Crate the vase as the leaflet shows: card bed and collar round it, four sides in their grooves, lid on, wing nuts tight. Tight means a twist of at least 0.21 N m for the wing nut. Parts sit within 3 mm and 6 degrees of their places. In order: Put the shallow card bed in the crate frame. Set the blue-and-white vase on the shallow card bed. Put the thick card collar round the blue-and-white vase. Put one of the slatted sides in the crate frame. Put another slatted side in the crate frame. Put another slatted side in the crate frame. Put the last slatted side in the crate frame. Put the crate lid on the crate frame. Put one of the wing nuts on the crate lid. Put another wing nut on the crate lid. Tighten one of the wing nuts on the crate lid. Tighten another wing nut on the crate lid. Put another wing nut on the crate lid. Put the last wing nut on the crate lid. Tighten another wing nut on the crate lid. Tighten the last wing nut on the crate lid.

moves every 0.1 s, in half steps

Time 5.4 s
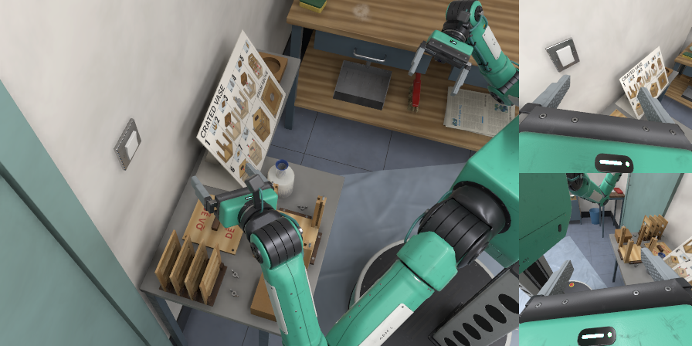C559 R611755468457531415410480538110e697813514 L480723382450530581586528543110e536789298

R504502500 L504500500
R504498502 L504496500
R504486500e467468512 L504482500e490464497
R504470500e468452510 L505466498e492446498
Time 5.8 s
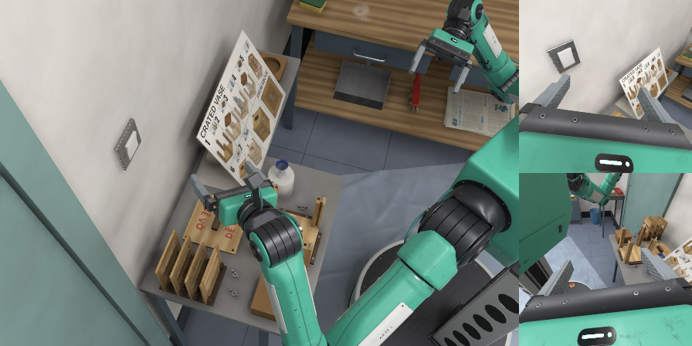C559 R611752468457531415410480538110e696811515 L480720383450530581586527543110e536787298

R504456500e466440514 L505454498e490434497
R504452500e462438517 L505450498e487430495
R504454502e462438517 L504452500e487432495
R504460502e466442514 L504458500e490436497
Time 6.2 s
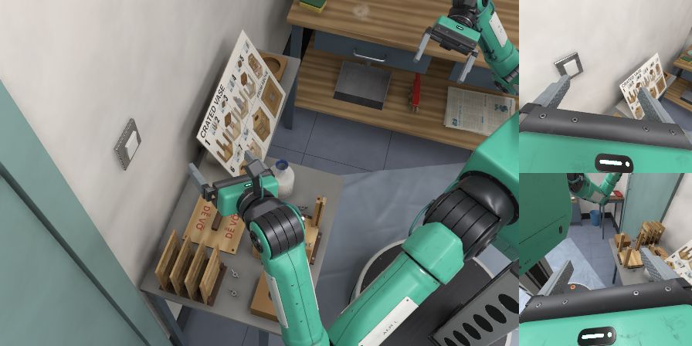C559 R611742468457531415410480538110e696801515 L480710382450530581586527543110e535777298

R504460500e467442512 L504460500e490438497
R504460500e467442512 L504458500e490438497
R504466500e468446510 L506462501e493442496
R504478502e472454506 L506474501e497452496
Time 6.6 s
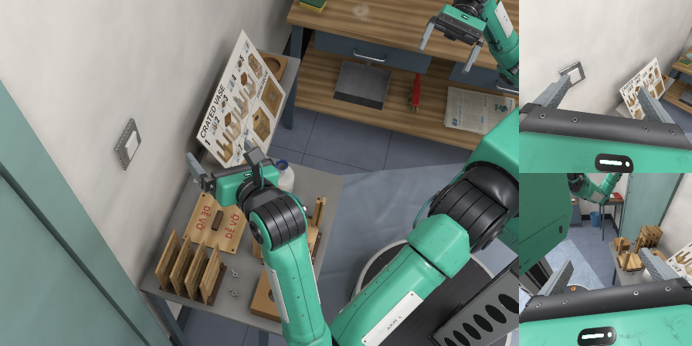C559 R611733468457531415410480538110e696792515 L480701382450530581586528543110e536768298

R504492502e472468506
hold
R504502500 L503500499
hold
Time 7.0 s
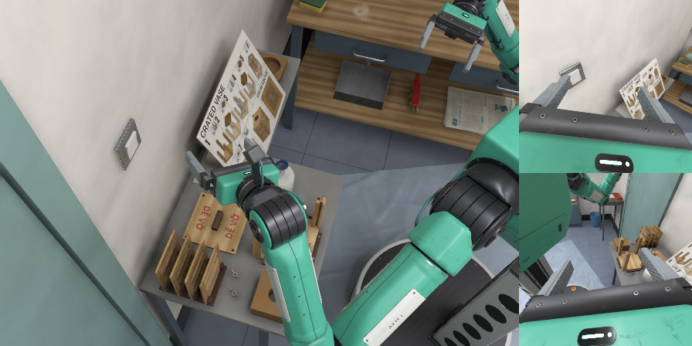C559 R611733468457531415410480538110e697790514 L480701382450530581586527543110e537766298

hold
B500500501
B502501508
B505502520
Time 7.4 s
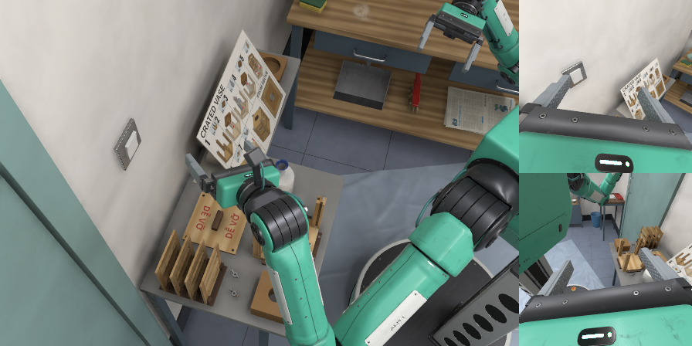C559 R610733467458531415409480537110e695790515 L480700380449530580585528544110e537766297

B508504533
B511505545
B514506556
B516508564
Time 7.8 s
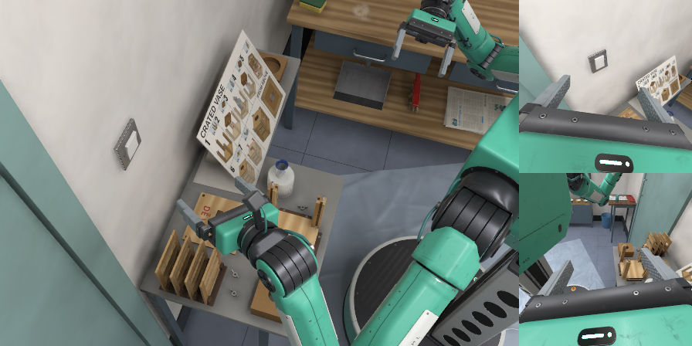C559 R592733461471531409405480523110e674790520 L477701355438530572578528556110e545766284

B517509570
B518509574
B518509575
B518509574
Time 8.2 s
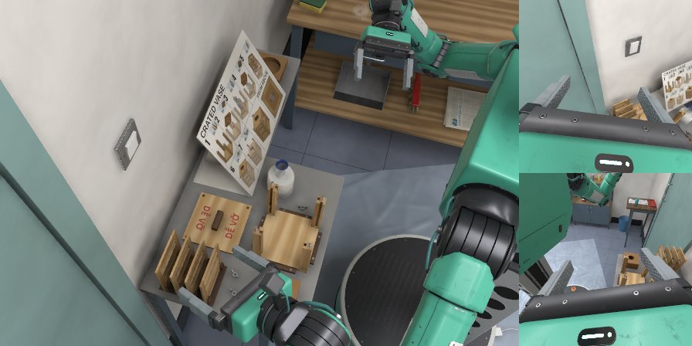C559 R570733447492531405402480502110e636790522 L480701318423530556564528572110e562767264

B517508570
B515507563
B513506554
B510505543
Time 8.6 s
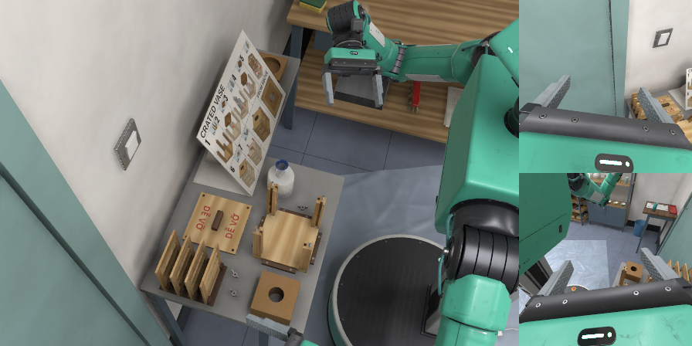C559 R554733432509531405403480484110e604790517 L489701290414530542550528582110e580767250

B507504531
B504502517
hold
hold
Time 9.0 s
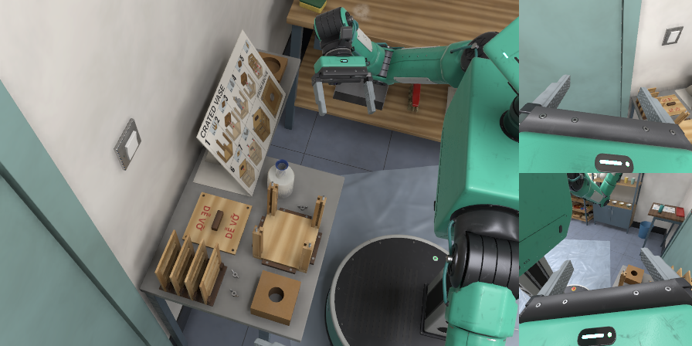C559 R551733427513531406404480480110e593790514 L492701282413530538546527584110e587767246

hold
hold
hold
R501508503502504501500 L504510506498500499500
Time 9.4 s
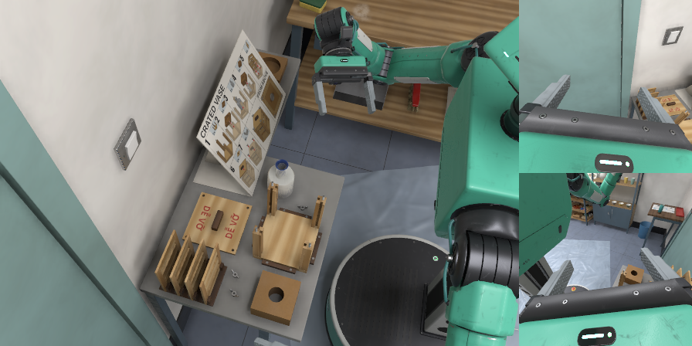C559 R551733427513531406404480480110e593790514 L492701282413531538546528584110e587767246

R496516507504512502500 L504522518497500496500
R488526514507520504500 L508540533495500493500
R482536518512528504500 L506558546491500491500
R481542520513532502500 L506574555490500488500
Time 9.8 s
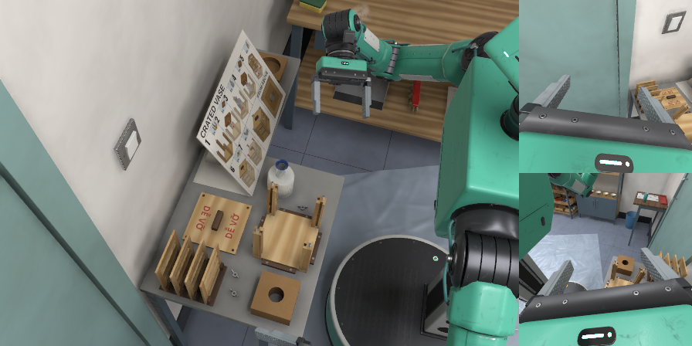C559 R547739430496538407402479495110e599790518 L492711290415537536548529583110e589769247

R479542519513534502500 L507582562489498486500
R478542520513534500500 L506586564490498484500
R478544520514534498500 L506586564491500482500
R480544521514534498500 L506588564492500480500
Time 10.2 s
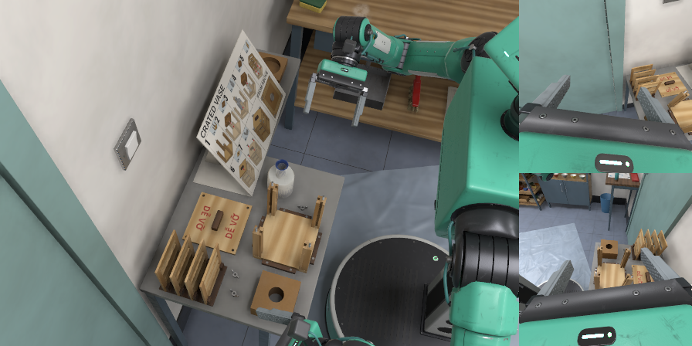C559 R542748433474547416404478518110e608790523 L492730304420550532550528582110e592770247

R480544521513534497500 L508588563494498481500
R480544521512534495500 L508588563494498481500e478436473
R482542522513534493500 L507586564495498479500e470422467
R484542523513534493500e479496496 L507586564495496479500e455408470
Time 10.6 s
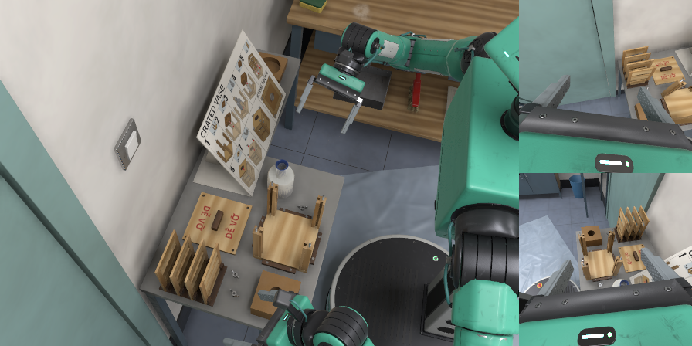C559 R537756438456555429410480540110e614789526 L493748317427563528552524582110e592764243

R484542523511534492500 L508584563497496480500e444396474
R486534518508528493500 L510570550498498481500
R492528516507522495500 L510556539500500487500
R494524512505518494500 L510550530499498488500e450424492
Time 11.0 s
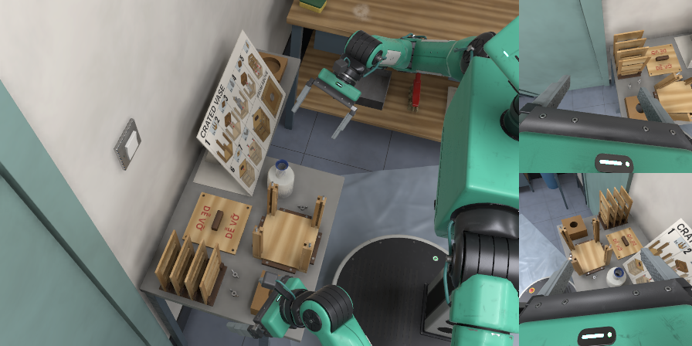C559 R534763441446562442419481555110e615790525 L494763328435572525553519583110e584750240

R493526514505520494500 L510554530500496487500e444472509
R488534519506526492500 L507564544502496483500e431548539
R487540520506530488500 L508576560501496480500e423606564
R487540520506532488500 L508584567502496479500e424608574
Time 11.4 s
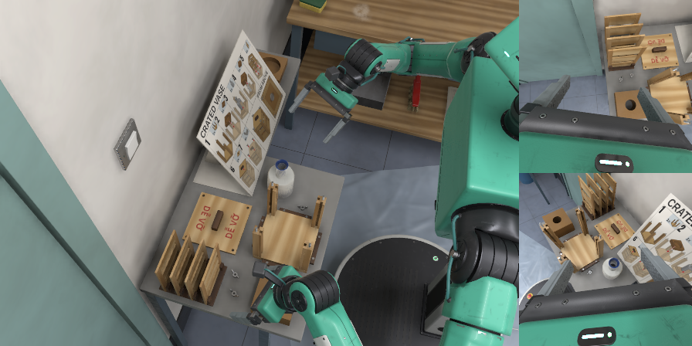C559 R531769444441568456430484570110e614791523 L494777338444579523551511585110e574755245

R486540522506534488500 L508586567503494477500e436594573
R489540521505534487500 L510576559504494479500e449580568
R489540521503534486500 L510564550504496484500
R490540520502534487500 L508546533504496488500
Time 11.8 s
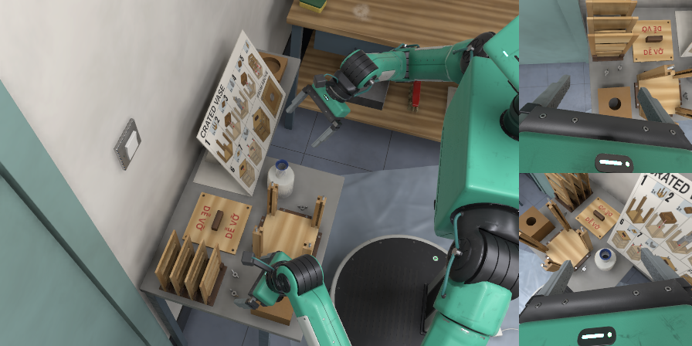C559 R527777449440575474449488585110e612794519 L495792350455586524549502587110e565772257

R490540520500534487500 L506526519501498494500
R490540520498534486500 L505512507
R490540520498534486500e457494487 L504504502501500498500
R490538520498534486500e454482501
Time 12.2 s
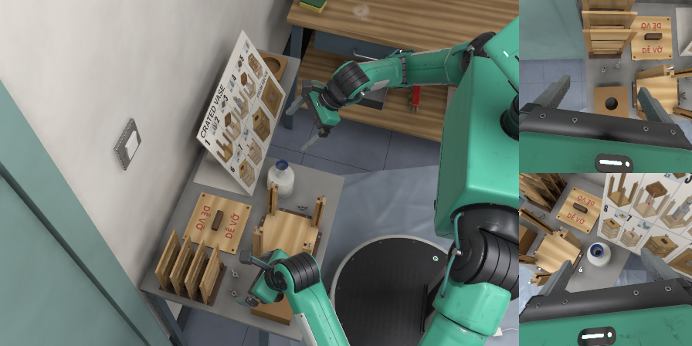C559 R524786452443581488471494595110e609796516 L495794351457587524548500588110e564775260

R492538521497534487500e455478504
R492538521495532488500e458480503
R492532516494530490500e461480502
R495524513495524493500e462482501
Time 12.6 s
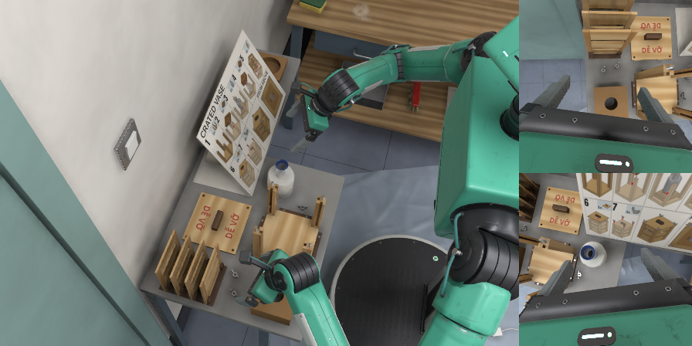C559 R522792456449586498494499600110e606793518 L495794351457587524548500588110e564775259

R497518510498514495500e467486499
R501510507499506497500e471490496
hold
hold
hold
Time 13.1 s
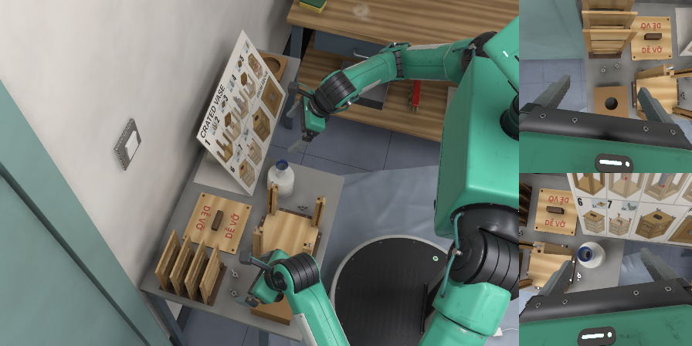C559 R521794456450587499498500600110e605792519 L495794351457587524548500588110e564775259

hold
hold
R504504502 L504504500
R504506502
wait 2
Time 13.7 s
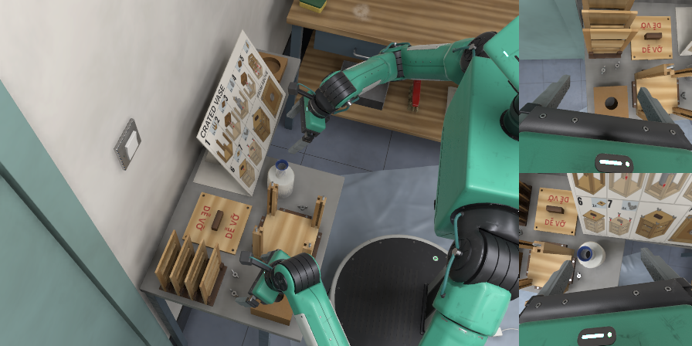C559 R521794456450587499498500600110e606792519 L495795351457587524548500588110e565775259

R506500514500502500500e479484505
R510496530e485470524
R516492553498504499500e500454545
R518488574499506497500e515450550
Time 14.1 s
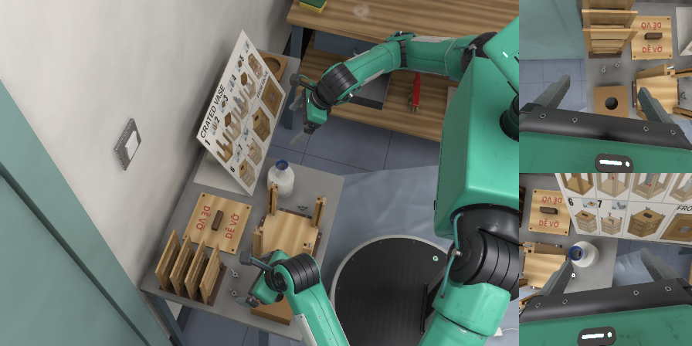C559 R523793464451587500500500600110e609787526 L495795351457587524548500587110e565775259

R520484593499506497500e527452548 L504500502
R520482602500506496500
R516484605500508496500
R511484607499508497500
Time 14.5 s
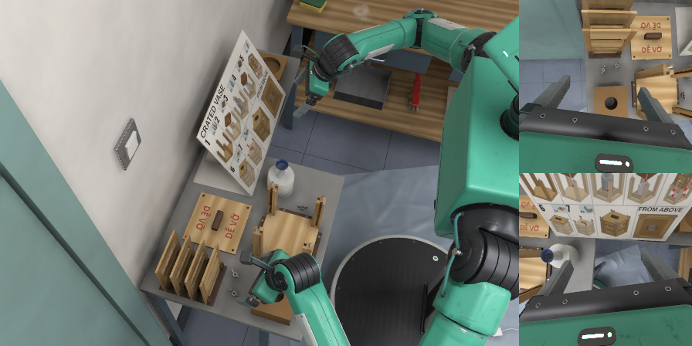C559 R526789486454589502505500600110e621776538 L495794351457587524548500587110e565775259

R506486606499508497500
R503486605500508496500
R498488605498508495500
R495490607499508497500
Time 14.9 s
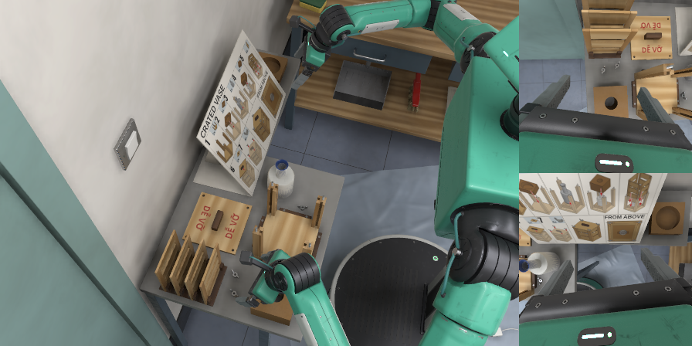C559 R525785508457590504511501599110e631765545 L495794351457587524548500587110e565775259

R490490607499508497500
R485492605500508496500
R479494602500508496500
R476500600499506497500
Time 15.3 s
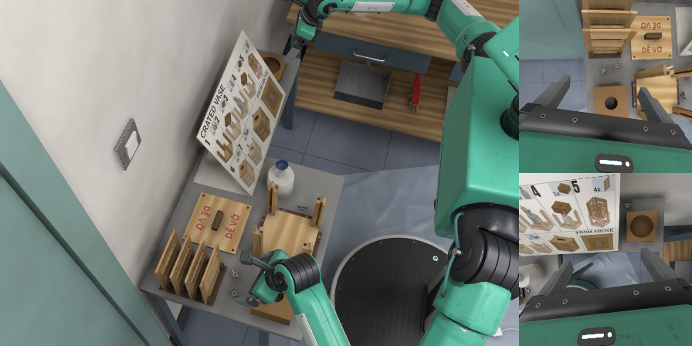C559 R520783530460592506516501599110e633759548 L495794351457587524548500588110e565775259

R471504600499506497500
R468510598500508496500
R462520593500508496500
R459530589499508497500
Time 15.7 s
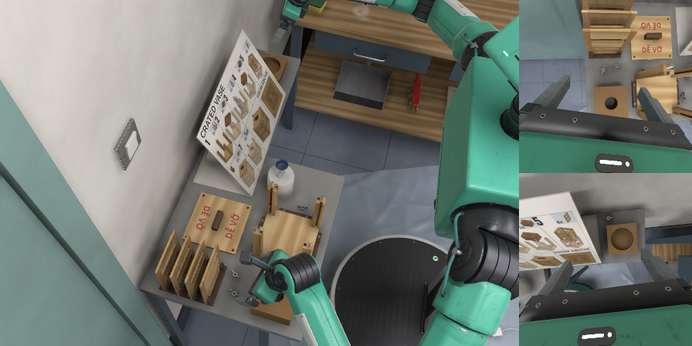C559 R511785551464593507521501598110e626760547 L495794351457587524548500588110e565775259

R461546581501508498500
R464562571502508496500
R471580553500508496500
R479592536499508497500
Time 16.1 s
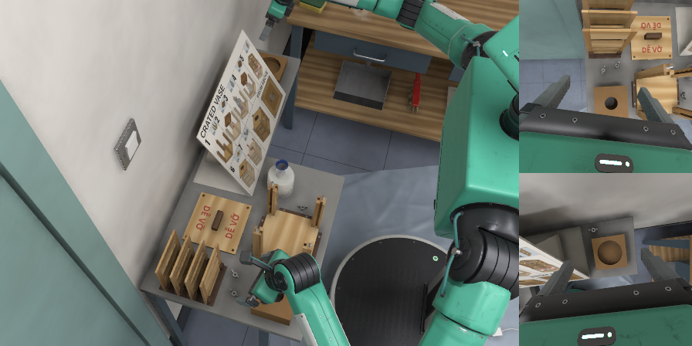C559 R503799565467594508527502596110e616763544 L495795351457587524548500588110e565775259

R487598520501506498500
R495596511501504498500e453532469
R500588504e459532470
R502580501
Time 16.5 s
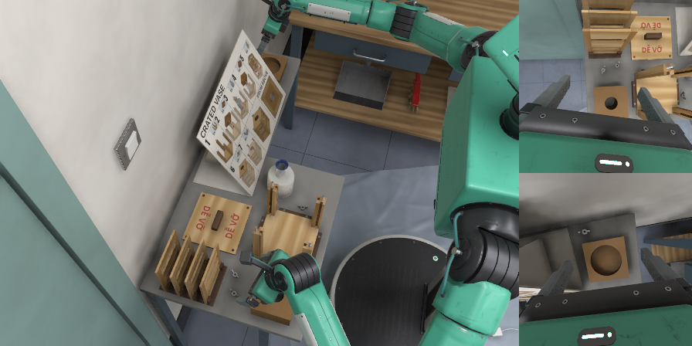C559 R501818567468595508529501596110e612770539 L495795351457587524548500587110e565774259

R503574499502502501500
R505570498
R504554500
R502536501
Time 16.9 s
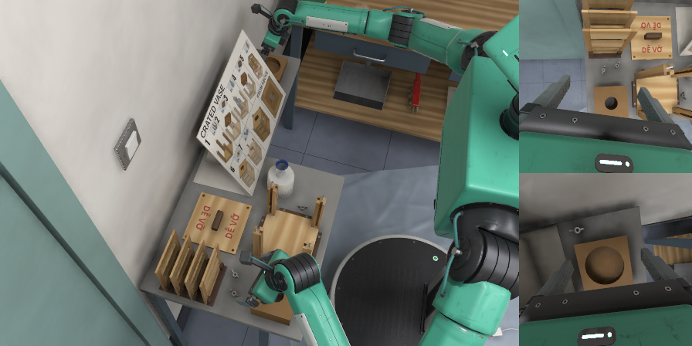C559 R501831567468594509530501595110e611775536 L495795351457587524548500588110e565774259

R503520499
R504506500
hold
hold
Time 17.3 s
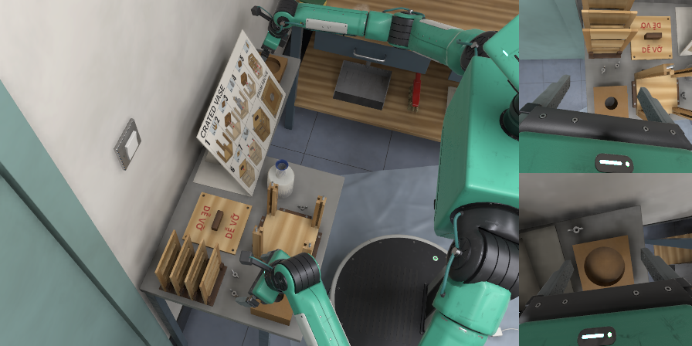C559 R501832567468594509530501595110e611775535 L495794351457587524548500587110e565774259

R501510498503500499500
R496522494508498497500
R495532488511498497500
R495538488513500497500
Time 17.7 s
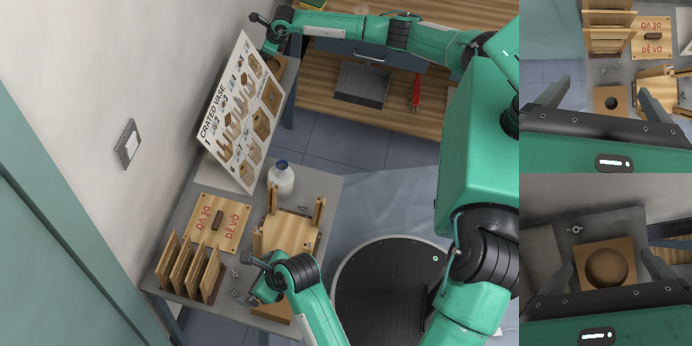C559 R500837565470594514529495596110e609777534 L495795351457587524548500588110e565775259

R498534495508500497500
R504524502
R504512506
R506508505499500502500
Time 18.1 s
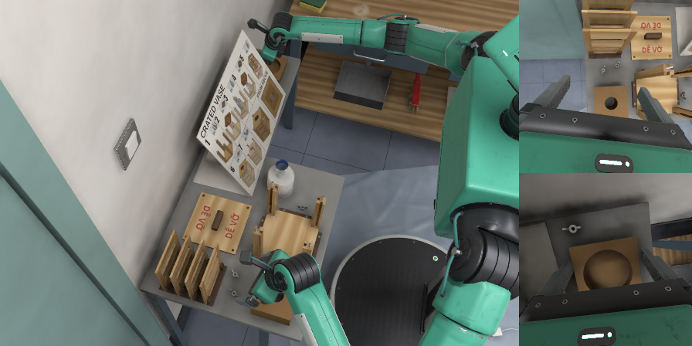C559 R500841565471594517529492595110e608778532 L495794351457587524548500587110e565775259

R504506505494500504500
R505510503489500503500
R504516502489500503500
R503520499492500503500
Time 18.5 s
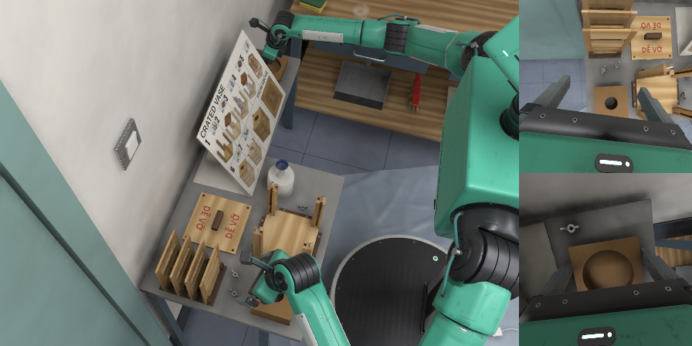C559 R500843566469594510529499596110e608779532 L495794351457587524548500587110e565775259

R503522499495500502500
R503520499
R504514502
hold
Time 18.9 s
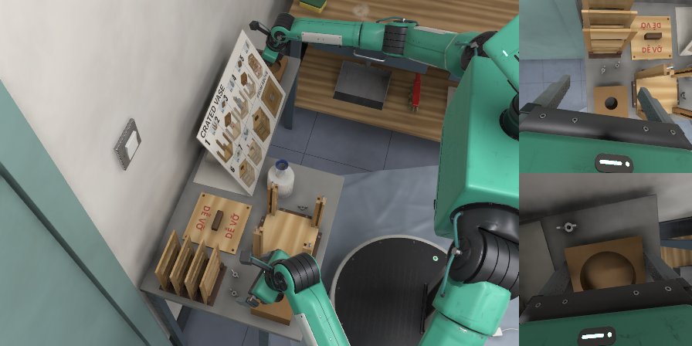C559 R500847565468594509529501596110e607780531 L495795351457587524548500587110e565775259

hold
R503502499500500500490
hold
R504504502
R504504502
hold
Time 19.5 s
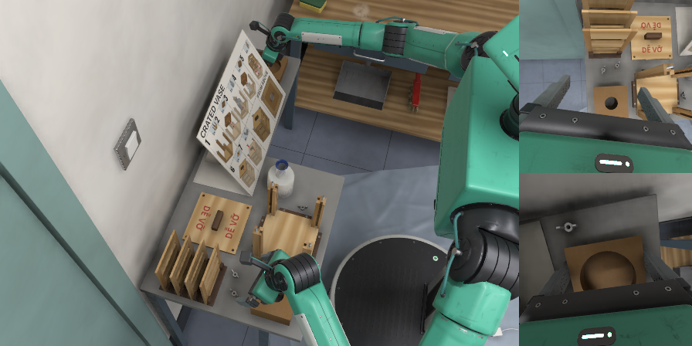C559 R500847565469595509529501596109e607780531 L495795351457587524548500587110e565774259

hold
R502490501
R502474501
R504450502
R504432500
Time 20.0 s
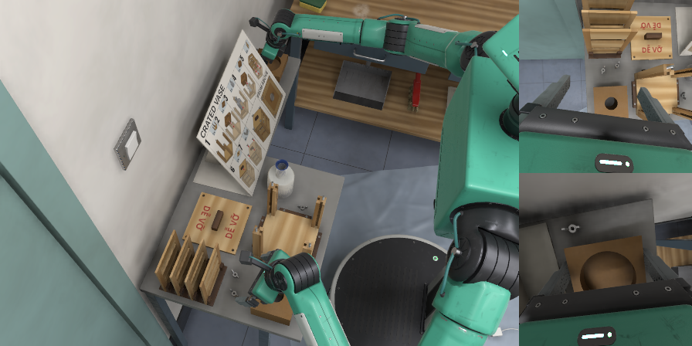C559 R500841565469595509529500596109e608778533 L495795351457587524548500587110e565775259

R504424502
R502422501e480476508
R502422501
R502422501
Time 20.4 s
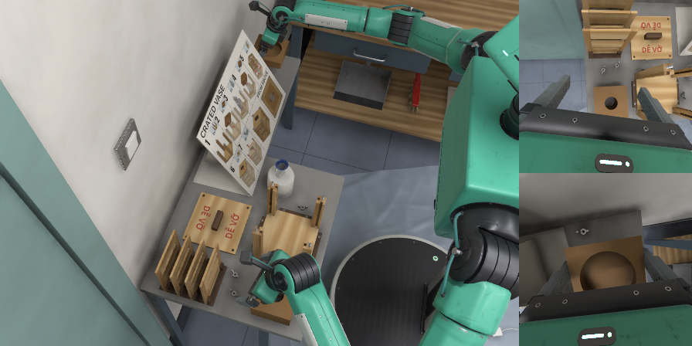C559 R500824565468594509529500596109e611773537 L495795351457587524548500588110e565775259

R504420502
R504422502
R504422502
R504424502
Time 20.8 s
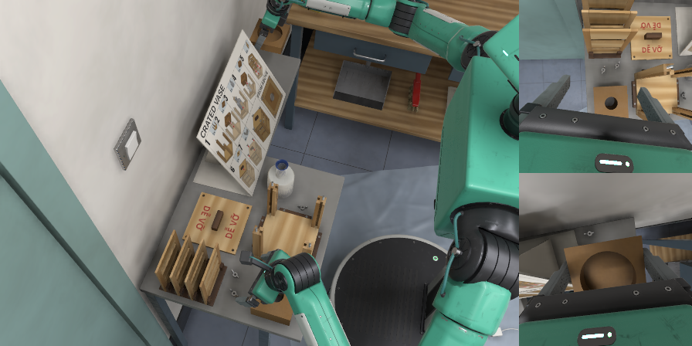C559 R500806565469594509529500596109e611767541 L495794351457587524548500587110e565775259

R503422499
R504420497
R505420487
R507422470e460480495
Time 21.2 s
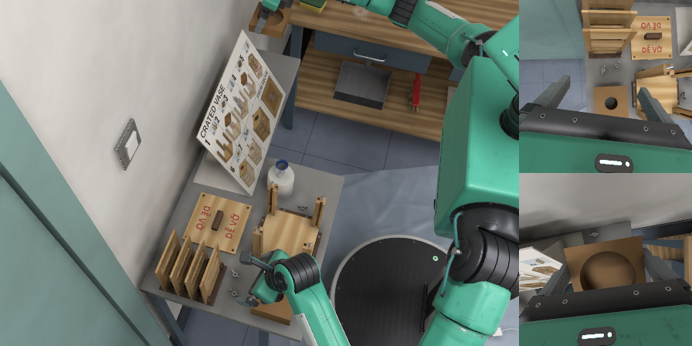C559 R500788564469594509529500596109e610760543 L495794351457587524548500587110e565774259

R509434444
R509452421
R510470406
R512484398
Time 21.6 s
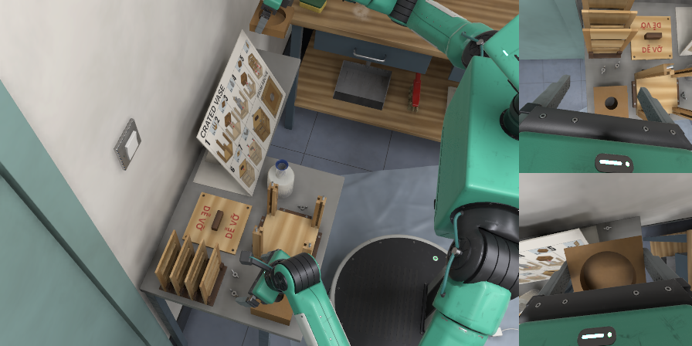C559 R502776548469594510529500596109e609760543 L495795351457587524548500588110e565774259

R511496395
R509504395
R509508395
R512510394e447526468
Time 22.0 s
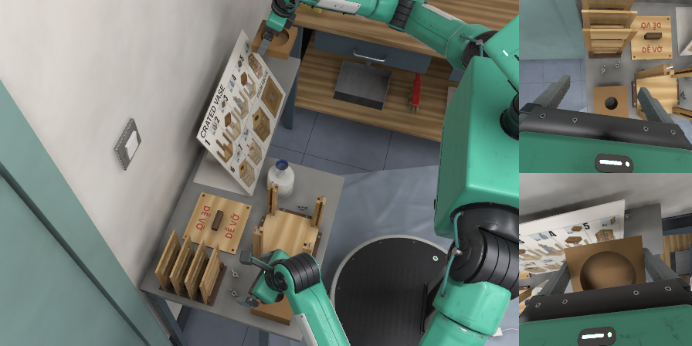C559 R504775525468594509529500596109e607763541 L495795351457587524548500588110e565774259

R512512394e443524466
R511514395e445504476
R510514397e445484485
R511514395e442484482
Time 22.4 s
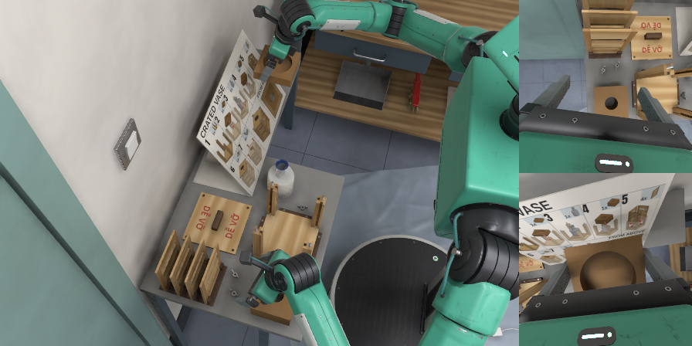C559 R506778502469594509529500596109e601766538 L495795351457587524548500588110e565775259

R511516395e436486476
R511518395e432492470
R510518397e430490466
R511520395e426484464
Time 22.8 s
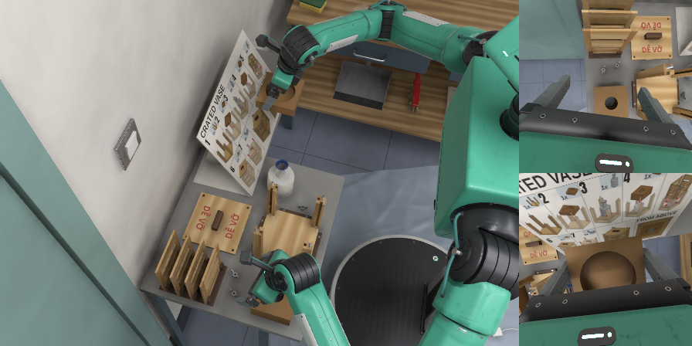C559 R508781478469594509529500596109e592764533 L495794351457587524548500588110e565774259

R512520398e423478463
R512520398500500500500e420474459
R511520395e418478449
R511520395e419480443
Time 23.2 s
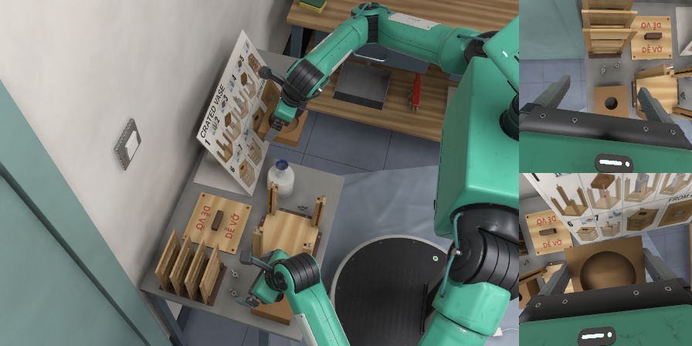C559 R510785456469595509529500596109e578761526 L495794351457587524548500588110e565775259

R511520395e422482438
R511520395e422478433
R513522396e425478428
R511522395e426474424
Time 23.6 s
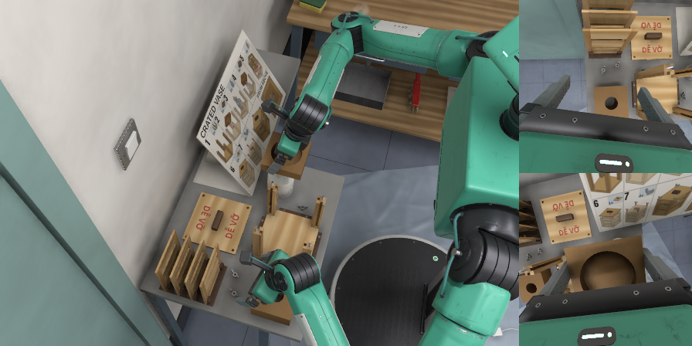C559 R512789433469595509529500596109e564758513 L495795351457587524548500588110e565775259

R510522397499500502500e430472417
R512522398e440488411
R512522403e450498409
R510520415e452476422
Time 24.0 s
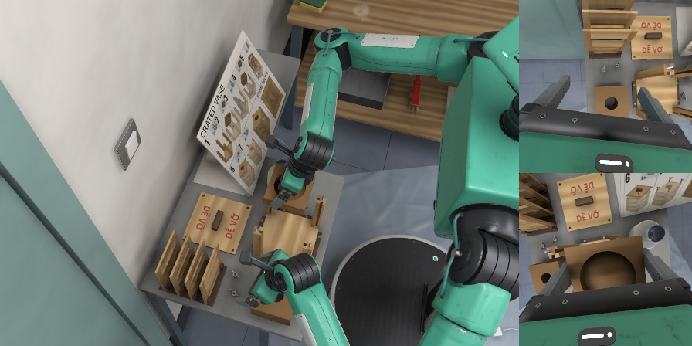C559 R514794411469595509529500596109e552757496 L495795351457587524548500588110e565775259

R509512439e463470441
R507508463e479484462
R505506485
R504502497500500500500
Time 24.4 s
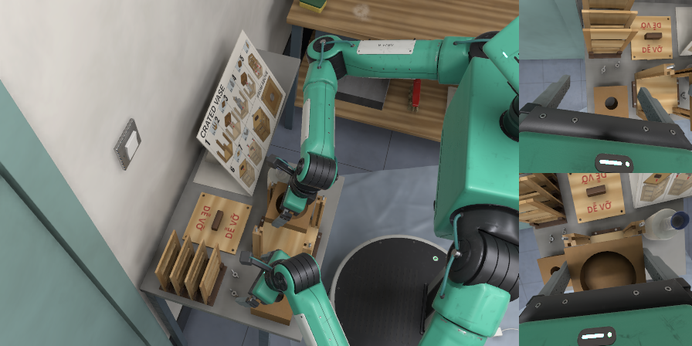C559 R515796401468595509529501596109e548754488 L495795351457587524548500588110e564775259

hold
hold
hold
hold
R501516503
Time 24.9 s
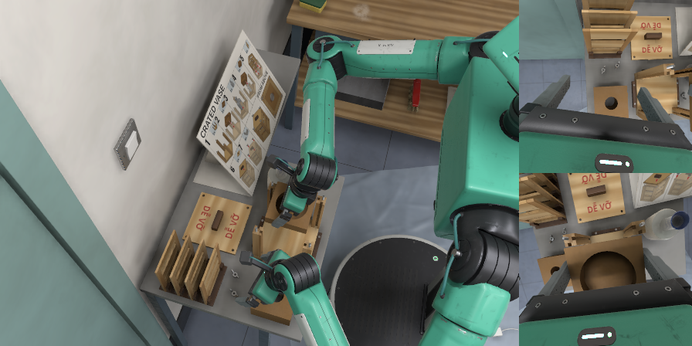C559 R515796401469595509529501596109e548754488 L495794351457587524548500588110e564775259

R501528503
R503534504
R501534503500498500500
R501528503
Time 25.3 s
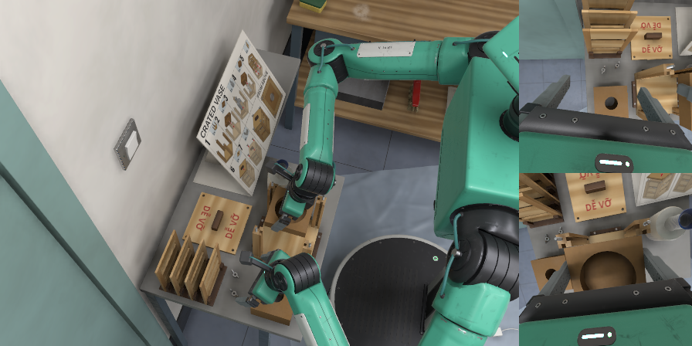C559 R515803401469595509528500596109e549757488 L495795351457587524548500588110e564775259

R504518502
R504514502
R504512502
R504508502
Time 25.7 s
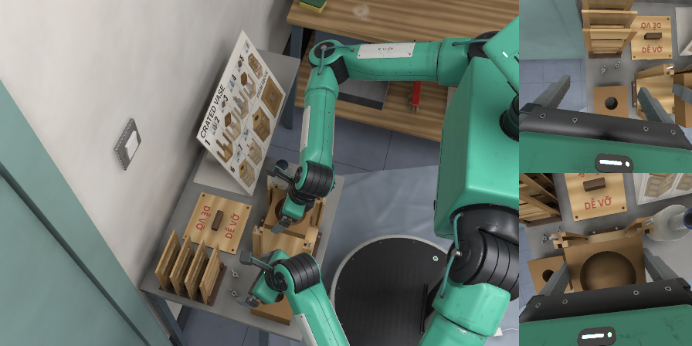C559 R515806401469595509528501596109e550759488 L495795351457587524548500588110e564775259

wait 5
R502500501
hold
hold
hold
R504514502
R504532502
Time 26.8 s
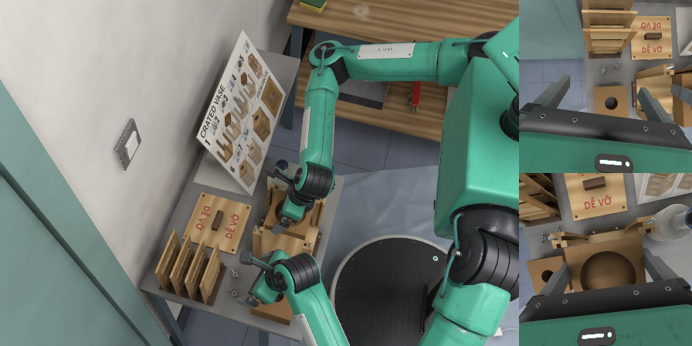C559 R515807401469595509528501596109e550759488 L495795351457587524548500588110e564775259

R504556502
R501576503
R502588501
R504590502
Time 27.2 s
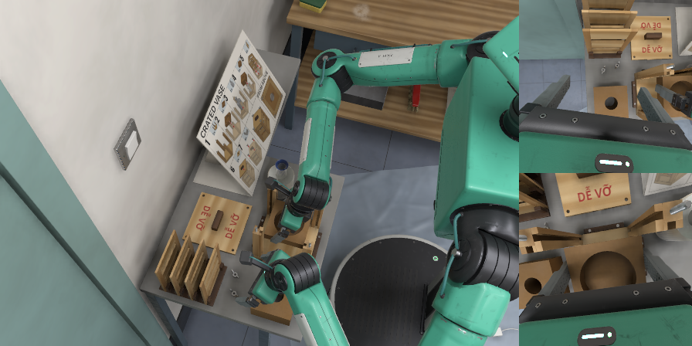C559 R515824401469595509529500596109e553766487 L495795351457587524548500588110e564775259

R504586502
R503580504
R503562504
R502542501
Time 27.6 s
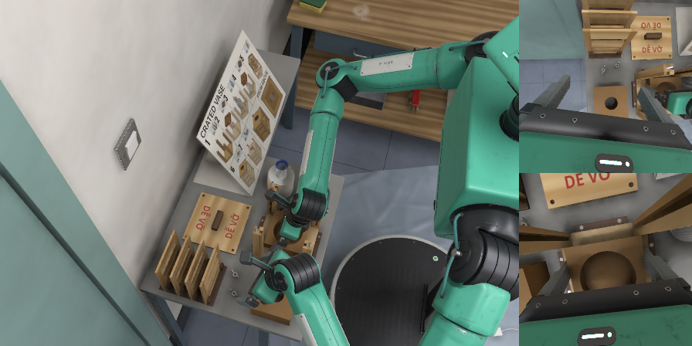C559 R515839401469595509529501596109e557774486 L495794351457587524548500588110e564775259

R503528499
R504522502
hold
R502504501
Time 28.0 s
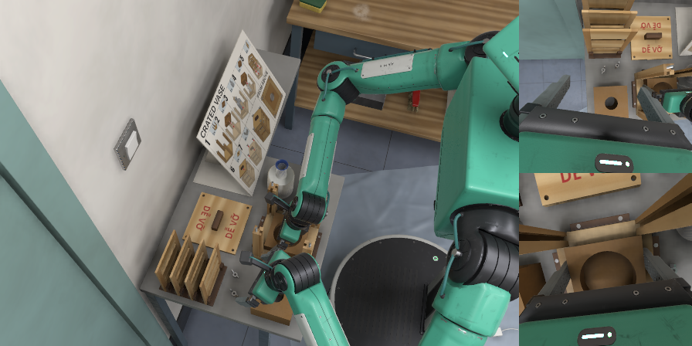C559 R515842401469595508528501596109e558776485 L495794351457587524548500588110e564775259

hold
hold
R503502499 L507510499499498502500
R504502497500500500510 L511520497498494499500
L519536494498492499500
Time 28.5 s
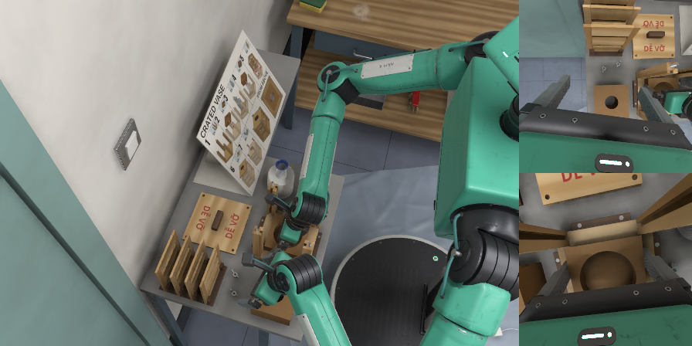C559 R515842400469595508528501596110e558776485 L496797351456587523546500589110e565775259

L523552489498488499500
L532568485497484496500
L536576482497482496500
L535572484498484499500
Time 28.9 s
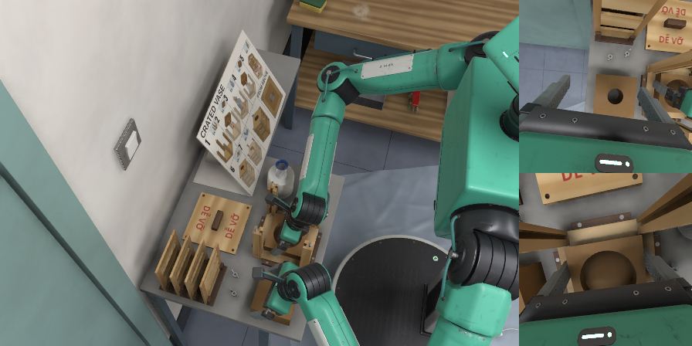C559 R515842400469595508528501596110e558776485 L503812347456588517535500593110e573778258

L530562486498486499500
R502490501e485480495 L522542491498490499500
R502474501 L513526496498494499500
R502452501 L507512499
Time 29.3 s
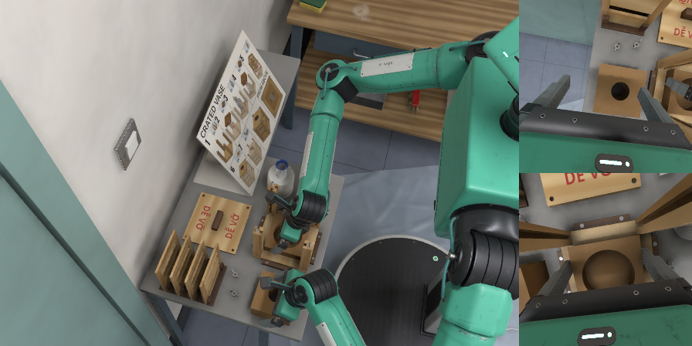C559 R515838400469595508528501596110e557774485 L506819346456589513530501596110e578781257

R501434503 L504506500
R502424501
R504422502
R504424502
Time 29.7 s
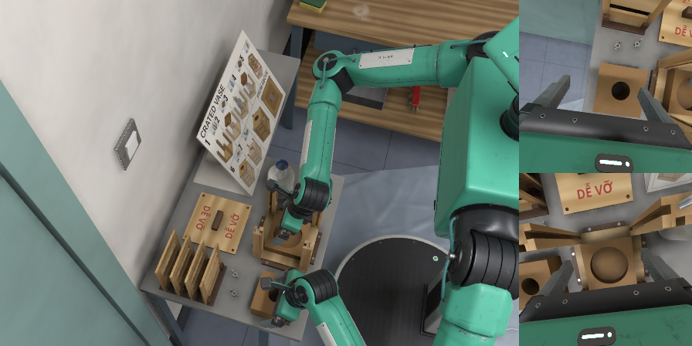C559 R515822400469595508528501596110e554768487 L507820345456589513530501596110e579781257

R502422501
R502424501
R501426503500500500460
R502440510502496501460
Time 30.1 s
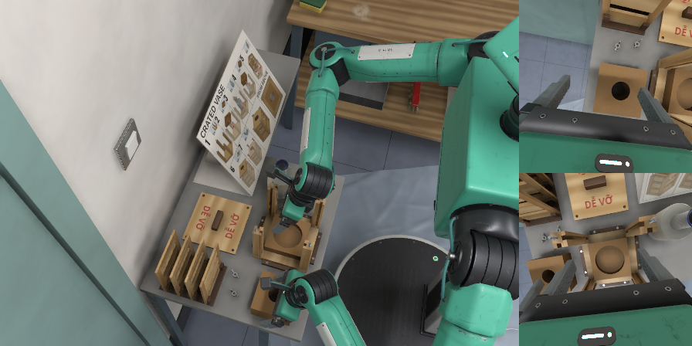C559 R515805401469595508528501596090e550760488 L507820345456589513530501596110e579781257

R504456522501490503465
R504472549502482505500
R505484574501474507500e523460579
R506496593500470509500
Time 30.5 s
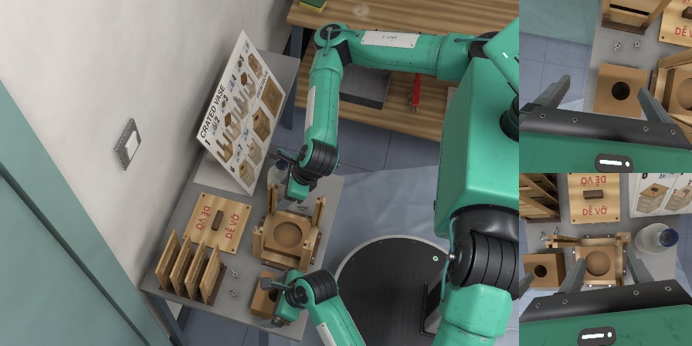C559 R515799413464593503512501599065e553754499 L507820346456589513530501596110e579781257

R509502601502466510500
R508510603502464510500
R507516600500464509500
R509526588500468509500
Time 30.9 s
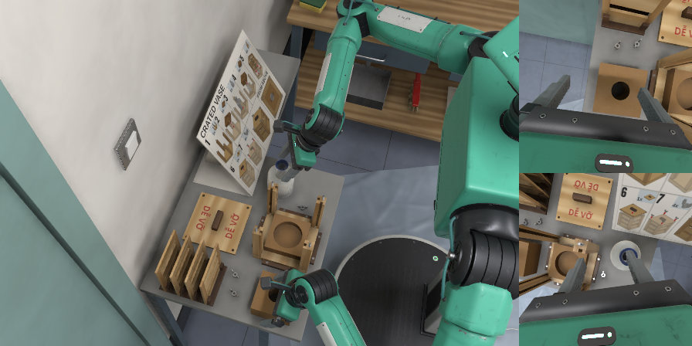C559 R516802434457590493486501599065e570750523 L507820346456589513530501596110e579781257

R507528573498474508500e567480563
R505528547499482506500
R503524524500488504500
R503516508
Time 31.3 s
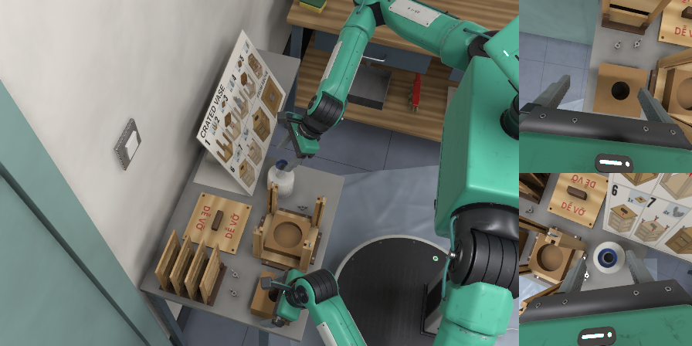C559 R517807442455588487473501596065e582749534 L507820346456589513530501596110e579781257

R503506504
hold
hold
R504514502
R504526502498500499479
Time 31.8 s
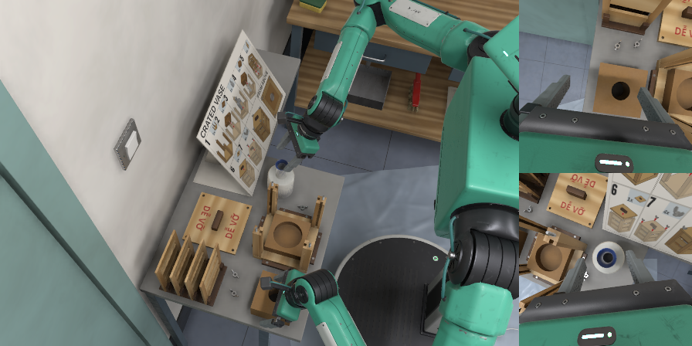C559 R517808443455588487474501596065e582750534 L507820346456589513530501596110e579781257

R504538502
R505546503
R505544503
R504542502
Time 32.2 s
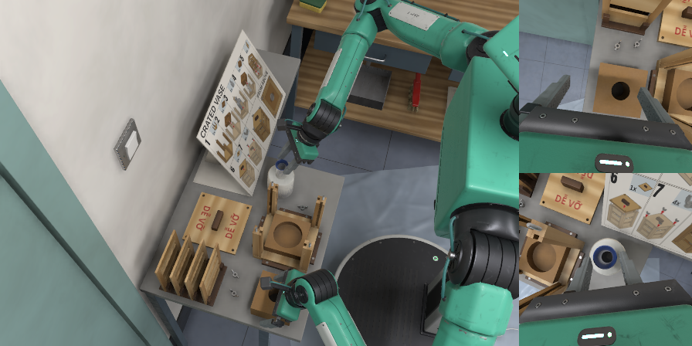C559 R517816443455588486474502596044e584754533 L507820346456589513530501596110e579781257

R502540501e486504488
R504538502
R504532502
R504526500
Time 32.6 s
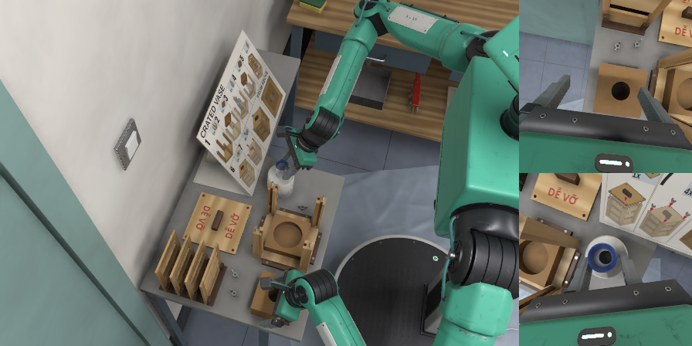C559 R517823443455588486474502596044e584758532 L506820345456589513530501596110e579781257

R504516502
hold
hold
R502502501500500500473
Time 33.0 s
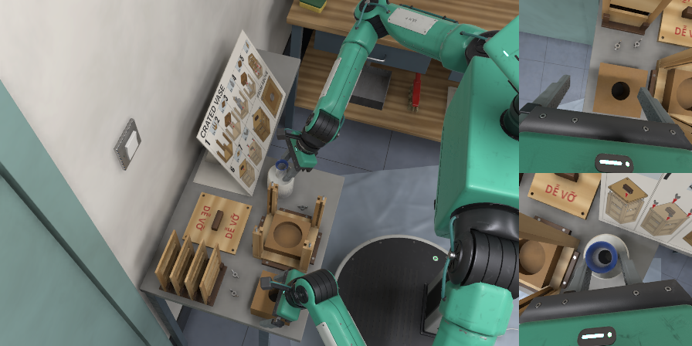C559 R517825443455588486474502596044e585759532 L507820346456589513530501596110e579781257

hold
R502504501
hold
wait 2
R504492502
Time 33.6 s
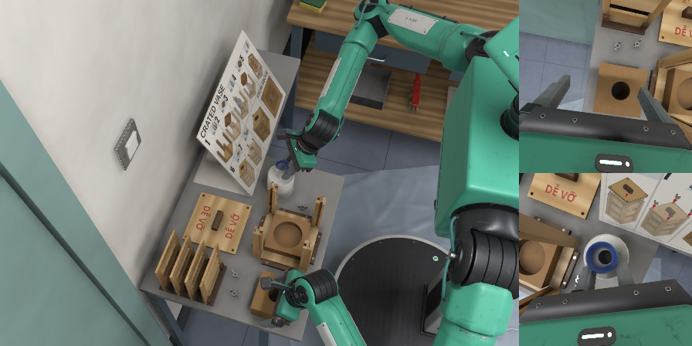C559 R517825443455588486474502596029e584759532 L507820345456589513530501596110e579781257

R504476502
R505448498500504500500
R510426494500506500500e473458500
R518410487500510500500e468454497
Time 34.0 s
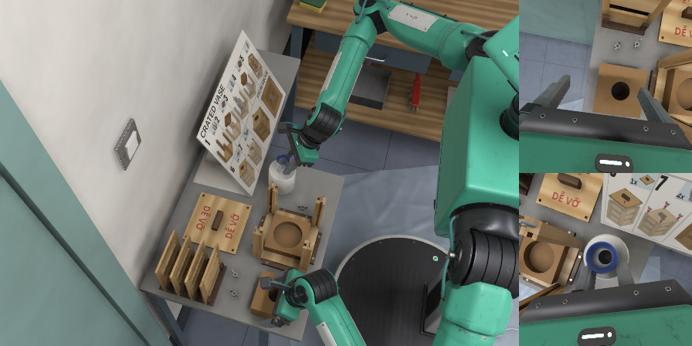C559 R518815442456589487476502597029e583754533 L507820346456589513530501596110e579781257

R527406478500512500500e463456490
R535410466499512502500e456462480
R538414457499510502500e447466471
R538420448500510500500e436468458
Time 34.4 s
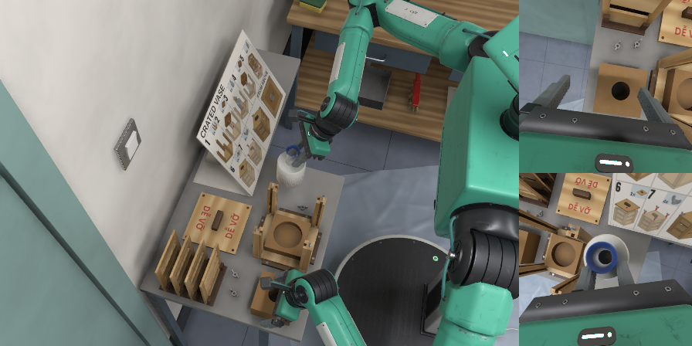C559 R525796436454589491484502599029e576748530 L507820346456589513530501596110e579781257

R535424441500512500500e425466444
R528428431500512500500
R519434424500510500500
R503448419500510500500
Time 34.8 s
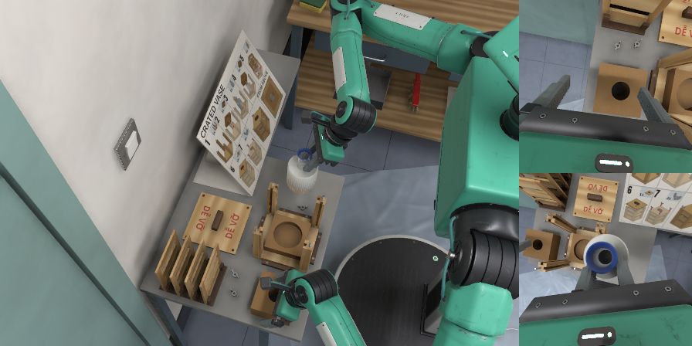C559 R530780422454589495492501600029e561743517 L507820345456589513530501596110e579781257

R493466418499512502500
R484496427499510502500
R477524439500508500500
R476554454500508500500
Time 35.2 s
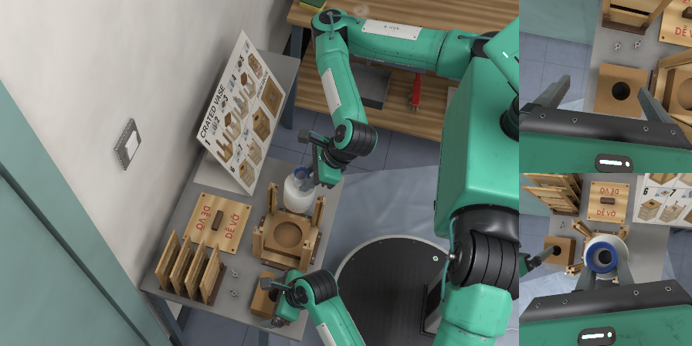C559 R526778406455589499500501600029e549743498 L506820345456589513530501596110e579781257

R480578465499508502500e489528461
R485594477
R491600487
R496596494
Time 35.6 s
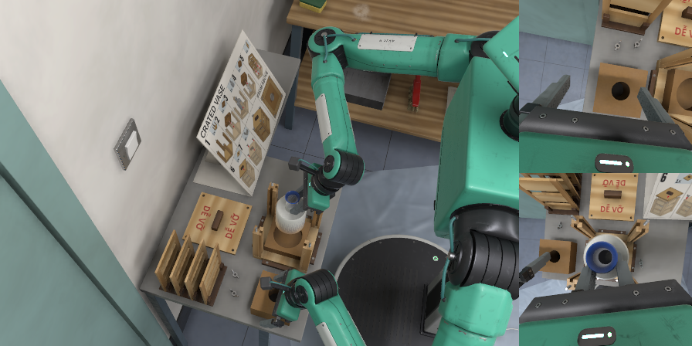C559 R522797399454589500504502600029e549753492 L506820346456589513530501596110e579781257

R500586500
R502564501
R504538502
R504516502502500501500
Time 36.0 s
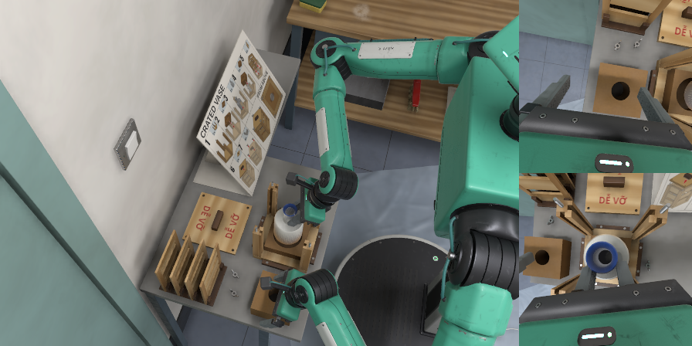C559 R522810399454589500504502600029e552760491 L507820346456589513530501596110e579781257

hold
hold
hold
R504504502
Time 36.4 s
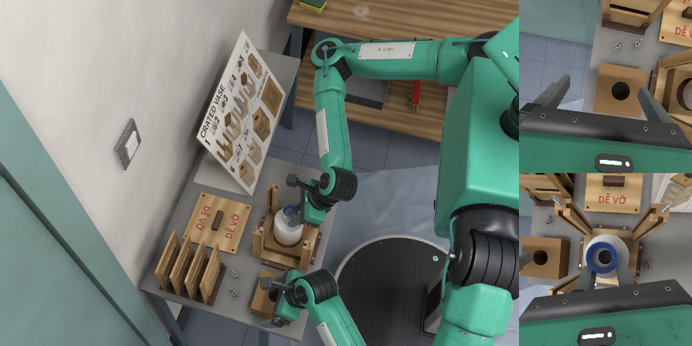C559 R522811399454589501504501600029e552760491 L507820345456589513530501596110e579781257

R504506502
R504510502499498502500
R505510503
R505512503
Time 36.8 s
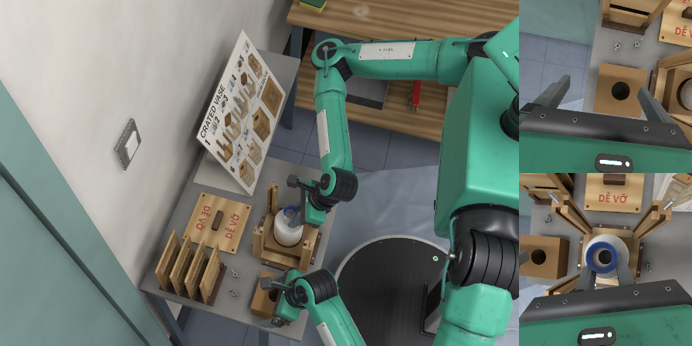C559 R522813399454589500503502600029e552761492 L507820345456589513530501596110e579781257

R504512502
R502512501
R502510501
R504510502
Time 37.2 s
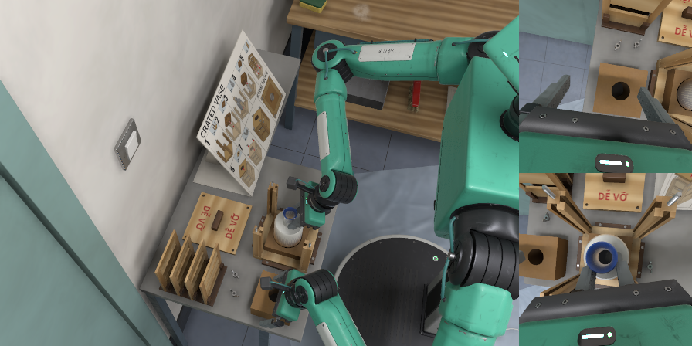C559 R522815399454589500503502600029e553762492 L506820345456589513530501596110e579781257

R504512502e492486498
R504512502e492488498
R502510501
R504512502
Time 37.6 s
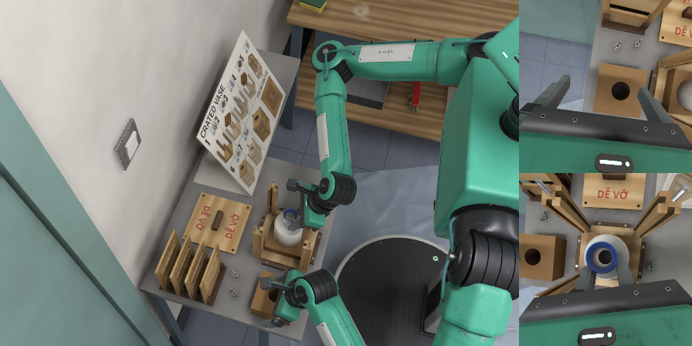C559 R522818399454589500503502600029e553763491 L506820345456589513530501596110e579781257

R504512502
R504510502
R502508501
R502508501
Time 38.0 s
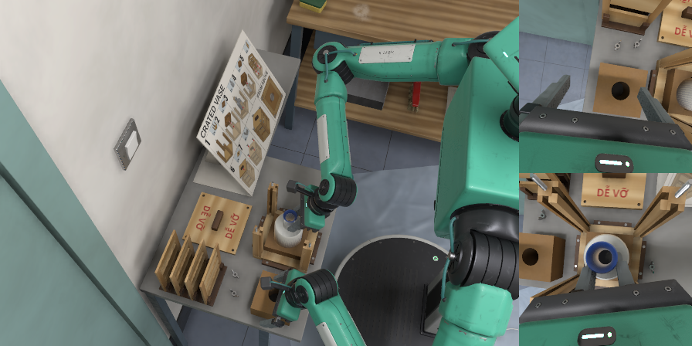C559 R522819399454589500503501600029e553764491 L507820346455589513530501596110e579781257

R504500502 L502500501
hold
R502500501
hold
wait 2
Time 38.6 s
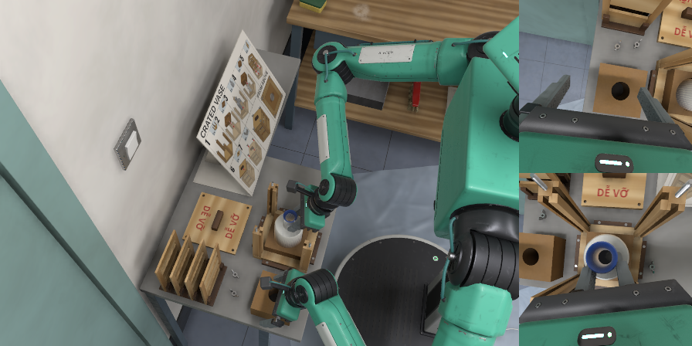C559 R522819399454589500503502600029e553764491 L506819346456589513530501596110e578781257

R502500501500500500525
hold
hold
hold
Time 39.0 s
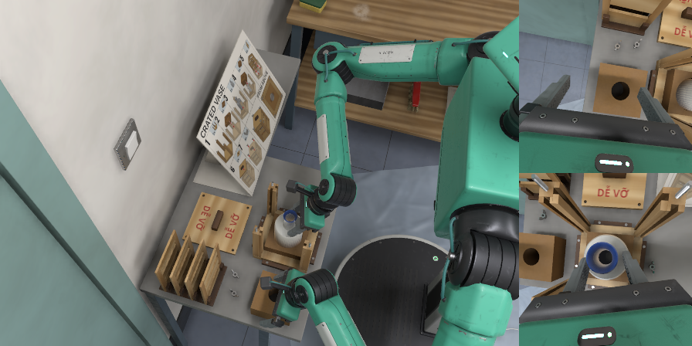C559 R522819399454589500503502600054e553764491 L506819346456589513530501596110e578781257

R503500504 L504504505
R503488504 L505508512
R502470501 L510512521
R502446501 L514520534500498500500
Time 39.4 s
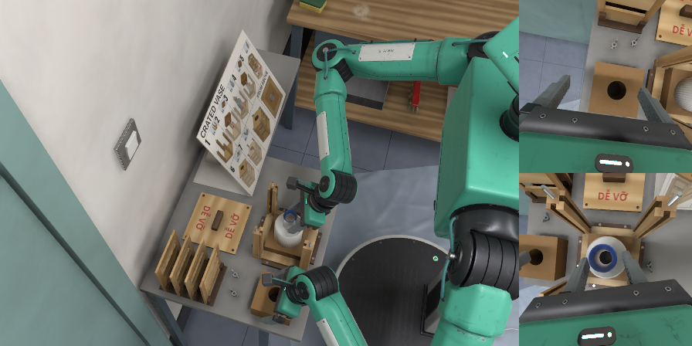C559 R522814399454589500503502600054e553762492 L508821349456589513529501596110e578783259

R504434502 L515524541
R504440505 L512520538
R502456514 L508512524
R501468537 L505506512
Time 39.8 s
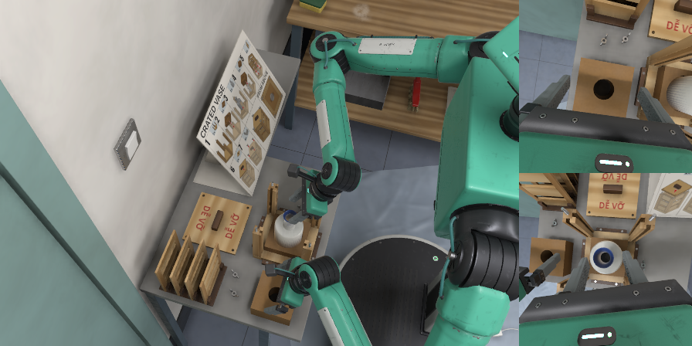C559 R522802401454589500503502600054e551756493 L509824355455589513529501596110e578790266

R501478564499498502500e518464561
R502484589e533460584
R501484604501498503500
R501486608501496503500
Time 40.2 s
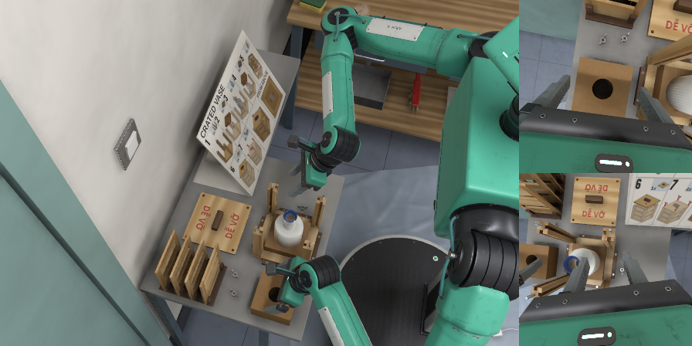C559 R522797420452588499501502600054e558750510 L509824355455589513529501596110e578791266

R502488611 L503502499
R502488611
R500490606501498503500e574458580
R501492599e571458568
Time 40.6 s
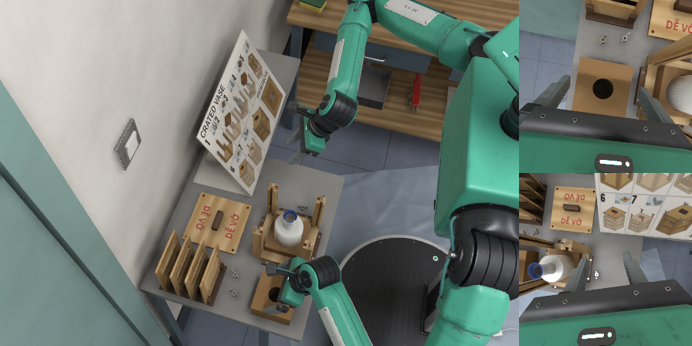C559 R521795443451587498499502600054e576744531 L509824355455589513529501596110e578790266

R502494589502498501500e564464555
R502496562500498500500
R501498537
R501500516
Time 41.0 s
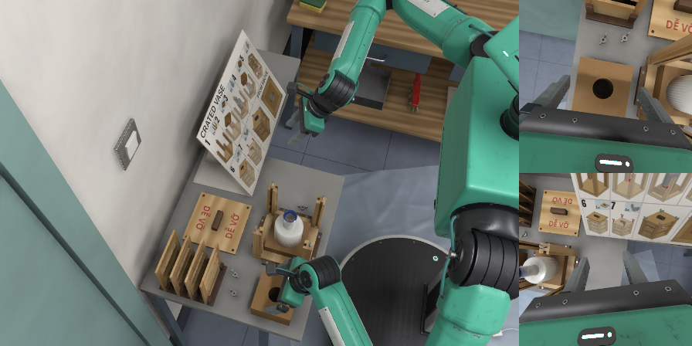C559 R521793455451587497498502600054e588740540 L509824355455589513529501596110e578790266

hold
hold
R504504502
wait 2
R504504502
R505506503
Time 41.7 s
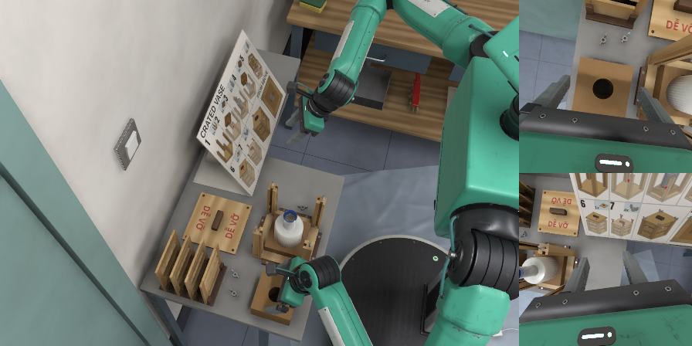C559 R521793455451587498498502600054e589740541 L509824355455589513529501596110e578790266

hold
hold
L503512504495500502500
L502524505492500503500
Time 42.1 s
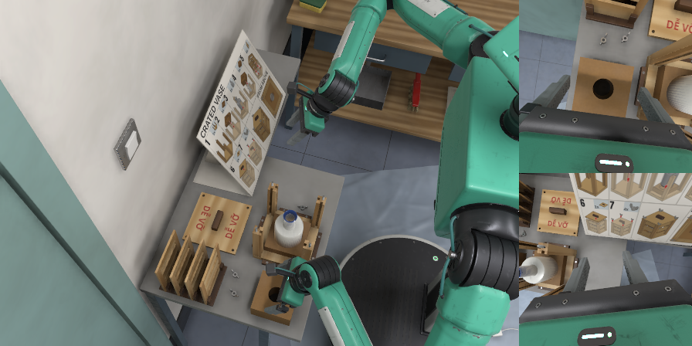C559 R521794455451587498498502600054e589740541 L509825355455589512529502596110e578791266

L501534507489500503500
L500540504489500503500
L500532500493500501500
R502502501 L502522496
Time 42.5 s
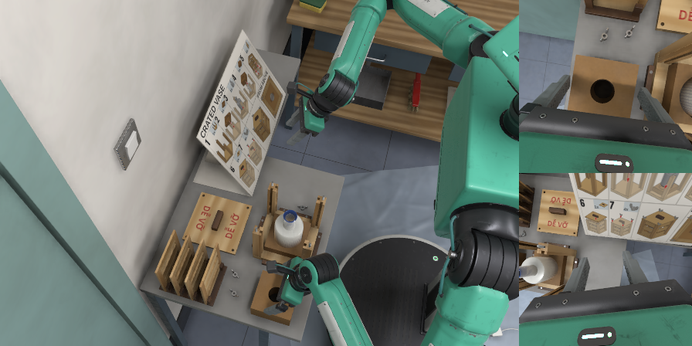C559 R521794455451587498498502600054e589740541 L509832356454589506529509595110e578794270

L502512496
L502506496502500501500
L502506496507500499500
L501510498511500497500
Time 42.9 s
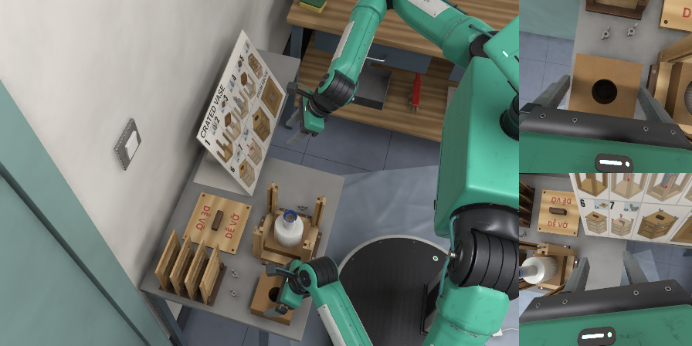C559 R521794455451587498498502600054e589740541 L509834355454589508529506595110e579793268

L501516498511500497500
L503520499507500499500
L502522501
L501522503500500500500
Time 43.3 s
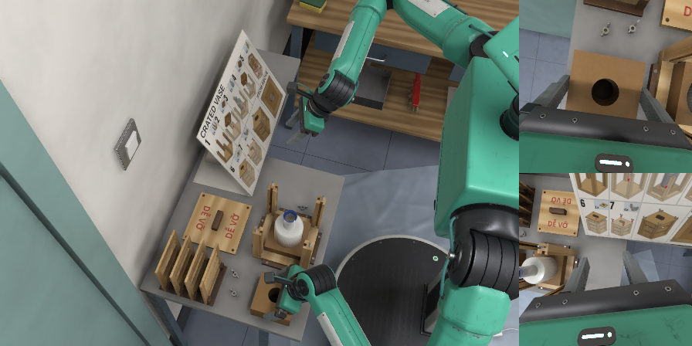C559 R521794455451587498498502600054e589740541 L509838355456589513529501596110e581793267

L504514502
L504506502
hold
L502502501500500500490
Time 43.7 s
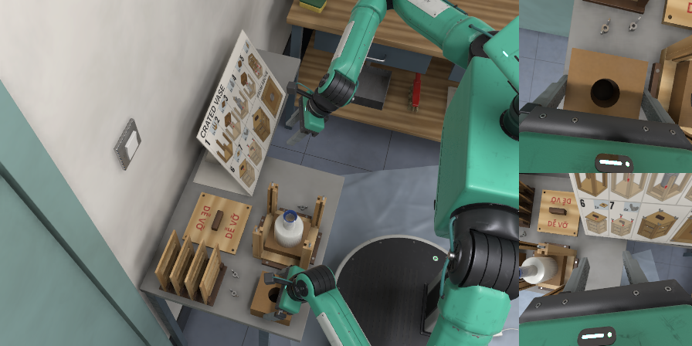C559 R521794455451587498498502600054e589740541 L509839355456589513529501596110e582793267

hold
hold
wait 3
L502490501
L502474501
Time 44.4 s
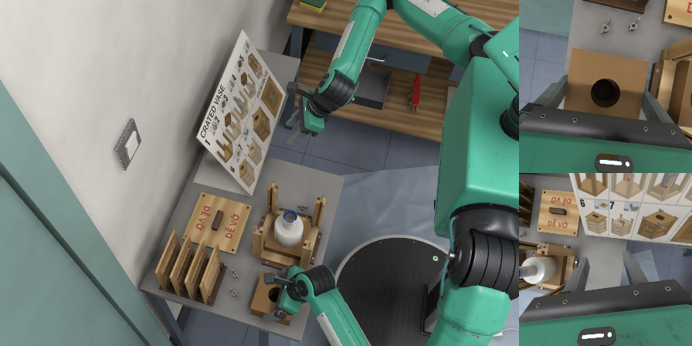C559 R521794455451587498498502600054e589740541 L509839355456589513529500596109e581793267

L504450502
L505428503
L504410505
L504402506
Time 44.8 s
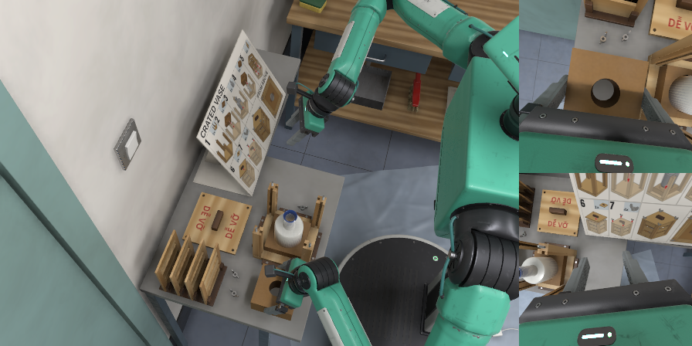C559 R521794455451587498498502600054e589740541 L509824355456589513529500596109e577790266

L506400510
L506400514
L511400522e424488535
L515404528500498500500e404468534
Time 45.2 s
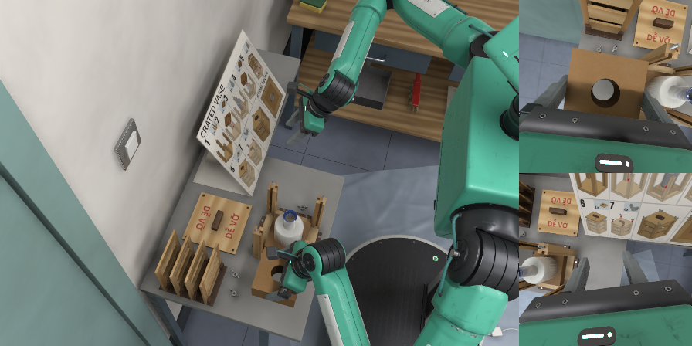C559 R521794455451587498498501600054e589740541 L510802358456589513529500596109e567788269

L519410541e386450538
L526420554e380444551
L535438572e380446571
L541460586e387452586
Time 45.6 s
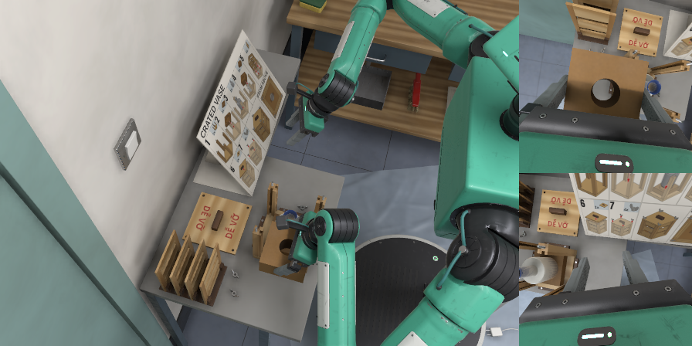C559 R521794455451587498498501600054e589740541 L515785369456589513528500596109e544778279

L545482593e398454594
L546502595e412454594
L546516591e428452589
L541526582e440450577
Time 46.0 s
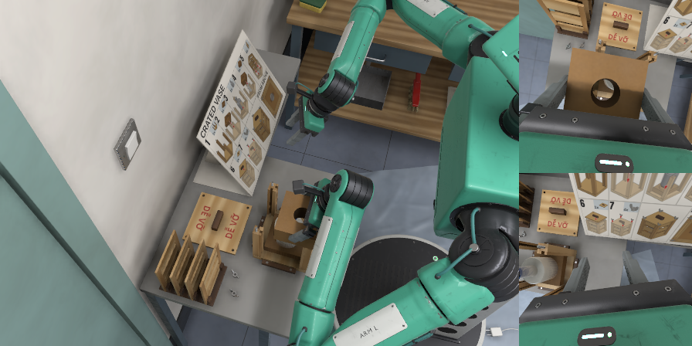C559 R521794455451587498498502600054e589740541 L524783388455589512528501596109e526771300

L532534561e458456551
L519538537e476466521
L510536516e487474498
L505532503e493480487
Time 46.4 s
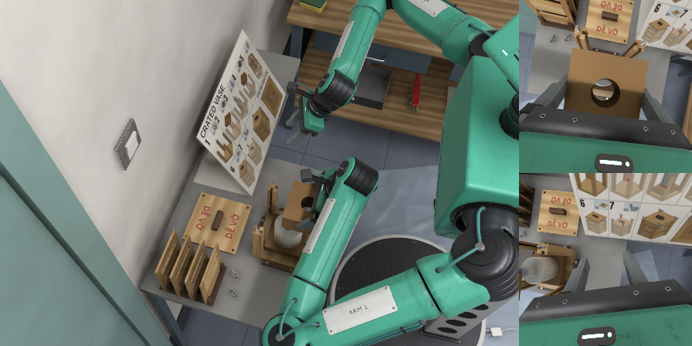C559 R521794455451587498498502600054e589740541 L528791397456589513528500596109e520765308

L503520499e497484485
hold
hold
hold
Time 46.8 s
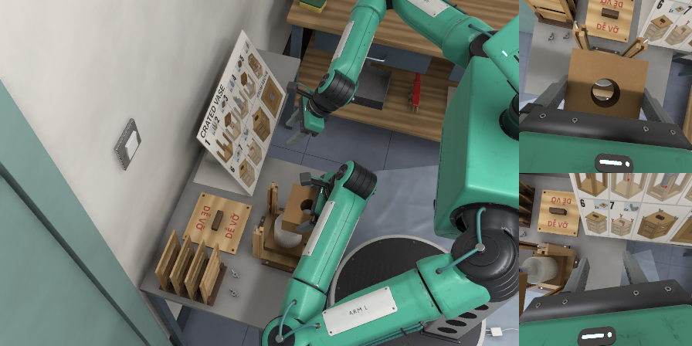C559 R521794455451587498498502600054e589740541 L528793397456589513528500596109e520765307

L493502505e491476491
L482506509e487464491
L467508512500502500500e485454486
L458510517e488462485
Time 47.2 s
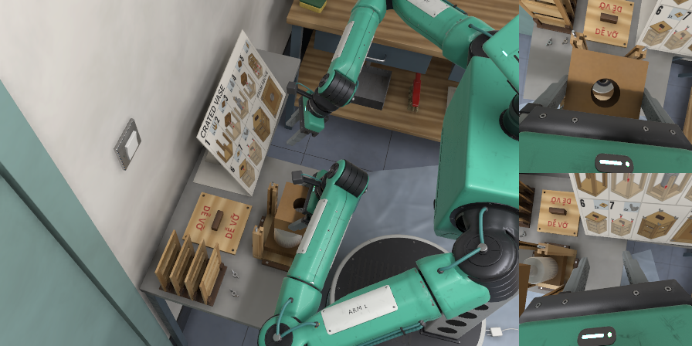C559 R521794455451587498498502600054e589740541 L522794399456589513529500596109e519760306

L464510513500502500500
L478512509
L493512505
L501514503
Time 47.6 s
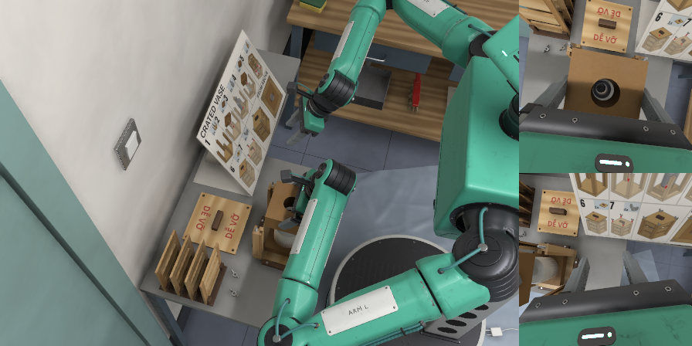C559 R521794455451587498498502600054e589740541 L518796400456589514530500596109e518759305

L504514502
L502514501
L502514501
L504512502
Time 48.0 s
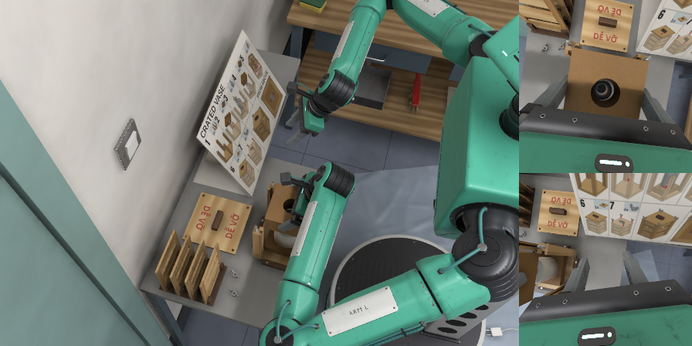C559 R521794455451587498498502600054e589740541 L518799400456589514530500596109e519760305

hold
hold
hold
L504512500
L503524499
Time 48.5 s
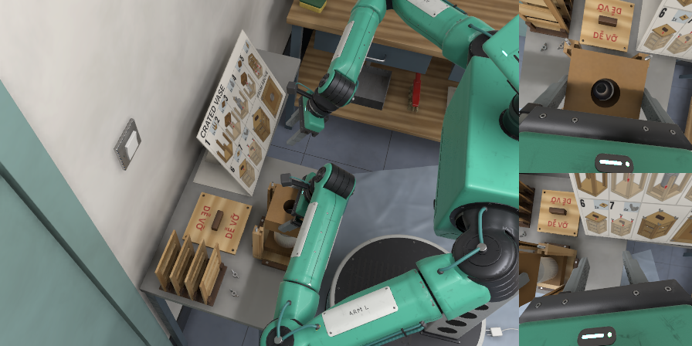C559 R521794455451587498498502600054e589740541 L518801400456589514530500596109e519761305

L502538501
L504546502
L504540502
L502530501
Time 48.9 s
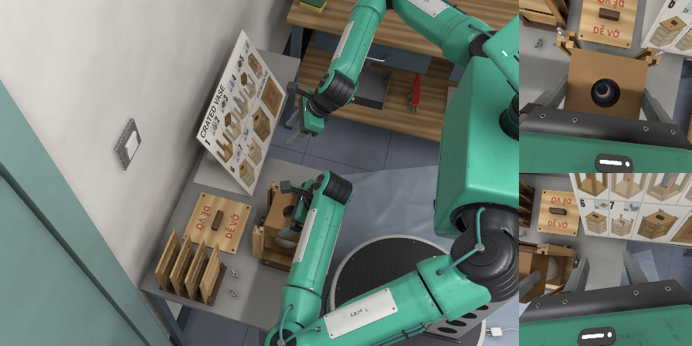C559 R521794455451587498498502600054e589740541 L518809400456589514530500596109e522765304

L502524501
L504520502
L504512502
hold
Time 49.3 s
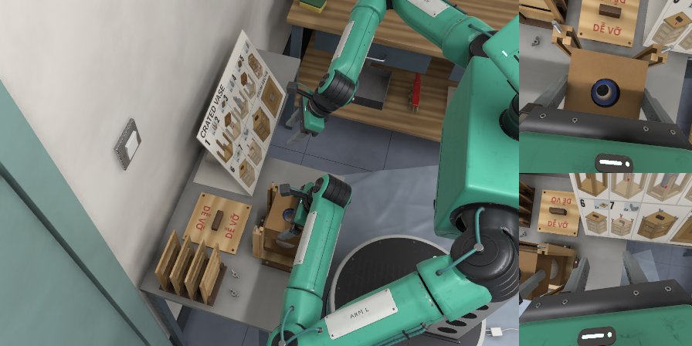C559 R521794455451587498498502600054e589740541 L518812400456589513529500596109e523767303

hold
L502502501500500500510
hold
L504496502
L504484502
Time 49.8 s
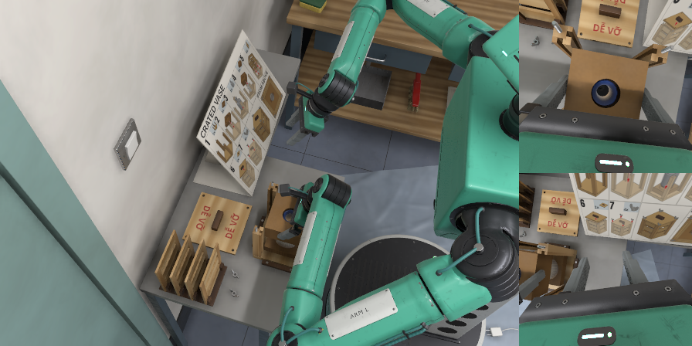C559 R521794455451587498498502600054e589740541 L518812400456589513529500596110e523767303

L504466502499502502500e483466498
L502446501499504502500
L495442497499512502500
L487452491500526500500
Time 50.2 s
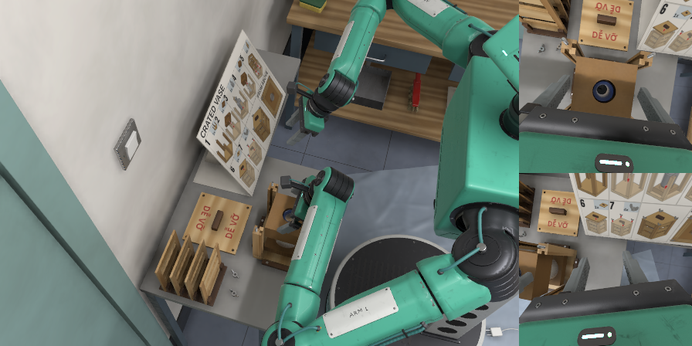C559 R521794455451587498498502600054e589740541 L517801400456589515534500594110e520761303

L474464485500534500460
L464478477501536503460
L461488476501536503460
L459496475500536500460
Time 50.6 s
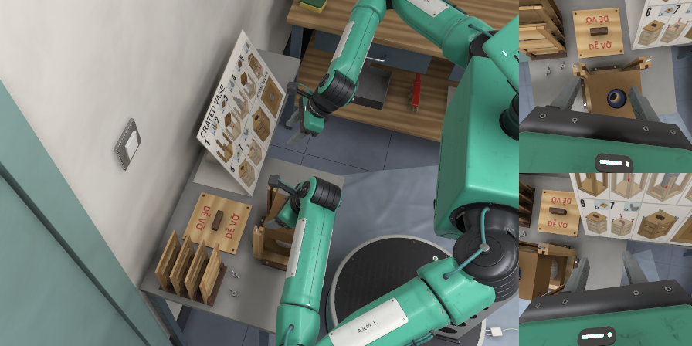C559 R521794455451587498498502600054e589740541 L510795395461588527557501582070e522752289

L458498476500536500460
L459500475502536501476e520462447
L459502475501536503500e517462453
L460504473501536503500e516468463
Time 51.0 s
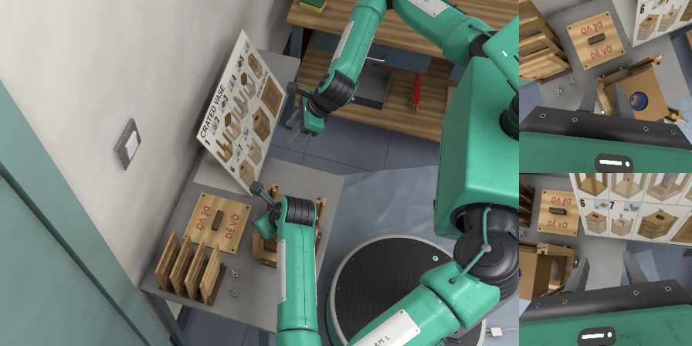C559 R521794455451587498498502600054e589740541 L500795389469588537577501564026e527746277

L460504473502536501500e515472470
L460504473502536501500
L462506474502536501500
L462506474500536500500
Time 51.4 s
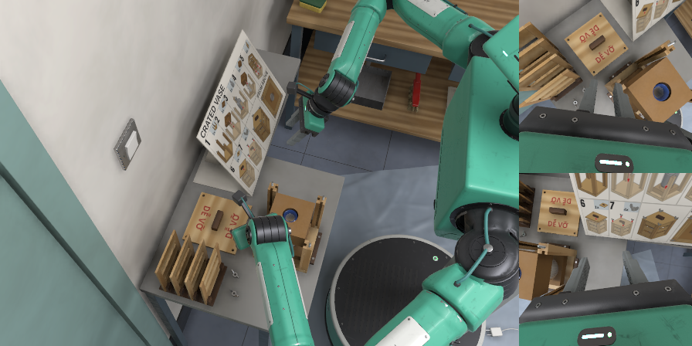C559 R521794455451587498498502600054e589740541 L491796383480587545591500541026e532741270

L460506473500536500500
L461506471501536503500
L461506471501536503500
L463506472502538501500
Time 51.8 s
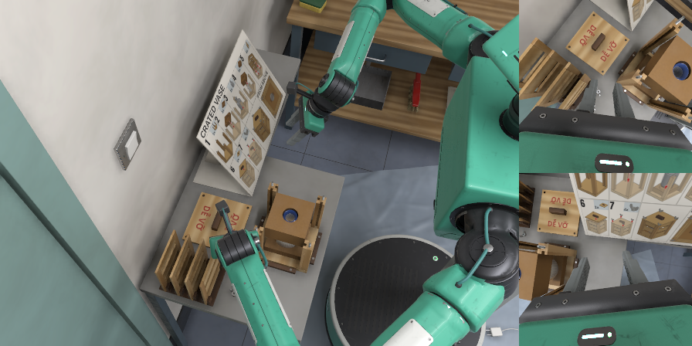C559 R521794455451587498498502600054e589740541 L482797377492587549599501515026e533740268

L463506472500538500500
L463508472500536500500
L463506472502536501500
L463506472502534501500
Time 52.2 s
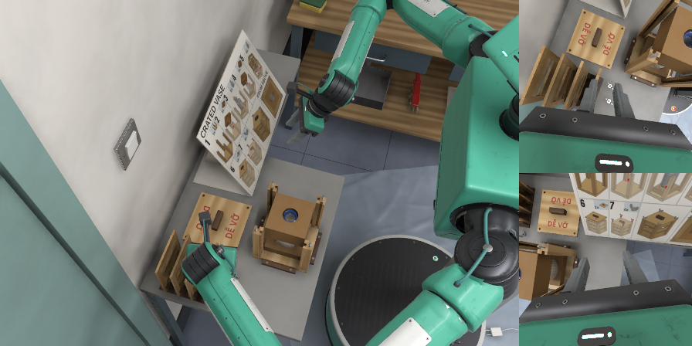C559 R521794455451587498498502600054e589740541 L473798370506586550599500487026e531742271

L470506476500530500500
L481504484500522500500
L491502491499512502500
L499502497499504502500
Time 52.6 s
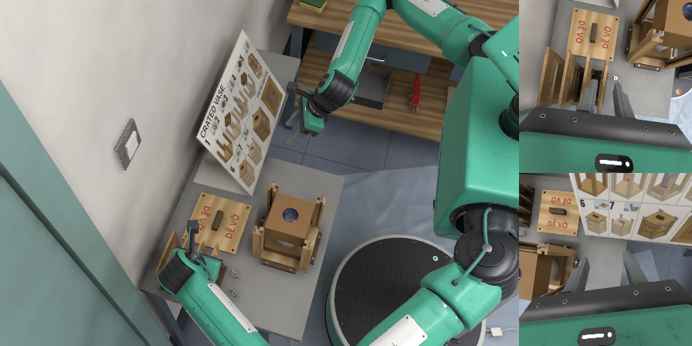C559 R521794455451587498498502600054e589740541 L468798366515586549596501471026e529743274

L502502501
hold
hold
L504510502
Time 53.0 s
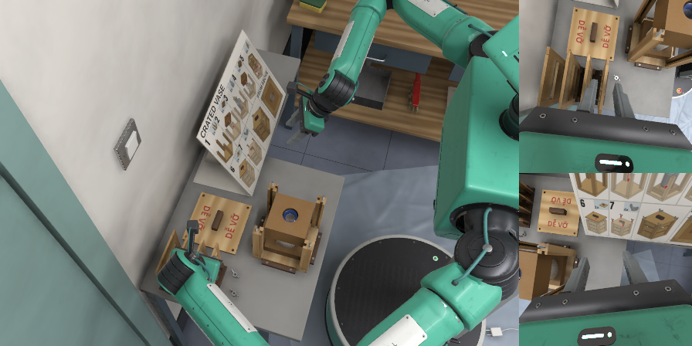C559 R521794455451587498498502600054e589740541 L467799366514586549596501470026e529743274

L504518500
L503530499
L503536499498500499492e485510524
L503534499e483504525
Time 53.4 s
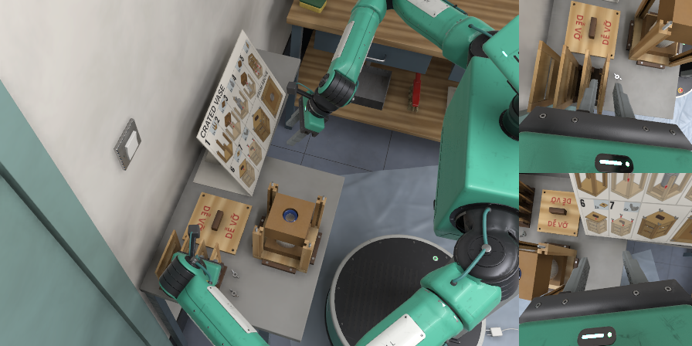C559 R521794455451587498498502600054e589740541 L468805366515586548595500470018e529745275

L502528501
L504522502
L504518502
L502512501
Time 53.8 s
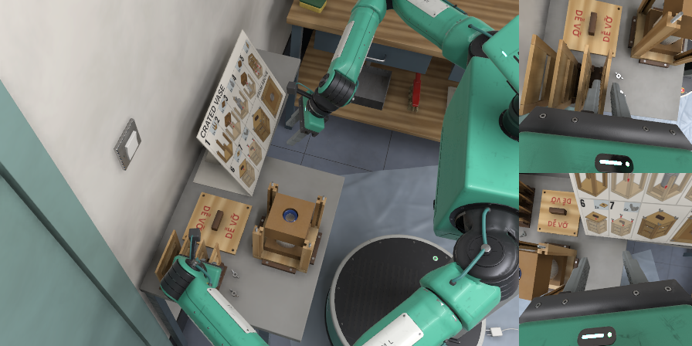C559 R521794455451587498498502600054e589740541 L468810366515586548596500470018e529746276

hold
hold
L504500502500500500482
hold
L504502500
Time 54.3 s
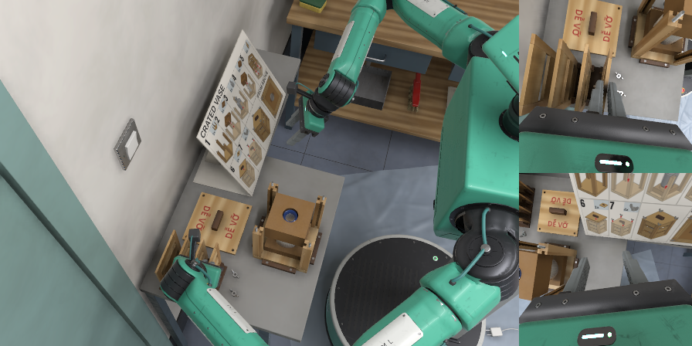C559 R521794455451587498498502600054e589740541 L467810366515586549595500470005e529746276

hold
hold
hold
L502490501
L502472501
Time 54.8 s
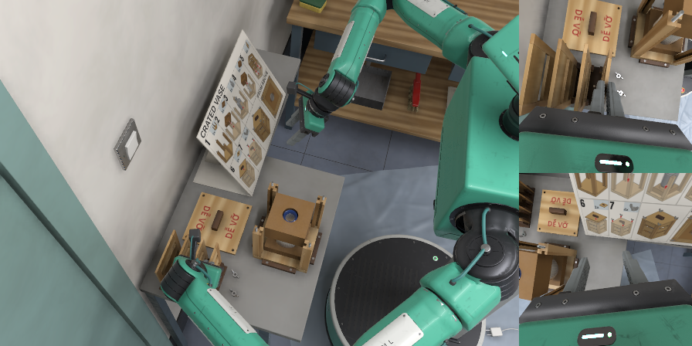C559 R521794455451587498498502600054e589740541 L468809365515586549596500470005e529746276

L504446502
L507424504
L511408510499500502500
L520402519497500501500
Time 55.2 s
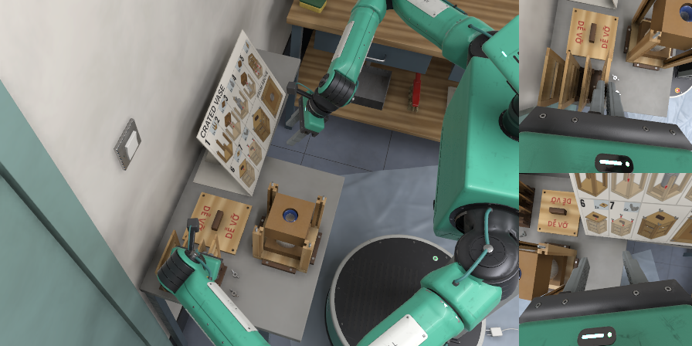C559 R521794455451587498498502600054e589740541 L468794366515586548596500471005e529740273

L530404533497500501500
L540410545497500501500
L549422554
L557430560497500501500e471464535
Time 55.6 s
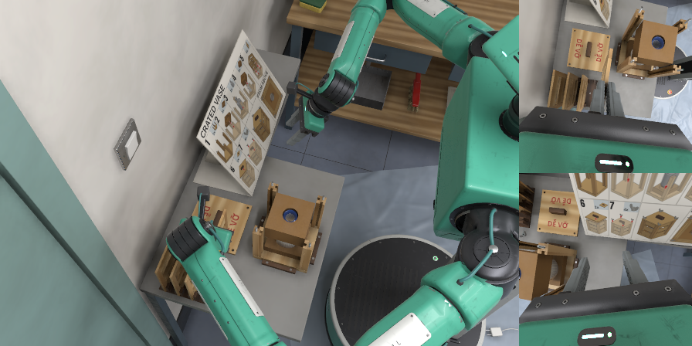C559 R521794455451587498498502600054e589740541 L476775375514587547596500471005e527733274

L562440568
L565448571497500501500
L568458573
L569466576497500501500
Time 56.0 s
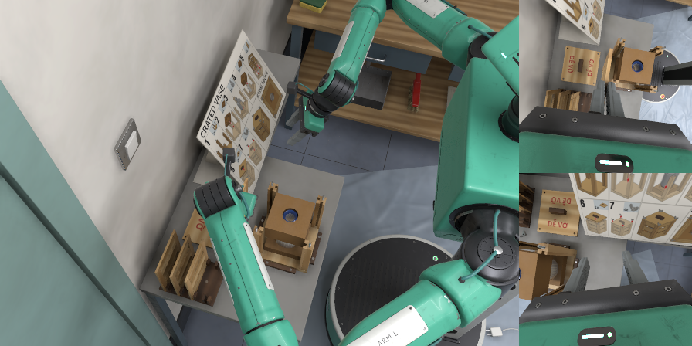C559 R521794455451587498498502600054e589741541 L489763390513588545596500471005e522728281

L569474576
L566482569
L551496553498502499500
L534506535
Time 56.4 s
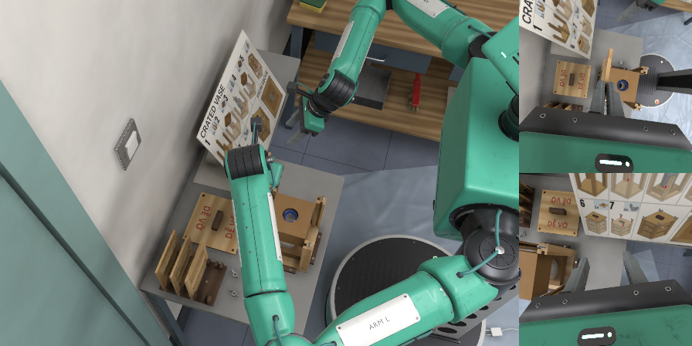C559 R521794455451587498498502600054e589741541 L502759404513589544596500470005e517725290

L518518518500500500500
L508524506
L504516500
hold
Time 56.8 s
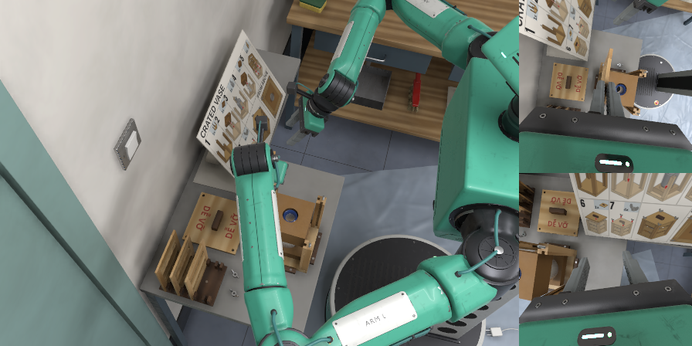C559 R521794455451587498498501600054e589741541 L504762406514589544596500470005e516727292

hold
hold
L501514503499500502500
L501526503
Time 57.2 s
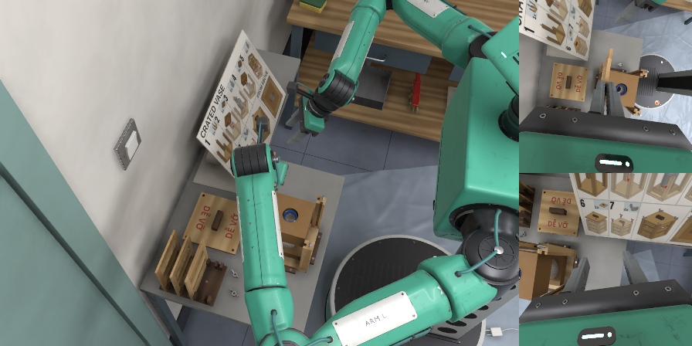C559 R521794455451587498498502600054e589741541 L504764406513589544595500470005e516727292

L502526501497498501500
L502522501
L503518504e495496513
L504514505
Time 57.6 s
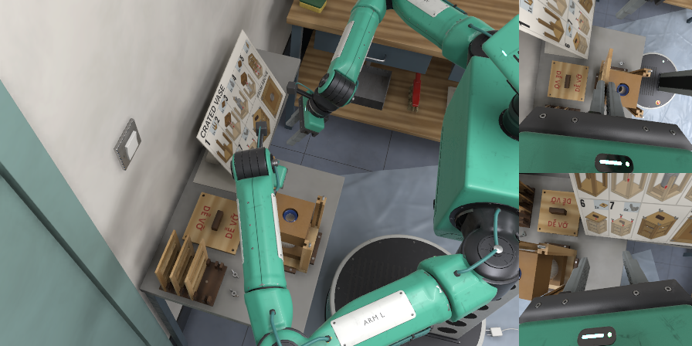C559 R521793455451587498498502600054e589740541 L504768407513590543596500471005e516729292

L504508505502500501500
L504508502
L500504496505500498500
L500506491508500497500
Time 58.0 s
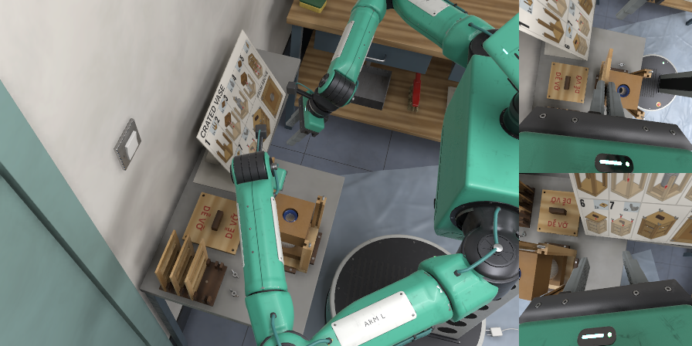C559 R521794455451587498498502600054e589740541 L503770406514588545596500471005e517730291

L500506491507500499500
L500508496504500500500
L503506499
hold
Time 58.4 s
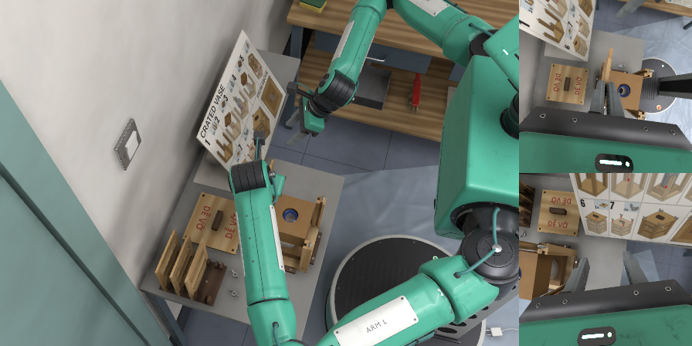C559 R521794455451587498498502600054e589740541 L503771405514587548596501471005e518732288

L504502502500500500500
hold
hold
L504512502
L504528502
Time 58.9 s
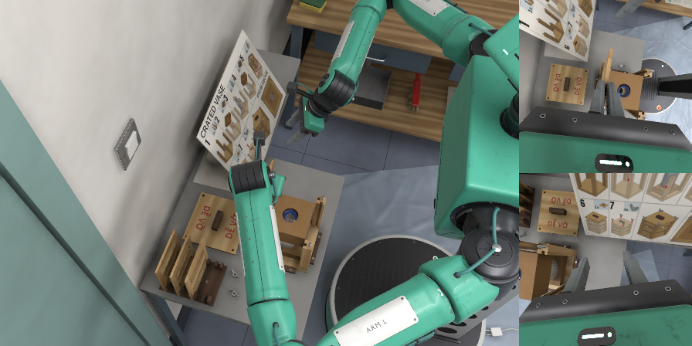C559 R521794455451587498498502600054e589740541 L503771405514586548596500471005e518732288

L502552501
L502572501
L502584501
L503586499
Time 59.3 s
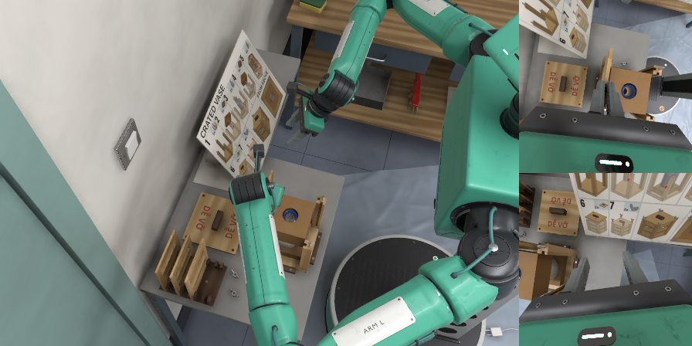C559 R521794455451587498498502600054e589740541 L503785405515586548596500471005e520739288

L503582499
L503574499
L502558501
L502540501e495508511
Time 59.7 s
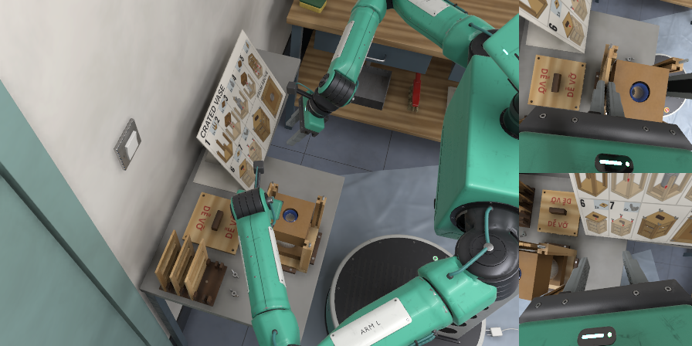C559 R521794455451587498498502600054e589740541 L503801405515586548596500471005e521746289

L502526501
L502520501
L502512501
hold
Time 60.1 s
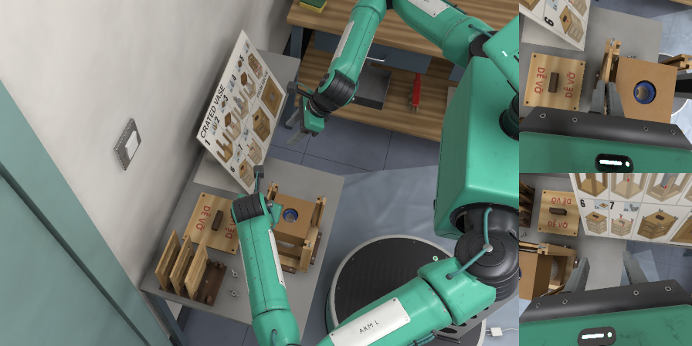C559 R521793455451587498498502600054e589740541 L503805404515586548596500471005e521747289

hold
L502502501499500502515
hold
hold
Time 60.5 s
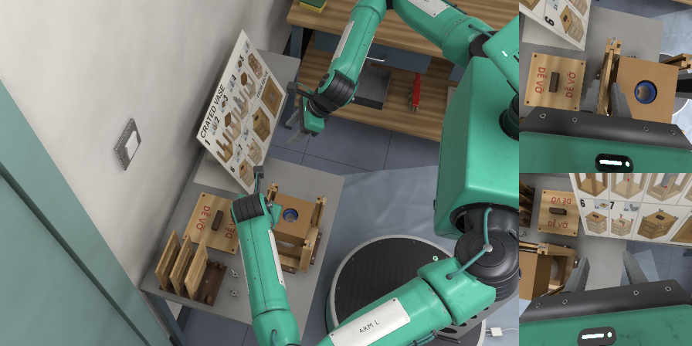C559 R521794455451587498498502600054e589740541 L503805404514586548596501471020e521747289

hold
L504498502
L504488502
L504476502
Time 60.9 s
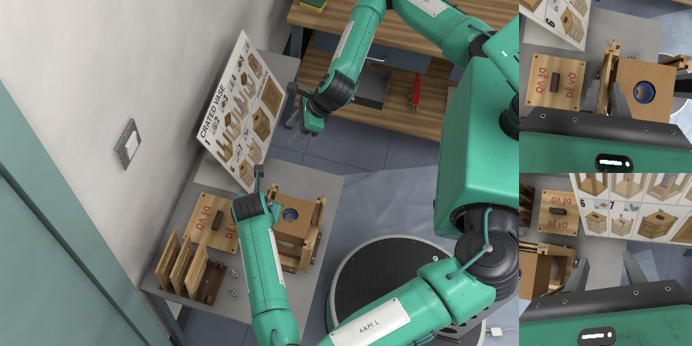C559 R521794455451587498498502600054e589740541 L503803404514586548596501471020e521747289

L499470497
L491470491500500500506
L473478477
L452488462
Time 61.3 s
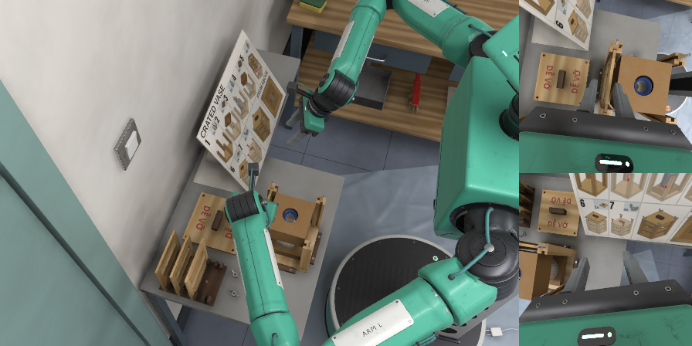C559 R521794455451587498498502600054e589740541 L498797401514586548596501471026e521744286

L432496448
L422500438
L419502434500500500500
L419504434
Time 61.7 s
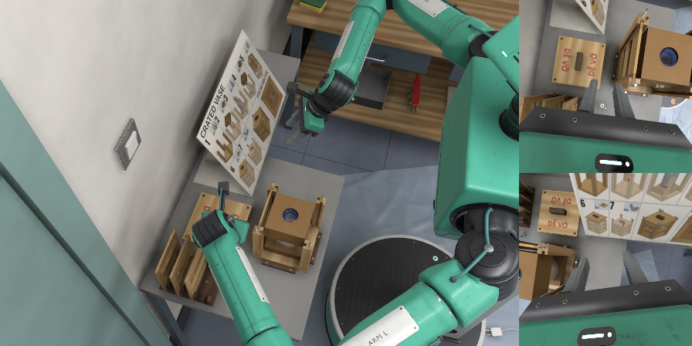C559 R521794455451587498498502600054e589740541 L481797387515586549596500471026e524743281

L418504436502500501500
L420506437
L424506439e485492521
L432506445
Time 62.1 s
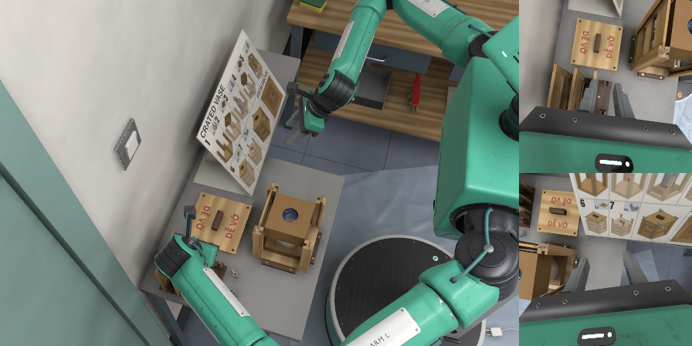C559 R521794455451587498498502600054e589740541 L463798373515586550596501470026e525743280

L450502461
L472502476
L489502490
hold
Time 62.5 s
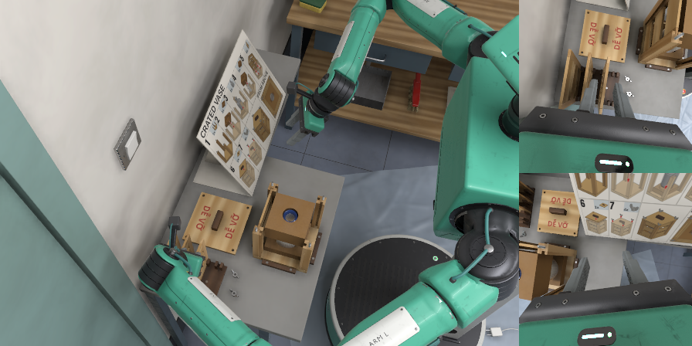C559 R521794455451587498498502600054e589740541 L457798368514586549596501470026e524742281

L504500502500500500500
hold
L504502502
L505508503
L505518503
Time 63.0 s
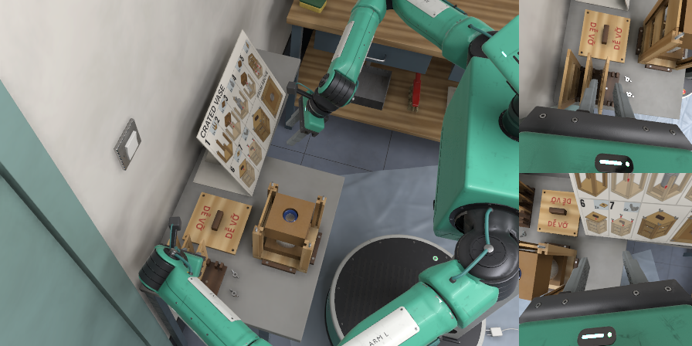C559 R521794455451587498498502600054e589740541 L458799368515586550596501470026e524743281

L505528503
L505536503500498500492
L505536503
L504530502500500500500
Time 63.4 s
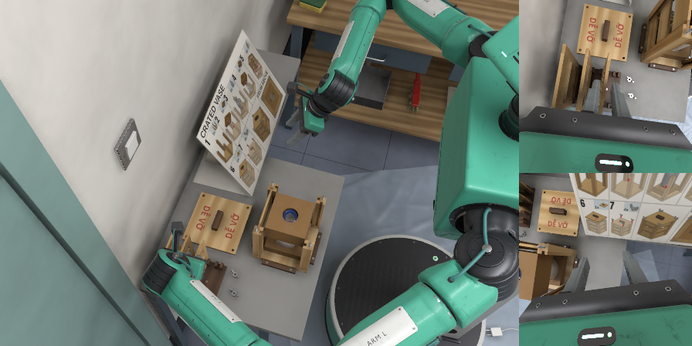C559 R521794455451587498498502600054e589740541 L458806369515585550596501471018e524746282

L504524500
L504518500
L502510501
L502504501
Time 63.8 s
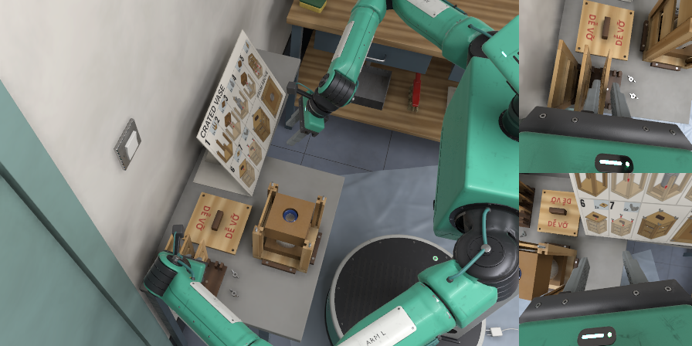C559 R521794455451587498498502600054e589740541 L458810369515585550596500471018e524747283

hold
L504500500500500500482
hold
L504502502
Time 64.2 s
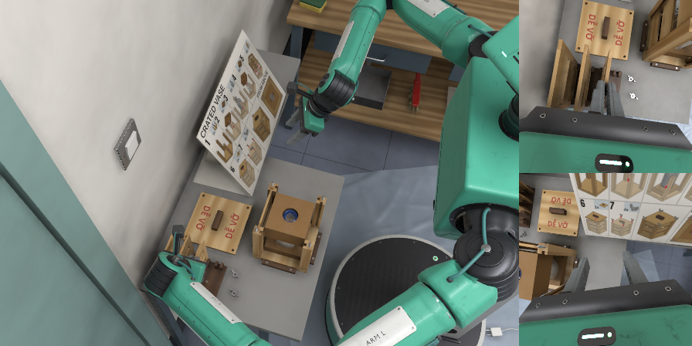C559 R521794455451587498498502600054e589740541 L458810369515585550596500471005e524747283

hold
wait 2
L502490501
L504474502
L504448502
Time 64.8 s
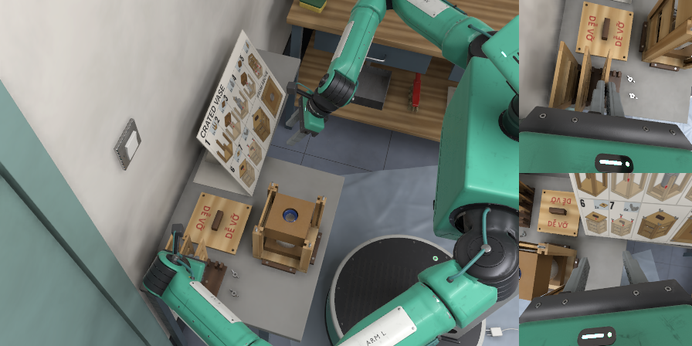C559 R521794455451587498498502600054e589740541 L458807369515585550596500471005e524746283

L506428501
L510412503497500501500
L517404506
L530404511
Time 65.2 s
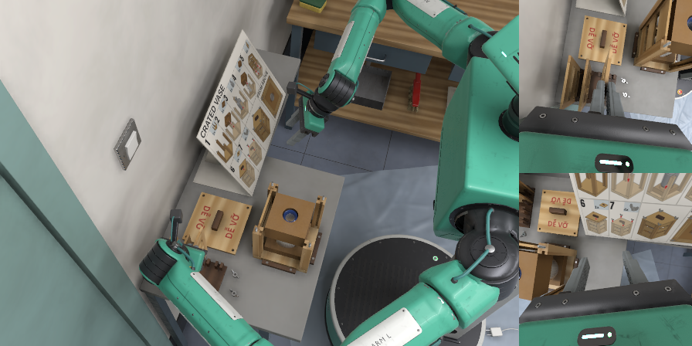C559 R521794455451587498498502600054e589740541 L460789369514586549596500471005e524739280

L545408516e494456499
L559416521
L567424523497500501500
L577436526
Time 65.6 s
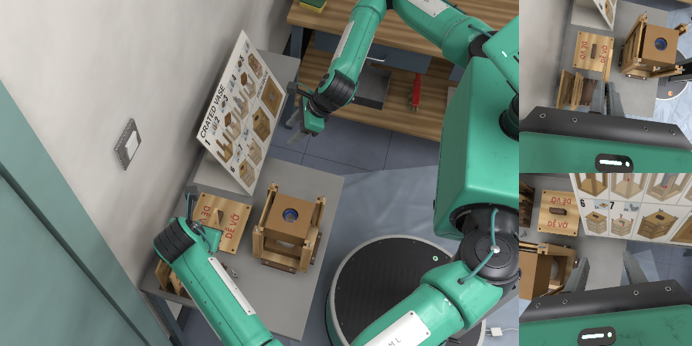C559 R521794455451587498498502600054e589740541 L471771373514586548596501471005e526731275

L584444529
L589454532498500499500
L593462534
L597468534
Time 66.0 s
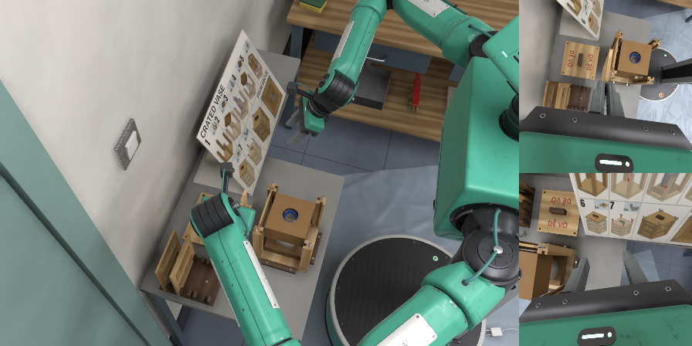C559 R521794455451587498498502600054e589740541 L489760380514587547596501471005e528727272

L599474535498502499500
L599482535e488480514
L600486538497500501500
L601492536
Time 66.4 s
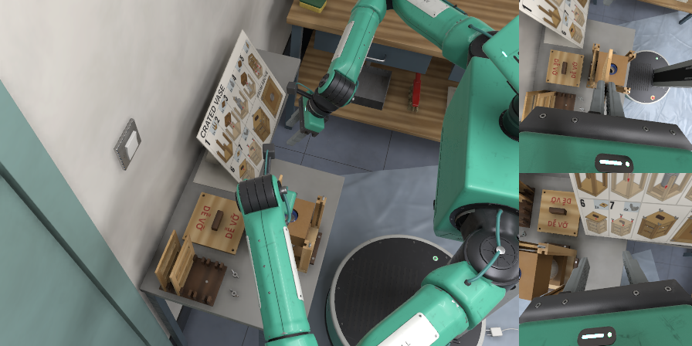C559 R521794455451587498498502600054e589740541 L510755387513588546596500471005e527723273

L601498536
L597504534
L591510533
L572520526498500499500
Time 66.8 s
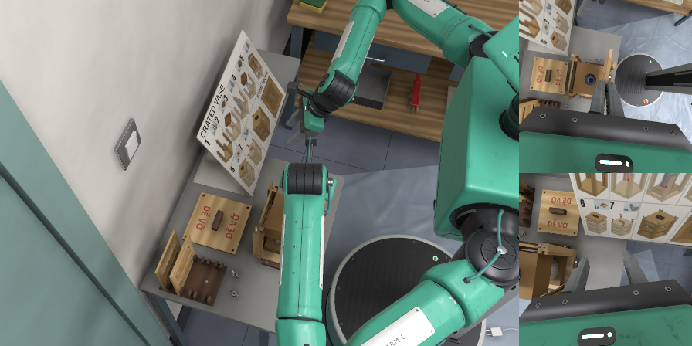C559 R521794455451587498498502600054e589740541 L531756394513588546596500471005e524723278

L549526518
L526530511
L512528504
L504518500e502498496
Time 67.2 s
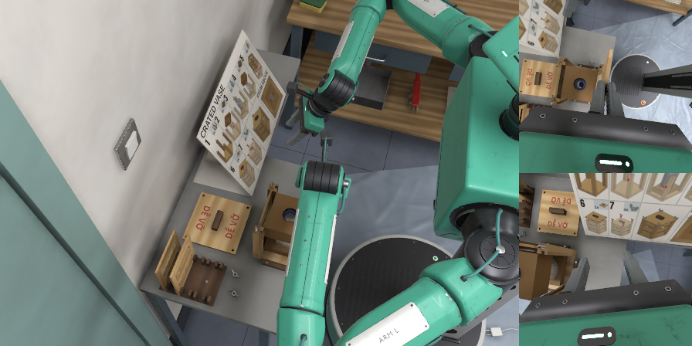C559 R521794455451587498498502600054e589740541 L537761396514588545596500471005e522725280

L502508501499500502500
hold
hold
hold
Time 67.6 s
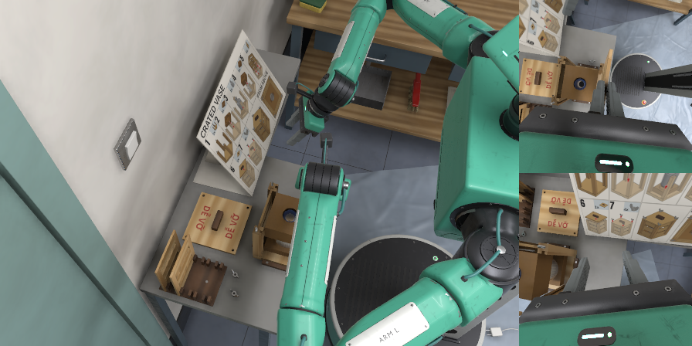C559 R521794455451587498498502600054e589740541 L537762396513588545596500471005e522724280

hold
L504514502
L504526502498502499500
L504528502
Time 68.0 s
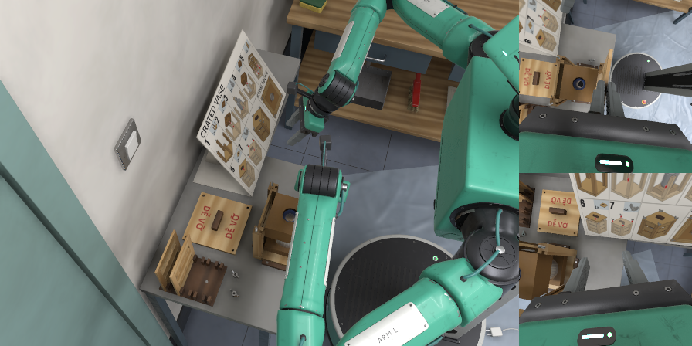C559 R521794455451587498498502600054e589740541 L537765396514588544595499470005e522726280

L504524502
L504520502
L504514505
L504510505502500501500
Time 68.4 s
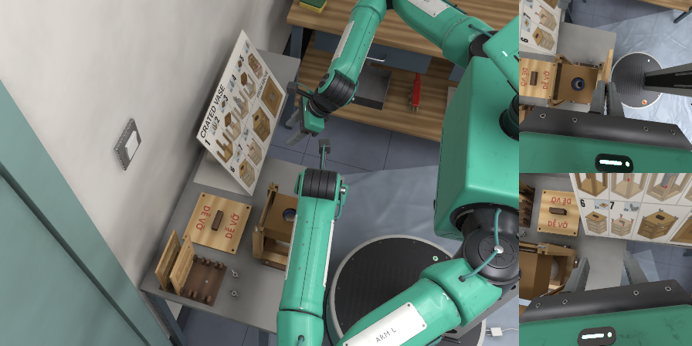C559 R521794455451587498498502600054e589740541 L537768397514588545595500470005e522728281

hold
L501506498505500498500
L501506494508500497500
L502508492508500497500
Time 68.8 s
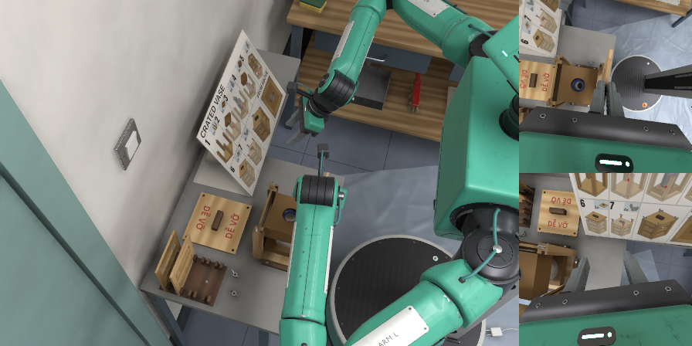C559 R521794455451587498498502600054e589740541 L537769395515586548595500470005e524729278

L501510494505500498500
hold
hold
hold
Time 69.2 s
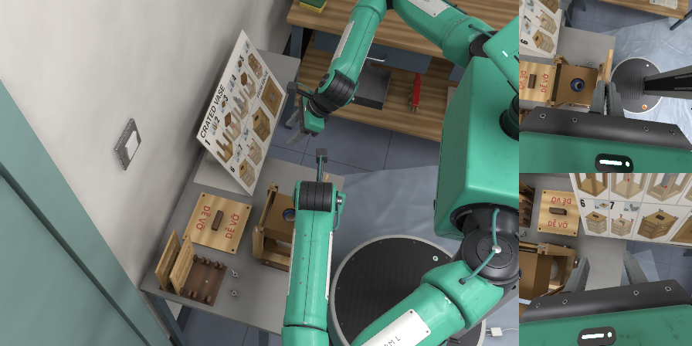C559 R521794455451587498498502600054e589740541 L537770395516585550595499470005e526731275

L504504502
L504506502
L504514502
L504528502
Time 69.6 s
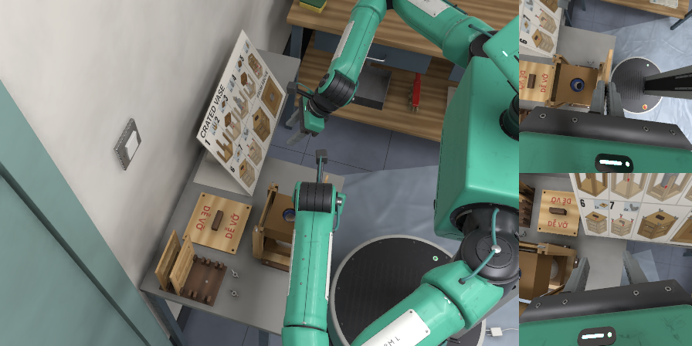C559 R521794455451587498498502600054e589740541 L537772395516585550595500470005e526731275

L504552502
L502574501
L503586499e506530496
L503588499e505526498
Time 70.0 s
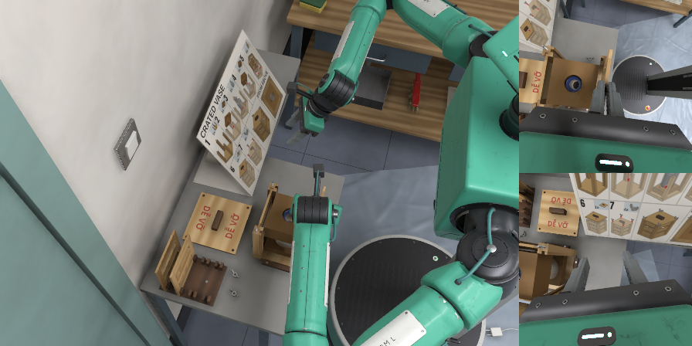C559 R521794455451587498498502600054e589740541 L536787394516585550595499470005e527738275

L502582501
L504576502
L502558501
L502540501
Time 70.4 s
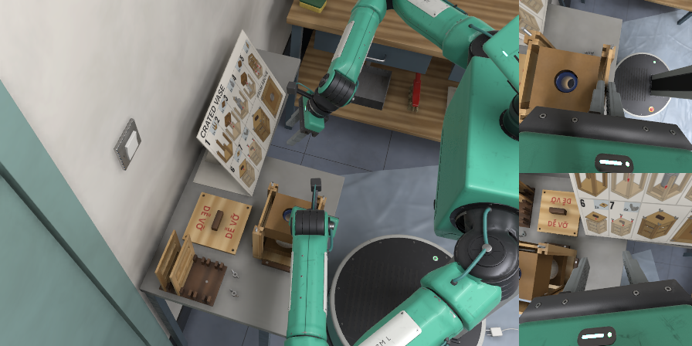C559 R521794455451587498498502600054e589740541 L536801394516585550595499470005e529745275

L502528501
L504522502
L504514502
hold
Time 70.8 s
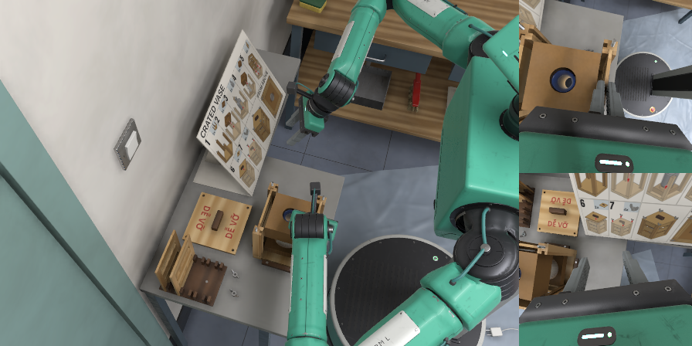C559 R521794455451587498498502600054e589740541 L536805394516585550595499470005e530748275

hold
L504502502499500502515
hold
hold
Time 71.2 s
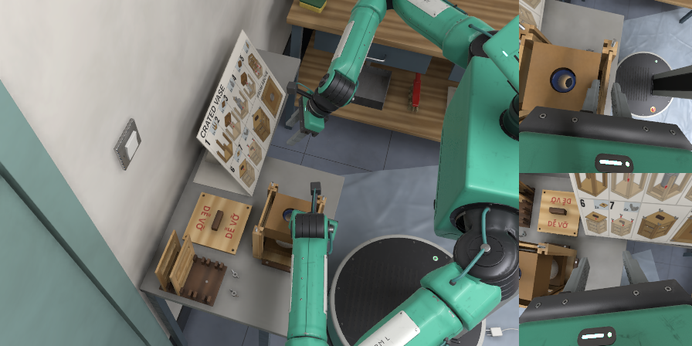C559 R521794455451587498498502600054e589740541 L536805394516585550595500470020e529748275

hold
L504500502
L504490502
L502478501
L498472499
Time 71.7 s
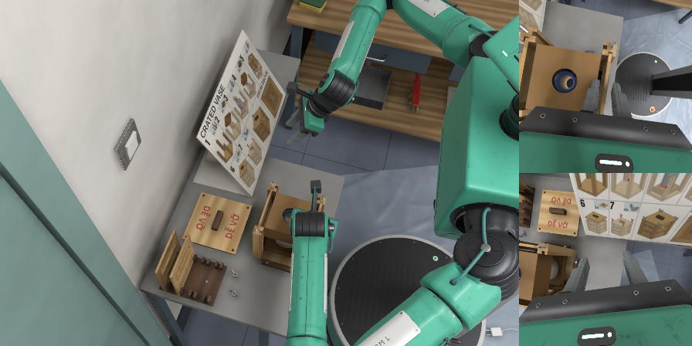C559 R521794455451587498498502600054e589740541 L536802394516585550595500470020e529747275

L492472498500500500506
L470480493
L442490486
L421498480e499474493
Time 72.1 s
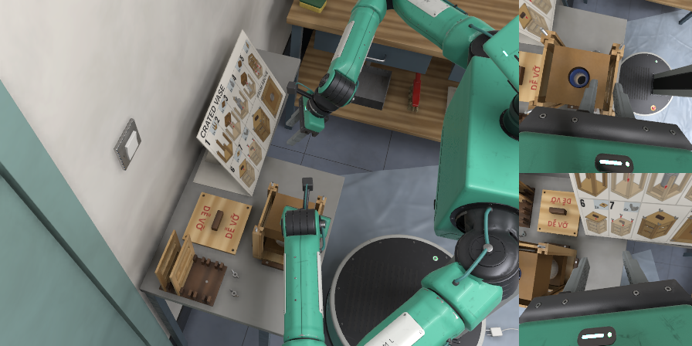C559 R521794455451587498498502600054e589740541 L529797392516585550595500470026e530743273

L406500477
L400500476
L400502476
L402502477
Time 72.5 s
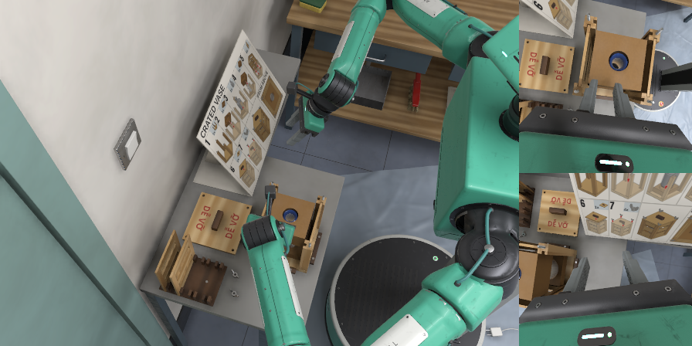C559 R521794455451587498498502600054e589740541 L507797387516585550595500470026e530741272

L402504477
L398504475
L400504476
L400504476e470494541
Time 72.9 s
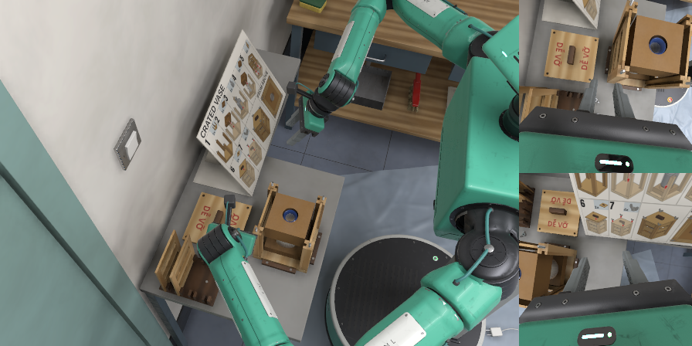C559 R521794455451587498498502600054e589740541 L485797381516585550595500470026e528741275

L402504477e466494548
L400504476
L402504477
L410504479
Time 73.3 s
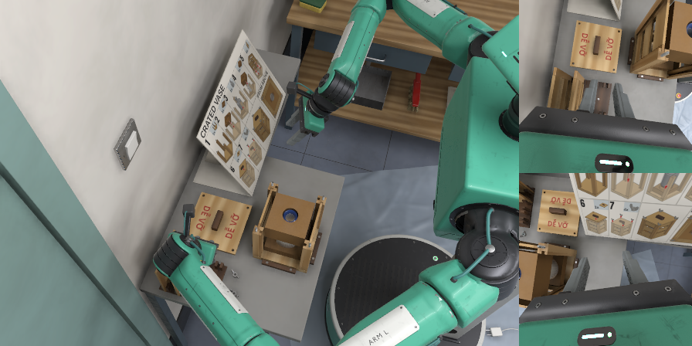C559 R521794455451587498498502600054e589740541 L463798375516585550595500470026e523741283

L420504481
L442504486
L466502492499498502500
L487502495
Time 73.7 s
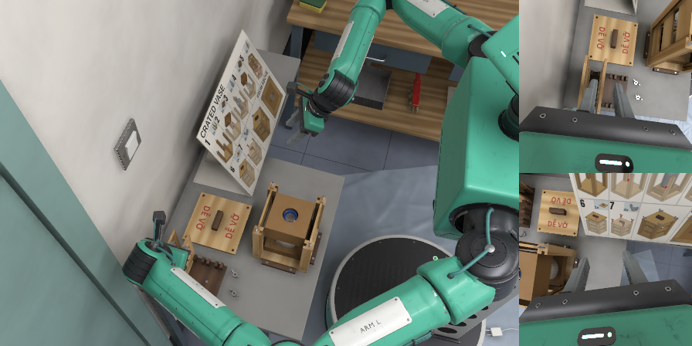C559 R521794455451587498498502600054e589740541 L449799372516585550595500470026e519742290

hold
hold
L504500502
hold
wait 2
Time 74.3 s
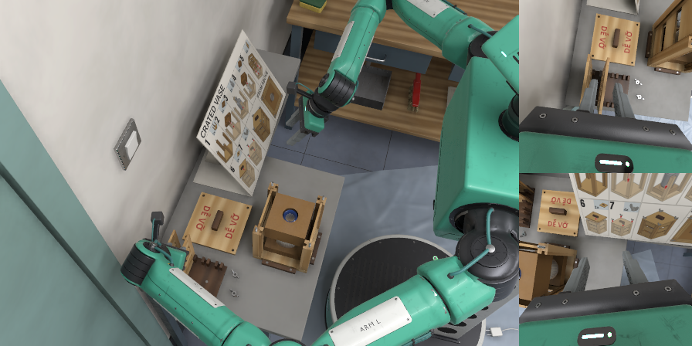C559 R521794455451587498498502600054e589740541 L448799371515585550596500471026e519742290

L504498502
hold
hold
hold
L504508500
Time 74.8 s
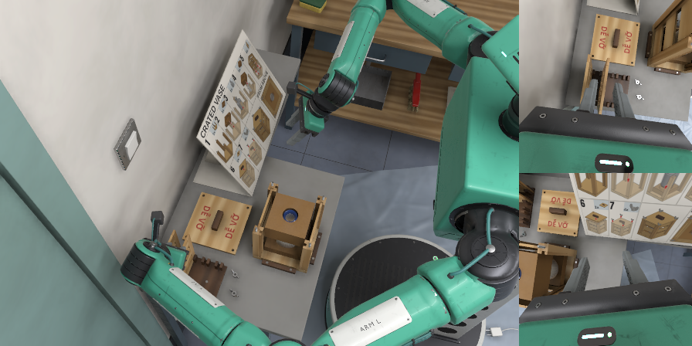C559 R521794455451587498498502600054e589740541 L448798372515585550596500471026e519742290

L504518500
L504530500500500500500
L504538500500500500492
L504536500
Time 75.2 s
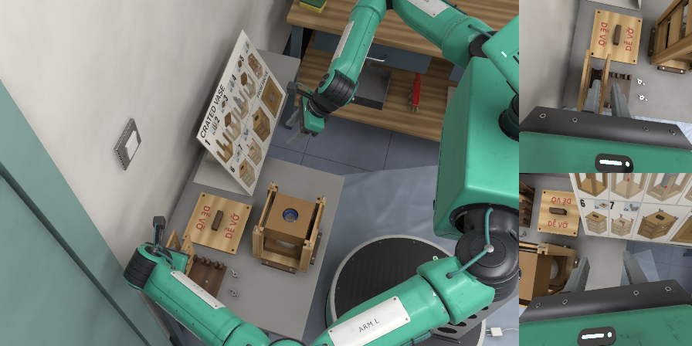C559 R521794455451587498498502600054e589740541 L448805371516585550596500470018e519744291

L504530500
L504522500
L504518500
L504510502
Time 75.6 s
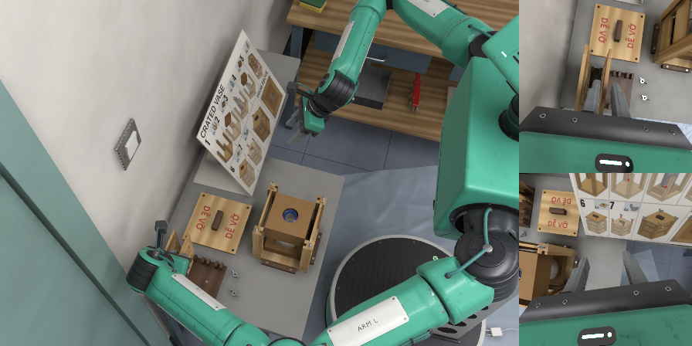C559 R521794455451587498498502600054e589740541 L448810371516585550596500470018e519747292

L504504502
hold
L504500500500500500482
L504502500
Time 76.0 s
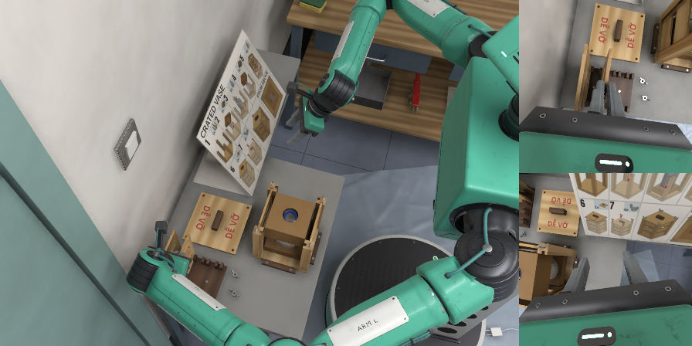C559 R521794455451587498498502600054e589740541 L448810371516585551596500470005e519747292

hold
hold
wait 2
L504490502
L504474502
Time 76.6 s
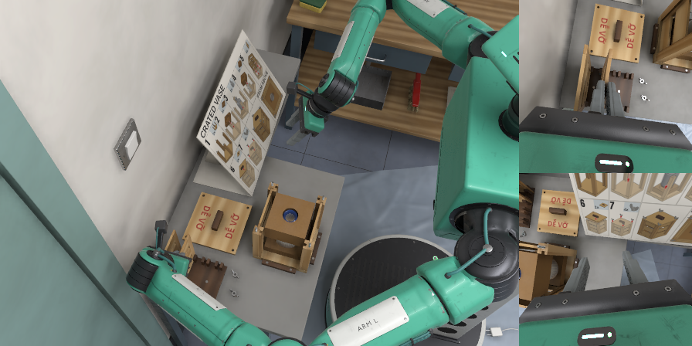C559 R521794455451587498498502600054e589740541 L449808371516585550596500470005e519747292

L502448501500498500500
L504430502499492502500
L509416505499482502500
L513412509500472500500
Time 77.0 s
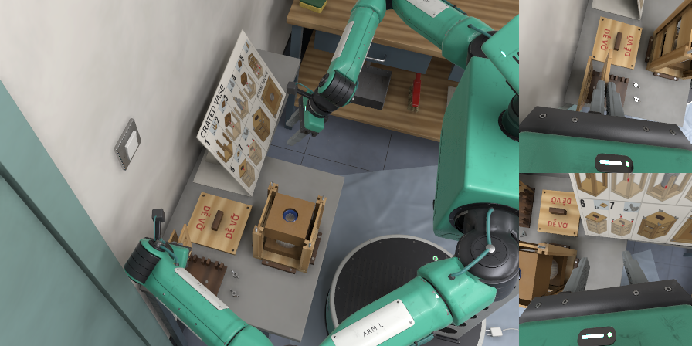C559 R521794455451587498498502600054e589740541 L449793372510585551598500480005e520741287

L520412514498466499500e501452485
L530418520498464499500e500450487
L542424528497464501500
L551434533497464501500
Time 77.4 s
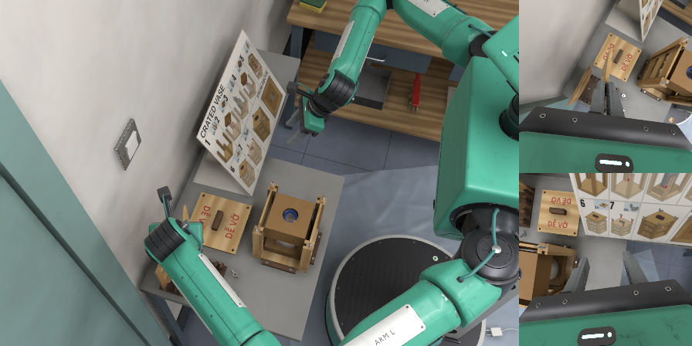C559 R521794455451587498498502600054e589740541 L456776377496586551600501507005e523731280

L556442535500464500500
L561450538500464500500
L567456541498464499500
L570462543498464499500
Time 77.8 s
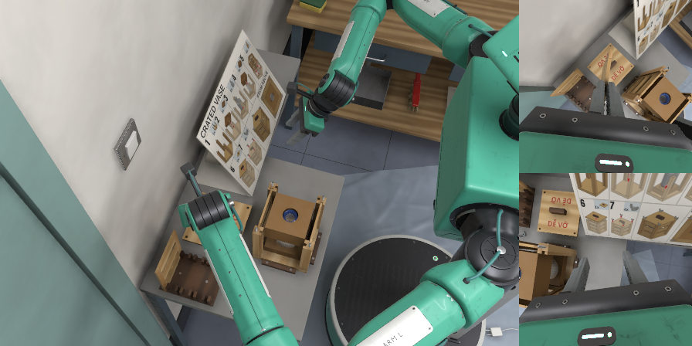C559 R521794455451587498498502600054e589740541 L469765385482586548594501533005e525724276

L572470544499462497500
L574474544499462497500
L577478544498464499500
L577482544498464499500
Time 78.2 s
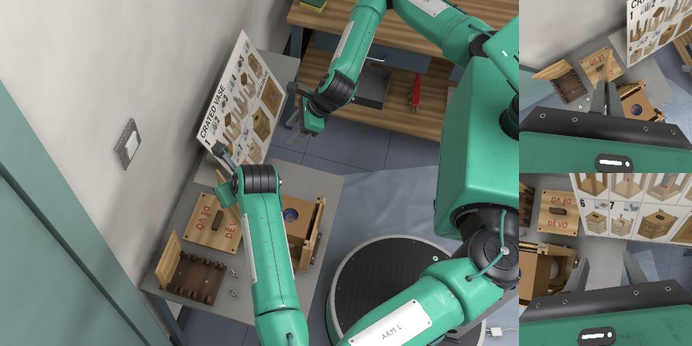C559 R521794455451587498498502600054e589740541 L485759394471586541581500558005e522718280

L578488545498464499500
L578490545498464499500e469470565
L578494545499464497500e469470574
L580496545499464497500e469474583
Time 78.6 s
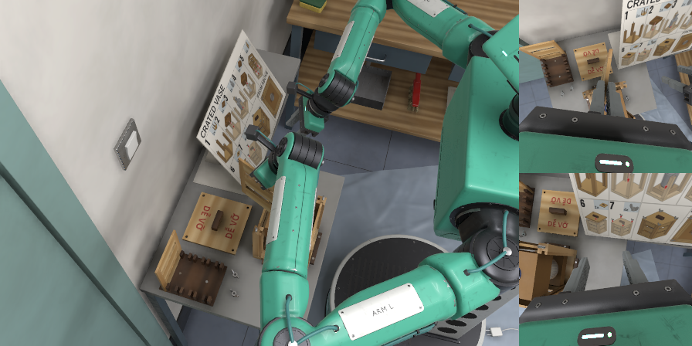C559 R521794455451587498498502600054e589740541 L501757404462587531563500578005e516713293

L580500545498464499500e470476590
L580502545498462499500e472476594
L577506544498464499500
L572508539498468499500
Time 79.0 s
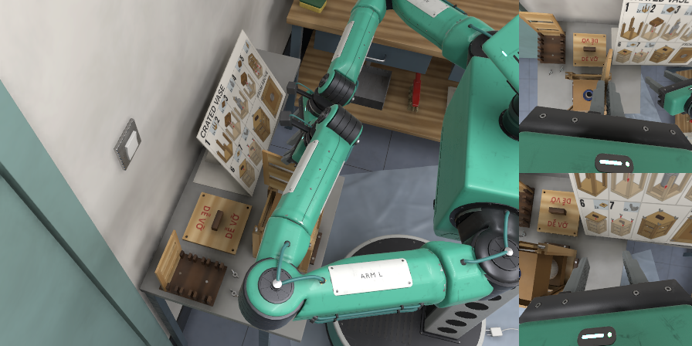C559 R521794455451587498498502600054e589740541 L517757413455587519540501592005e510708314

L559512530499474497500
L539518520501482498500
L520524510
L509524505500498500500
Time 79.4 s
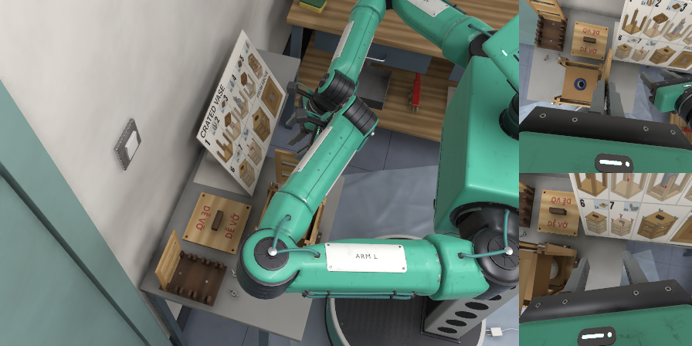C559 R521794455451587498498502600054e589740541 L523761416454588514530500595005e508709327

L505516503
hold
L504502502
hold
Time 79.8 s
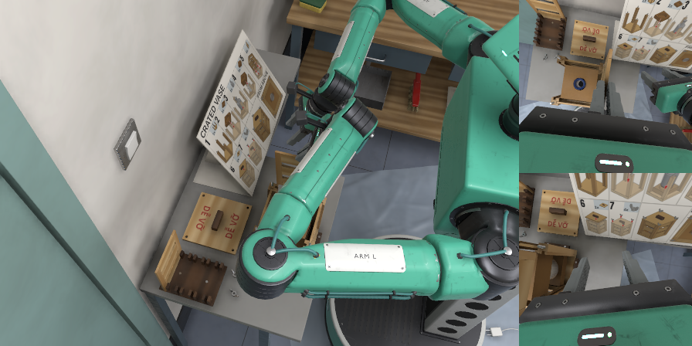C559 R521794455451587498498502600054e589740541 L523762416454588514530500595005e508710328

hold
hold
L504504502
hold
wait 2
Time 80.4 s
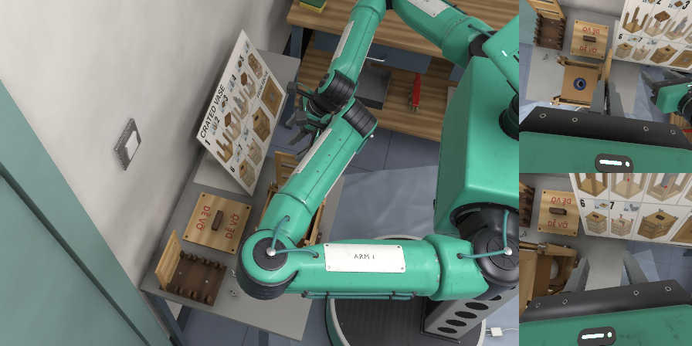C559 R521794455451587498498502600054e589740541 L523762416454588514530500595005e508710328

L503514504
L501524503500498500500
L501526503
L501522503
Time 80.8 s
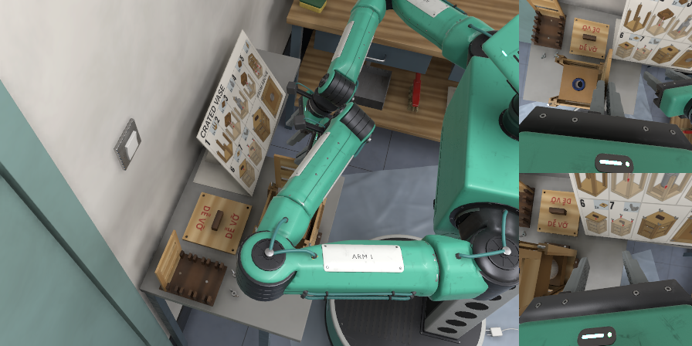C559 R521794455451587498498502600054e589740541 L523767417454588514529500596005e508712328

L501518503
L501514503
L501508503
L504506502501500503500
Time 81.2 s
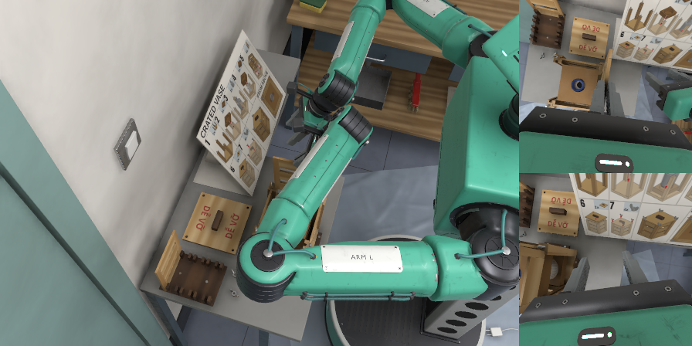C559 R521794455451587498498502600054e589740541 L522769417454588514529500596005e508714328

L509506500501500507500
L513506500502500510500
L513508500503500508500
L509510500502500505500
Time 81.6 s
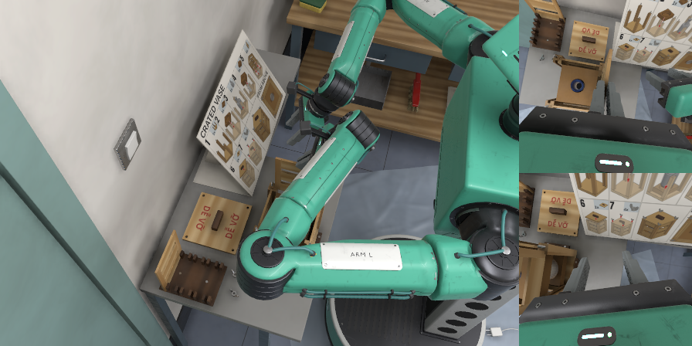C559 R521794455451587498498502600054e589740541 L524770416450585516529500596005e507715330

hold
hold
L505502503
hold
L505504503
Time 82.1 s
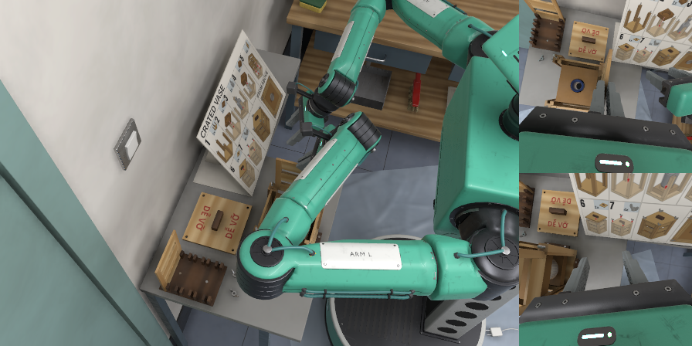C559 R521794455451587498498502600054e589740541 L524770416449585516529500596005e507715330

L504514502e502494487
L504528502
L504550502
L504574500
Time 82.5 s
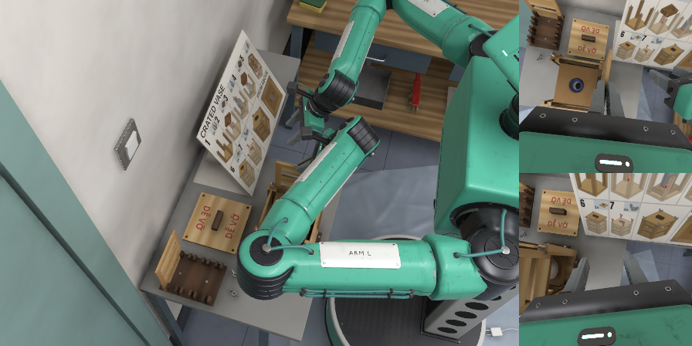C559 R521794455451587498498502600054e589740541 L524776416449585516529500596005e507718331

L504584500
L504586500e502542492
L504584500e502534492
L504574500
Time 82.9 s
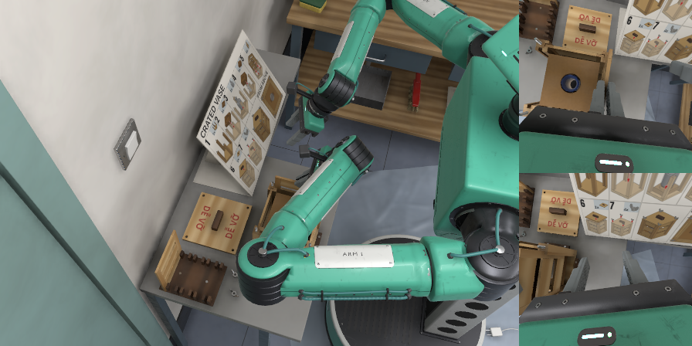C559 R521794455451587498498502600054e589740541 L524794416449585516529500596005e507730332

L504556500
L504540500
L504528502
L504522502
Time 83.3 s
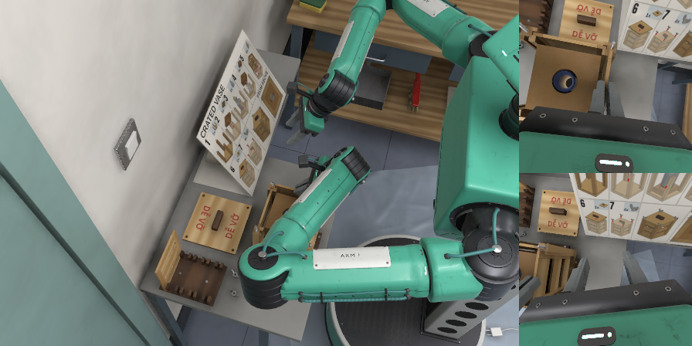C559 R521794455451587498498502600054e589740541 L525804416449584516529500596005e508736332

hold
hold
L504502502
hold
L504502502498500499515
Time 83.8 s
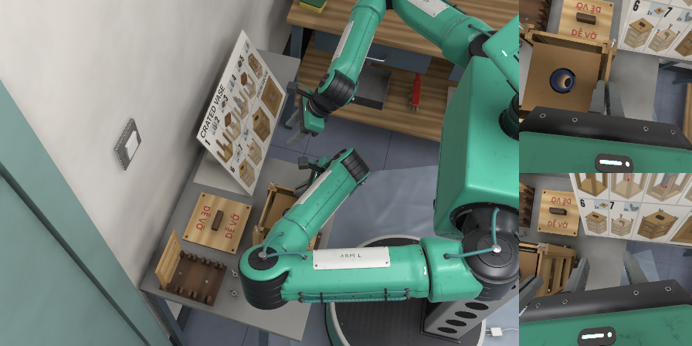C559 R521794455451587498498502600054e589740541 L525805416449584516529500596005e508737332

hold
hold
hold
L503500499
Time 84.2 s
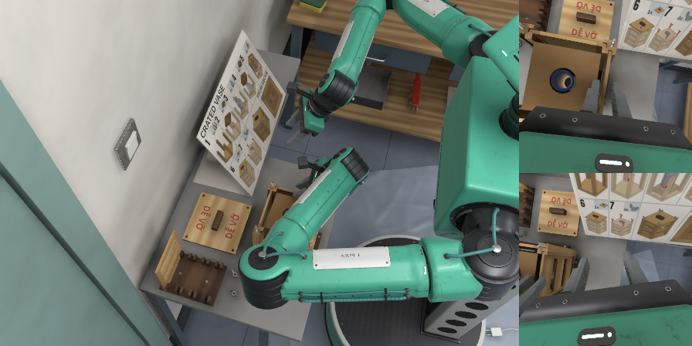C559 R521794455451587498498502600054e589740541 L525805416449585515529500596020e508737332

L503490499
L502478501
L499472502500502500500
L492472498500506500506e497458471
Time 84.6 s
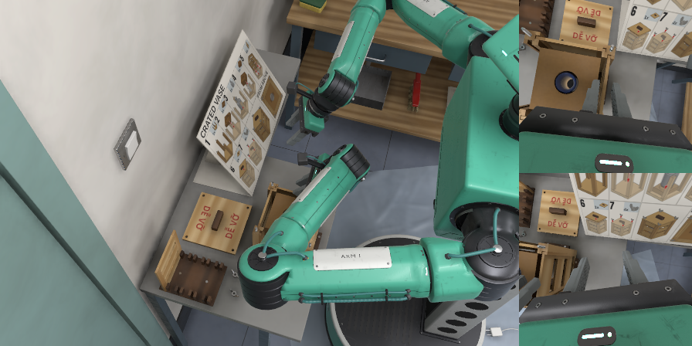C559 R521794455451587498498502600054e589740541 L524800416450585516530500595020e508734331

L474480489499514502500
L455490479499524502500
L440496472500532500500
L432498470500536500500e515460391
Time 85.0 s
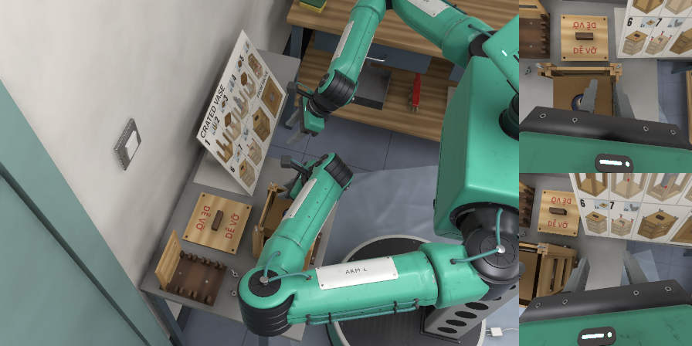C559 R521794455451587498498502600054e589740541 L513797411453585525548500588026e508728317

L429500468500538500500e521458398
L431502469500538500500e524458409
L431502469500536500500e525462421
L431502469500538500500e524460436
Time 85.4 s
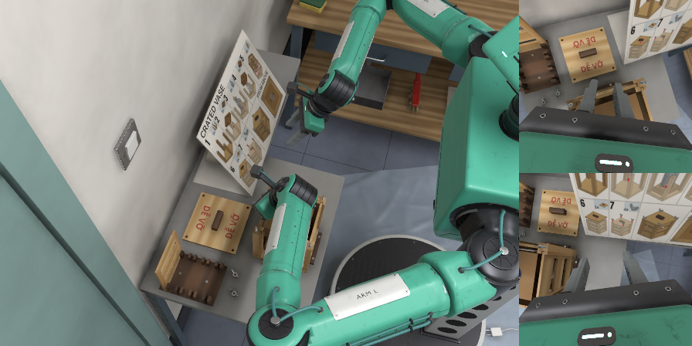C559 R521794455451587498498502600054e589740541 L497797404463585537571500571026e513721299

L431502469500538500500
L431502467500538500500
L434504466500538500500
L433502468500538500500
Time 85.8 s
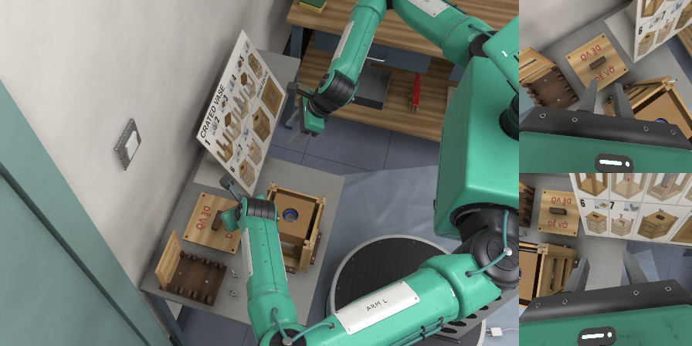C559 R521794455451587498498502600054e589740541 L482797396475585547588499548026e518715289

L433502468499538502500
L431504467499538502500
L432504465499538502500
L437504465500538500500
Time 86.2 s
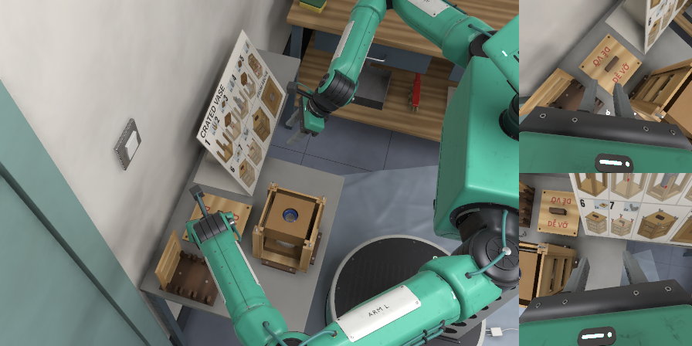C559 R521794455451587498498502600054e589740541 L466798388488585551598500522026e519717286

L437504465500538500500
L436504467500538500500
L436504467500538500500
L434504466499538502500
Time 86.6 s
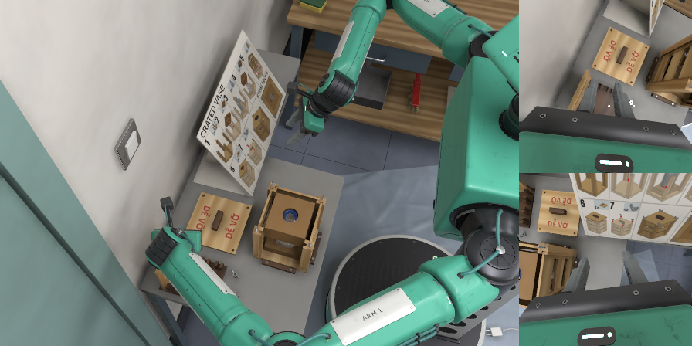C559 R521794455451587498498502600054e589740541 L451798380504585553600499494026e518726288

L438502468499536502500
L446502470500534500500
L462502478499524502500
L480502487499514502500
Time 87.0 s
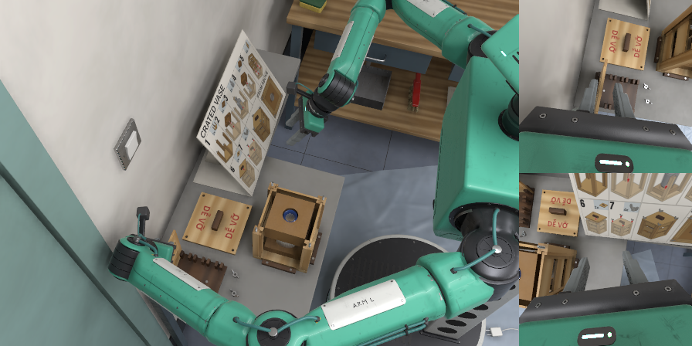C559 R521794455451587498498502600054e589740541 L439799374515585551596500473026e513732299

L494500495499508502500
L501500498
hold
hold
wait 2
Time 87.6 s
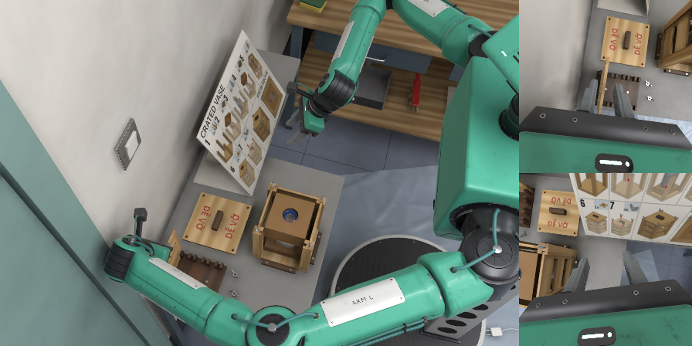C559 R521794455451587498498502600054e589740541 L439799374516585551596500471026e513732301

hold
L506498501
hold
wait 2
L504508500
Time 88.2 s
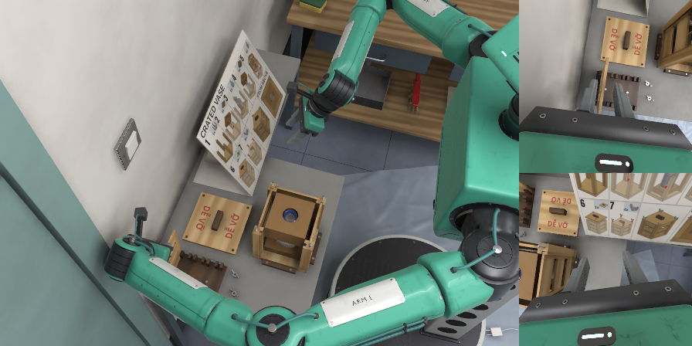C559 R521794455451587498498502600054e589740541 L439798374516585551596500471026e513732301

L504518500
L504530502
L505536503498498499492
L505536503
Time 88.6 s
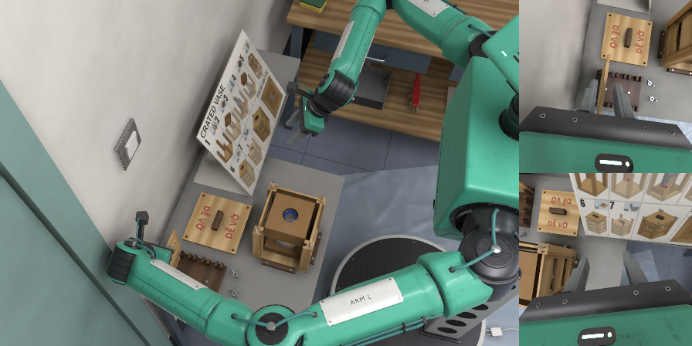C559 R521794455451587498498502600054e589740541 L439804374516585550596499471018e513735303

L505530503
L504522500
L505516498
L504510500
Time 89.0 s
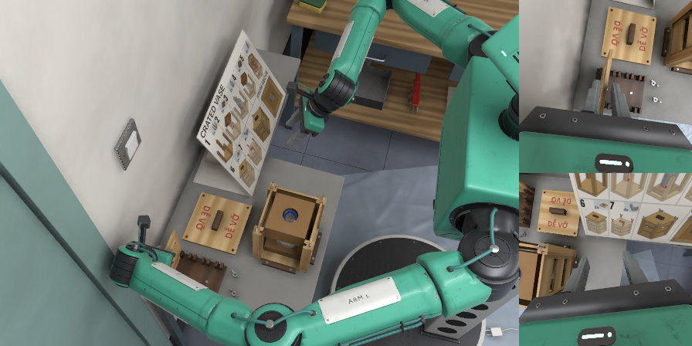C559 R521794455451587498498502600054e589740541 L439809374516585550596499471018e513738304

hold
hold
L506500501500500500482
hold
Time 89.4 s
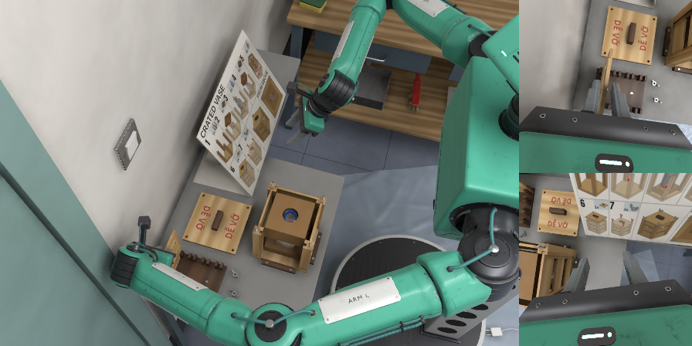C559 R521794455451587498498502600054e589740541 L439810374516585550596499471013e513738304

hold
L504500500499500502500
hold
hold
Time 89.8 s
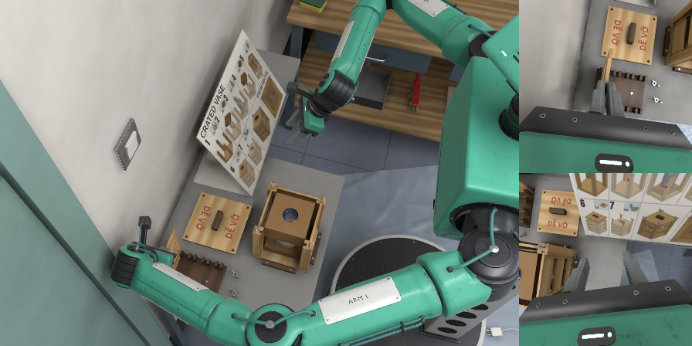C559 R521794455451587498498502600054e589740541 L439810374515585551596500471005e513738304

hold
L504488500
L504474500
L504450500500498500500e488472523
L505430503500494500500
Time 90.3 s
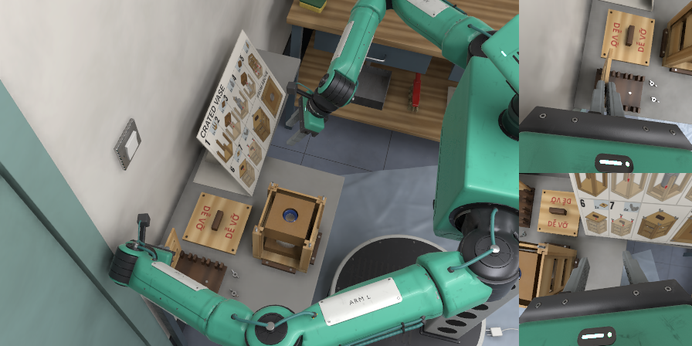C559 R521794455451587498498502600054e589740541 L439804374515585551596500472005e513735302

L512422504497482501500
L520426506497470501500
L529432506499466502500
L539438507500466500500
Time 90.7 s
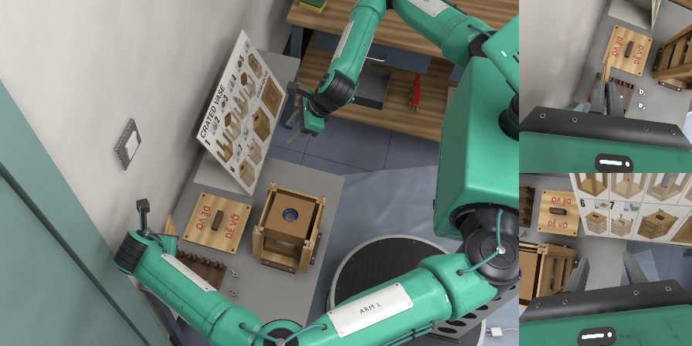C559 R521794455451587498498502600054e589740541 L442788375505586552600500491005e516724291

L550446508498464499500
L556452509498464499500
L560456510498464499500
L561458509498464499500e515450483
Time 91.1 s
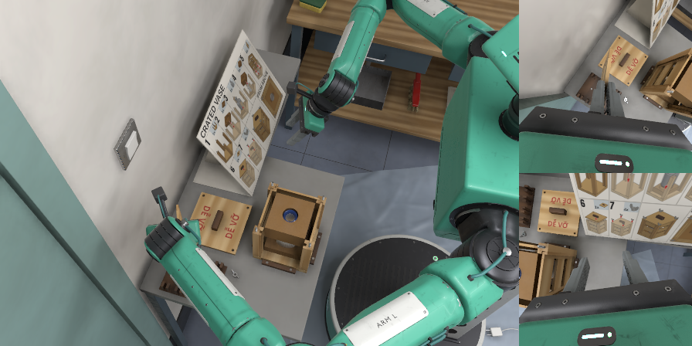C559 R521794455451587498498502600054e589740541 L453778377491586551598500518005e522714281

L565462509498464499500
L567466510498464499500
L568472508496464498500
L568472508496464498500
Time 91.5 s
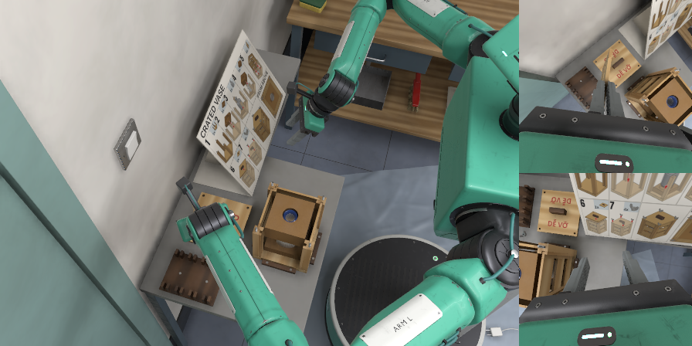C559 R521794455451587498498502600054e589740541 L467770378478586545590500543005e528703275

L570474509498462499500
L571476510498462499500
L572480508498464499500e503460517
L572482508498464499500
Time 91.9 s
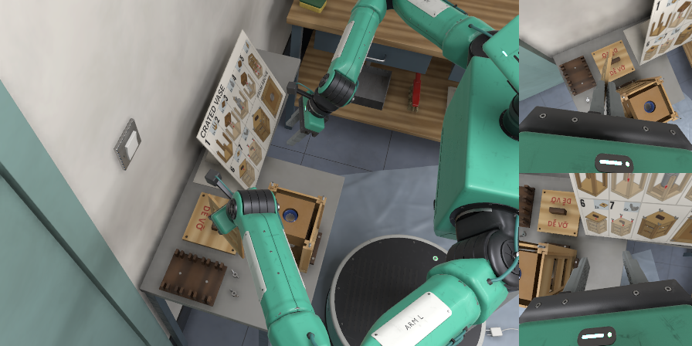C559 R521794455451587498498502600054e589740541 L481764380467587537575501566005e531694274

L574482509499462497500
L576484510499462497500
L576486510498464499500
L574488509498464499500e490464537
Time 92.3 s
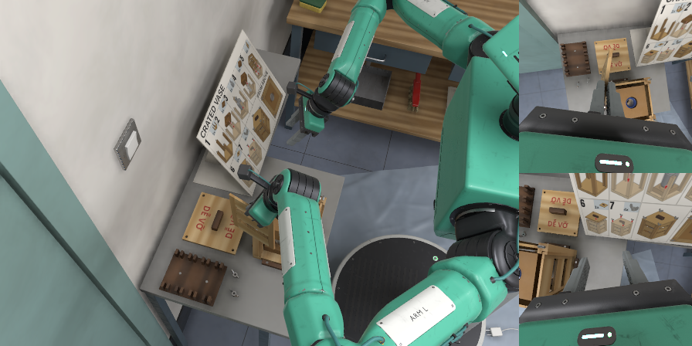C559 R521794455451587498498502600054e589740541 L497760382459587526554500584005e530688279

L574492509497464496500e488462546
L571494510499468497500e489468548
L556502509498474499500e489476539
L538510504498482499500e490488529
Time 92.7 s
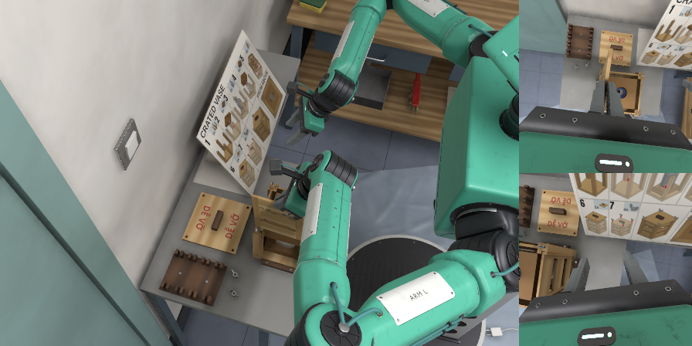C559 R521794455451587498498502600054e589740541 L511758383455588515533500594005e528681288

L521518502e493500514
L510524503500496500500
L504518502
L504508502500500500500
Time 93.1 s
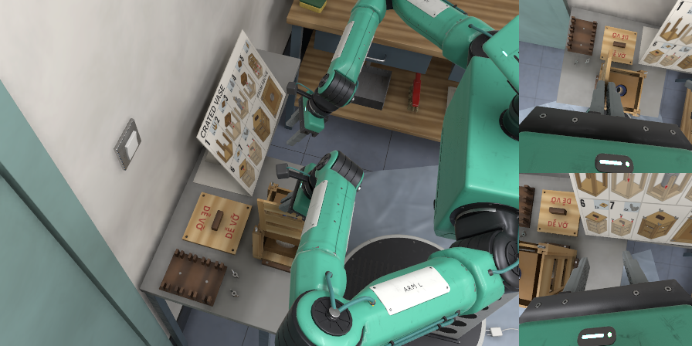C559 R521794455451587498498502600054e589740541 L513762383454588513528500596005e526681292

hold
hold
hold
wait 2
L503504504
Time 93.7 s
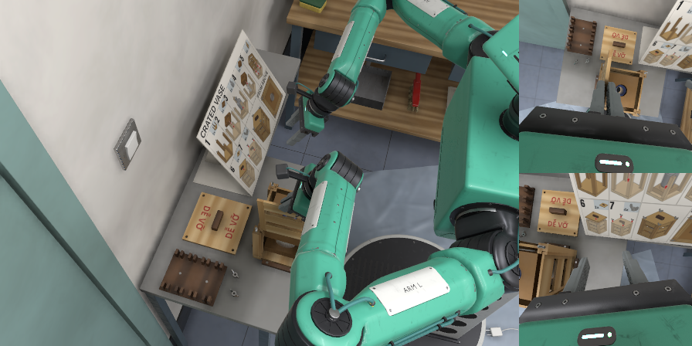C559 R521794455451587498498502600054e589740541 L513762383455588513529500596005e526682292

hold
hold
hold
L504512500
L503524499
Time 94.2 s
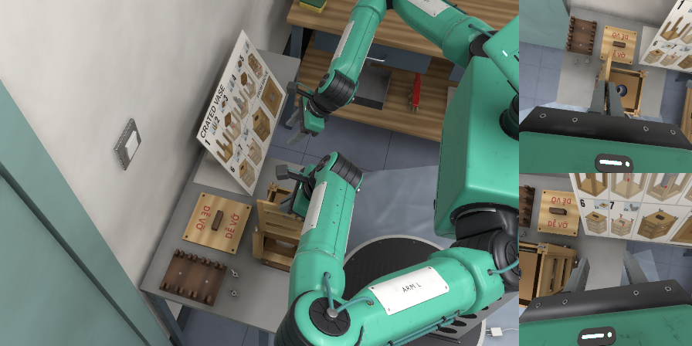C559 R521794455451587498498502600054e589740541 L513764383454588513529500596005e525682292

L503528499501500498500
L504524502
L504518502
L503514504
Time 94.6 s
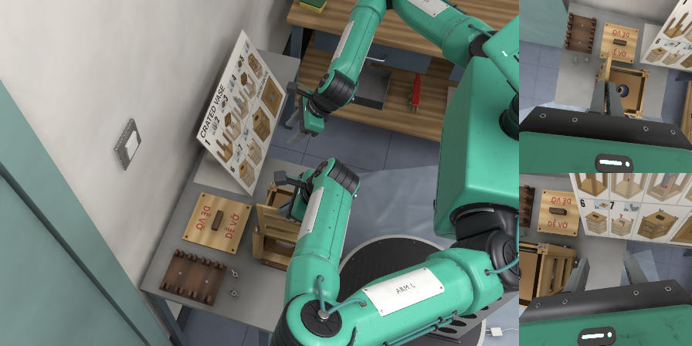C559 R521794455451587498498502600054e589740541 L513768383455588514529499596005e524686292

L501510503499500502500
L501506503500500504500
L506506501501500507500
L514506498503500508500
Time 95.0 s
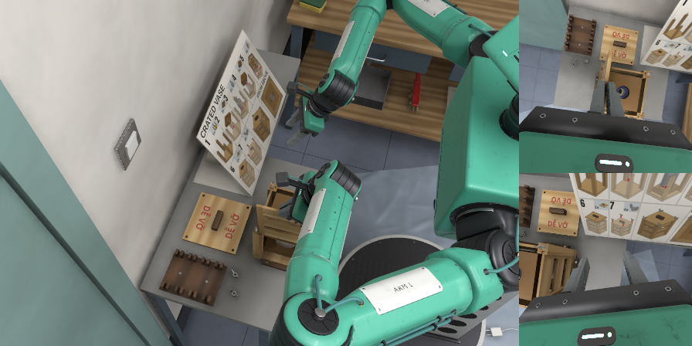C559 R521794455451587498498502600054e589740541 L513769383452587515529500596005e523687292

L514508498503500508500e504498493
L512510499
L508508502499500502500
hold
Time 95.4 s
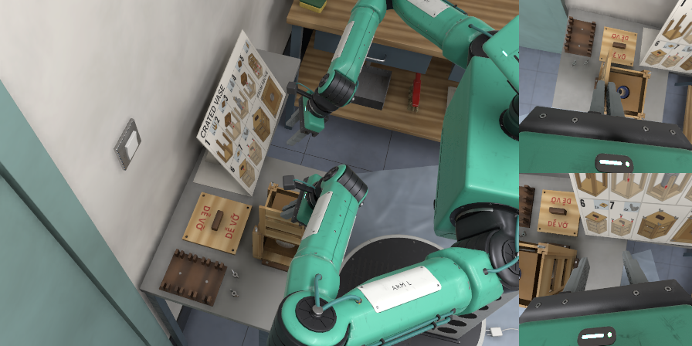C559 R521794455451587498498502600054e589740541 L514770383450585516529500596005e522687293

hold
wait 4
L506504501
hold
hold
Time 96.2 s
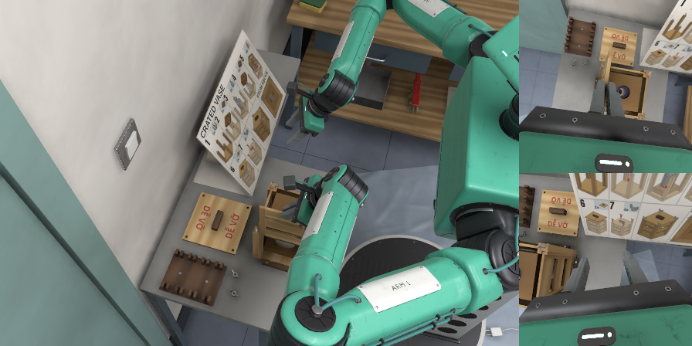C559 R521794455451587498498502600054e589740541 L515770382450585516529500596005e522687293

L504502502
L504504502
L504514502
L505530503
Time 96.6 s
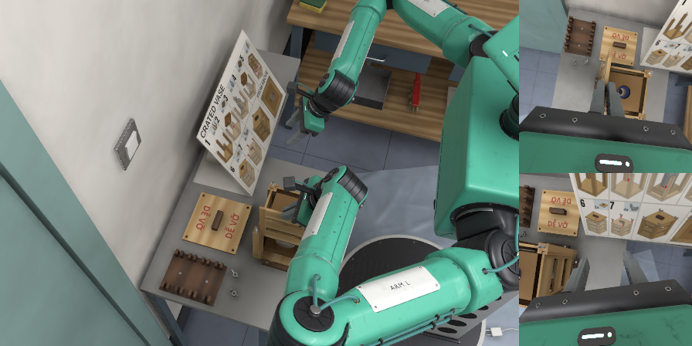C559 R521794455451587498498502600054e589740541 L515772382450585516529500596005e522688293

L505552503
L504574500e484538510
L504586500e481546511
L506586501e482552509
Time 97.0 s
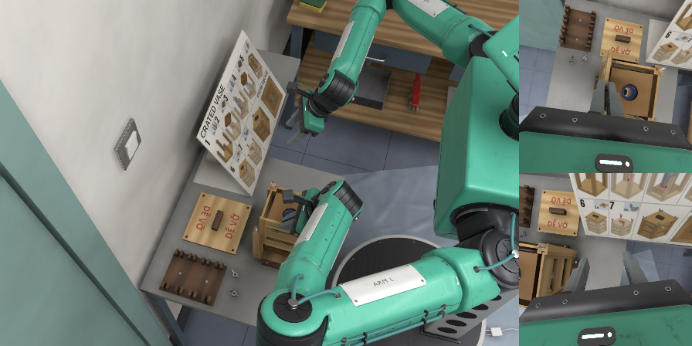C559 R521794455451587498498502600054e589740541 L515788383450585516529500596005e517698297

L506582501e486550511
L506576501e490558497
L504558500e498558486
L504540500e502538479
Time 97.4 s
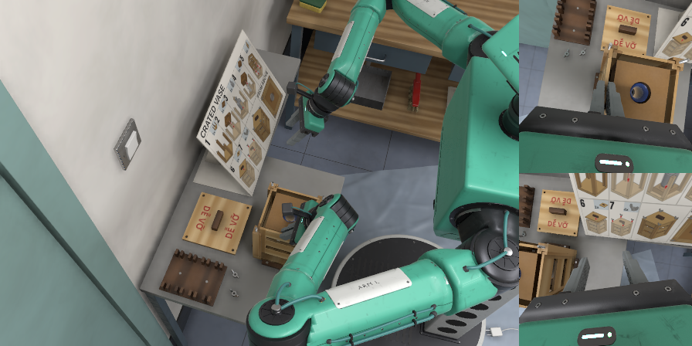C559 R521794455451587498498502600054e589740541 L515801382450585515529500596005e513713299

L504528500e503512490
L504522500
L504514502
hold
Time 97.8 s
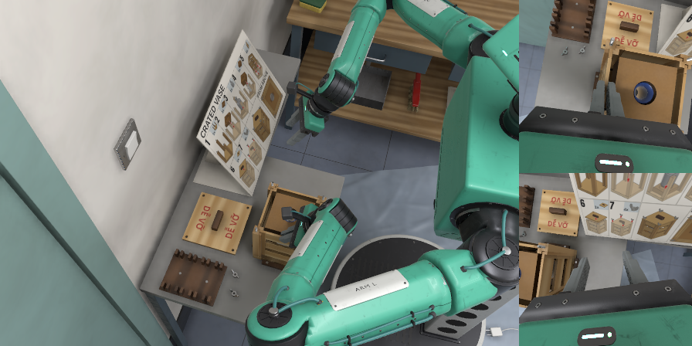C559 R521794455451587498498502600054e589740541 L515805382450585515529500596005e513717299

hold
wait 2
L504502500500500500515
hold
hold
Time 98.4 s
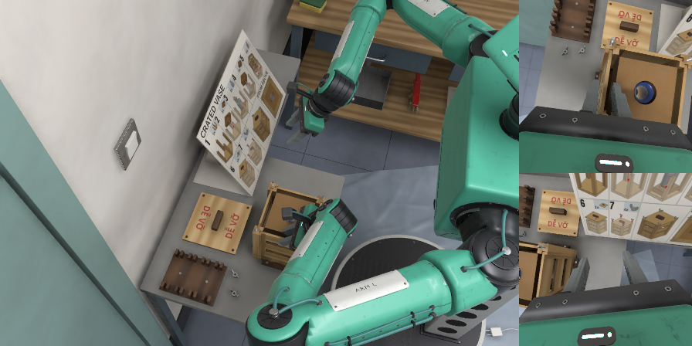C559 R521794455451587498498502600054e589740541 L515805382450585516529499596020e513717299

hold
L504500502
L504490502
L504476502499502502500
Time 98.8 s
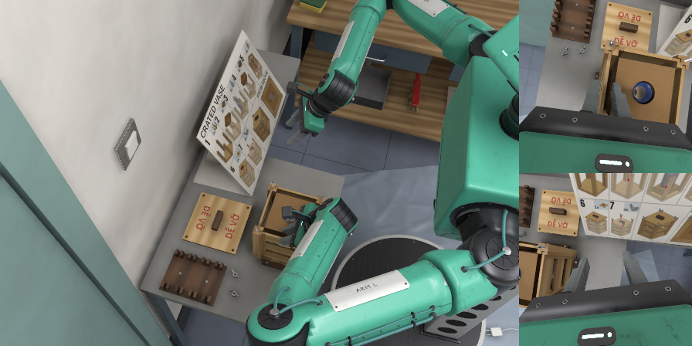C559 R521794455451587498498502600054e589740541 L515803382450585516529499596020e513717298

L500458504499510502500
L493448510498520499522e521434472
L477460519498528499500e521434472
L462478530500534500500e519456472
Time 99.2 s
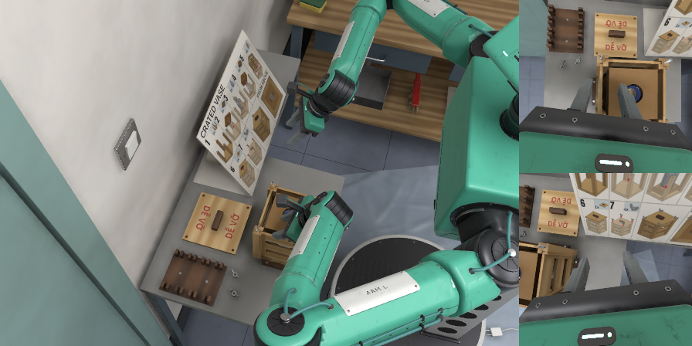C559 R521794455451587498498502600054e589740541 L511794385453585523545500590042e516707295

L453496534500536500500e515490472
L448510536500538500500e508500479
L450520535500538500500
L452526536500538500500
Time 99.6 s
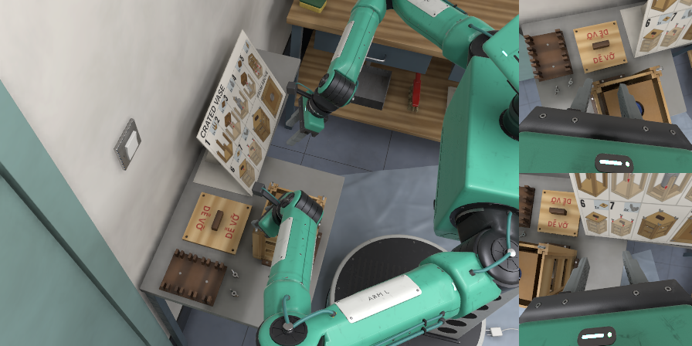C559 R521794455451587498498501600054e589740541 L499796393462585535568500574042e517707292

L455530535500538500500e495506511
L458532535500538500500e492512516
L459536531500538500500e490516520
L460538529500538500500e487514529
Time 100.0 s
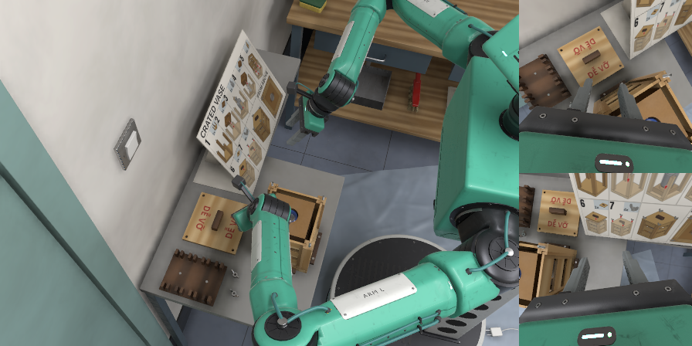C559 R521794455451587498498502600054e589740541 L489803400474586545586500551042e516711294

L462538530502538501500e486520531
L464540531502538501500e484526535
L465542529502538501500
L466544527501538503500
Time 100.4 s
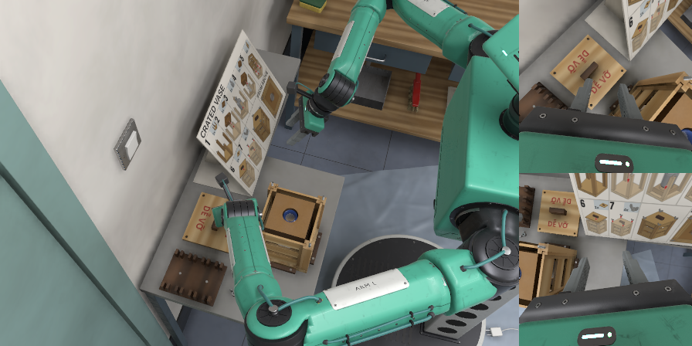C559 R521794455451587498498502600054e589740541 L480811406487585551597499525042e513717300

L468546527499538502500
L469548525500538500500
L473552522500538500500
L477554519499538502500
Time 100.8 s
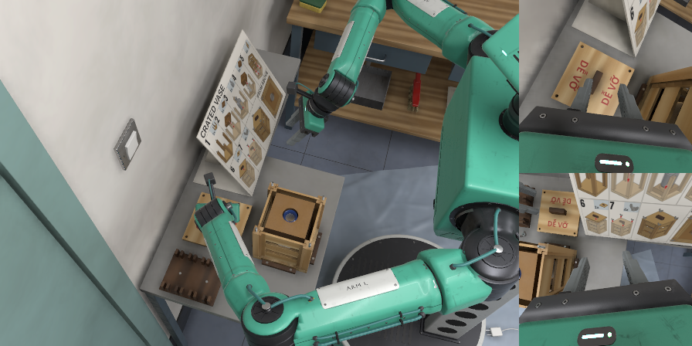C559 R521794455451587498498502600054e589740541 L472822411502585552600499497042e511732307

L483554516501538503500
L489554512502536501500
L494544508500528500500
L498530504499518502500
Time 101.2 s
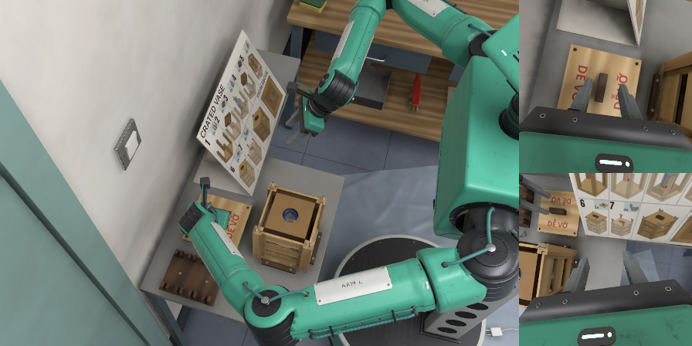C559 R521794455451587498498502600054e589740541 L469832413515585551596499474042e512746315

L504514502
hold
hold
hold
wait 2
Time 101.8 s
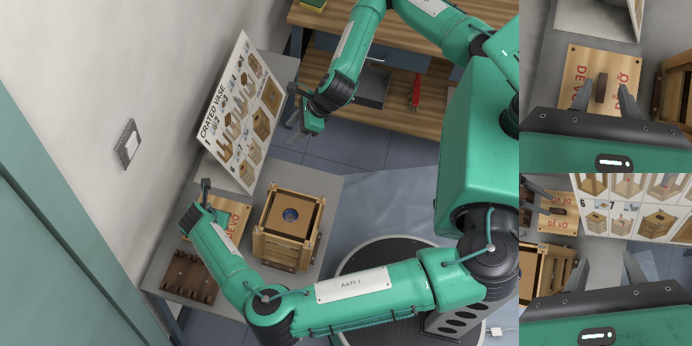C559 R521794455451587498498502600054e589740541 L469833413515585551596500472042e512747316

L502500501
L502498501
hold
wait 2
L502508501
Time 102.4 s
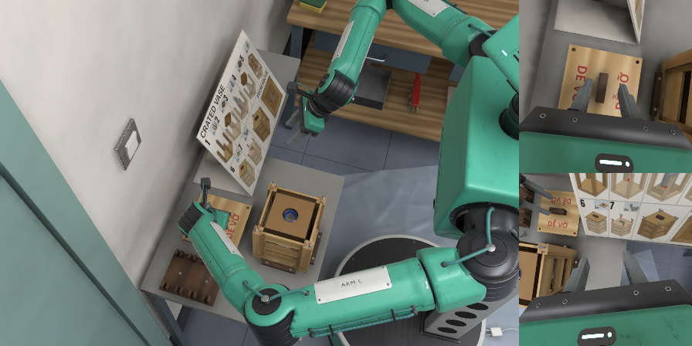C559 R521794455451587498498502600054e589740541 L469833413515585551596500472042e512747316

L500518500
L500532500500502500500
L501542503500502500488
L501540503
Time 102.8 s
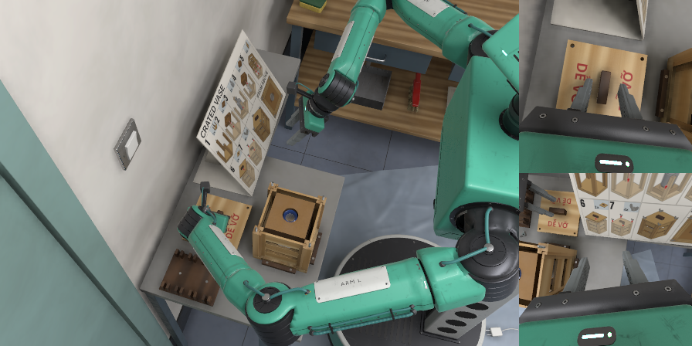C559 R521794455451587498498502600054e589740541 L468839413516585551596500471035e513752319

L502532501
L504524502
L504518500
L503510499
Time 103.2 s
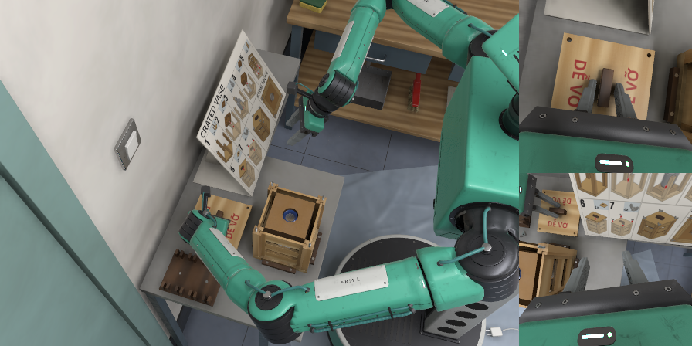C559 R521794455451587498498502600054e589740541 L468844413516585551596499471030e514756321

hold
hold
L504500502500500500479
hold
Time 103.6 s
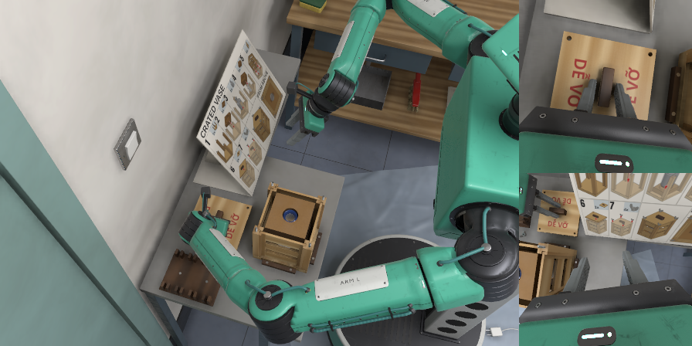C559 R521794455451587498498502600054e589740541 L468845413516585551596500471025e514756321

hold
L503502499
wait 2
L503490499
L504474500
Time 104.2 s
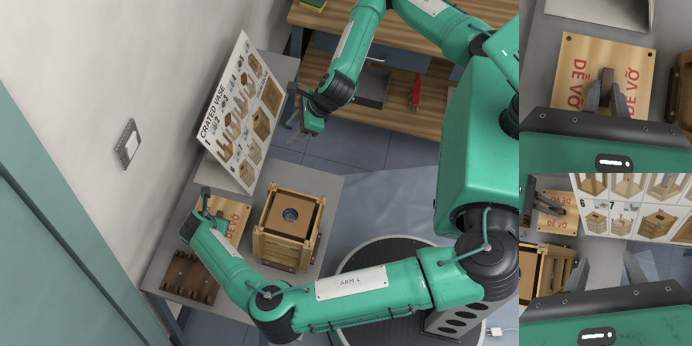C559 R521794455451587498498502600054e589740541 L468844413516585551596499471018e514756320

L504444502
L504420502e487448491
L507404499e484438487
L510396498
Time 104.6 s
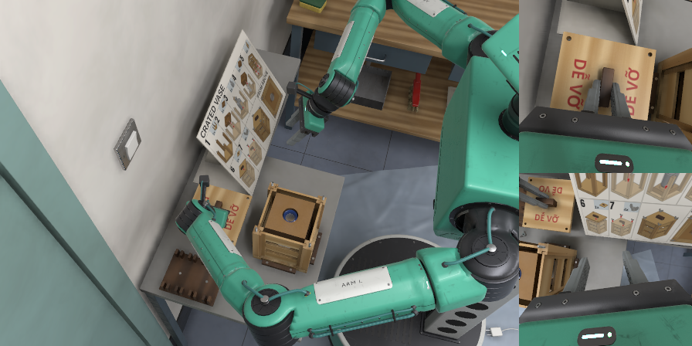C559 R521794455451587498498502600054e589740541 L469826413515585551596500472018e511745315

L515394497
L519396494
L525398490500502500500
L533402488
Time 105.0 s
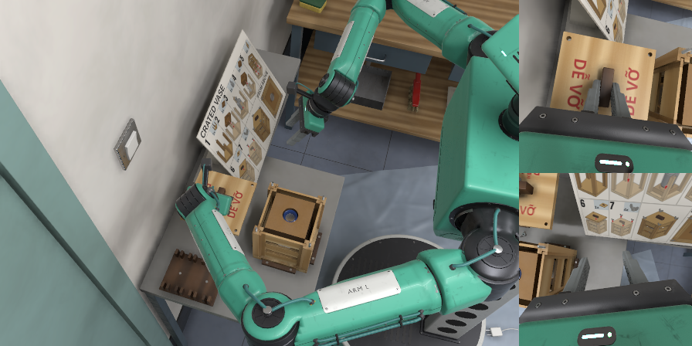C559 R521794455451587498498502600054e589740541 L473804411515585551596500471018e511732307

L549412483e507442465
L564424476
L576448469
L583472464
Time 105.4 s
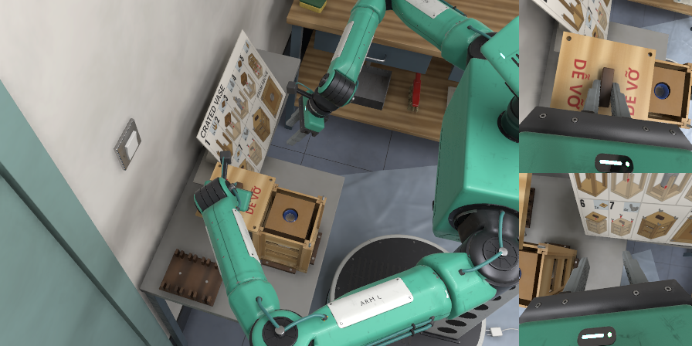C559 R521794455451587498498502600054e589741541 L487789405515585551596500471018e514720296

L585502465
L576520469
L556524479
L533520488
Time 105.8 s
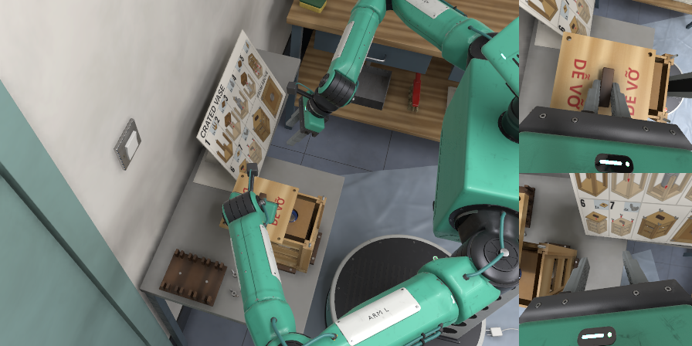C559 R521794455451587498498502600054e589741541 L501792399516584551596500471018e519719286

L518512496
hold
hold
hold
L514502503
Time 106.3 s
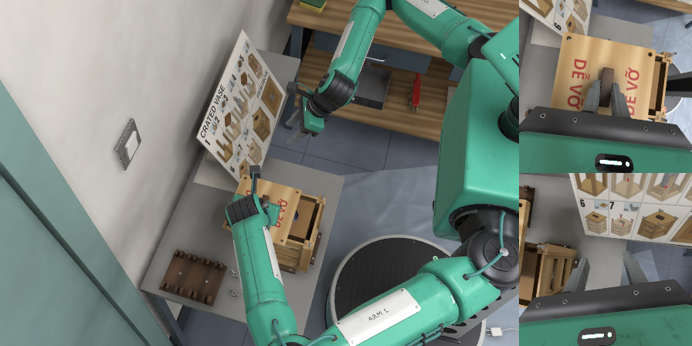C559 R521794455451587498498502600054e589741541 L502793399516585551596499471018e519720285

L528504503
L546506503
L557506502
L563508503
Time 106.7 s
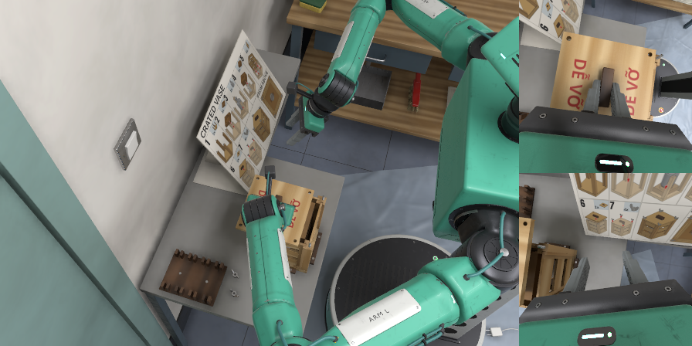C559 R521794455451587498498502600054e589741541 L512794399516585551596500471018e520719285

L559510503
L545510505
L529512504e496498507
L517514502e496496507
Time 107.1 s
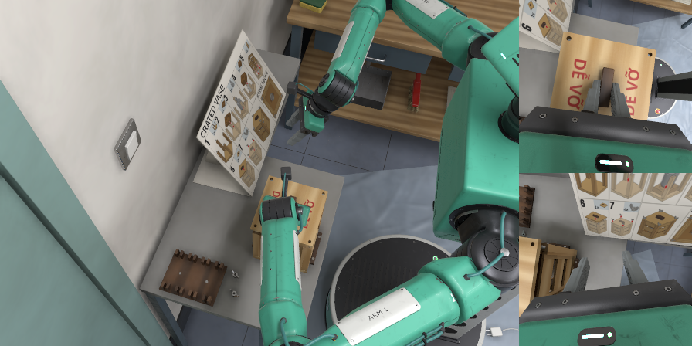C559 R521794455451587498498502600054e589741541 L520796400516584551596499471018e519719285

L508514502e497504505
L504514500
L502512501
L502508501499500502500
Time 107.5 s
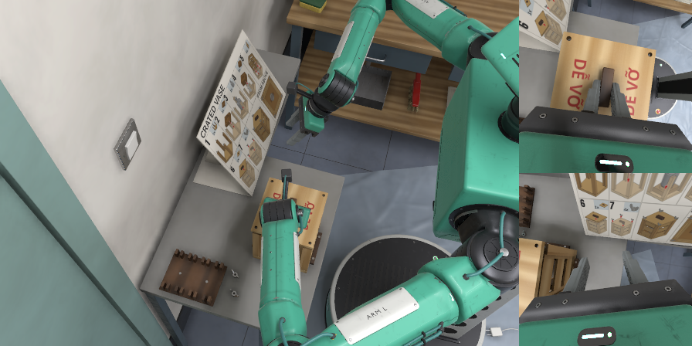C559 R521794455451587498498502600054e589741541 L520799400516584551596499471018e519720286

hold
hold
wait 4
L505504503
hold
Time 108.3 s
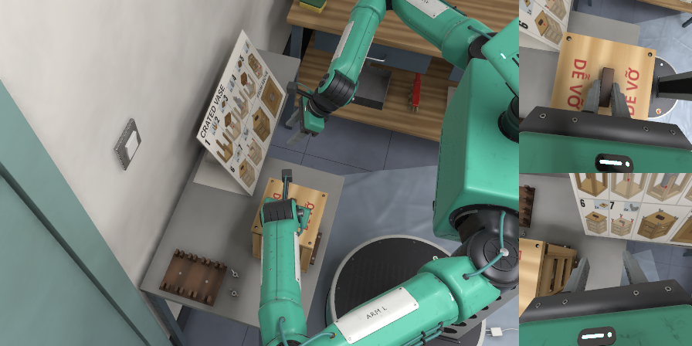C559 R521794455451587498498502600054e589741541 L520799400516585551596500471018e519720286

hold
hold
L504508500
L504514500
L504516502
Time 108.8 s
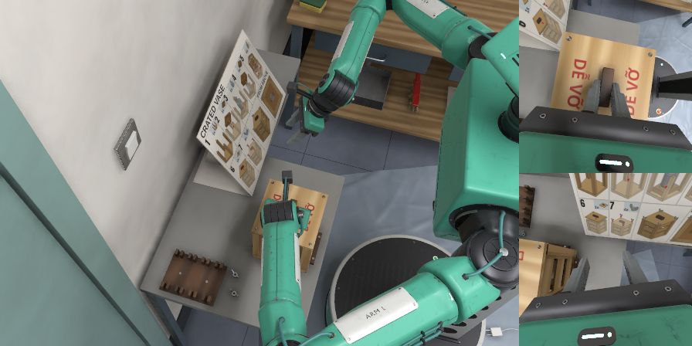C559 R521794455451587498498502600054e589741541 L520801400516585551596500471018e519721286

L504516502
hold
L502504501
hold
hold
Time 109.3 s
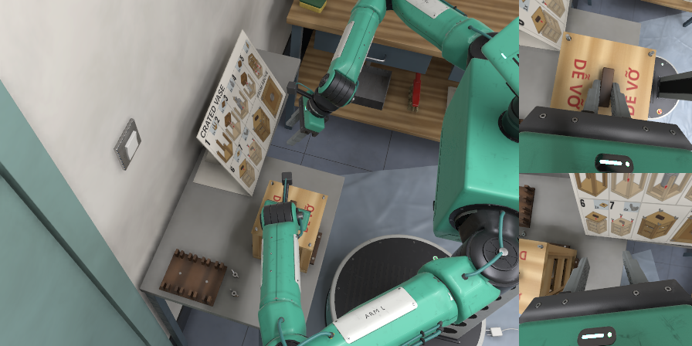C559 R521794455451587498498502600054e589741541 L520802400516585551596500471018e519722286

L504504502500500500517
hold
hold
hold
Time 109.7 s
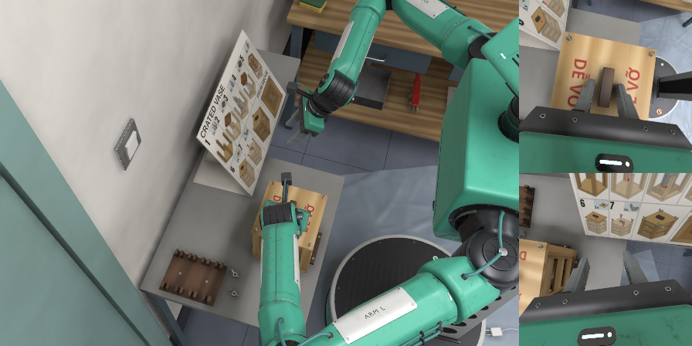C559 R521794455451587498498502600054e589741541 L520802400516584551596500470035e519722286

R507502508501500503504 L504496502
R512500520 L504484502
R521500538 L504470502
R533496559499502502500 L504460502499498502500
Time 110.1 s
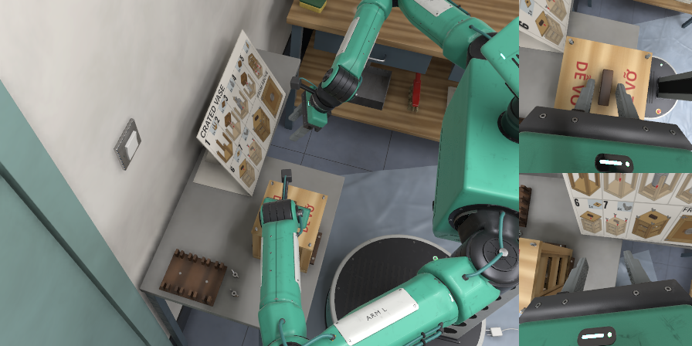C559 R524793460450587498498501600058e594740544 L520797400516584551596500471035e519721285

R538494580499504502500 L496464494497492501494
R539494594501504503500 L483478480497482501500e514480478
R536494601501504503500 L469492468499474502500e519486472
R533494602501504503500 L458502458500468500500e524488463
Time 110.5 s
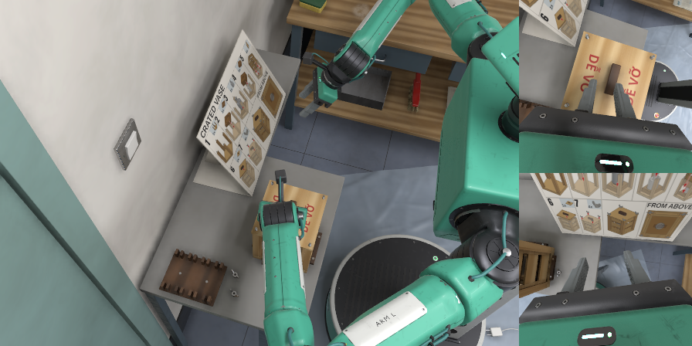C559 R531791481448586500501501600058e617735552 L514793394508585552599500485029e523716280

R528494604500504504500 L454508454498464499500e524492463
R520494607 L452512453497462501500
R512496609499504502500 L453518456497462501500
R503496609501504503500 L455522457497464501500
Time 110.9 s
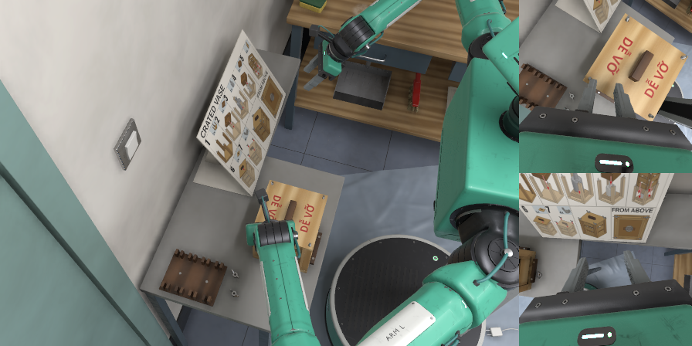C559 R534789503447585501504501600058e640729554 L504795384494585552599499513029e528716272

R493496606501504503500 L455526457497464501500
R485496605500504504500 L457532456499462502500
R475498602500504504500 L461536458499462502500
R467500600501504503500 L464540461497464501500
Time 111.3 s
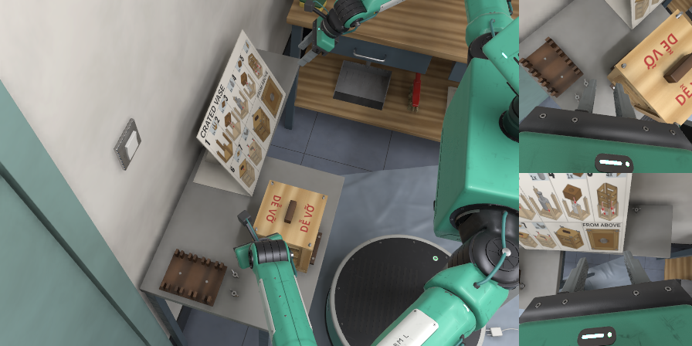C559 R529788525445583502506501600058e649726554 L494802374479586547592500540029e532720266

R455502596501504503500 L465544464497464501500e497510501
R446506592501504503500 L466548465498464499500
R441508584502504505500 L472554468498464499500
R438512578 L474558471497462501500
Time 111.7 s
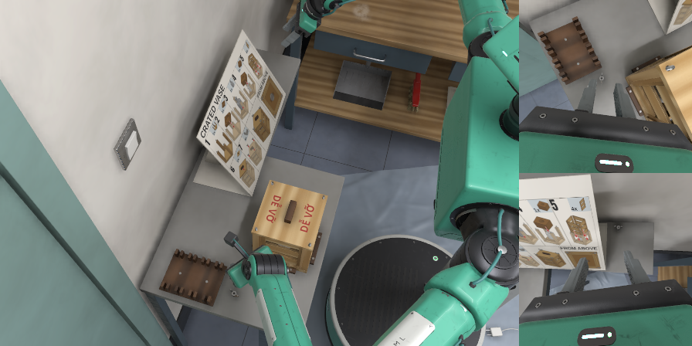C559 R516789544443582504509501600058e643727554 L486812367468586539578500563029e533725265

R430516575501504503500 L479558476499462502500
R426522570501504503500e403518497 L482560477500464500500
R424532560503504504500e396516492 L487564482498464499500e481532524
R424540556502504505500 L489566486497462501500e478532529
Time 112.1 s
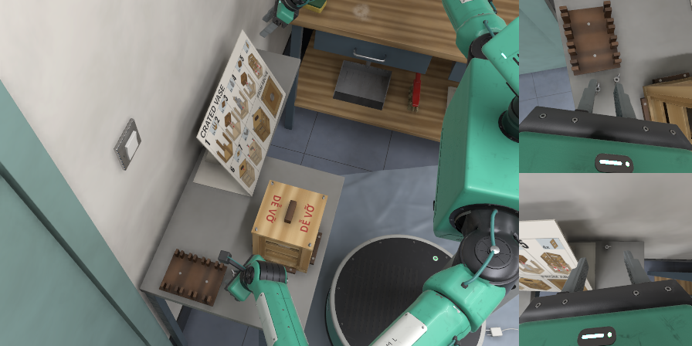C559 R499794558441581505511501599058e628731554 L482825362459587528557500582029e532735267

R431556548502504505500 L494564490499464502500
R445574537503504504500 L497562492500466500500
R461584523501504503500 L501552494498472499500
R478590513501504503500 L502538496498480499500
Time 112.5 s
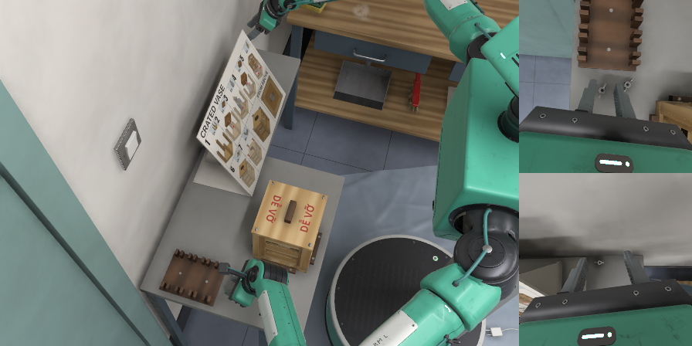C559 R487810566440579507514502599058e613738551 L480837360454587518537500593029e531744272

R490588506 L503522499500488500500
R500582500
R504576497
R504572497
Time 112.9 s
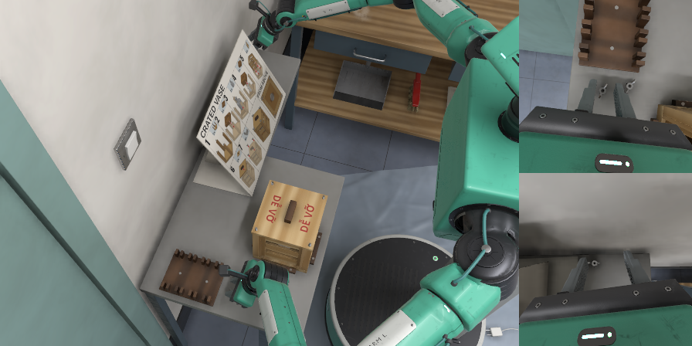C559 R487827566439579508514501599058e607746548 L480839360454587517534500594029e530747273

R503562499
R503546499
R503526499
R504512500
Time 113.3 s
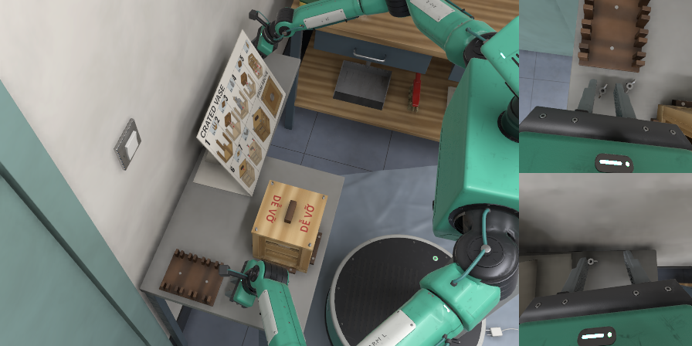C559 R486835566439579508514501599058e604751545 L480839360454587517534500594029e530747273

hold
hold
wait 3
R503498499
hold
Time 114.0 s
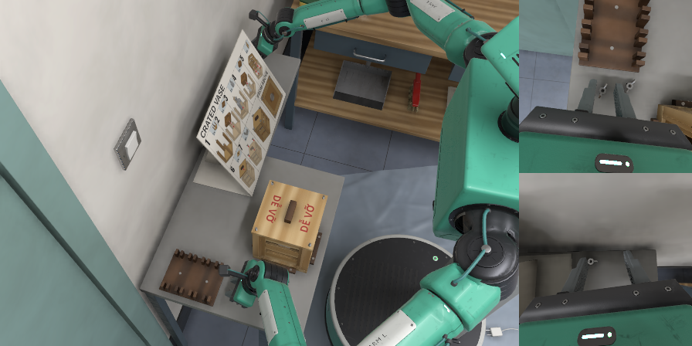C559 R486835566439579508514501599058e604751545 L480839360454587517534500594029e530747273

hold
hold
R496512494 L504512500
R491522487 L505522498e488496514
R486532479 L505530498
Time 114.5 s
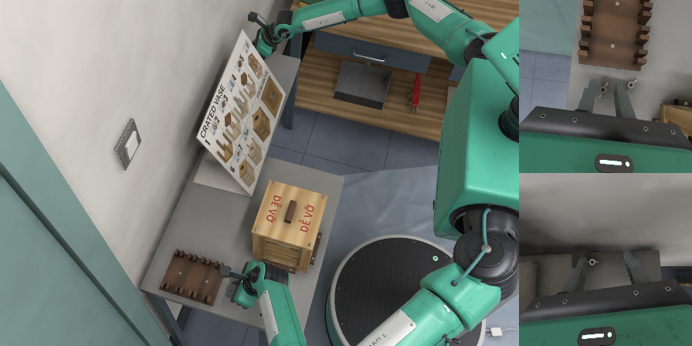C559 R485837565439579508514501599058e603752544 L481841359454587517534500594029e530747274

R484536478 L503534499
R487532478e452512475 L505532498
R495526479500502500500e461508480 L503522499
R498522486 L503512499
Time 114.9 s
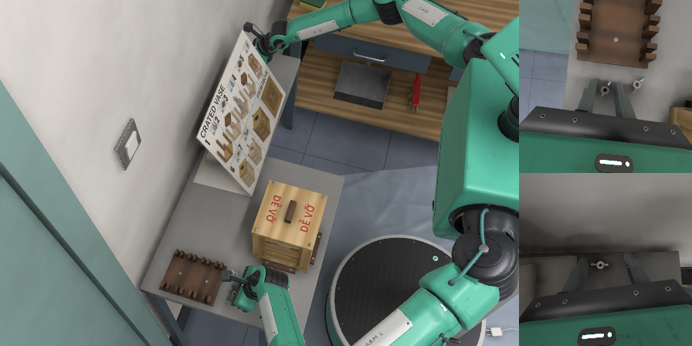C559 R482843560439579508515501599058e598755541 L481847359454587517534500594029e530750275

R501524489 L504504502500500500478
R500518491 L504502502
R499512488
R502506492
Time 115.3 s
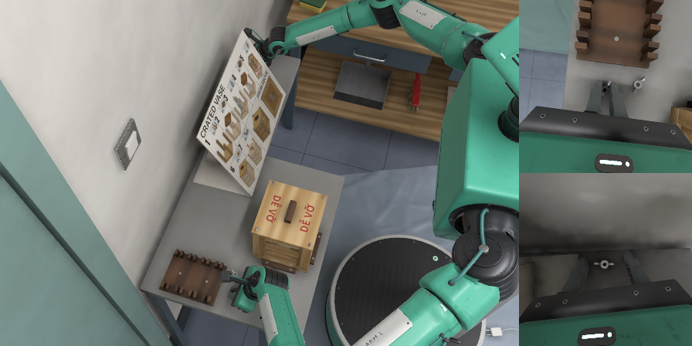C559 R481847558439579508515501599058e596757540 L481848359454587517534500594012e530751275

hold
hold
R503500499500500500486
R503502499
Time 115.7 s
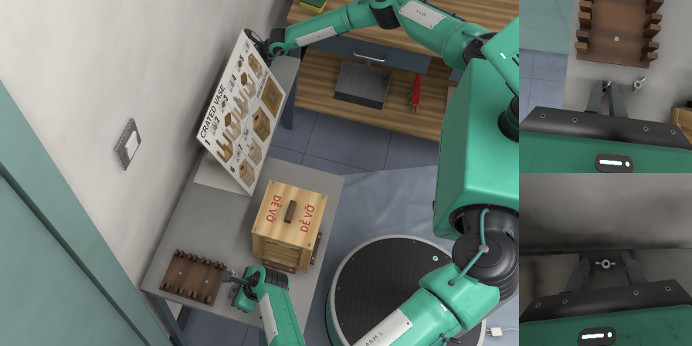C559 R481847558440579508515501599044e596757540 L481848359454587517534500594012e530751275

hold
hold
R503500499502500501478
hold
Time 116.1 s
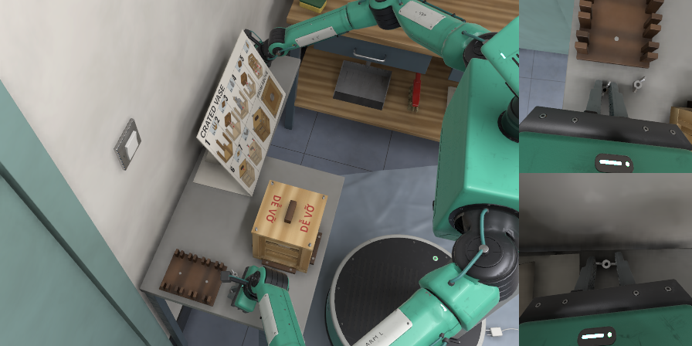C559 R481848557439579508515501599031e596757540 L481848359454587517534500594012e530751275

R504502500
hold
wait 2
R506496505
R509488513
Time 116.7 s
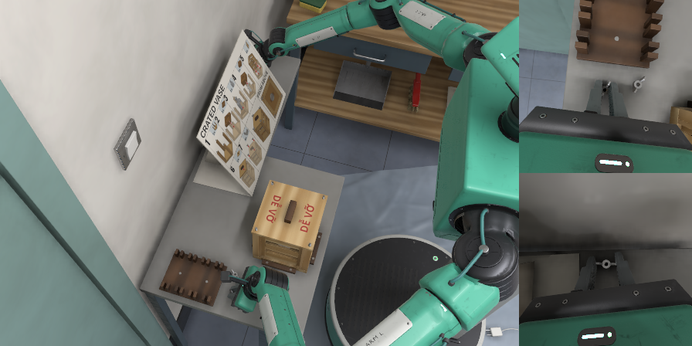C559 R481848558439579509515501599031e596757540 L481848359454587517534500594012e530751275

R511474522
R515462528
R520448531
R524436528
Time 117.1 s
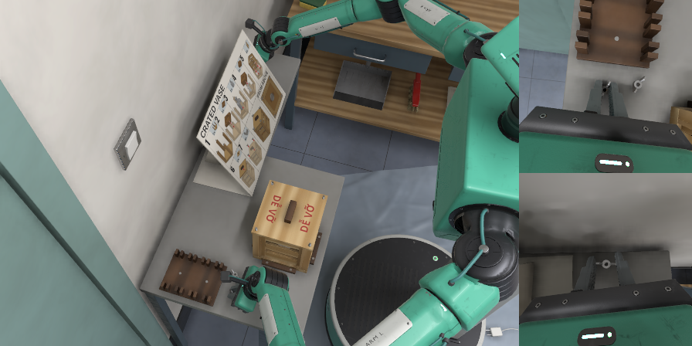C559 R484839564439579509515501599031e601753543 L481848359454587517534500594012e530751275

R521426515498498499500
R519422503498494499500
R525418486500488500500
R539416473500484500500
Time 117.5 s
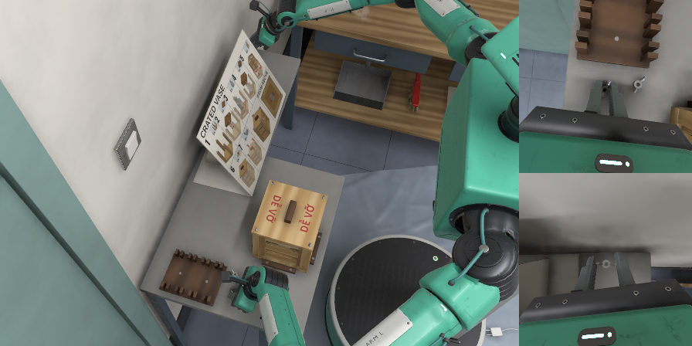C559 R488822564439579506510501599031e610744549 L481848359454587517534500594012e530751275

R552424459500482500500
R565438448499480502500
R572452438497480501500
R574462434498480499500
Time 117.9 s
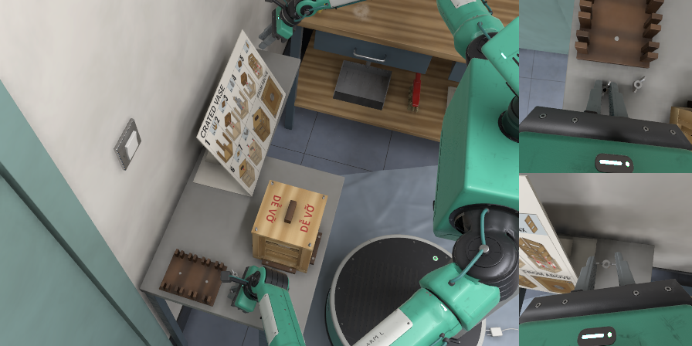C559 R501807554438579497497501600031e627736553 L481848359454587517534500594012e530751275

R575470428498480499500
R573476423498480499500
R570482421500480500500
R567486417500480500500
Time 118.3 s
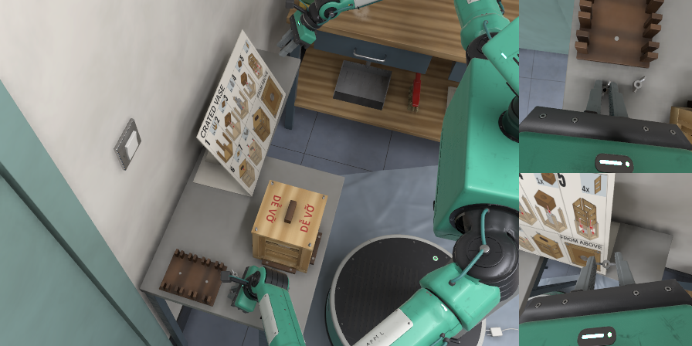C559 R517800538440579489482500598031e641731554 L481848359454587517534500594012e530751275

R563488411498480499500
R558490408498480499500
R551492405498482499500
R544494401497482501500
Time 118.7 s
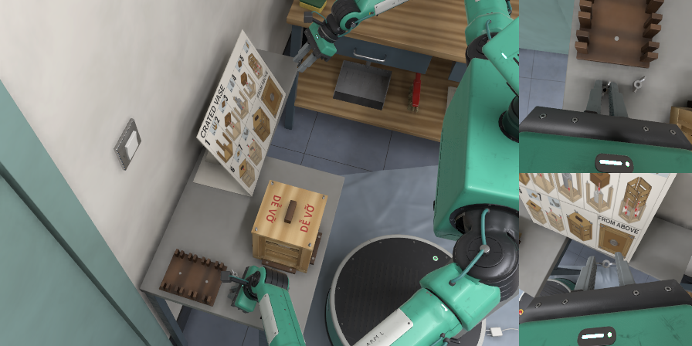C559 R529797518442579480468501595031e650728554 L481848359454587517534500594012e530751275

R537496397499486502500
R530498397500490500500
R522498395e445512506
R513498395
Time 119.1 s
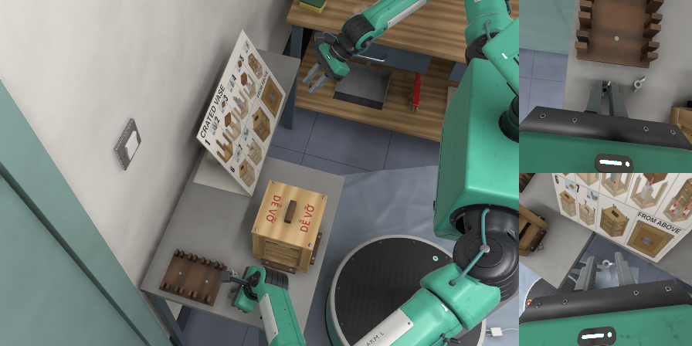C559 R536795495444579475461501592031e647729554 L481848359454587517534500594012e530751275

R504498396
R498502394
R488500395
R484502395
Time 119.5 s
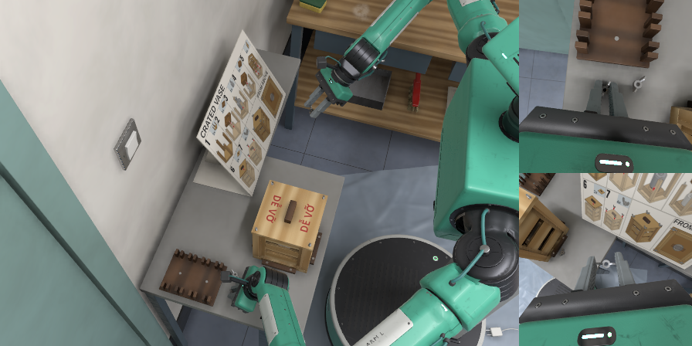C559 R535794472443579475461501592031e631736554 L481848359454587517534500594012e530751275

R477502396e362542475
R471504398e358536466
R465504401e358534452
R461504404e365532444
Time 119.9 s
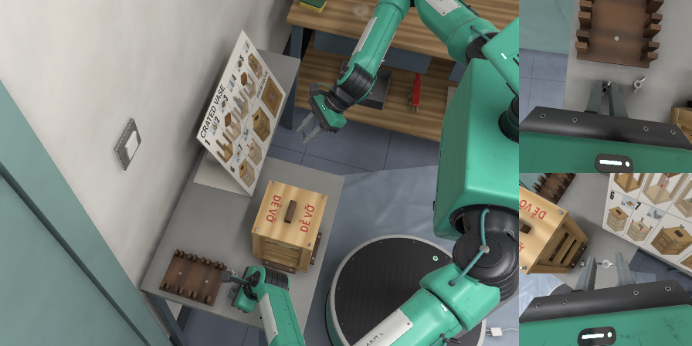C559 R529794450444579475461501592031e604746547 L481848359454587517534500594012e530751275

R457504404e369526435
R453506407e377522428
R455508416e393516428
R460510425e411512432
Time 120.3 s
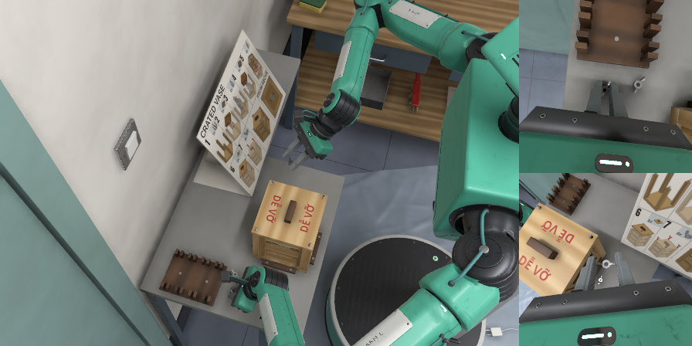C559 R519795430444579475461501592031e581753532 L481848359454587517534500594012e530751275

R471510447
R484510469
R494508490
hold
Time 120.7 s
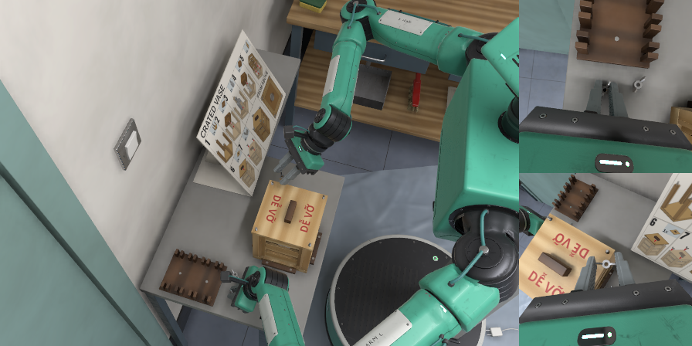C559 R514797422444579475461501592031e573755525 L481848359454587517534500594012e530751275

R504502502
hold
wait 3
R503504504
hold
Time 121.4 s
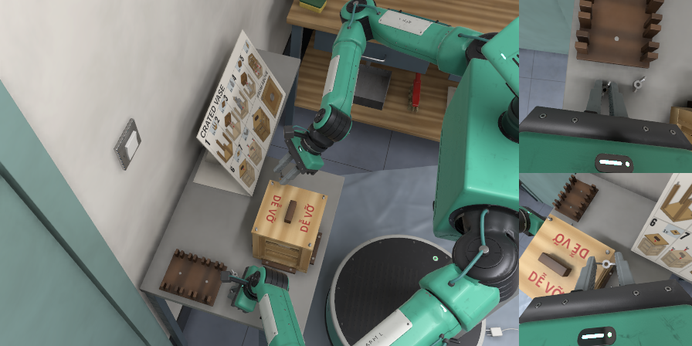C559 R514797422444579475461501592031e573755525 L481848359454587517534500594012e530751275

hold
hold
R492504498
R480506494
R475510492
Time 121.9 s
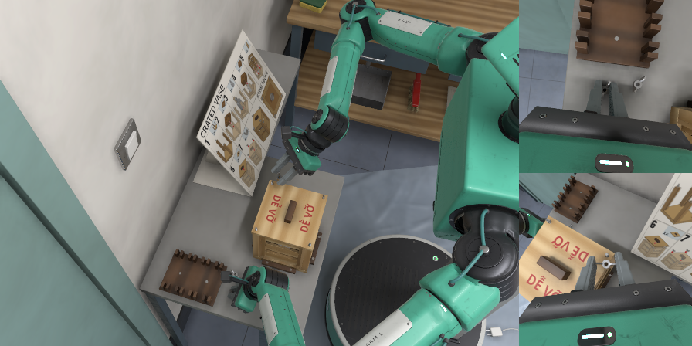C559 R511797422444579475461501592031e572756524 L481848359454587517534500594012e530751275

R477512493
R486514497499498502500
R497514501
R504514502
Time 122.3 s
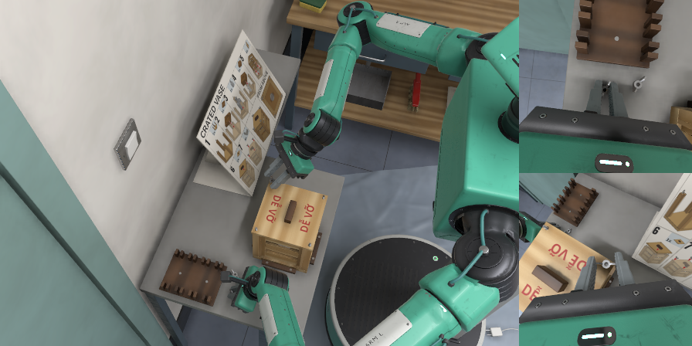C559 R508800420443578474460501592031e571757523 L481848359454587517534500594012e530751275

R504514502
hold
hold
R502502501
R502500501
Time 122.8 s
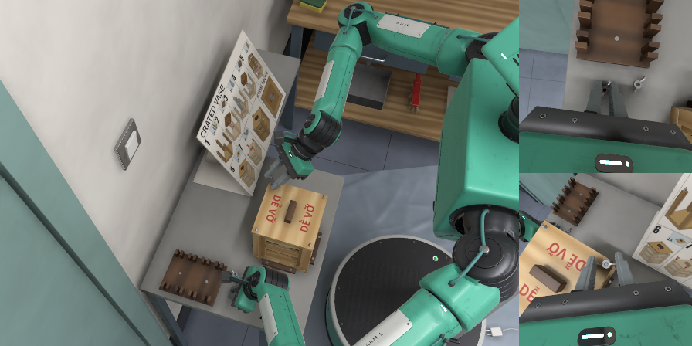C559 R508801420443578474460502592031e572758523 L481848359454587517534500594012e530751275

R502496501
R502494501
hold
R504494502
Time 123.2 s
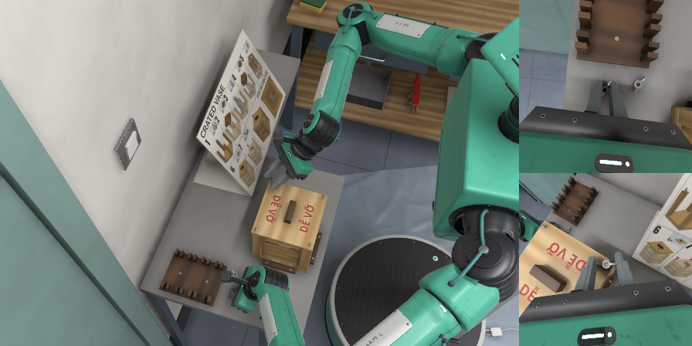C559 R507800420444579475460501592031e571757522 L481848359454587517534500594012e530751275

hold
hold
R504494502e483478494
R507486504
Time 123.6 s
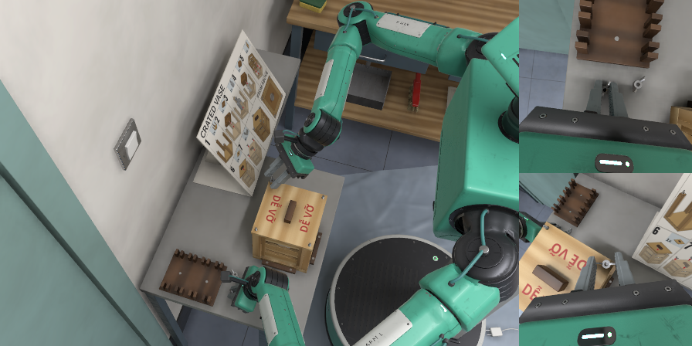C559 R508799420443578474460501592031e571756523 L481848359454587517534500594012e530751275

R517484506
R529490510
R529500513
R524508510
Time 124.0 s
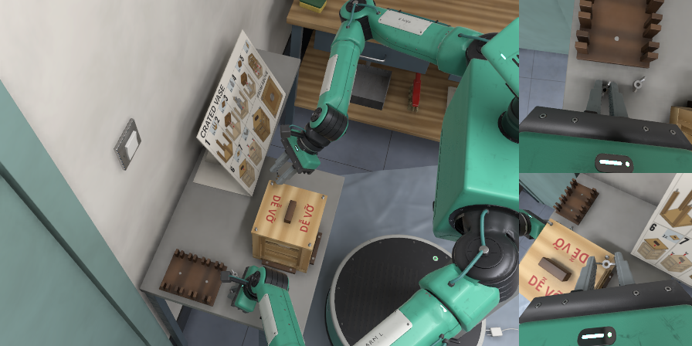C559 R512796422443578474460501592031e573755525 L481848359454587517534500594012e530751275

R515508505
hold
hold
hold
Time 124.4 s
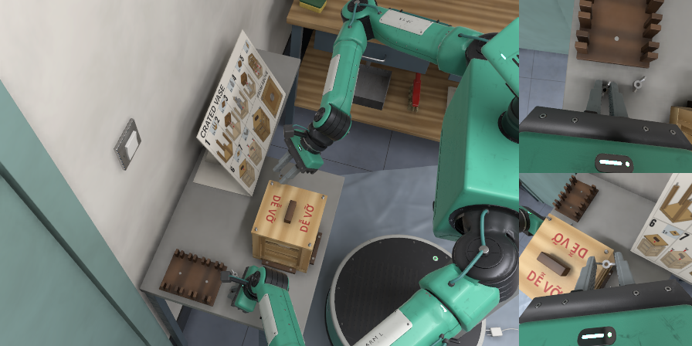C559 R514797423443578474460501592031e574755526 L481848359454587517534500594012e530751275

R492506498
R481510493
R475514492503502499500
R475516492
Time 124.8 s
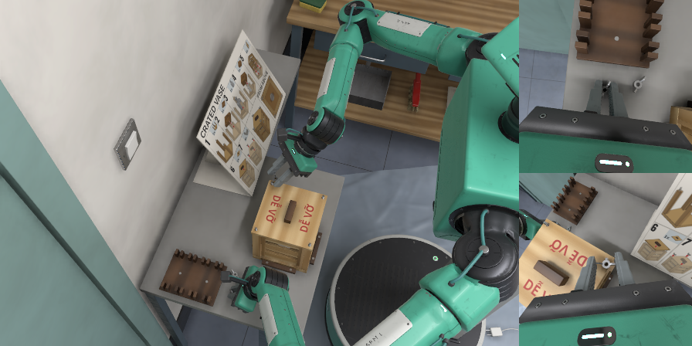C559 R509799421444579476461501592031e572756523 L481848359454587517534500594012e530751275

R485516495
R496516500
R502516501
R504512502
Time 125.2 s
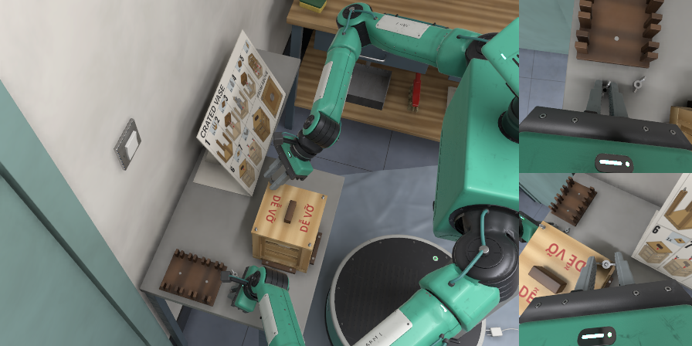C559 R507801420443579476461501592031e571758522 L481848359454587517534500594012e530751275

hold
hold
R504506502
R504502502
R504498502e485480495
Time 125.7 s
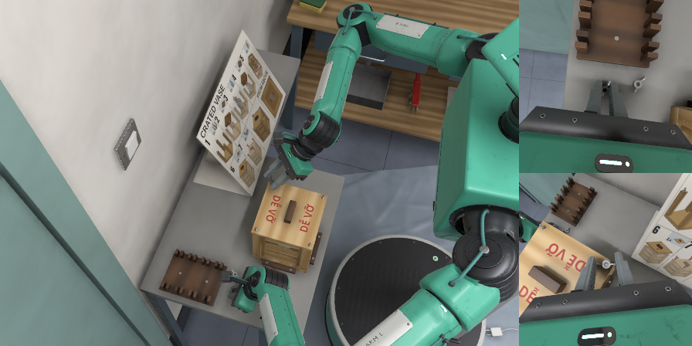C559 R507801420443579476461501592031e571758522 L481848359454587517534500594012e530751275

R502494501
hold
R502494501499500502500
R504494502
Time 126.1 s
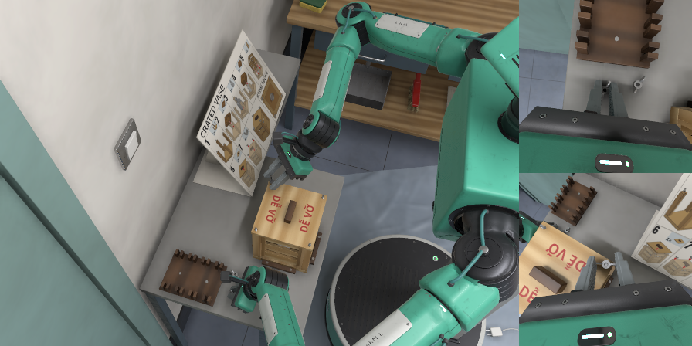C559 R507800420444579476461501592031e570756522 L481848359454587517534500594012e530751275

hold
hold
R502506501
hold
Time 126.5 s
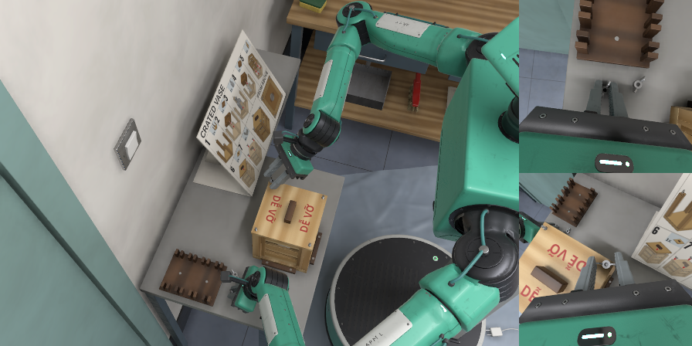C559 R507800420443579475461501592031e570756522 L481848359454587517534500594012e530751275

R504506502
R504506502
R504508502
R504508502
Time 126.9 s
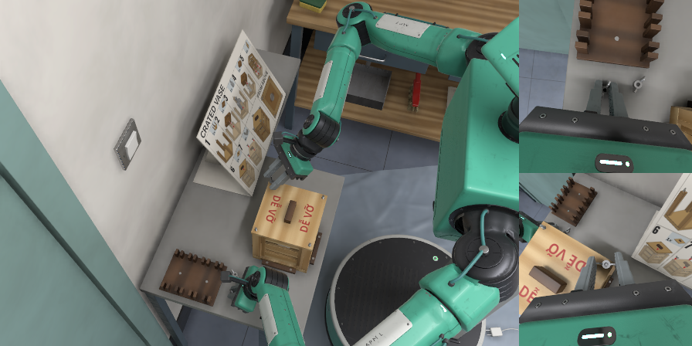C559 R507801420443579475461501592031e571757522 L481848359454587517534500594012e530751275

hold
R504508502
hold
hold
R504506502
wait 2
R504508500
hold
R503506499
R500506500
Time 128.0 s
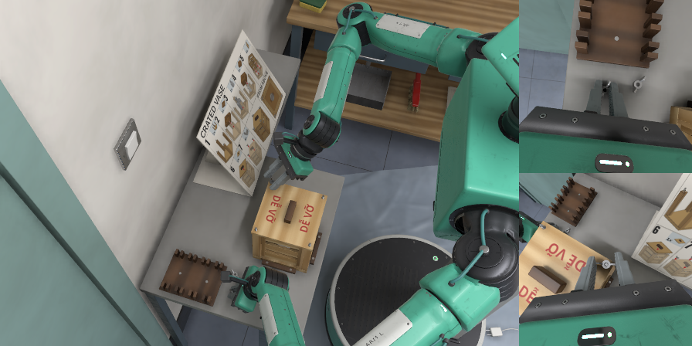C559 R507801420443579475461501592030e571757522 L481848359454587517534500594012e530751275

R502508501
R501506503
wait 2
R502508505
R504506506
R504506505
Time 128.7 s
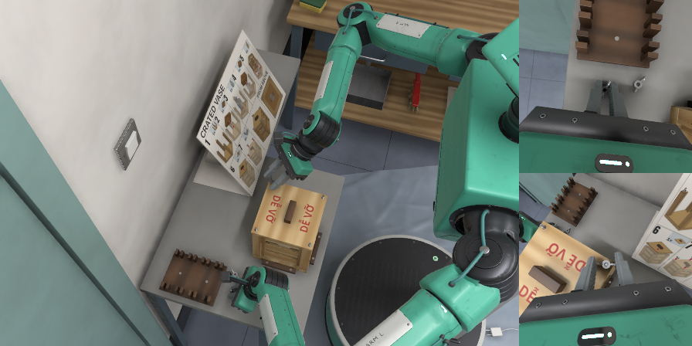C559 R507801420443578475461501592030e571757522 L481848359454587517534500594012e530751275

R505508503
R507508504
hold
R508506502
R507508499
R508508497
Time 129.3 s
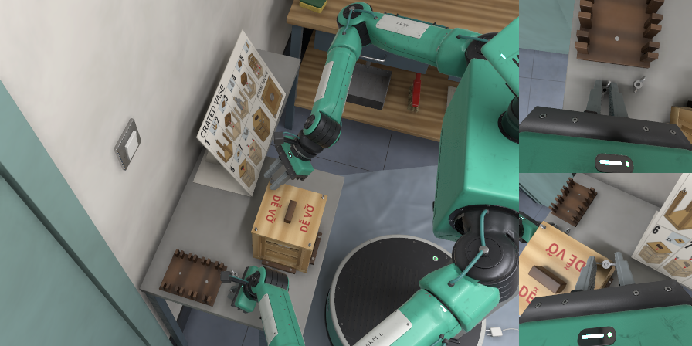C559 R507801420443578475461501592030e571757522 L481848359454587517534500594012e530751275

R506508496
R505506496
hold
R504506493
R501508494
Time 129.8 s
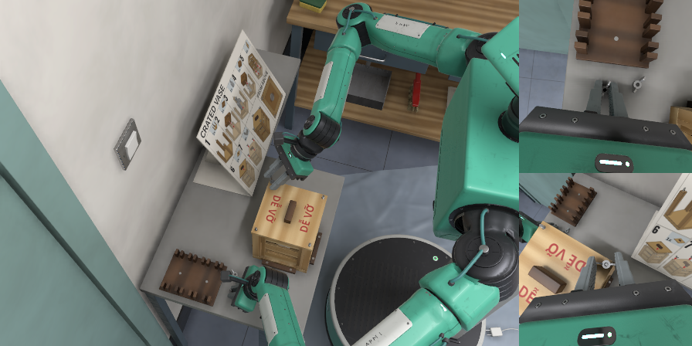C559 R507801420443578476462500592030e570758522 L481848359454587517534500594012e530751275

R500506496
R499506497
R500506500
R502506501500502500500
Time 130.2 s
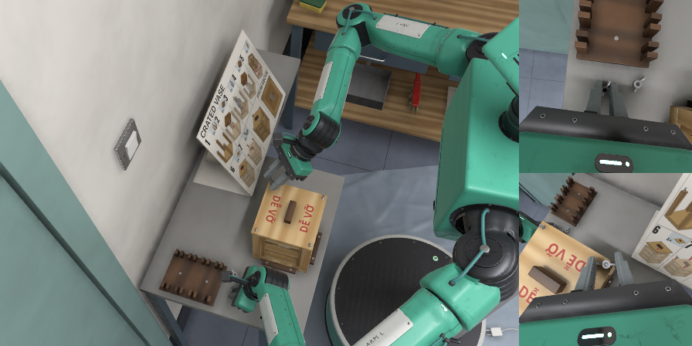C559 R507801420443579476461501592030e570757522 L481848359454587517534500594012e530751275

R503506504
R503508504
R504508505
hold
R505506503
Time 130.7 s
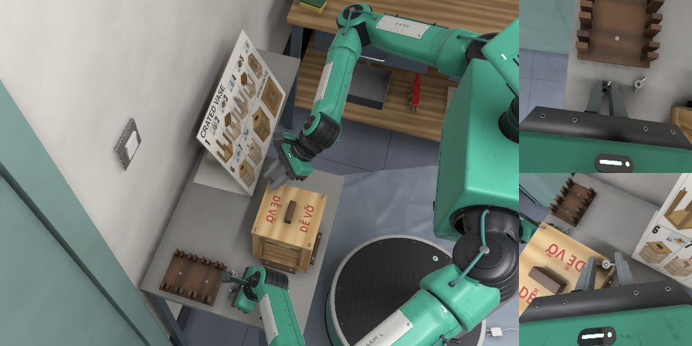C559 R507801420443578476462501593030e571758522 L481848359454587517534500594012e530751275

hold
R504508506
hold
R505508507
R504508509
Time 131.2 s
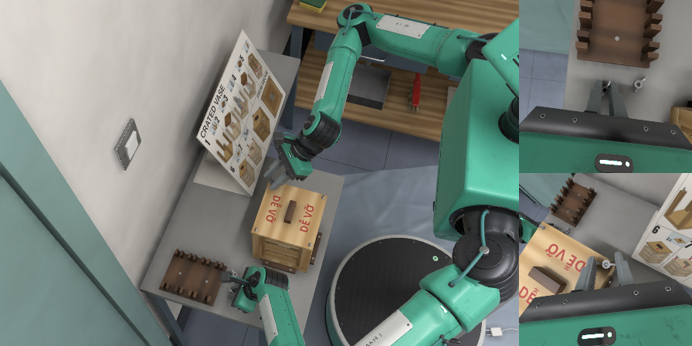C559 R507801420443578476462501592030e571758522 L481848359454587517534500594012e530751275

R503508511
R505508512
R506508510
R506508510
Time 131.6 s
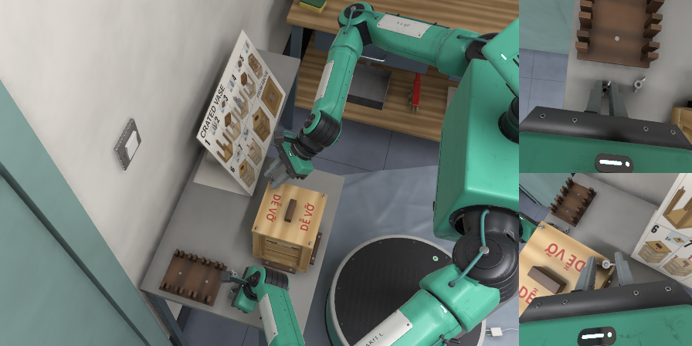C559 R508801421443578475462501592030e572758523 L481848359454587517534500594012e530751275

R507508508
R507508504
R508508502
R511508501
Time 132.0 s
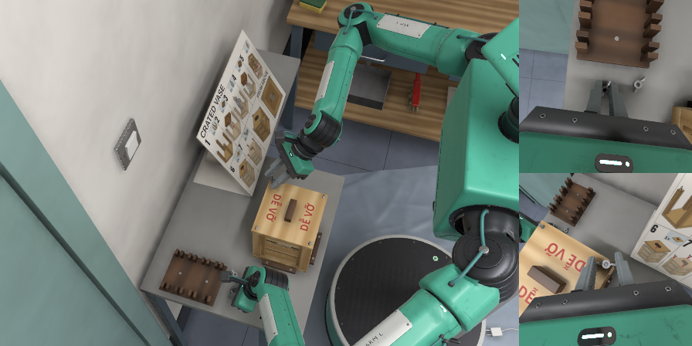C559 R508801421442578476462500593030e572758523 L481848359454587517534500594012e530751275

R511508501
R512508499
R509508500
R504506500500500500500
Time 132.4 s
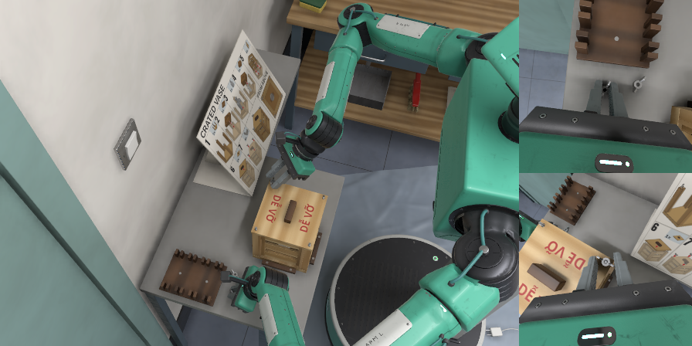C559 R509801421443578476462500593024e572758522 L481848359454587517534500594012e530751275

R500502500
R500498500
hold
R504502500
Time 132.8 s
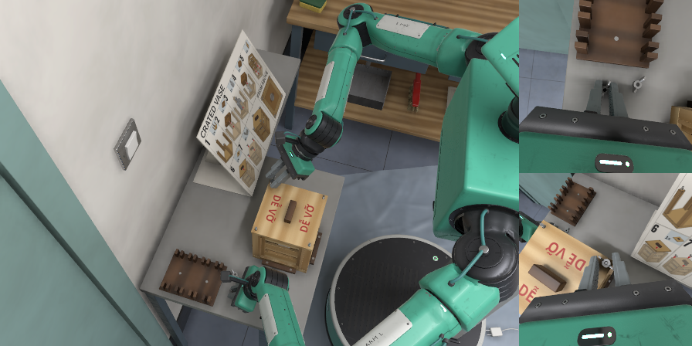C559 R508801421442578476462500593023e571758522 L481848359454587517534500594012e530751275

R504500502 L504500502
hold
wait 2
R504504502
R504502502
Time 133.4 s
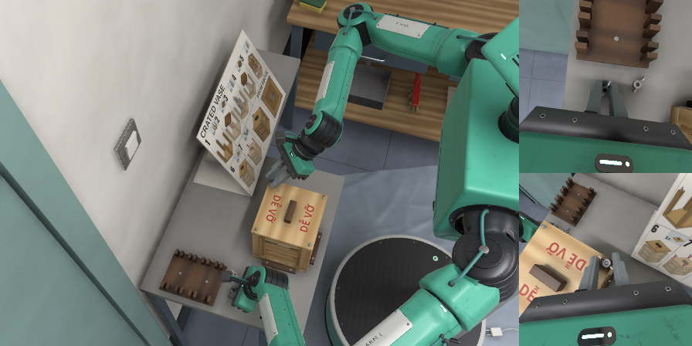C559 R508800421442578476462500592022e571758522 L481848359454587517534500594012e530751275

R504492502
R508484502
R517484506
R525490508498498499500
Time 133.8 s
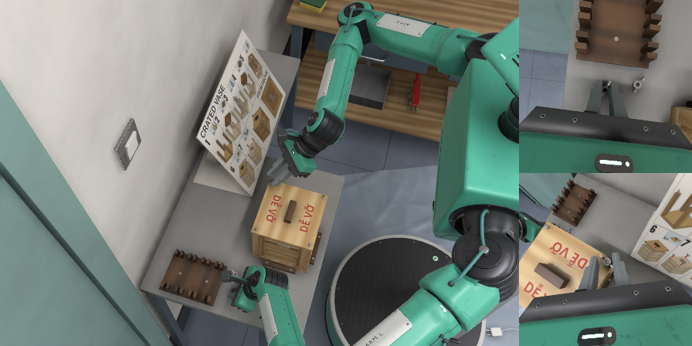C559 R510797421442578476462500592022e572757523 L481848359454587517534500594012e530751275

R524498510
R521504506
hold
R505504503
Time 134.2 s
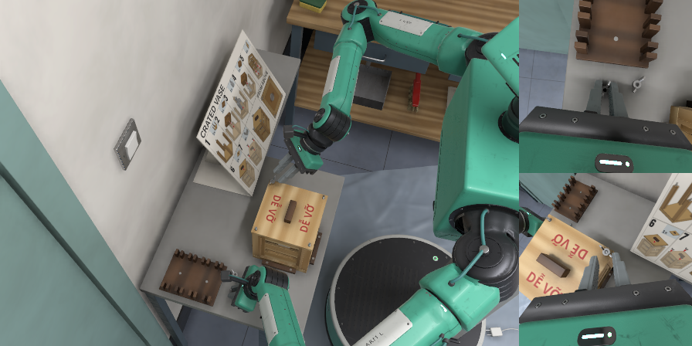C559 R513797422443578475461501592022e574757525 L481847359454587517534500594012e530751275

hold
hold
R504490502 L504488502
R504478500501496498519 L504474502500504500500
R503480499504488488500 L506456501500514500500
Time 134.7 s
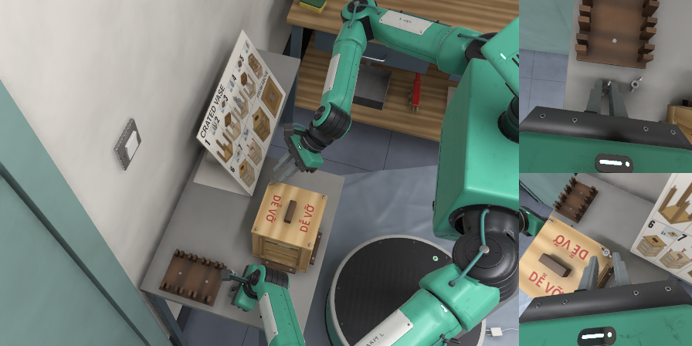C559 R513795423444579475460501592034e574755526 L481845359454587517535500594012e530749274

R503488499507480481500e468444493 L512442504500524500500
R502494496511476479500 L519436507500532500500e498436481
R499496497514474478500 L528436507500536500500
R499500497515472476500 L537436512500536500500
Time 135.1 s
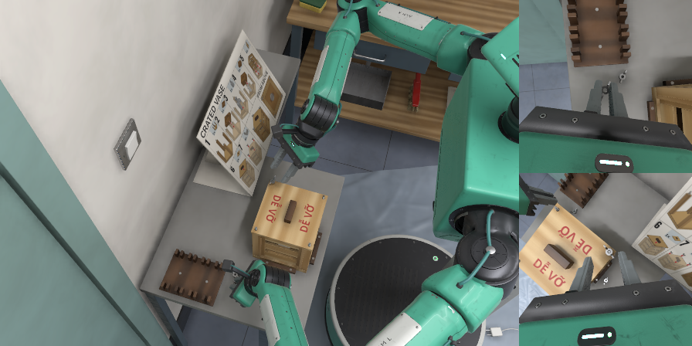C559 R513793422461588473445501584041e568746524 L484831360459587527555500584012e532738268

R499502497515472479500 L543442513500536500500
R496504498517472480500 L550446512500538500500
R496504498517472480500 L554448514500538500500e507446486
R496504500519474480500 L558452514498536499500
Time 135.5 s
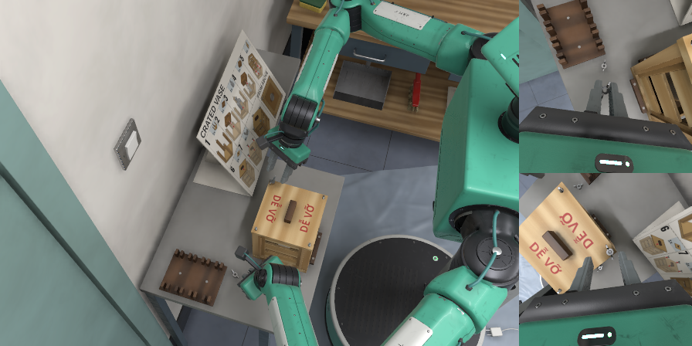C559 R512793421481596479429502570041e561740519 L494818363467587538576500565012e536730263

R495504502521474481500 L560456515498536499500
R495504502522472484500 L563460517500536500500
R497504501522474484500 L566462516500536500500
R497504501518478487500 L569462515500538500500
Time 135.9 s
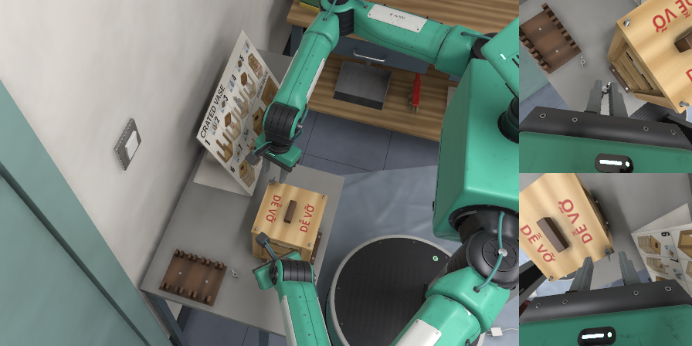C559 R510794421497600492416502555041e554735510 L507808366478587545590500543012e540723259

R497504501513484491500 L571466516498538499500e507482495
R501504503508492497500 L571468516498536499500
L572470517500536500500
R503500504 L570472518500536500500
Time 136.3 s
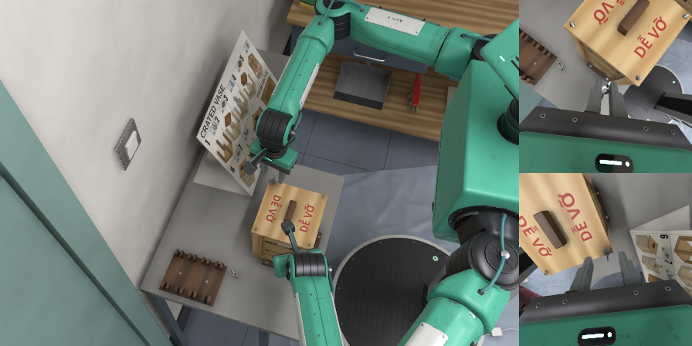C559 R510794421501600498412501548041e551734506 L521800369491587549599501517012e542721257

L564478515498534499500
L549486509498524499500
L533492506500514500500
L518498505500506500500
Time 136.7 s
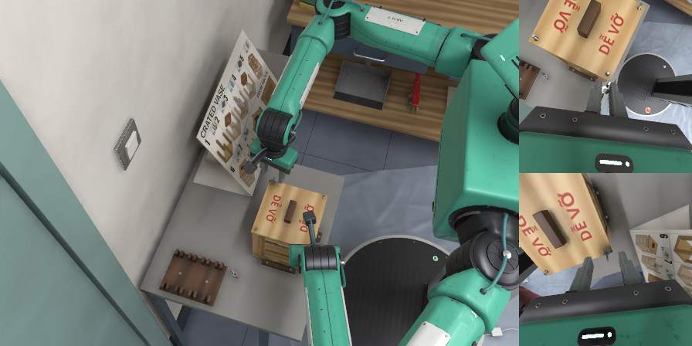C559 R510794421501600498412501548041e552734506 L531796371501587549600501498012e542720257

hold
hold
L504504502500500500500
hold
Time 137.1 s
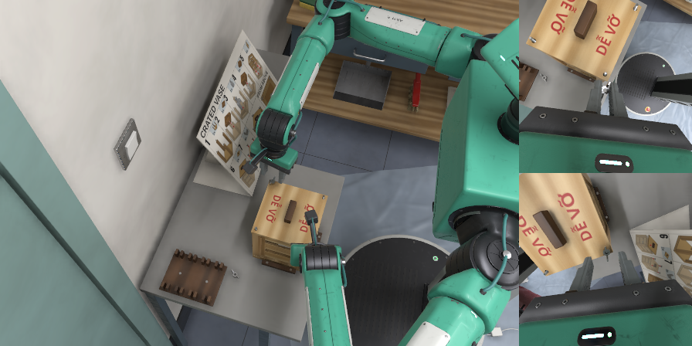C559 R510794421501600498412501548041e552734506 L532796371501587550600500497012e542719257

hold
R503512504 L505508516498500499500e477488522
R503522504 L505512530e463484533
R502530505 L503518538
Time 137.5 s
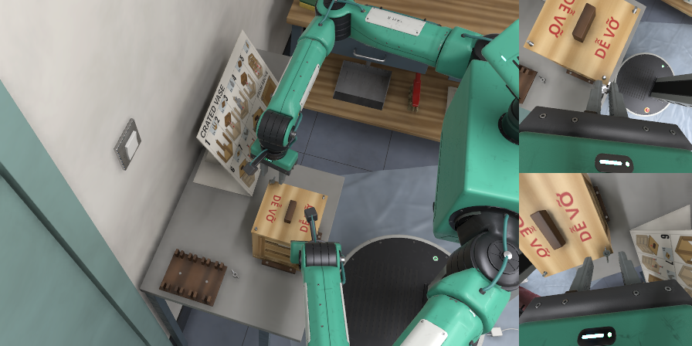C559 R510796421501600499412501548041e552735506 L532797374502587549600500497012e539719260

R501534503 L503520538
R504532502 L503518524
R504524502 L504516509
R504514502 L506516501
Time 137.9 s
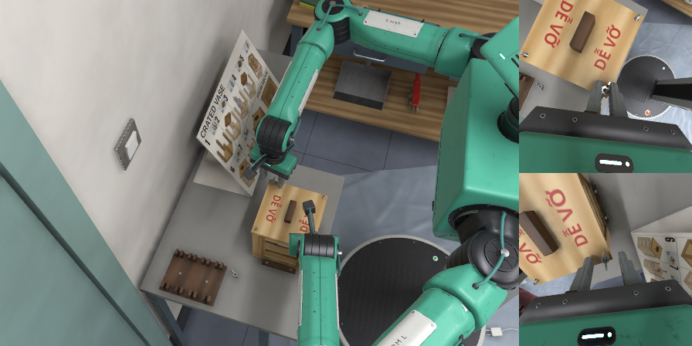C559 R509802422501600498412501548041e552738506 L531800379502587549600500497012e533720266

L506514501
L505510503
hold
hold
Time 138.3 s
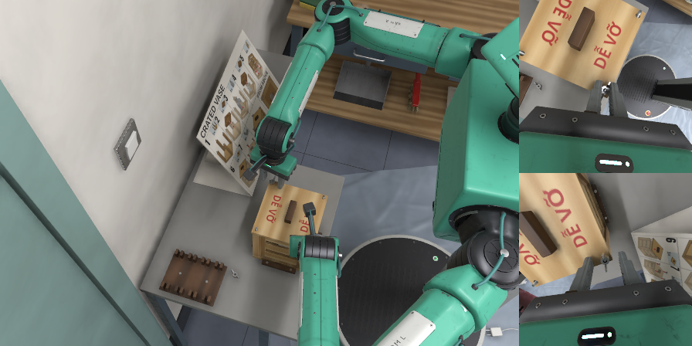C559 R509803422501600498412501548041e552739506 L532802379502587549600500497012e533721266

hold
hold
L504502502498500499529
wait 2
L505504503499500502500
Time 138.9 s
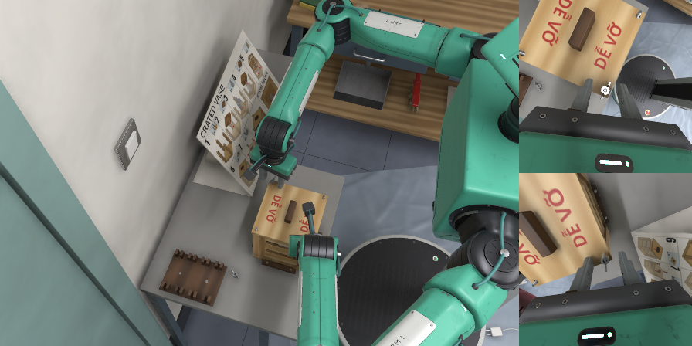C559 R509803422501600498413501548041e552739506 L532801379502587549600499497041e533721266

hold
L506504501495504502500
L506506501488508501500
L506506501479512501500
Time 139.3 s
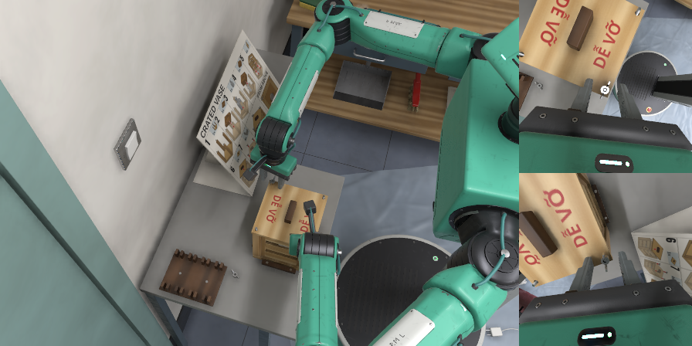C559 R509803422501600498413501548041e552739506 L532802378503589545600500494041e531720268

L504506500474516502500
L504506500473518504500e464456553
L505506498472518506500
L504504497472520506500
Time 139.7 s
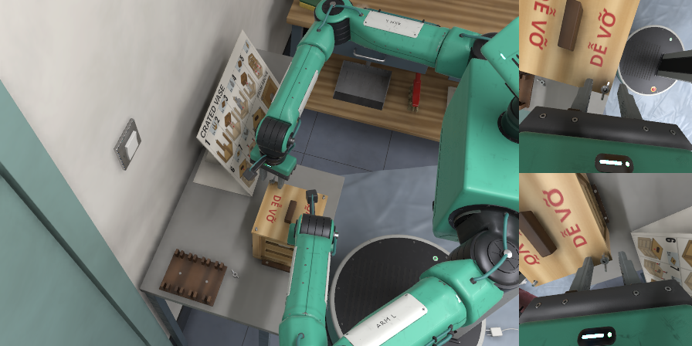C559 R509803422501600498413501548041e552739506 L532802378505596527598500481041e523714280

L503504499472518506500
L503504499471518508500
L503504499473518509500
L503504499478514507500
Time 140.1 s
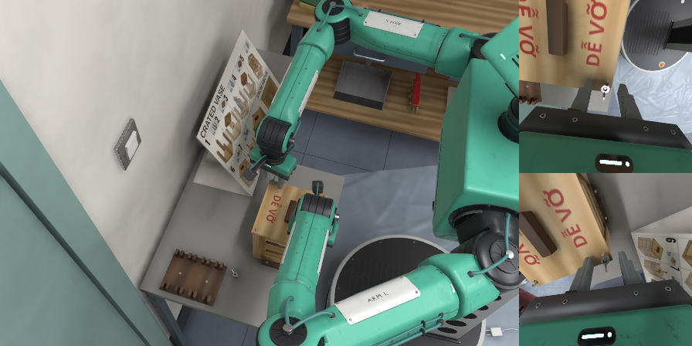C559 R509803422501600498412501548041e552739506 L532803377503600506595500468041e517708293

L504504500486510506500
L504504500492506503500
hold
L502502501
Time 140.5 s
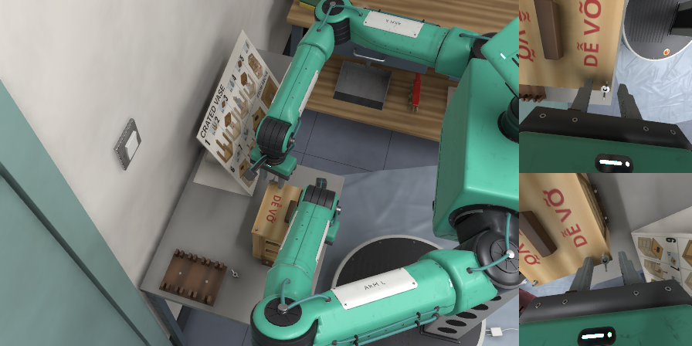C559 R509803422501600498412501548041e552739506 L532803377501600499593499463041e515707298

hold
R504502502500492500500 L504502502499500502466
R504502502502454501500 L504502502499502502500
R504500502502414501500 L503504499500512500500
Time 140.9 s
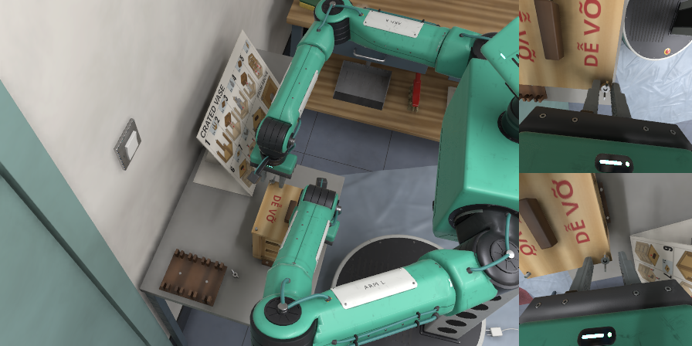C559 R510803422501600499404501527041e552738506 L532803377500600499592499461013e515707299

R503500499499394502500 L503504499500548500500e505486494
R503502499499392502500 L503504499500586500500
R504502502500392500500 L502504501500606500500
R502502501500392500500 L502504501500610500500e504480497
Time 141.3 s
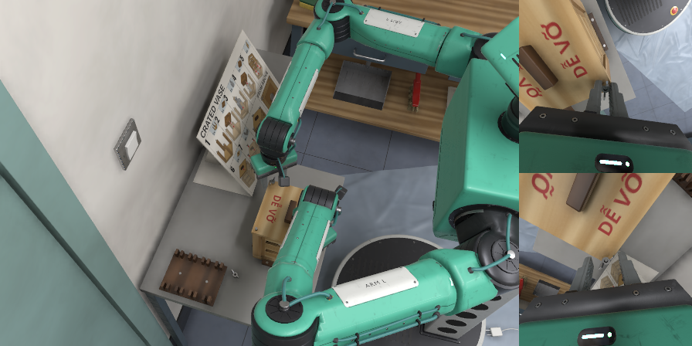C559 R510803421501600499414500449041e551736506 L532803377501600500551499414013e515705299

R502502501500390500500 L500504500500612500500
R501502503499390502500 L500504500500612500500
R501502503499392502500 L500504500500610500500e505480498
R502500501502392501500 L501504503500608500500e504496493
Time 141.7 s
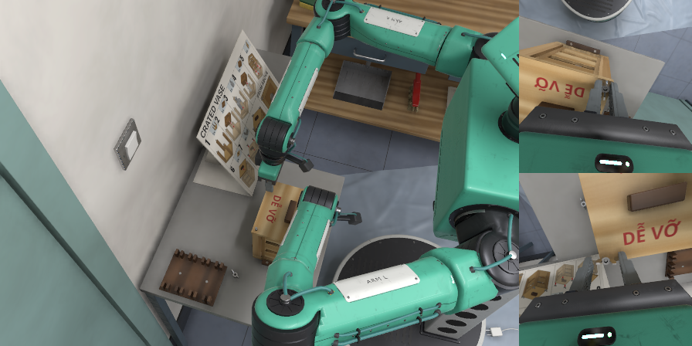C559 R510803422501600499479499402041e551734506 L532803377501600500471500404013e515702300

R504500502502390501500 L501504503499610502500e503512486
R502502501500392500500 L501504503502610501500
R504502502500392500500 L501504503500610500500
R504502502499400502466 L503504504500608500500e504482497
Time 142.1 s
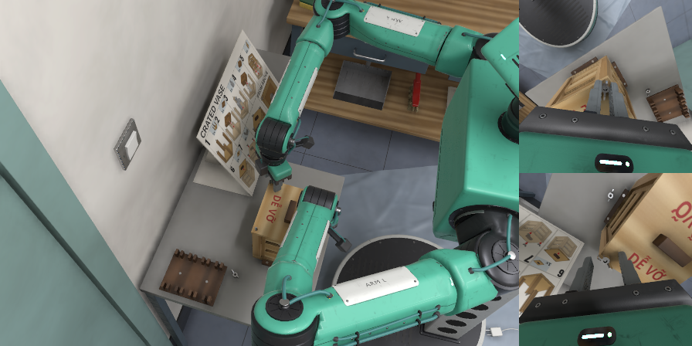C559 R510803421501600499557499418040e551732505 L532803377501600499410500456013e515704299

R503502504499438502500 L503504504500606500500
Re492488489 L503504504500600500500e504466509
Re489470483 L503504504502566501500e507458513
R502500501e486450479 L503502504500526500500e505474503
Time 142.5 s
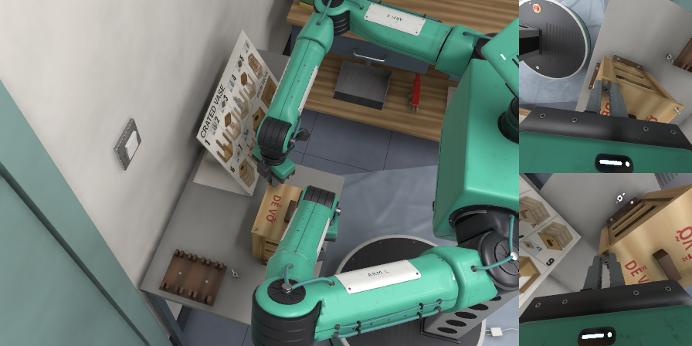C559 R510803421500600498570499429012e550729505 L531803377500600499401500513013e515699303

Re485440477 Le504494493
Re485440472
R502500501500508500500e489440474 L504502502502500501528
R501500503500546500500e492460480 L504502502501498503500
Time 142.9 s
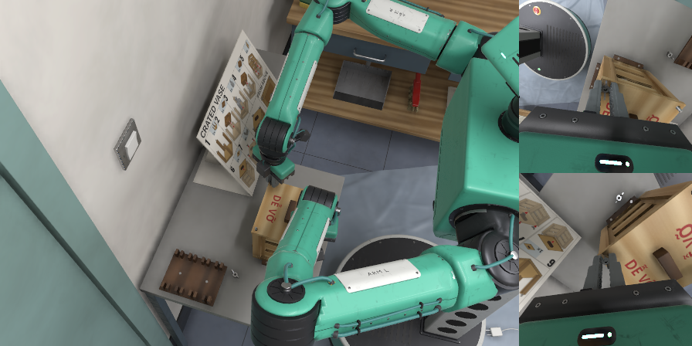C559 R510803421501600498565498424012e548716502 L531803377500600500401500514025e515698303

R501500503500586500500 L504502502499488502500
R501500503500604500500 L504502502500450500500
R501500503500606500500e495492488 L504504502500410500500e504530466
R502500501500608500500 L504504502499392502500
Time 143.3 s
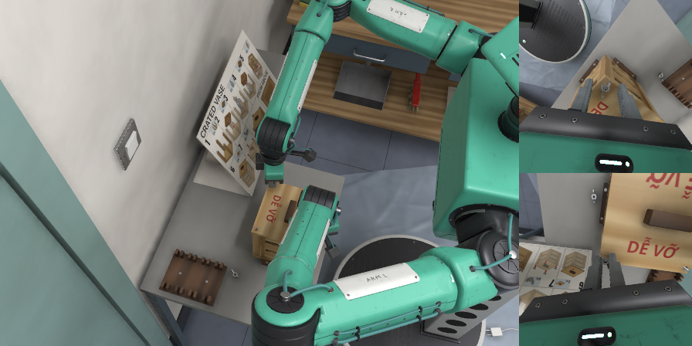C559 R510803421501600498494498400012e548714501 L532803377500600500405500468041e515702301

R502500501500608500500 L504504500499390502500
R504500502500608500500 L504502502500390500500
R504500502500608500500e495492488 L504502502500388500500e505506485
R504498502500608500500 L504504500497388501500
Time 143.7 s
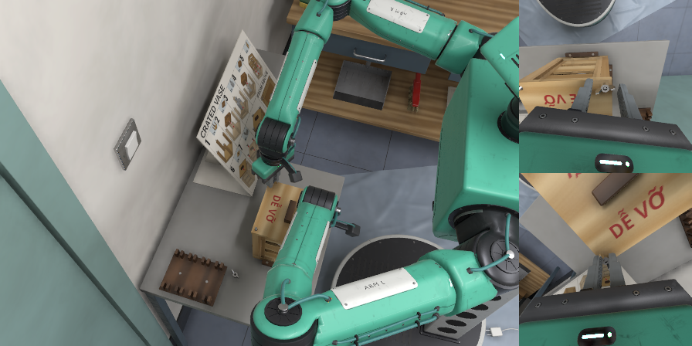C559 R510803421500600499424500435012e548712500 L531803377500600500459500409041e515706298

R504498502500608500500 L504502502499390502500
R504498502500608500500e495492488 L504502502499388502500e505506482
R502498501500606500500 L504502500500390500500
R502498501500608500500 L504502502500390500500e505504485
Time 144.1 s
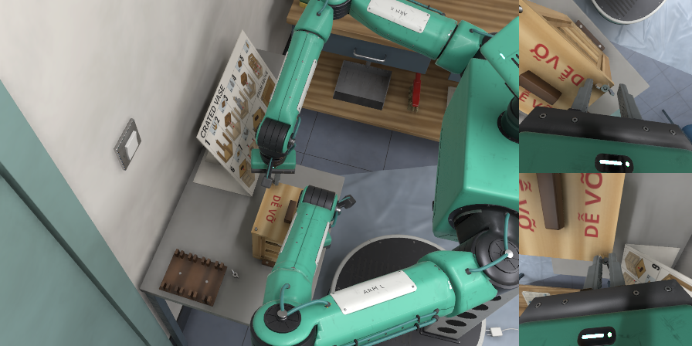C559 R510803421501600499401501510012e548711499 L532803377501600500540499408041e515709297

R504498502498608499500 L504504502499388502500
R504498502498608499500e497488489 L504504502499388502500
R503498504500608500500 L504502502499388502500
R502498501502608501500 L504502500499390502500e505504487
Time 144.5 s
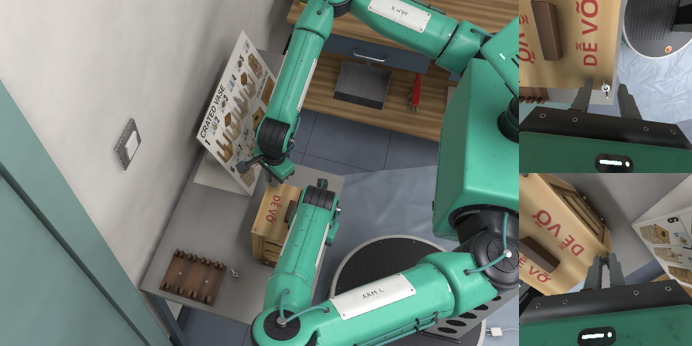C559 R510803421501600498439502579012e548708498 L531803377500600499595500469041e515712295

R502498501500608500500 L504504500499390502500
R502498501500608500500 L504502502499388502500e505506487
R503498504500608500500 L503502504500388500500
R501498503500608500500e495486484 L504502502500390500500e506506488
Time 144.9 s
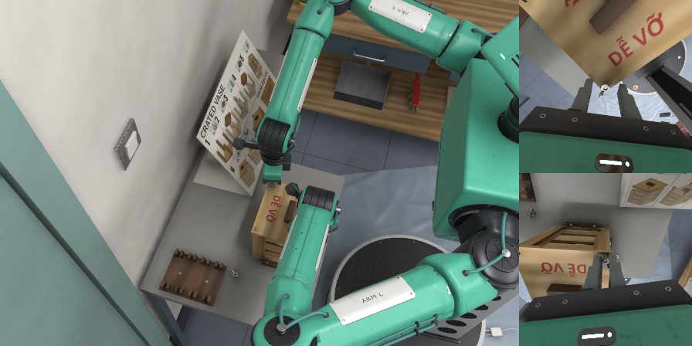C559 R510803421501600498515502599012e548706497 L532803377501600500587499550041e515715294

R501498503500608500500 L504504500499390502500
R501498503500608500500 L504502502499388502500e505504487
R501498503500606500500 L504502502499388502500
R501498503500606500500 L504502502497390501500
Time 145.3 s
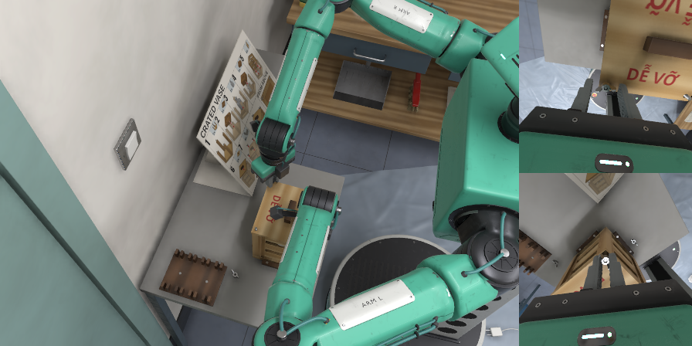C559 R510803421501600498582500558012e547703495 L532803377500600500522500598041e516718293

R501498503500608500500e497480480 L504504502498390499500e503506490
R501498503500610500500 L502504501499388502500
R501498503500604500500 L502502501499394502500
R501498503500578500500 L504502502499418502500e504502488
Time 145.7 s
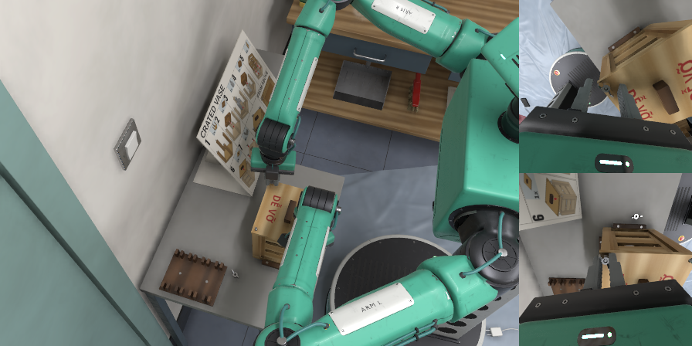C559 R510803421501600498599499484012e547698492 L532803377500600500446500584041e516722291

R505498498501554498500e496456455 L504502502499444502500
R504498497500542500500e500398394 L504502502500458500500
R501496498502538501500e507386367 L503502499500460500500
R500496500502538501529e511418378 L504502497500458500500
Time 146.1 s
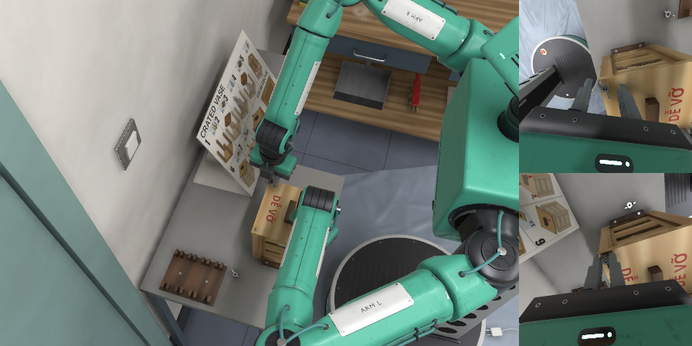C559 R510803421502600498589498454012e548680474 L531803377500600500421500561041e516723291

R499494502501528503500e508460423 L504504500500466500500
R500496504501514503500 L503502504497478501500
L504502506497488501500
L502502505500490500500
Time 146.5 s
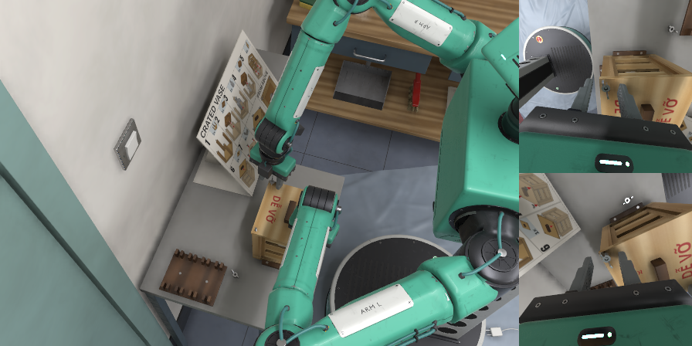C559 R509803422500600498584499445041e550673462 L532803377500600499412501548041e516723291

L502502501500488500500
L503502499500488500500
L504502500499488502500
R504502500500498500500 L504502502499488502500
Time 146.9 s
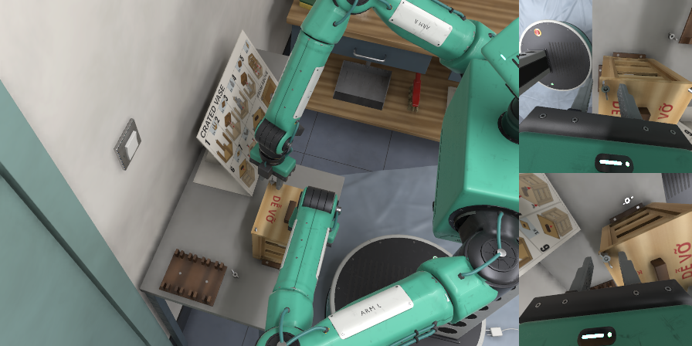C559 R509803421501600499584499445041e550673462 L532803377500600499408500539041e516724291

R504502502 L503502504500488500500
L507502508500490500500e509544482
L510502512500492500500e520608479
L505504503500488500500e536642473
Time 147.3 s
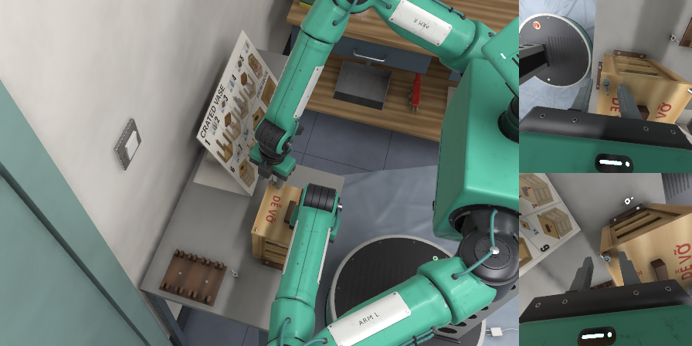C559 R509803422501600498584498446041e550674463 L532803379500600500406500533041e518736289

L499504493500484500500e547638474
L500504496499486502500e545620491
L503504499499488502500e543604504
L503504499499488502500e540588509
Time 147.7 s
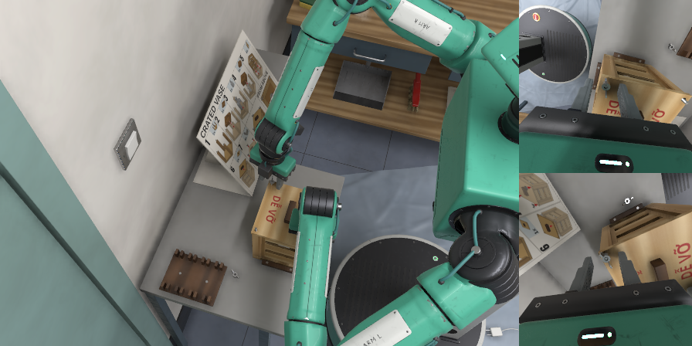C559 R510803422501600498584498446041e550674463 L532803377500600500403500523041e528764287

R504502502500498500500 L503504499499486502500e537578515
L503504499499486502500e534568522
L503504499498490499500e525548517
hold
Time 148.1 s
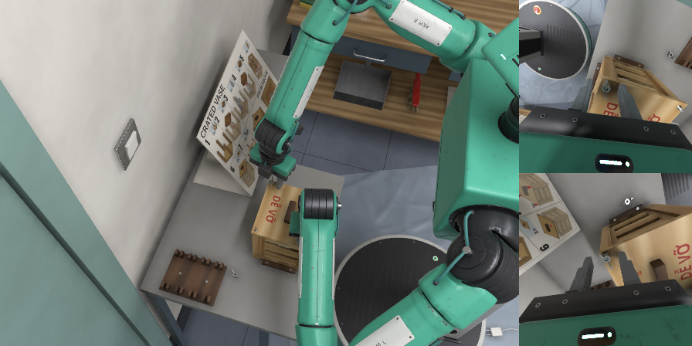C559 R510803422501600498585498447041e550674463 L532803377501600500401501514041e537780290

L502502501499498502500
hold
hold
R504502502501454503500 L504502502500502500466
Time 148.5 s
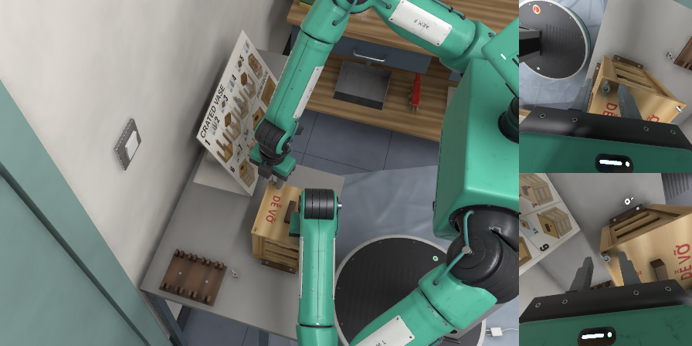C559 R510803421501600499587498450041e550674463 L532803377500600500401500514041e537781290

R504502502501408503500 L504502502500512500500e480472494
R504504502502390501500e485556578 L503502504500550500500e466444487
R504504502502390501500e483584604 L501502503500588500500e457422483
R504504505502390501500e487596605 L501502503500608500500e461424484
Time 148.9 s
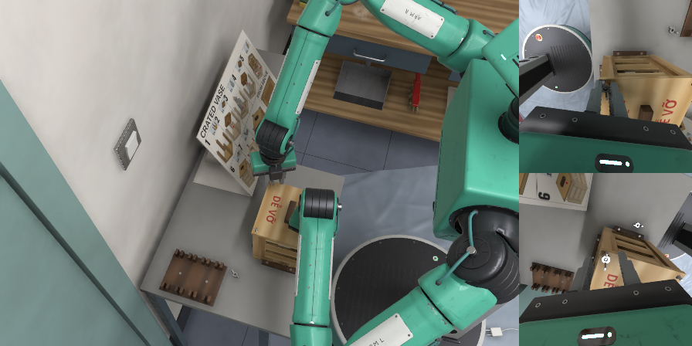C559 R510803421501600499595499530041e548683478 L532803377500600500417500556012e532772288

R504504506501390503500 L502502501500612500500e465424484
R504502502501390503500 L502502501500612500500
R504502497502390501500 L502500501500612500500
R503502499500390500500 L502500501500612500500e484462496
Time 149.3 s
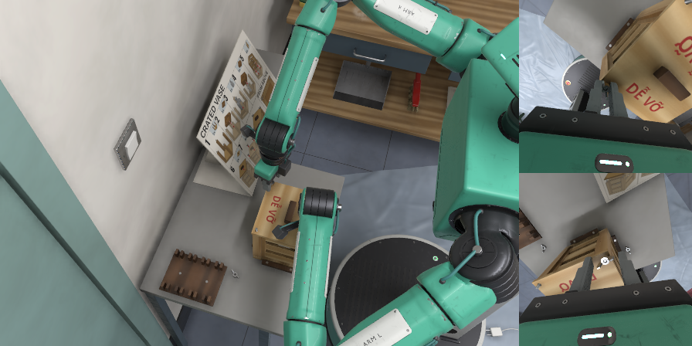C559 R510803421501600499543500591041e547694488 L532803377500600499487501599012e527762286

R504502502500390500500 L502500501500610500500
R503502504501390503500 L502500501500610500500
R504502500501390503500 L502500501501610498500
R504502500500388500500 L502500501501612498500
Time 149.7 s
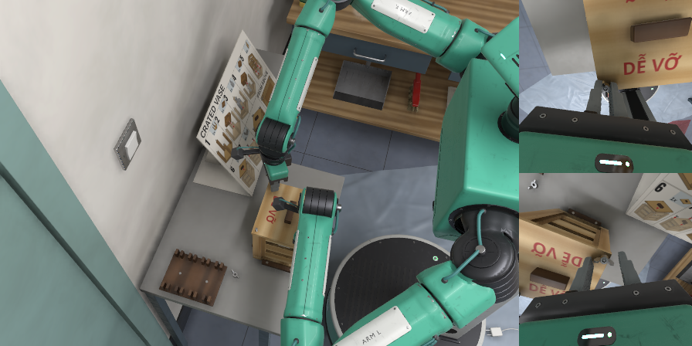C559 R510803421501600499462501592041e547699493 L532803377501600499564500577012e525757286

R504502502500388500500e496524507 L502500501500612500500e488464496
R502502501499388502500 L502500501502612501500
R504504500501390503500 L502500501502612501500
R504504502502390501500 L502500501500610500500
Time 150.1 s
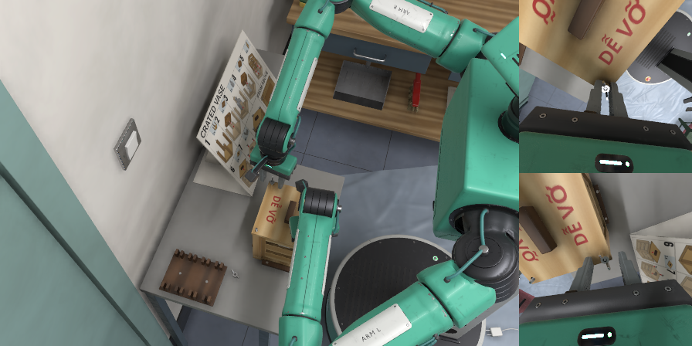C559 R510803421500600499406501533041e547704496 L532803377500600500600500503012e524752286

R504502502500388500500e497516501 L502500501500612500500
R504502502500390500500 L502500501500612500500
R502500501501390503500 L502500501500610500500e490464497
R502502501501388503500 L502500501500610500500
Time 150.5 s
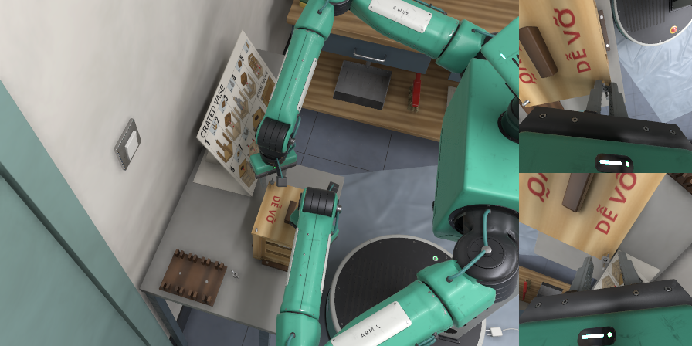C559 R509803421500600499412500452041e548706497 L532803377500600500570500428012e522747286

R504502502500388500500 L502500501500610500500
R504502502500390500500e496514498 L501500503500612500500
R504502502502390501500 L501500503500612500500
R504502502501390503500 L501500503500610500500
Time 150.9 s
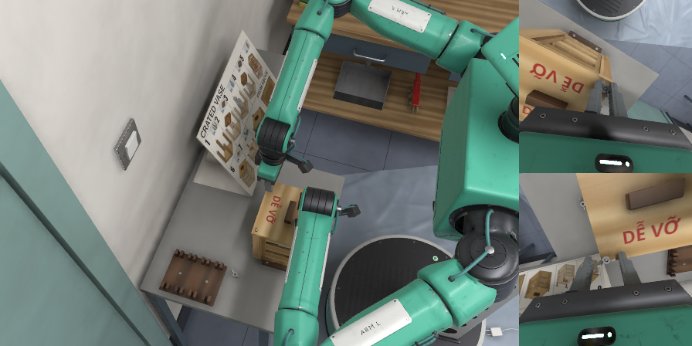C559 R510803421501600499476499403041e548709498 L532803377500600500494500400012e521743286

R504502502500390500500 L501500503500610500500
R503502504500388500500e496510494 L501500503500612500500e494468499
R502502501502388501500 L501500503500612500500
R502502501501390503500 L503500504500612500500
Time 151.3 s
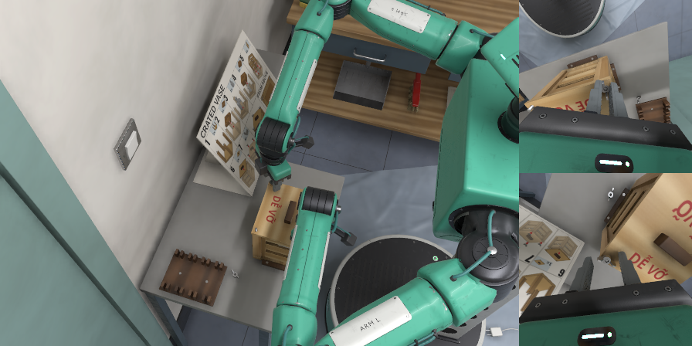C559 R509803421501600499556499417041e548711499 L532803377501600499422500438012e520739287

R504502502499398502466 L503500504502604501500
R504502502500436500500 L503500504500568500500
R504502502500476500500 L503500504500532500500
L503500504500516500500
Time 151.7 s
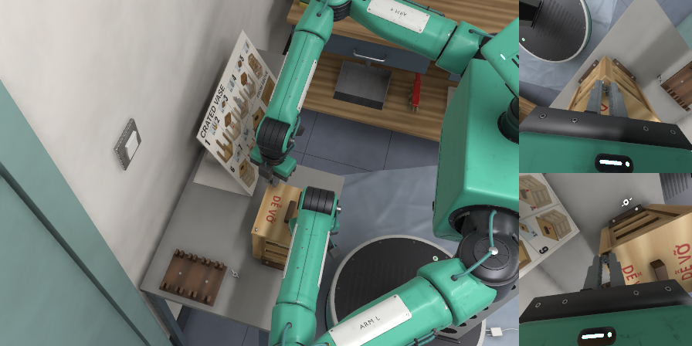C559 R510803421501600498584498445012e548713500 L532803377500600499403500477012e519737287

L504500502500512500500
L504500502500510500500
R503502504502502501495 L504500502500510500500
L504500502500510500500
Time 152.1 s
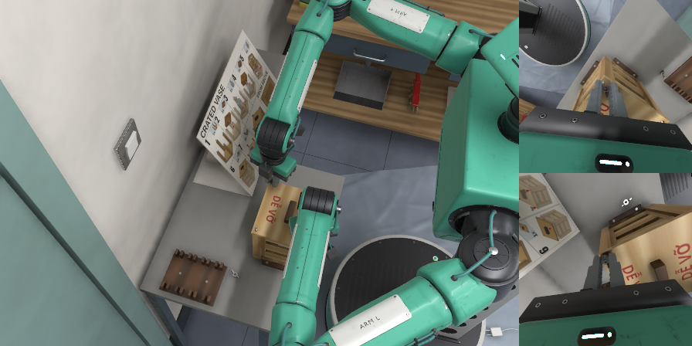C559 R510803421501600499583498445012e548713500 L532803377500600499401500485012e519737287

L504500502500510500500
L504500502500512500500
L504500502500512500500
L504500502500510500500
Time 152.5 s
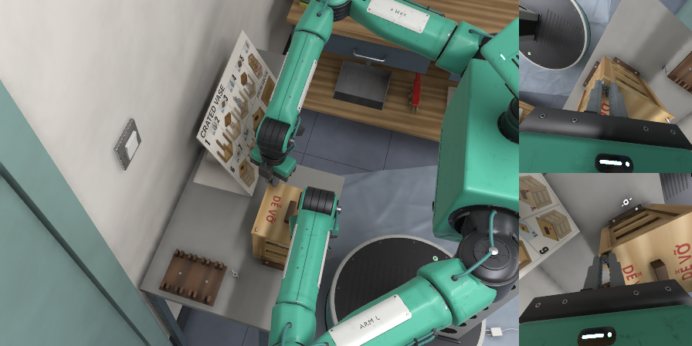C559 R510803421501600499583498445012e548713500 L532803377500600499400500493012e519737287

L504500502500510500500e500482496
L504500502500510500500
L504500502500510500500
R503502504500502500500 L504500502500512500500e499480497
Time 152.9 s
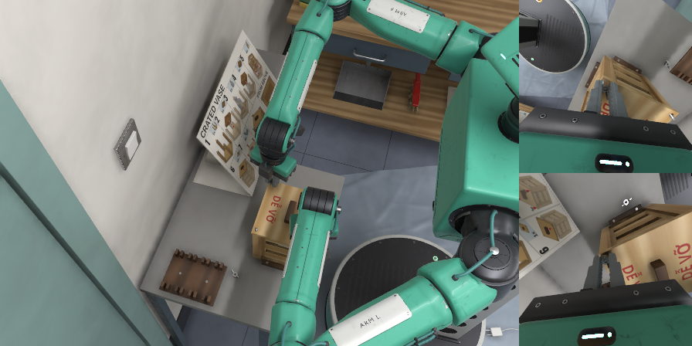C559 R510803421501600499583498445012e548713500 L532803377500600500400500501012e519736288

L502500501500512500500
L504500505500512500500e495462506
Re496500491 L515502519503516499500e478406534
L516504522501516498500e474346561
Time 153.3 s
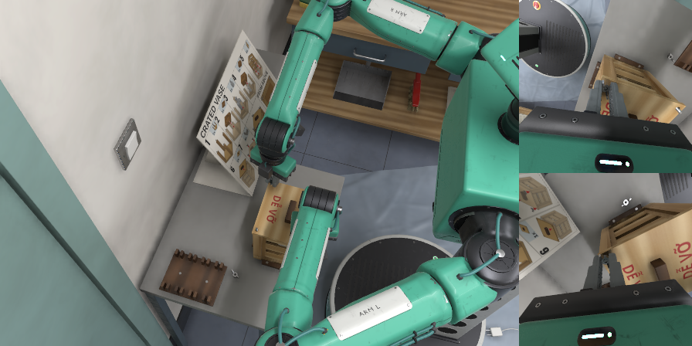C559 R510803421501600499583498444012e548713501 L532803378500600500401500512013e516726291

R503502504499502502500 L506502505500510500529e490314571
R502502501499530502500 L498500495500502500500e508352547
R503502504500574500500 L496498494500496500500e513428514
R502502501500604500500 L500500496500466500500e509482487
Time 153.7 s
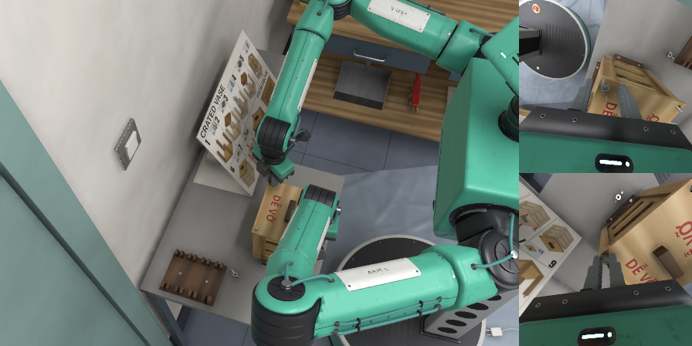C559 R510803422501600498558498419012e548712500 L532803377500600500400500510042e515699303

R502502501501612498500e494488486 L502504496500424500500e505518473
R502502501501612498500 L503504499499398502500e503538463
R502502501500612500500 L504502502497390501500
R501502503500612500500 L504502502498390499500
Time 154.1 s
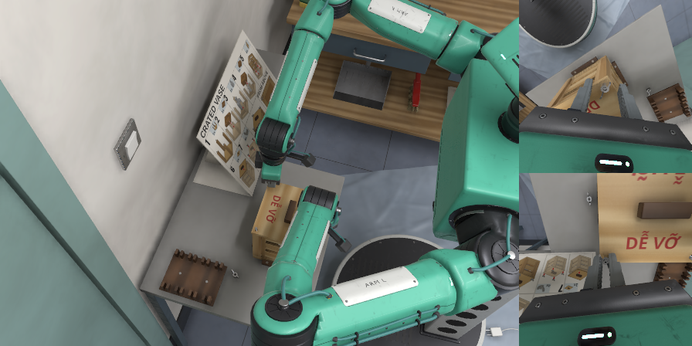C559 R510803421501600499478499402012e548710499 L532803377500600499420500440042e515705300

R503502504500612500500 L504502502499388502500e505506482
R503502504500612500500e496486487 L502504501499388502500
R503502504500610500500 L504502502499390502500
R501502503500612500500 L504502502499388502500e505506487
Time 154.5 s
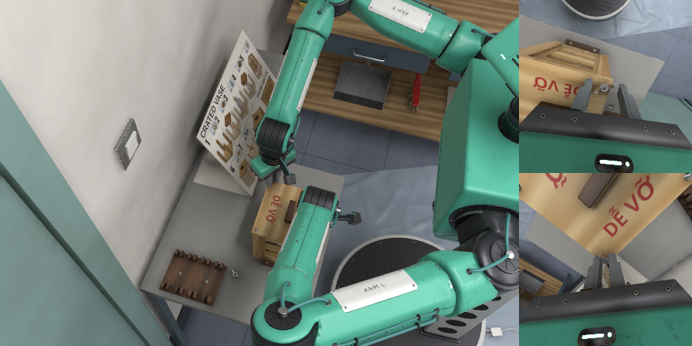C559 R510803421501600498413500451012e548707498 L532803377500600499492499400042e515708298

R501502503500612500500 L504504502500390500500
R503502504500610500500 L503504504500390500500
R503502504500610500500e495488484 L504502502499388502500e505506487
R503502504500612500500 L504502502499388502500
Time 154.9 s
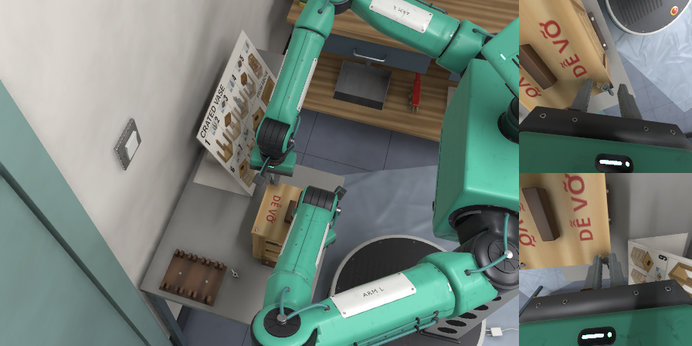C559 R510803421501600498405501531012e548705496 L532803377500600499569499427042e515711296

R503500504500612500500 L504502502499390502500e505504487
R503500504501612498500 L502504501499390502500
R504500502501612498500 L504502502499388502500e505504487
R504500502500612500500e495484479 L504502502500388500500
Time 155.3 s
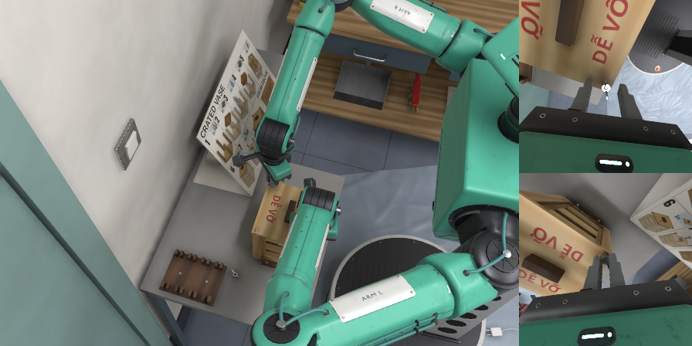C559 R510803421501600498460502591012e547701494 L532803377500600500600500502042e515714295

R504500502500610500500 L504502502499390502500
R504500502500612500500 L504504500499388502500
R502500501500612500500e496482478 L504502502499388502500e505506487
R502500501500612500500 L504502502499388502500
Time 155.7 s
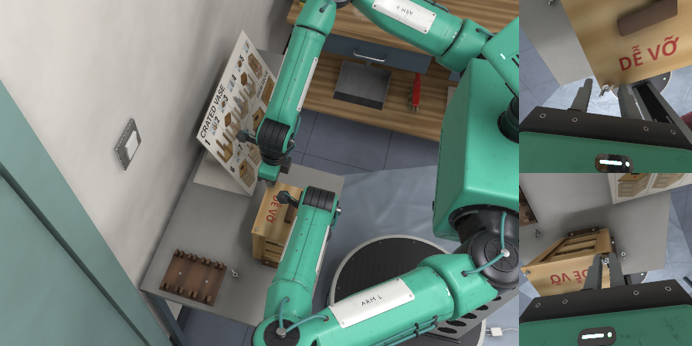C559 R510803421500600499541501591012e547696491 L531803377500600500566500575042e516717293

R502500501498612499500 L504502502499390502500e505506491
R502500501498612499500 L504504500500390500500
R502500501500610500500e496504494 L502502501500388500500e506504488
R502500501500610500500 L502502501499388502500
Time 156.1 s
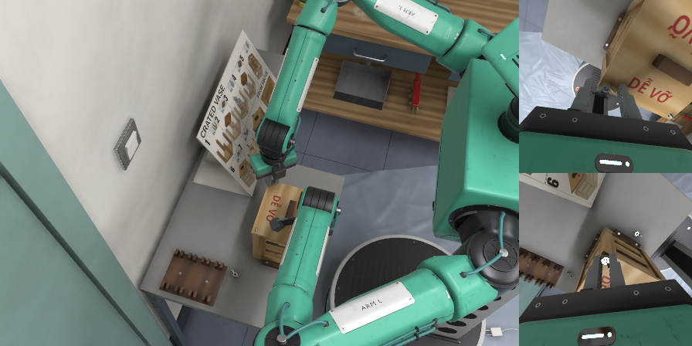C559 R510803422500600499595500531012e547693488 L531803377500600500488500599042e516720292

R502500501498612499500 L504502502497390501500
R502500501498598499500 L504504502500404500500e505502491
R502500501500574500500e498482474 L502502501500426500500
R504500497500558500500e503436416 L502502501499440502500
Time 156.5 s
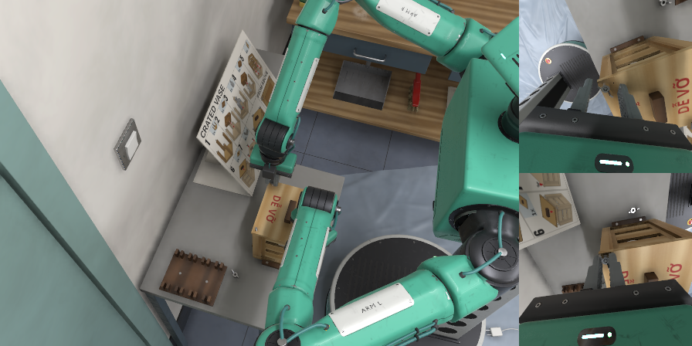C559 R510803422501600498594498466012e547689484 L531803377500600500430500571042e516722291

R502498496500554500529e509410368 L504504502497444501500
R499498497502540501500e510438393 L505504498500456500500
R499496502501518503500 L503502499500474500500
L503500504499486502500
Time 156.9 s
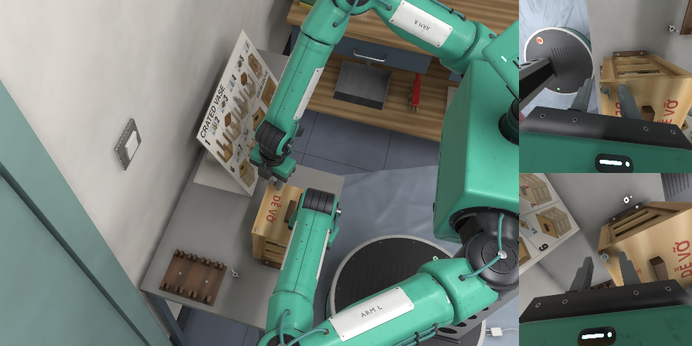C559 R510803421501600498583499445041e550674463 L531803376500600500413500549042e516724291

L503502508499488502500
L504502505500488500500
R504502497502498501500 L503502499500488500500
L504502497500488500500
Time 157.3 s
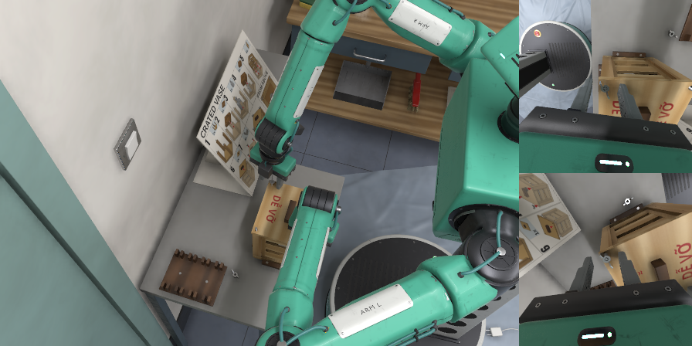C559 R510803422501600499584499446041e550674463 L531803377500600500409500541042e517724291

R503502499 L504502500500488500500
L503502504498488499500
L506504510500492500500e508542488
L509502513500492500500e520608479
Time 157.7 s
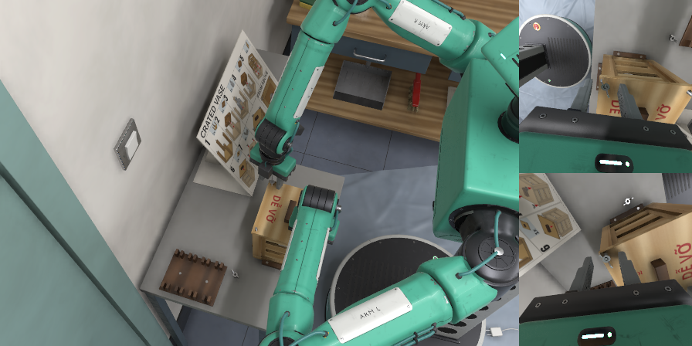C559 R509803422501600499584499446041e550674462 L532803378501600500406500535042e517729290

L504504500500488500500e539644473
R503502499500498500500 L499504493499484502500e546636476
R504502500 L500504496499486502500e544616493
L503504499499488502500e543604504
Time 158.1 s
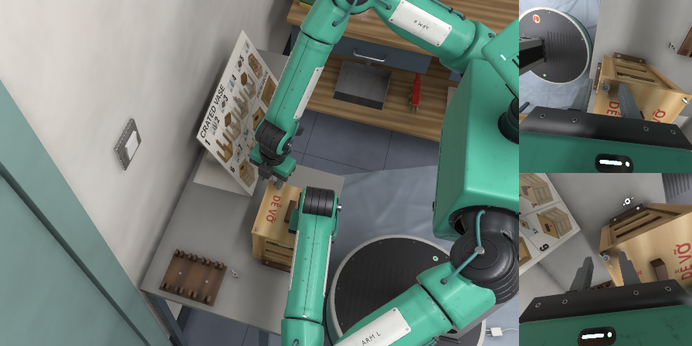C559 R510803421501600499584499446041e550674463 L532803377500600500403500525042e526758286

L503504499499488502500e542592510
L503502499499488502500e537576516
L502504501499486502500e532566521
R503502499500474500500 L501504498498490499466e521542515
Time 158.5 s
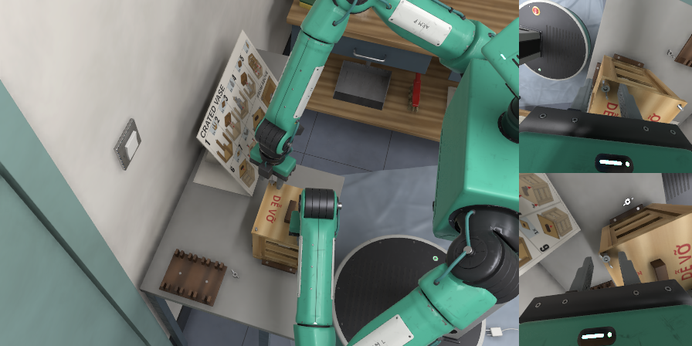C559 R510803422501600499586499448041e550674463 L532803377500600500401500515042e535778289

R502502501502430501500 L503504499498498499500
R503502504501426503500 L501502503499502502500e489484499
R503502504499460502500 L503502504e485480499
hold
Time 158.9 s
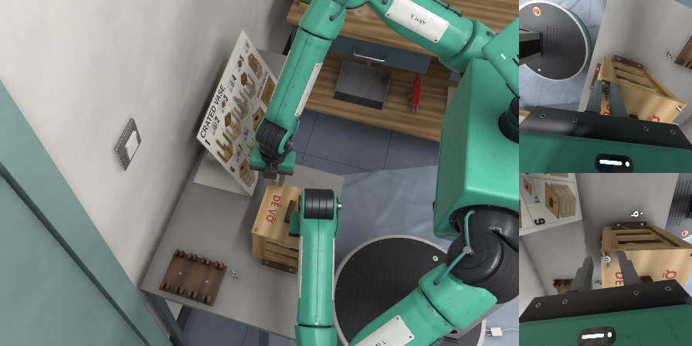C559 R510803422501600498599499486041e549677469 L532803377500600499401500516012e536779290

hold
hold
hold
hold
R504502500502454501500e489536539 L503502504500546500500e473454491
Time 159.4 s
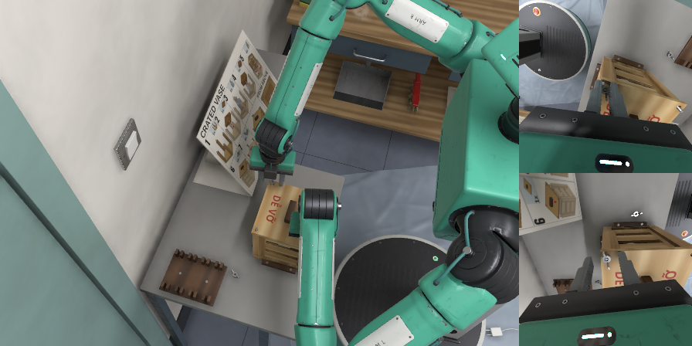C559 R510803421501600499599499489041e549677469 L532803377500600499402500519012e536779290

R506504501502408501500e485578591 L503502504500594500500e461428484
R504506506502390501500e487598605 L503502504500612500500e459418484
R501504507501390503500 L504502505500612500500
R504502502501390503500 L505502503501610498500
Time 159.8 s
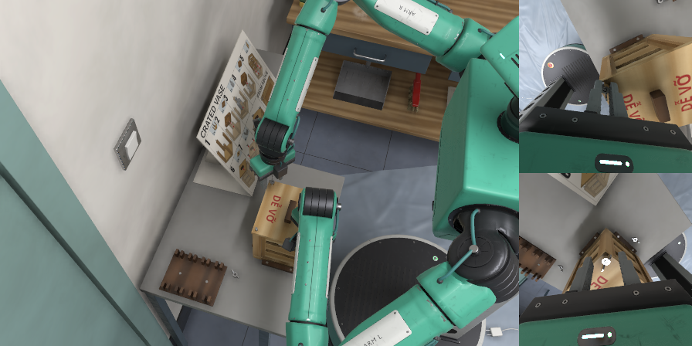C559 R509803422500600499576500566041e547691486 L531803377500600499447501585012e529766287

R505500498502390501500 L506502501501612498500e482458495
R504502500500390500500 L506502501501612498500
R504502502500388500500 L504502500501612498500
R504502502501388503500 L504502500500612500500
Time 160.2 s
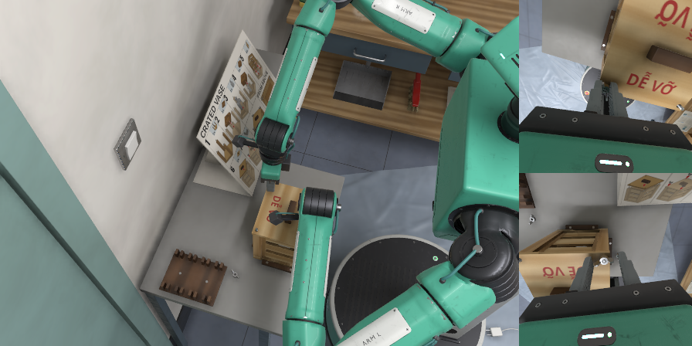C559 R509803422501600499502501600041e547697491 L531803377500600500527500596012e527760286

R503502499501390503500 L504502500500612500500
R504502500500390500500e496524507 L504502497498614499500
R504502502500388500500 L504502497498612499500
R502502501501388503500 L504502497498612499500
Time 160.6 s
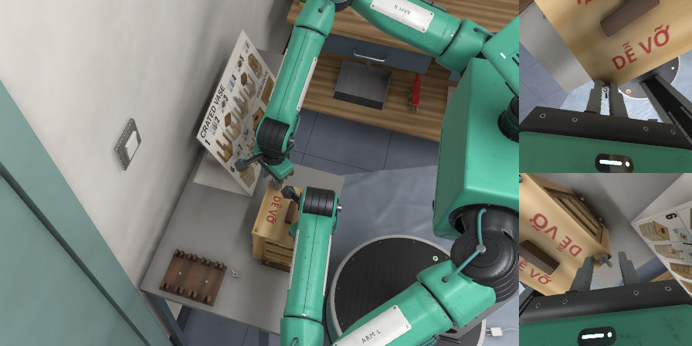C559 R510803422501600499427501569041e547701494 L532803377500600500590500544012e525756286

R504504500501388503500 L503502499500612500500
R504502502500388500500e496520503 L501502498500612500500e488464496
R502502501500390500500 L501502498500612500500
R502502501500390500500 L501502498498612499500
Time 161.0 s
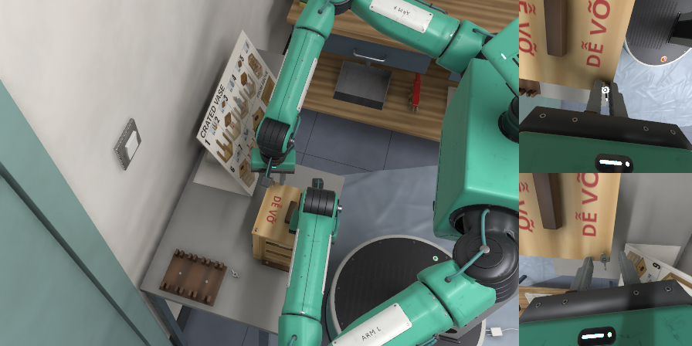C559 R510803421501600499400501492041e548705496 L532803377500600500593500463012e523751286

R504502502501390503500 L500502500500612500500
R504502502501388503500e496512498 L498502499499612502500
R504502502500388500500 L498502499499610502500
R502502501500390500500 L497502501499610502500
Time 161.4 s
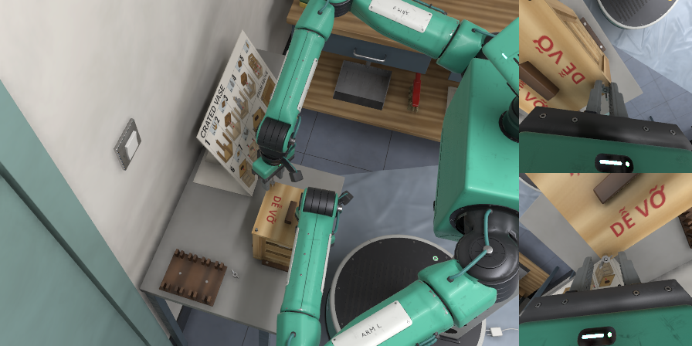C559 R510803421501600498439499421041e548708498 L532803377501600499535499406012e522747286

R502504501502390501500e495512493 L497502501500612500500
R502504501502388501500 L496502503500612500500
R502502501499388502500 L498502504502612501500e492464498
R503502504499390502500 L498502504502612501500
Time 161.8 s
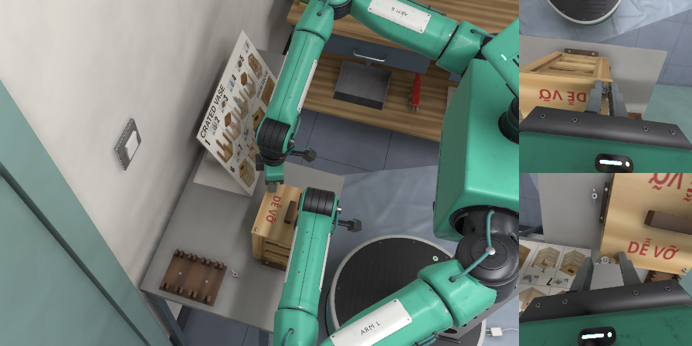C559 R510803421500600498517498402041e548711499 L532803376501600499454500411012e521742286

R503502504502388501500e495510493 L500502504502612501500
R503502504502388501500 L500502504502612501500
R502502501499396502466 L502502505502604501500
R504502502500436500500 L502502505500570500500
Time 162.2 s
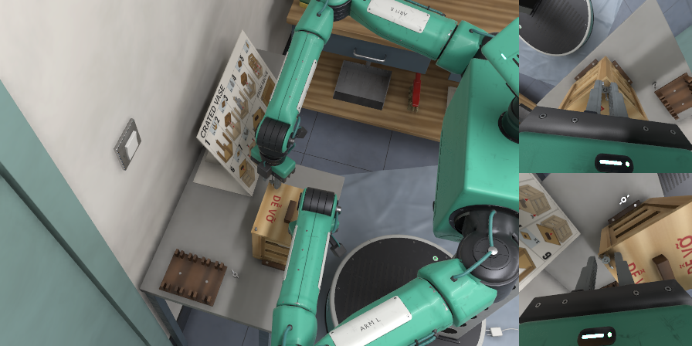C559 R509803421501600498581498442019e548713500 L532803376501600499405500469012e520738287

L502502505500534500500
L503502504502514501500
L503502504502510501500
L503502504500510500500
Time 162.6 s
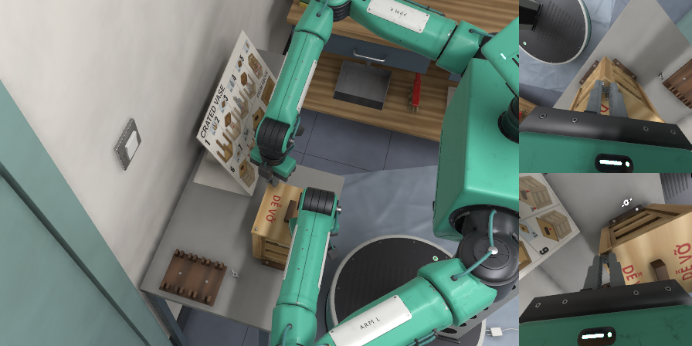C559 R510803421501600499583498445012e548713500 L532803377500600499402500481012e519738287

L503502504500512500500
L503502504500512500500
L503502504500510500500
L503502504500510500500
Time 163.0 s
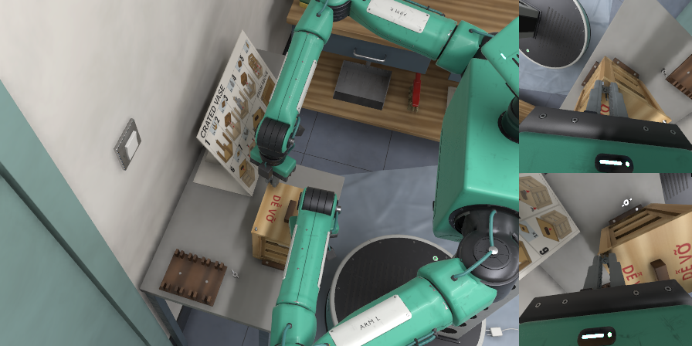C559 R510803421501600499583498445012e548713500 L532803377500600499401500489012e519737287

L503502504500512500500
L503502504500512500500
L503502504500510500500
L503502504500510500500
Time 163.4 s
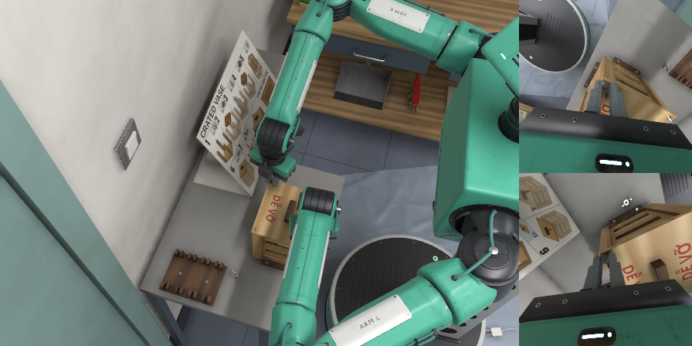C559 R510803421501600499583498445012e548713500 L532803377500600499400500498012e519737287

L503502504500510500500e497478496
R504502502499502502500e495494488 L504502505500512500500e495470502
Re495494488 L503502504500512500500e496468500
L510502512503514499500e490446511
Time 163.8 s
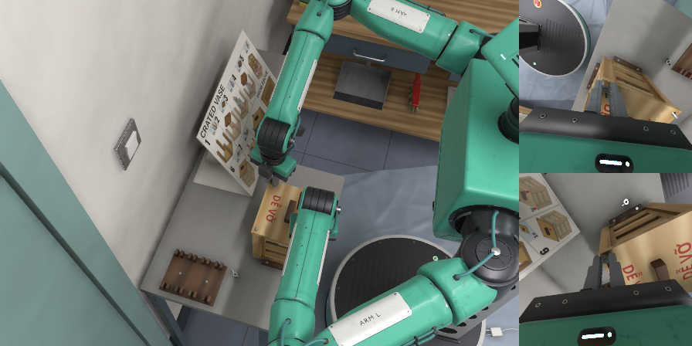C559 R510803421501600498583499444012e548712500 L532803377500600499400500506012e518733288

Re496500491 L516504522503516499500e476388542
L513504518503514499500e480334566
R503502504500508500500 L502502501500506500529e498320566
R503502504500548500500 L497498492e511380535
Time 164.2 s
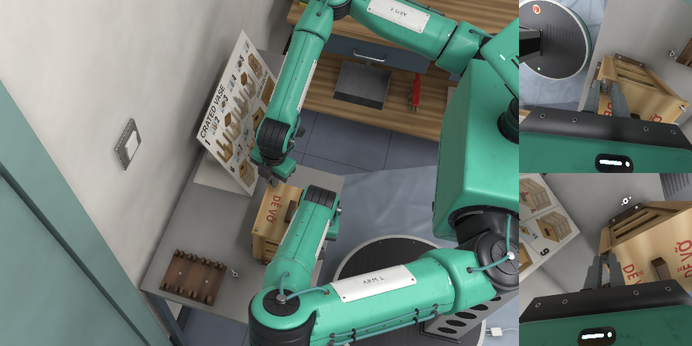C559 R509803421501600498579499439012e548712500 L532804378500600499401500514029e514705301

R503502504500588500500 L496498494499488502500e511452501
R504502502501608498500 L502502496500450500500
R504502502501612498500 L503502499500410500500
R504500502500612500500 L504502502499392502500e503532468
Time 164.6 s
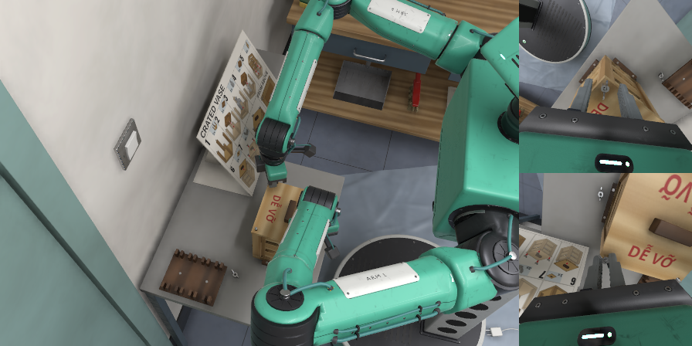C559 R510803421500600499512499401012e548710499 L531803377500600500405500469042e515701302

R504500502500612500500 L504504502497390501500
R504500502498612499500 L504504500498388499500
R504500502498612499500e495494488 L504502500499388502500
R504500502500612500500 L504502502499388502500
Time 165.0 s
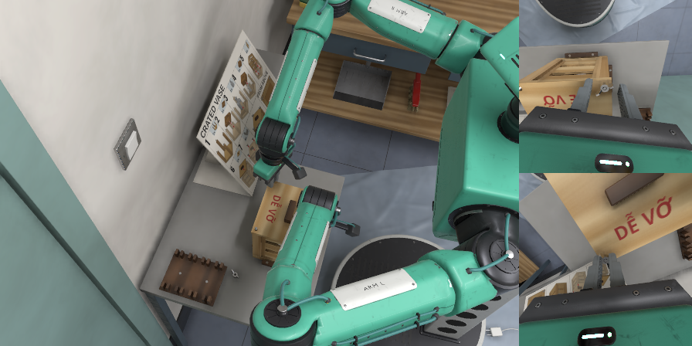C559 R510803422501600499434500425012e548709498 L532803377500600499460499408042e515707298

R502500501500612500500e495488484 L504504502499390502500e504506484
R502500501500610500500 L502504501499390502500
R502500501500612500500 L504502502499388502500e505506487
R502500501500612500500 L504502502500388500500
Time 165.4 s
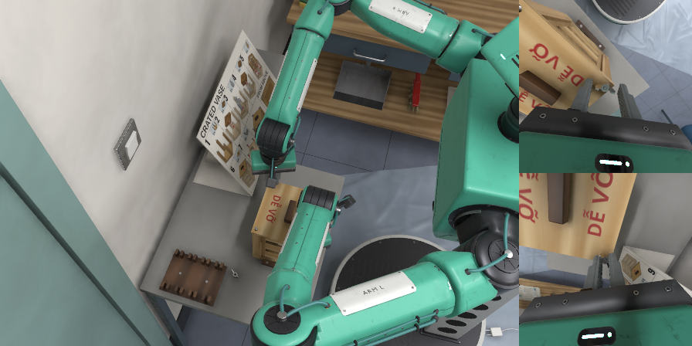C559 R510803422501600499400501499012e548706497 L532803377500600499541499409042e515710297

R502500501500610500500e497488485 L504502500500390500500e505506487
R502500501500610500500 L503502499499390502500
R502500501499612502500 L502502501499390502500
R502500501499612502500e497486485 L504504502499390502500e504508488
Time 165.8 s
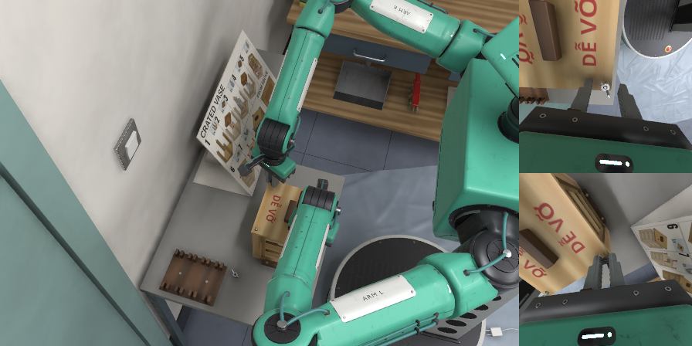C559 R510803422501600499432501573012e547703495 L532803377501600500595499468042e515714295

R502500501500612500500 L504504502499388502500
R500500500500612500500 L504502502499388502500e505506487
R500500500500612500500e495486479 L504502502499388502500
R500500500499610502500 L504502502499390502500
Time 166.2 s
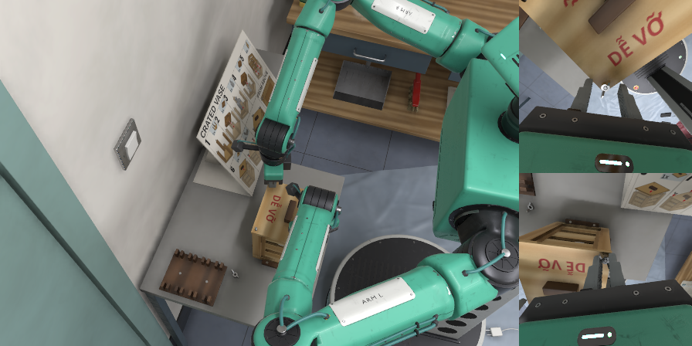C559 R510803422501600499509501600012e547699492 L532803377500600499587500550042e515716294

R500500500499612502500 L502504501500388500500e505504485
R500498500500610500500e498480479 L502504501500390500500
R500498500500612500500 L504502502499388502500
R500500500500612500500e497492487 L504502502499390502500
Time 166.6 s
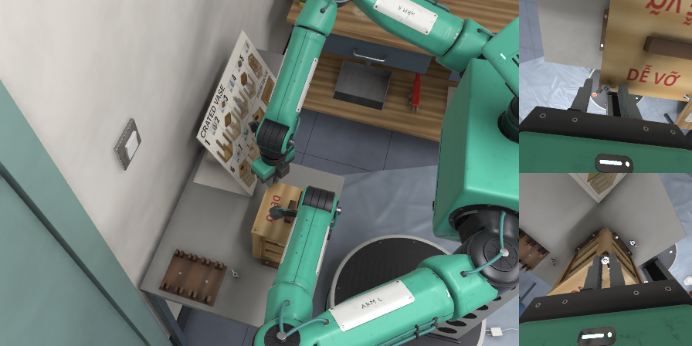C559 R510803421501600499580500560012e547693488 L532803377500600500521500598042e516719292

R500500500499612502500e496508498 L504502500499388502500
R501500503499610502500 L502502501497388501500
R501498503500606500500 L502504501498392499500e505506491
R500498500500588500500 L502504501500412500500
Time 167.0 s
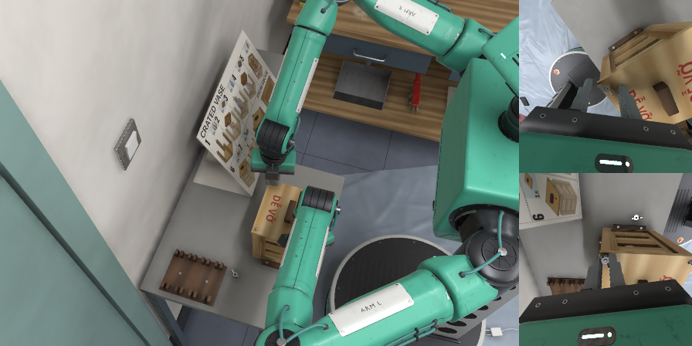C559 R510803422501600499599499485012e547691486 L531803377501600500444501583042e516723291

R503498499500568500500e499466454 L504502502499434502500
R504498497500556500500e507420394 L504502502499444502500
R501498498499550502529e512412367 L504502500499448502500
R498496499501532503500e509454417 L504502497500464500500
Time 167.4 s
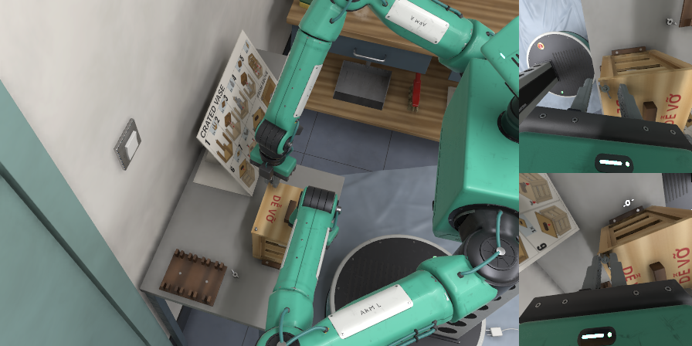C559 R510803421501600498585498447026e549676466 L532803377500600500416500554042e517725290

L504502502500480500500
L504504506498486499500
L504502506497488501500
L504502502499488502500
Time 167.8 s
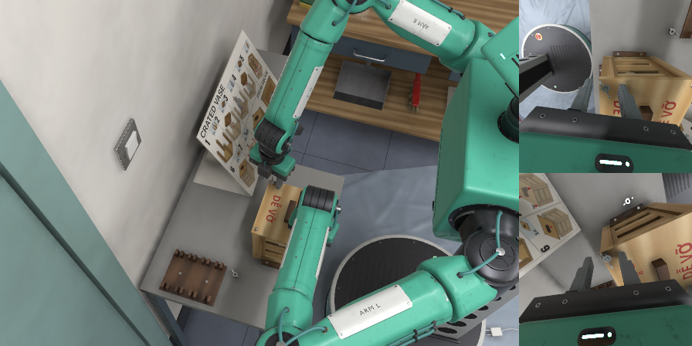C559 R509803422501600498584498445041e550674463 L532803377500600499410501544042e516726291

R505502498 L503502499500488500500
L503502499500488500500
L502502501500488500500
L504502505500490500500e505504491
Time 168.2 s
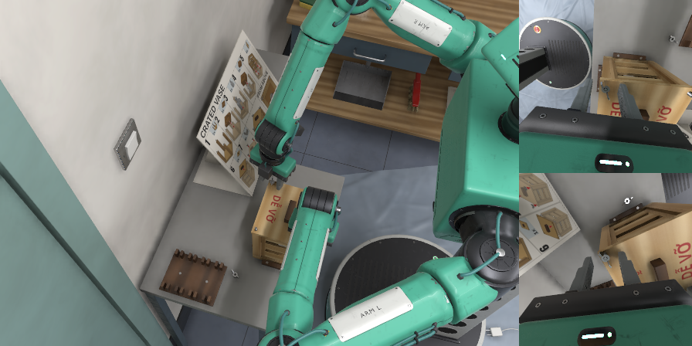C559 R510803421501600499584499445041e550674462 L531803377501600500407501536042e517726290

L509502513502492501500e513564484
R504502502500498500500 L508502511500490500500e526622475
R503502499 L501504494497484501500e542642470
L499504493499486502500e547628483
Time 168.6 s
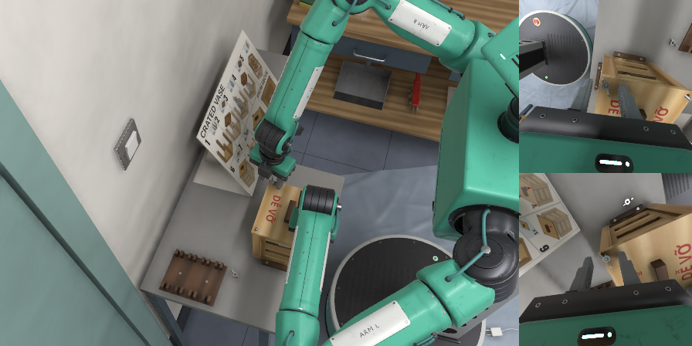C559 R509803422501600499584498446041e550674463 L532803378500600500404501528042e522749287

L501504498499488502500e544612498
L503504499499486502500e544600507
L503504499499486502500e539584511
L503504499499488502500e534570517
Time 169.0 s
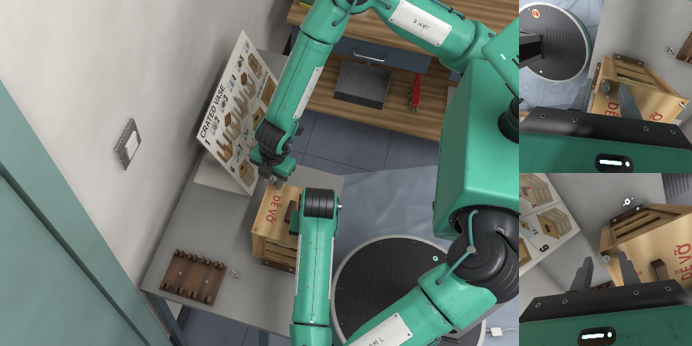C559 R510803422501600499584498446041e550674463 L532803377500600500402500519042e532772288

R502502501501488503500 L503504499498488499465e529556517
R504502502501448503500 L503504499498494499500
R504502500502410501500 L502504501499512502500e486478497
R504504502502392501500e486558580 L503502504499554502500e464442486
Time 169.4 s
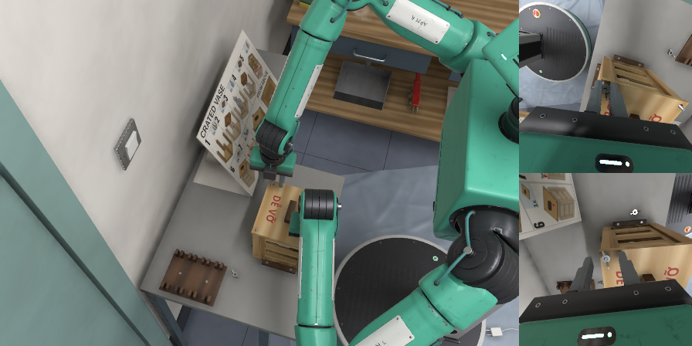C559 R510803421501600499599499490041e549676467 L532803377500600500403500523012e536779289

R504504502500390500500e484588611 L503502504500592500500e457424483
R504504506500390500500e488596606 L503502504500608500500
R503502508501390503500 L504502502500610500500
R504502502501390503500 L504502502500612500500
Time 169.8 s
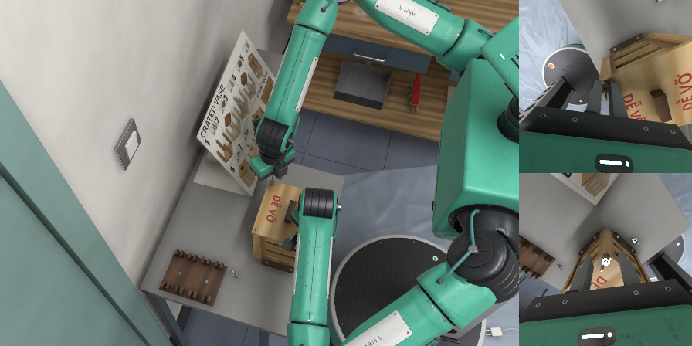C559 R509803422501600499574500567041e547691486 L531803377500600499449501586012e530768287

R505502496501390503500 L504502500501612498500
R504502500502390501500 L504502500501612498500e484460492
R504502502502400501500 L504502500500602500500
R504502502499440502500 L504502500500560500500
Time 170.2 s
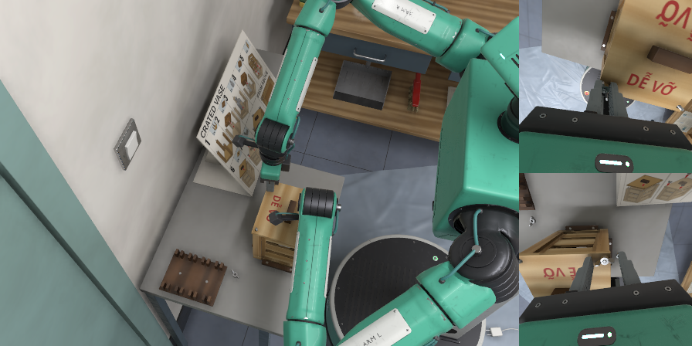C559 R509803422501600499508501600041e547697491 L531803377500600500522500597012e527762286

R504502500499478502500 L505502498498520499500
hold
hold
R503500499500502500500
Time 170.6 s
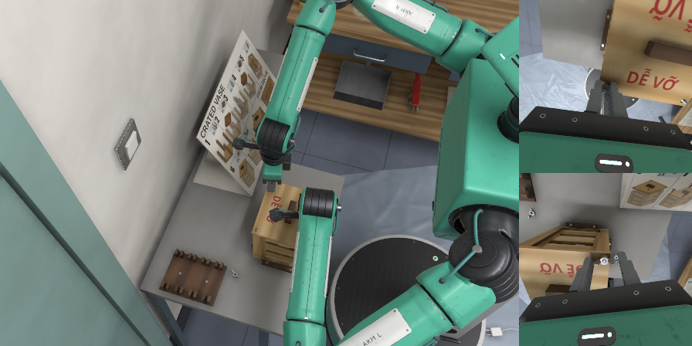C559 R510803422500600499504501600041e547697491 L531803377500600500526500597012e527761286

hold
R504502502500472500500 L504502500500528500500
R504502502502426501500 L504502500500574500500
R504502502502398501500 L504502500498602499500
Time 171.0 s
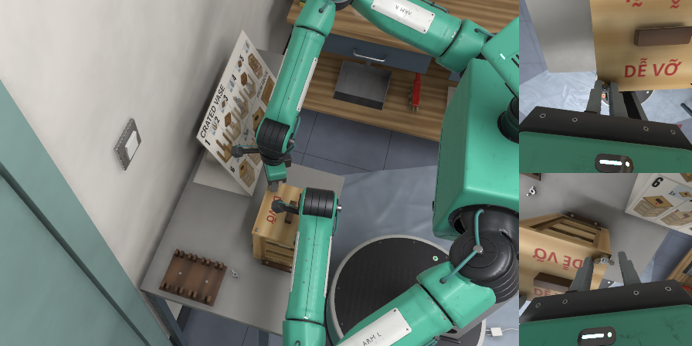C559 R510803421501600499469501595041e547699492 L532803377500600500558500581012e527760286

R504502502500390500500e496524507 L503502499498610499500
R504502502499390502500 L503502499500610500500
R502502501499388502500 L502502496500610500500
R504504502502388501500 L501502498500612500500
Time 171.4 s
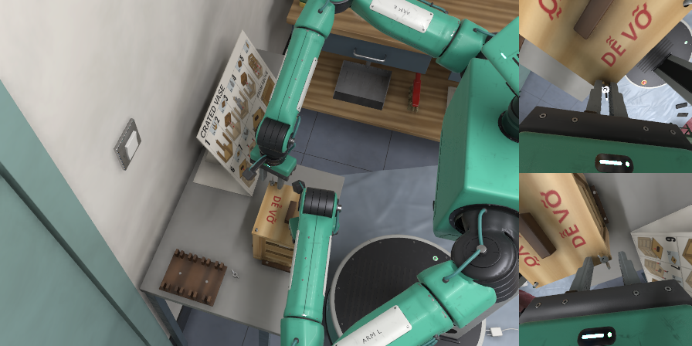C559 R510803422501600499409501541041e547703495 L532803377500600500599500512012e525756286

R502502501502388501500e497518501 L501502498500612500500e488462501
R504502500499390502500 L501502498500612500500
R504502502499390502500 L500502500500612500500
R501502503502388501500e496516498 L500502500499610502500
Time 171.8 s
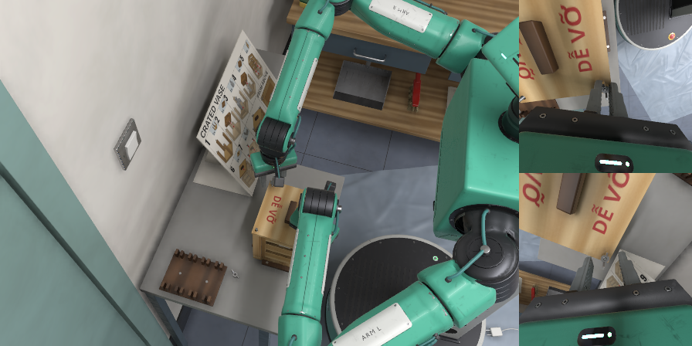C559 R510803422500600499408500460041e548707498 L532803377501600500575499434012e523750286

R502502501502388501500 L500502500499610502500
R503502499500390500500 L497502501500612500500
R504504502500390500500e496512495 L497502501500612500500
R503504504501388503500 L496502503501610503500
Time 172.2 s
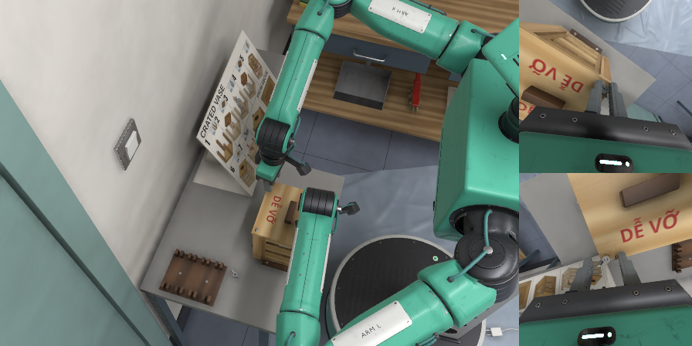C559 R510803421501600499468499405041e548709498 L532803377501600499501499400012e522747286

R501502503501388503500 L498502504501610503500
R502502501500390500500 L499502502500610500500e493468501
R504502502500390500500 L500502504500612500500
R503502504502388501500e497508496 L500502504500612500500
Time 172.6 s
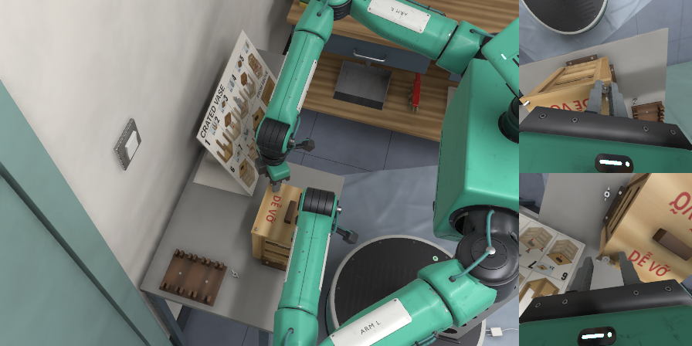C559 R510803421501600499549498413041e548712500 L532804377501600499427500432012e521742286

R504502502501390503466 L502500505500610500500
R502502501499418502500 L503500504502586501500
R504502502500462500500 L502500505502546501500
L503500504500520500500
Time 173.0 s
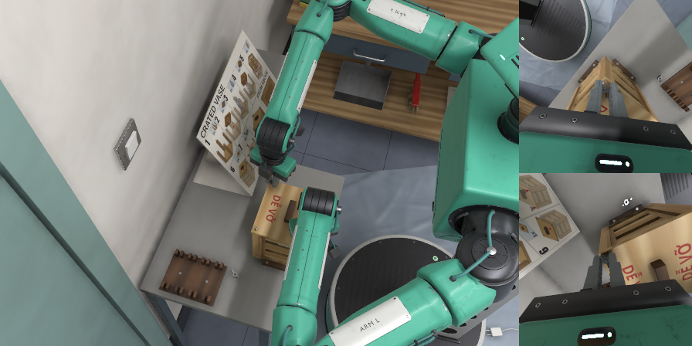C559 R510803421501600498584498445012e548713500 L532804377500600499403500476012e520740287

L503500504500512500500
L503500504500510500500
R504500502502502501495 L503500504500510500500
L503500504500510500500
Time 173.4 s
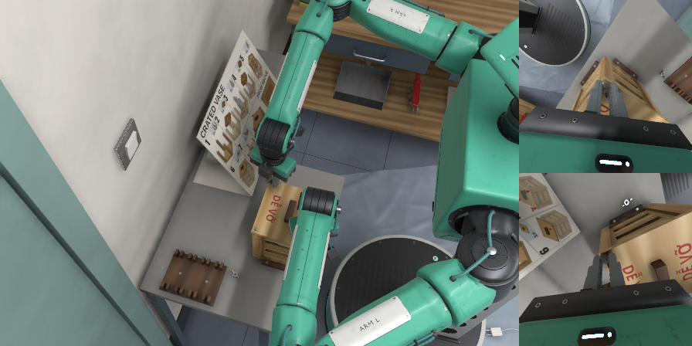C559 R510803421501600499583499445012e548713500 L532804377500600499401500485012e520739287

L503500504500510500500
L503500504500512500500
L503500504500512500500e499484497
L503500504500510500500
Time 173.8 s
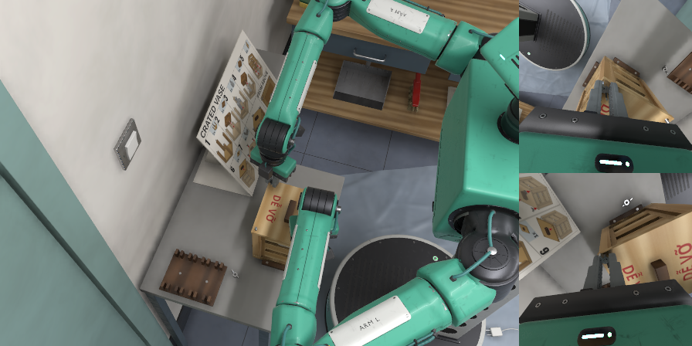C559 R510803421501600499583499445012e548713500 L532804377500600499400500493012e519739287

L504500502500510500500
L504500502500510500500
L503500504500510500500e498482499
L503500504500512500500e496474498
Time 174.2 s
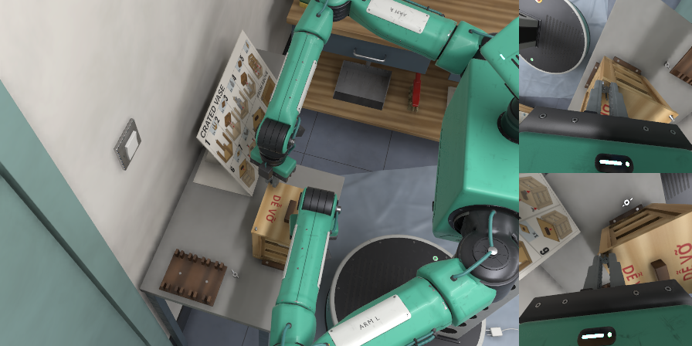C559 R510803421501600499583499445012e548713500 L531804377500600499400500501012e519738287

L504500502500512500500e496464500
R504500502500502500500 L505500507500512500500e490448506
Re496500491 L515502519503516499500e478402534
L517504520504516497500e477348558
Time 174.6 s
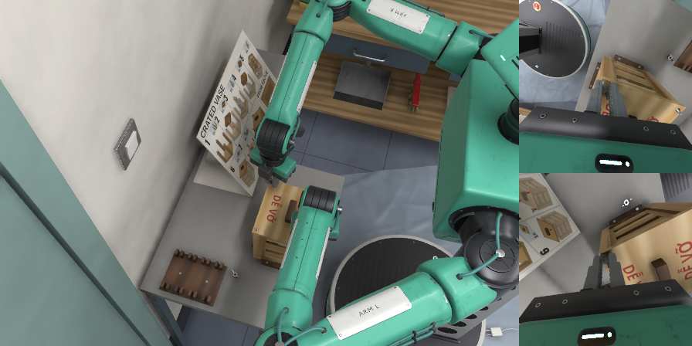C559 R509803421501600500583499444012e548713500 L532804378500600500401500512012e516726292

R503502504497502501500 L504504506501510498529e491316570
R503502504497532501500 L498500495500502500500e507360544
R503500504500574500500 L498498495499494502500e511436510
R504500502500598500500 L500502496500462500500e508486488
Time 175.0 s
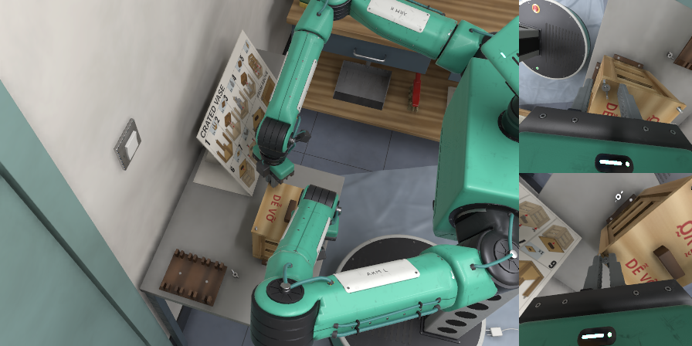C559 R510803421500600498558498419012e548712500 L532803377500600499400500509041e515700303

R502502501501606498500 L502504496500420500500
R504500502501608498500e496490487 L504502500499396502500e503526472
R504500502500608500500 L504502502499390502500e504538466
R504500502500606500500 L504504502500388500500
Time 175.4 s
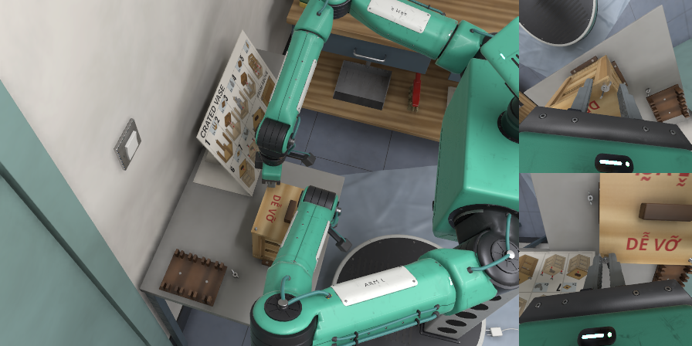C559 R510803422501600499482499402012e548710499 L531803377500600500422500437041e515705299

R504500502500606500500 L504502500500388500500
R504500502500606500500e495492488 L504502502497390501500e504506488
R504500502498606499500 L504504502497390501500
R502500501498606499500 L504502502499390502500e505508487
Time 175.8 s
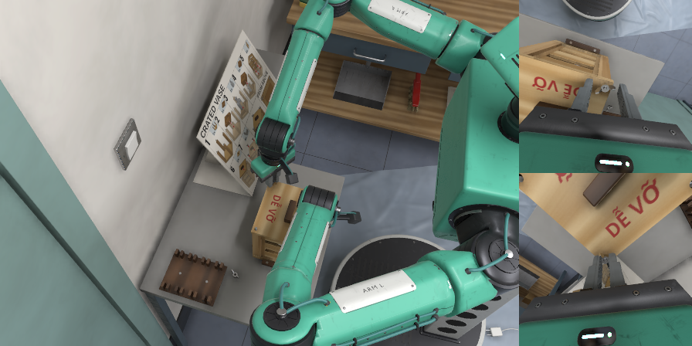C559 R510803422501600499417500444012e548708498 L531803377500600499493499400041e515709298

R503500499500606500500 L504502500499388502500
R503500499500606500500e495486484 L504502500500388500500e506504483
R503500499500606500500 L502502501499390502500
R503500499500606500500 L502502501499390502500
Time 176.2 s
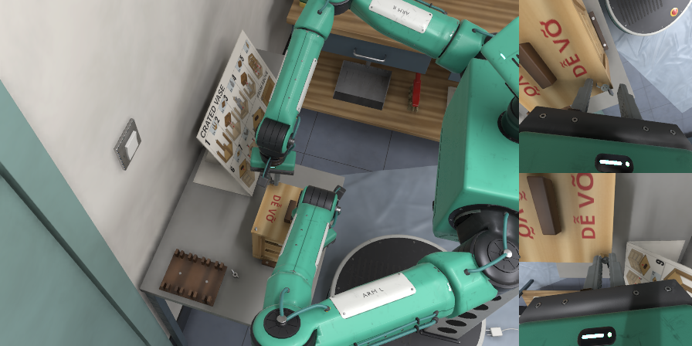C559 R510803422501600499402501520012e547705496 L532803377500600499570499428041e515712296

R502500501500606500500 L504504502499388502500e504506484
R502500501499604502500 L504504502499388502500
R502500501499606502500e496484482 L504502502499390502500
R500500500500606500500 L502502501499390502500
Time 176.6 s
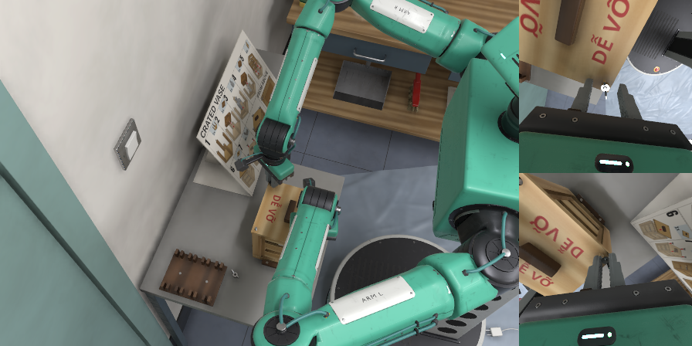C559 R510803422501600499446501584012e547702494 L532803377500600499600500503041e515716294

R500500500500606500500 L502502501499390502500e505504487
R500500500500606500500 L502504501499388502500
R500500500499604502500 L504504502499388502500e505508487
R500500500499606502500e497484480 L504502500499388502500
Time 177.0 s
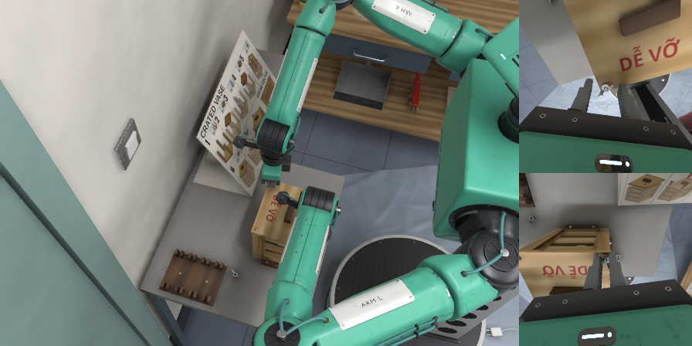C559 R510804422501600499522501598012e547698492 L532803377500600499564500577041e516719293

R500498500500606500500 L504502502499390502500
R500498500500606500500 L504502502499390502500e504504488
R499498502500606500500 L504504502500390500500
R501500503500606500500e498500495 L502502501500388500500
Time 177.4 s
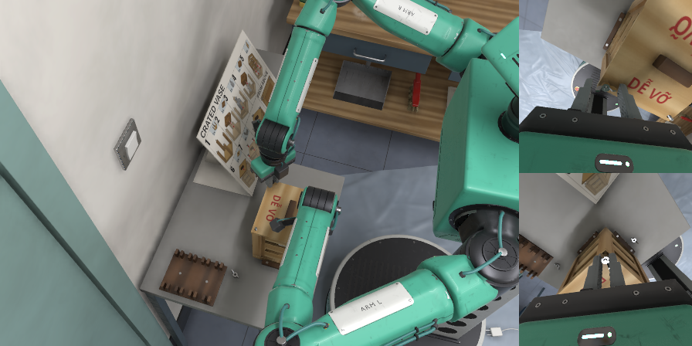C559 R510804421501600499585500553012e547693488 L532803377501600500487500599041e516722292

R501500503500606500500e498506499 L502502501499388502500e505506489
R501498503500606500500 L504502502497388501500
R500498500500604500529 L504502502497392501500e502504492
R500498500500574500500 L504504500499420502500
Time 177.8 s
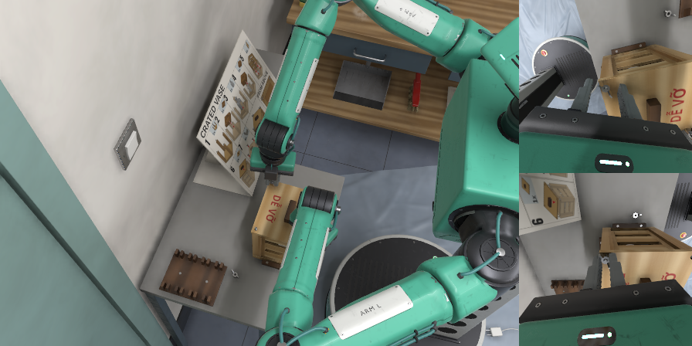C559 R510803421501600499598499480024e547691485 L531803377500600499419501559041e517725290

R502498501499532502500 L504502500500458500500
L504502502500480500500
L503502504500486500500
L503502504500488500500
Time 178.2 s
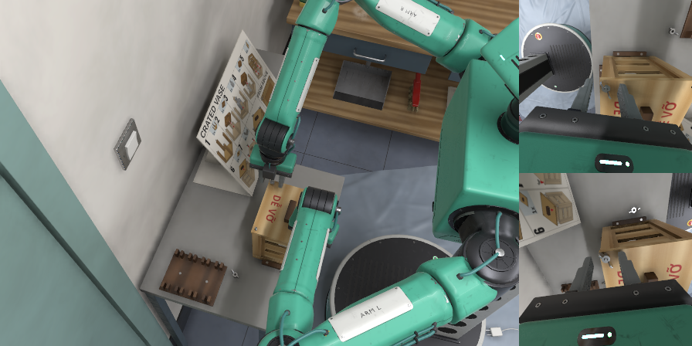C559 R510803422501600498596499473041e548690485 L532803377501600500411501545041e517726290

L502502501499488502500
R502502501 L502502501499488502500
L504502502500488500500
L505502503500488500500
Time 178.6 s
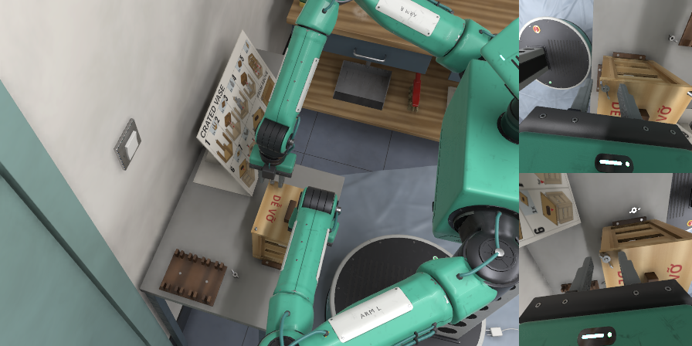C559 R509803421501600498596499473041e548690485 L531803377500600500407500536041e517727290

L508502511500492500500e511558488
R504502502502498501500 L508502511500490500500e527624478
L502506496498484499500e543646473
L499506493499486502500e548632486
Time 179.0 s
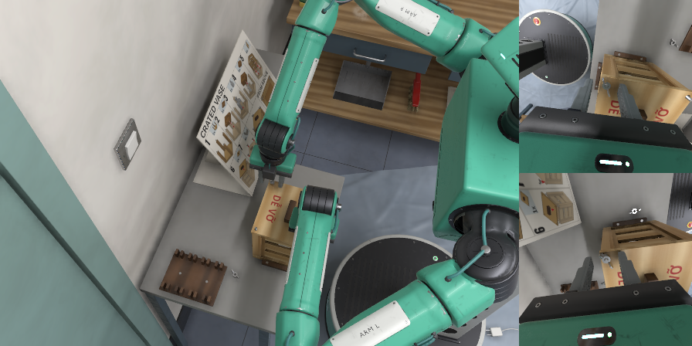C559 R509803421501600499597499474041e547689484 L532803378501600500404501528041e522749287

L502504496499488502500e546614499
L503502499499486502500e543598508
L502504501499486502500e540584514
L502504501499486502500e535572520
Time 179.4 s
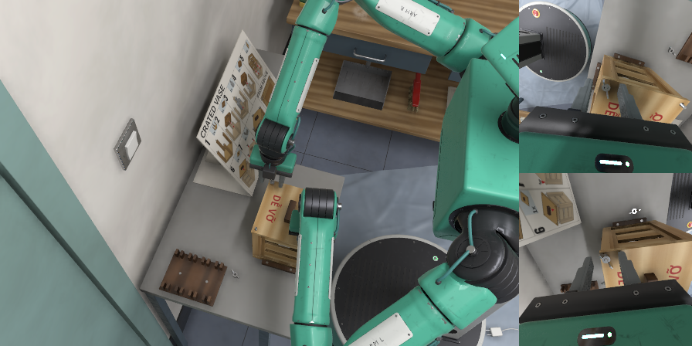C559 R510803422501600499597499474041e547689484 L532803377500600500402500518041e532772288

R502502501500484500500 L501504498497490501466e527554518
R504502500500444500500 L504504497
R504502502500410500500 L502502501500518500500e486480497
R504502502501398503500 L503502504500558500500e464442486
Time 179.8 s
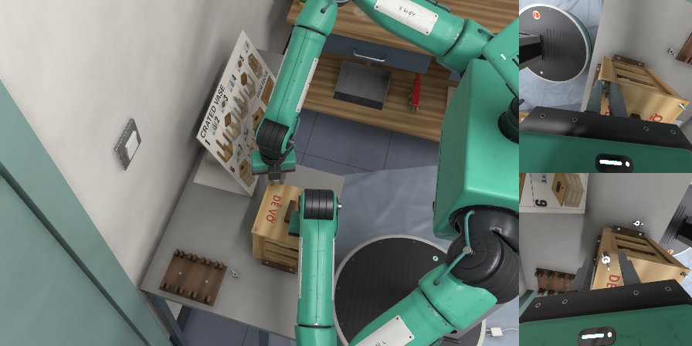C559 R510803421501600499598499521041e547693487 L532803377500600500403500526012e536779289

R503502504501396503500 L503502504500590500500e455420482
R504502502502396501500 L504502502500602500500
R504502502502396501500 L504502502500602500500
R504502502499396502500 L504502502500604500500e481460493
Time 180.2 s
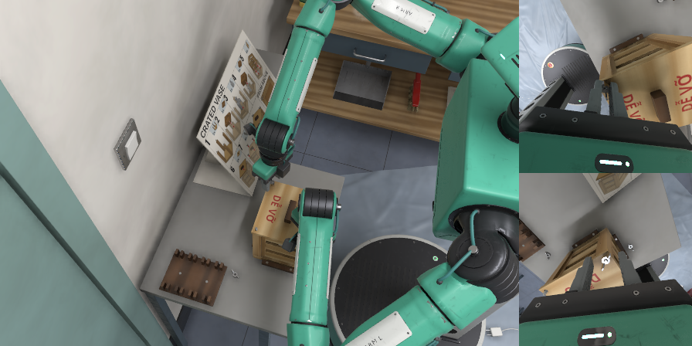C559 R509803421501600499554500584041e547698491 L531803377500600499447500585012e530768287

R504502502499396502500 L506502501500604500500
R504502502502396501500 L506502501501604498500
R504502502502396501500 L504502500501604498500
R504502500499398502500e496520503 L504502500500602500500
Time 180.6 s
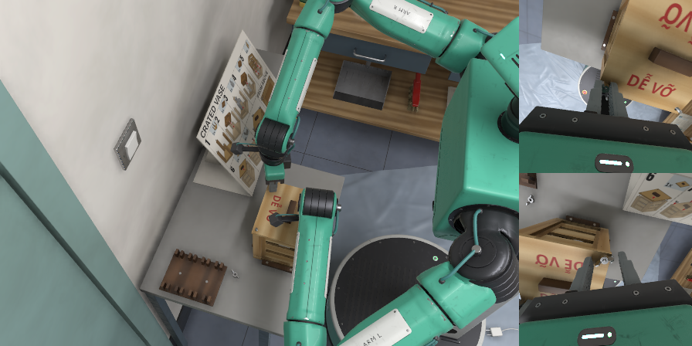C559 R510803422501600499480501598041e547702495 L531803377500600500522500598012e528762286

R504502500499398502500 L504502500500602500500
R502500501501396503500 L503502499498604499500
R502502501502396501500 L504502497498602499500
R504504502500396500500e496514498 L504502497500604500500
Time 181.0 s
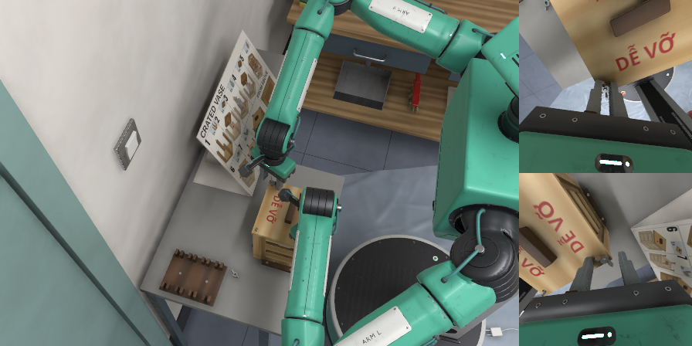C559 R510803421501600499417501555041e547706496 L532803377500600500584500555012e526758286

R504502502500414500466 L503502499500604500500
R502500501499454502500 L503502499500604500500e487464498
L501502498500586500500
L501502498497548501500
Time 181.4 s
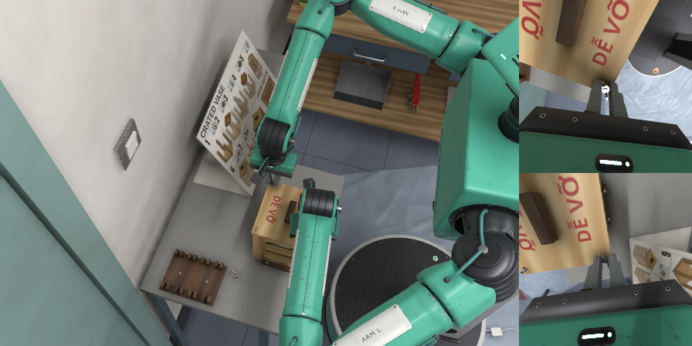C559 R510803421501600498404501528012e548706497 L532803377500600500599500490012e524753285

R501502503502502501500 L501502498497514501500
hold
hold
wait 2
R501502503502544501500
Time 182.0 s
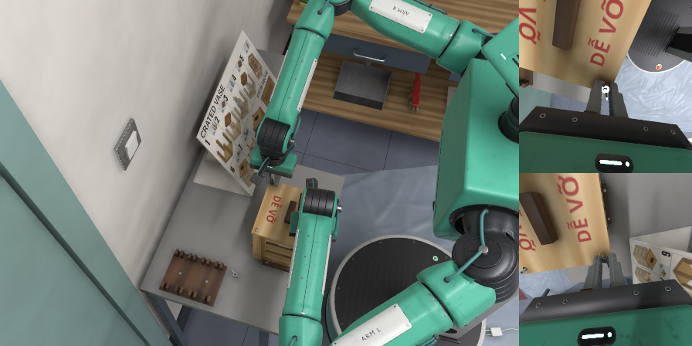C559 R510803421501600498404501528012e548706497 L532803377500600500599500487012e524753286

R501502503500586500500 L501502498500506500500
R501502503500604500500 L501502498500542500500
R498502504502606501500 L501502498499582502500
R498502504502606501500e494486481 L500502500499600502500
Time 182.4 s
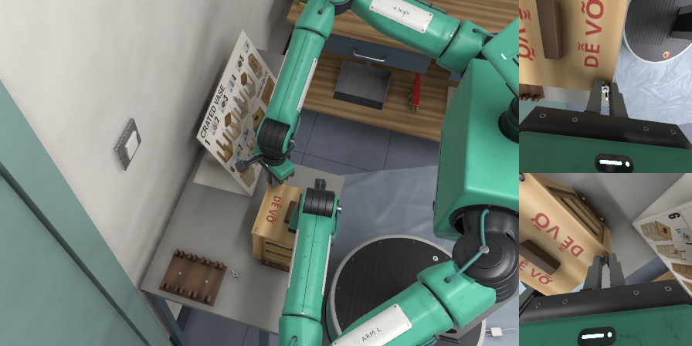C559 R510803421501600498443502582013e547705496 L532803377500600500590500457012e524751286

R498502504502602501500 L500502500498598499500
R504502502500492500500 L502500501500492500500
hold
hold
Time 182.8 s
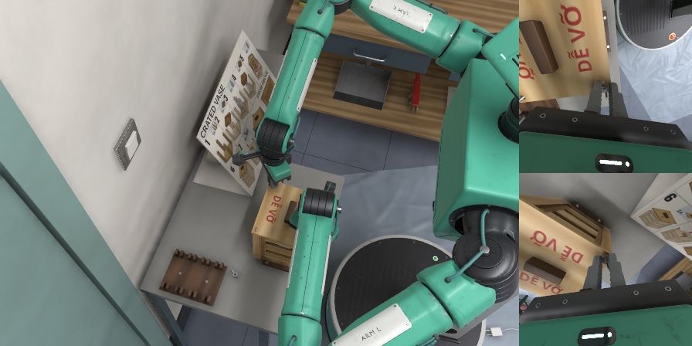C559 R510803421502600498455503589013e547704496 L532803377501600500582500443012e523751285

hold
hold
L500498500499504502500
R504502502501500503529 L500498500498516504500
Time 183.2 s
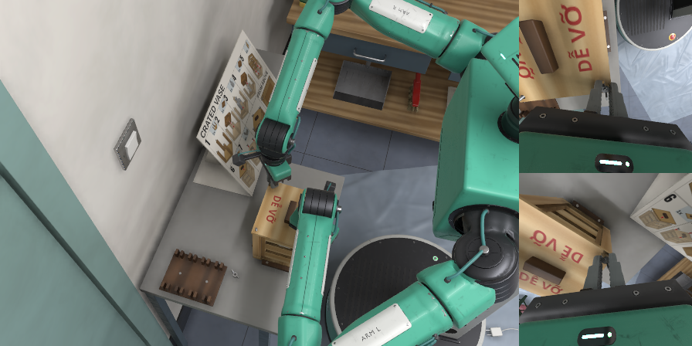C559 R510803421501600498455502589012e547704496 L532803377501600500581500441012e523751285

L498498499498550504500
L498498499499582502500
L499498502499596502500
R502500501 L499498502499596502500
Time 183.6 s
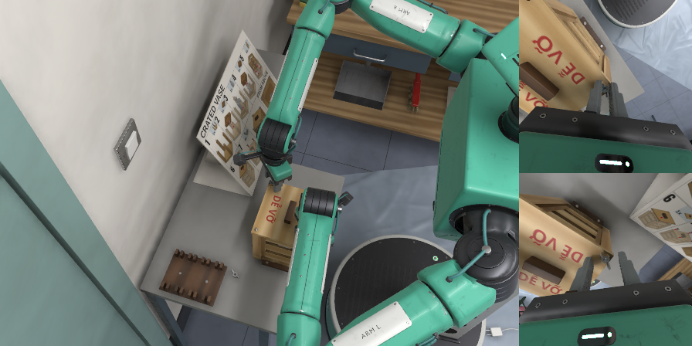C559 R510803421500600499455501589041e547704496 L532803377500600500535500406013e523748286

R502490501 L499498502499576502500
R504478502 L499498502500552500500
R504472502 L499498502500538500500e495474497
R504510502 L504500502500490500500
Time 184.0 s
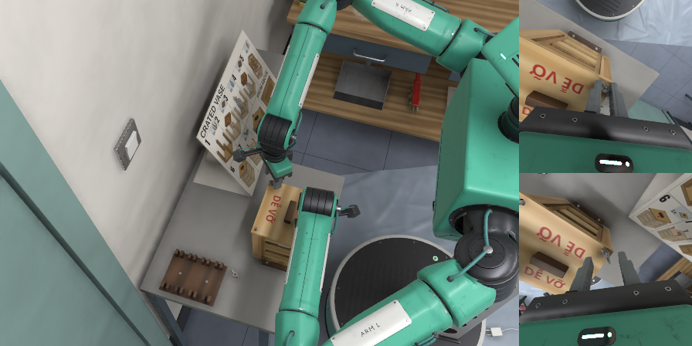C559 R510799421500600498455501589041e548702496 L532803377500600499503499400013e522746286

hold
hold
R502498501
L504500502
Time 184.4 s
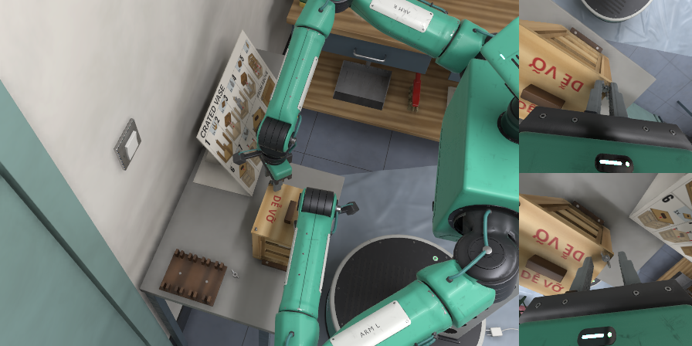C559 R510802421500600499455502589041e548703496 L532803377501600500512499401012e522746286

L504500502501498503529
hold
hold
hold
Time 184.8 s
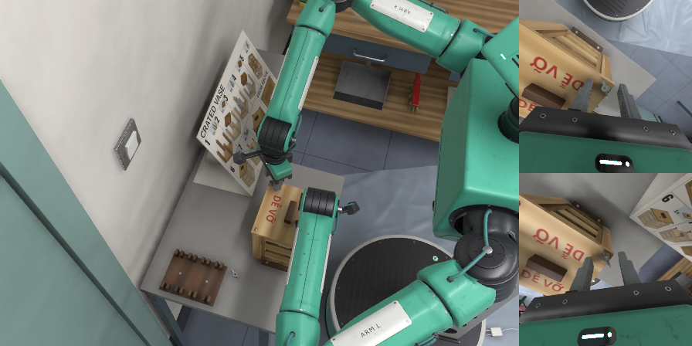C559 R510802421500600498455502589041e548703496 L532803377500600500513500401041e522746286

R504498502 L504502502498484499500
R504486502 L504502502500444500500
R504474502499498502500 L504502502500408500500
R506468501497490505500 L502504501499394502500
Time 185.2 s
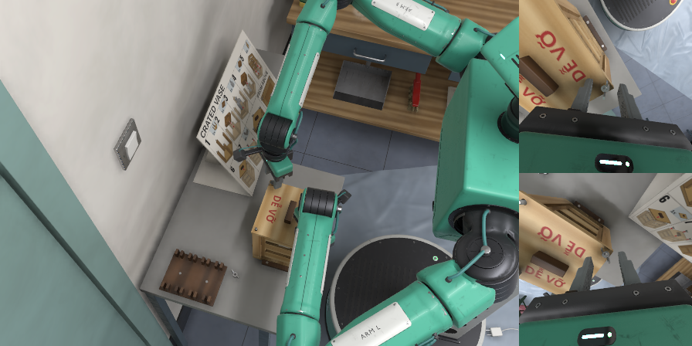C559 R510798421500600498454502589041e549701497 L532803377500600500558500418041e523748286

R513472502495482511503 L502502501499392502500
R520486506492476516500 L504502502500394500500
R526498506489472517500 L504502502500394500500
R530506507487468516500 L504502502499392502500
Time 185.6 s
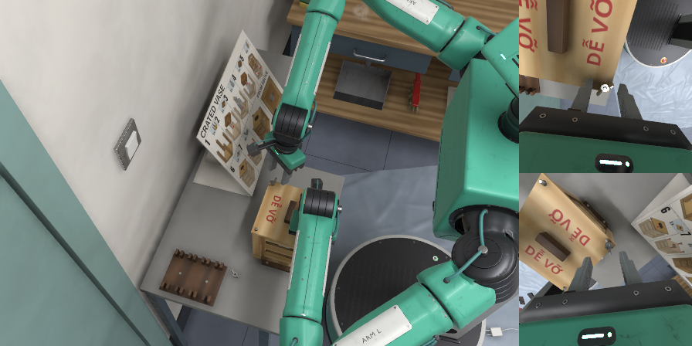C559 R514794422490599490437502578044e553699504 L532803377500600500599500485041e524753285

R530508507487468516500 L504502502499392502500
R529510506486470515500e523510539 L502502501499394502500
R529510504486470515500 L502498501500410500500
R531510505484468514500 L504486502500450500500
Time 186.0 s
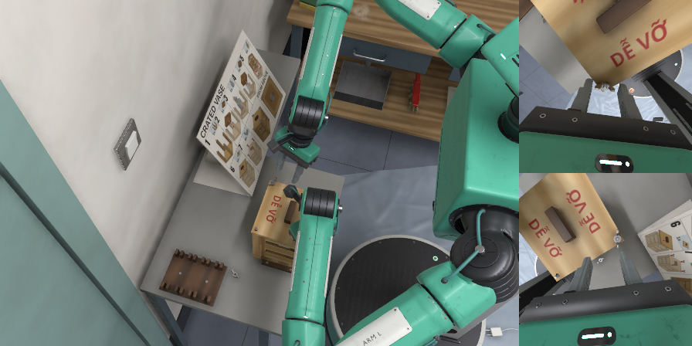C559 R520796422483595475421501561044e558701513 L532802377500600500585500552041e526758285

R533512506482468513500 L502474501
R533512506483470511500 L499464502499498502500
R531512505483470511500 L487462500503496504487
R532514503481468511500 L463472497506492505500
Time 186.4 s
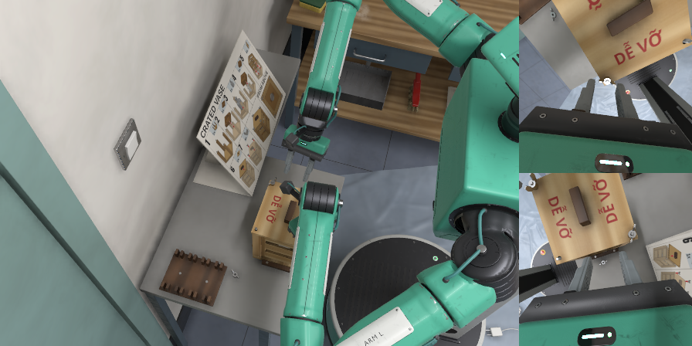C559 R526797423482589458409501541044e566708524 L529794377498600502583501556028e525755285

R533516501480468508500 L437484492510488507500
R533518501481470506500 L413496489513484509500
R529522501481472506500e520528522 L399510487516480513500
R522532500484476505500 L399526487515480514500
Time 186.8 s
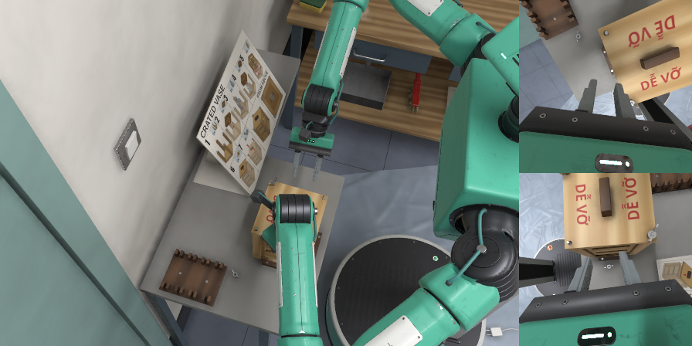C559 R532801424489581443402501520044e573716531 L510794374490599511575500566028e529752277

R515544501489482503500 L403542488514480516500
R509560500 L412560488514480516500
R504570500 L421574491514480516500e513518491
R504574500500500500500 L437586492514480516500
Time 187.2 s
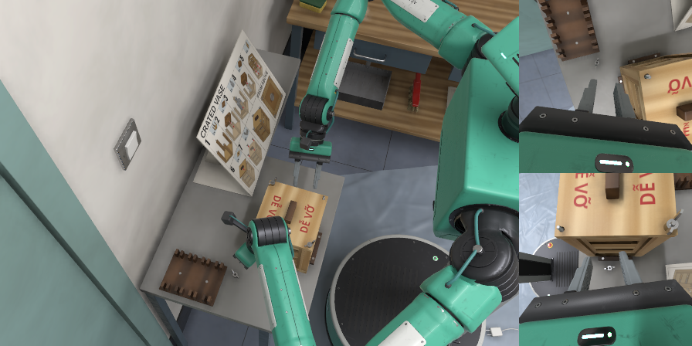C559 R533814423492579439401500514044e573725532 L491807371477595519564500577028e534755273

R507574499 L449594494513480518500
R506576501e482538482 L463602497511478519500
R504574500e480534478 L476602499511480519500
R504574500 L486596502510482516500
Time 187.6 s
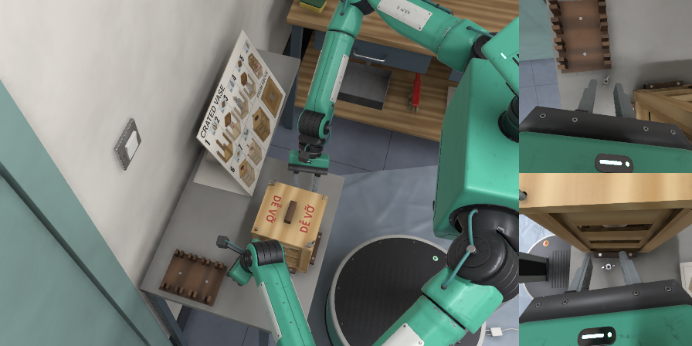C559 R533829423492579439401501514044e570734528 L483828370462590522552501585028e539765272

R504566500 L493578501509486513500
R505550498 L499554502506490510500
R505532498 L502534501504494506500
R504514500502500501500
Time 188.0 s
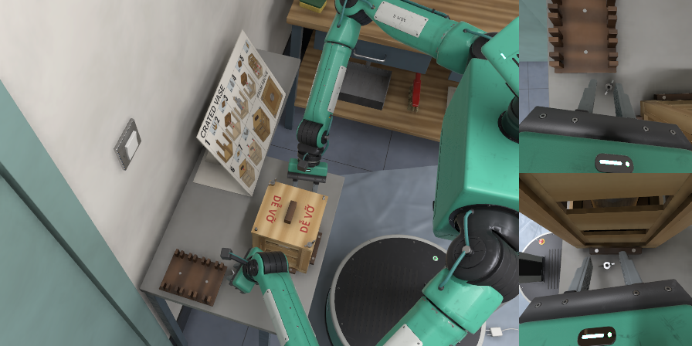C559 R533839423492579439401501514044e569742526 L481838370456587523546500589028e543772274

R504504500
L504502502
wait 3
R505500498
hold
hold
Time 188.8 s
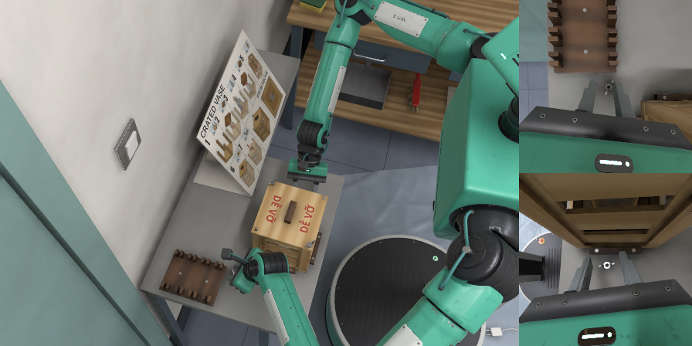C559 R533838423492579439401501514044e569742526 L481838370456587523546500589028e543772274

R505512498 L501510507
R506522496500498500500 L501522512
R508532497 L502532514
R505536498502498501500 L502536514
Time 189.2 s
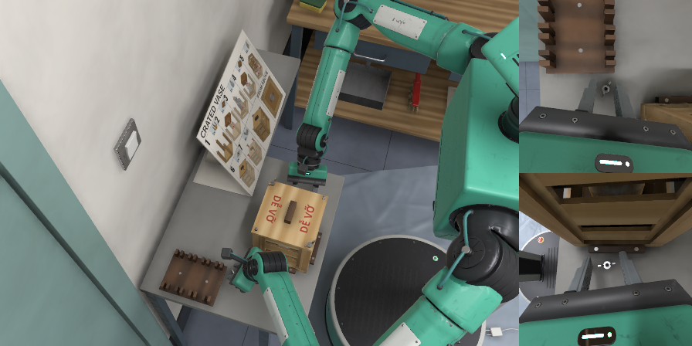C559 R534843423493579439401501512044e569744525 L481843372456587523546500589028e543775276

R507532499 L503532508e485504521
R504522500 L503524504e486498515
R504512500 L502514501e489498512
R504506500 L504506500498500499500
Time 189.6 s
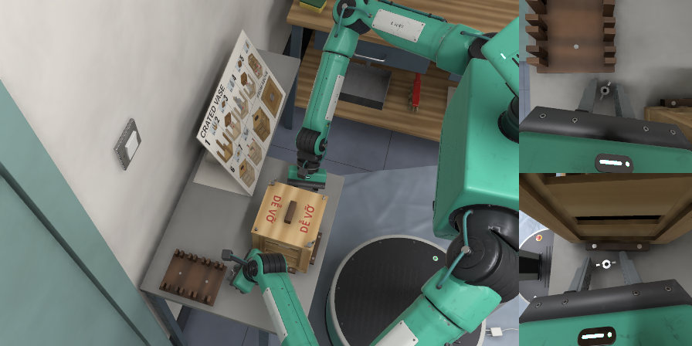C559 R534847423493579439401501512044e568748524 L481848373456587523546500589028e542776278

R504504500
L502500501
hold
R504502500500500500478 L502502501500500500479
hold
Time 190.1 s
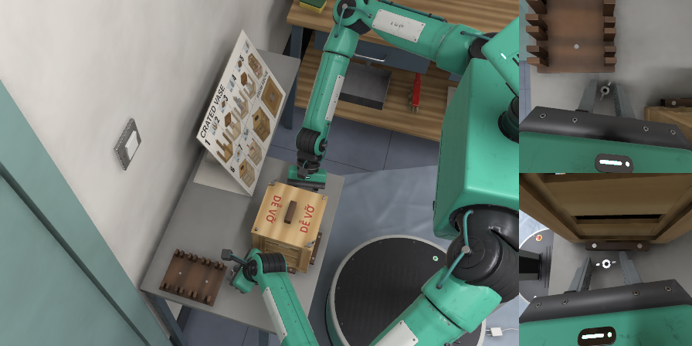C559 R534847423494579439401501512043e568748524 L481848373456587523546500589018e542776278

hold
R504502497
hold
hold
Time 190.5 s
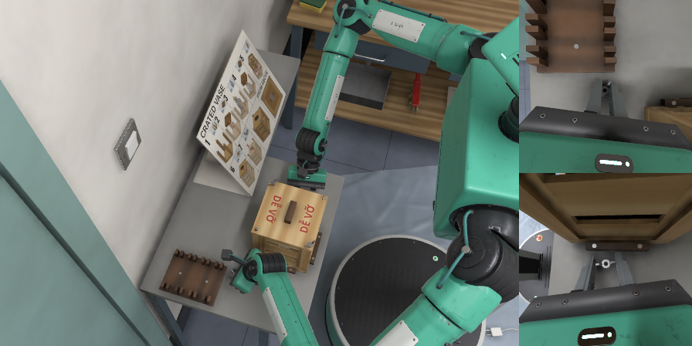C559 R534847423494579439401501512031e568748523 L481848373456587523546500589012e542776278

hold
R504490500 L502488501
R504476500 L502472501
R504454500e496464507 L504450502
R505434498e495450509 L504432502
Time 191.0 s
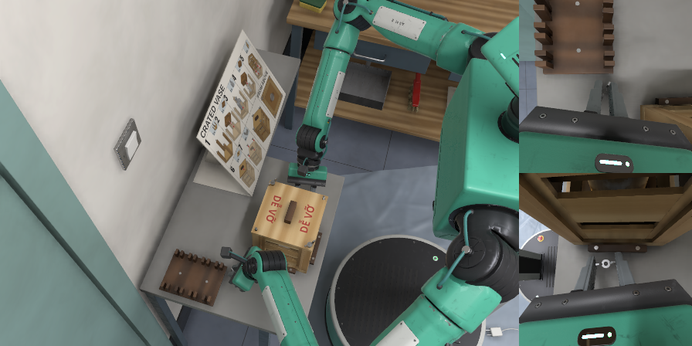C559 R534842423494579439401501512031e568744525 L481842373456587522546500589012e542774277

R504426497e500446513 L504422502
R505424498e504450513 L504420502
R504424500e505450512 L504420502
R504424500e507450513 L504418502
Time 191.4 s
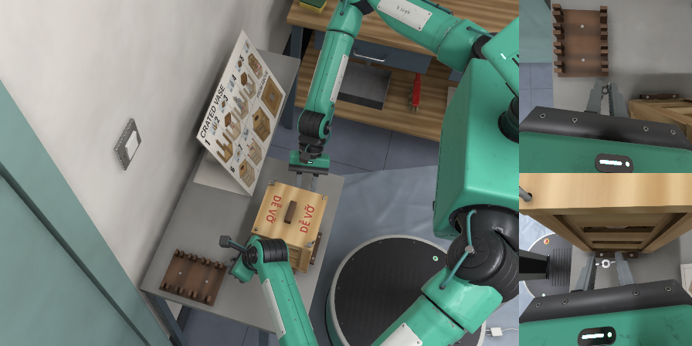C559 R534825423493579439401501512031e570732529 L481824373456587523546500589012e539767274

R504424500e508452511 L510412507500504500500
R504424500e509456509 L520404513500510500500
R504426497499500502500e509456509 L540410523500512500500e481472502
R505432498499504502500e508460506 L560426533498512499500e474478516
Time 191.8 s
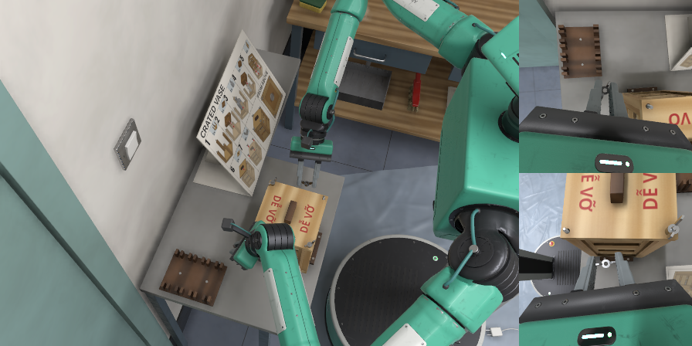C559 R534808423493579439401500512031e573722532 L486804375457587526551500586012e537760272

R506450496500512500500e504462502 L571450541498510499500e472484524
R510468494501524498500e497466496 L573472542500510500500
R518484487501532498500e491476491 L558492532500506500500
R524492483500534500500e494498495 L536500521500504500500
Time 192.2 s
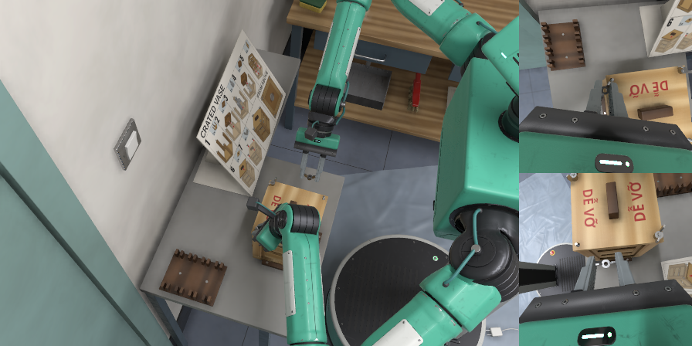C559 R535799422485579441404501527031e574716533 L499796383459587528557500582012e533760276

R527496482500536500500e496522498 L520502510
R527496482500538500500e497540501
R527498482500538500500e492544494 Le493492505
R527500482500536500500e485542486
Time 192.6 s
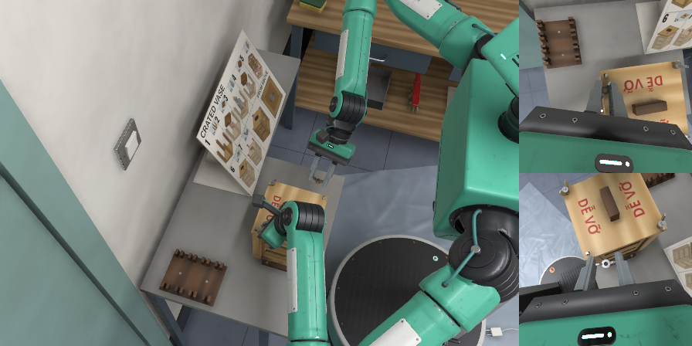C559 R540797418469580448415501552031e575727534 L502796384460587528558500582012e533761277

R528500481499536502500e477534479
R527500482499536502500
R526500484500538500500
R528500485500536500500
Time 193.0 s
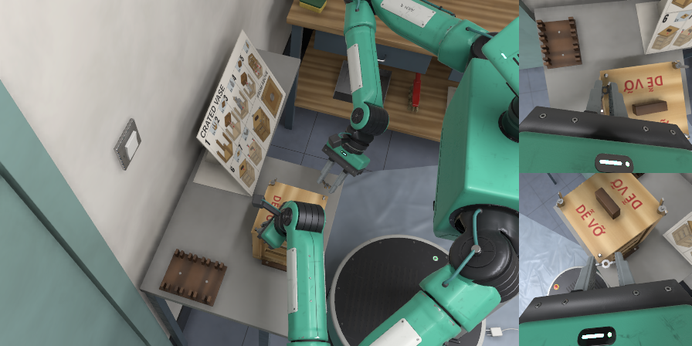C559 R545796414456579458432501574031e571739529 L502796384460587528558500582012e533760277

R524500488500528500500
R515502492500518500500
R510504498502510501500
hold
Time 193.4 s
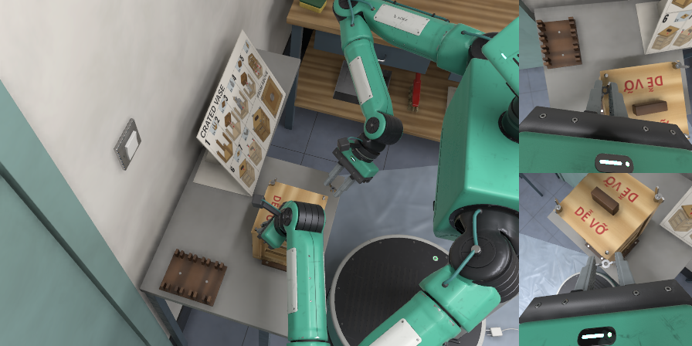C559 R548796412450579466445501583031e567746523 L501796384460587528558500582012e533760277

R504504502500500500500
hold
L504502502
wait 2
R504506502
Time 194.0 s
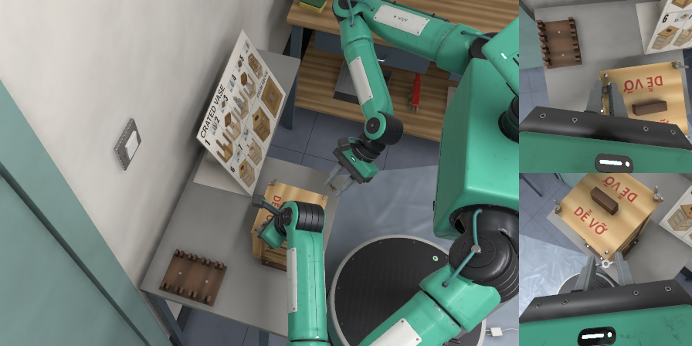C559 R548796413450579465445501583031e567746523 L502796384460587528558500582012e533760277

hold
Re493472501
hold
hold
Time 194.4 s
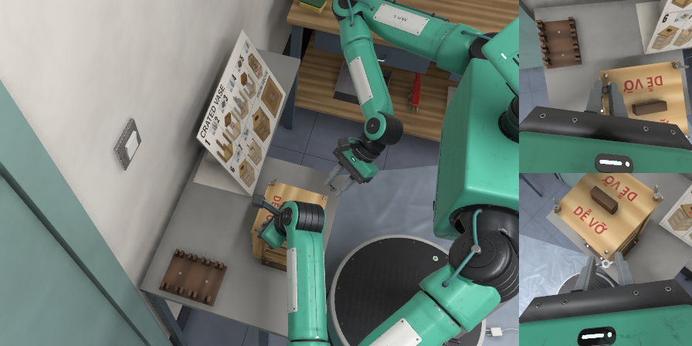C559 R548796413450579465445501583031e567745523 L502796384460587528558500582012e533760277

R494508495 L494506508
R484510492 L485508517
R477514488 L477512519
R477516488 L477516519
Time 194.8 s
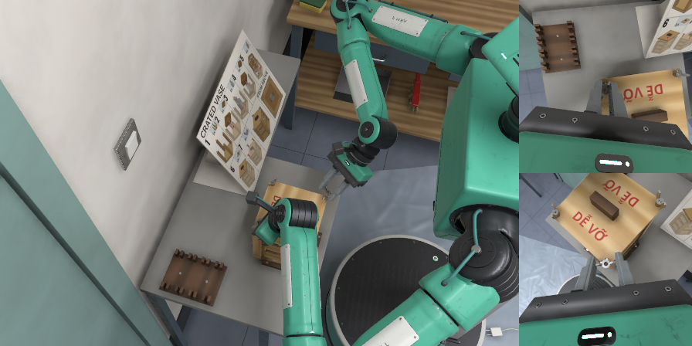C559 R544798410450580466445501583031e565745521 L497798387460587528558500582012e531761280

R488518494 L486516513
R498516499500498500500 L497514505
R504514500 L504512502
R506514501 L504512500
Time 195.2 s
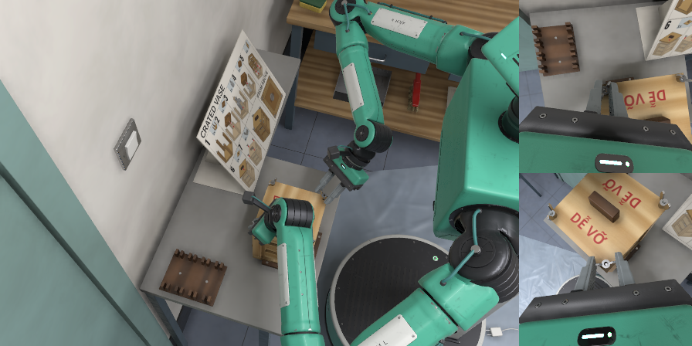C559 R542800410450580465444501583031e565747520 L496800389459587528558500582012e531763281

hold
L502506501
hold
hold
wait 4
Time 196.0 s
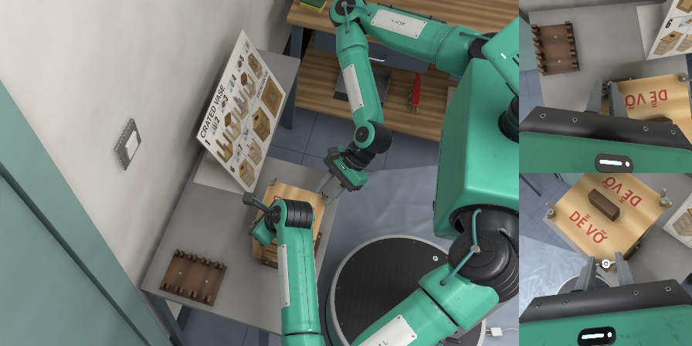C559 R542801410450580465444501583031e565748520 L496801388460587528558500582012e531763281

R502502501500500500510 L502502501497502501529
hold
L502502501500500500500
R504504502
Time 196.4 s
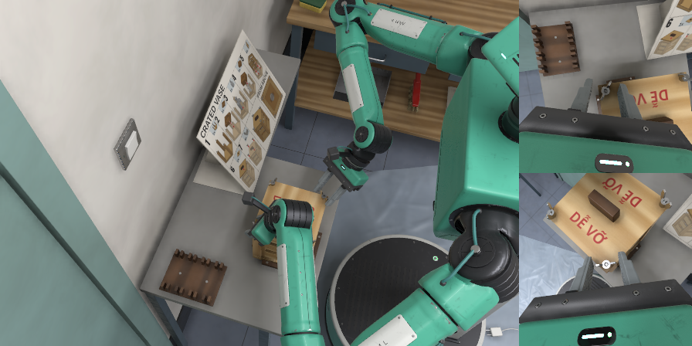C559 R542801409451580465444501583041e565748520 L496801388460587528558500581041e531763281

R504506502502500496500 L504502502498502499500
R505506503506500492500 L505502503494504495500
R504506502510500485500e471448483 L504504502490508488500
R504506502516500477500 L504504502487514482500
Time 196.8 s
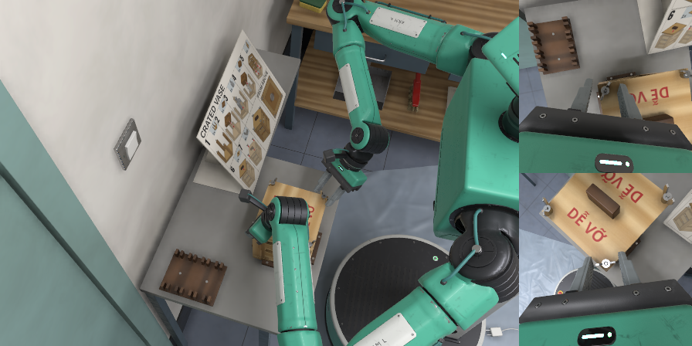C559 R543802410458585470444501583041e562744518 L496802388467591525562501579041e530762283

R504506502519500472500 L506504501483516480500
R506506501519500472500 L507504499481518479500
R507506504519500472500 L506502501481518479500
R507504504519500472500 L506502501479518480500
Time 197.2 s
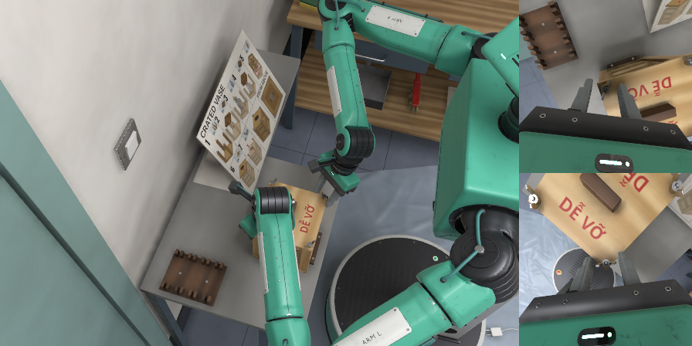C559 R543803410477596484444501583041e555736511 L497802388484597516572500569041e525759288

R507504504519500472500 L505504498478516482500
R507504504519500472500 L505502498480516483500
R508502502515500474500 L505502498481514484500
R506502501513500480500 L503500499485512490500
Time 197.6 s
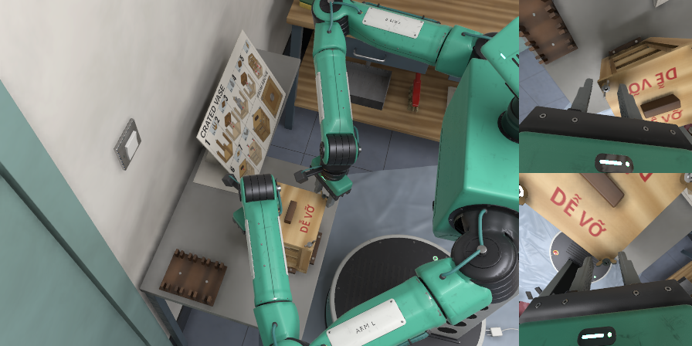C559 R544803410497600496444501583041e550732504 L497802387498600503579500561041e521756295

R505502503508500488500 L504502502489508495500
R504502502505500496500
R504502502
R504502502500500500500
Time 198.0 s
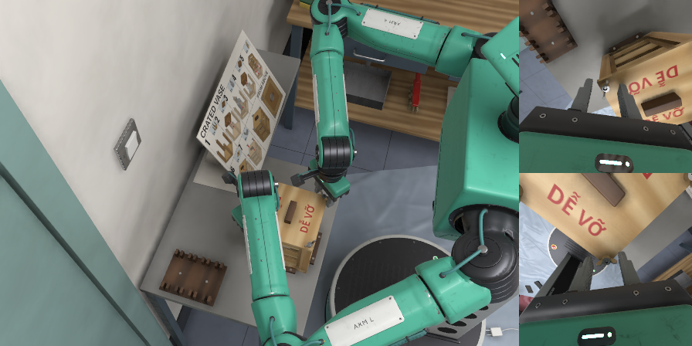C559 R544803410501600499444501583041e549731502 L497802388500600499581501559041e519756297

hold
L502502501500478500500
L503502499500438500500
R503504504500480500500 L504502500500410500500
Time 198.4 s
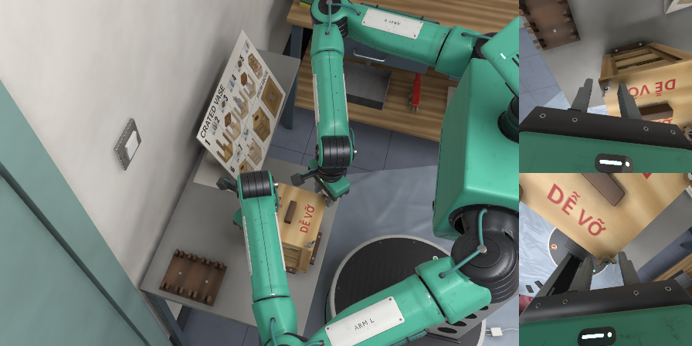C559 R544803411501600499443501582041e549732502 L497803387500600500560500580041e520757297

R504502502500446500500e497480496 L504500500499402502500
R502502501499422502500 L504502502499402502500
R502502501499416502500 L502502501499402502500
R504504502502414501500 L504504502500400500500
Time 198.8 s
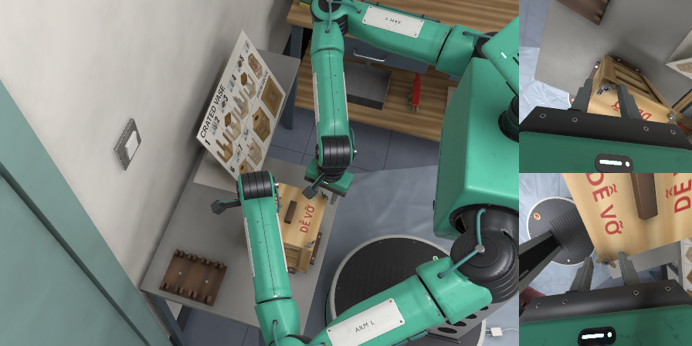C559 R544803411501600499408501538041e548729502 L497803387500600500490500599041e521761298

R504502502502412501500e496476495 L502500501500400500500
R502502501500414500500 L503502499498402499500
R502502501500414500500 L504500502497402501500e496506512
R504502502499434502466 L504502502499402502500e493498510
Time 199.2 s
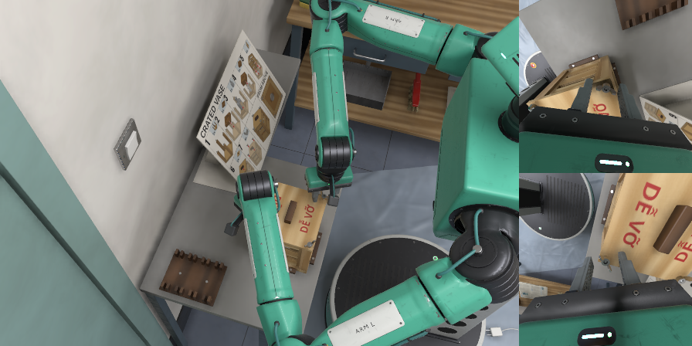C559 R544803411501600499403500476038e548726501 L497803387500600499425500566041e523765299

L504500502499400502500
R504502502500518500500e499488502 L502500501500402500500
R504502502501564498500 L504502502500402500500
R504502502501592498500 L504502502499424502466
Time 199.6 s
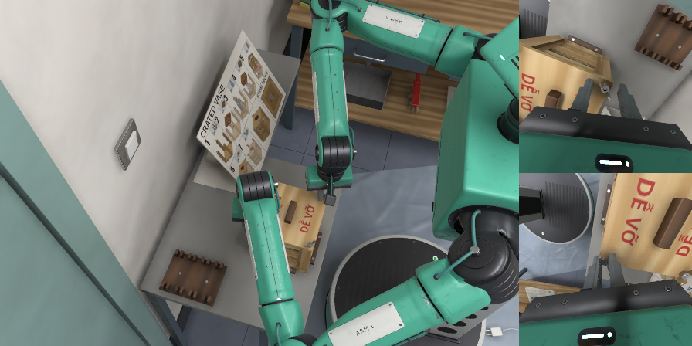C559 R544803411501600499400501499012e548725501 L497803387500600500400500500040e524769300

R504502502500602500500
R504502502500602500500 L504502502500518500500
R504502502500602500500 L502502501500566500500
R504502502500600500500 L502502501498596499500
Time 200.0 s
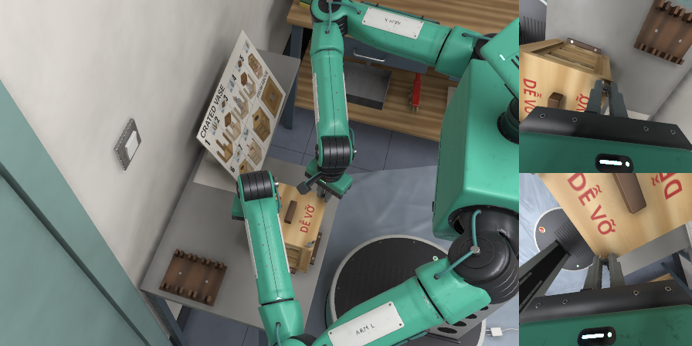C559 R544803411500600499427501569012e549730502 L497802387500600500403500524012e524769300

R504502500500600500500e501506498 L502502501498606499500
R506502501500600500500 L502502501500606500500
R506502501500600500500 L503502499500606500500
R506502501499602497500 L504502500500606500500
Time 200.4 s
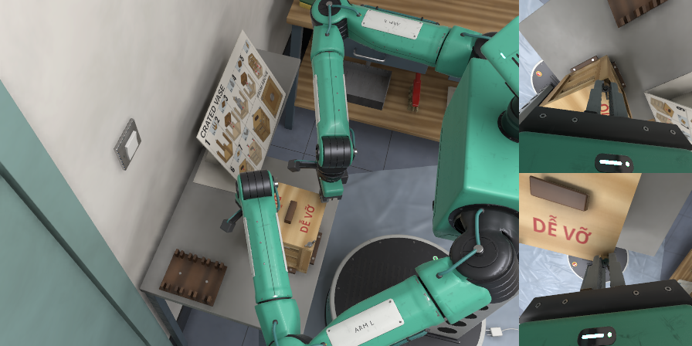C559 R544803411500600499494501600012e549733503 L497803387500600499450500586012e522763299

R506502501499602497500e502508501 L504502500500606500500
R506502501501600498500 L504502500500606500500
R506502501500600500500 L504502500500606500500
R504504500500600500500 L504502500500606500500
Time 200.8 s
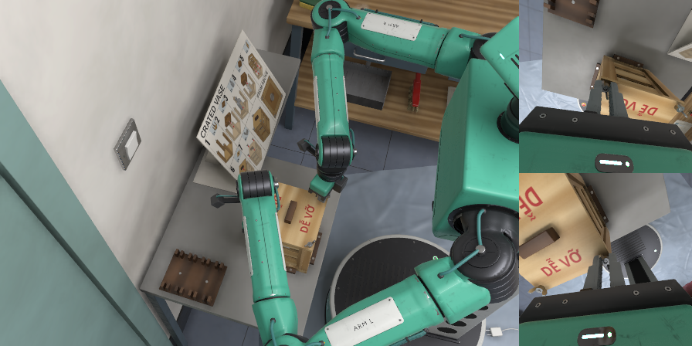C559 R544803411500600499565501576012e550737503 L497803388499600500527500596012e520758298

R504504500501602498500 L504502500498606499500
R504504500501582498500 L503502499498586499500
R504504500500550500500e500498500 L503502499500552500500
R505504498500526500500 L504502497500528500500
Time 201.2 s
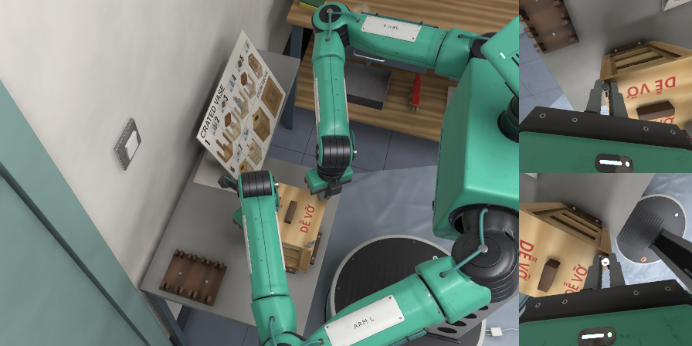C559 R544803411500600499594500535012e551741503 L497803388499600500572500570012e519755297

R505504498500518500500 L504502497498520499500
R504504500498518499500 L503502499498520499500
R504504500498518499500 L503502499500518500500
R504504500500518500500 L503502499500518500500
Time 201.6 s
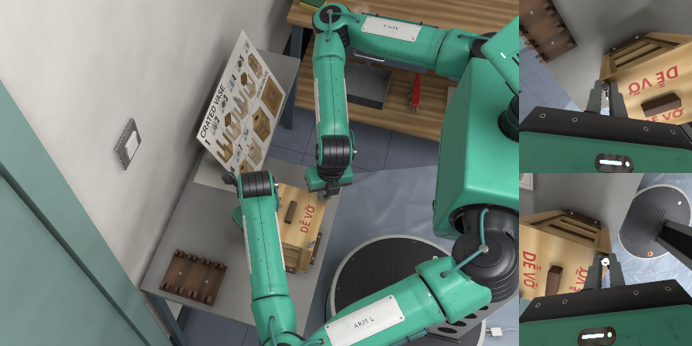C559 R544803411500600499598500521012e551742504 L497803387500600500581500558012e519754297

R504504500500518500500 L503502499498518499500
R504504500500518500500e503514499 L503502499498518499500
R506502496500516500500e513560496 L503502499499520502500
R507504495498516499529e537628485 L503502499499520502500
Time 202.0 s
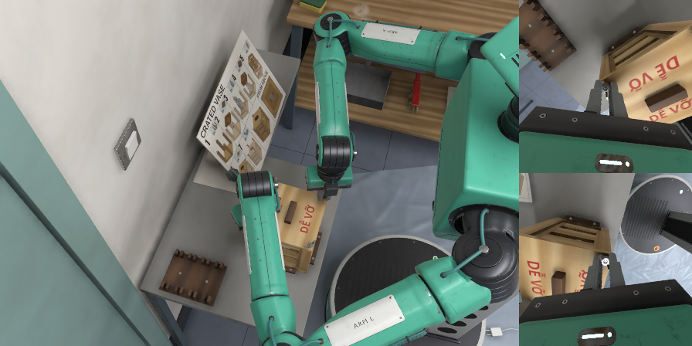C559 R544803411500600500600500508012e553749503 L497803387500600500589500545012e519753297

R507504499498512499500e540624482 L503502499498540499500
R507506504499504497500 L503502499498576499500
R503504504500472500500 L503502499500598500500
R502504501499428502500 L503502499500604500500
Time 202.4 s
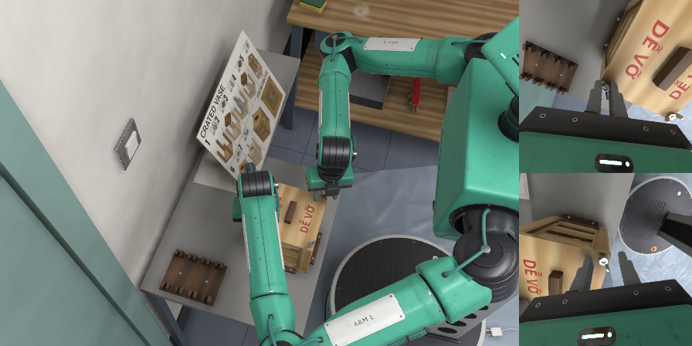C559 R544803411501600499598500520041e559765502 L497803387500600500599500489012e518751297

R502502501499404502500 L503502499500606500500
R502502501500398500500 L503502499500606500500
R502502501500396500500 L502500501500606500500
R502502501499396502500 L502502501500606500500
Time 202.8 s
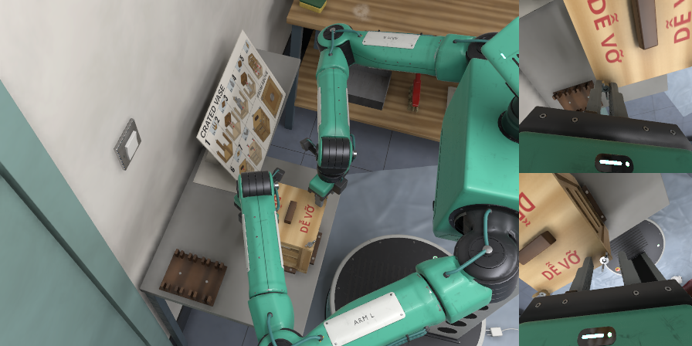C559 R544803411501600499557500582041e556759503 L498803387500600500562500421012e517748296

R502500501499396502500 L502500501500606500500
R503502504500396500500 L502500501500606500500
R502502501500396500500 L500500500500606500500
R502502501499396502500 L502500501499606502500
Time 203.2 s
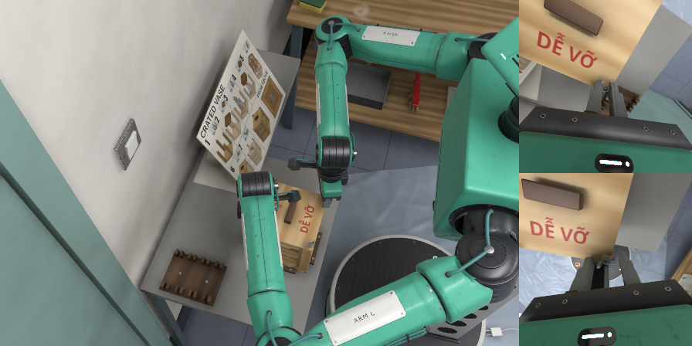C559 R544803411501600499482501598041e554752503 L498803387500600500487500401012e517745296

R502502501499396502500 L501500503499606502500e491474509
R503502504500396500500 L501500503500606500500
R502502501500396500500 L501500503500606500500
R502502501499396502500 L501500503500606500529
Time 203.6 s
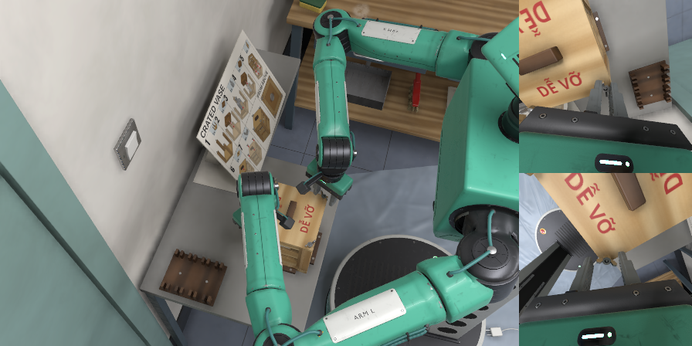C559 R544803411500600499418501557041e552747503 L498803387500600499420500440012e516741296

R502502501499396502500 L501500503500578500500
R503502504500398500466
R504502502500424500500
hold
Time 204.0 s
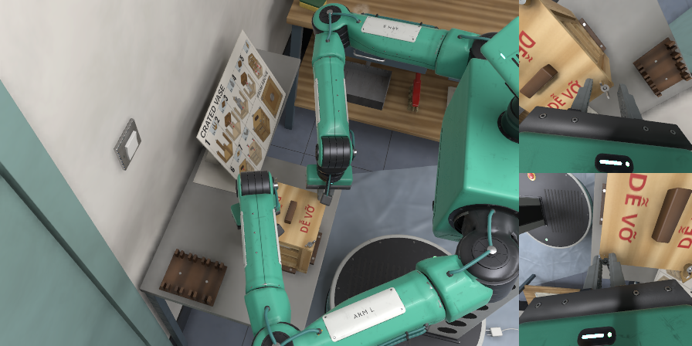C559 R544803411500600499400500498012e551742504 L497803387500600500408500461041e515740297

R504502500500522500500e496490498
R504502500500570500500
R504502500500598500495 L504502502499472502500
R504502500500606500500 L504502502499430502500
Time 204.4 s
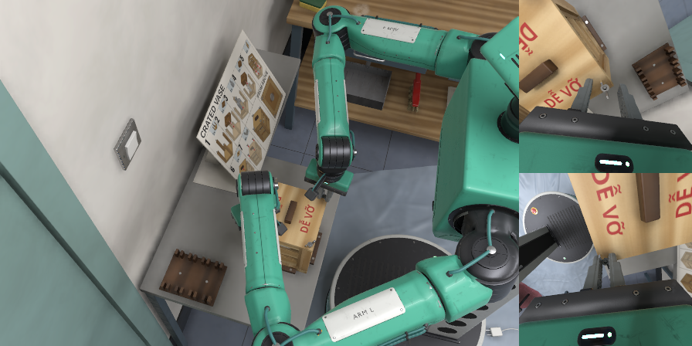C559 R544803411500600499412501548012e552744504 L497803387500600499415499447041e515740297

R504502500500606500500 L504502500500404500500
R506502501500606500500 L504502500500398500500
R506502501498606499500 L503500499499398502500
R506502501499606497500 L504500502499396502500
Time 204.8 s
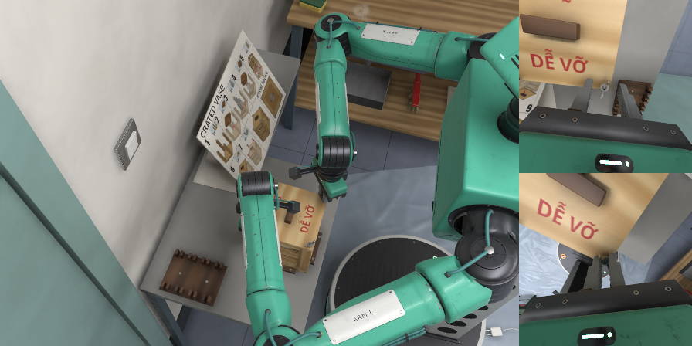C559 R544803411500600499472501596012e554750504 L497803387500600499475499403041e516743296

R506502501501606498500e501512494 L504502502500396500500
R506502501501606498500 L504502502500396500500
R506504501500606500500 L504502502499396502500
R506504501500606500500 L504502502499396502500e498504508
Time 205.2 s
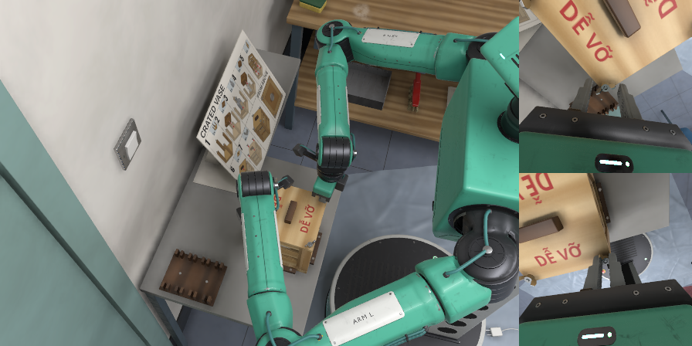C559 R544803411500600499548501588012e555756503 L497803387500600499551500414041e517747297

R506504501501604498500 L504500502499396502500
R506504501501606498500 L503500499500396500500
R506504501499606497500 L504502500500396500500
R506504501499606497529 L502502501499396502500
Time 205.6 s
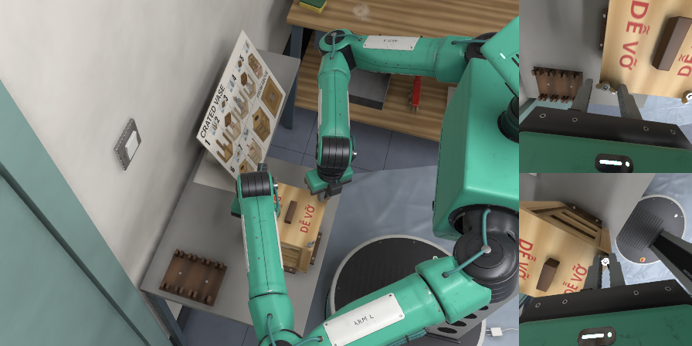C559 R544803411500600499596500529013e558763502 L497803387500600499597500475041e518749296

R506504501501578498500 L503500504499396502500
L504500502499396502466
L502502501499426502500
L502502501500470500500
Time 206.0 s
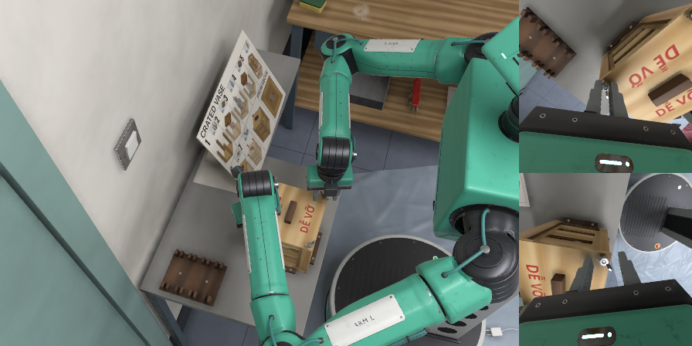C559 R544803411501600499600499505041e559766501 L497802387500600499593500536012e518753297

hold
hold
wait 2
R502500501
hold
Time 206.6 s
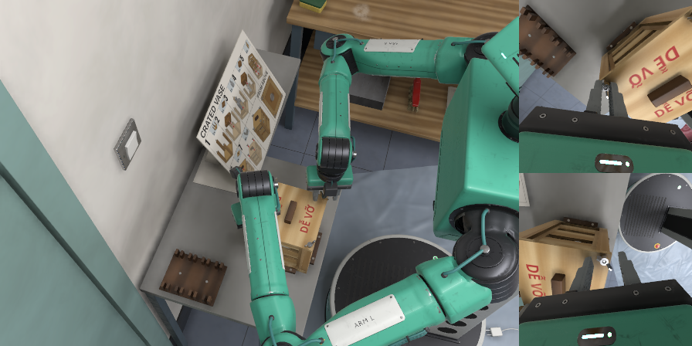C559 R544803411501600499600499505041e559766501 L497802387500600500593500536012e519753297

hold
L502502501499506502500
L502502501500544500500
R504502502499492502500 L502502501500582500500
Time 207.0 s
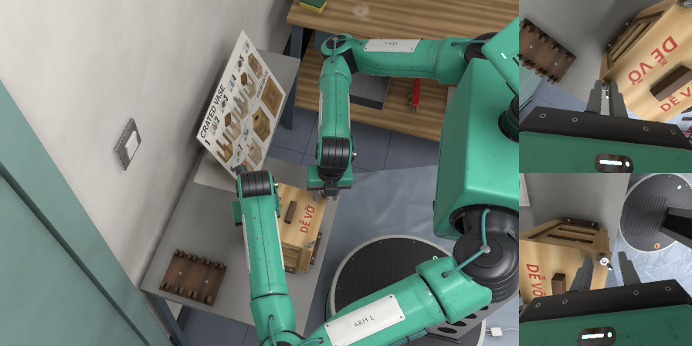C559 R544803411501600499600499506041e559766501 L497802387500600499599500514012e518752297

R504502502499456502500 L502502501500600500500
R502502501500418500500 L502502501500604500500
R501502503500400500500 L502502501500604500500
R501502503499396502500 L502502501500604500500
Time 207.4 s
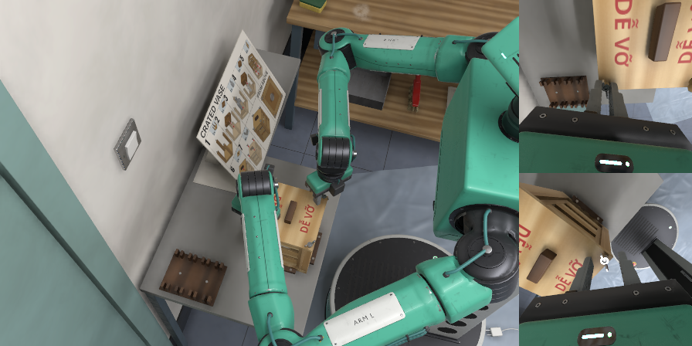C559 R544803411501600499579500561041e558762502 L497803387500600499581500441012e517749297

R502502501499396502500 L502502501500604500500
R502502501500396500500e480452503 L502502501500604500500
R502502501500396500500 L502502501500604500500
R502500501500396500500 L503502499500604500500
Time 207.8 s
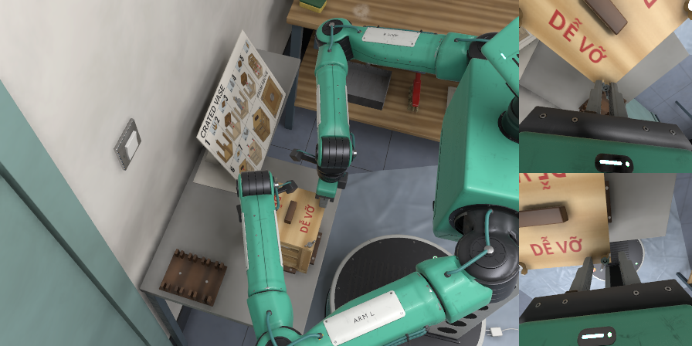C559 R544803411501600499513501599041e555754503 L497803387500600500516500401012e517746297

R502500501499396502500 L503502499500604500500
R502502501499396502500 L503502499498606499500
R504502502500396500500 L503502499498606499500e492476507
R504502502500396500500 L503502499500604500500
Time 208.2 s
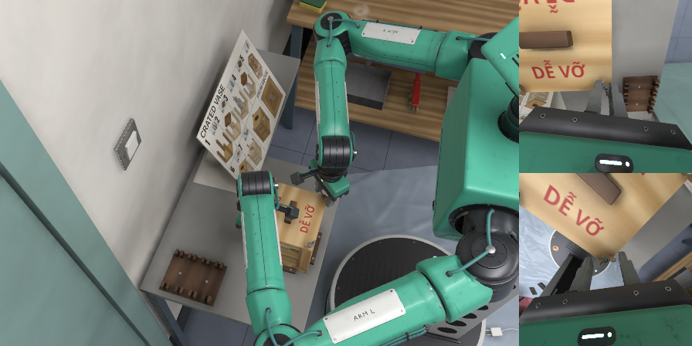C559 R544803411501600499439501579041e553748504 L497803387500600500442500419012e516742296

R502502501499396502500 L503502499500604500500
R502502501500398500500 L503502499498596499529
R502502501500398500500 L502502501498558499500
R502502501500402500466
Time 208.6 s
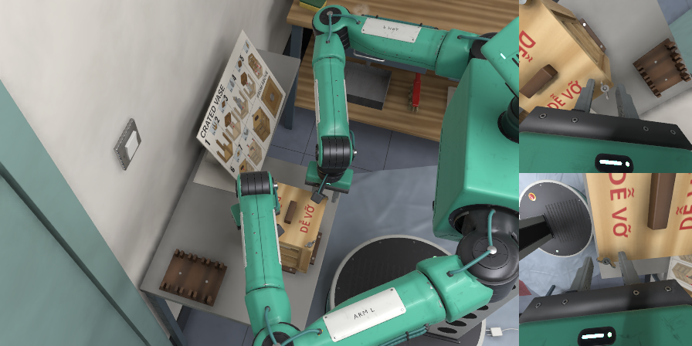C559 R544803411501600499401501515040e551743503 L497803387500600500408500461041e515740297

R502502501499440502500
R504502502500490500500 L505500503499498502500
R505504503500544500500e499494502
R505504503500584500500 L504502502500492500500
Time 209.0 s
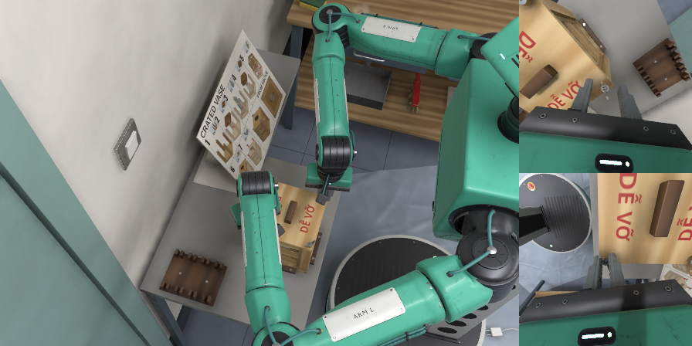C559 R544803411500600499402500520012e551742503 L497803387500600499408500460041e515740297

R505504503501602498500 L502502501500456500500
R505504503501604498500 L504502502499418502500
R505504503500604500500 L504500502499400502500
R505504503500606500500 L504502500500396500500
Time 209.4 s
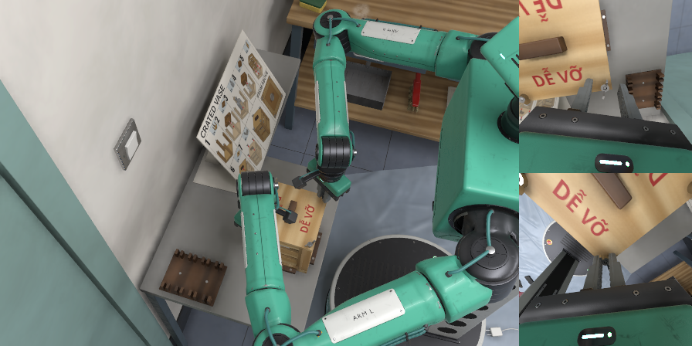C559 R544803411500600499443501582012e553747504 L497803387500600499447499415041e516742297

R506504501501606498500 L503500499500396500500
R506504501501606498500 L504502502499396502500
R506504501499606497500 L504502502499396502500
R508504502498606499500 L504500502499396502500
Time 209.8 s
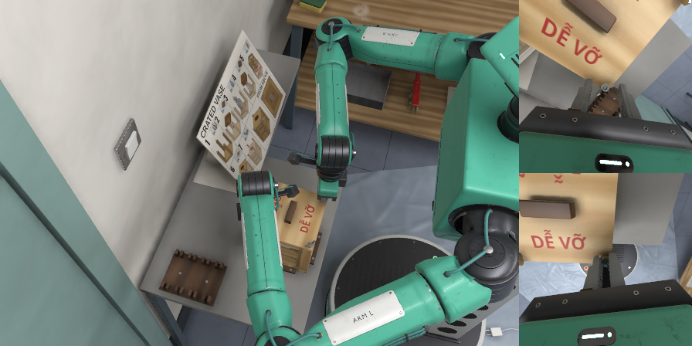C559 R543803411500600499518501598012e555754504 L497803387500600499522499403041e517745297

R507504499500606500500e503516495 L504500500500396500500e499502506
R507504499501606498500 L504502502500398500500
R507504499499606497500 L502502501499396502500
R507504499499606497500 L504502502499396502500
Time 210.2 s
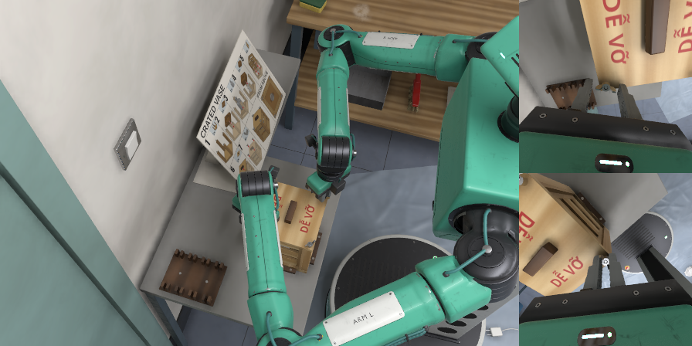C559 R544803411500600499582501557012e557759503 L497803387500600499584500446041e517747297

R507504499501606498500 L504500500499396502500
R507504499501598498529 L504502500500396500500
R505504498498560499500 L502502501500396500500
R505504498 L502502501499404502466
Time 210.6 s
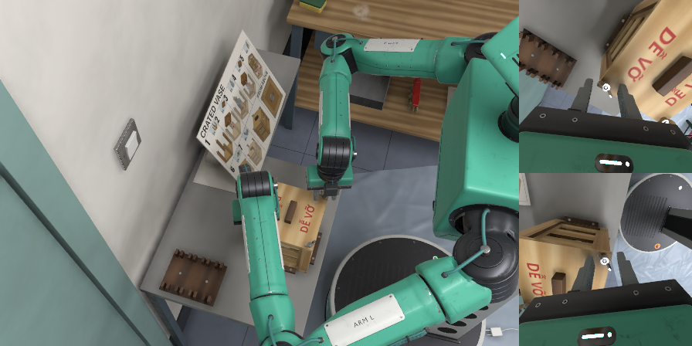C559 R544803411500600499600500505041e559766502 L497803387500600499598500521038e518751297

R504502502500502500500 L502500501499442502500
L504502502499488502500
L502502501500542500500
R502504501500492500500 L502502501500584500500
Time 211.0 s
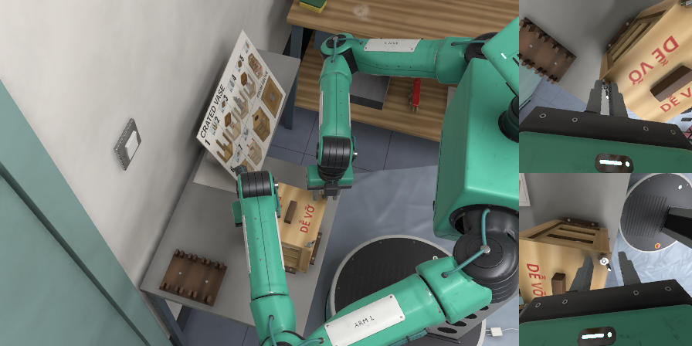C559 R544803411500600499600500506041e559766502 L497803387500600500599500515012e518752297

R502504501500456500500 L502502501500602500495
R502502501500418500500 L504502502500604500500
R502500501499400502500 L504502502500604500500
R502502501499396502500e479452505 L504502502500604500500
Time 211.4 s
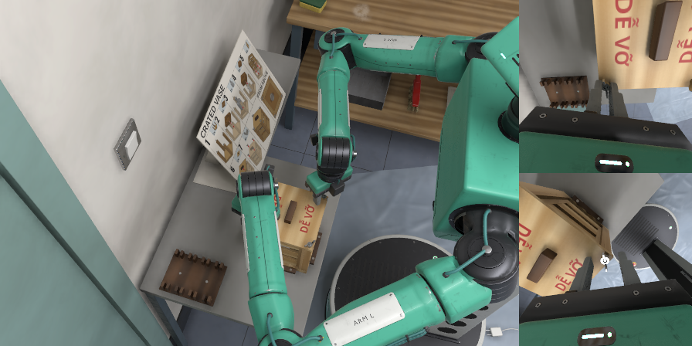C559 R544803411500600499579500562041e557762502 L497803387500600499581500441012e517749297

R504502502500396500500 L504502502500604500500
R503500504500398500500 L504502500500604500500
R502500501499398502500 L504502500498604499500
R502502501499396502500 L504502500498604499500
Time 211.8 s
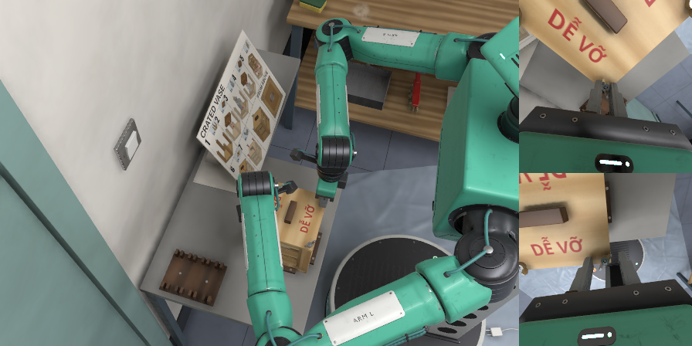C559 R544803411500600499513501599041e555754503 L497803387499600500516500401012e517746296

R502502501500396500500 L504502500498604499500
R504502502500398500500 L504502500498604499500
R504502502499396502500 L504502500498604499500
R504502502499396502500 L504502500498602499500e493476505
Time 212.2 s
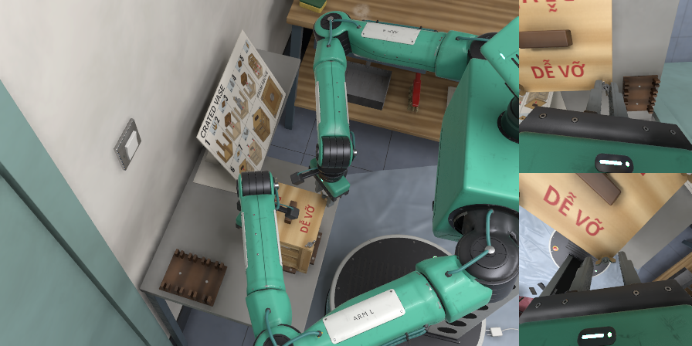C559 R544803411500600499439501579041e553749504 L497803388499600500442499419012e516743297

R502502501500396500500 L504502500498604499500
R502502501500398500500 L504502500498596499529
R502502501500396500500e489460499 L503502499498558499500
R504502502500404500466
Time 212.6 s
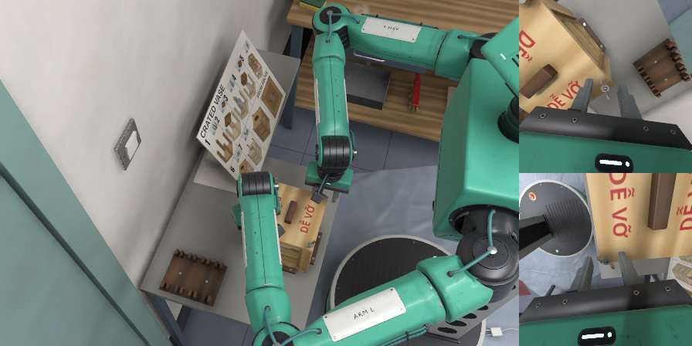C559 R544803411501600499401501514041e551743503 L497803387500600499408500461041e515740297

R502500501499442502500
hold
hold
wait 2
R504502502500500500495
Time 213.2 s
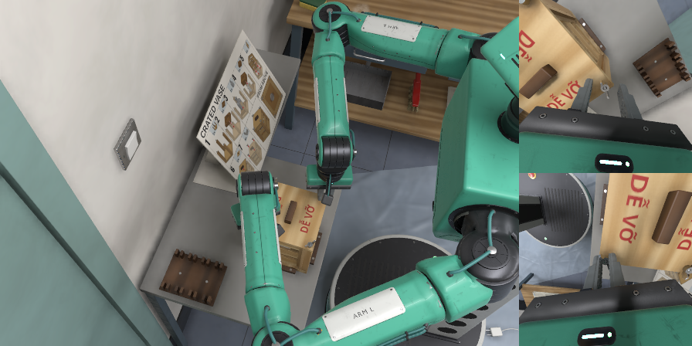C559 R544803411500600499400500498012e551741504 L497803387500600499408500461041e515740297

hold
hold
R504502502501544498500
R504502502501588498500 L504500502500494500500
R504504502500604500500 L504500502500458500500
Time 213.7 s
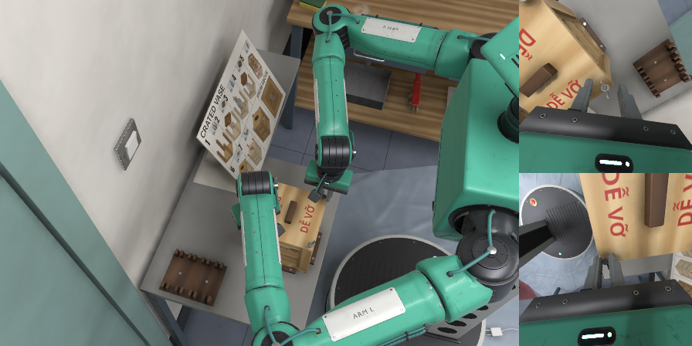C559 R544803411501600499408501539012e551743504 L497803387500600499411500455041e515740297

R504504502500604500500 L504502502499418502500
R505504503500602500500 L504502502499398502500
R505504503500604500500 L504502500500396500500
R506504501501604498500 L503502499500396500500
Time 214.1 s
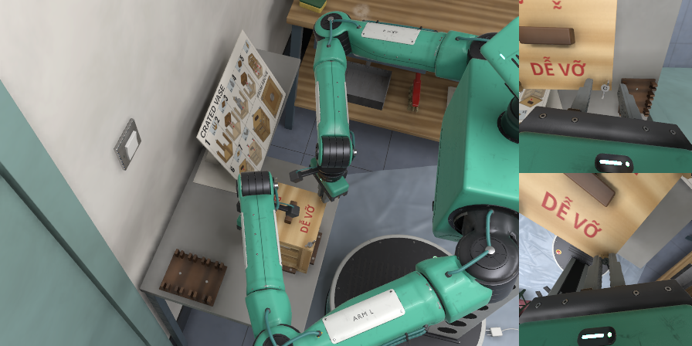C559 R544803411500600499462501592012e553749504 L497803387500600499465500406041e516743297

R506504501501604498500e501512494 L504500502499396502500
R506504501501604498500 L504502502499396502500
R506504501501604498500 L504502502499396502500
R506504501501604498500 L503502499500396500500
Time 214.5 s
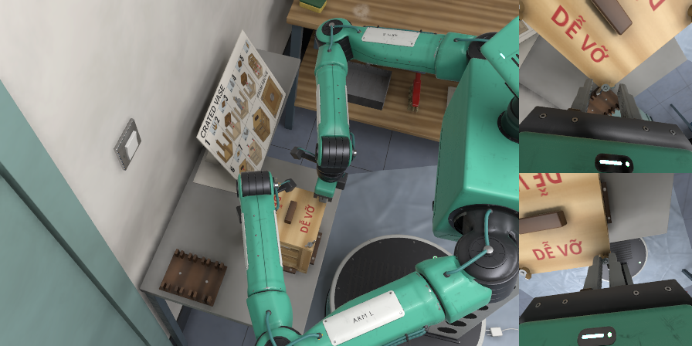C559 R544803411500600499538501593012e555754504 L497803387500600499541499409041e517746297

R506504501501604498500 L504500502500396500500
R506504501501602498500 L504500502499396502500
R506504501500602500500 L504502502499396502500
R506504501500604500500 L504502502499396502500
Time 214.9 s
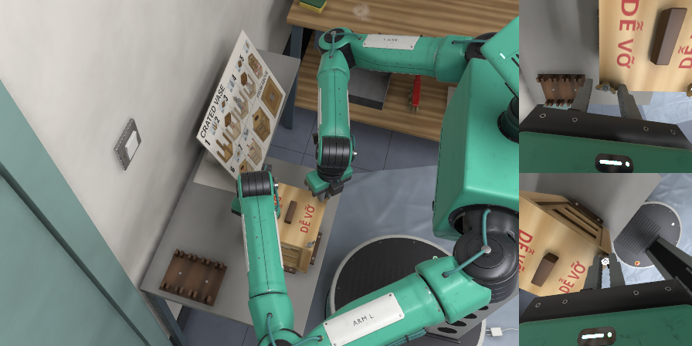C559 R544803411500600499592501539012e557761503 L497803387500600499593500464041e518749297

R506504501501596498529 L504500502499398502500e498506508
R506504501499558497500 L504500502499398502500
L502502501500404500466
L502502501500440500500
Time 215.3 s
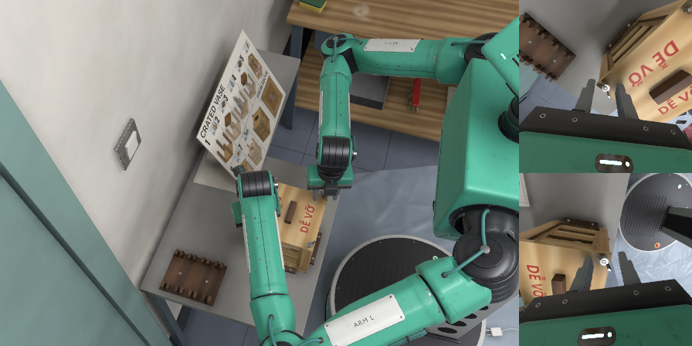C559 R544803411501600499600499505041e559766502 L497803387500600500594500534023e518752297

L502502501499488502500
L502502501499544502500
R502502501502492501500 L502502501500584500500
R502502501501456503500e484468501 L502502501500602500500
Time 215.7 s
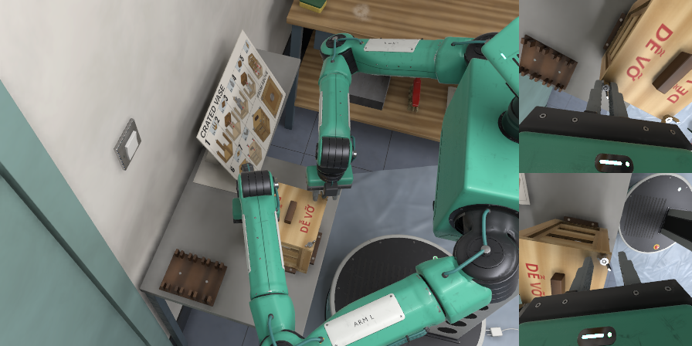C559 R544803411501600499599499511041e559766502 L497803387500600499600500496012e518751297

R502502501499418502500 L502502501500604500500
R502502501500400500500 L502502501500604500500
R502502501500396500500 L502502501500604500500
R502500501500396500500 L502502501500604500500
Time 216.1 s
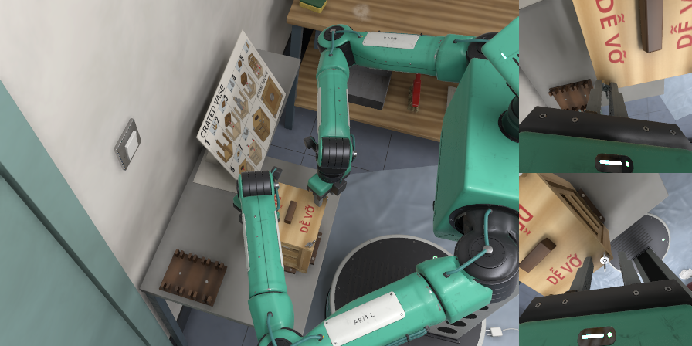C559 R544803411501600499566500575041e556759503 L497803387500600499568500427012e517748297

R503502504499396502500 L502502501500604500500
R502502501497396501500 L502502501500604500500
R502502501500396500500 L502502501498604499500
R502502501500396500500 L502502501498604499500
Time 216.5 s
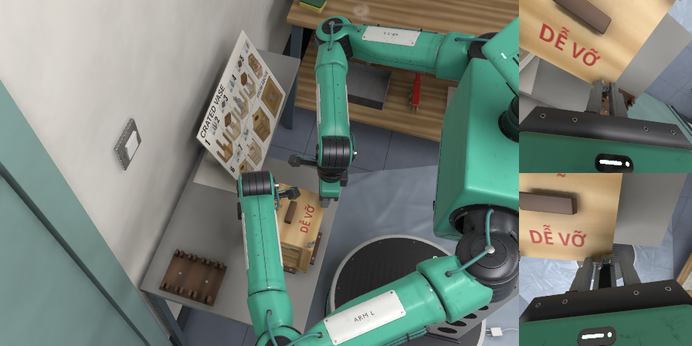C559 R544803411501600499493501600041e554753503 L497803387500600499497499400012e516745296

R502502501500396500500e485456499 L502502501500604500500
R503502504499396502500 L502502501500604500500
R502500501499396502500 L502502501500604500500
R502502501500398500500 L502502501500604500500
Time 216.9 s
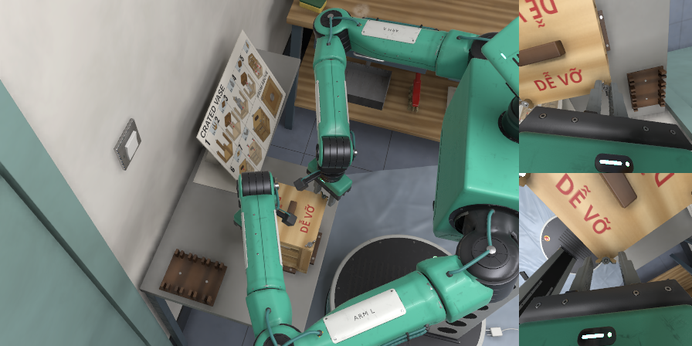C559 R544803411500600499425501566041e552746504 L497803387500600500427500431012e516742296

R502502501500398500500 L502502501500596500529
R504502502500396500500 L502502501500558500500
R502502501499402502466
R502502501499442502500
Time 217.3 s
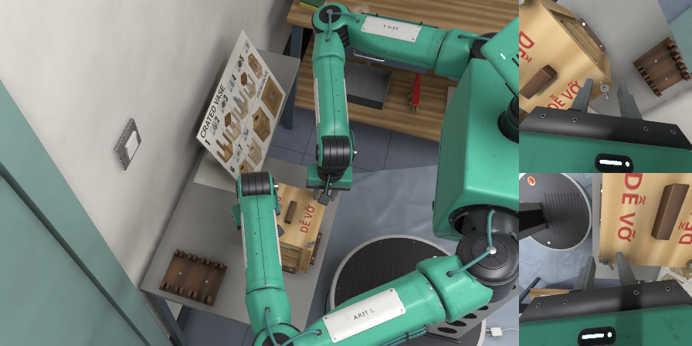C559 R544803411500600499400500500023e551742503 L497803387500600500408500461041e516741296

R504502502500490500500
R504502502500542500500
R504502502500584500500 L504500502498492499500
R504502502501602498500e503510499 L504500502498456499500e494492508
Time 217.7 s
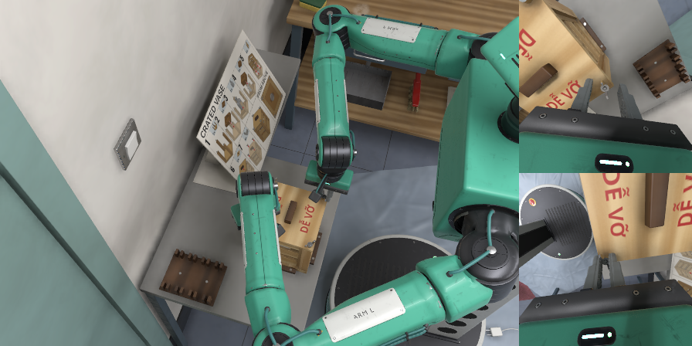C559 R544803411500600499408500538012e552743504 L497803387500600499411500455041e516741297

R504502502501604498500 L504502502499418502500
R505502503500604500500 L502502501499400502500
R505502503500604500500 L504502502499396502500
R505502503500604500500 L504502500499396502500
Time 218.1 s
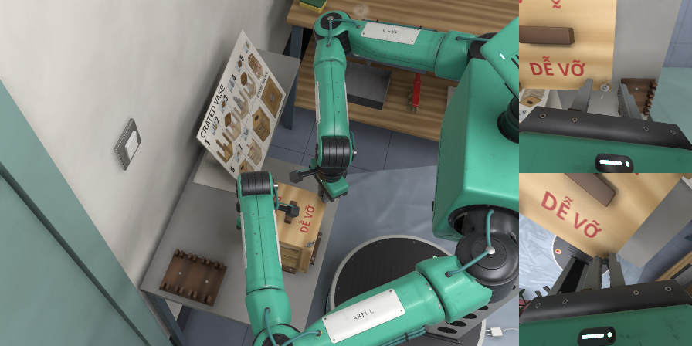C559 R544803411500600499461501592012e553748504 L497803387500600499465499407041e516742297

R506502501501604498500 L504500502499396502500
R506502501501604498500 L504500502500396500500
R506502501501604498500 L504502502500396500500
R506502501500604500500e503516495 L503502499499396502500
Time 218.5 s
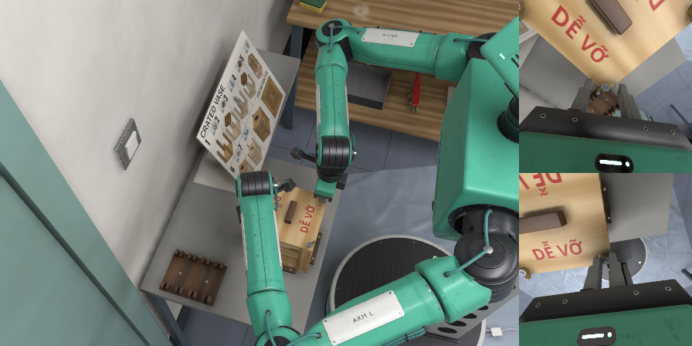C559 R544803411500600499537501593012e555755503 L497803387500600499540499409041e516745297

R506504501500604500500 L504502500499396502500
R506504501501604498500 L504500502499396502500
R506504501501604498500 L504500502499396502500
R506504501499604497500 L504502502499396502500
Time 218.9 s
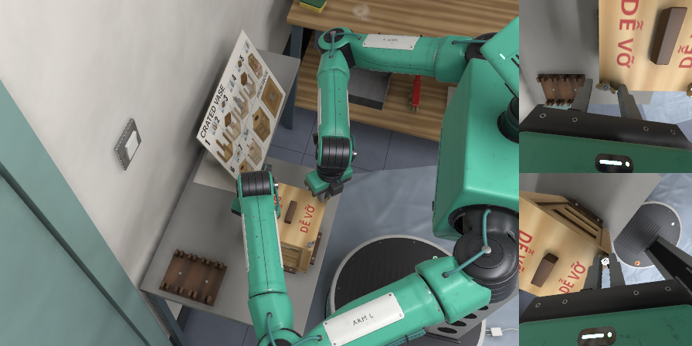C559 R544803411500600499592500539012e557761503 L497803387500600499593500464041e517749297

R506504501498596499529 L504502502500396500500
R506504501500558500500 L502500501500396500500
L504502502499404502466
L502502501499442502500
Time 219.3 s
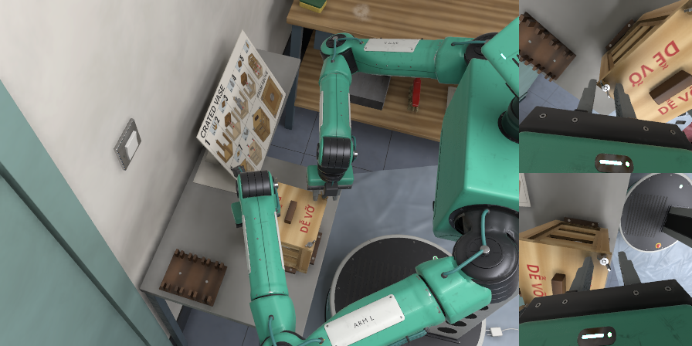C559 R544803411500600499600500505041e559766502 L497803387500600499594500534019e518752297

R502502501 L502502501
hold
hold
L502502501500546500495
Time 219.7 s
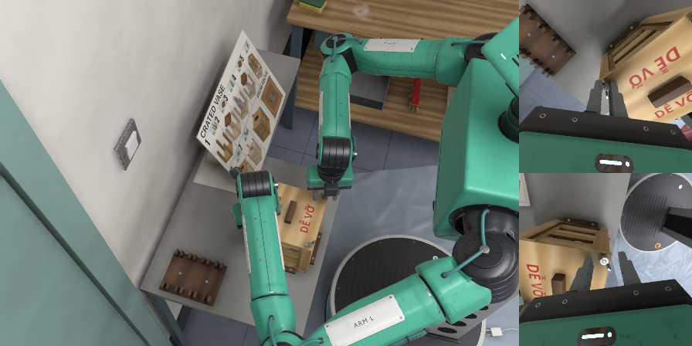C559 R544803411500600499600500505041e559766502 L497803387500600499594500533012e519753297

R502502501500492500500 L502502501500588500500e490474506
R502502501500456500500 L502502501500604500500
R502502501500418500500 L502502501500604500500
R501502503499400502500e479452505 L502502501500604500500
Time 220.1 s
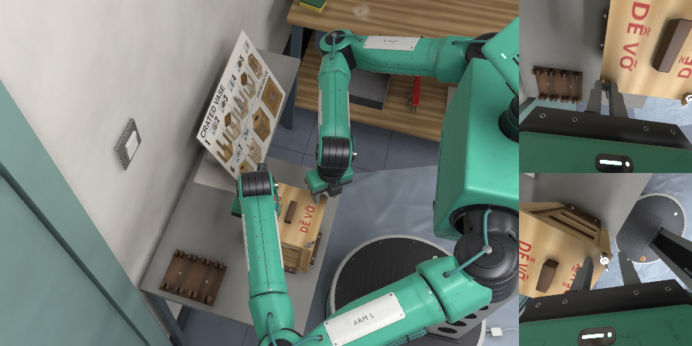C559 R544803411501600499589500545041e558763502 L497803387500600499591500458012e517749297

R504502502499396502500 L502502501500604500500
R504502502500396500500 L502502501500604500500
R502502501500396500500 L502502501500604500500
R502502501500396500500 L502502501500604500500
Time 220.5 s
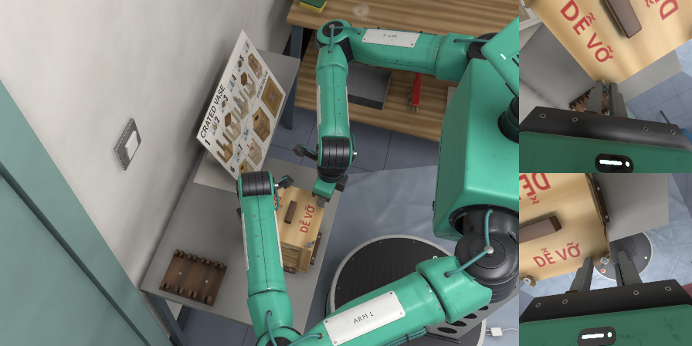C559 R544803411501600499532500595041e555756503 L497803387500600500535500406012e517746297

R502502501499398502500 L503502499500604500500
R502502501499396502500 L503502499500604500500
R502500501500396500500 L504500500498604499500
R502500501500396500500e487460498 L504500502498604499500
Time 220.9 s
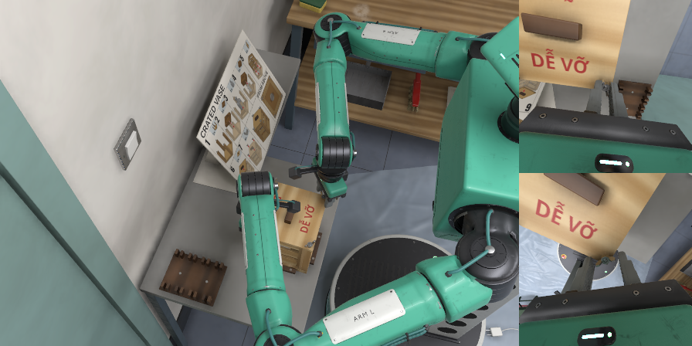C559 R544803411501600499456501590041e553750503 L497803387500600500459500409012e516743296

R502502501500398500500 L504500502500602500500
R504502502499396502500 L503500499500604500500
R504502502497396501500 L503500499500596500529
R503502504500398500500 L503500499500558500500
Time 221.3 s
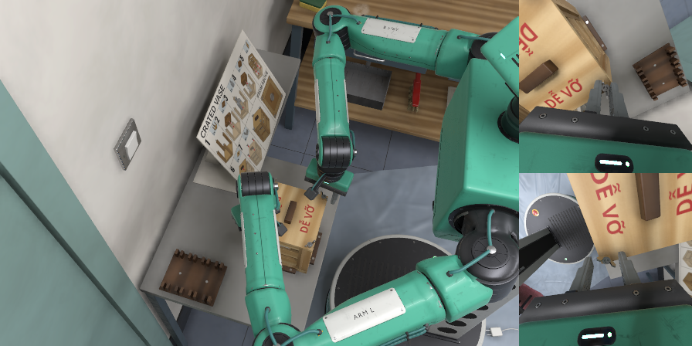C559 R544803411501600499405501532041e552744504 L497803387500600500409500458024e516741296

R502502501500404500466
R502502501500442500500 L504502502
R504502502500490500500
R504502502500542500500e498494499
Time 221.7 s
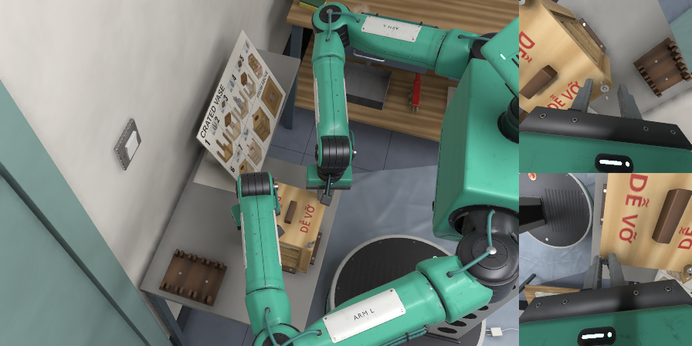C559 R544803411501600499400501504012e551741504 L497803387500600500408500461041e516741296

R504502502500584500500 L504500502497492501500
R504502502500602500500 L504500502497456501500
R504502502500604500500 L504502502499418502500e497498505
R504502502501604498500 L502502501499400502500
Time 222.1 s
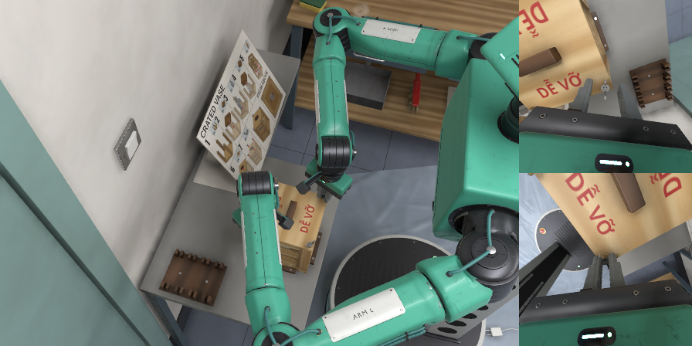C559 R544803411500600499429501571012e552745504 L497803387500600499432499427041e515741297

R505502503501604498500 L502502501500396500500
R506504501500604500500 L504502502500396500500
R506504501500604500500 L504500500499396502500
R506504501501604498500 L504500502499396502500
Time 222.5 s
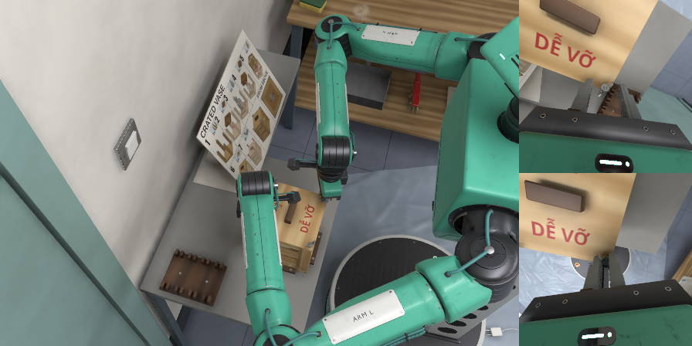C559 R544803411500600499500501600012e554752504 L497803387500600499503499400041e516743297

R506504501501604498500e501512494 L504502502499396502500
R506504501501602498500 L504502502499396502500
R506504501501602498500 L504502500500398500500
R506504501501604498500 L503502499502396501500
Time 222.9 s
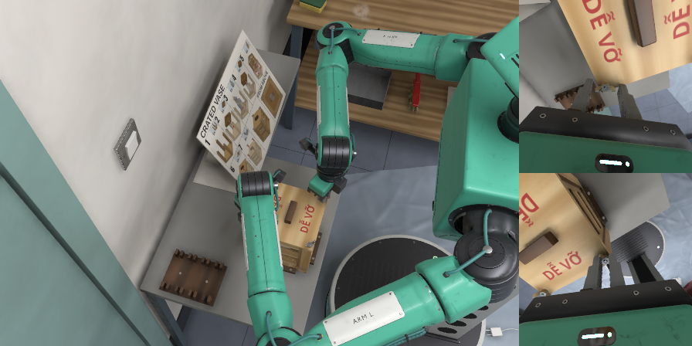C559 R544803411500600499570501571012e556757503 L497803387500600499572499431041e517747297

R506504501501604498500 L502500501499396502500
R506504501500604500500 L504500502499396502500
R506504501500596500529 L504500502499396502500
R506504501501558498500 L504502502499396502500
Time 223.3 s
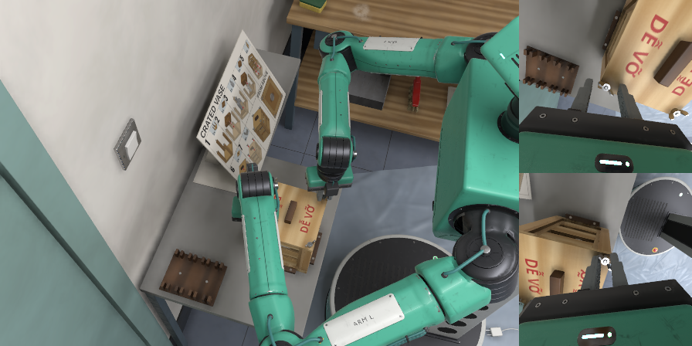C559 R544803411500600499600500508028e558764502 L497803387500600499600500502041e518750297

L504502502500404500466
R502502501 L502502501500442500500
L502502501499488502500
L502502501499542502500
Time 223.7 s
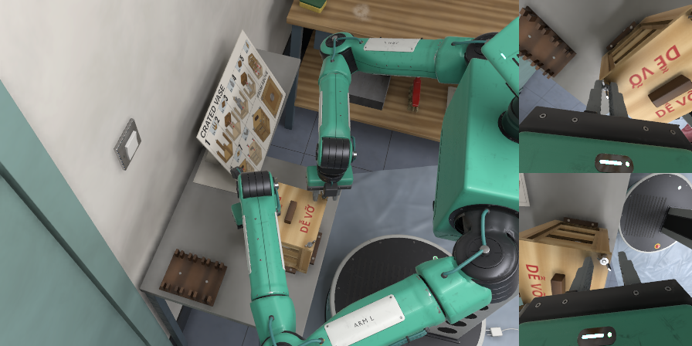C559 R544803411501600499600499505041e559765502 L497803387500600499595501531012e519753297

R502502501499492502500 L502502501500584500500
R502502501499456502500 L502502501500602500500
R502502501500418500500 L502502501500604500500
R502502501500400500500 L502502501500604500500
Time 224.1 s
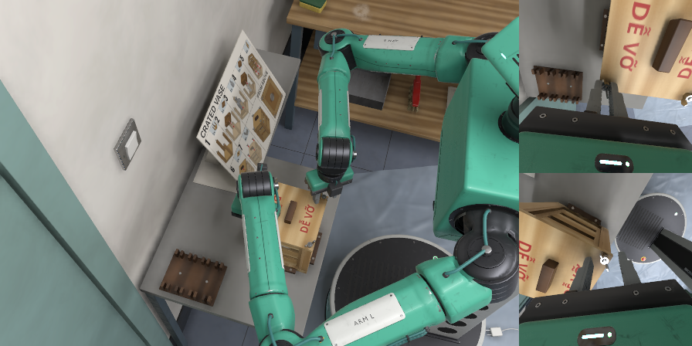C559 R544803411501600499589500545041e558762502 L497803387500600500591500458012e518749297

R504502502500396500500 L502502501500604500500
R504502502500396500500 L504502502500604500500
R501502503499398502500e483454503 L504502502498604499500e490474506
R502502501497398501500 L504502502498604499500
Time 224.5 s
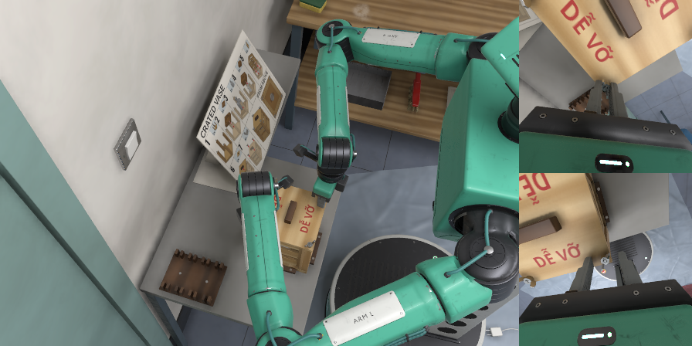C559 R544803411500600499532501595041e555755503 L497803387500600500535500406012e517746297

R502500501500396500500 L504502502500604500500
R502500501500396500500 L504502500500604500500
R502502501500396500500 L503502499498604499500
R504502502499396502500 L503502499498604499500
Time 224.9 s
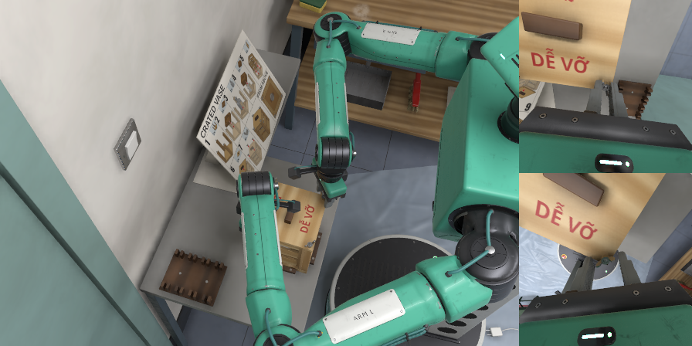C559 R544803411501600499456501590041e553749503 L497803387500600500459500409012e516743297

R504502502499396502500 L503502499498604499500
R502502501500396500500 L503502499500604500500
R502502501500396500500 L503502499500598500529
R502502501500398500500e491462500 L503502499498558499500
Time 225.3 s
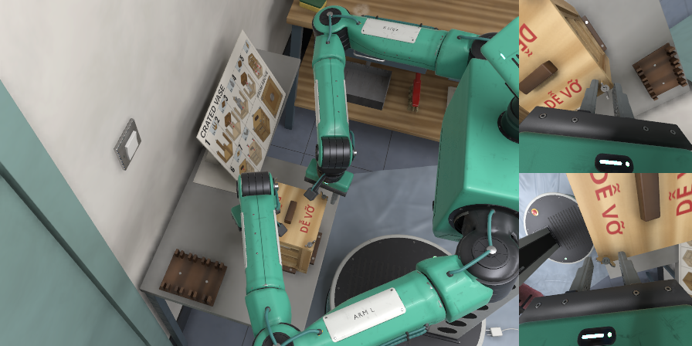C559 R544803411501600499405501533041e552744503 L497803387500600500409500459035e516741296

R502502501500404500466
R503502504500442500500
R504502502500488500500
R504502502500542500500
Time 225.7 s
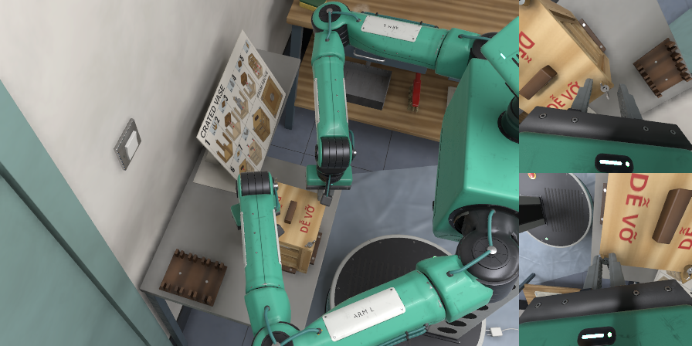C559 R544803411501600499400501503012e551740503 L497803387500600499408500461041e515740297

R504502502500584500500
R504502502500602500500
R504502502500604500500
R504502500500604500500
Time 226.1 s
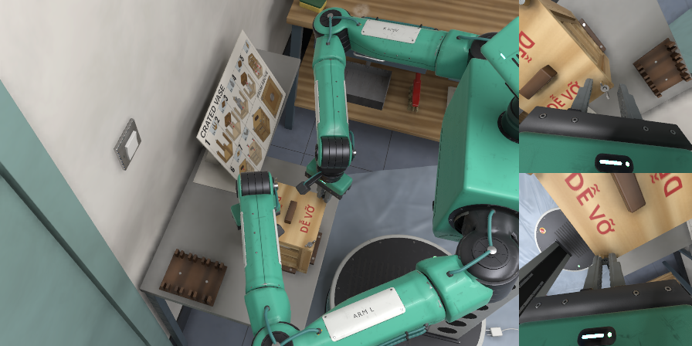C559 R544803411501600499429501571012e552746504 L497803387500600499408500461041e515740297

R504502500500604500500e502514496
R504502500500604500500
R504502500500604500500
R504502500500604500500
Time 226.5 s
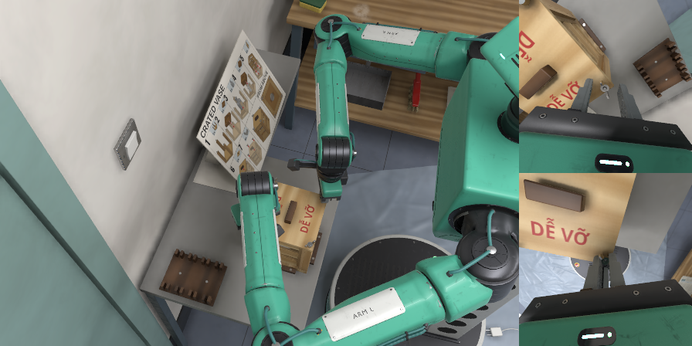C559 R544803411500600499500501600012e554751504 L497803387500600499408500461041e515740297

R506502501501604498500
R506502501501604498500e503516495
R506502501500596500500
R506502501500560500500
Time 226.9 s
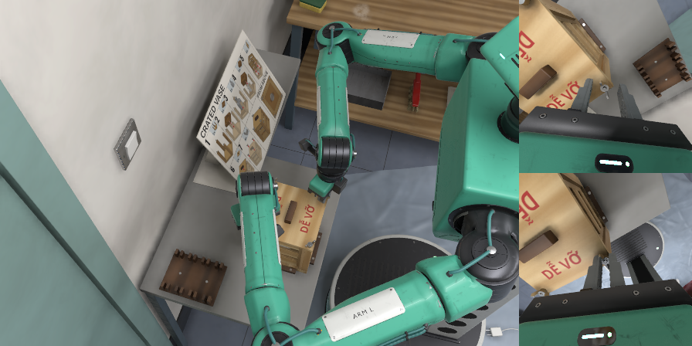C559 R544803411500600499566501575012e556757503 L497803387500600499408500461041e515740297

R506502501500522500500
hold
hold
R506502501499542497500 L504500502499456502500
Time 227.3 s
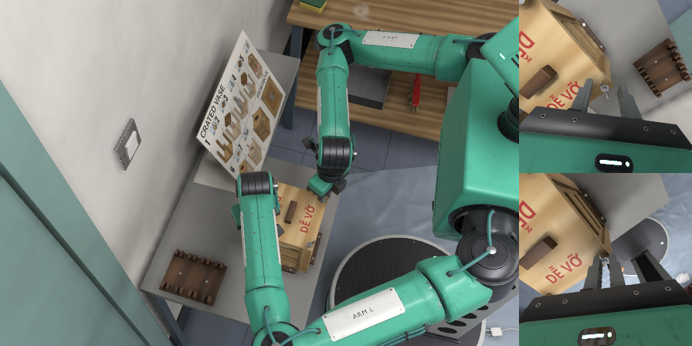C559 R544803411500600499572501570012e556758503 L497803387500600499410500457041e515740297

R506502501499584497500 L504500502499414502500
R506502501501602498500 L504502502500398500500
R506502501501596498529 L504502500500396500500
R506502501500558500500 L504500500499396502500
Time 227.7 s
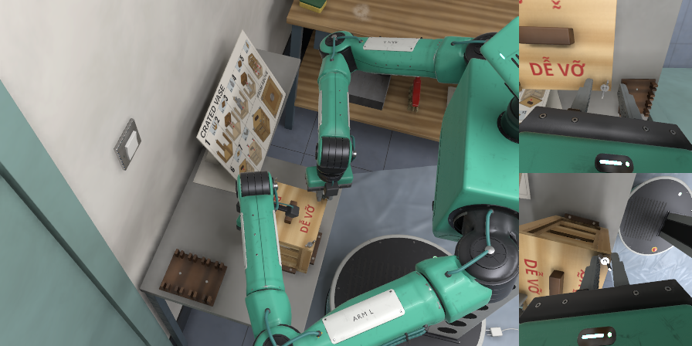C559 R544803411500600499600500507030e559765502 L497803387500600499465500407041e516743297

R504502500500510500500 L504500502499396502500e498500504
R502504501500458500500 L502502501499396502500
R501504503500418500500e480456503 L501502503499396502500
R501502503500400500500 L504504502500396500500
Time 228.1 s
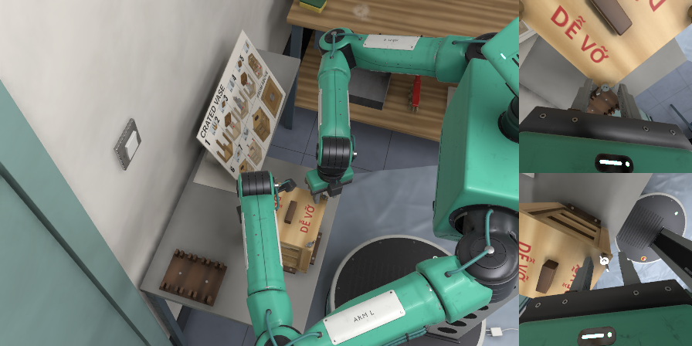C559 R544803411501600499590500544041e558762503 L497803387500600499540499408041e516745297

R502502501500396500500 L502502501500396500500
R502502501499394502500 L503502499499396502500
R502500501499396502500 L504500502499396502500
R504502502500396500500 L504500502499396502500
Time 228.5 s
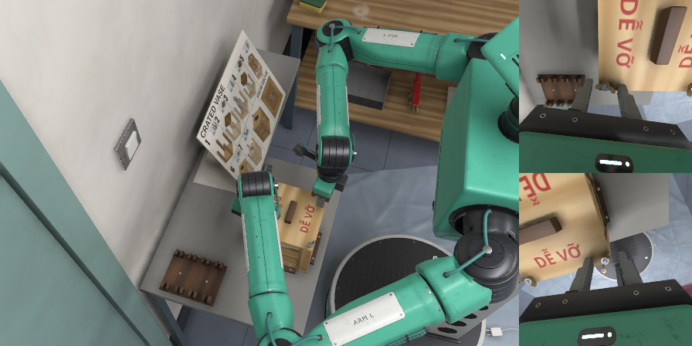C559 R544803411501600499532501595041e555755504 L497803387500600499593500464041e517748297

R504502502500396500500 L502502501499396502500
R502502501499396502500 L502502501499396502500
R502502501499396502500 L504500502500404500466
R504502502500396500500e487458500 L504502502500442500500
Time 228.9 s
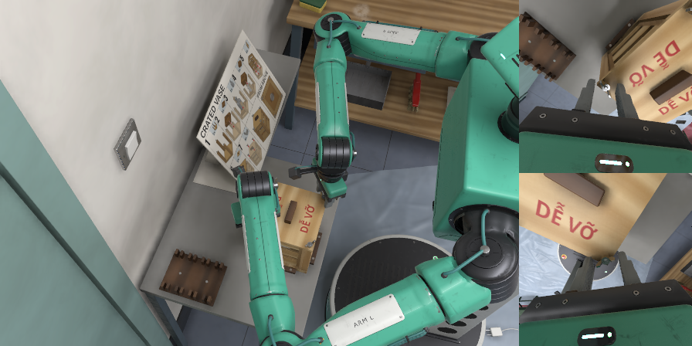C559 R544803411500600499455501589041e553749504 L497803387501600499594500534023e518752297

R504502502500398500500
R502500501499398502500
R502502501500396500500
R502502501500396500500
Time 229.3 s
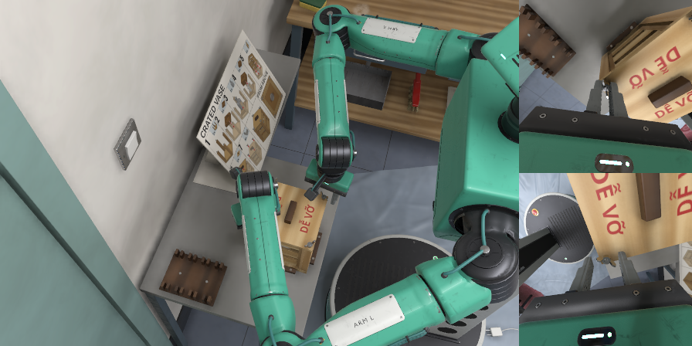C559 R544803411501600499405501533041e551743503 L497803387500600499593500536012e518752297

R501502503500404500466
R504502502500442500500
R502502501500490500500
R504502500500542500500
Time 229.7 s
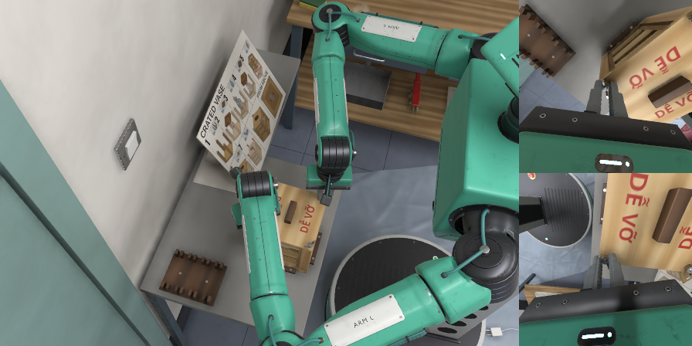C559 R544803411501600499400501504012e551741503 L497803387500600499593500536012e518752297

R504502500500582500500
R504502500500600500495e503508504
R504502500500606500500
R504502500500606500500
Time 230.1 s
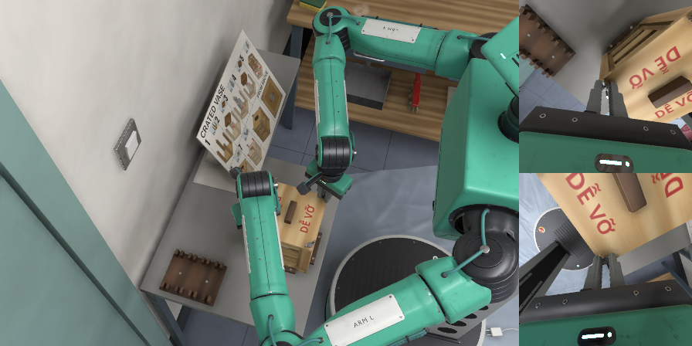C559 R544803411500600499428501570012e552744503 L497803387500600499593500536012e518752297

R504502500500606500500 L502502501499508502500
R504502502500604500500 L502502501499542502500
R504502502500604500500 L502502501500580500500
R504502502500606500500 L502502501500596500500
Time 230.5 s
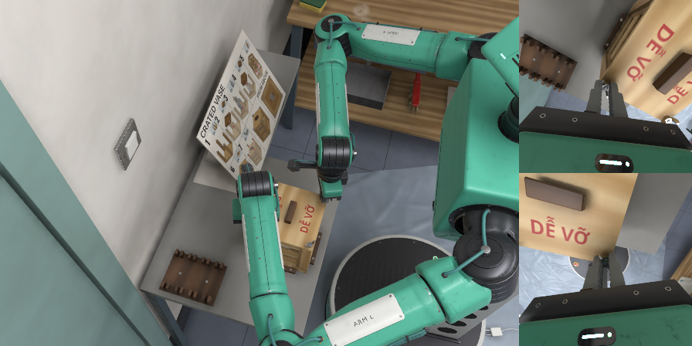C559 R544803411500600499498501600012e554751504 L497803387500600499600500497012e518751297

R504502502500604500500 L502502501500600500500
R504502502500604500500 L502502501500600500500
R504502502500596500529e503514495 L502502501500600500500
R504502502501558498500 L503502499500600500500
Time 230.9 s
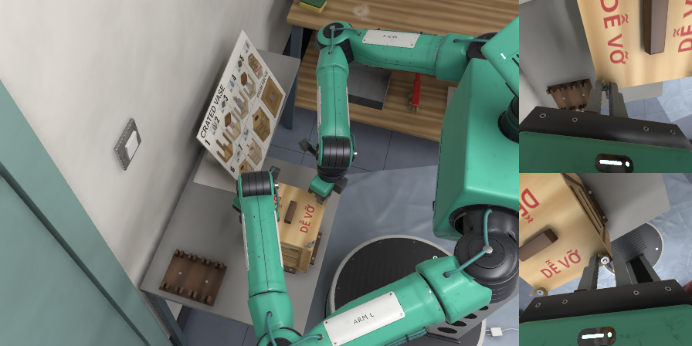C559 R544803411500600499564501576035e556757503 L497803387500600499571500430012e517748297

L503502499500600500500
R503504499500500500500 L503502499500600500500
L504502500500600500500
R504502502 L504502500498600499500
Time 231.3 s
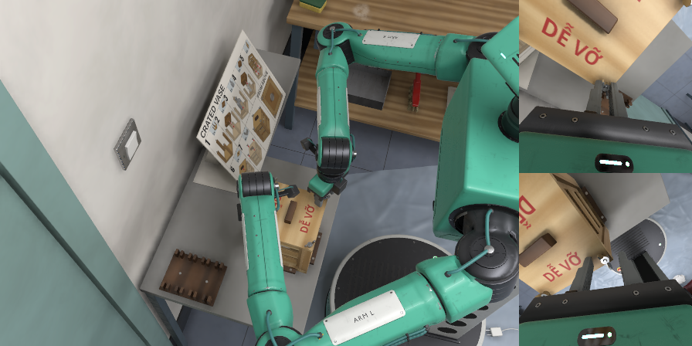C559 R544803411501600499566500575041e556757503 L497803387499600500504500400012e517745296

L504502500498600499500
L504502500498600499500
L503502499498594499529
L503502499498558499500
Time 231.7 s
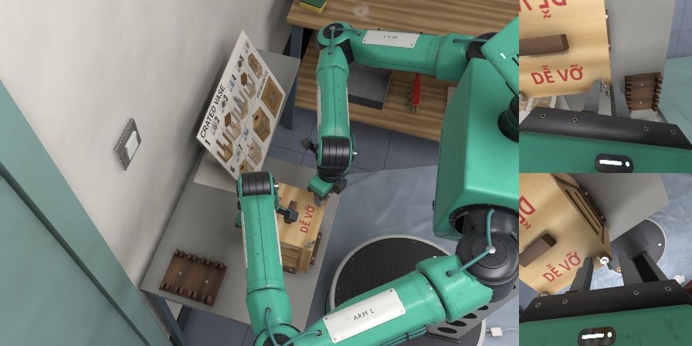C559 R544803411501600499566500575041e556757503 L497803387500600499439499421028e516742297

L502500501500510500500
L504500502500458500500
L504500502499416502500e496498507
L504502502499398502500
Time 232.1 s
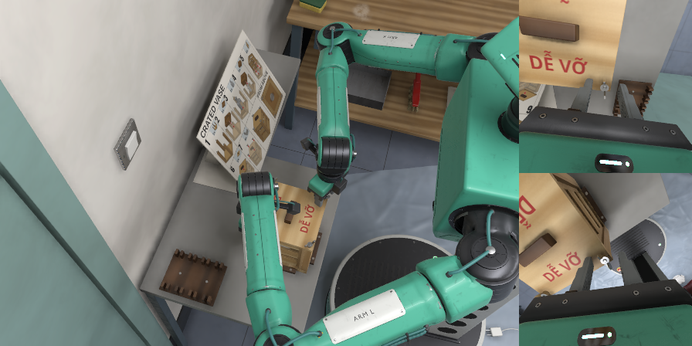C559 R544803411501600499566500575041e556758503 L497803387499600499474499403041e516743296

L504502502500396500500
L504502502500396500500
L504502502500396500500
L504500502499396502500
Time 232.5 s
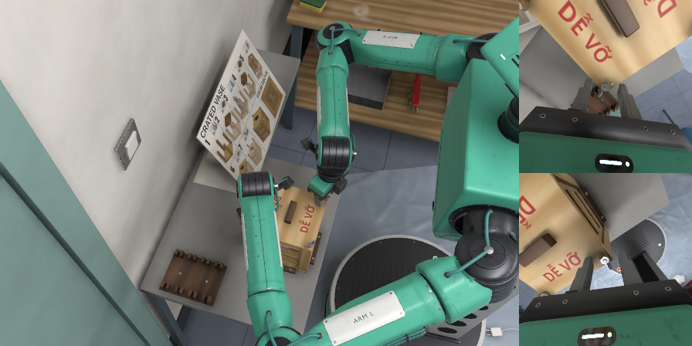C559 R544803411501600499566500575041e556758503 L497803387500600500550500413041e517745296

R504502502500494500500 L502502501499396502500
R504502502500458500500 L504502502500396500500
R502502501499418502500 L502502501500396500500
R502502501499400502500 L502500501499398502500
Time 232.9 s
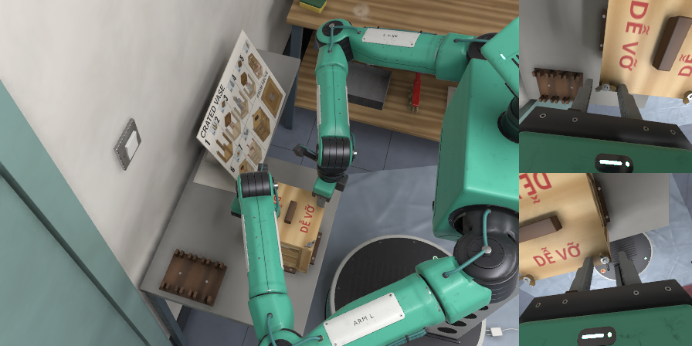C559 R544803411500600499531501595041e555755503 L497803387500600499596500473041e517749297

R502502501500396500500 L504500502499398502500
R502502501500396500500e485456499 L504502502499396502500
R502502501499396502500 L504502500500394500500
R502502501499396502500 L502502501500396500500
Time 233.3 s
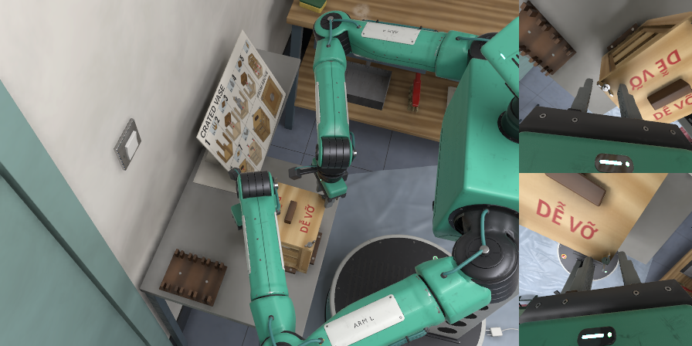C559 R544803411500600499455501589041e553748504 L497803387500600500587500549041e518753297

R504502502500396500500 L502502501499404502466
R504502502500396500500 L504502502499442502500
R501502503500396500500
R502502501500396500500
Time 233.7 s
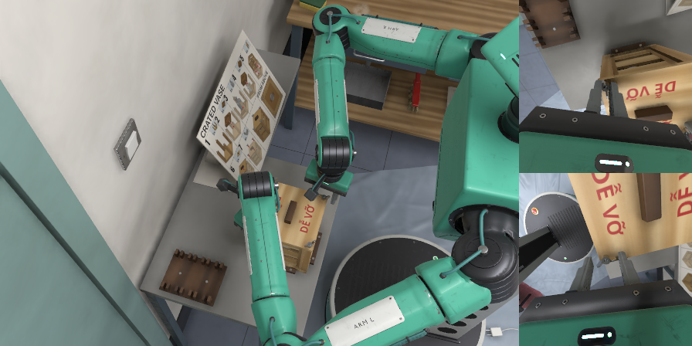C559 R544803411501600499405501531041e551743503 L497803387500600500565500576012e519755297

R502502501499396502500 L502500501
R504502502499398502500e493466496
R504502502500398500500
R502502501500396500500
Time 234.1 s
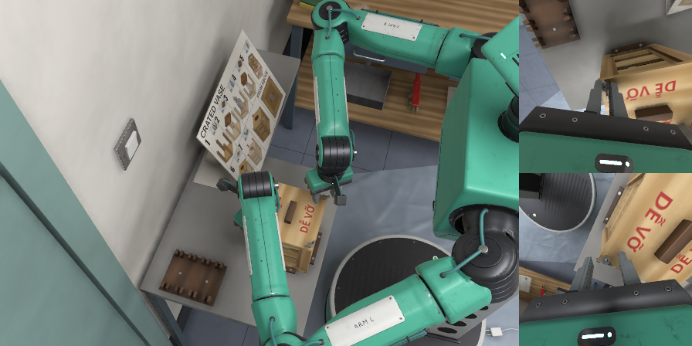C559 R544803411501600499410500455041e550738503 L497803387500600500565500576012e519755297

R502502501500404500466
R504502502500442500500
R504502502
hold
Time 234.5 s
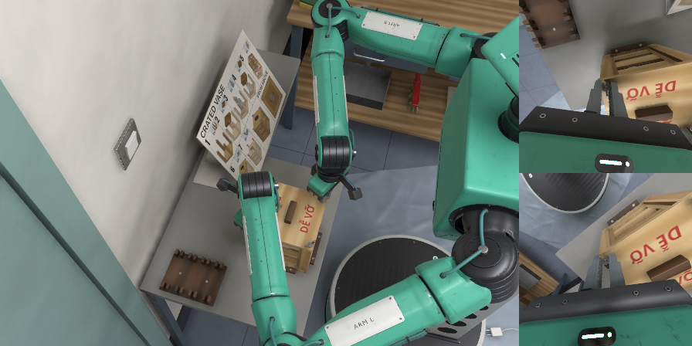C559 R544803411501600499432500427012e550736503 L497803387500600500565500576012e519755297

hold
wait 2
R504502502500544500500
R504502502500588500500
R504502502500604500500e502508501
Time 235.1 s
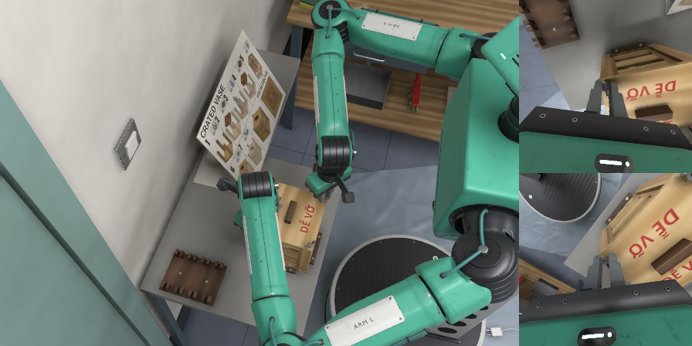C559 R544803411500600499412500453012e550738503 L497803387500600500565500576012e519755297

R504502502500604500500
R504502502501604498500
R504502502501604498500
R505502503500604500500
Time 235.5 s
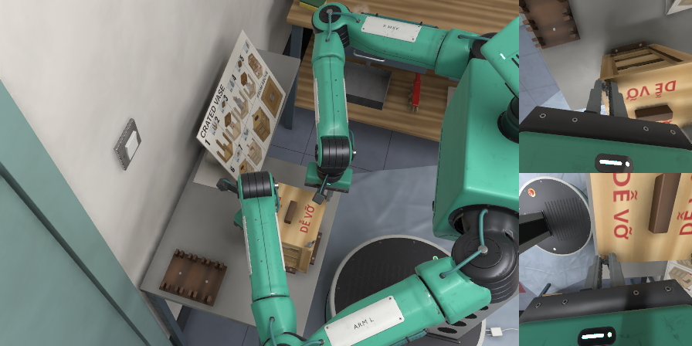C559 R544803411501600499404501528012e551742503 L497803387500600500565500576012e519755297

R505502503500600500500 L502500501500502500500
R505502503501578498500 L502500501500514500500
R504500502500500500500 L504500502500500500500
hold
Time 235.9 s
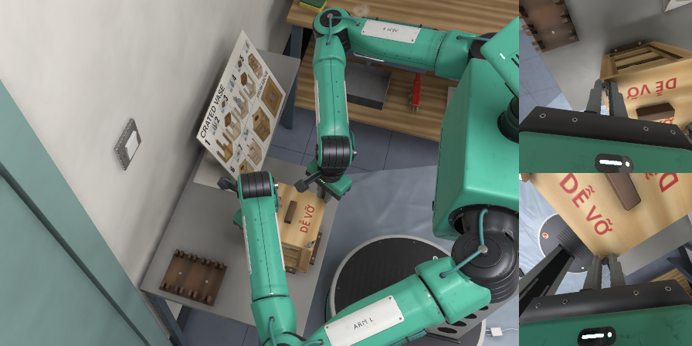C559 R544803411500600499423501564013e552745504 L497803387500600500567500574012e519755297

hold
hold
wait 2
L504498500500506500500
R504500500500500500529 L504498500500518500500
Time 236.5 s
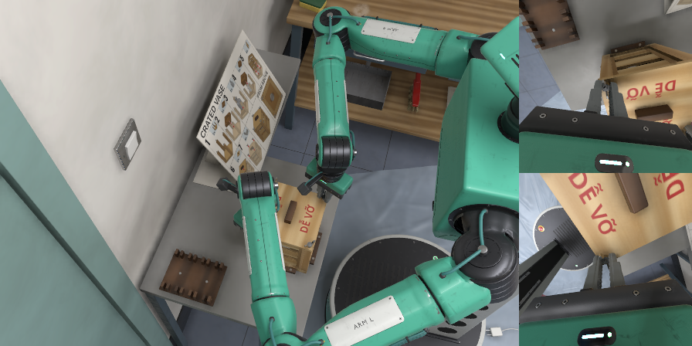C559 R544803411500600499420501560012e552745504 L497803387500600500567500574012e519755297

L504498500500552500500
R504502502 L504498500500586500500
L504498500500602500500
R504498502 L504498500500604500500
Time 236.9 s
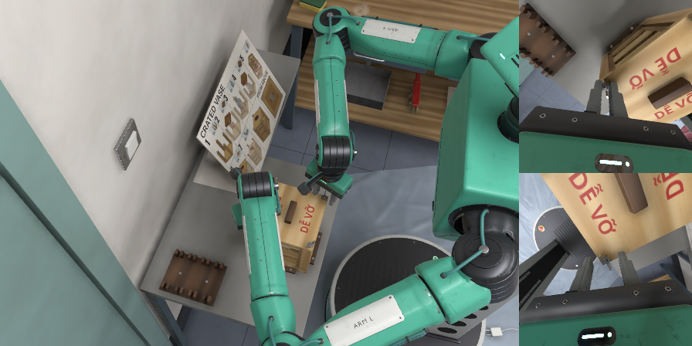C559 R544803411500600499420501560041e552745504 L498803387500600500596500528012e519752297

R504464502 L504498500500606500500
R504432500 L504498500500606500500
R504428500 L506498501500606500500
R504444500 L506498501500602500500
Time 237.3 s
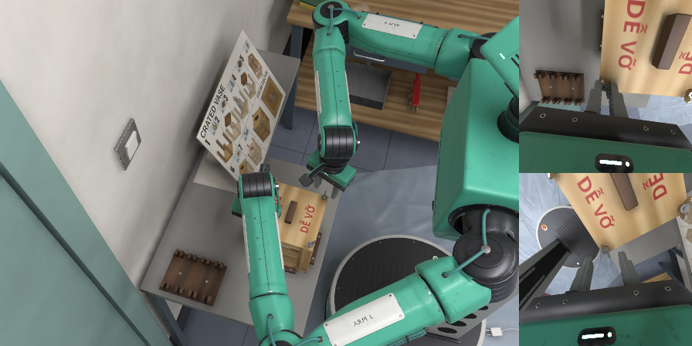C559 R544791411500600499420501560041e551739504 L498803387499600500588501453013e518749296

R502468501 L504500502498578499500
R504506502 L504500502500488500500
hold
hold
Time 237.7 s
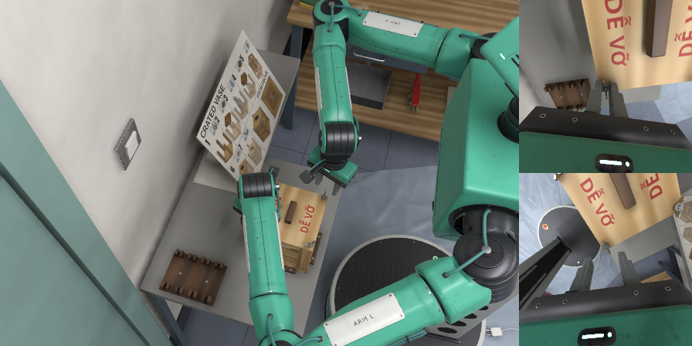C559 R544789411500600499420501560041e551737504 L498803387499600500581501441012e518749296

hold
hold
L504498500500500500529
hold
hold
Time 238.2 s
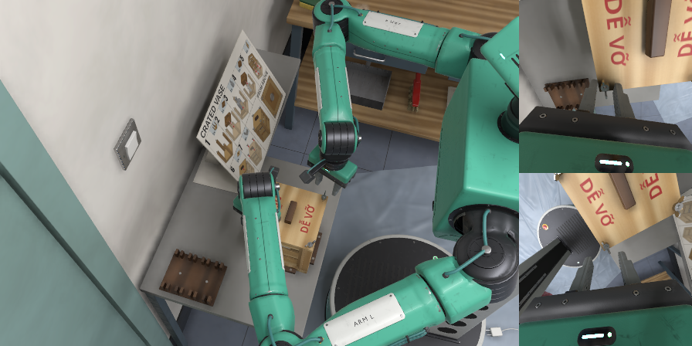C559 R544789411500600499420501560041e551737504 L498803387499600501581501441037e518748296

L502502501
L501502503
R504494502 L502492501
R506486505 L504478502
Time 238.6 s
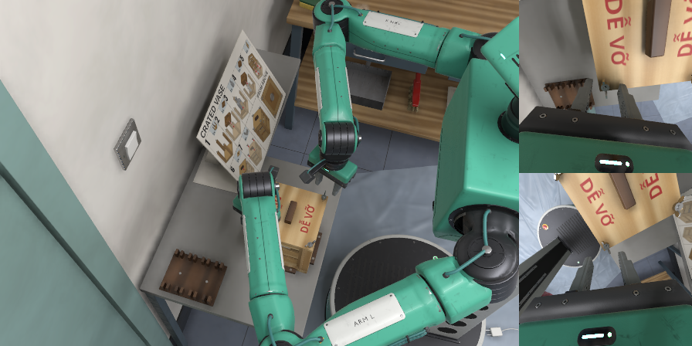C559 R544789411500600499420501560041e551737504 L498802387500600501581501442041e518748296

R515480514 L504456502
R526482529 L504440502
R536486543 L505434491
R547488553 L508438479
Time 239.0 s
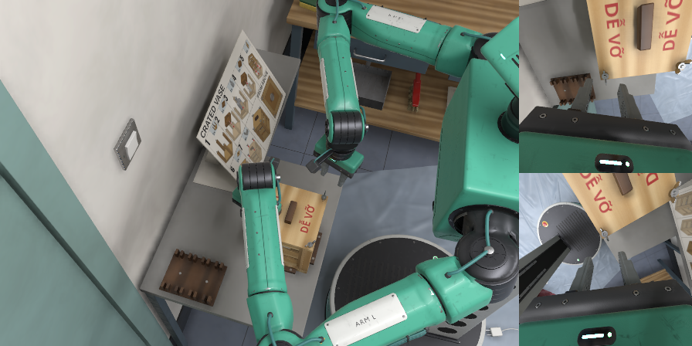C559 R549784417500600499420501560041e554735510 L498790386499600501581501442041e517743295

R549490554 L511454456
R543492551500500500500 L515472436
R533496537 L516482425
R522498523 L515486427
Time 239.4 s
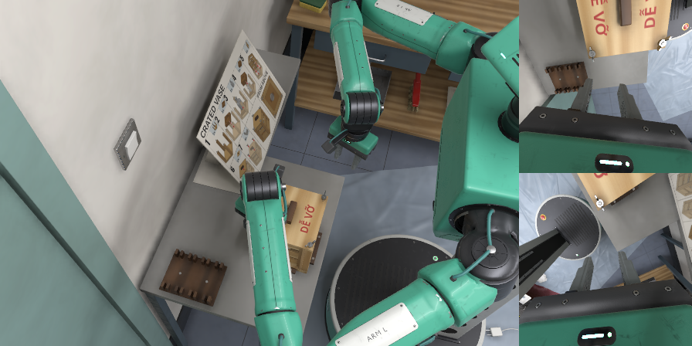C559 R557782427500600498420501560041e562734520 L501782374499600501581501442041e522739283

R512502513 L512492446
L510496467
L505500485
hold
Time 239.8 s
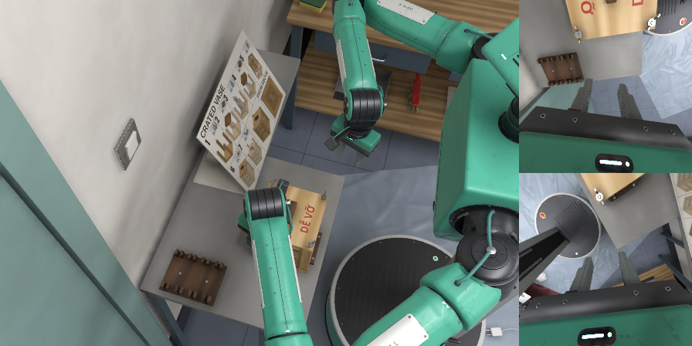C559 R558782428500600499420501560041e563734522 L502781365499600501581501441041e527737275

R504502502
L504500502
hold
hold
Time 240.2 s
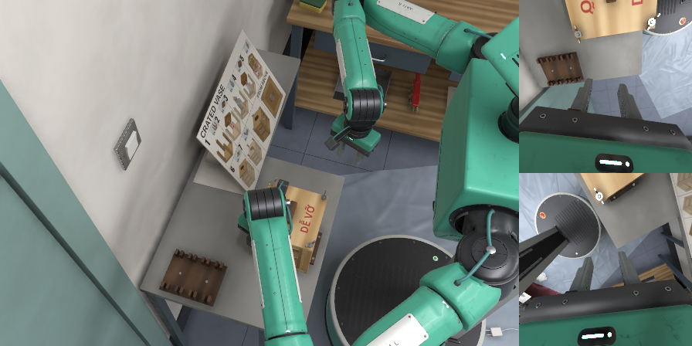C559 R558782428500600499420501560041e563734522 L502781365500600501581501442041e527737275

hold
hold
hold
hold
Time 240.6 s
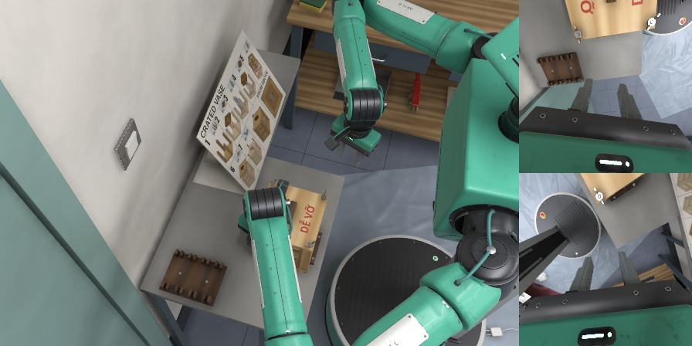C559 R558782428500600499420501560041e563734522 L502781365500600501581501442041e527737275

done
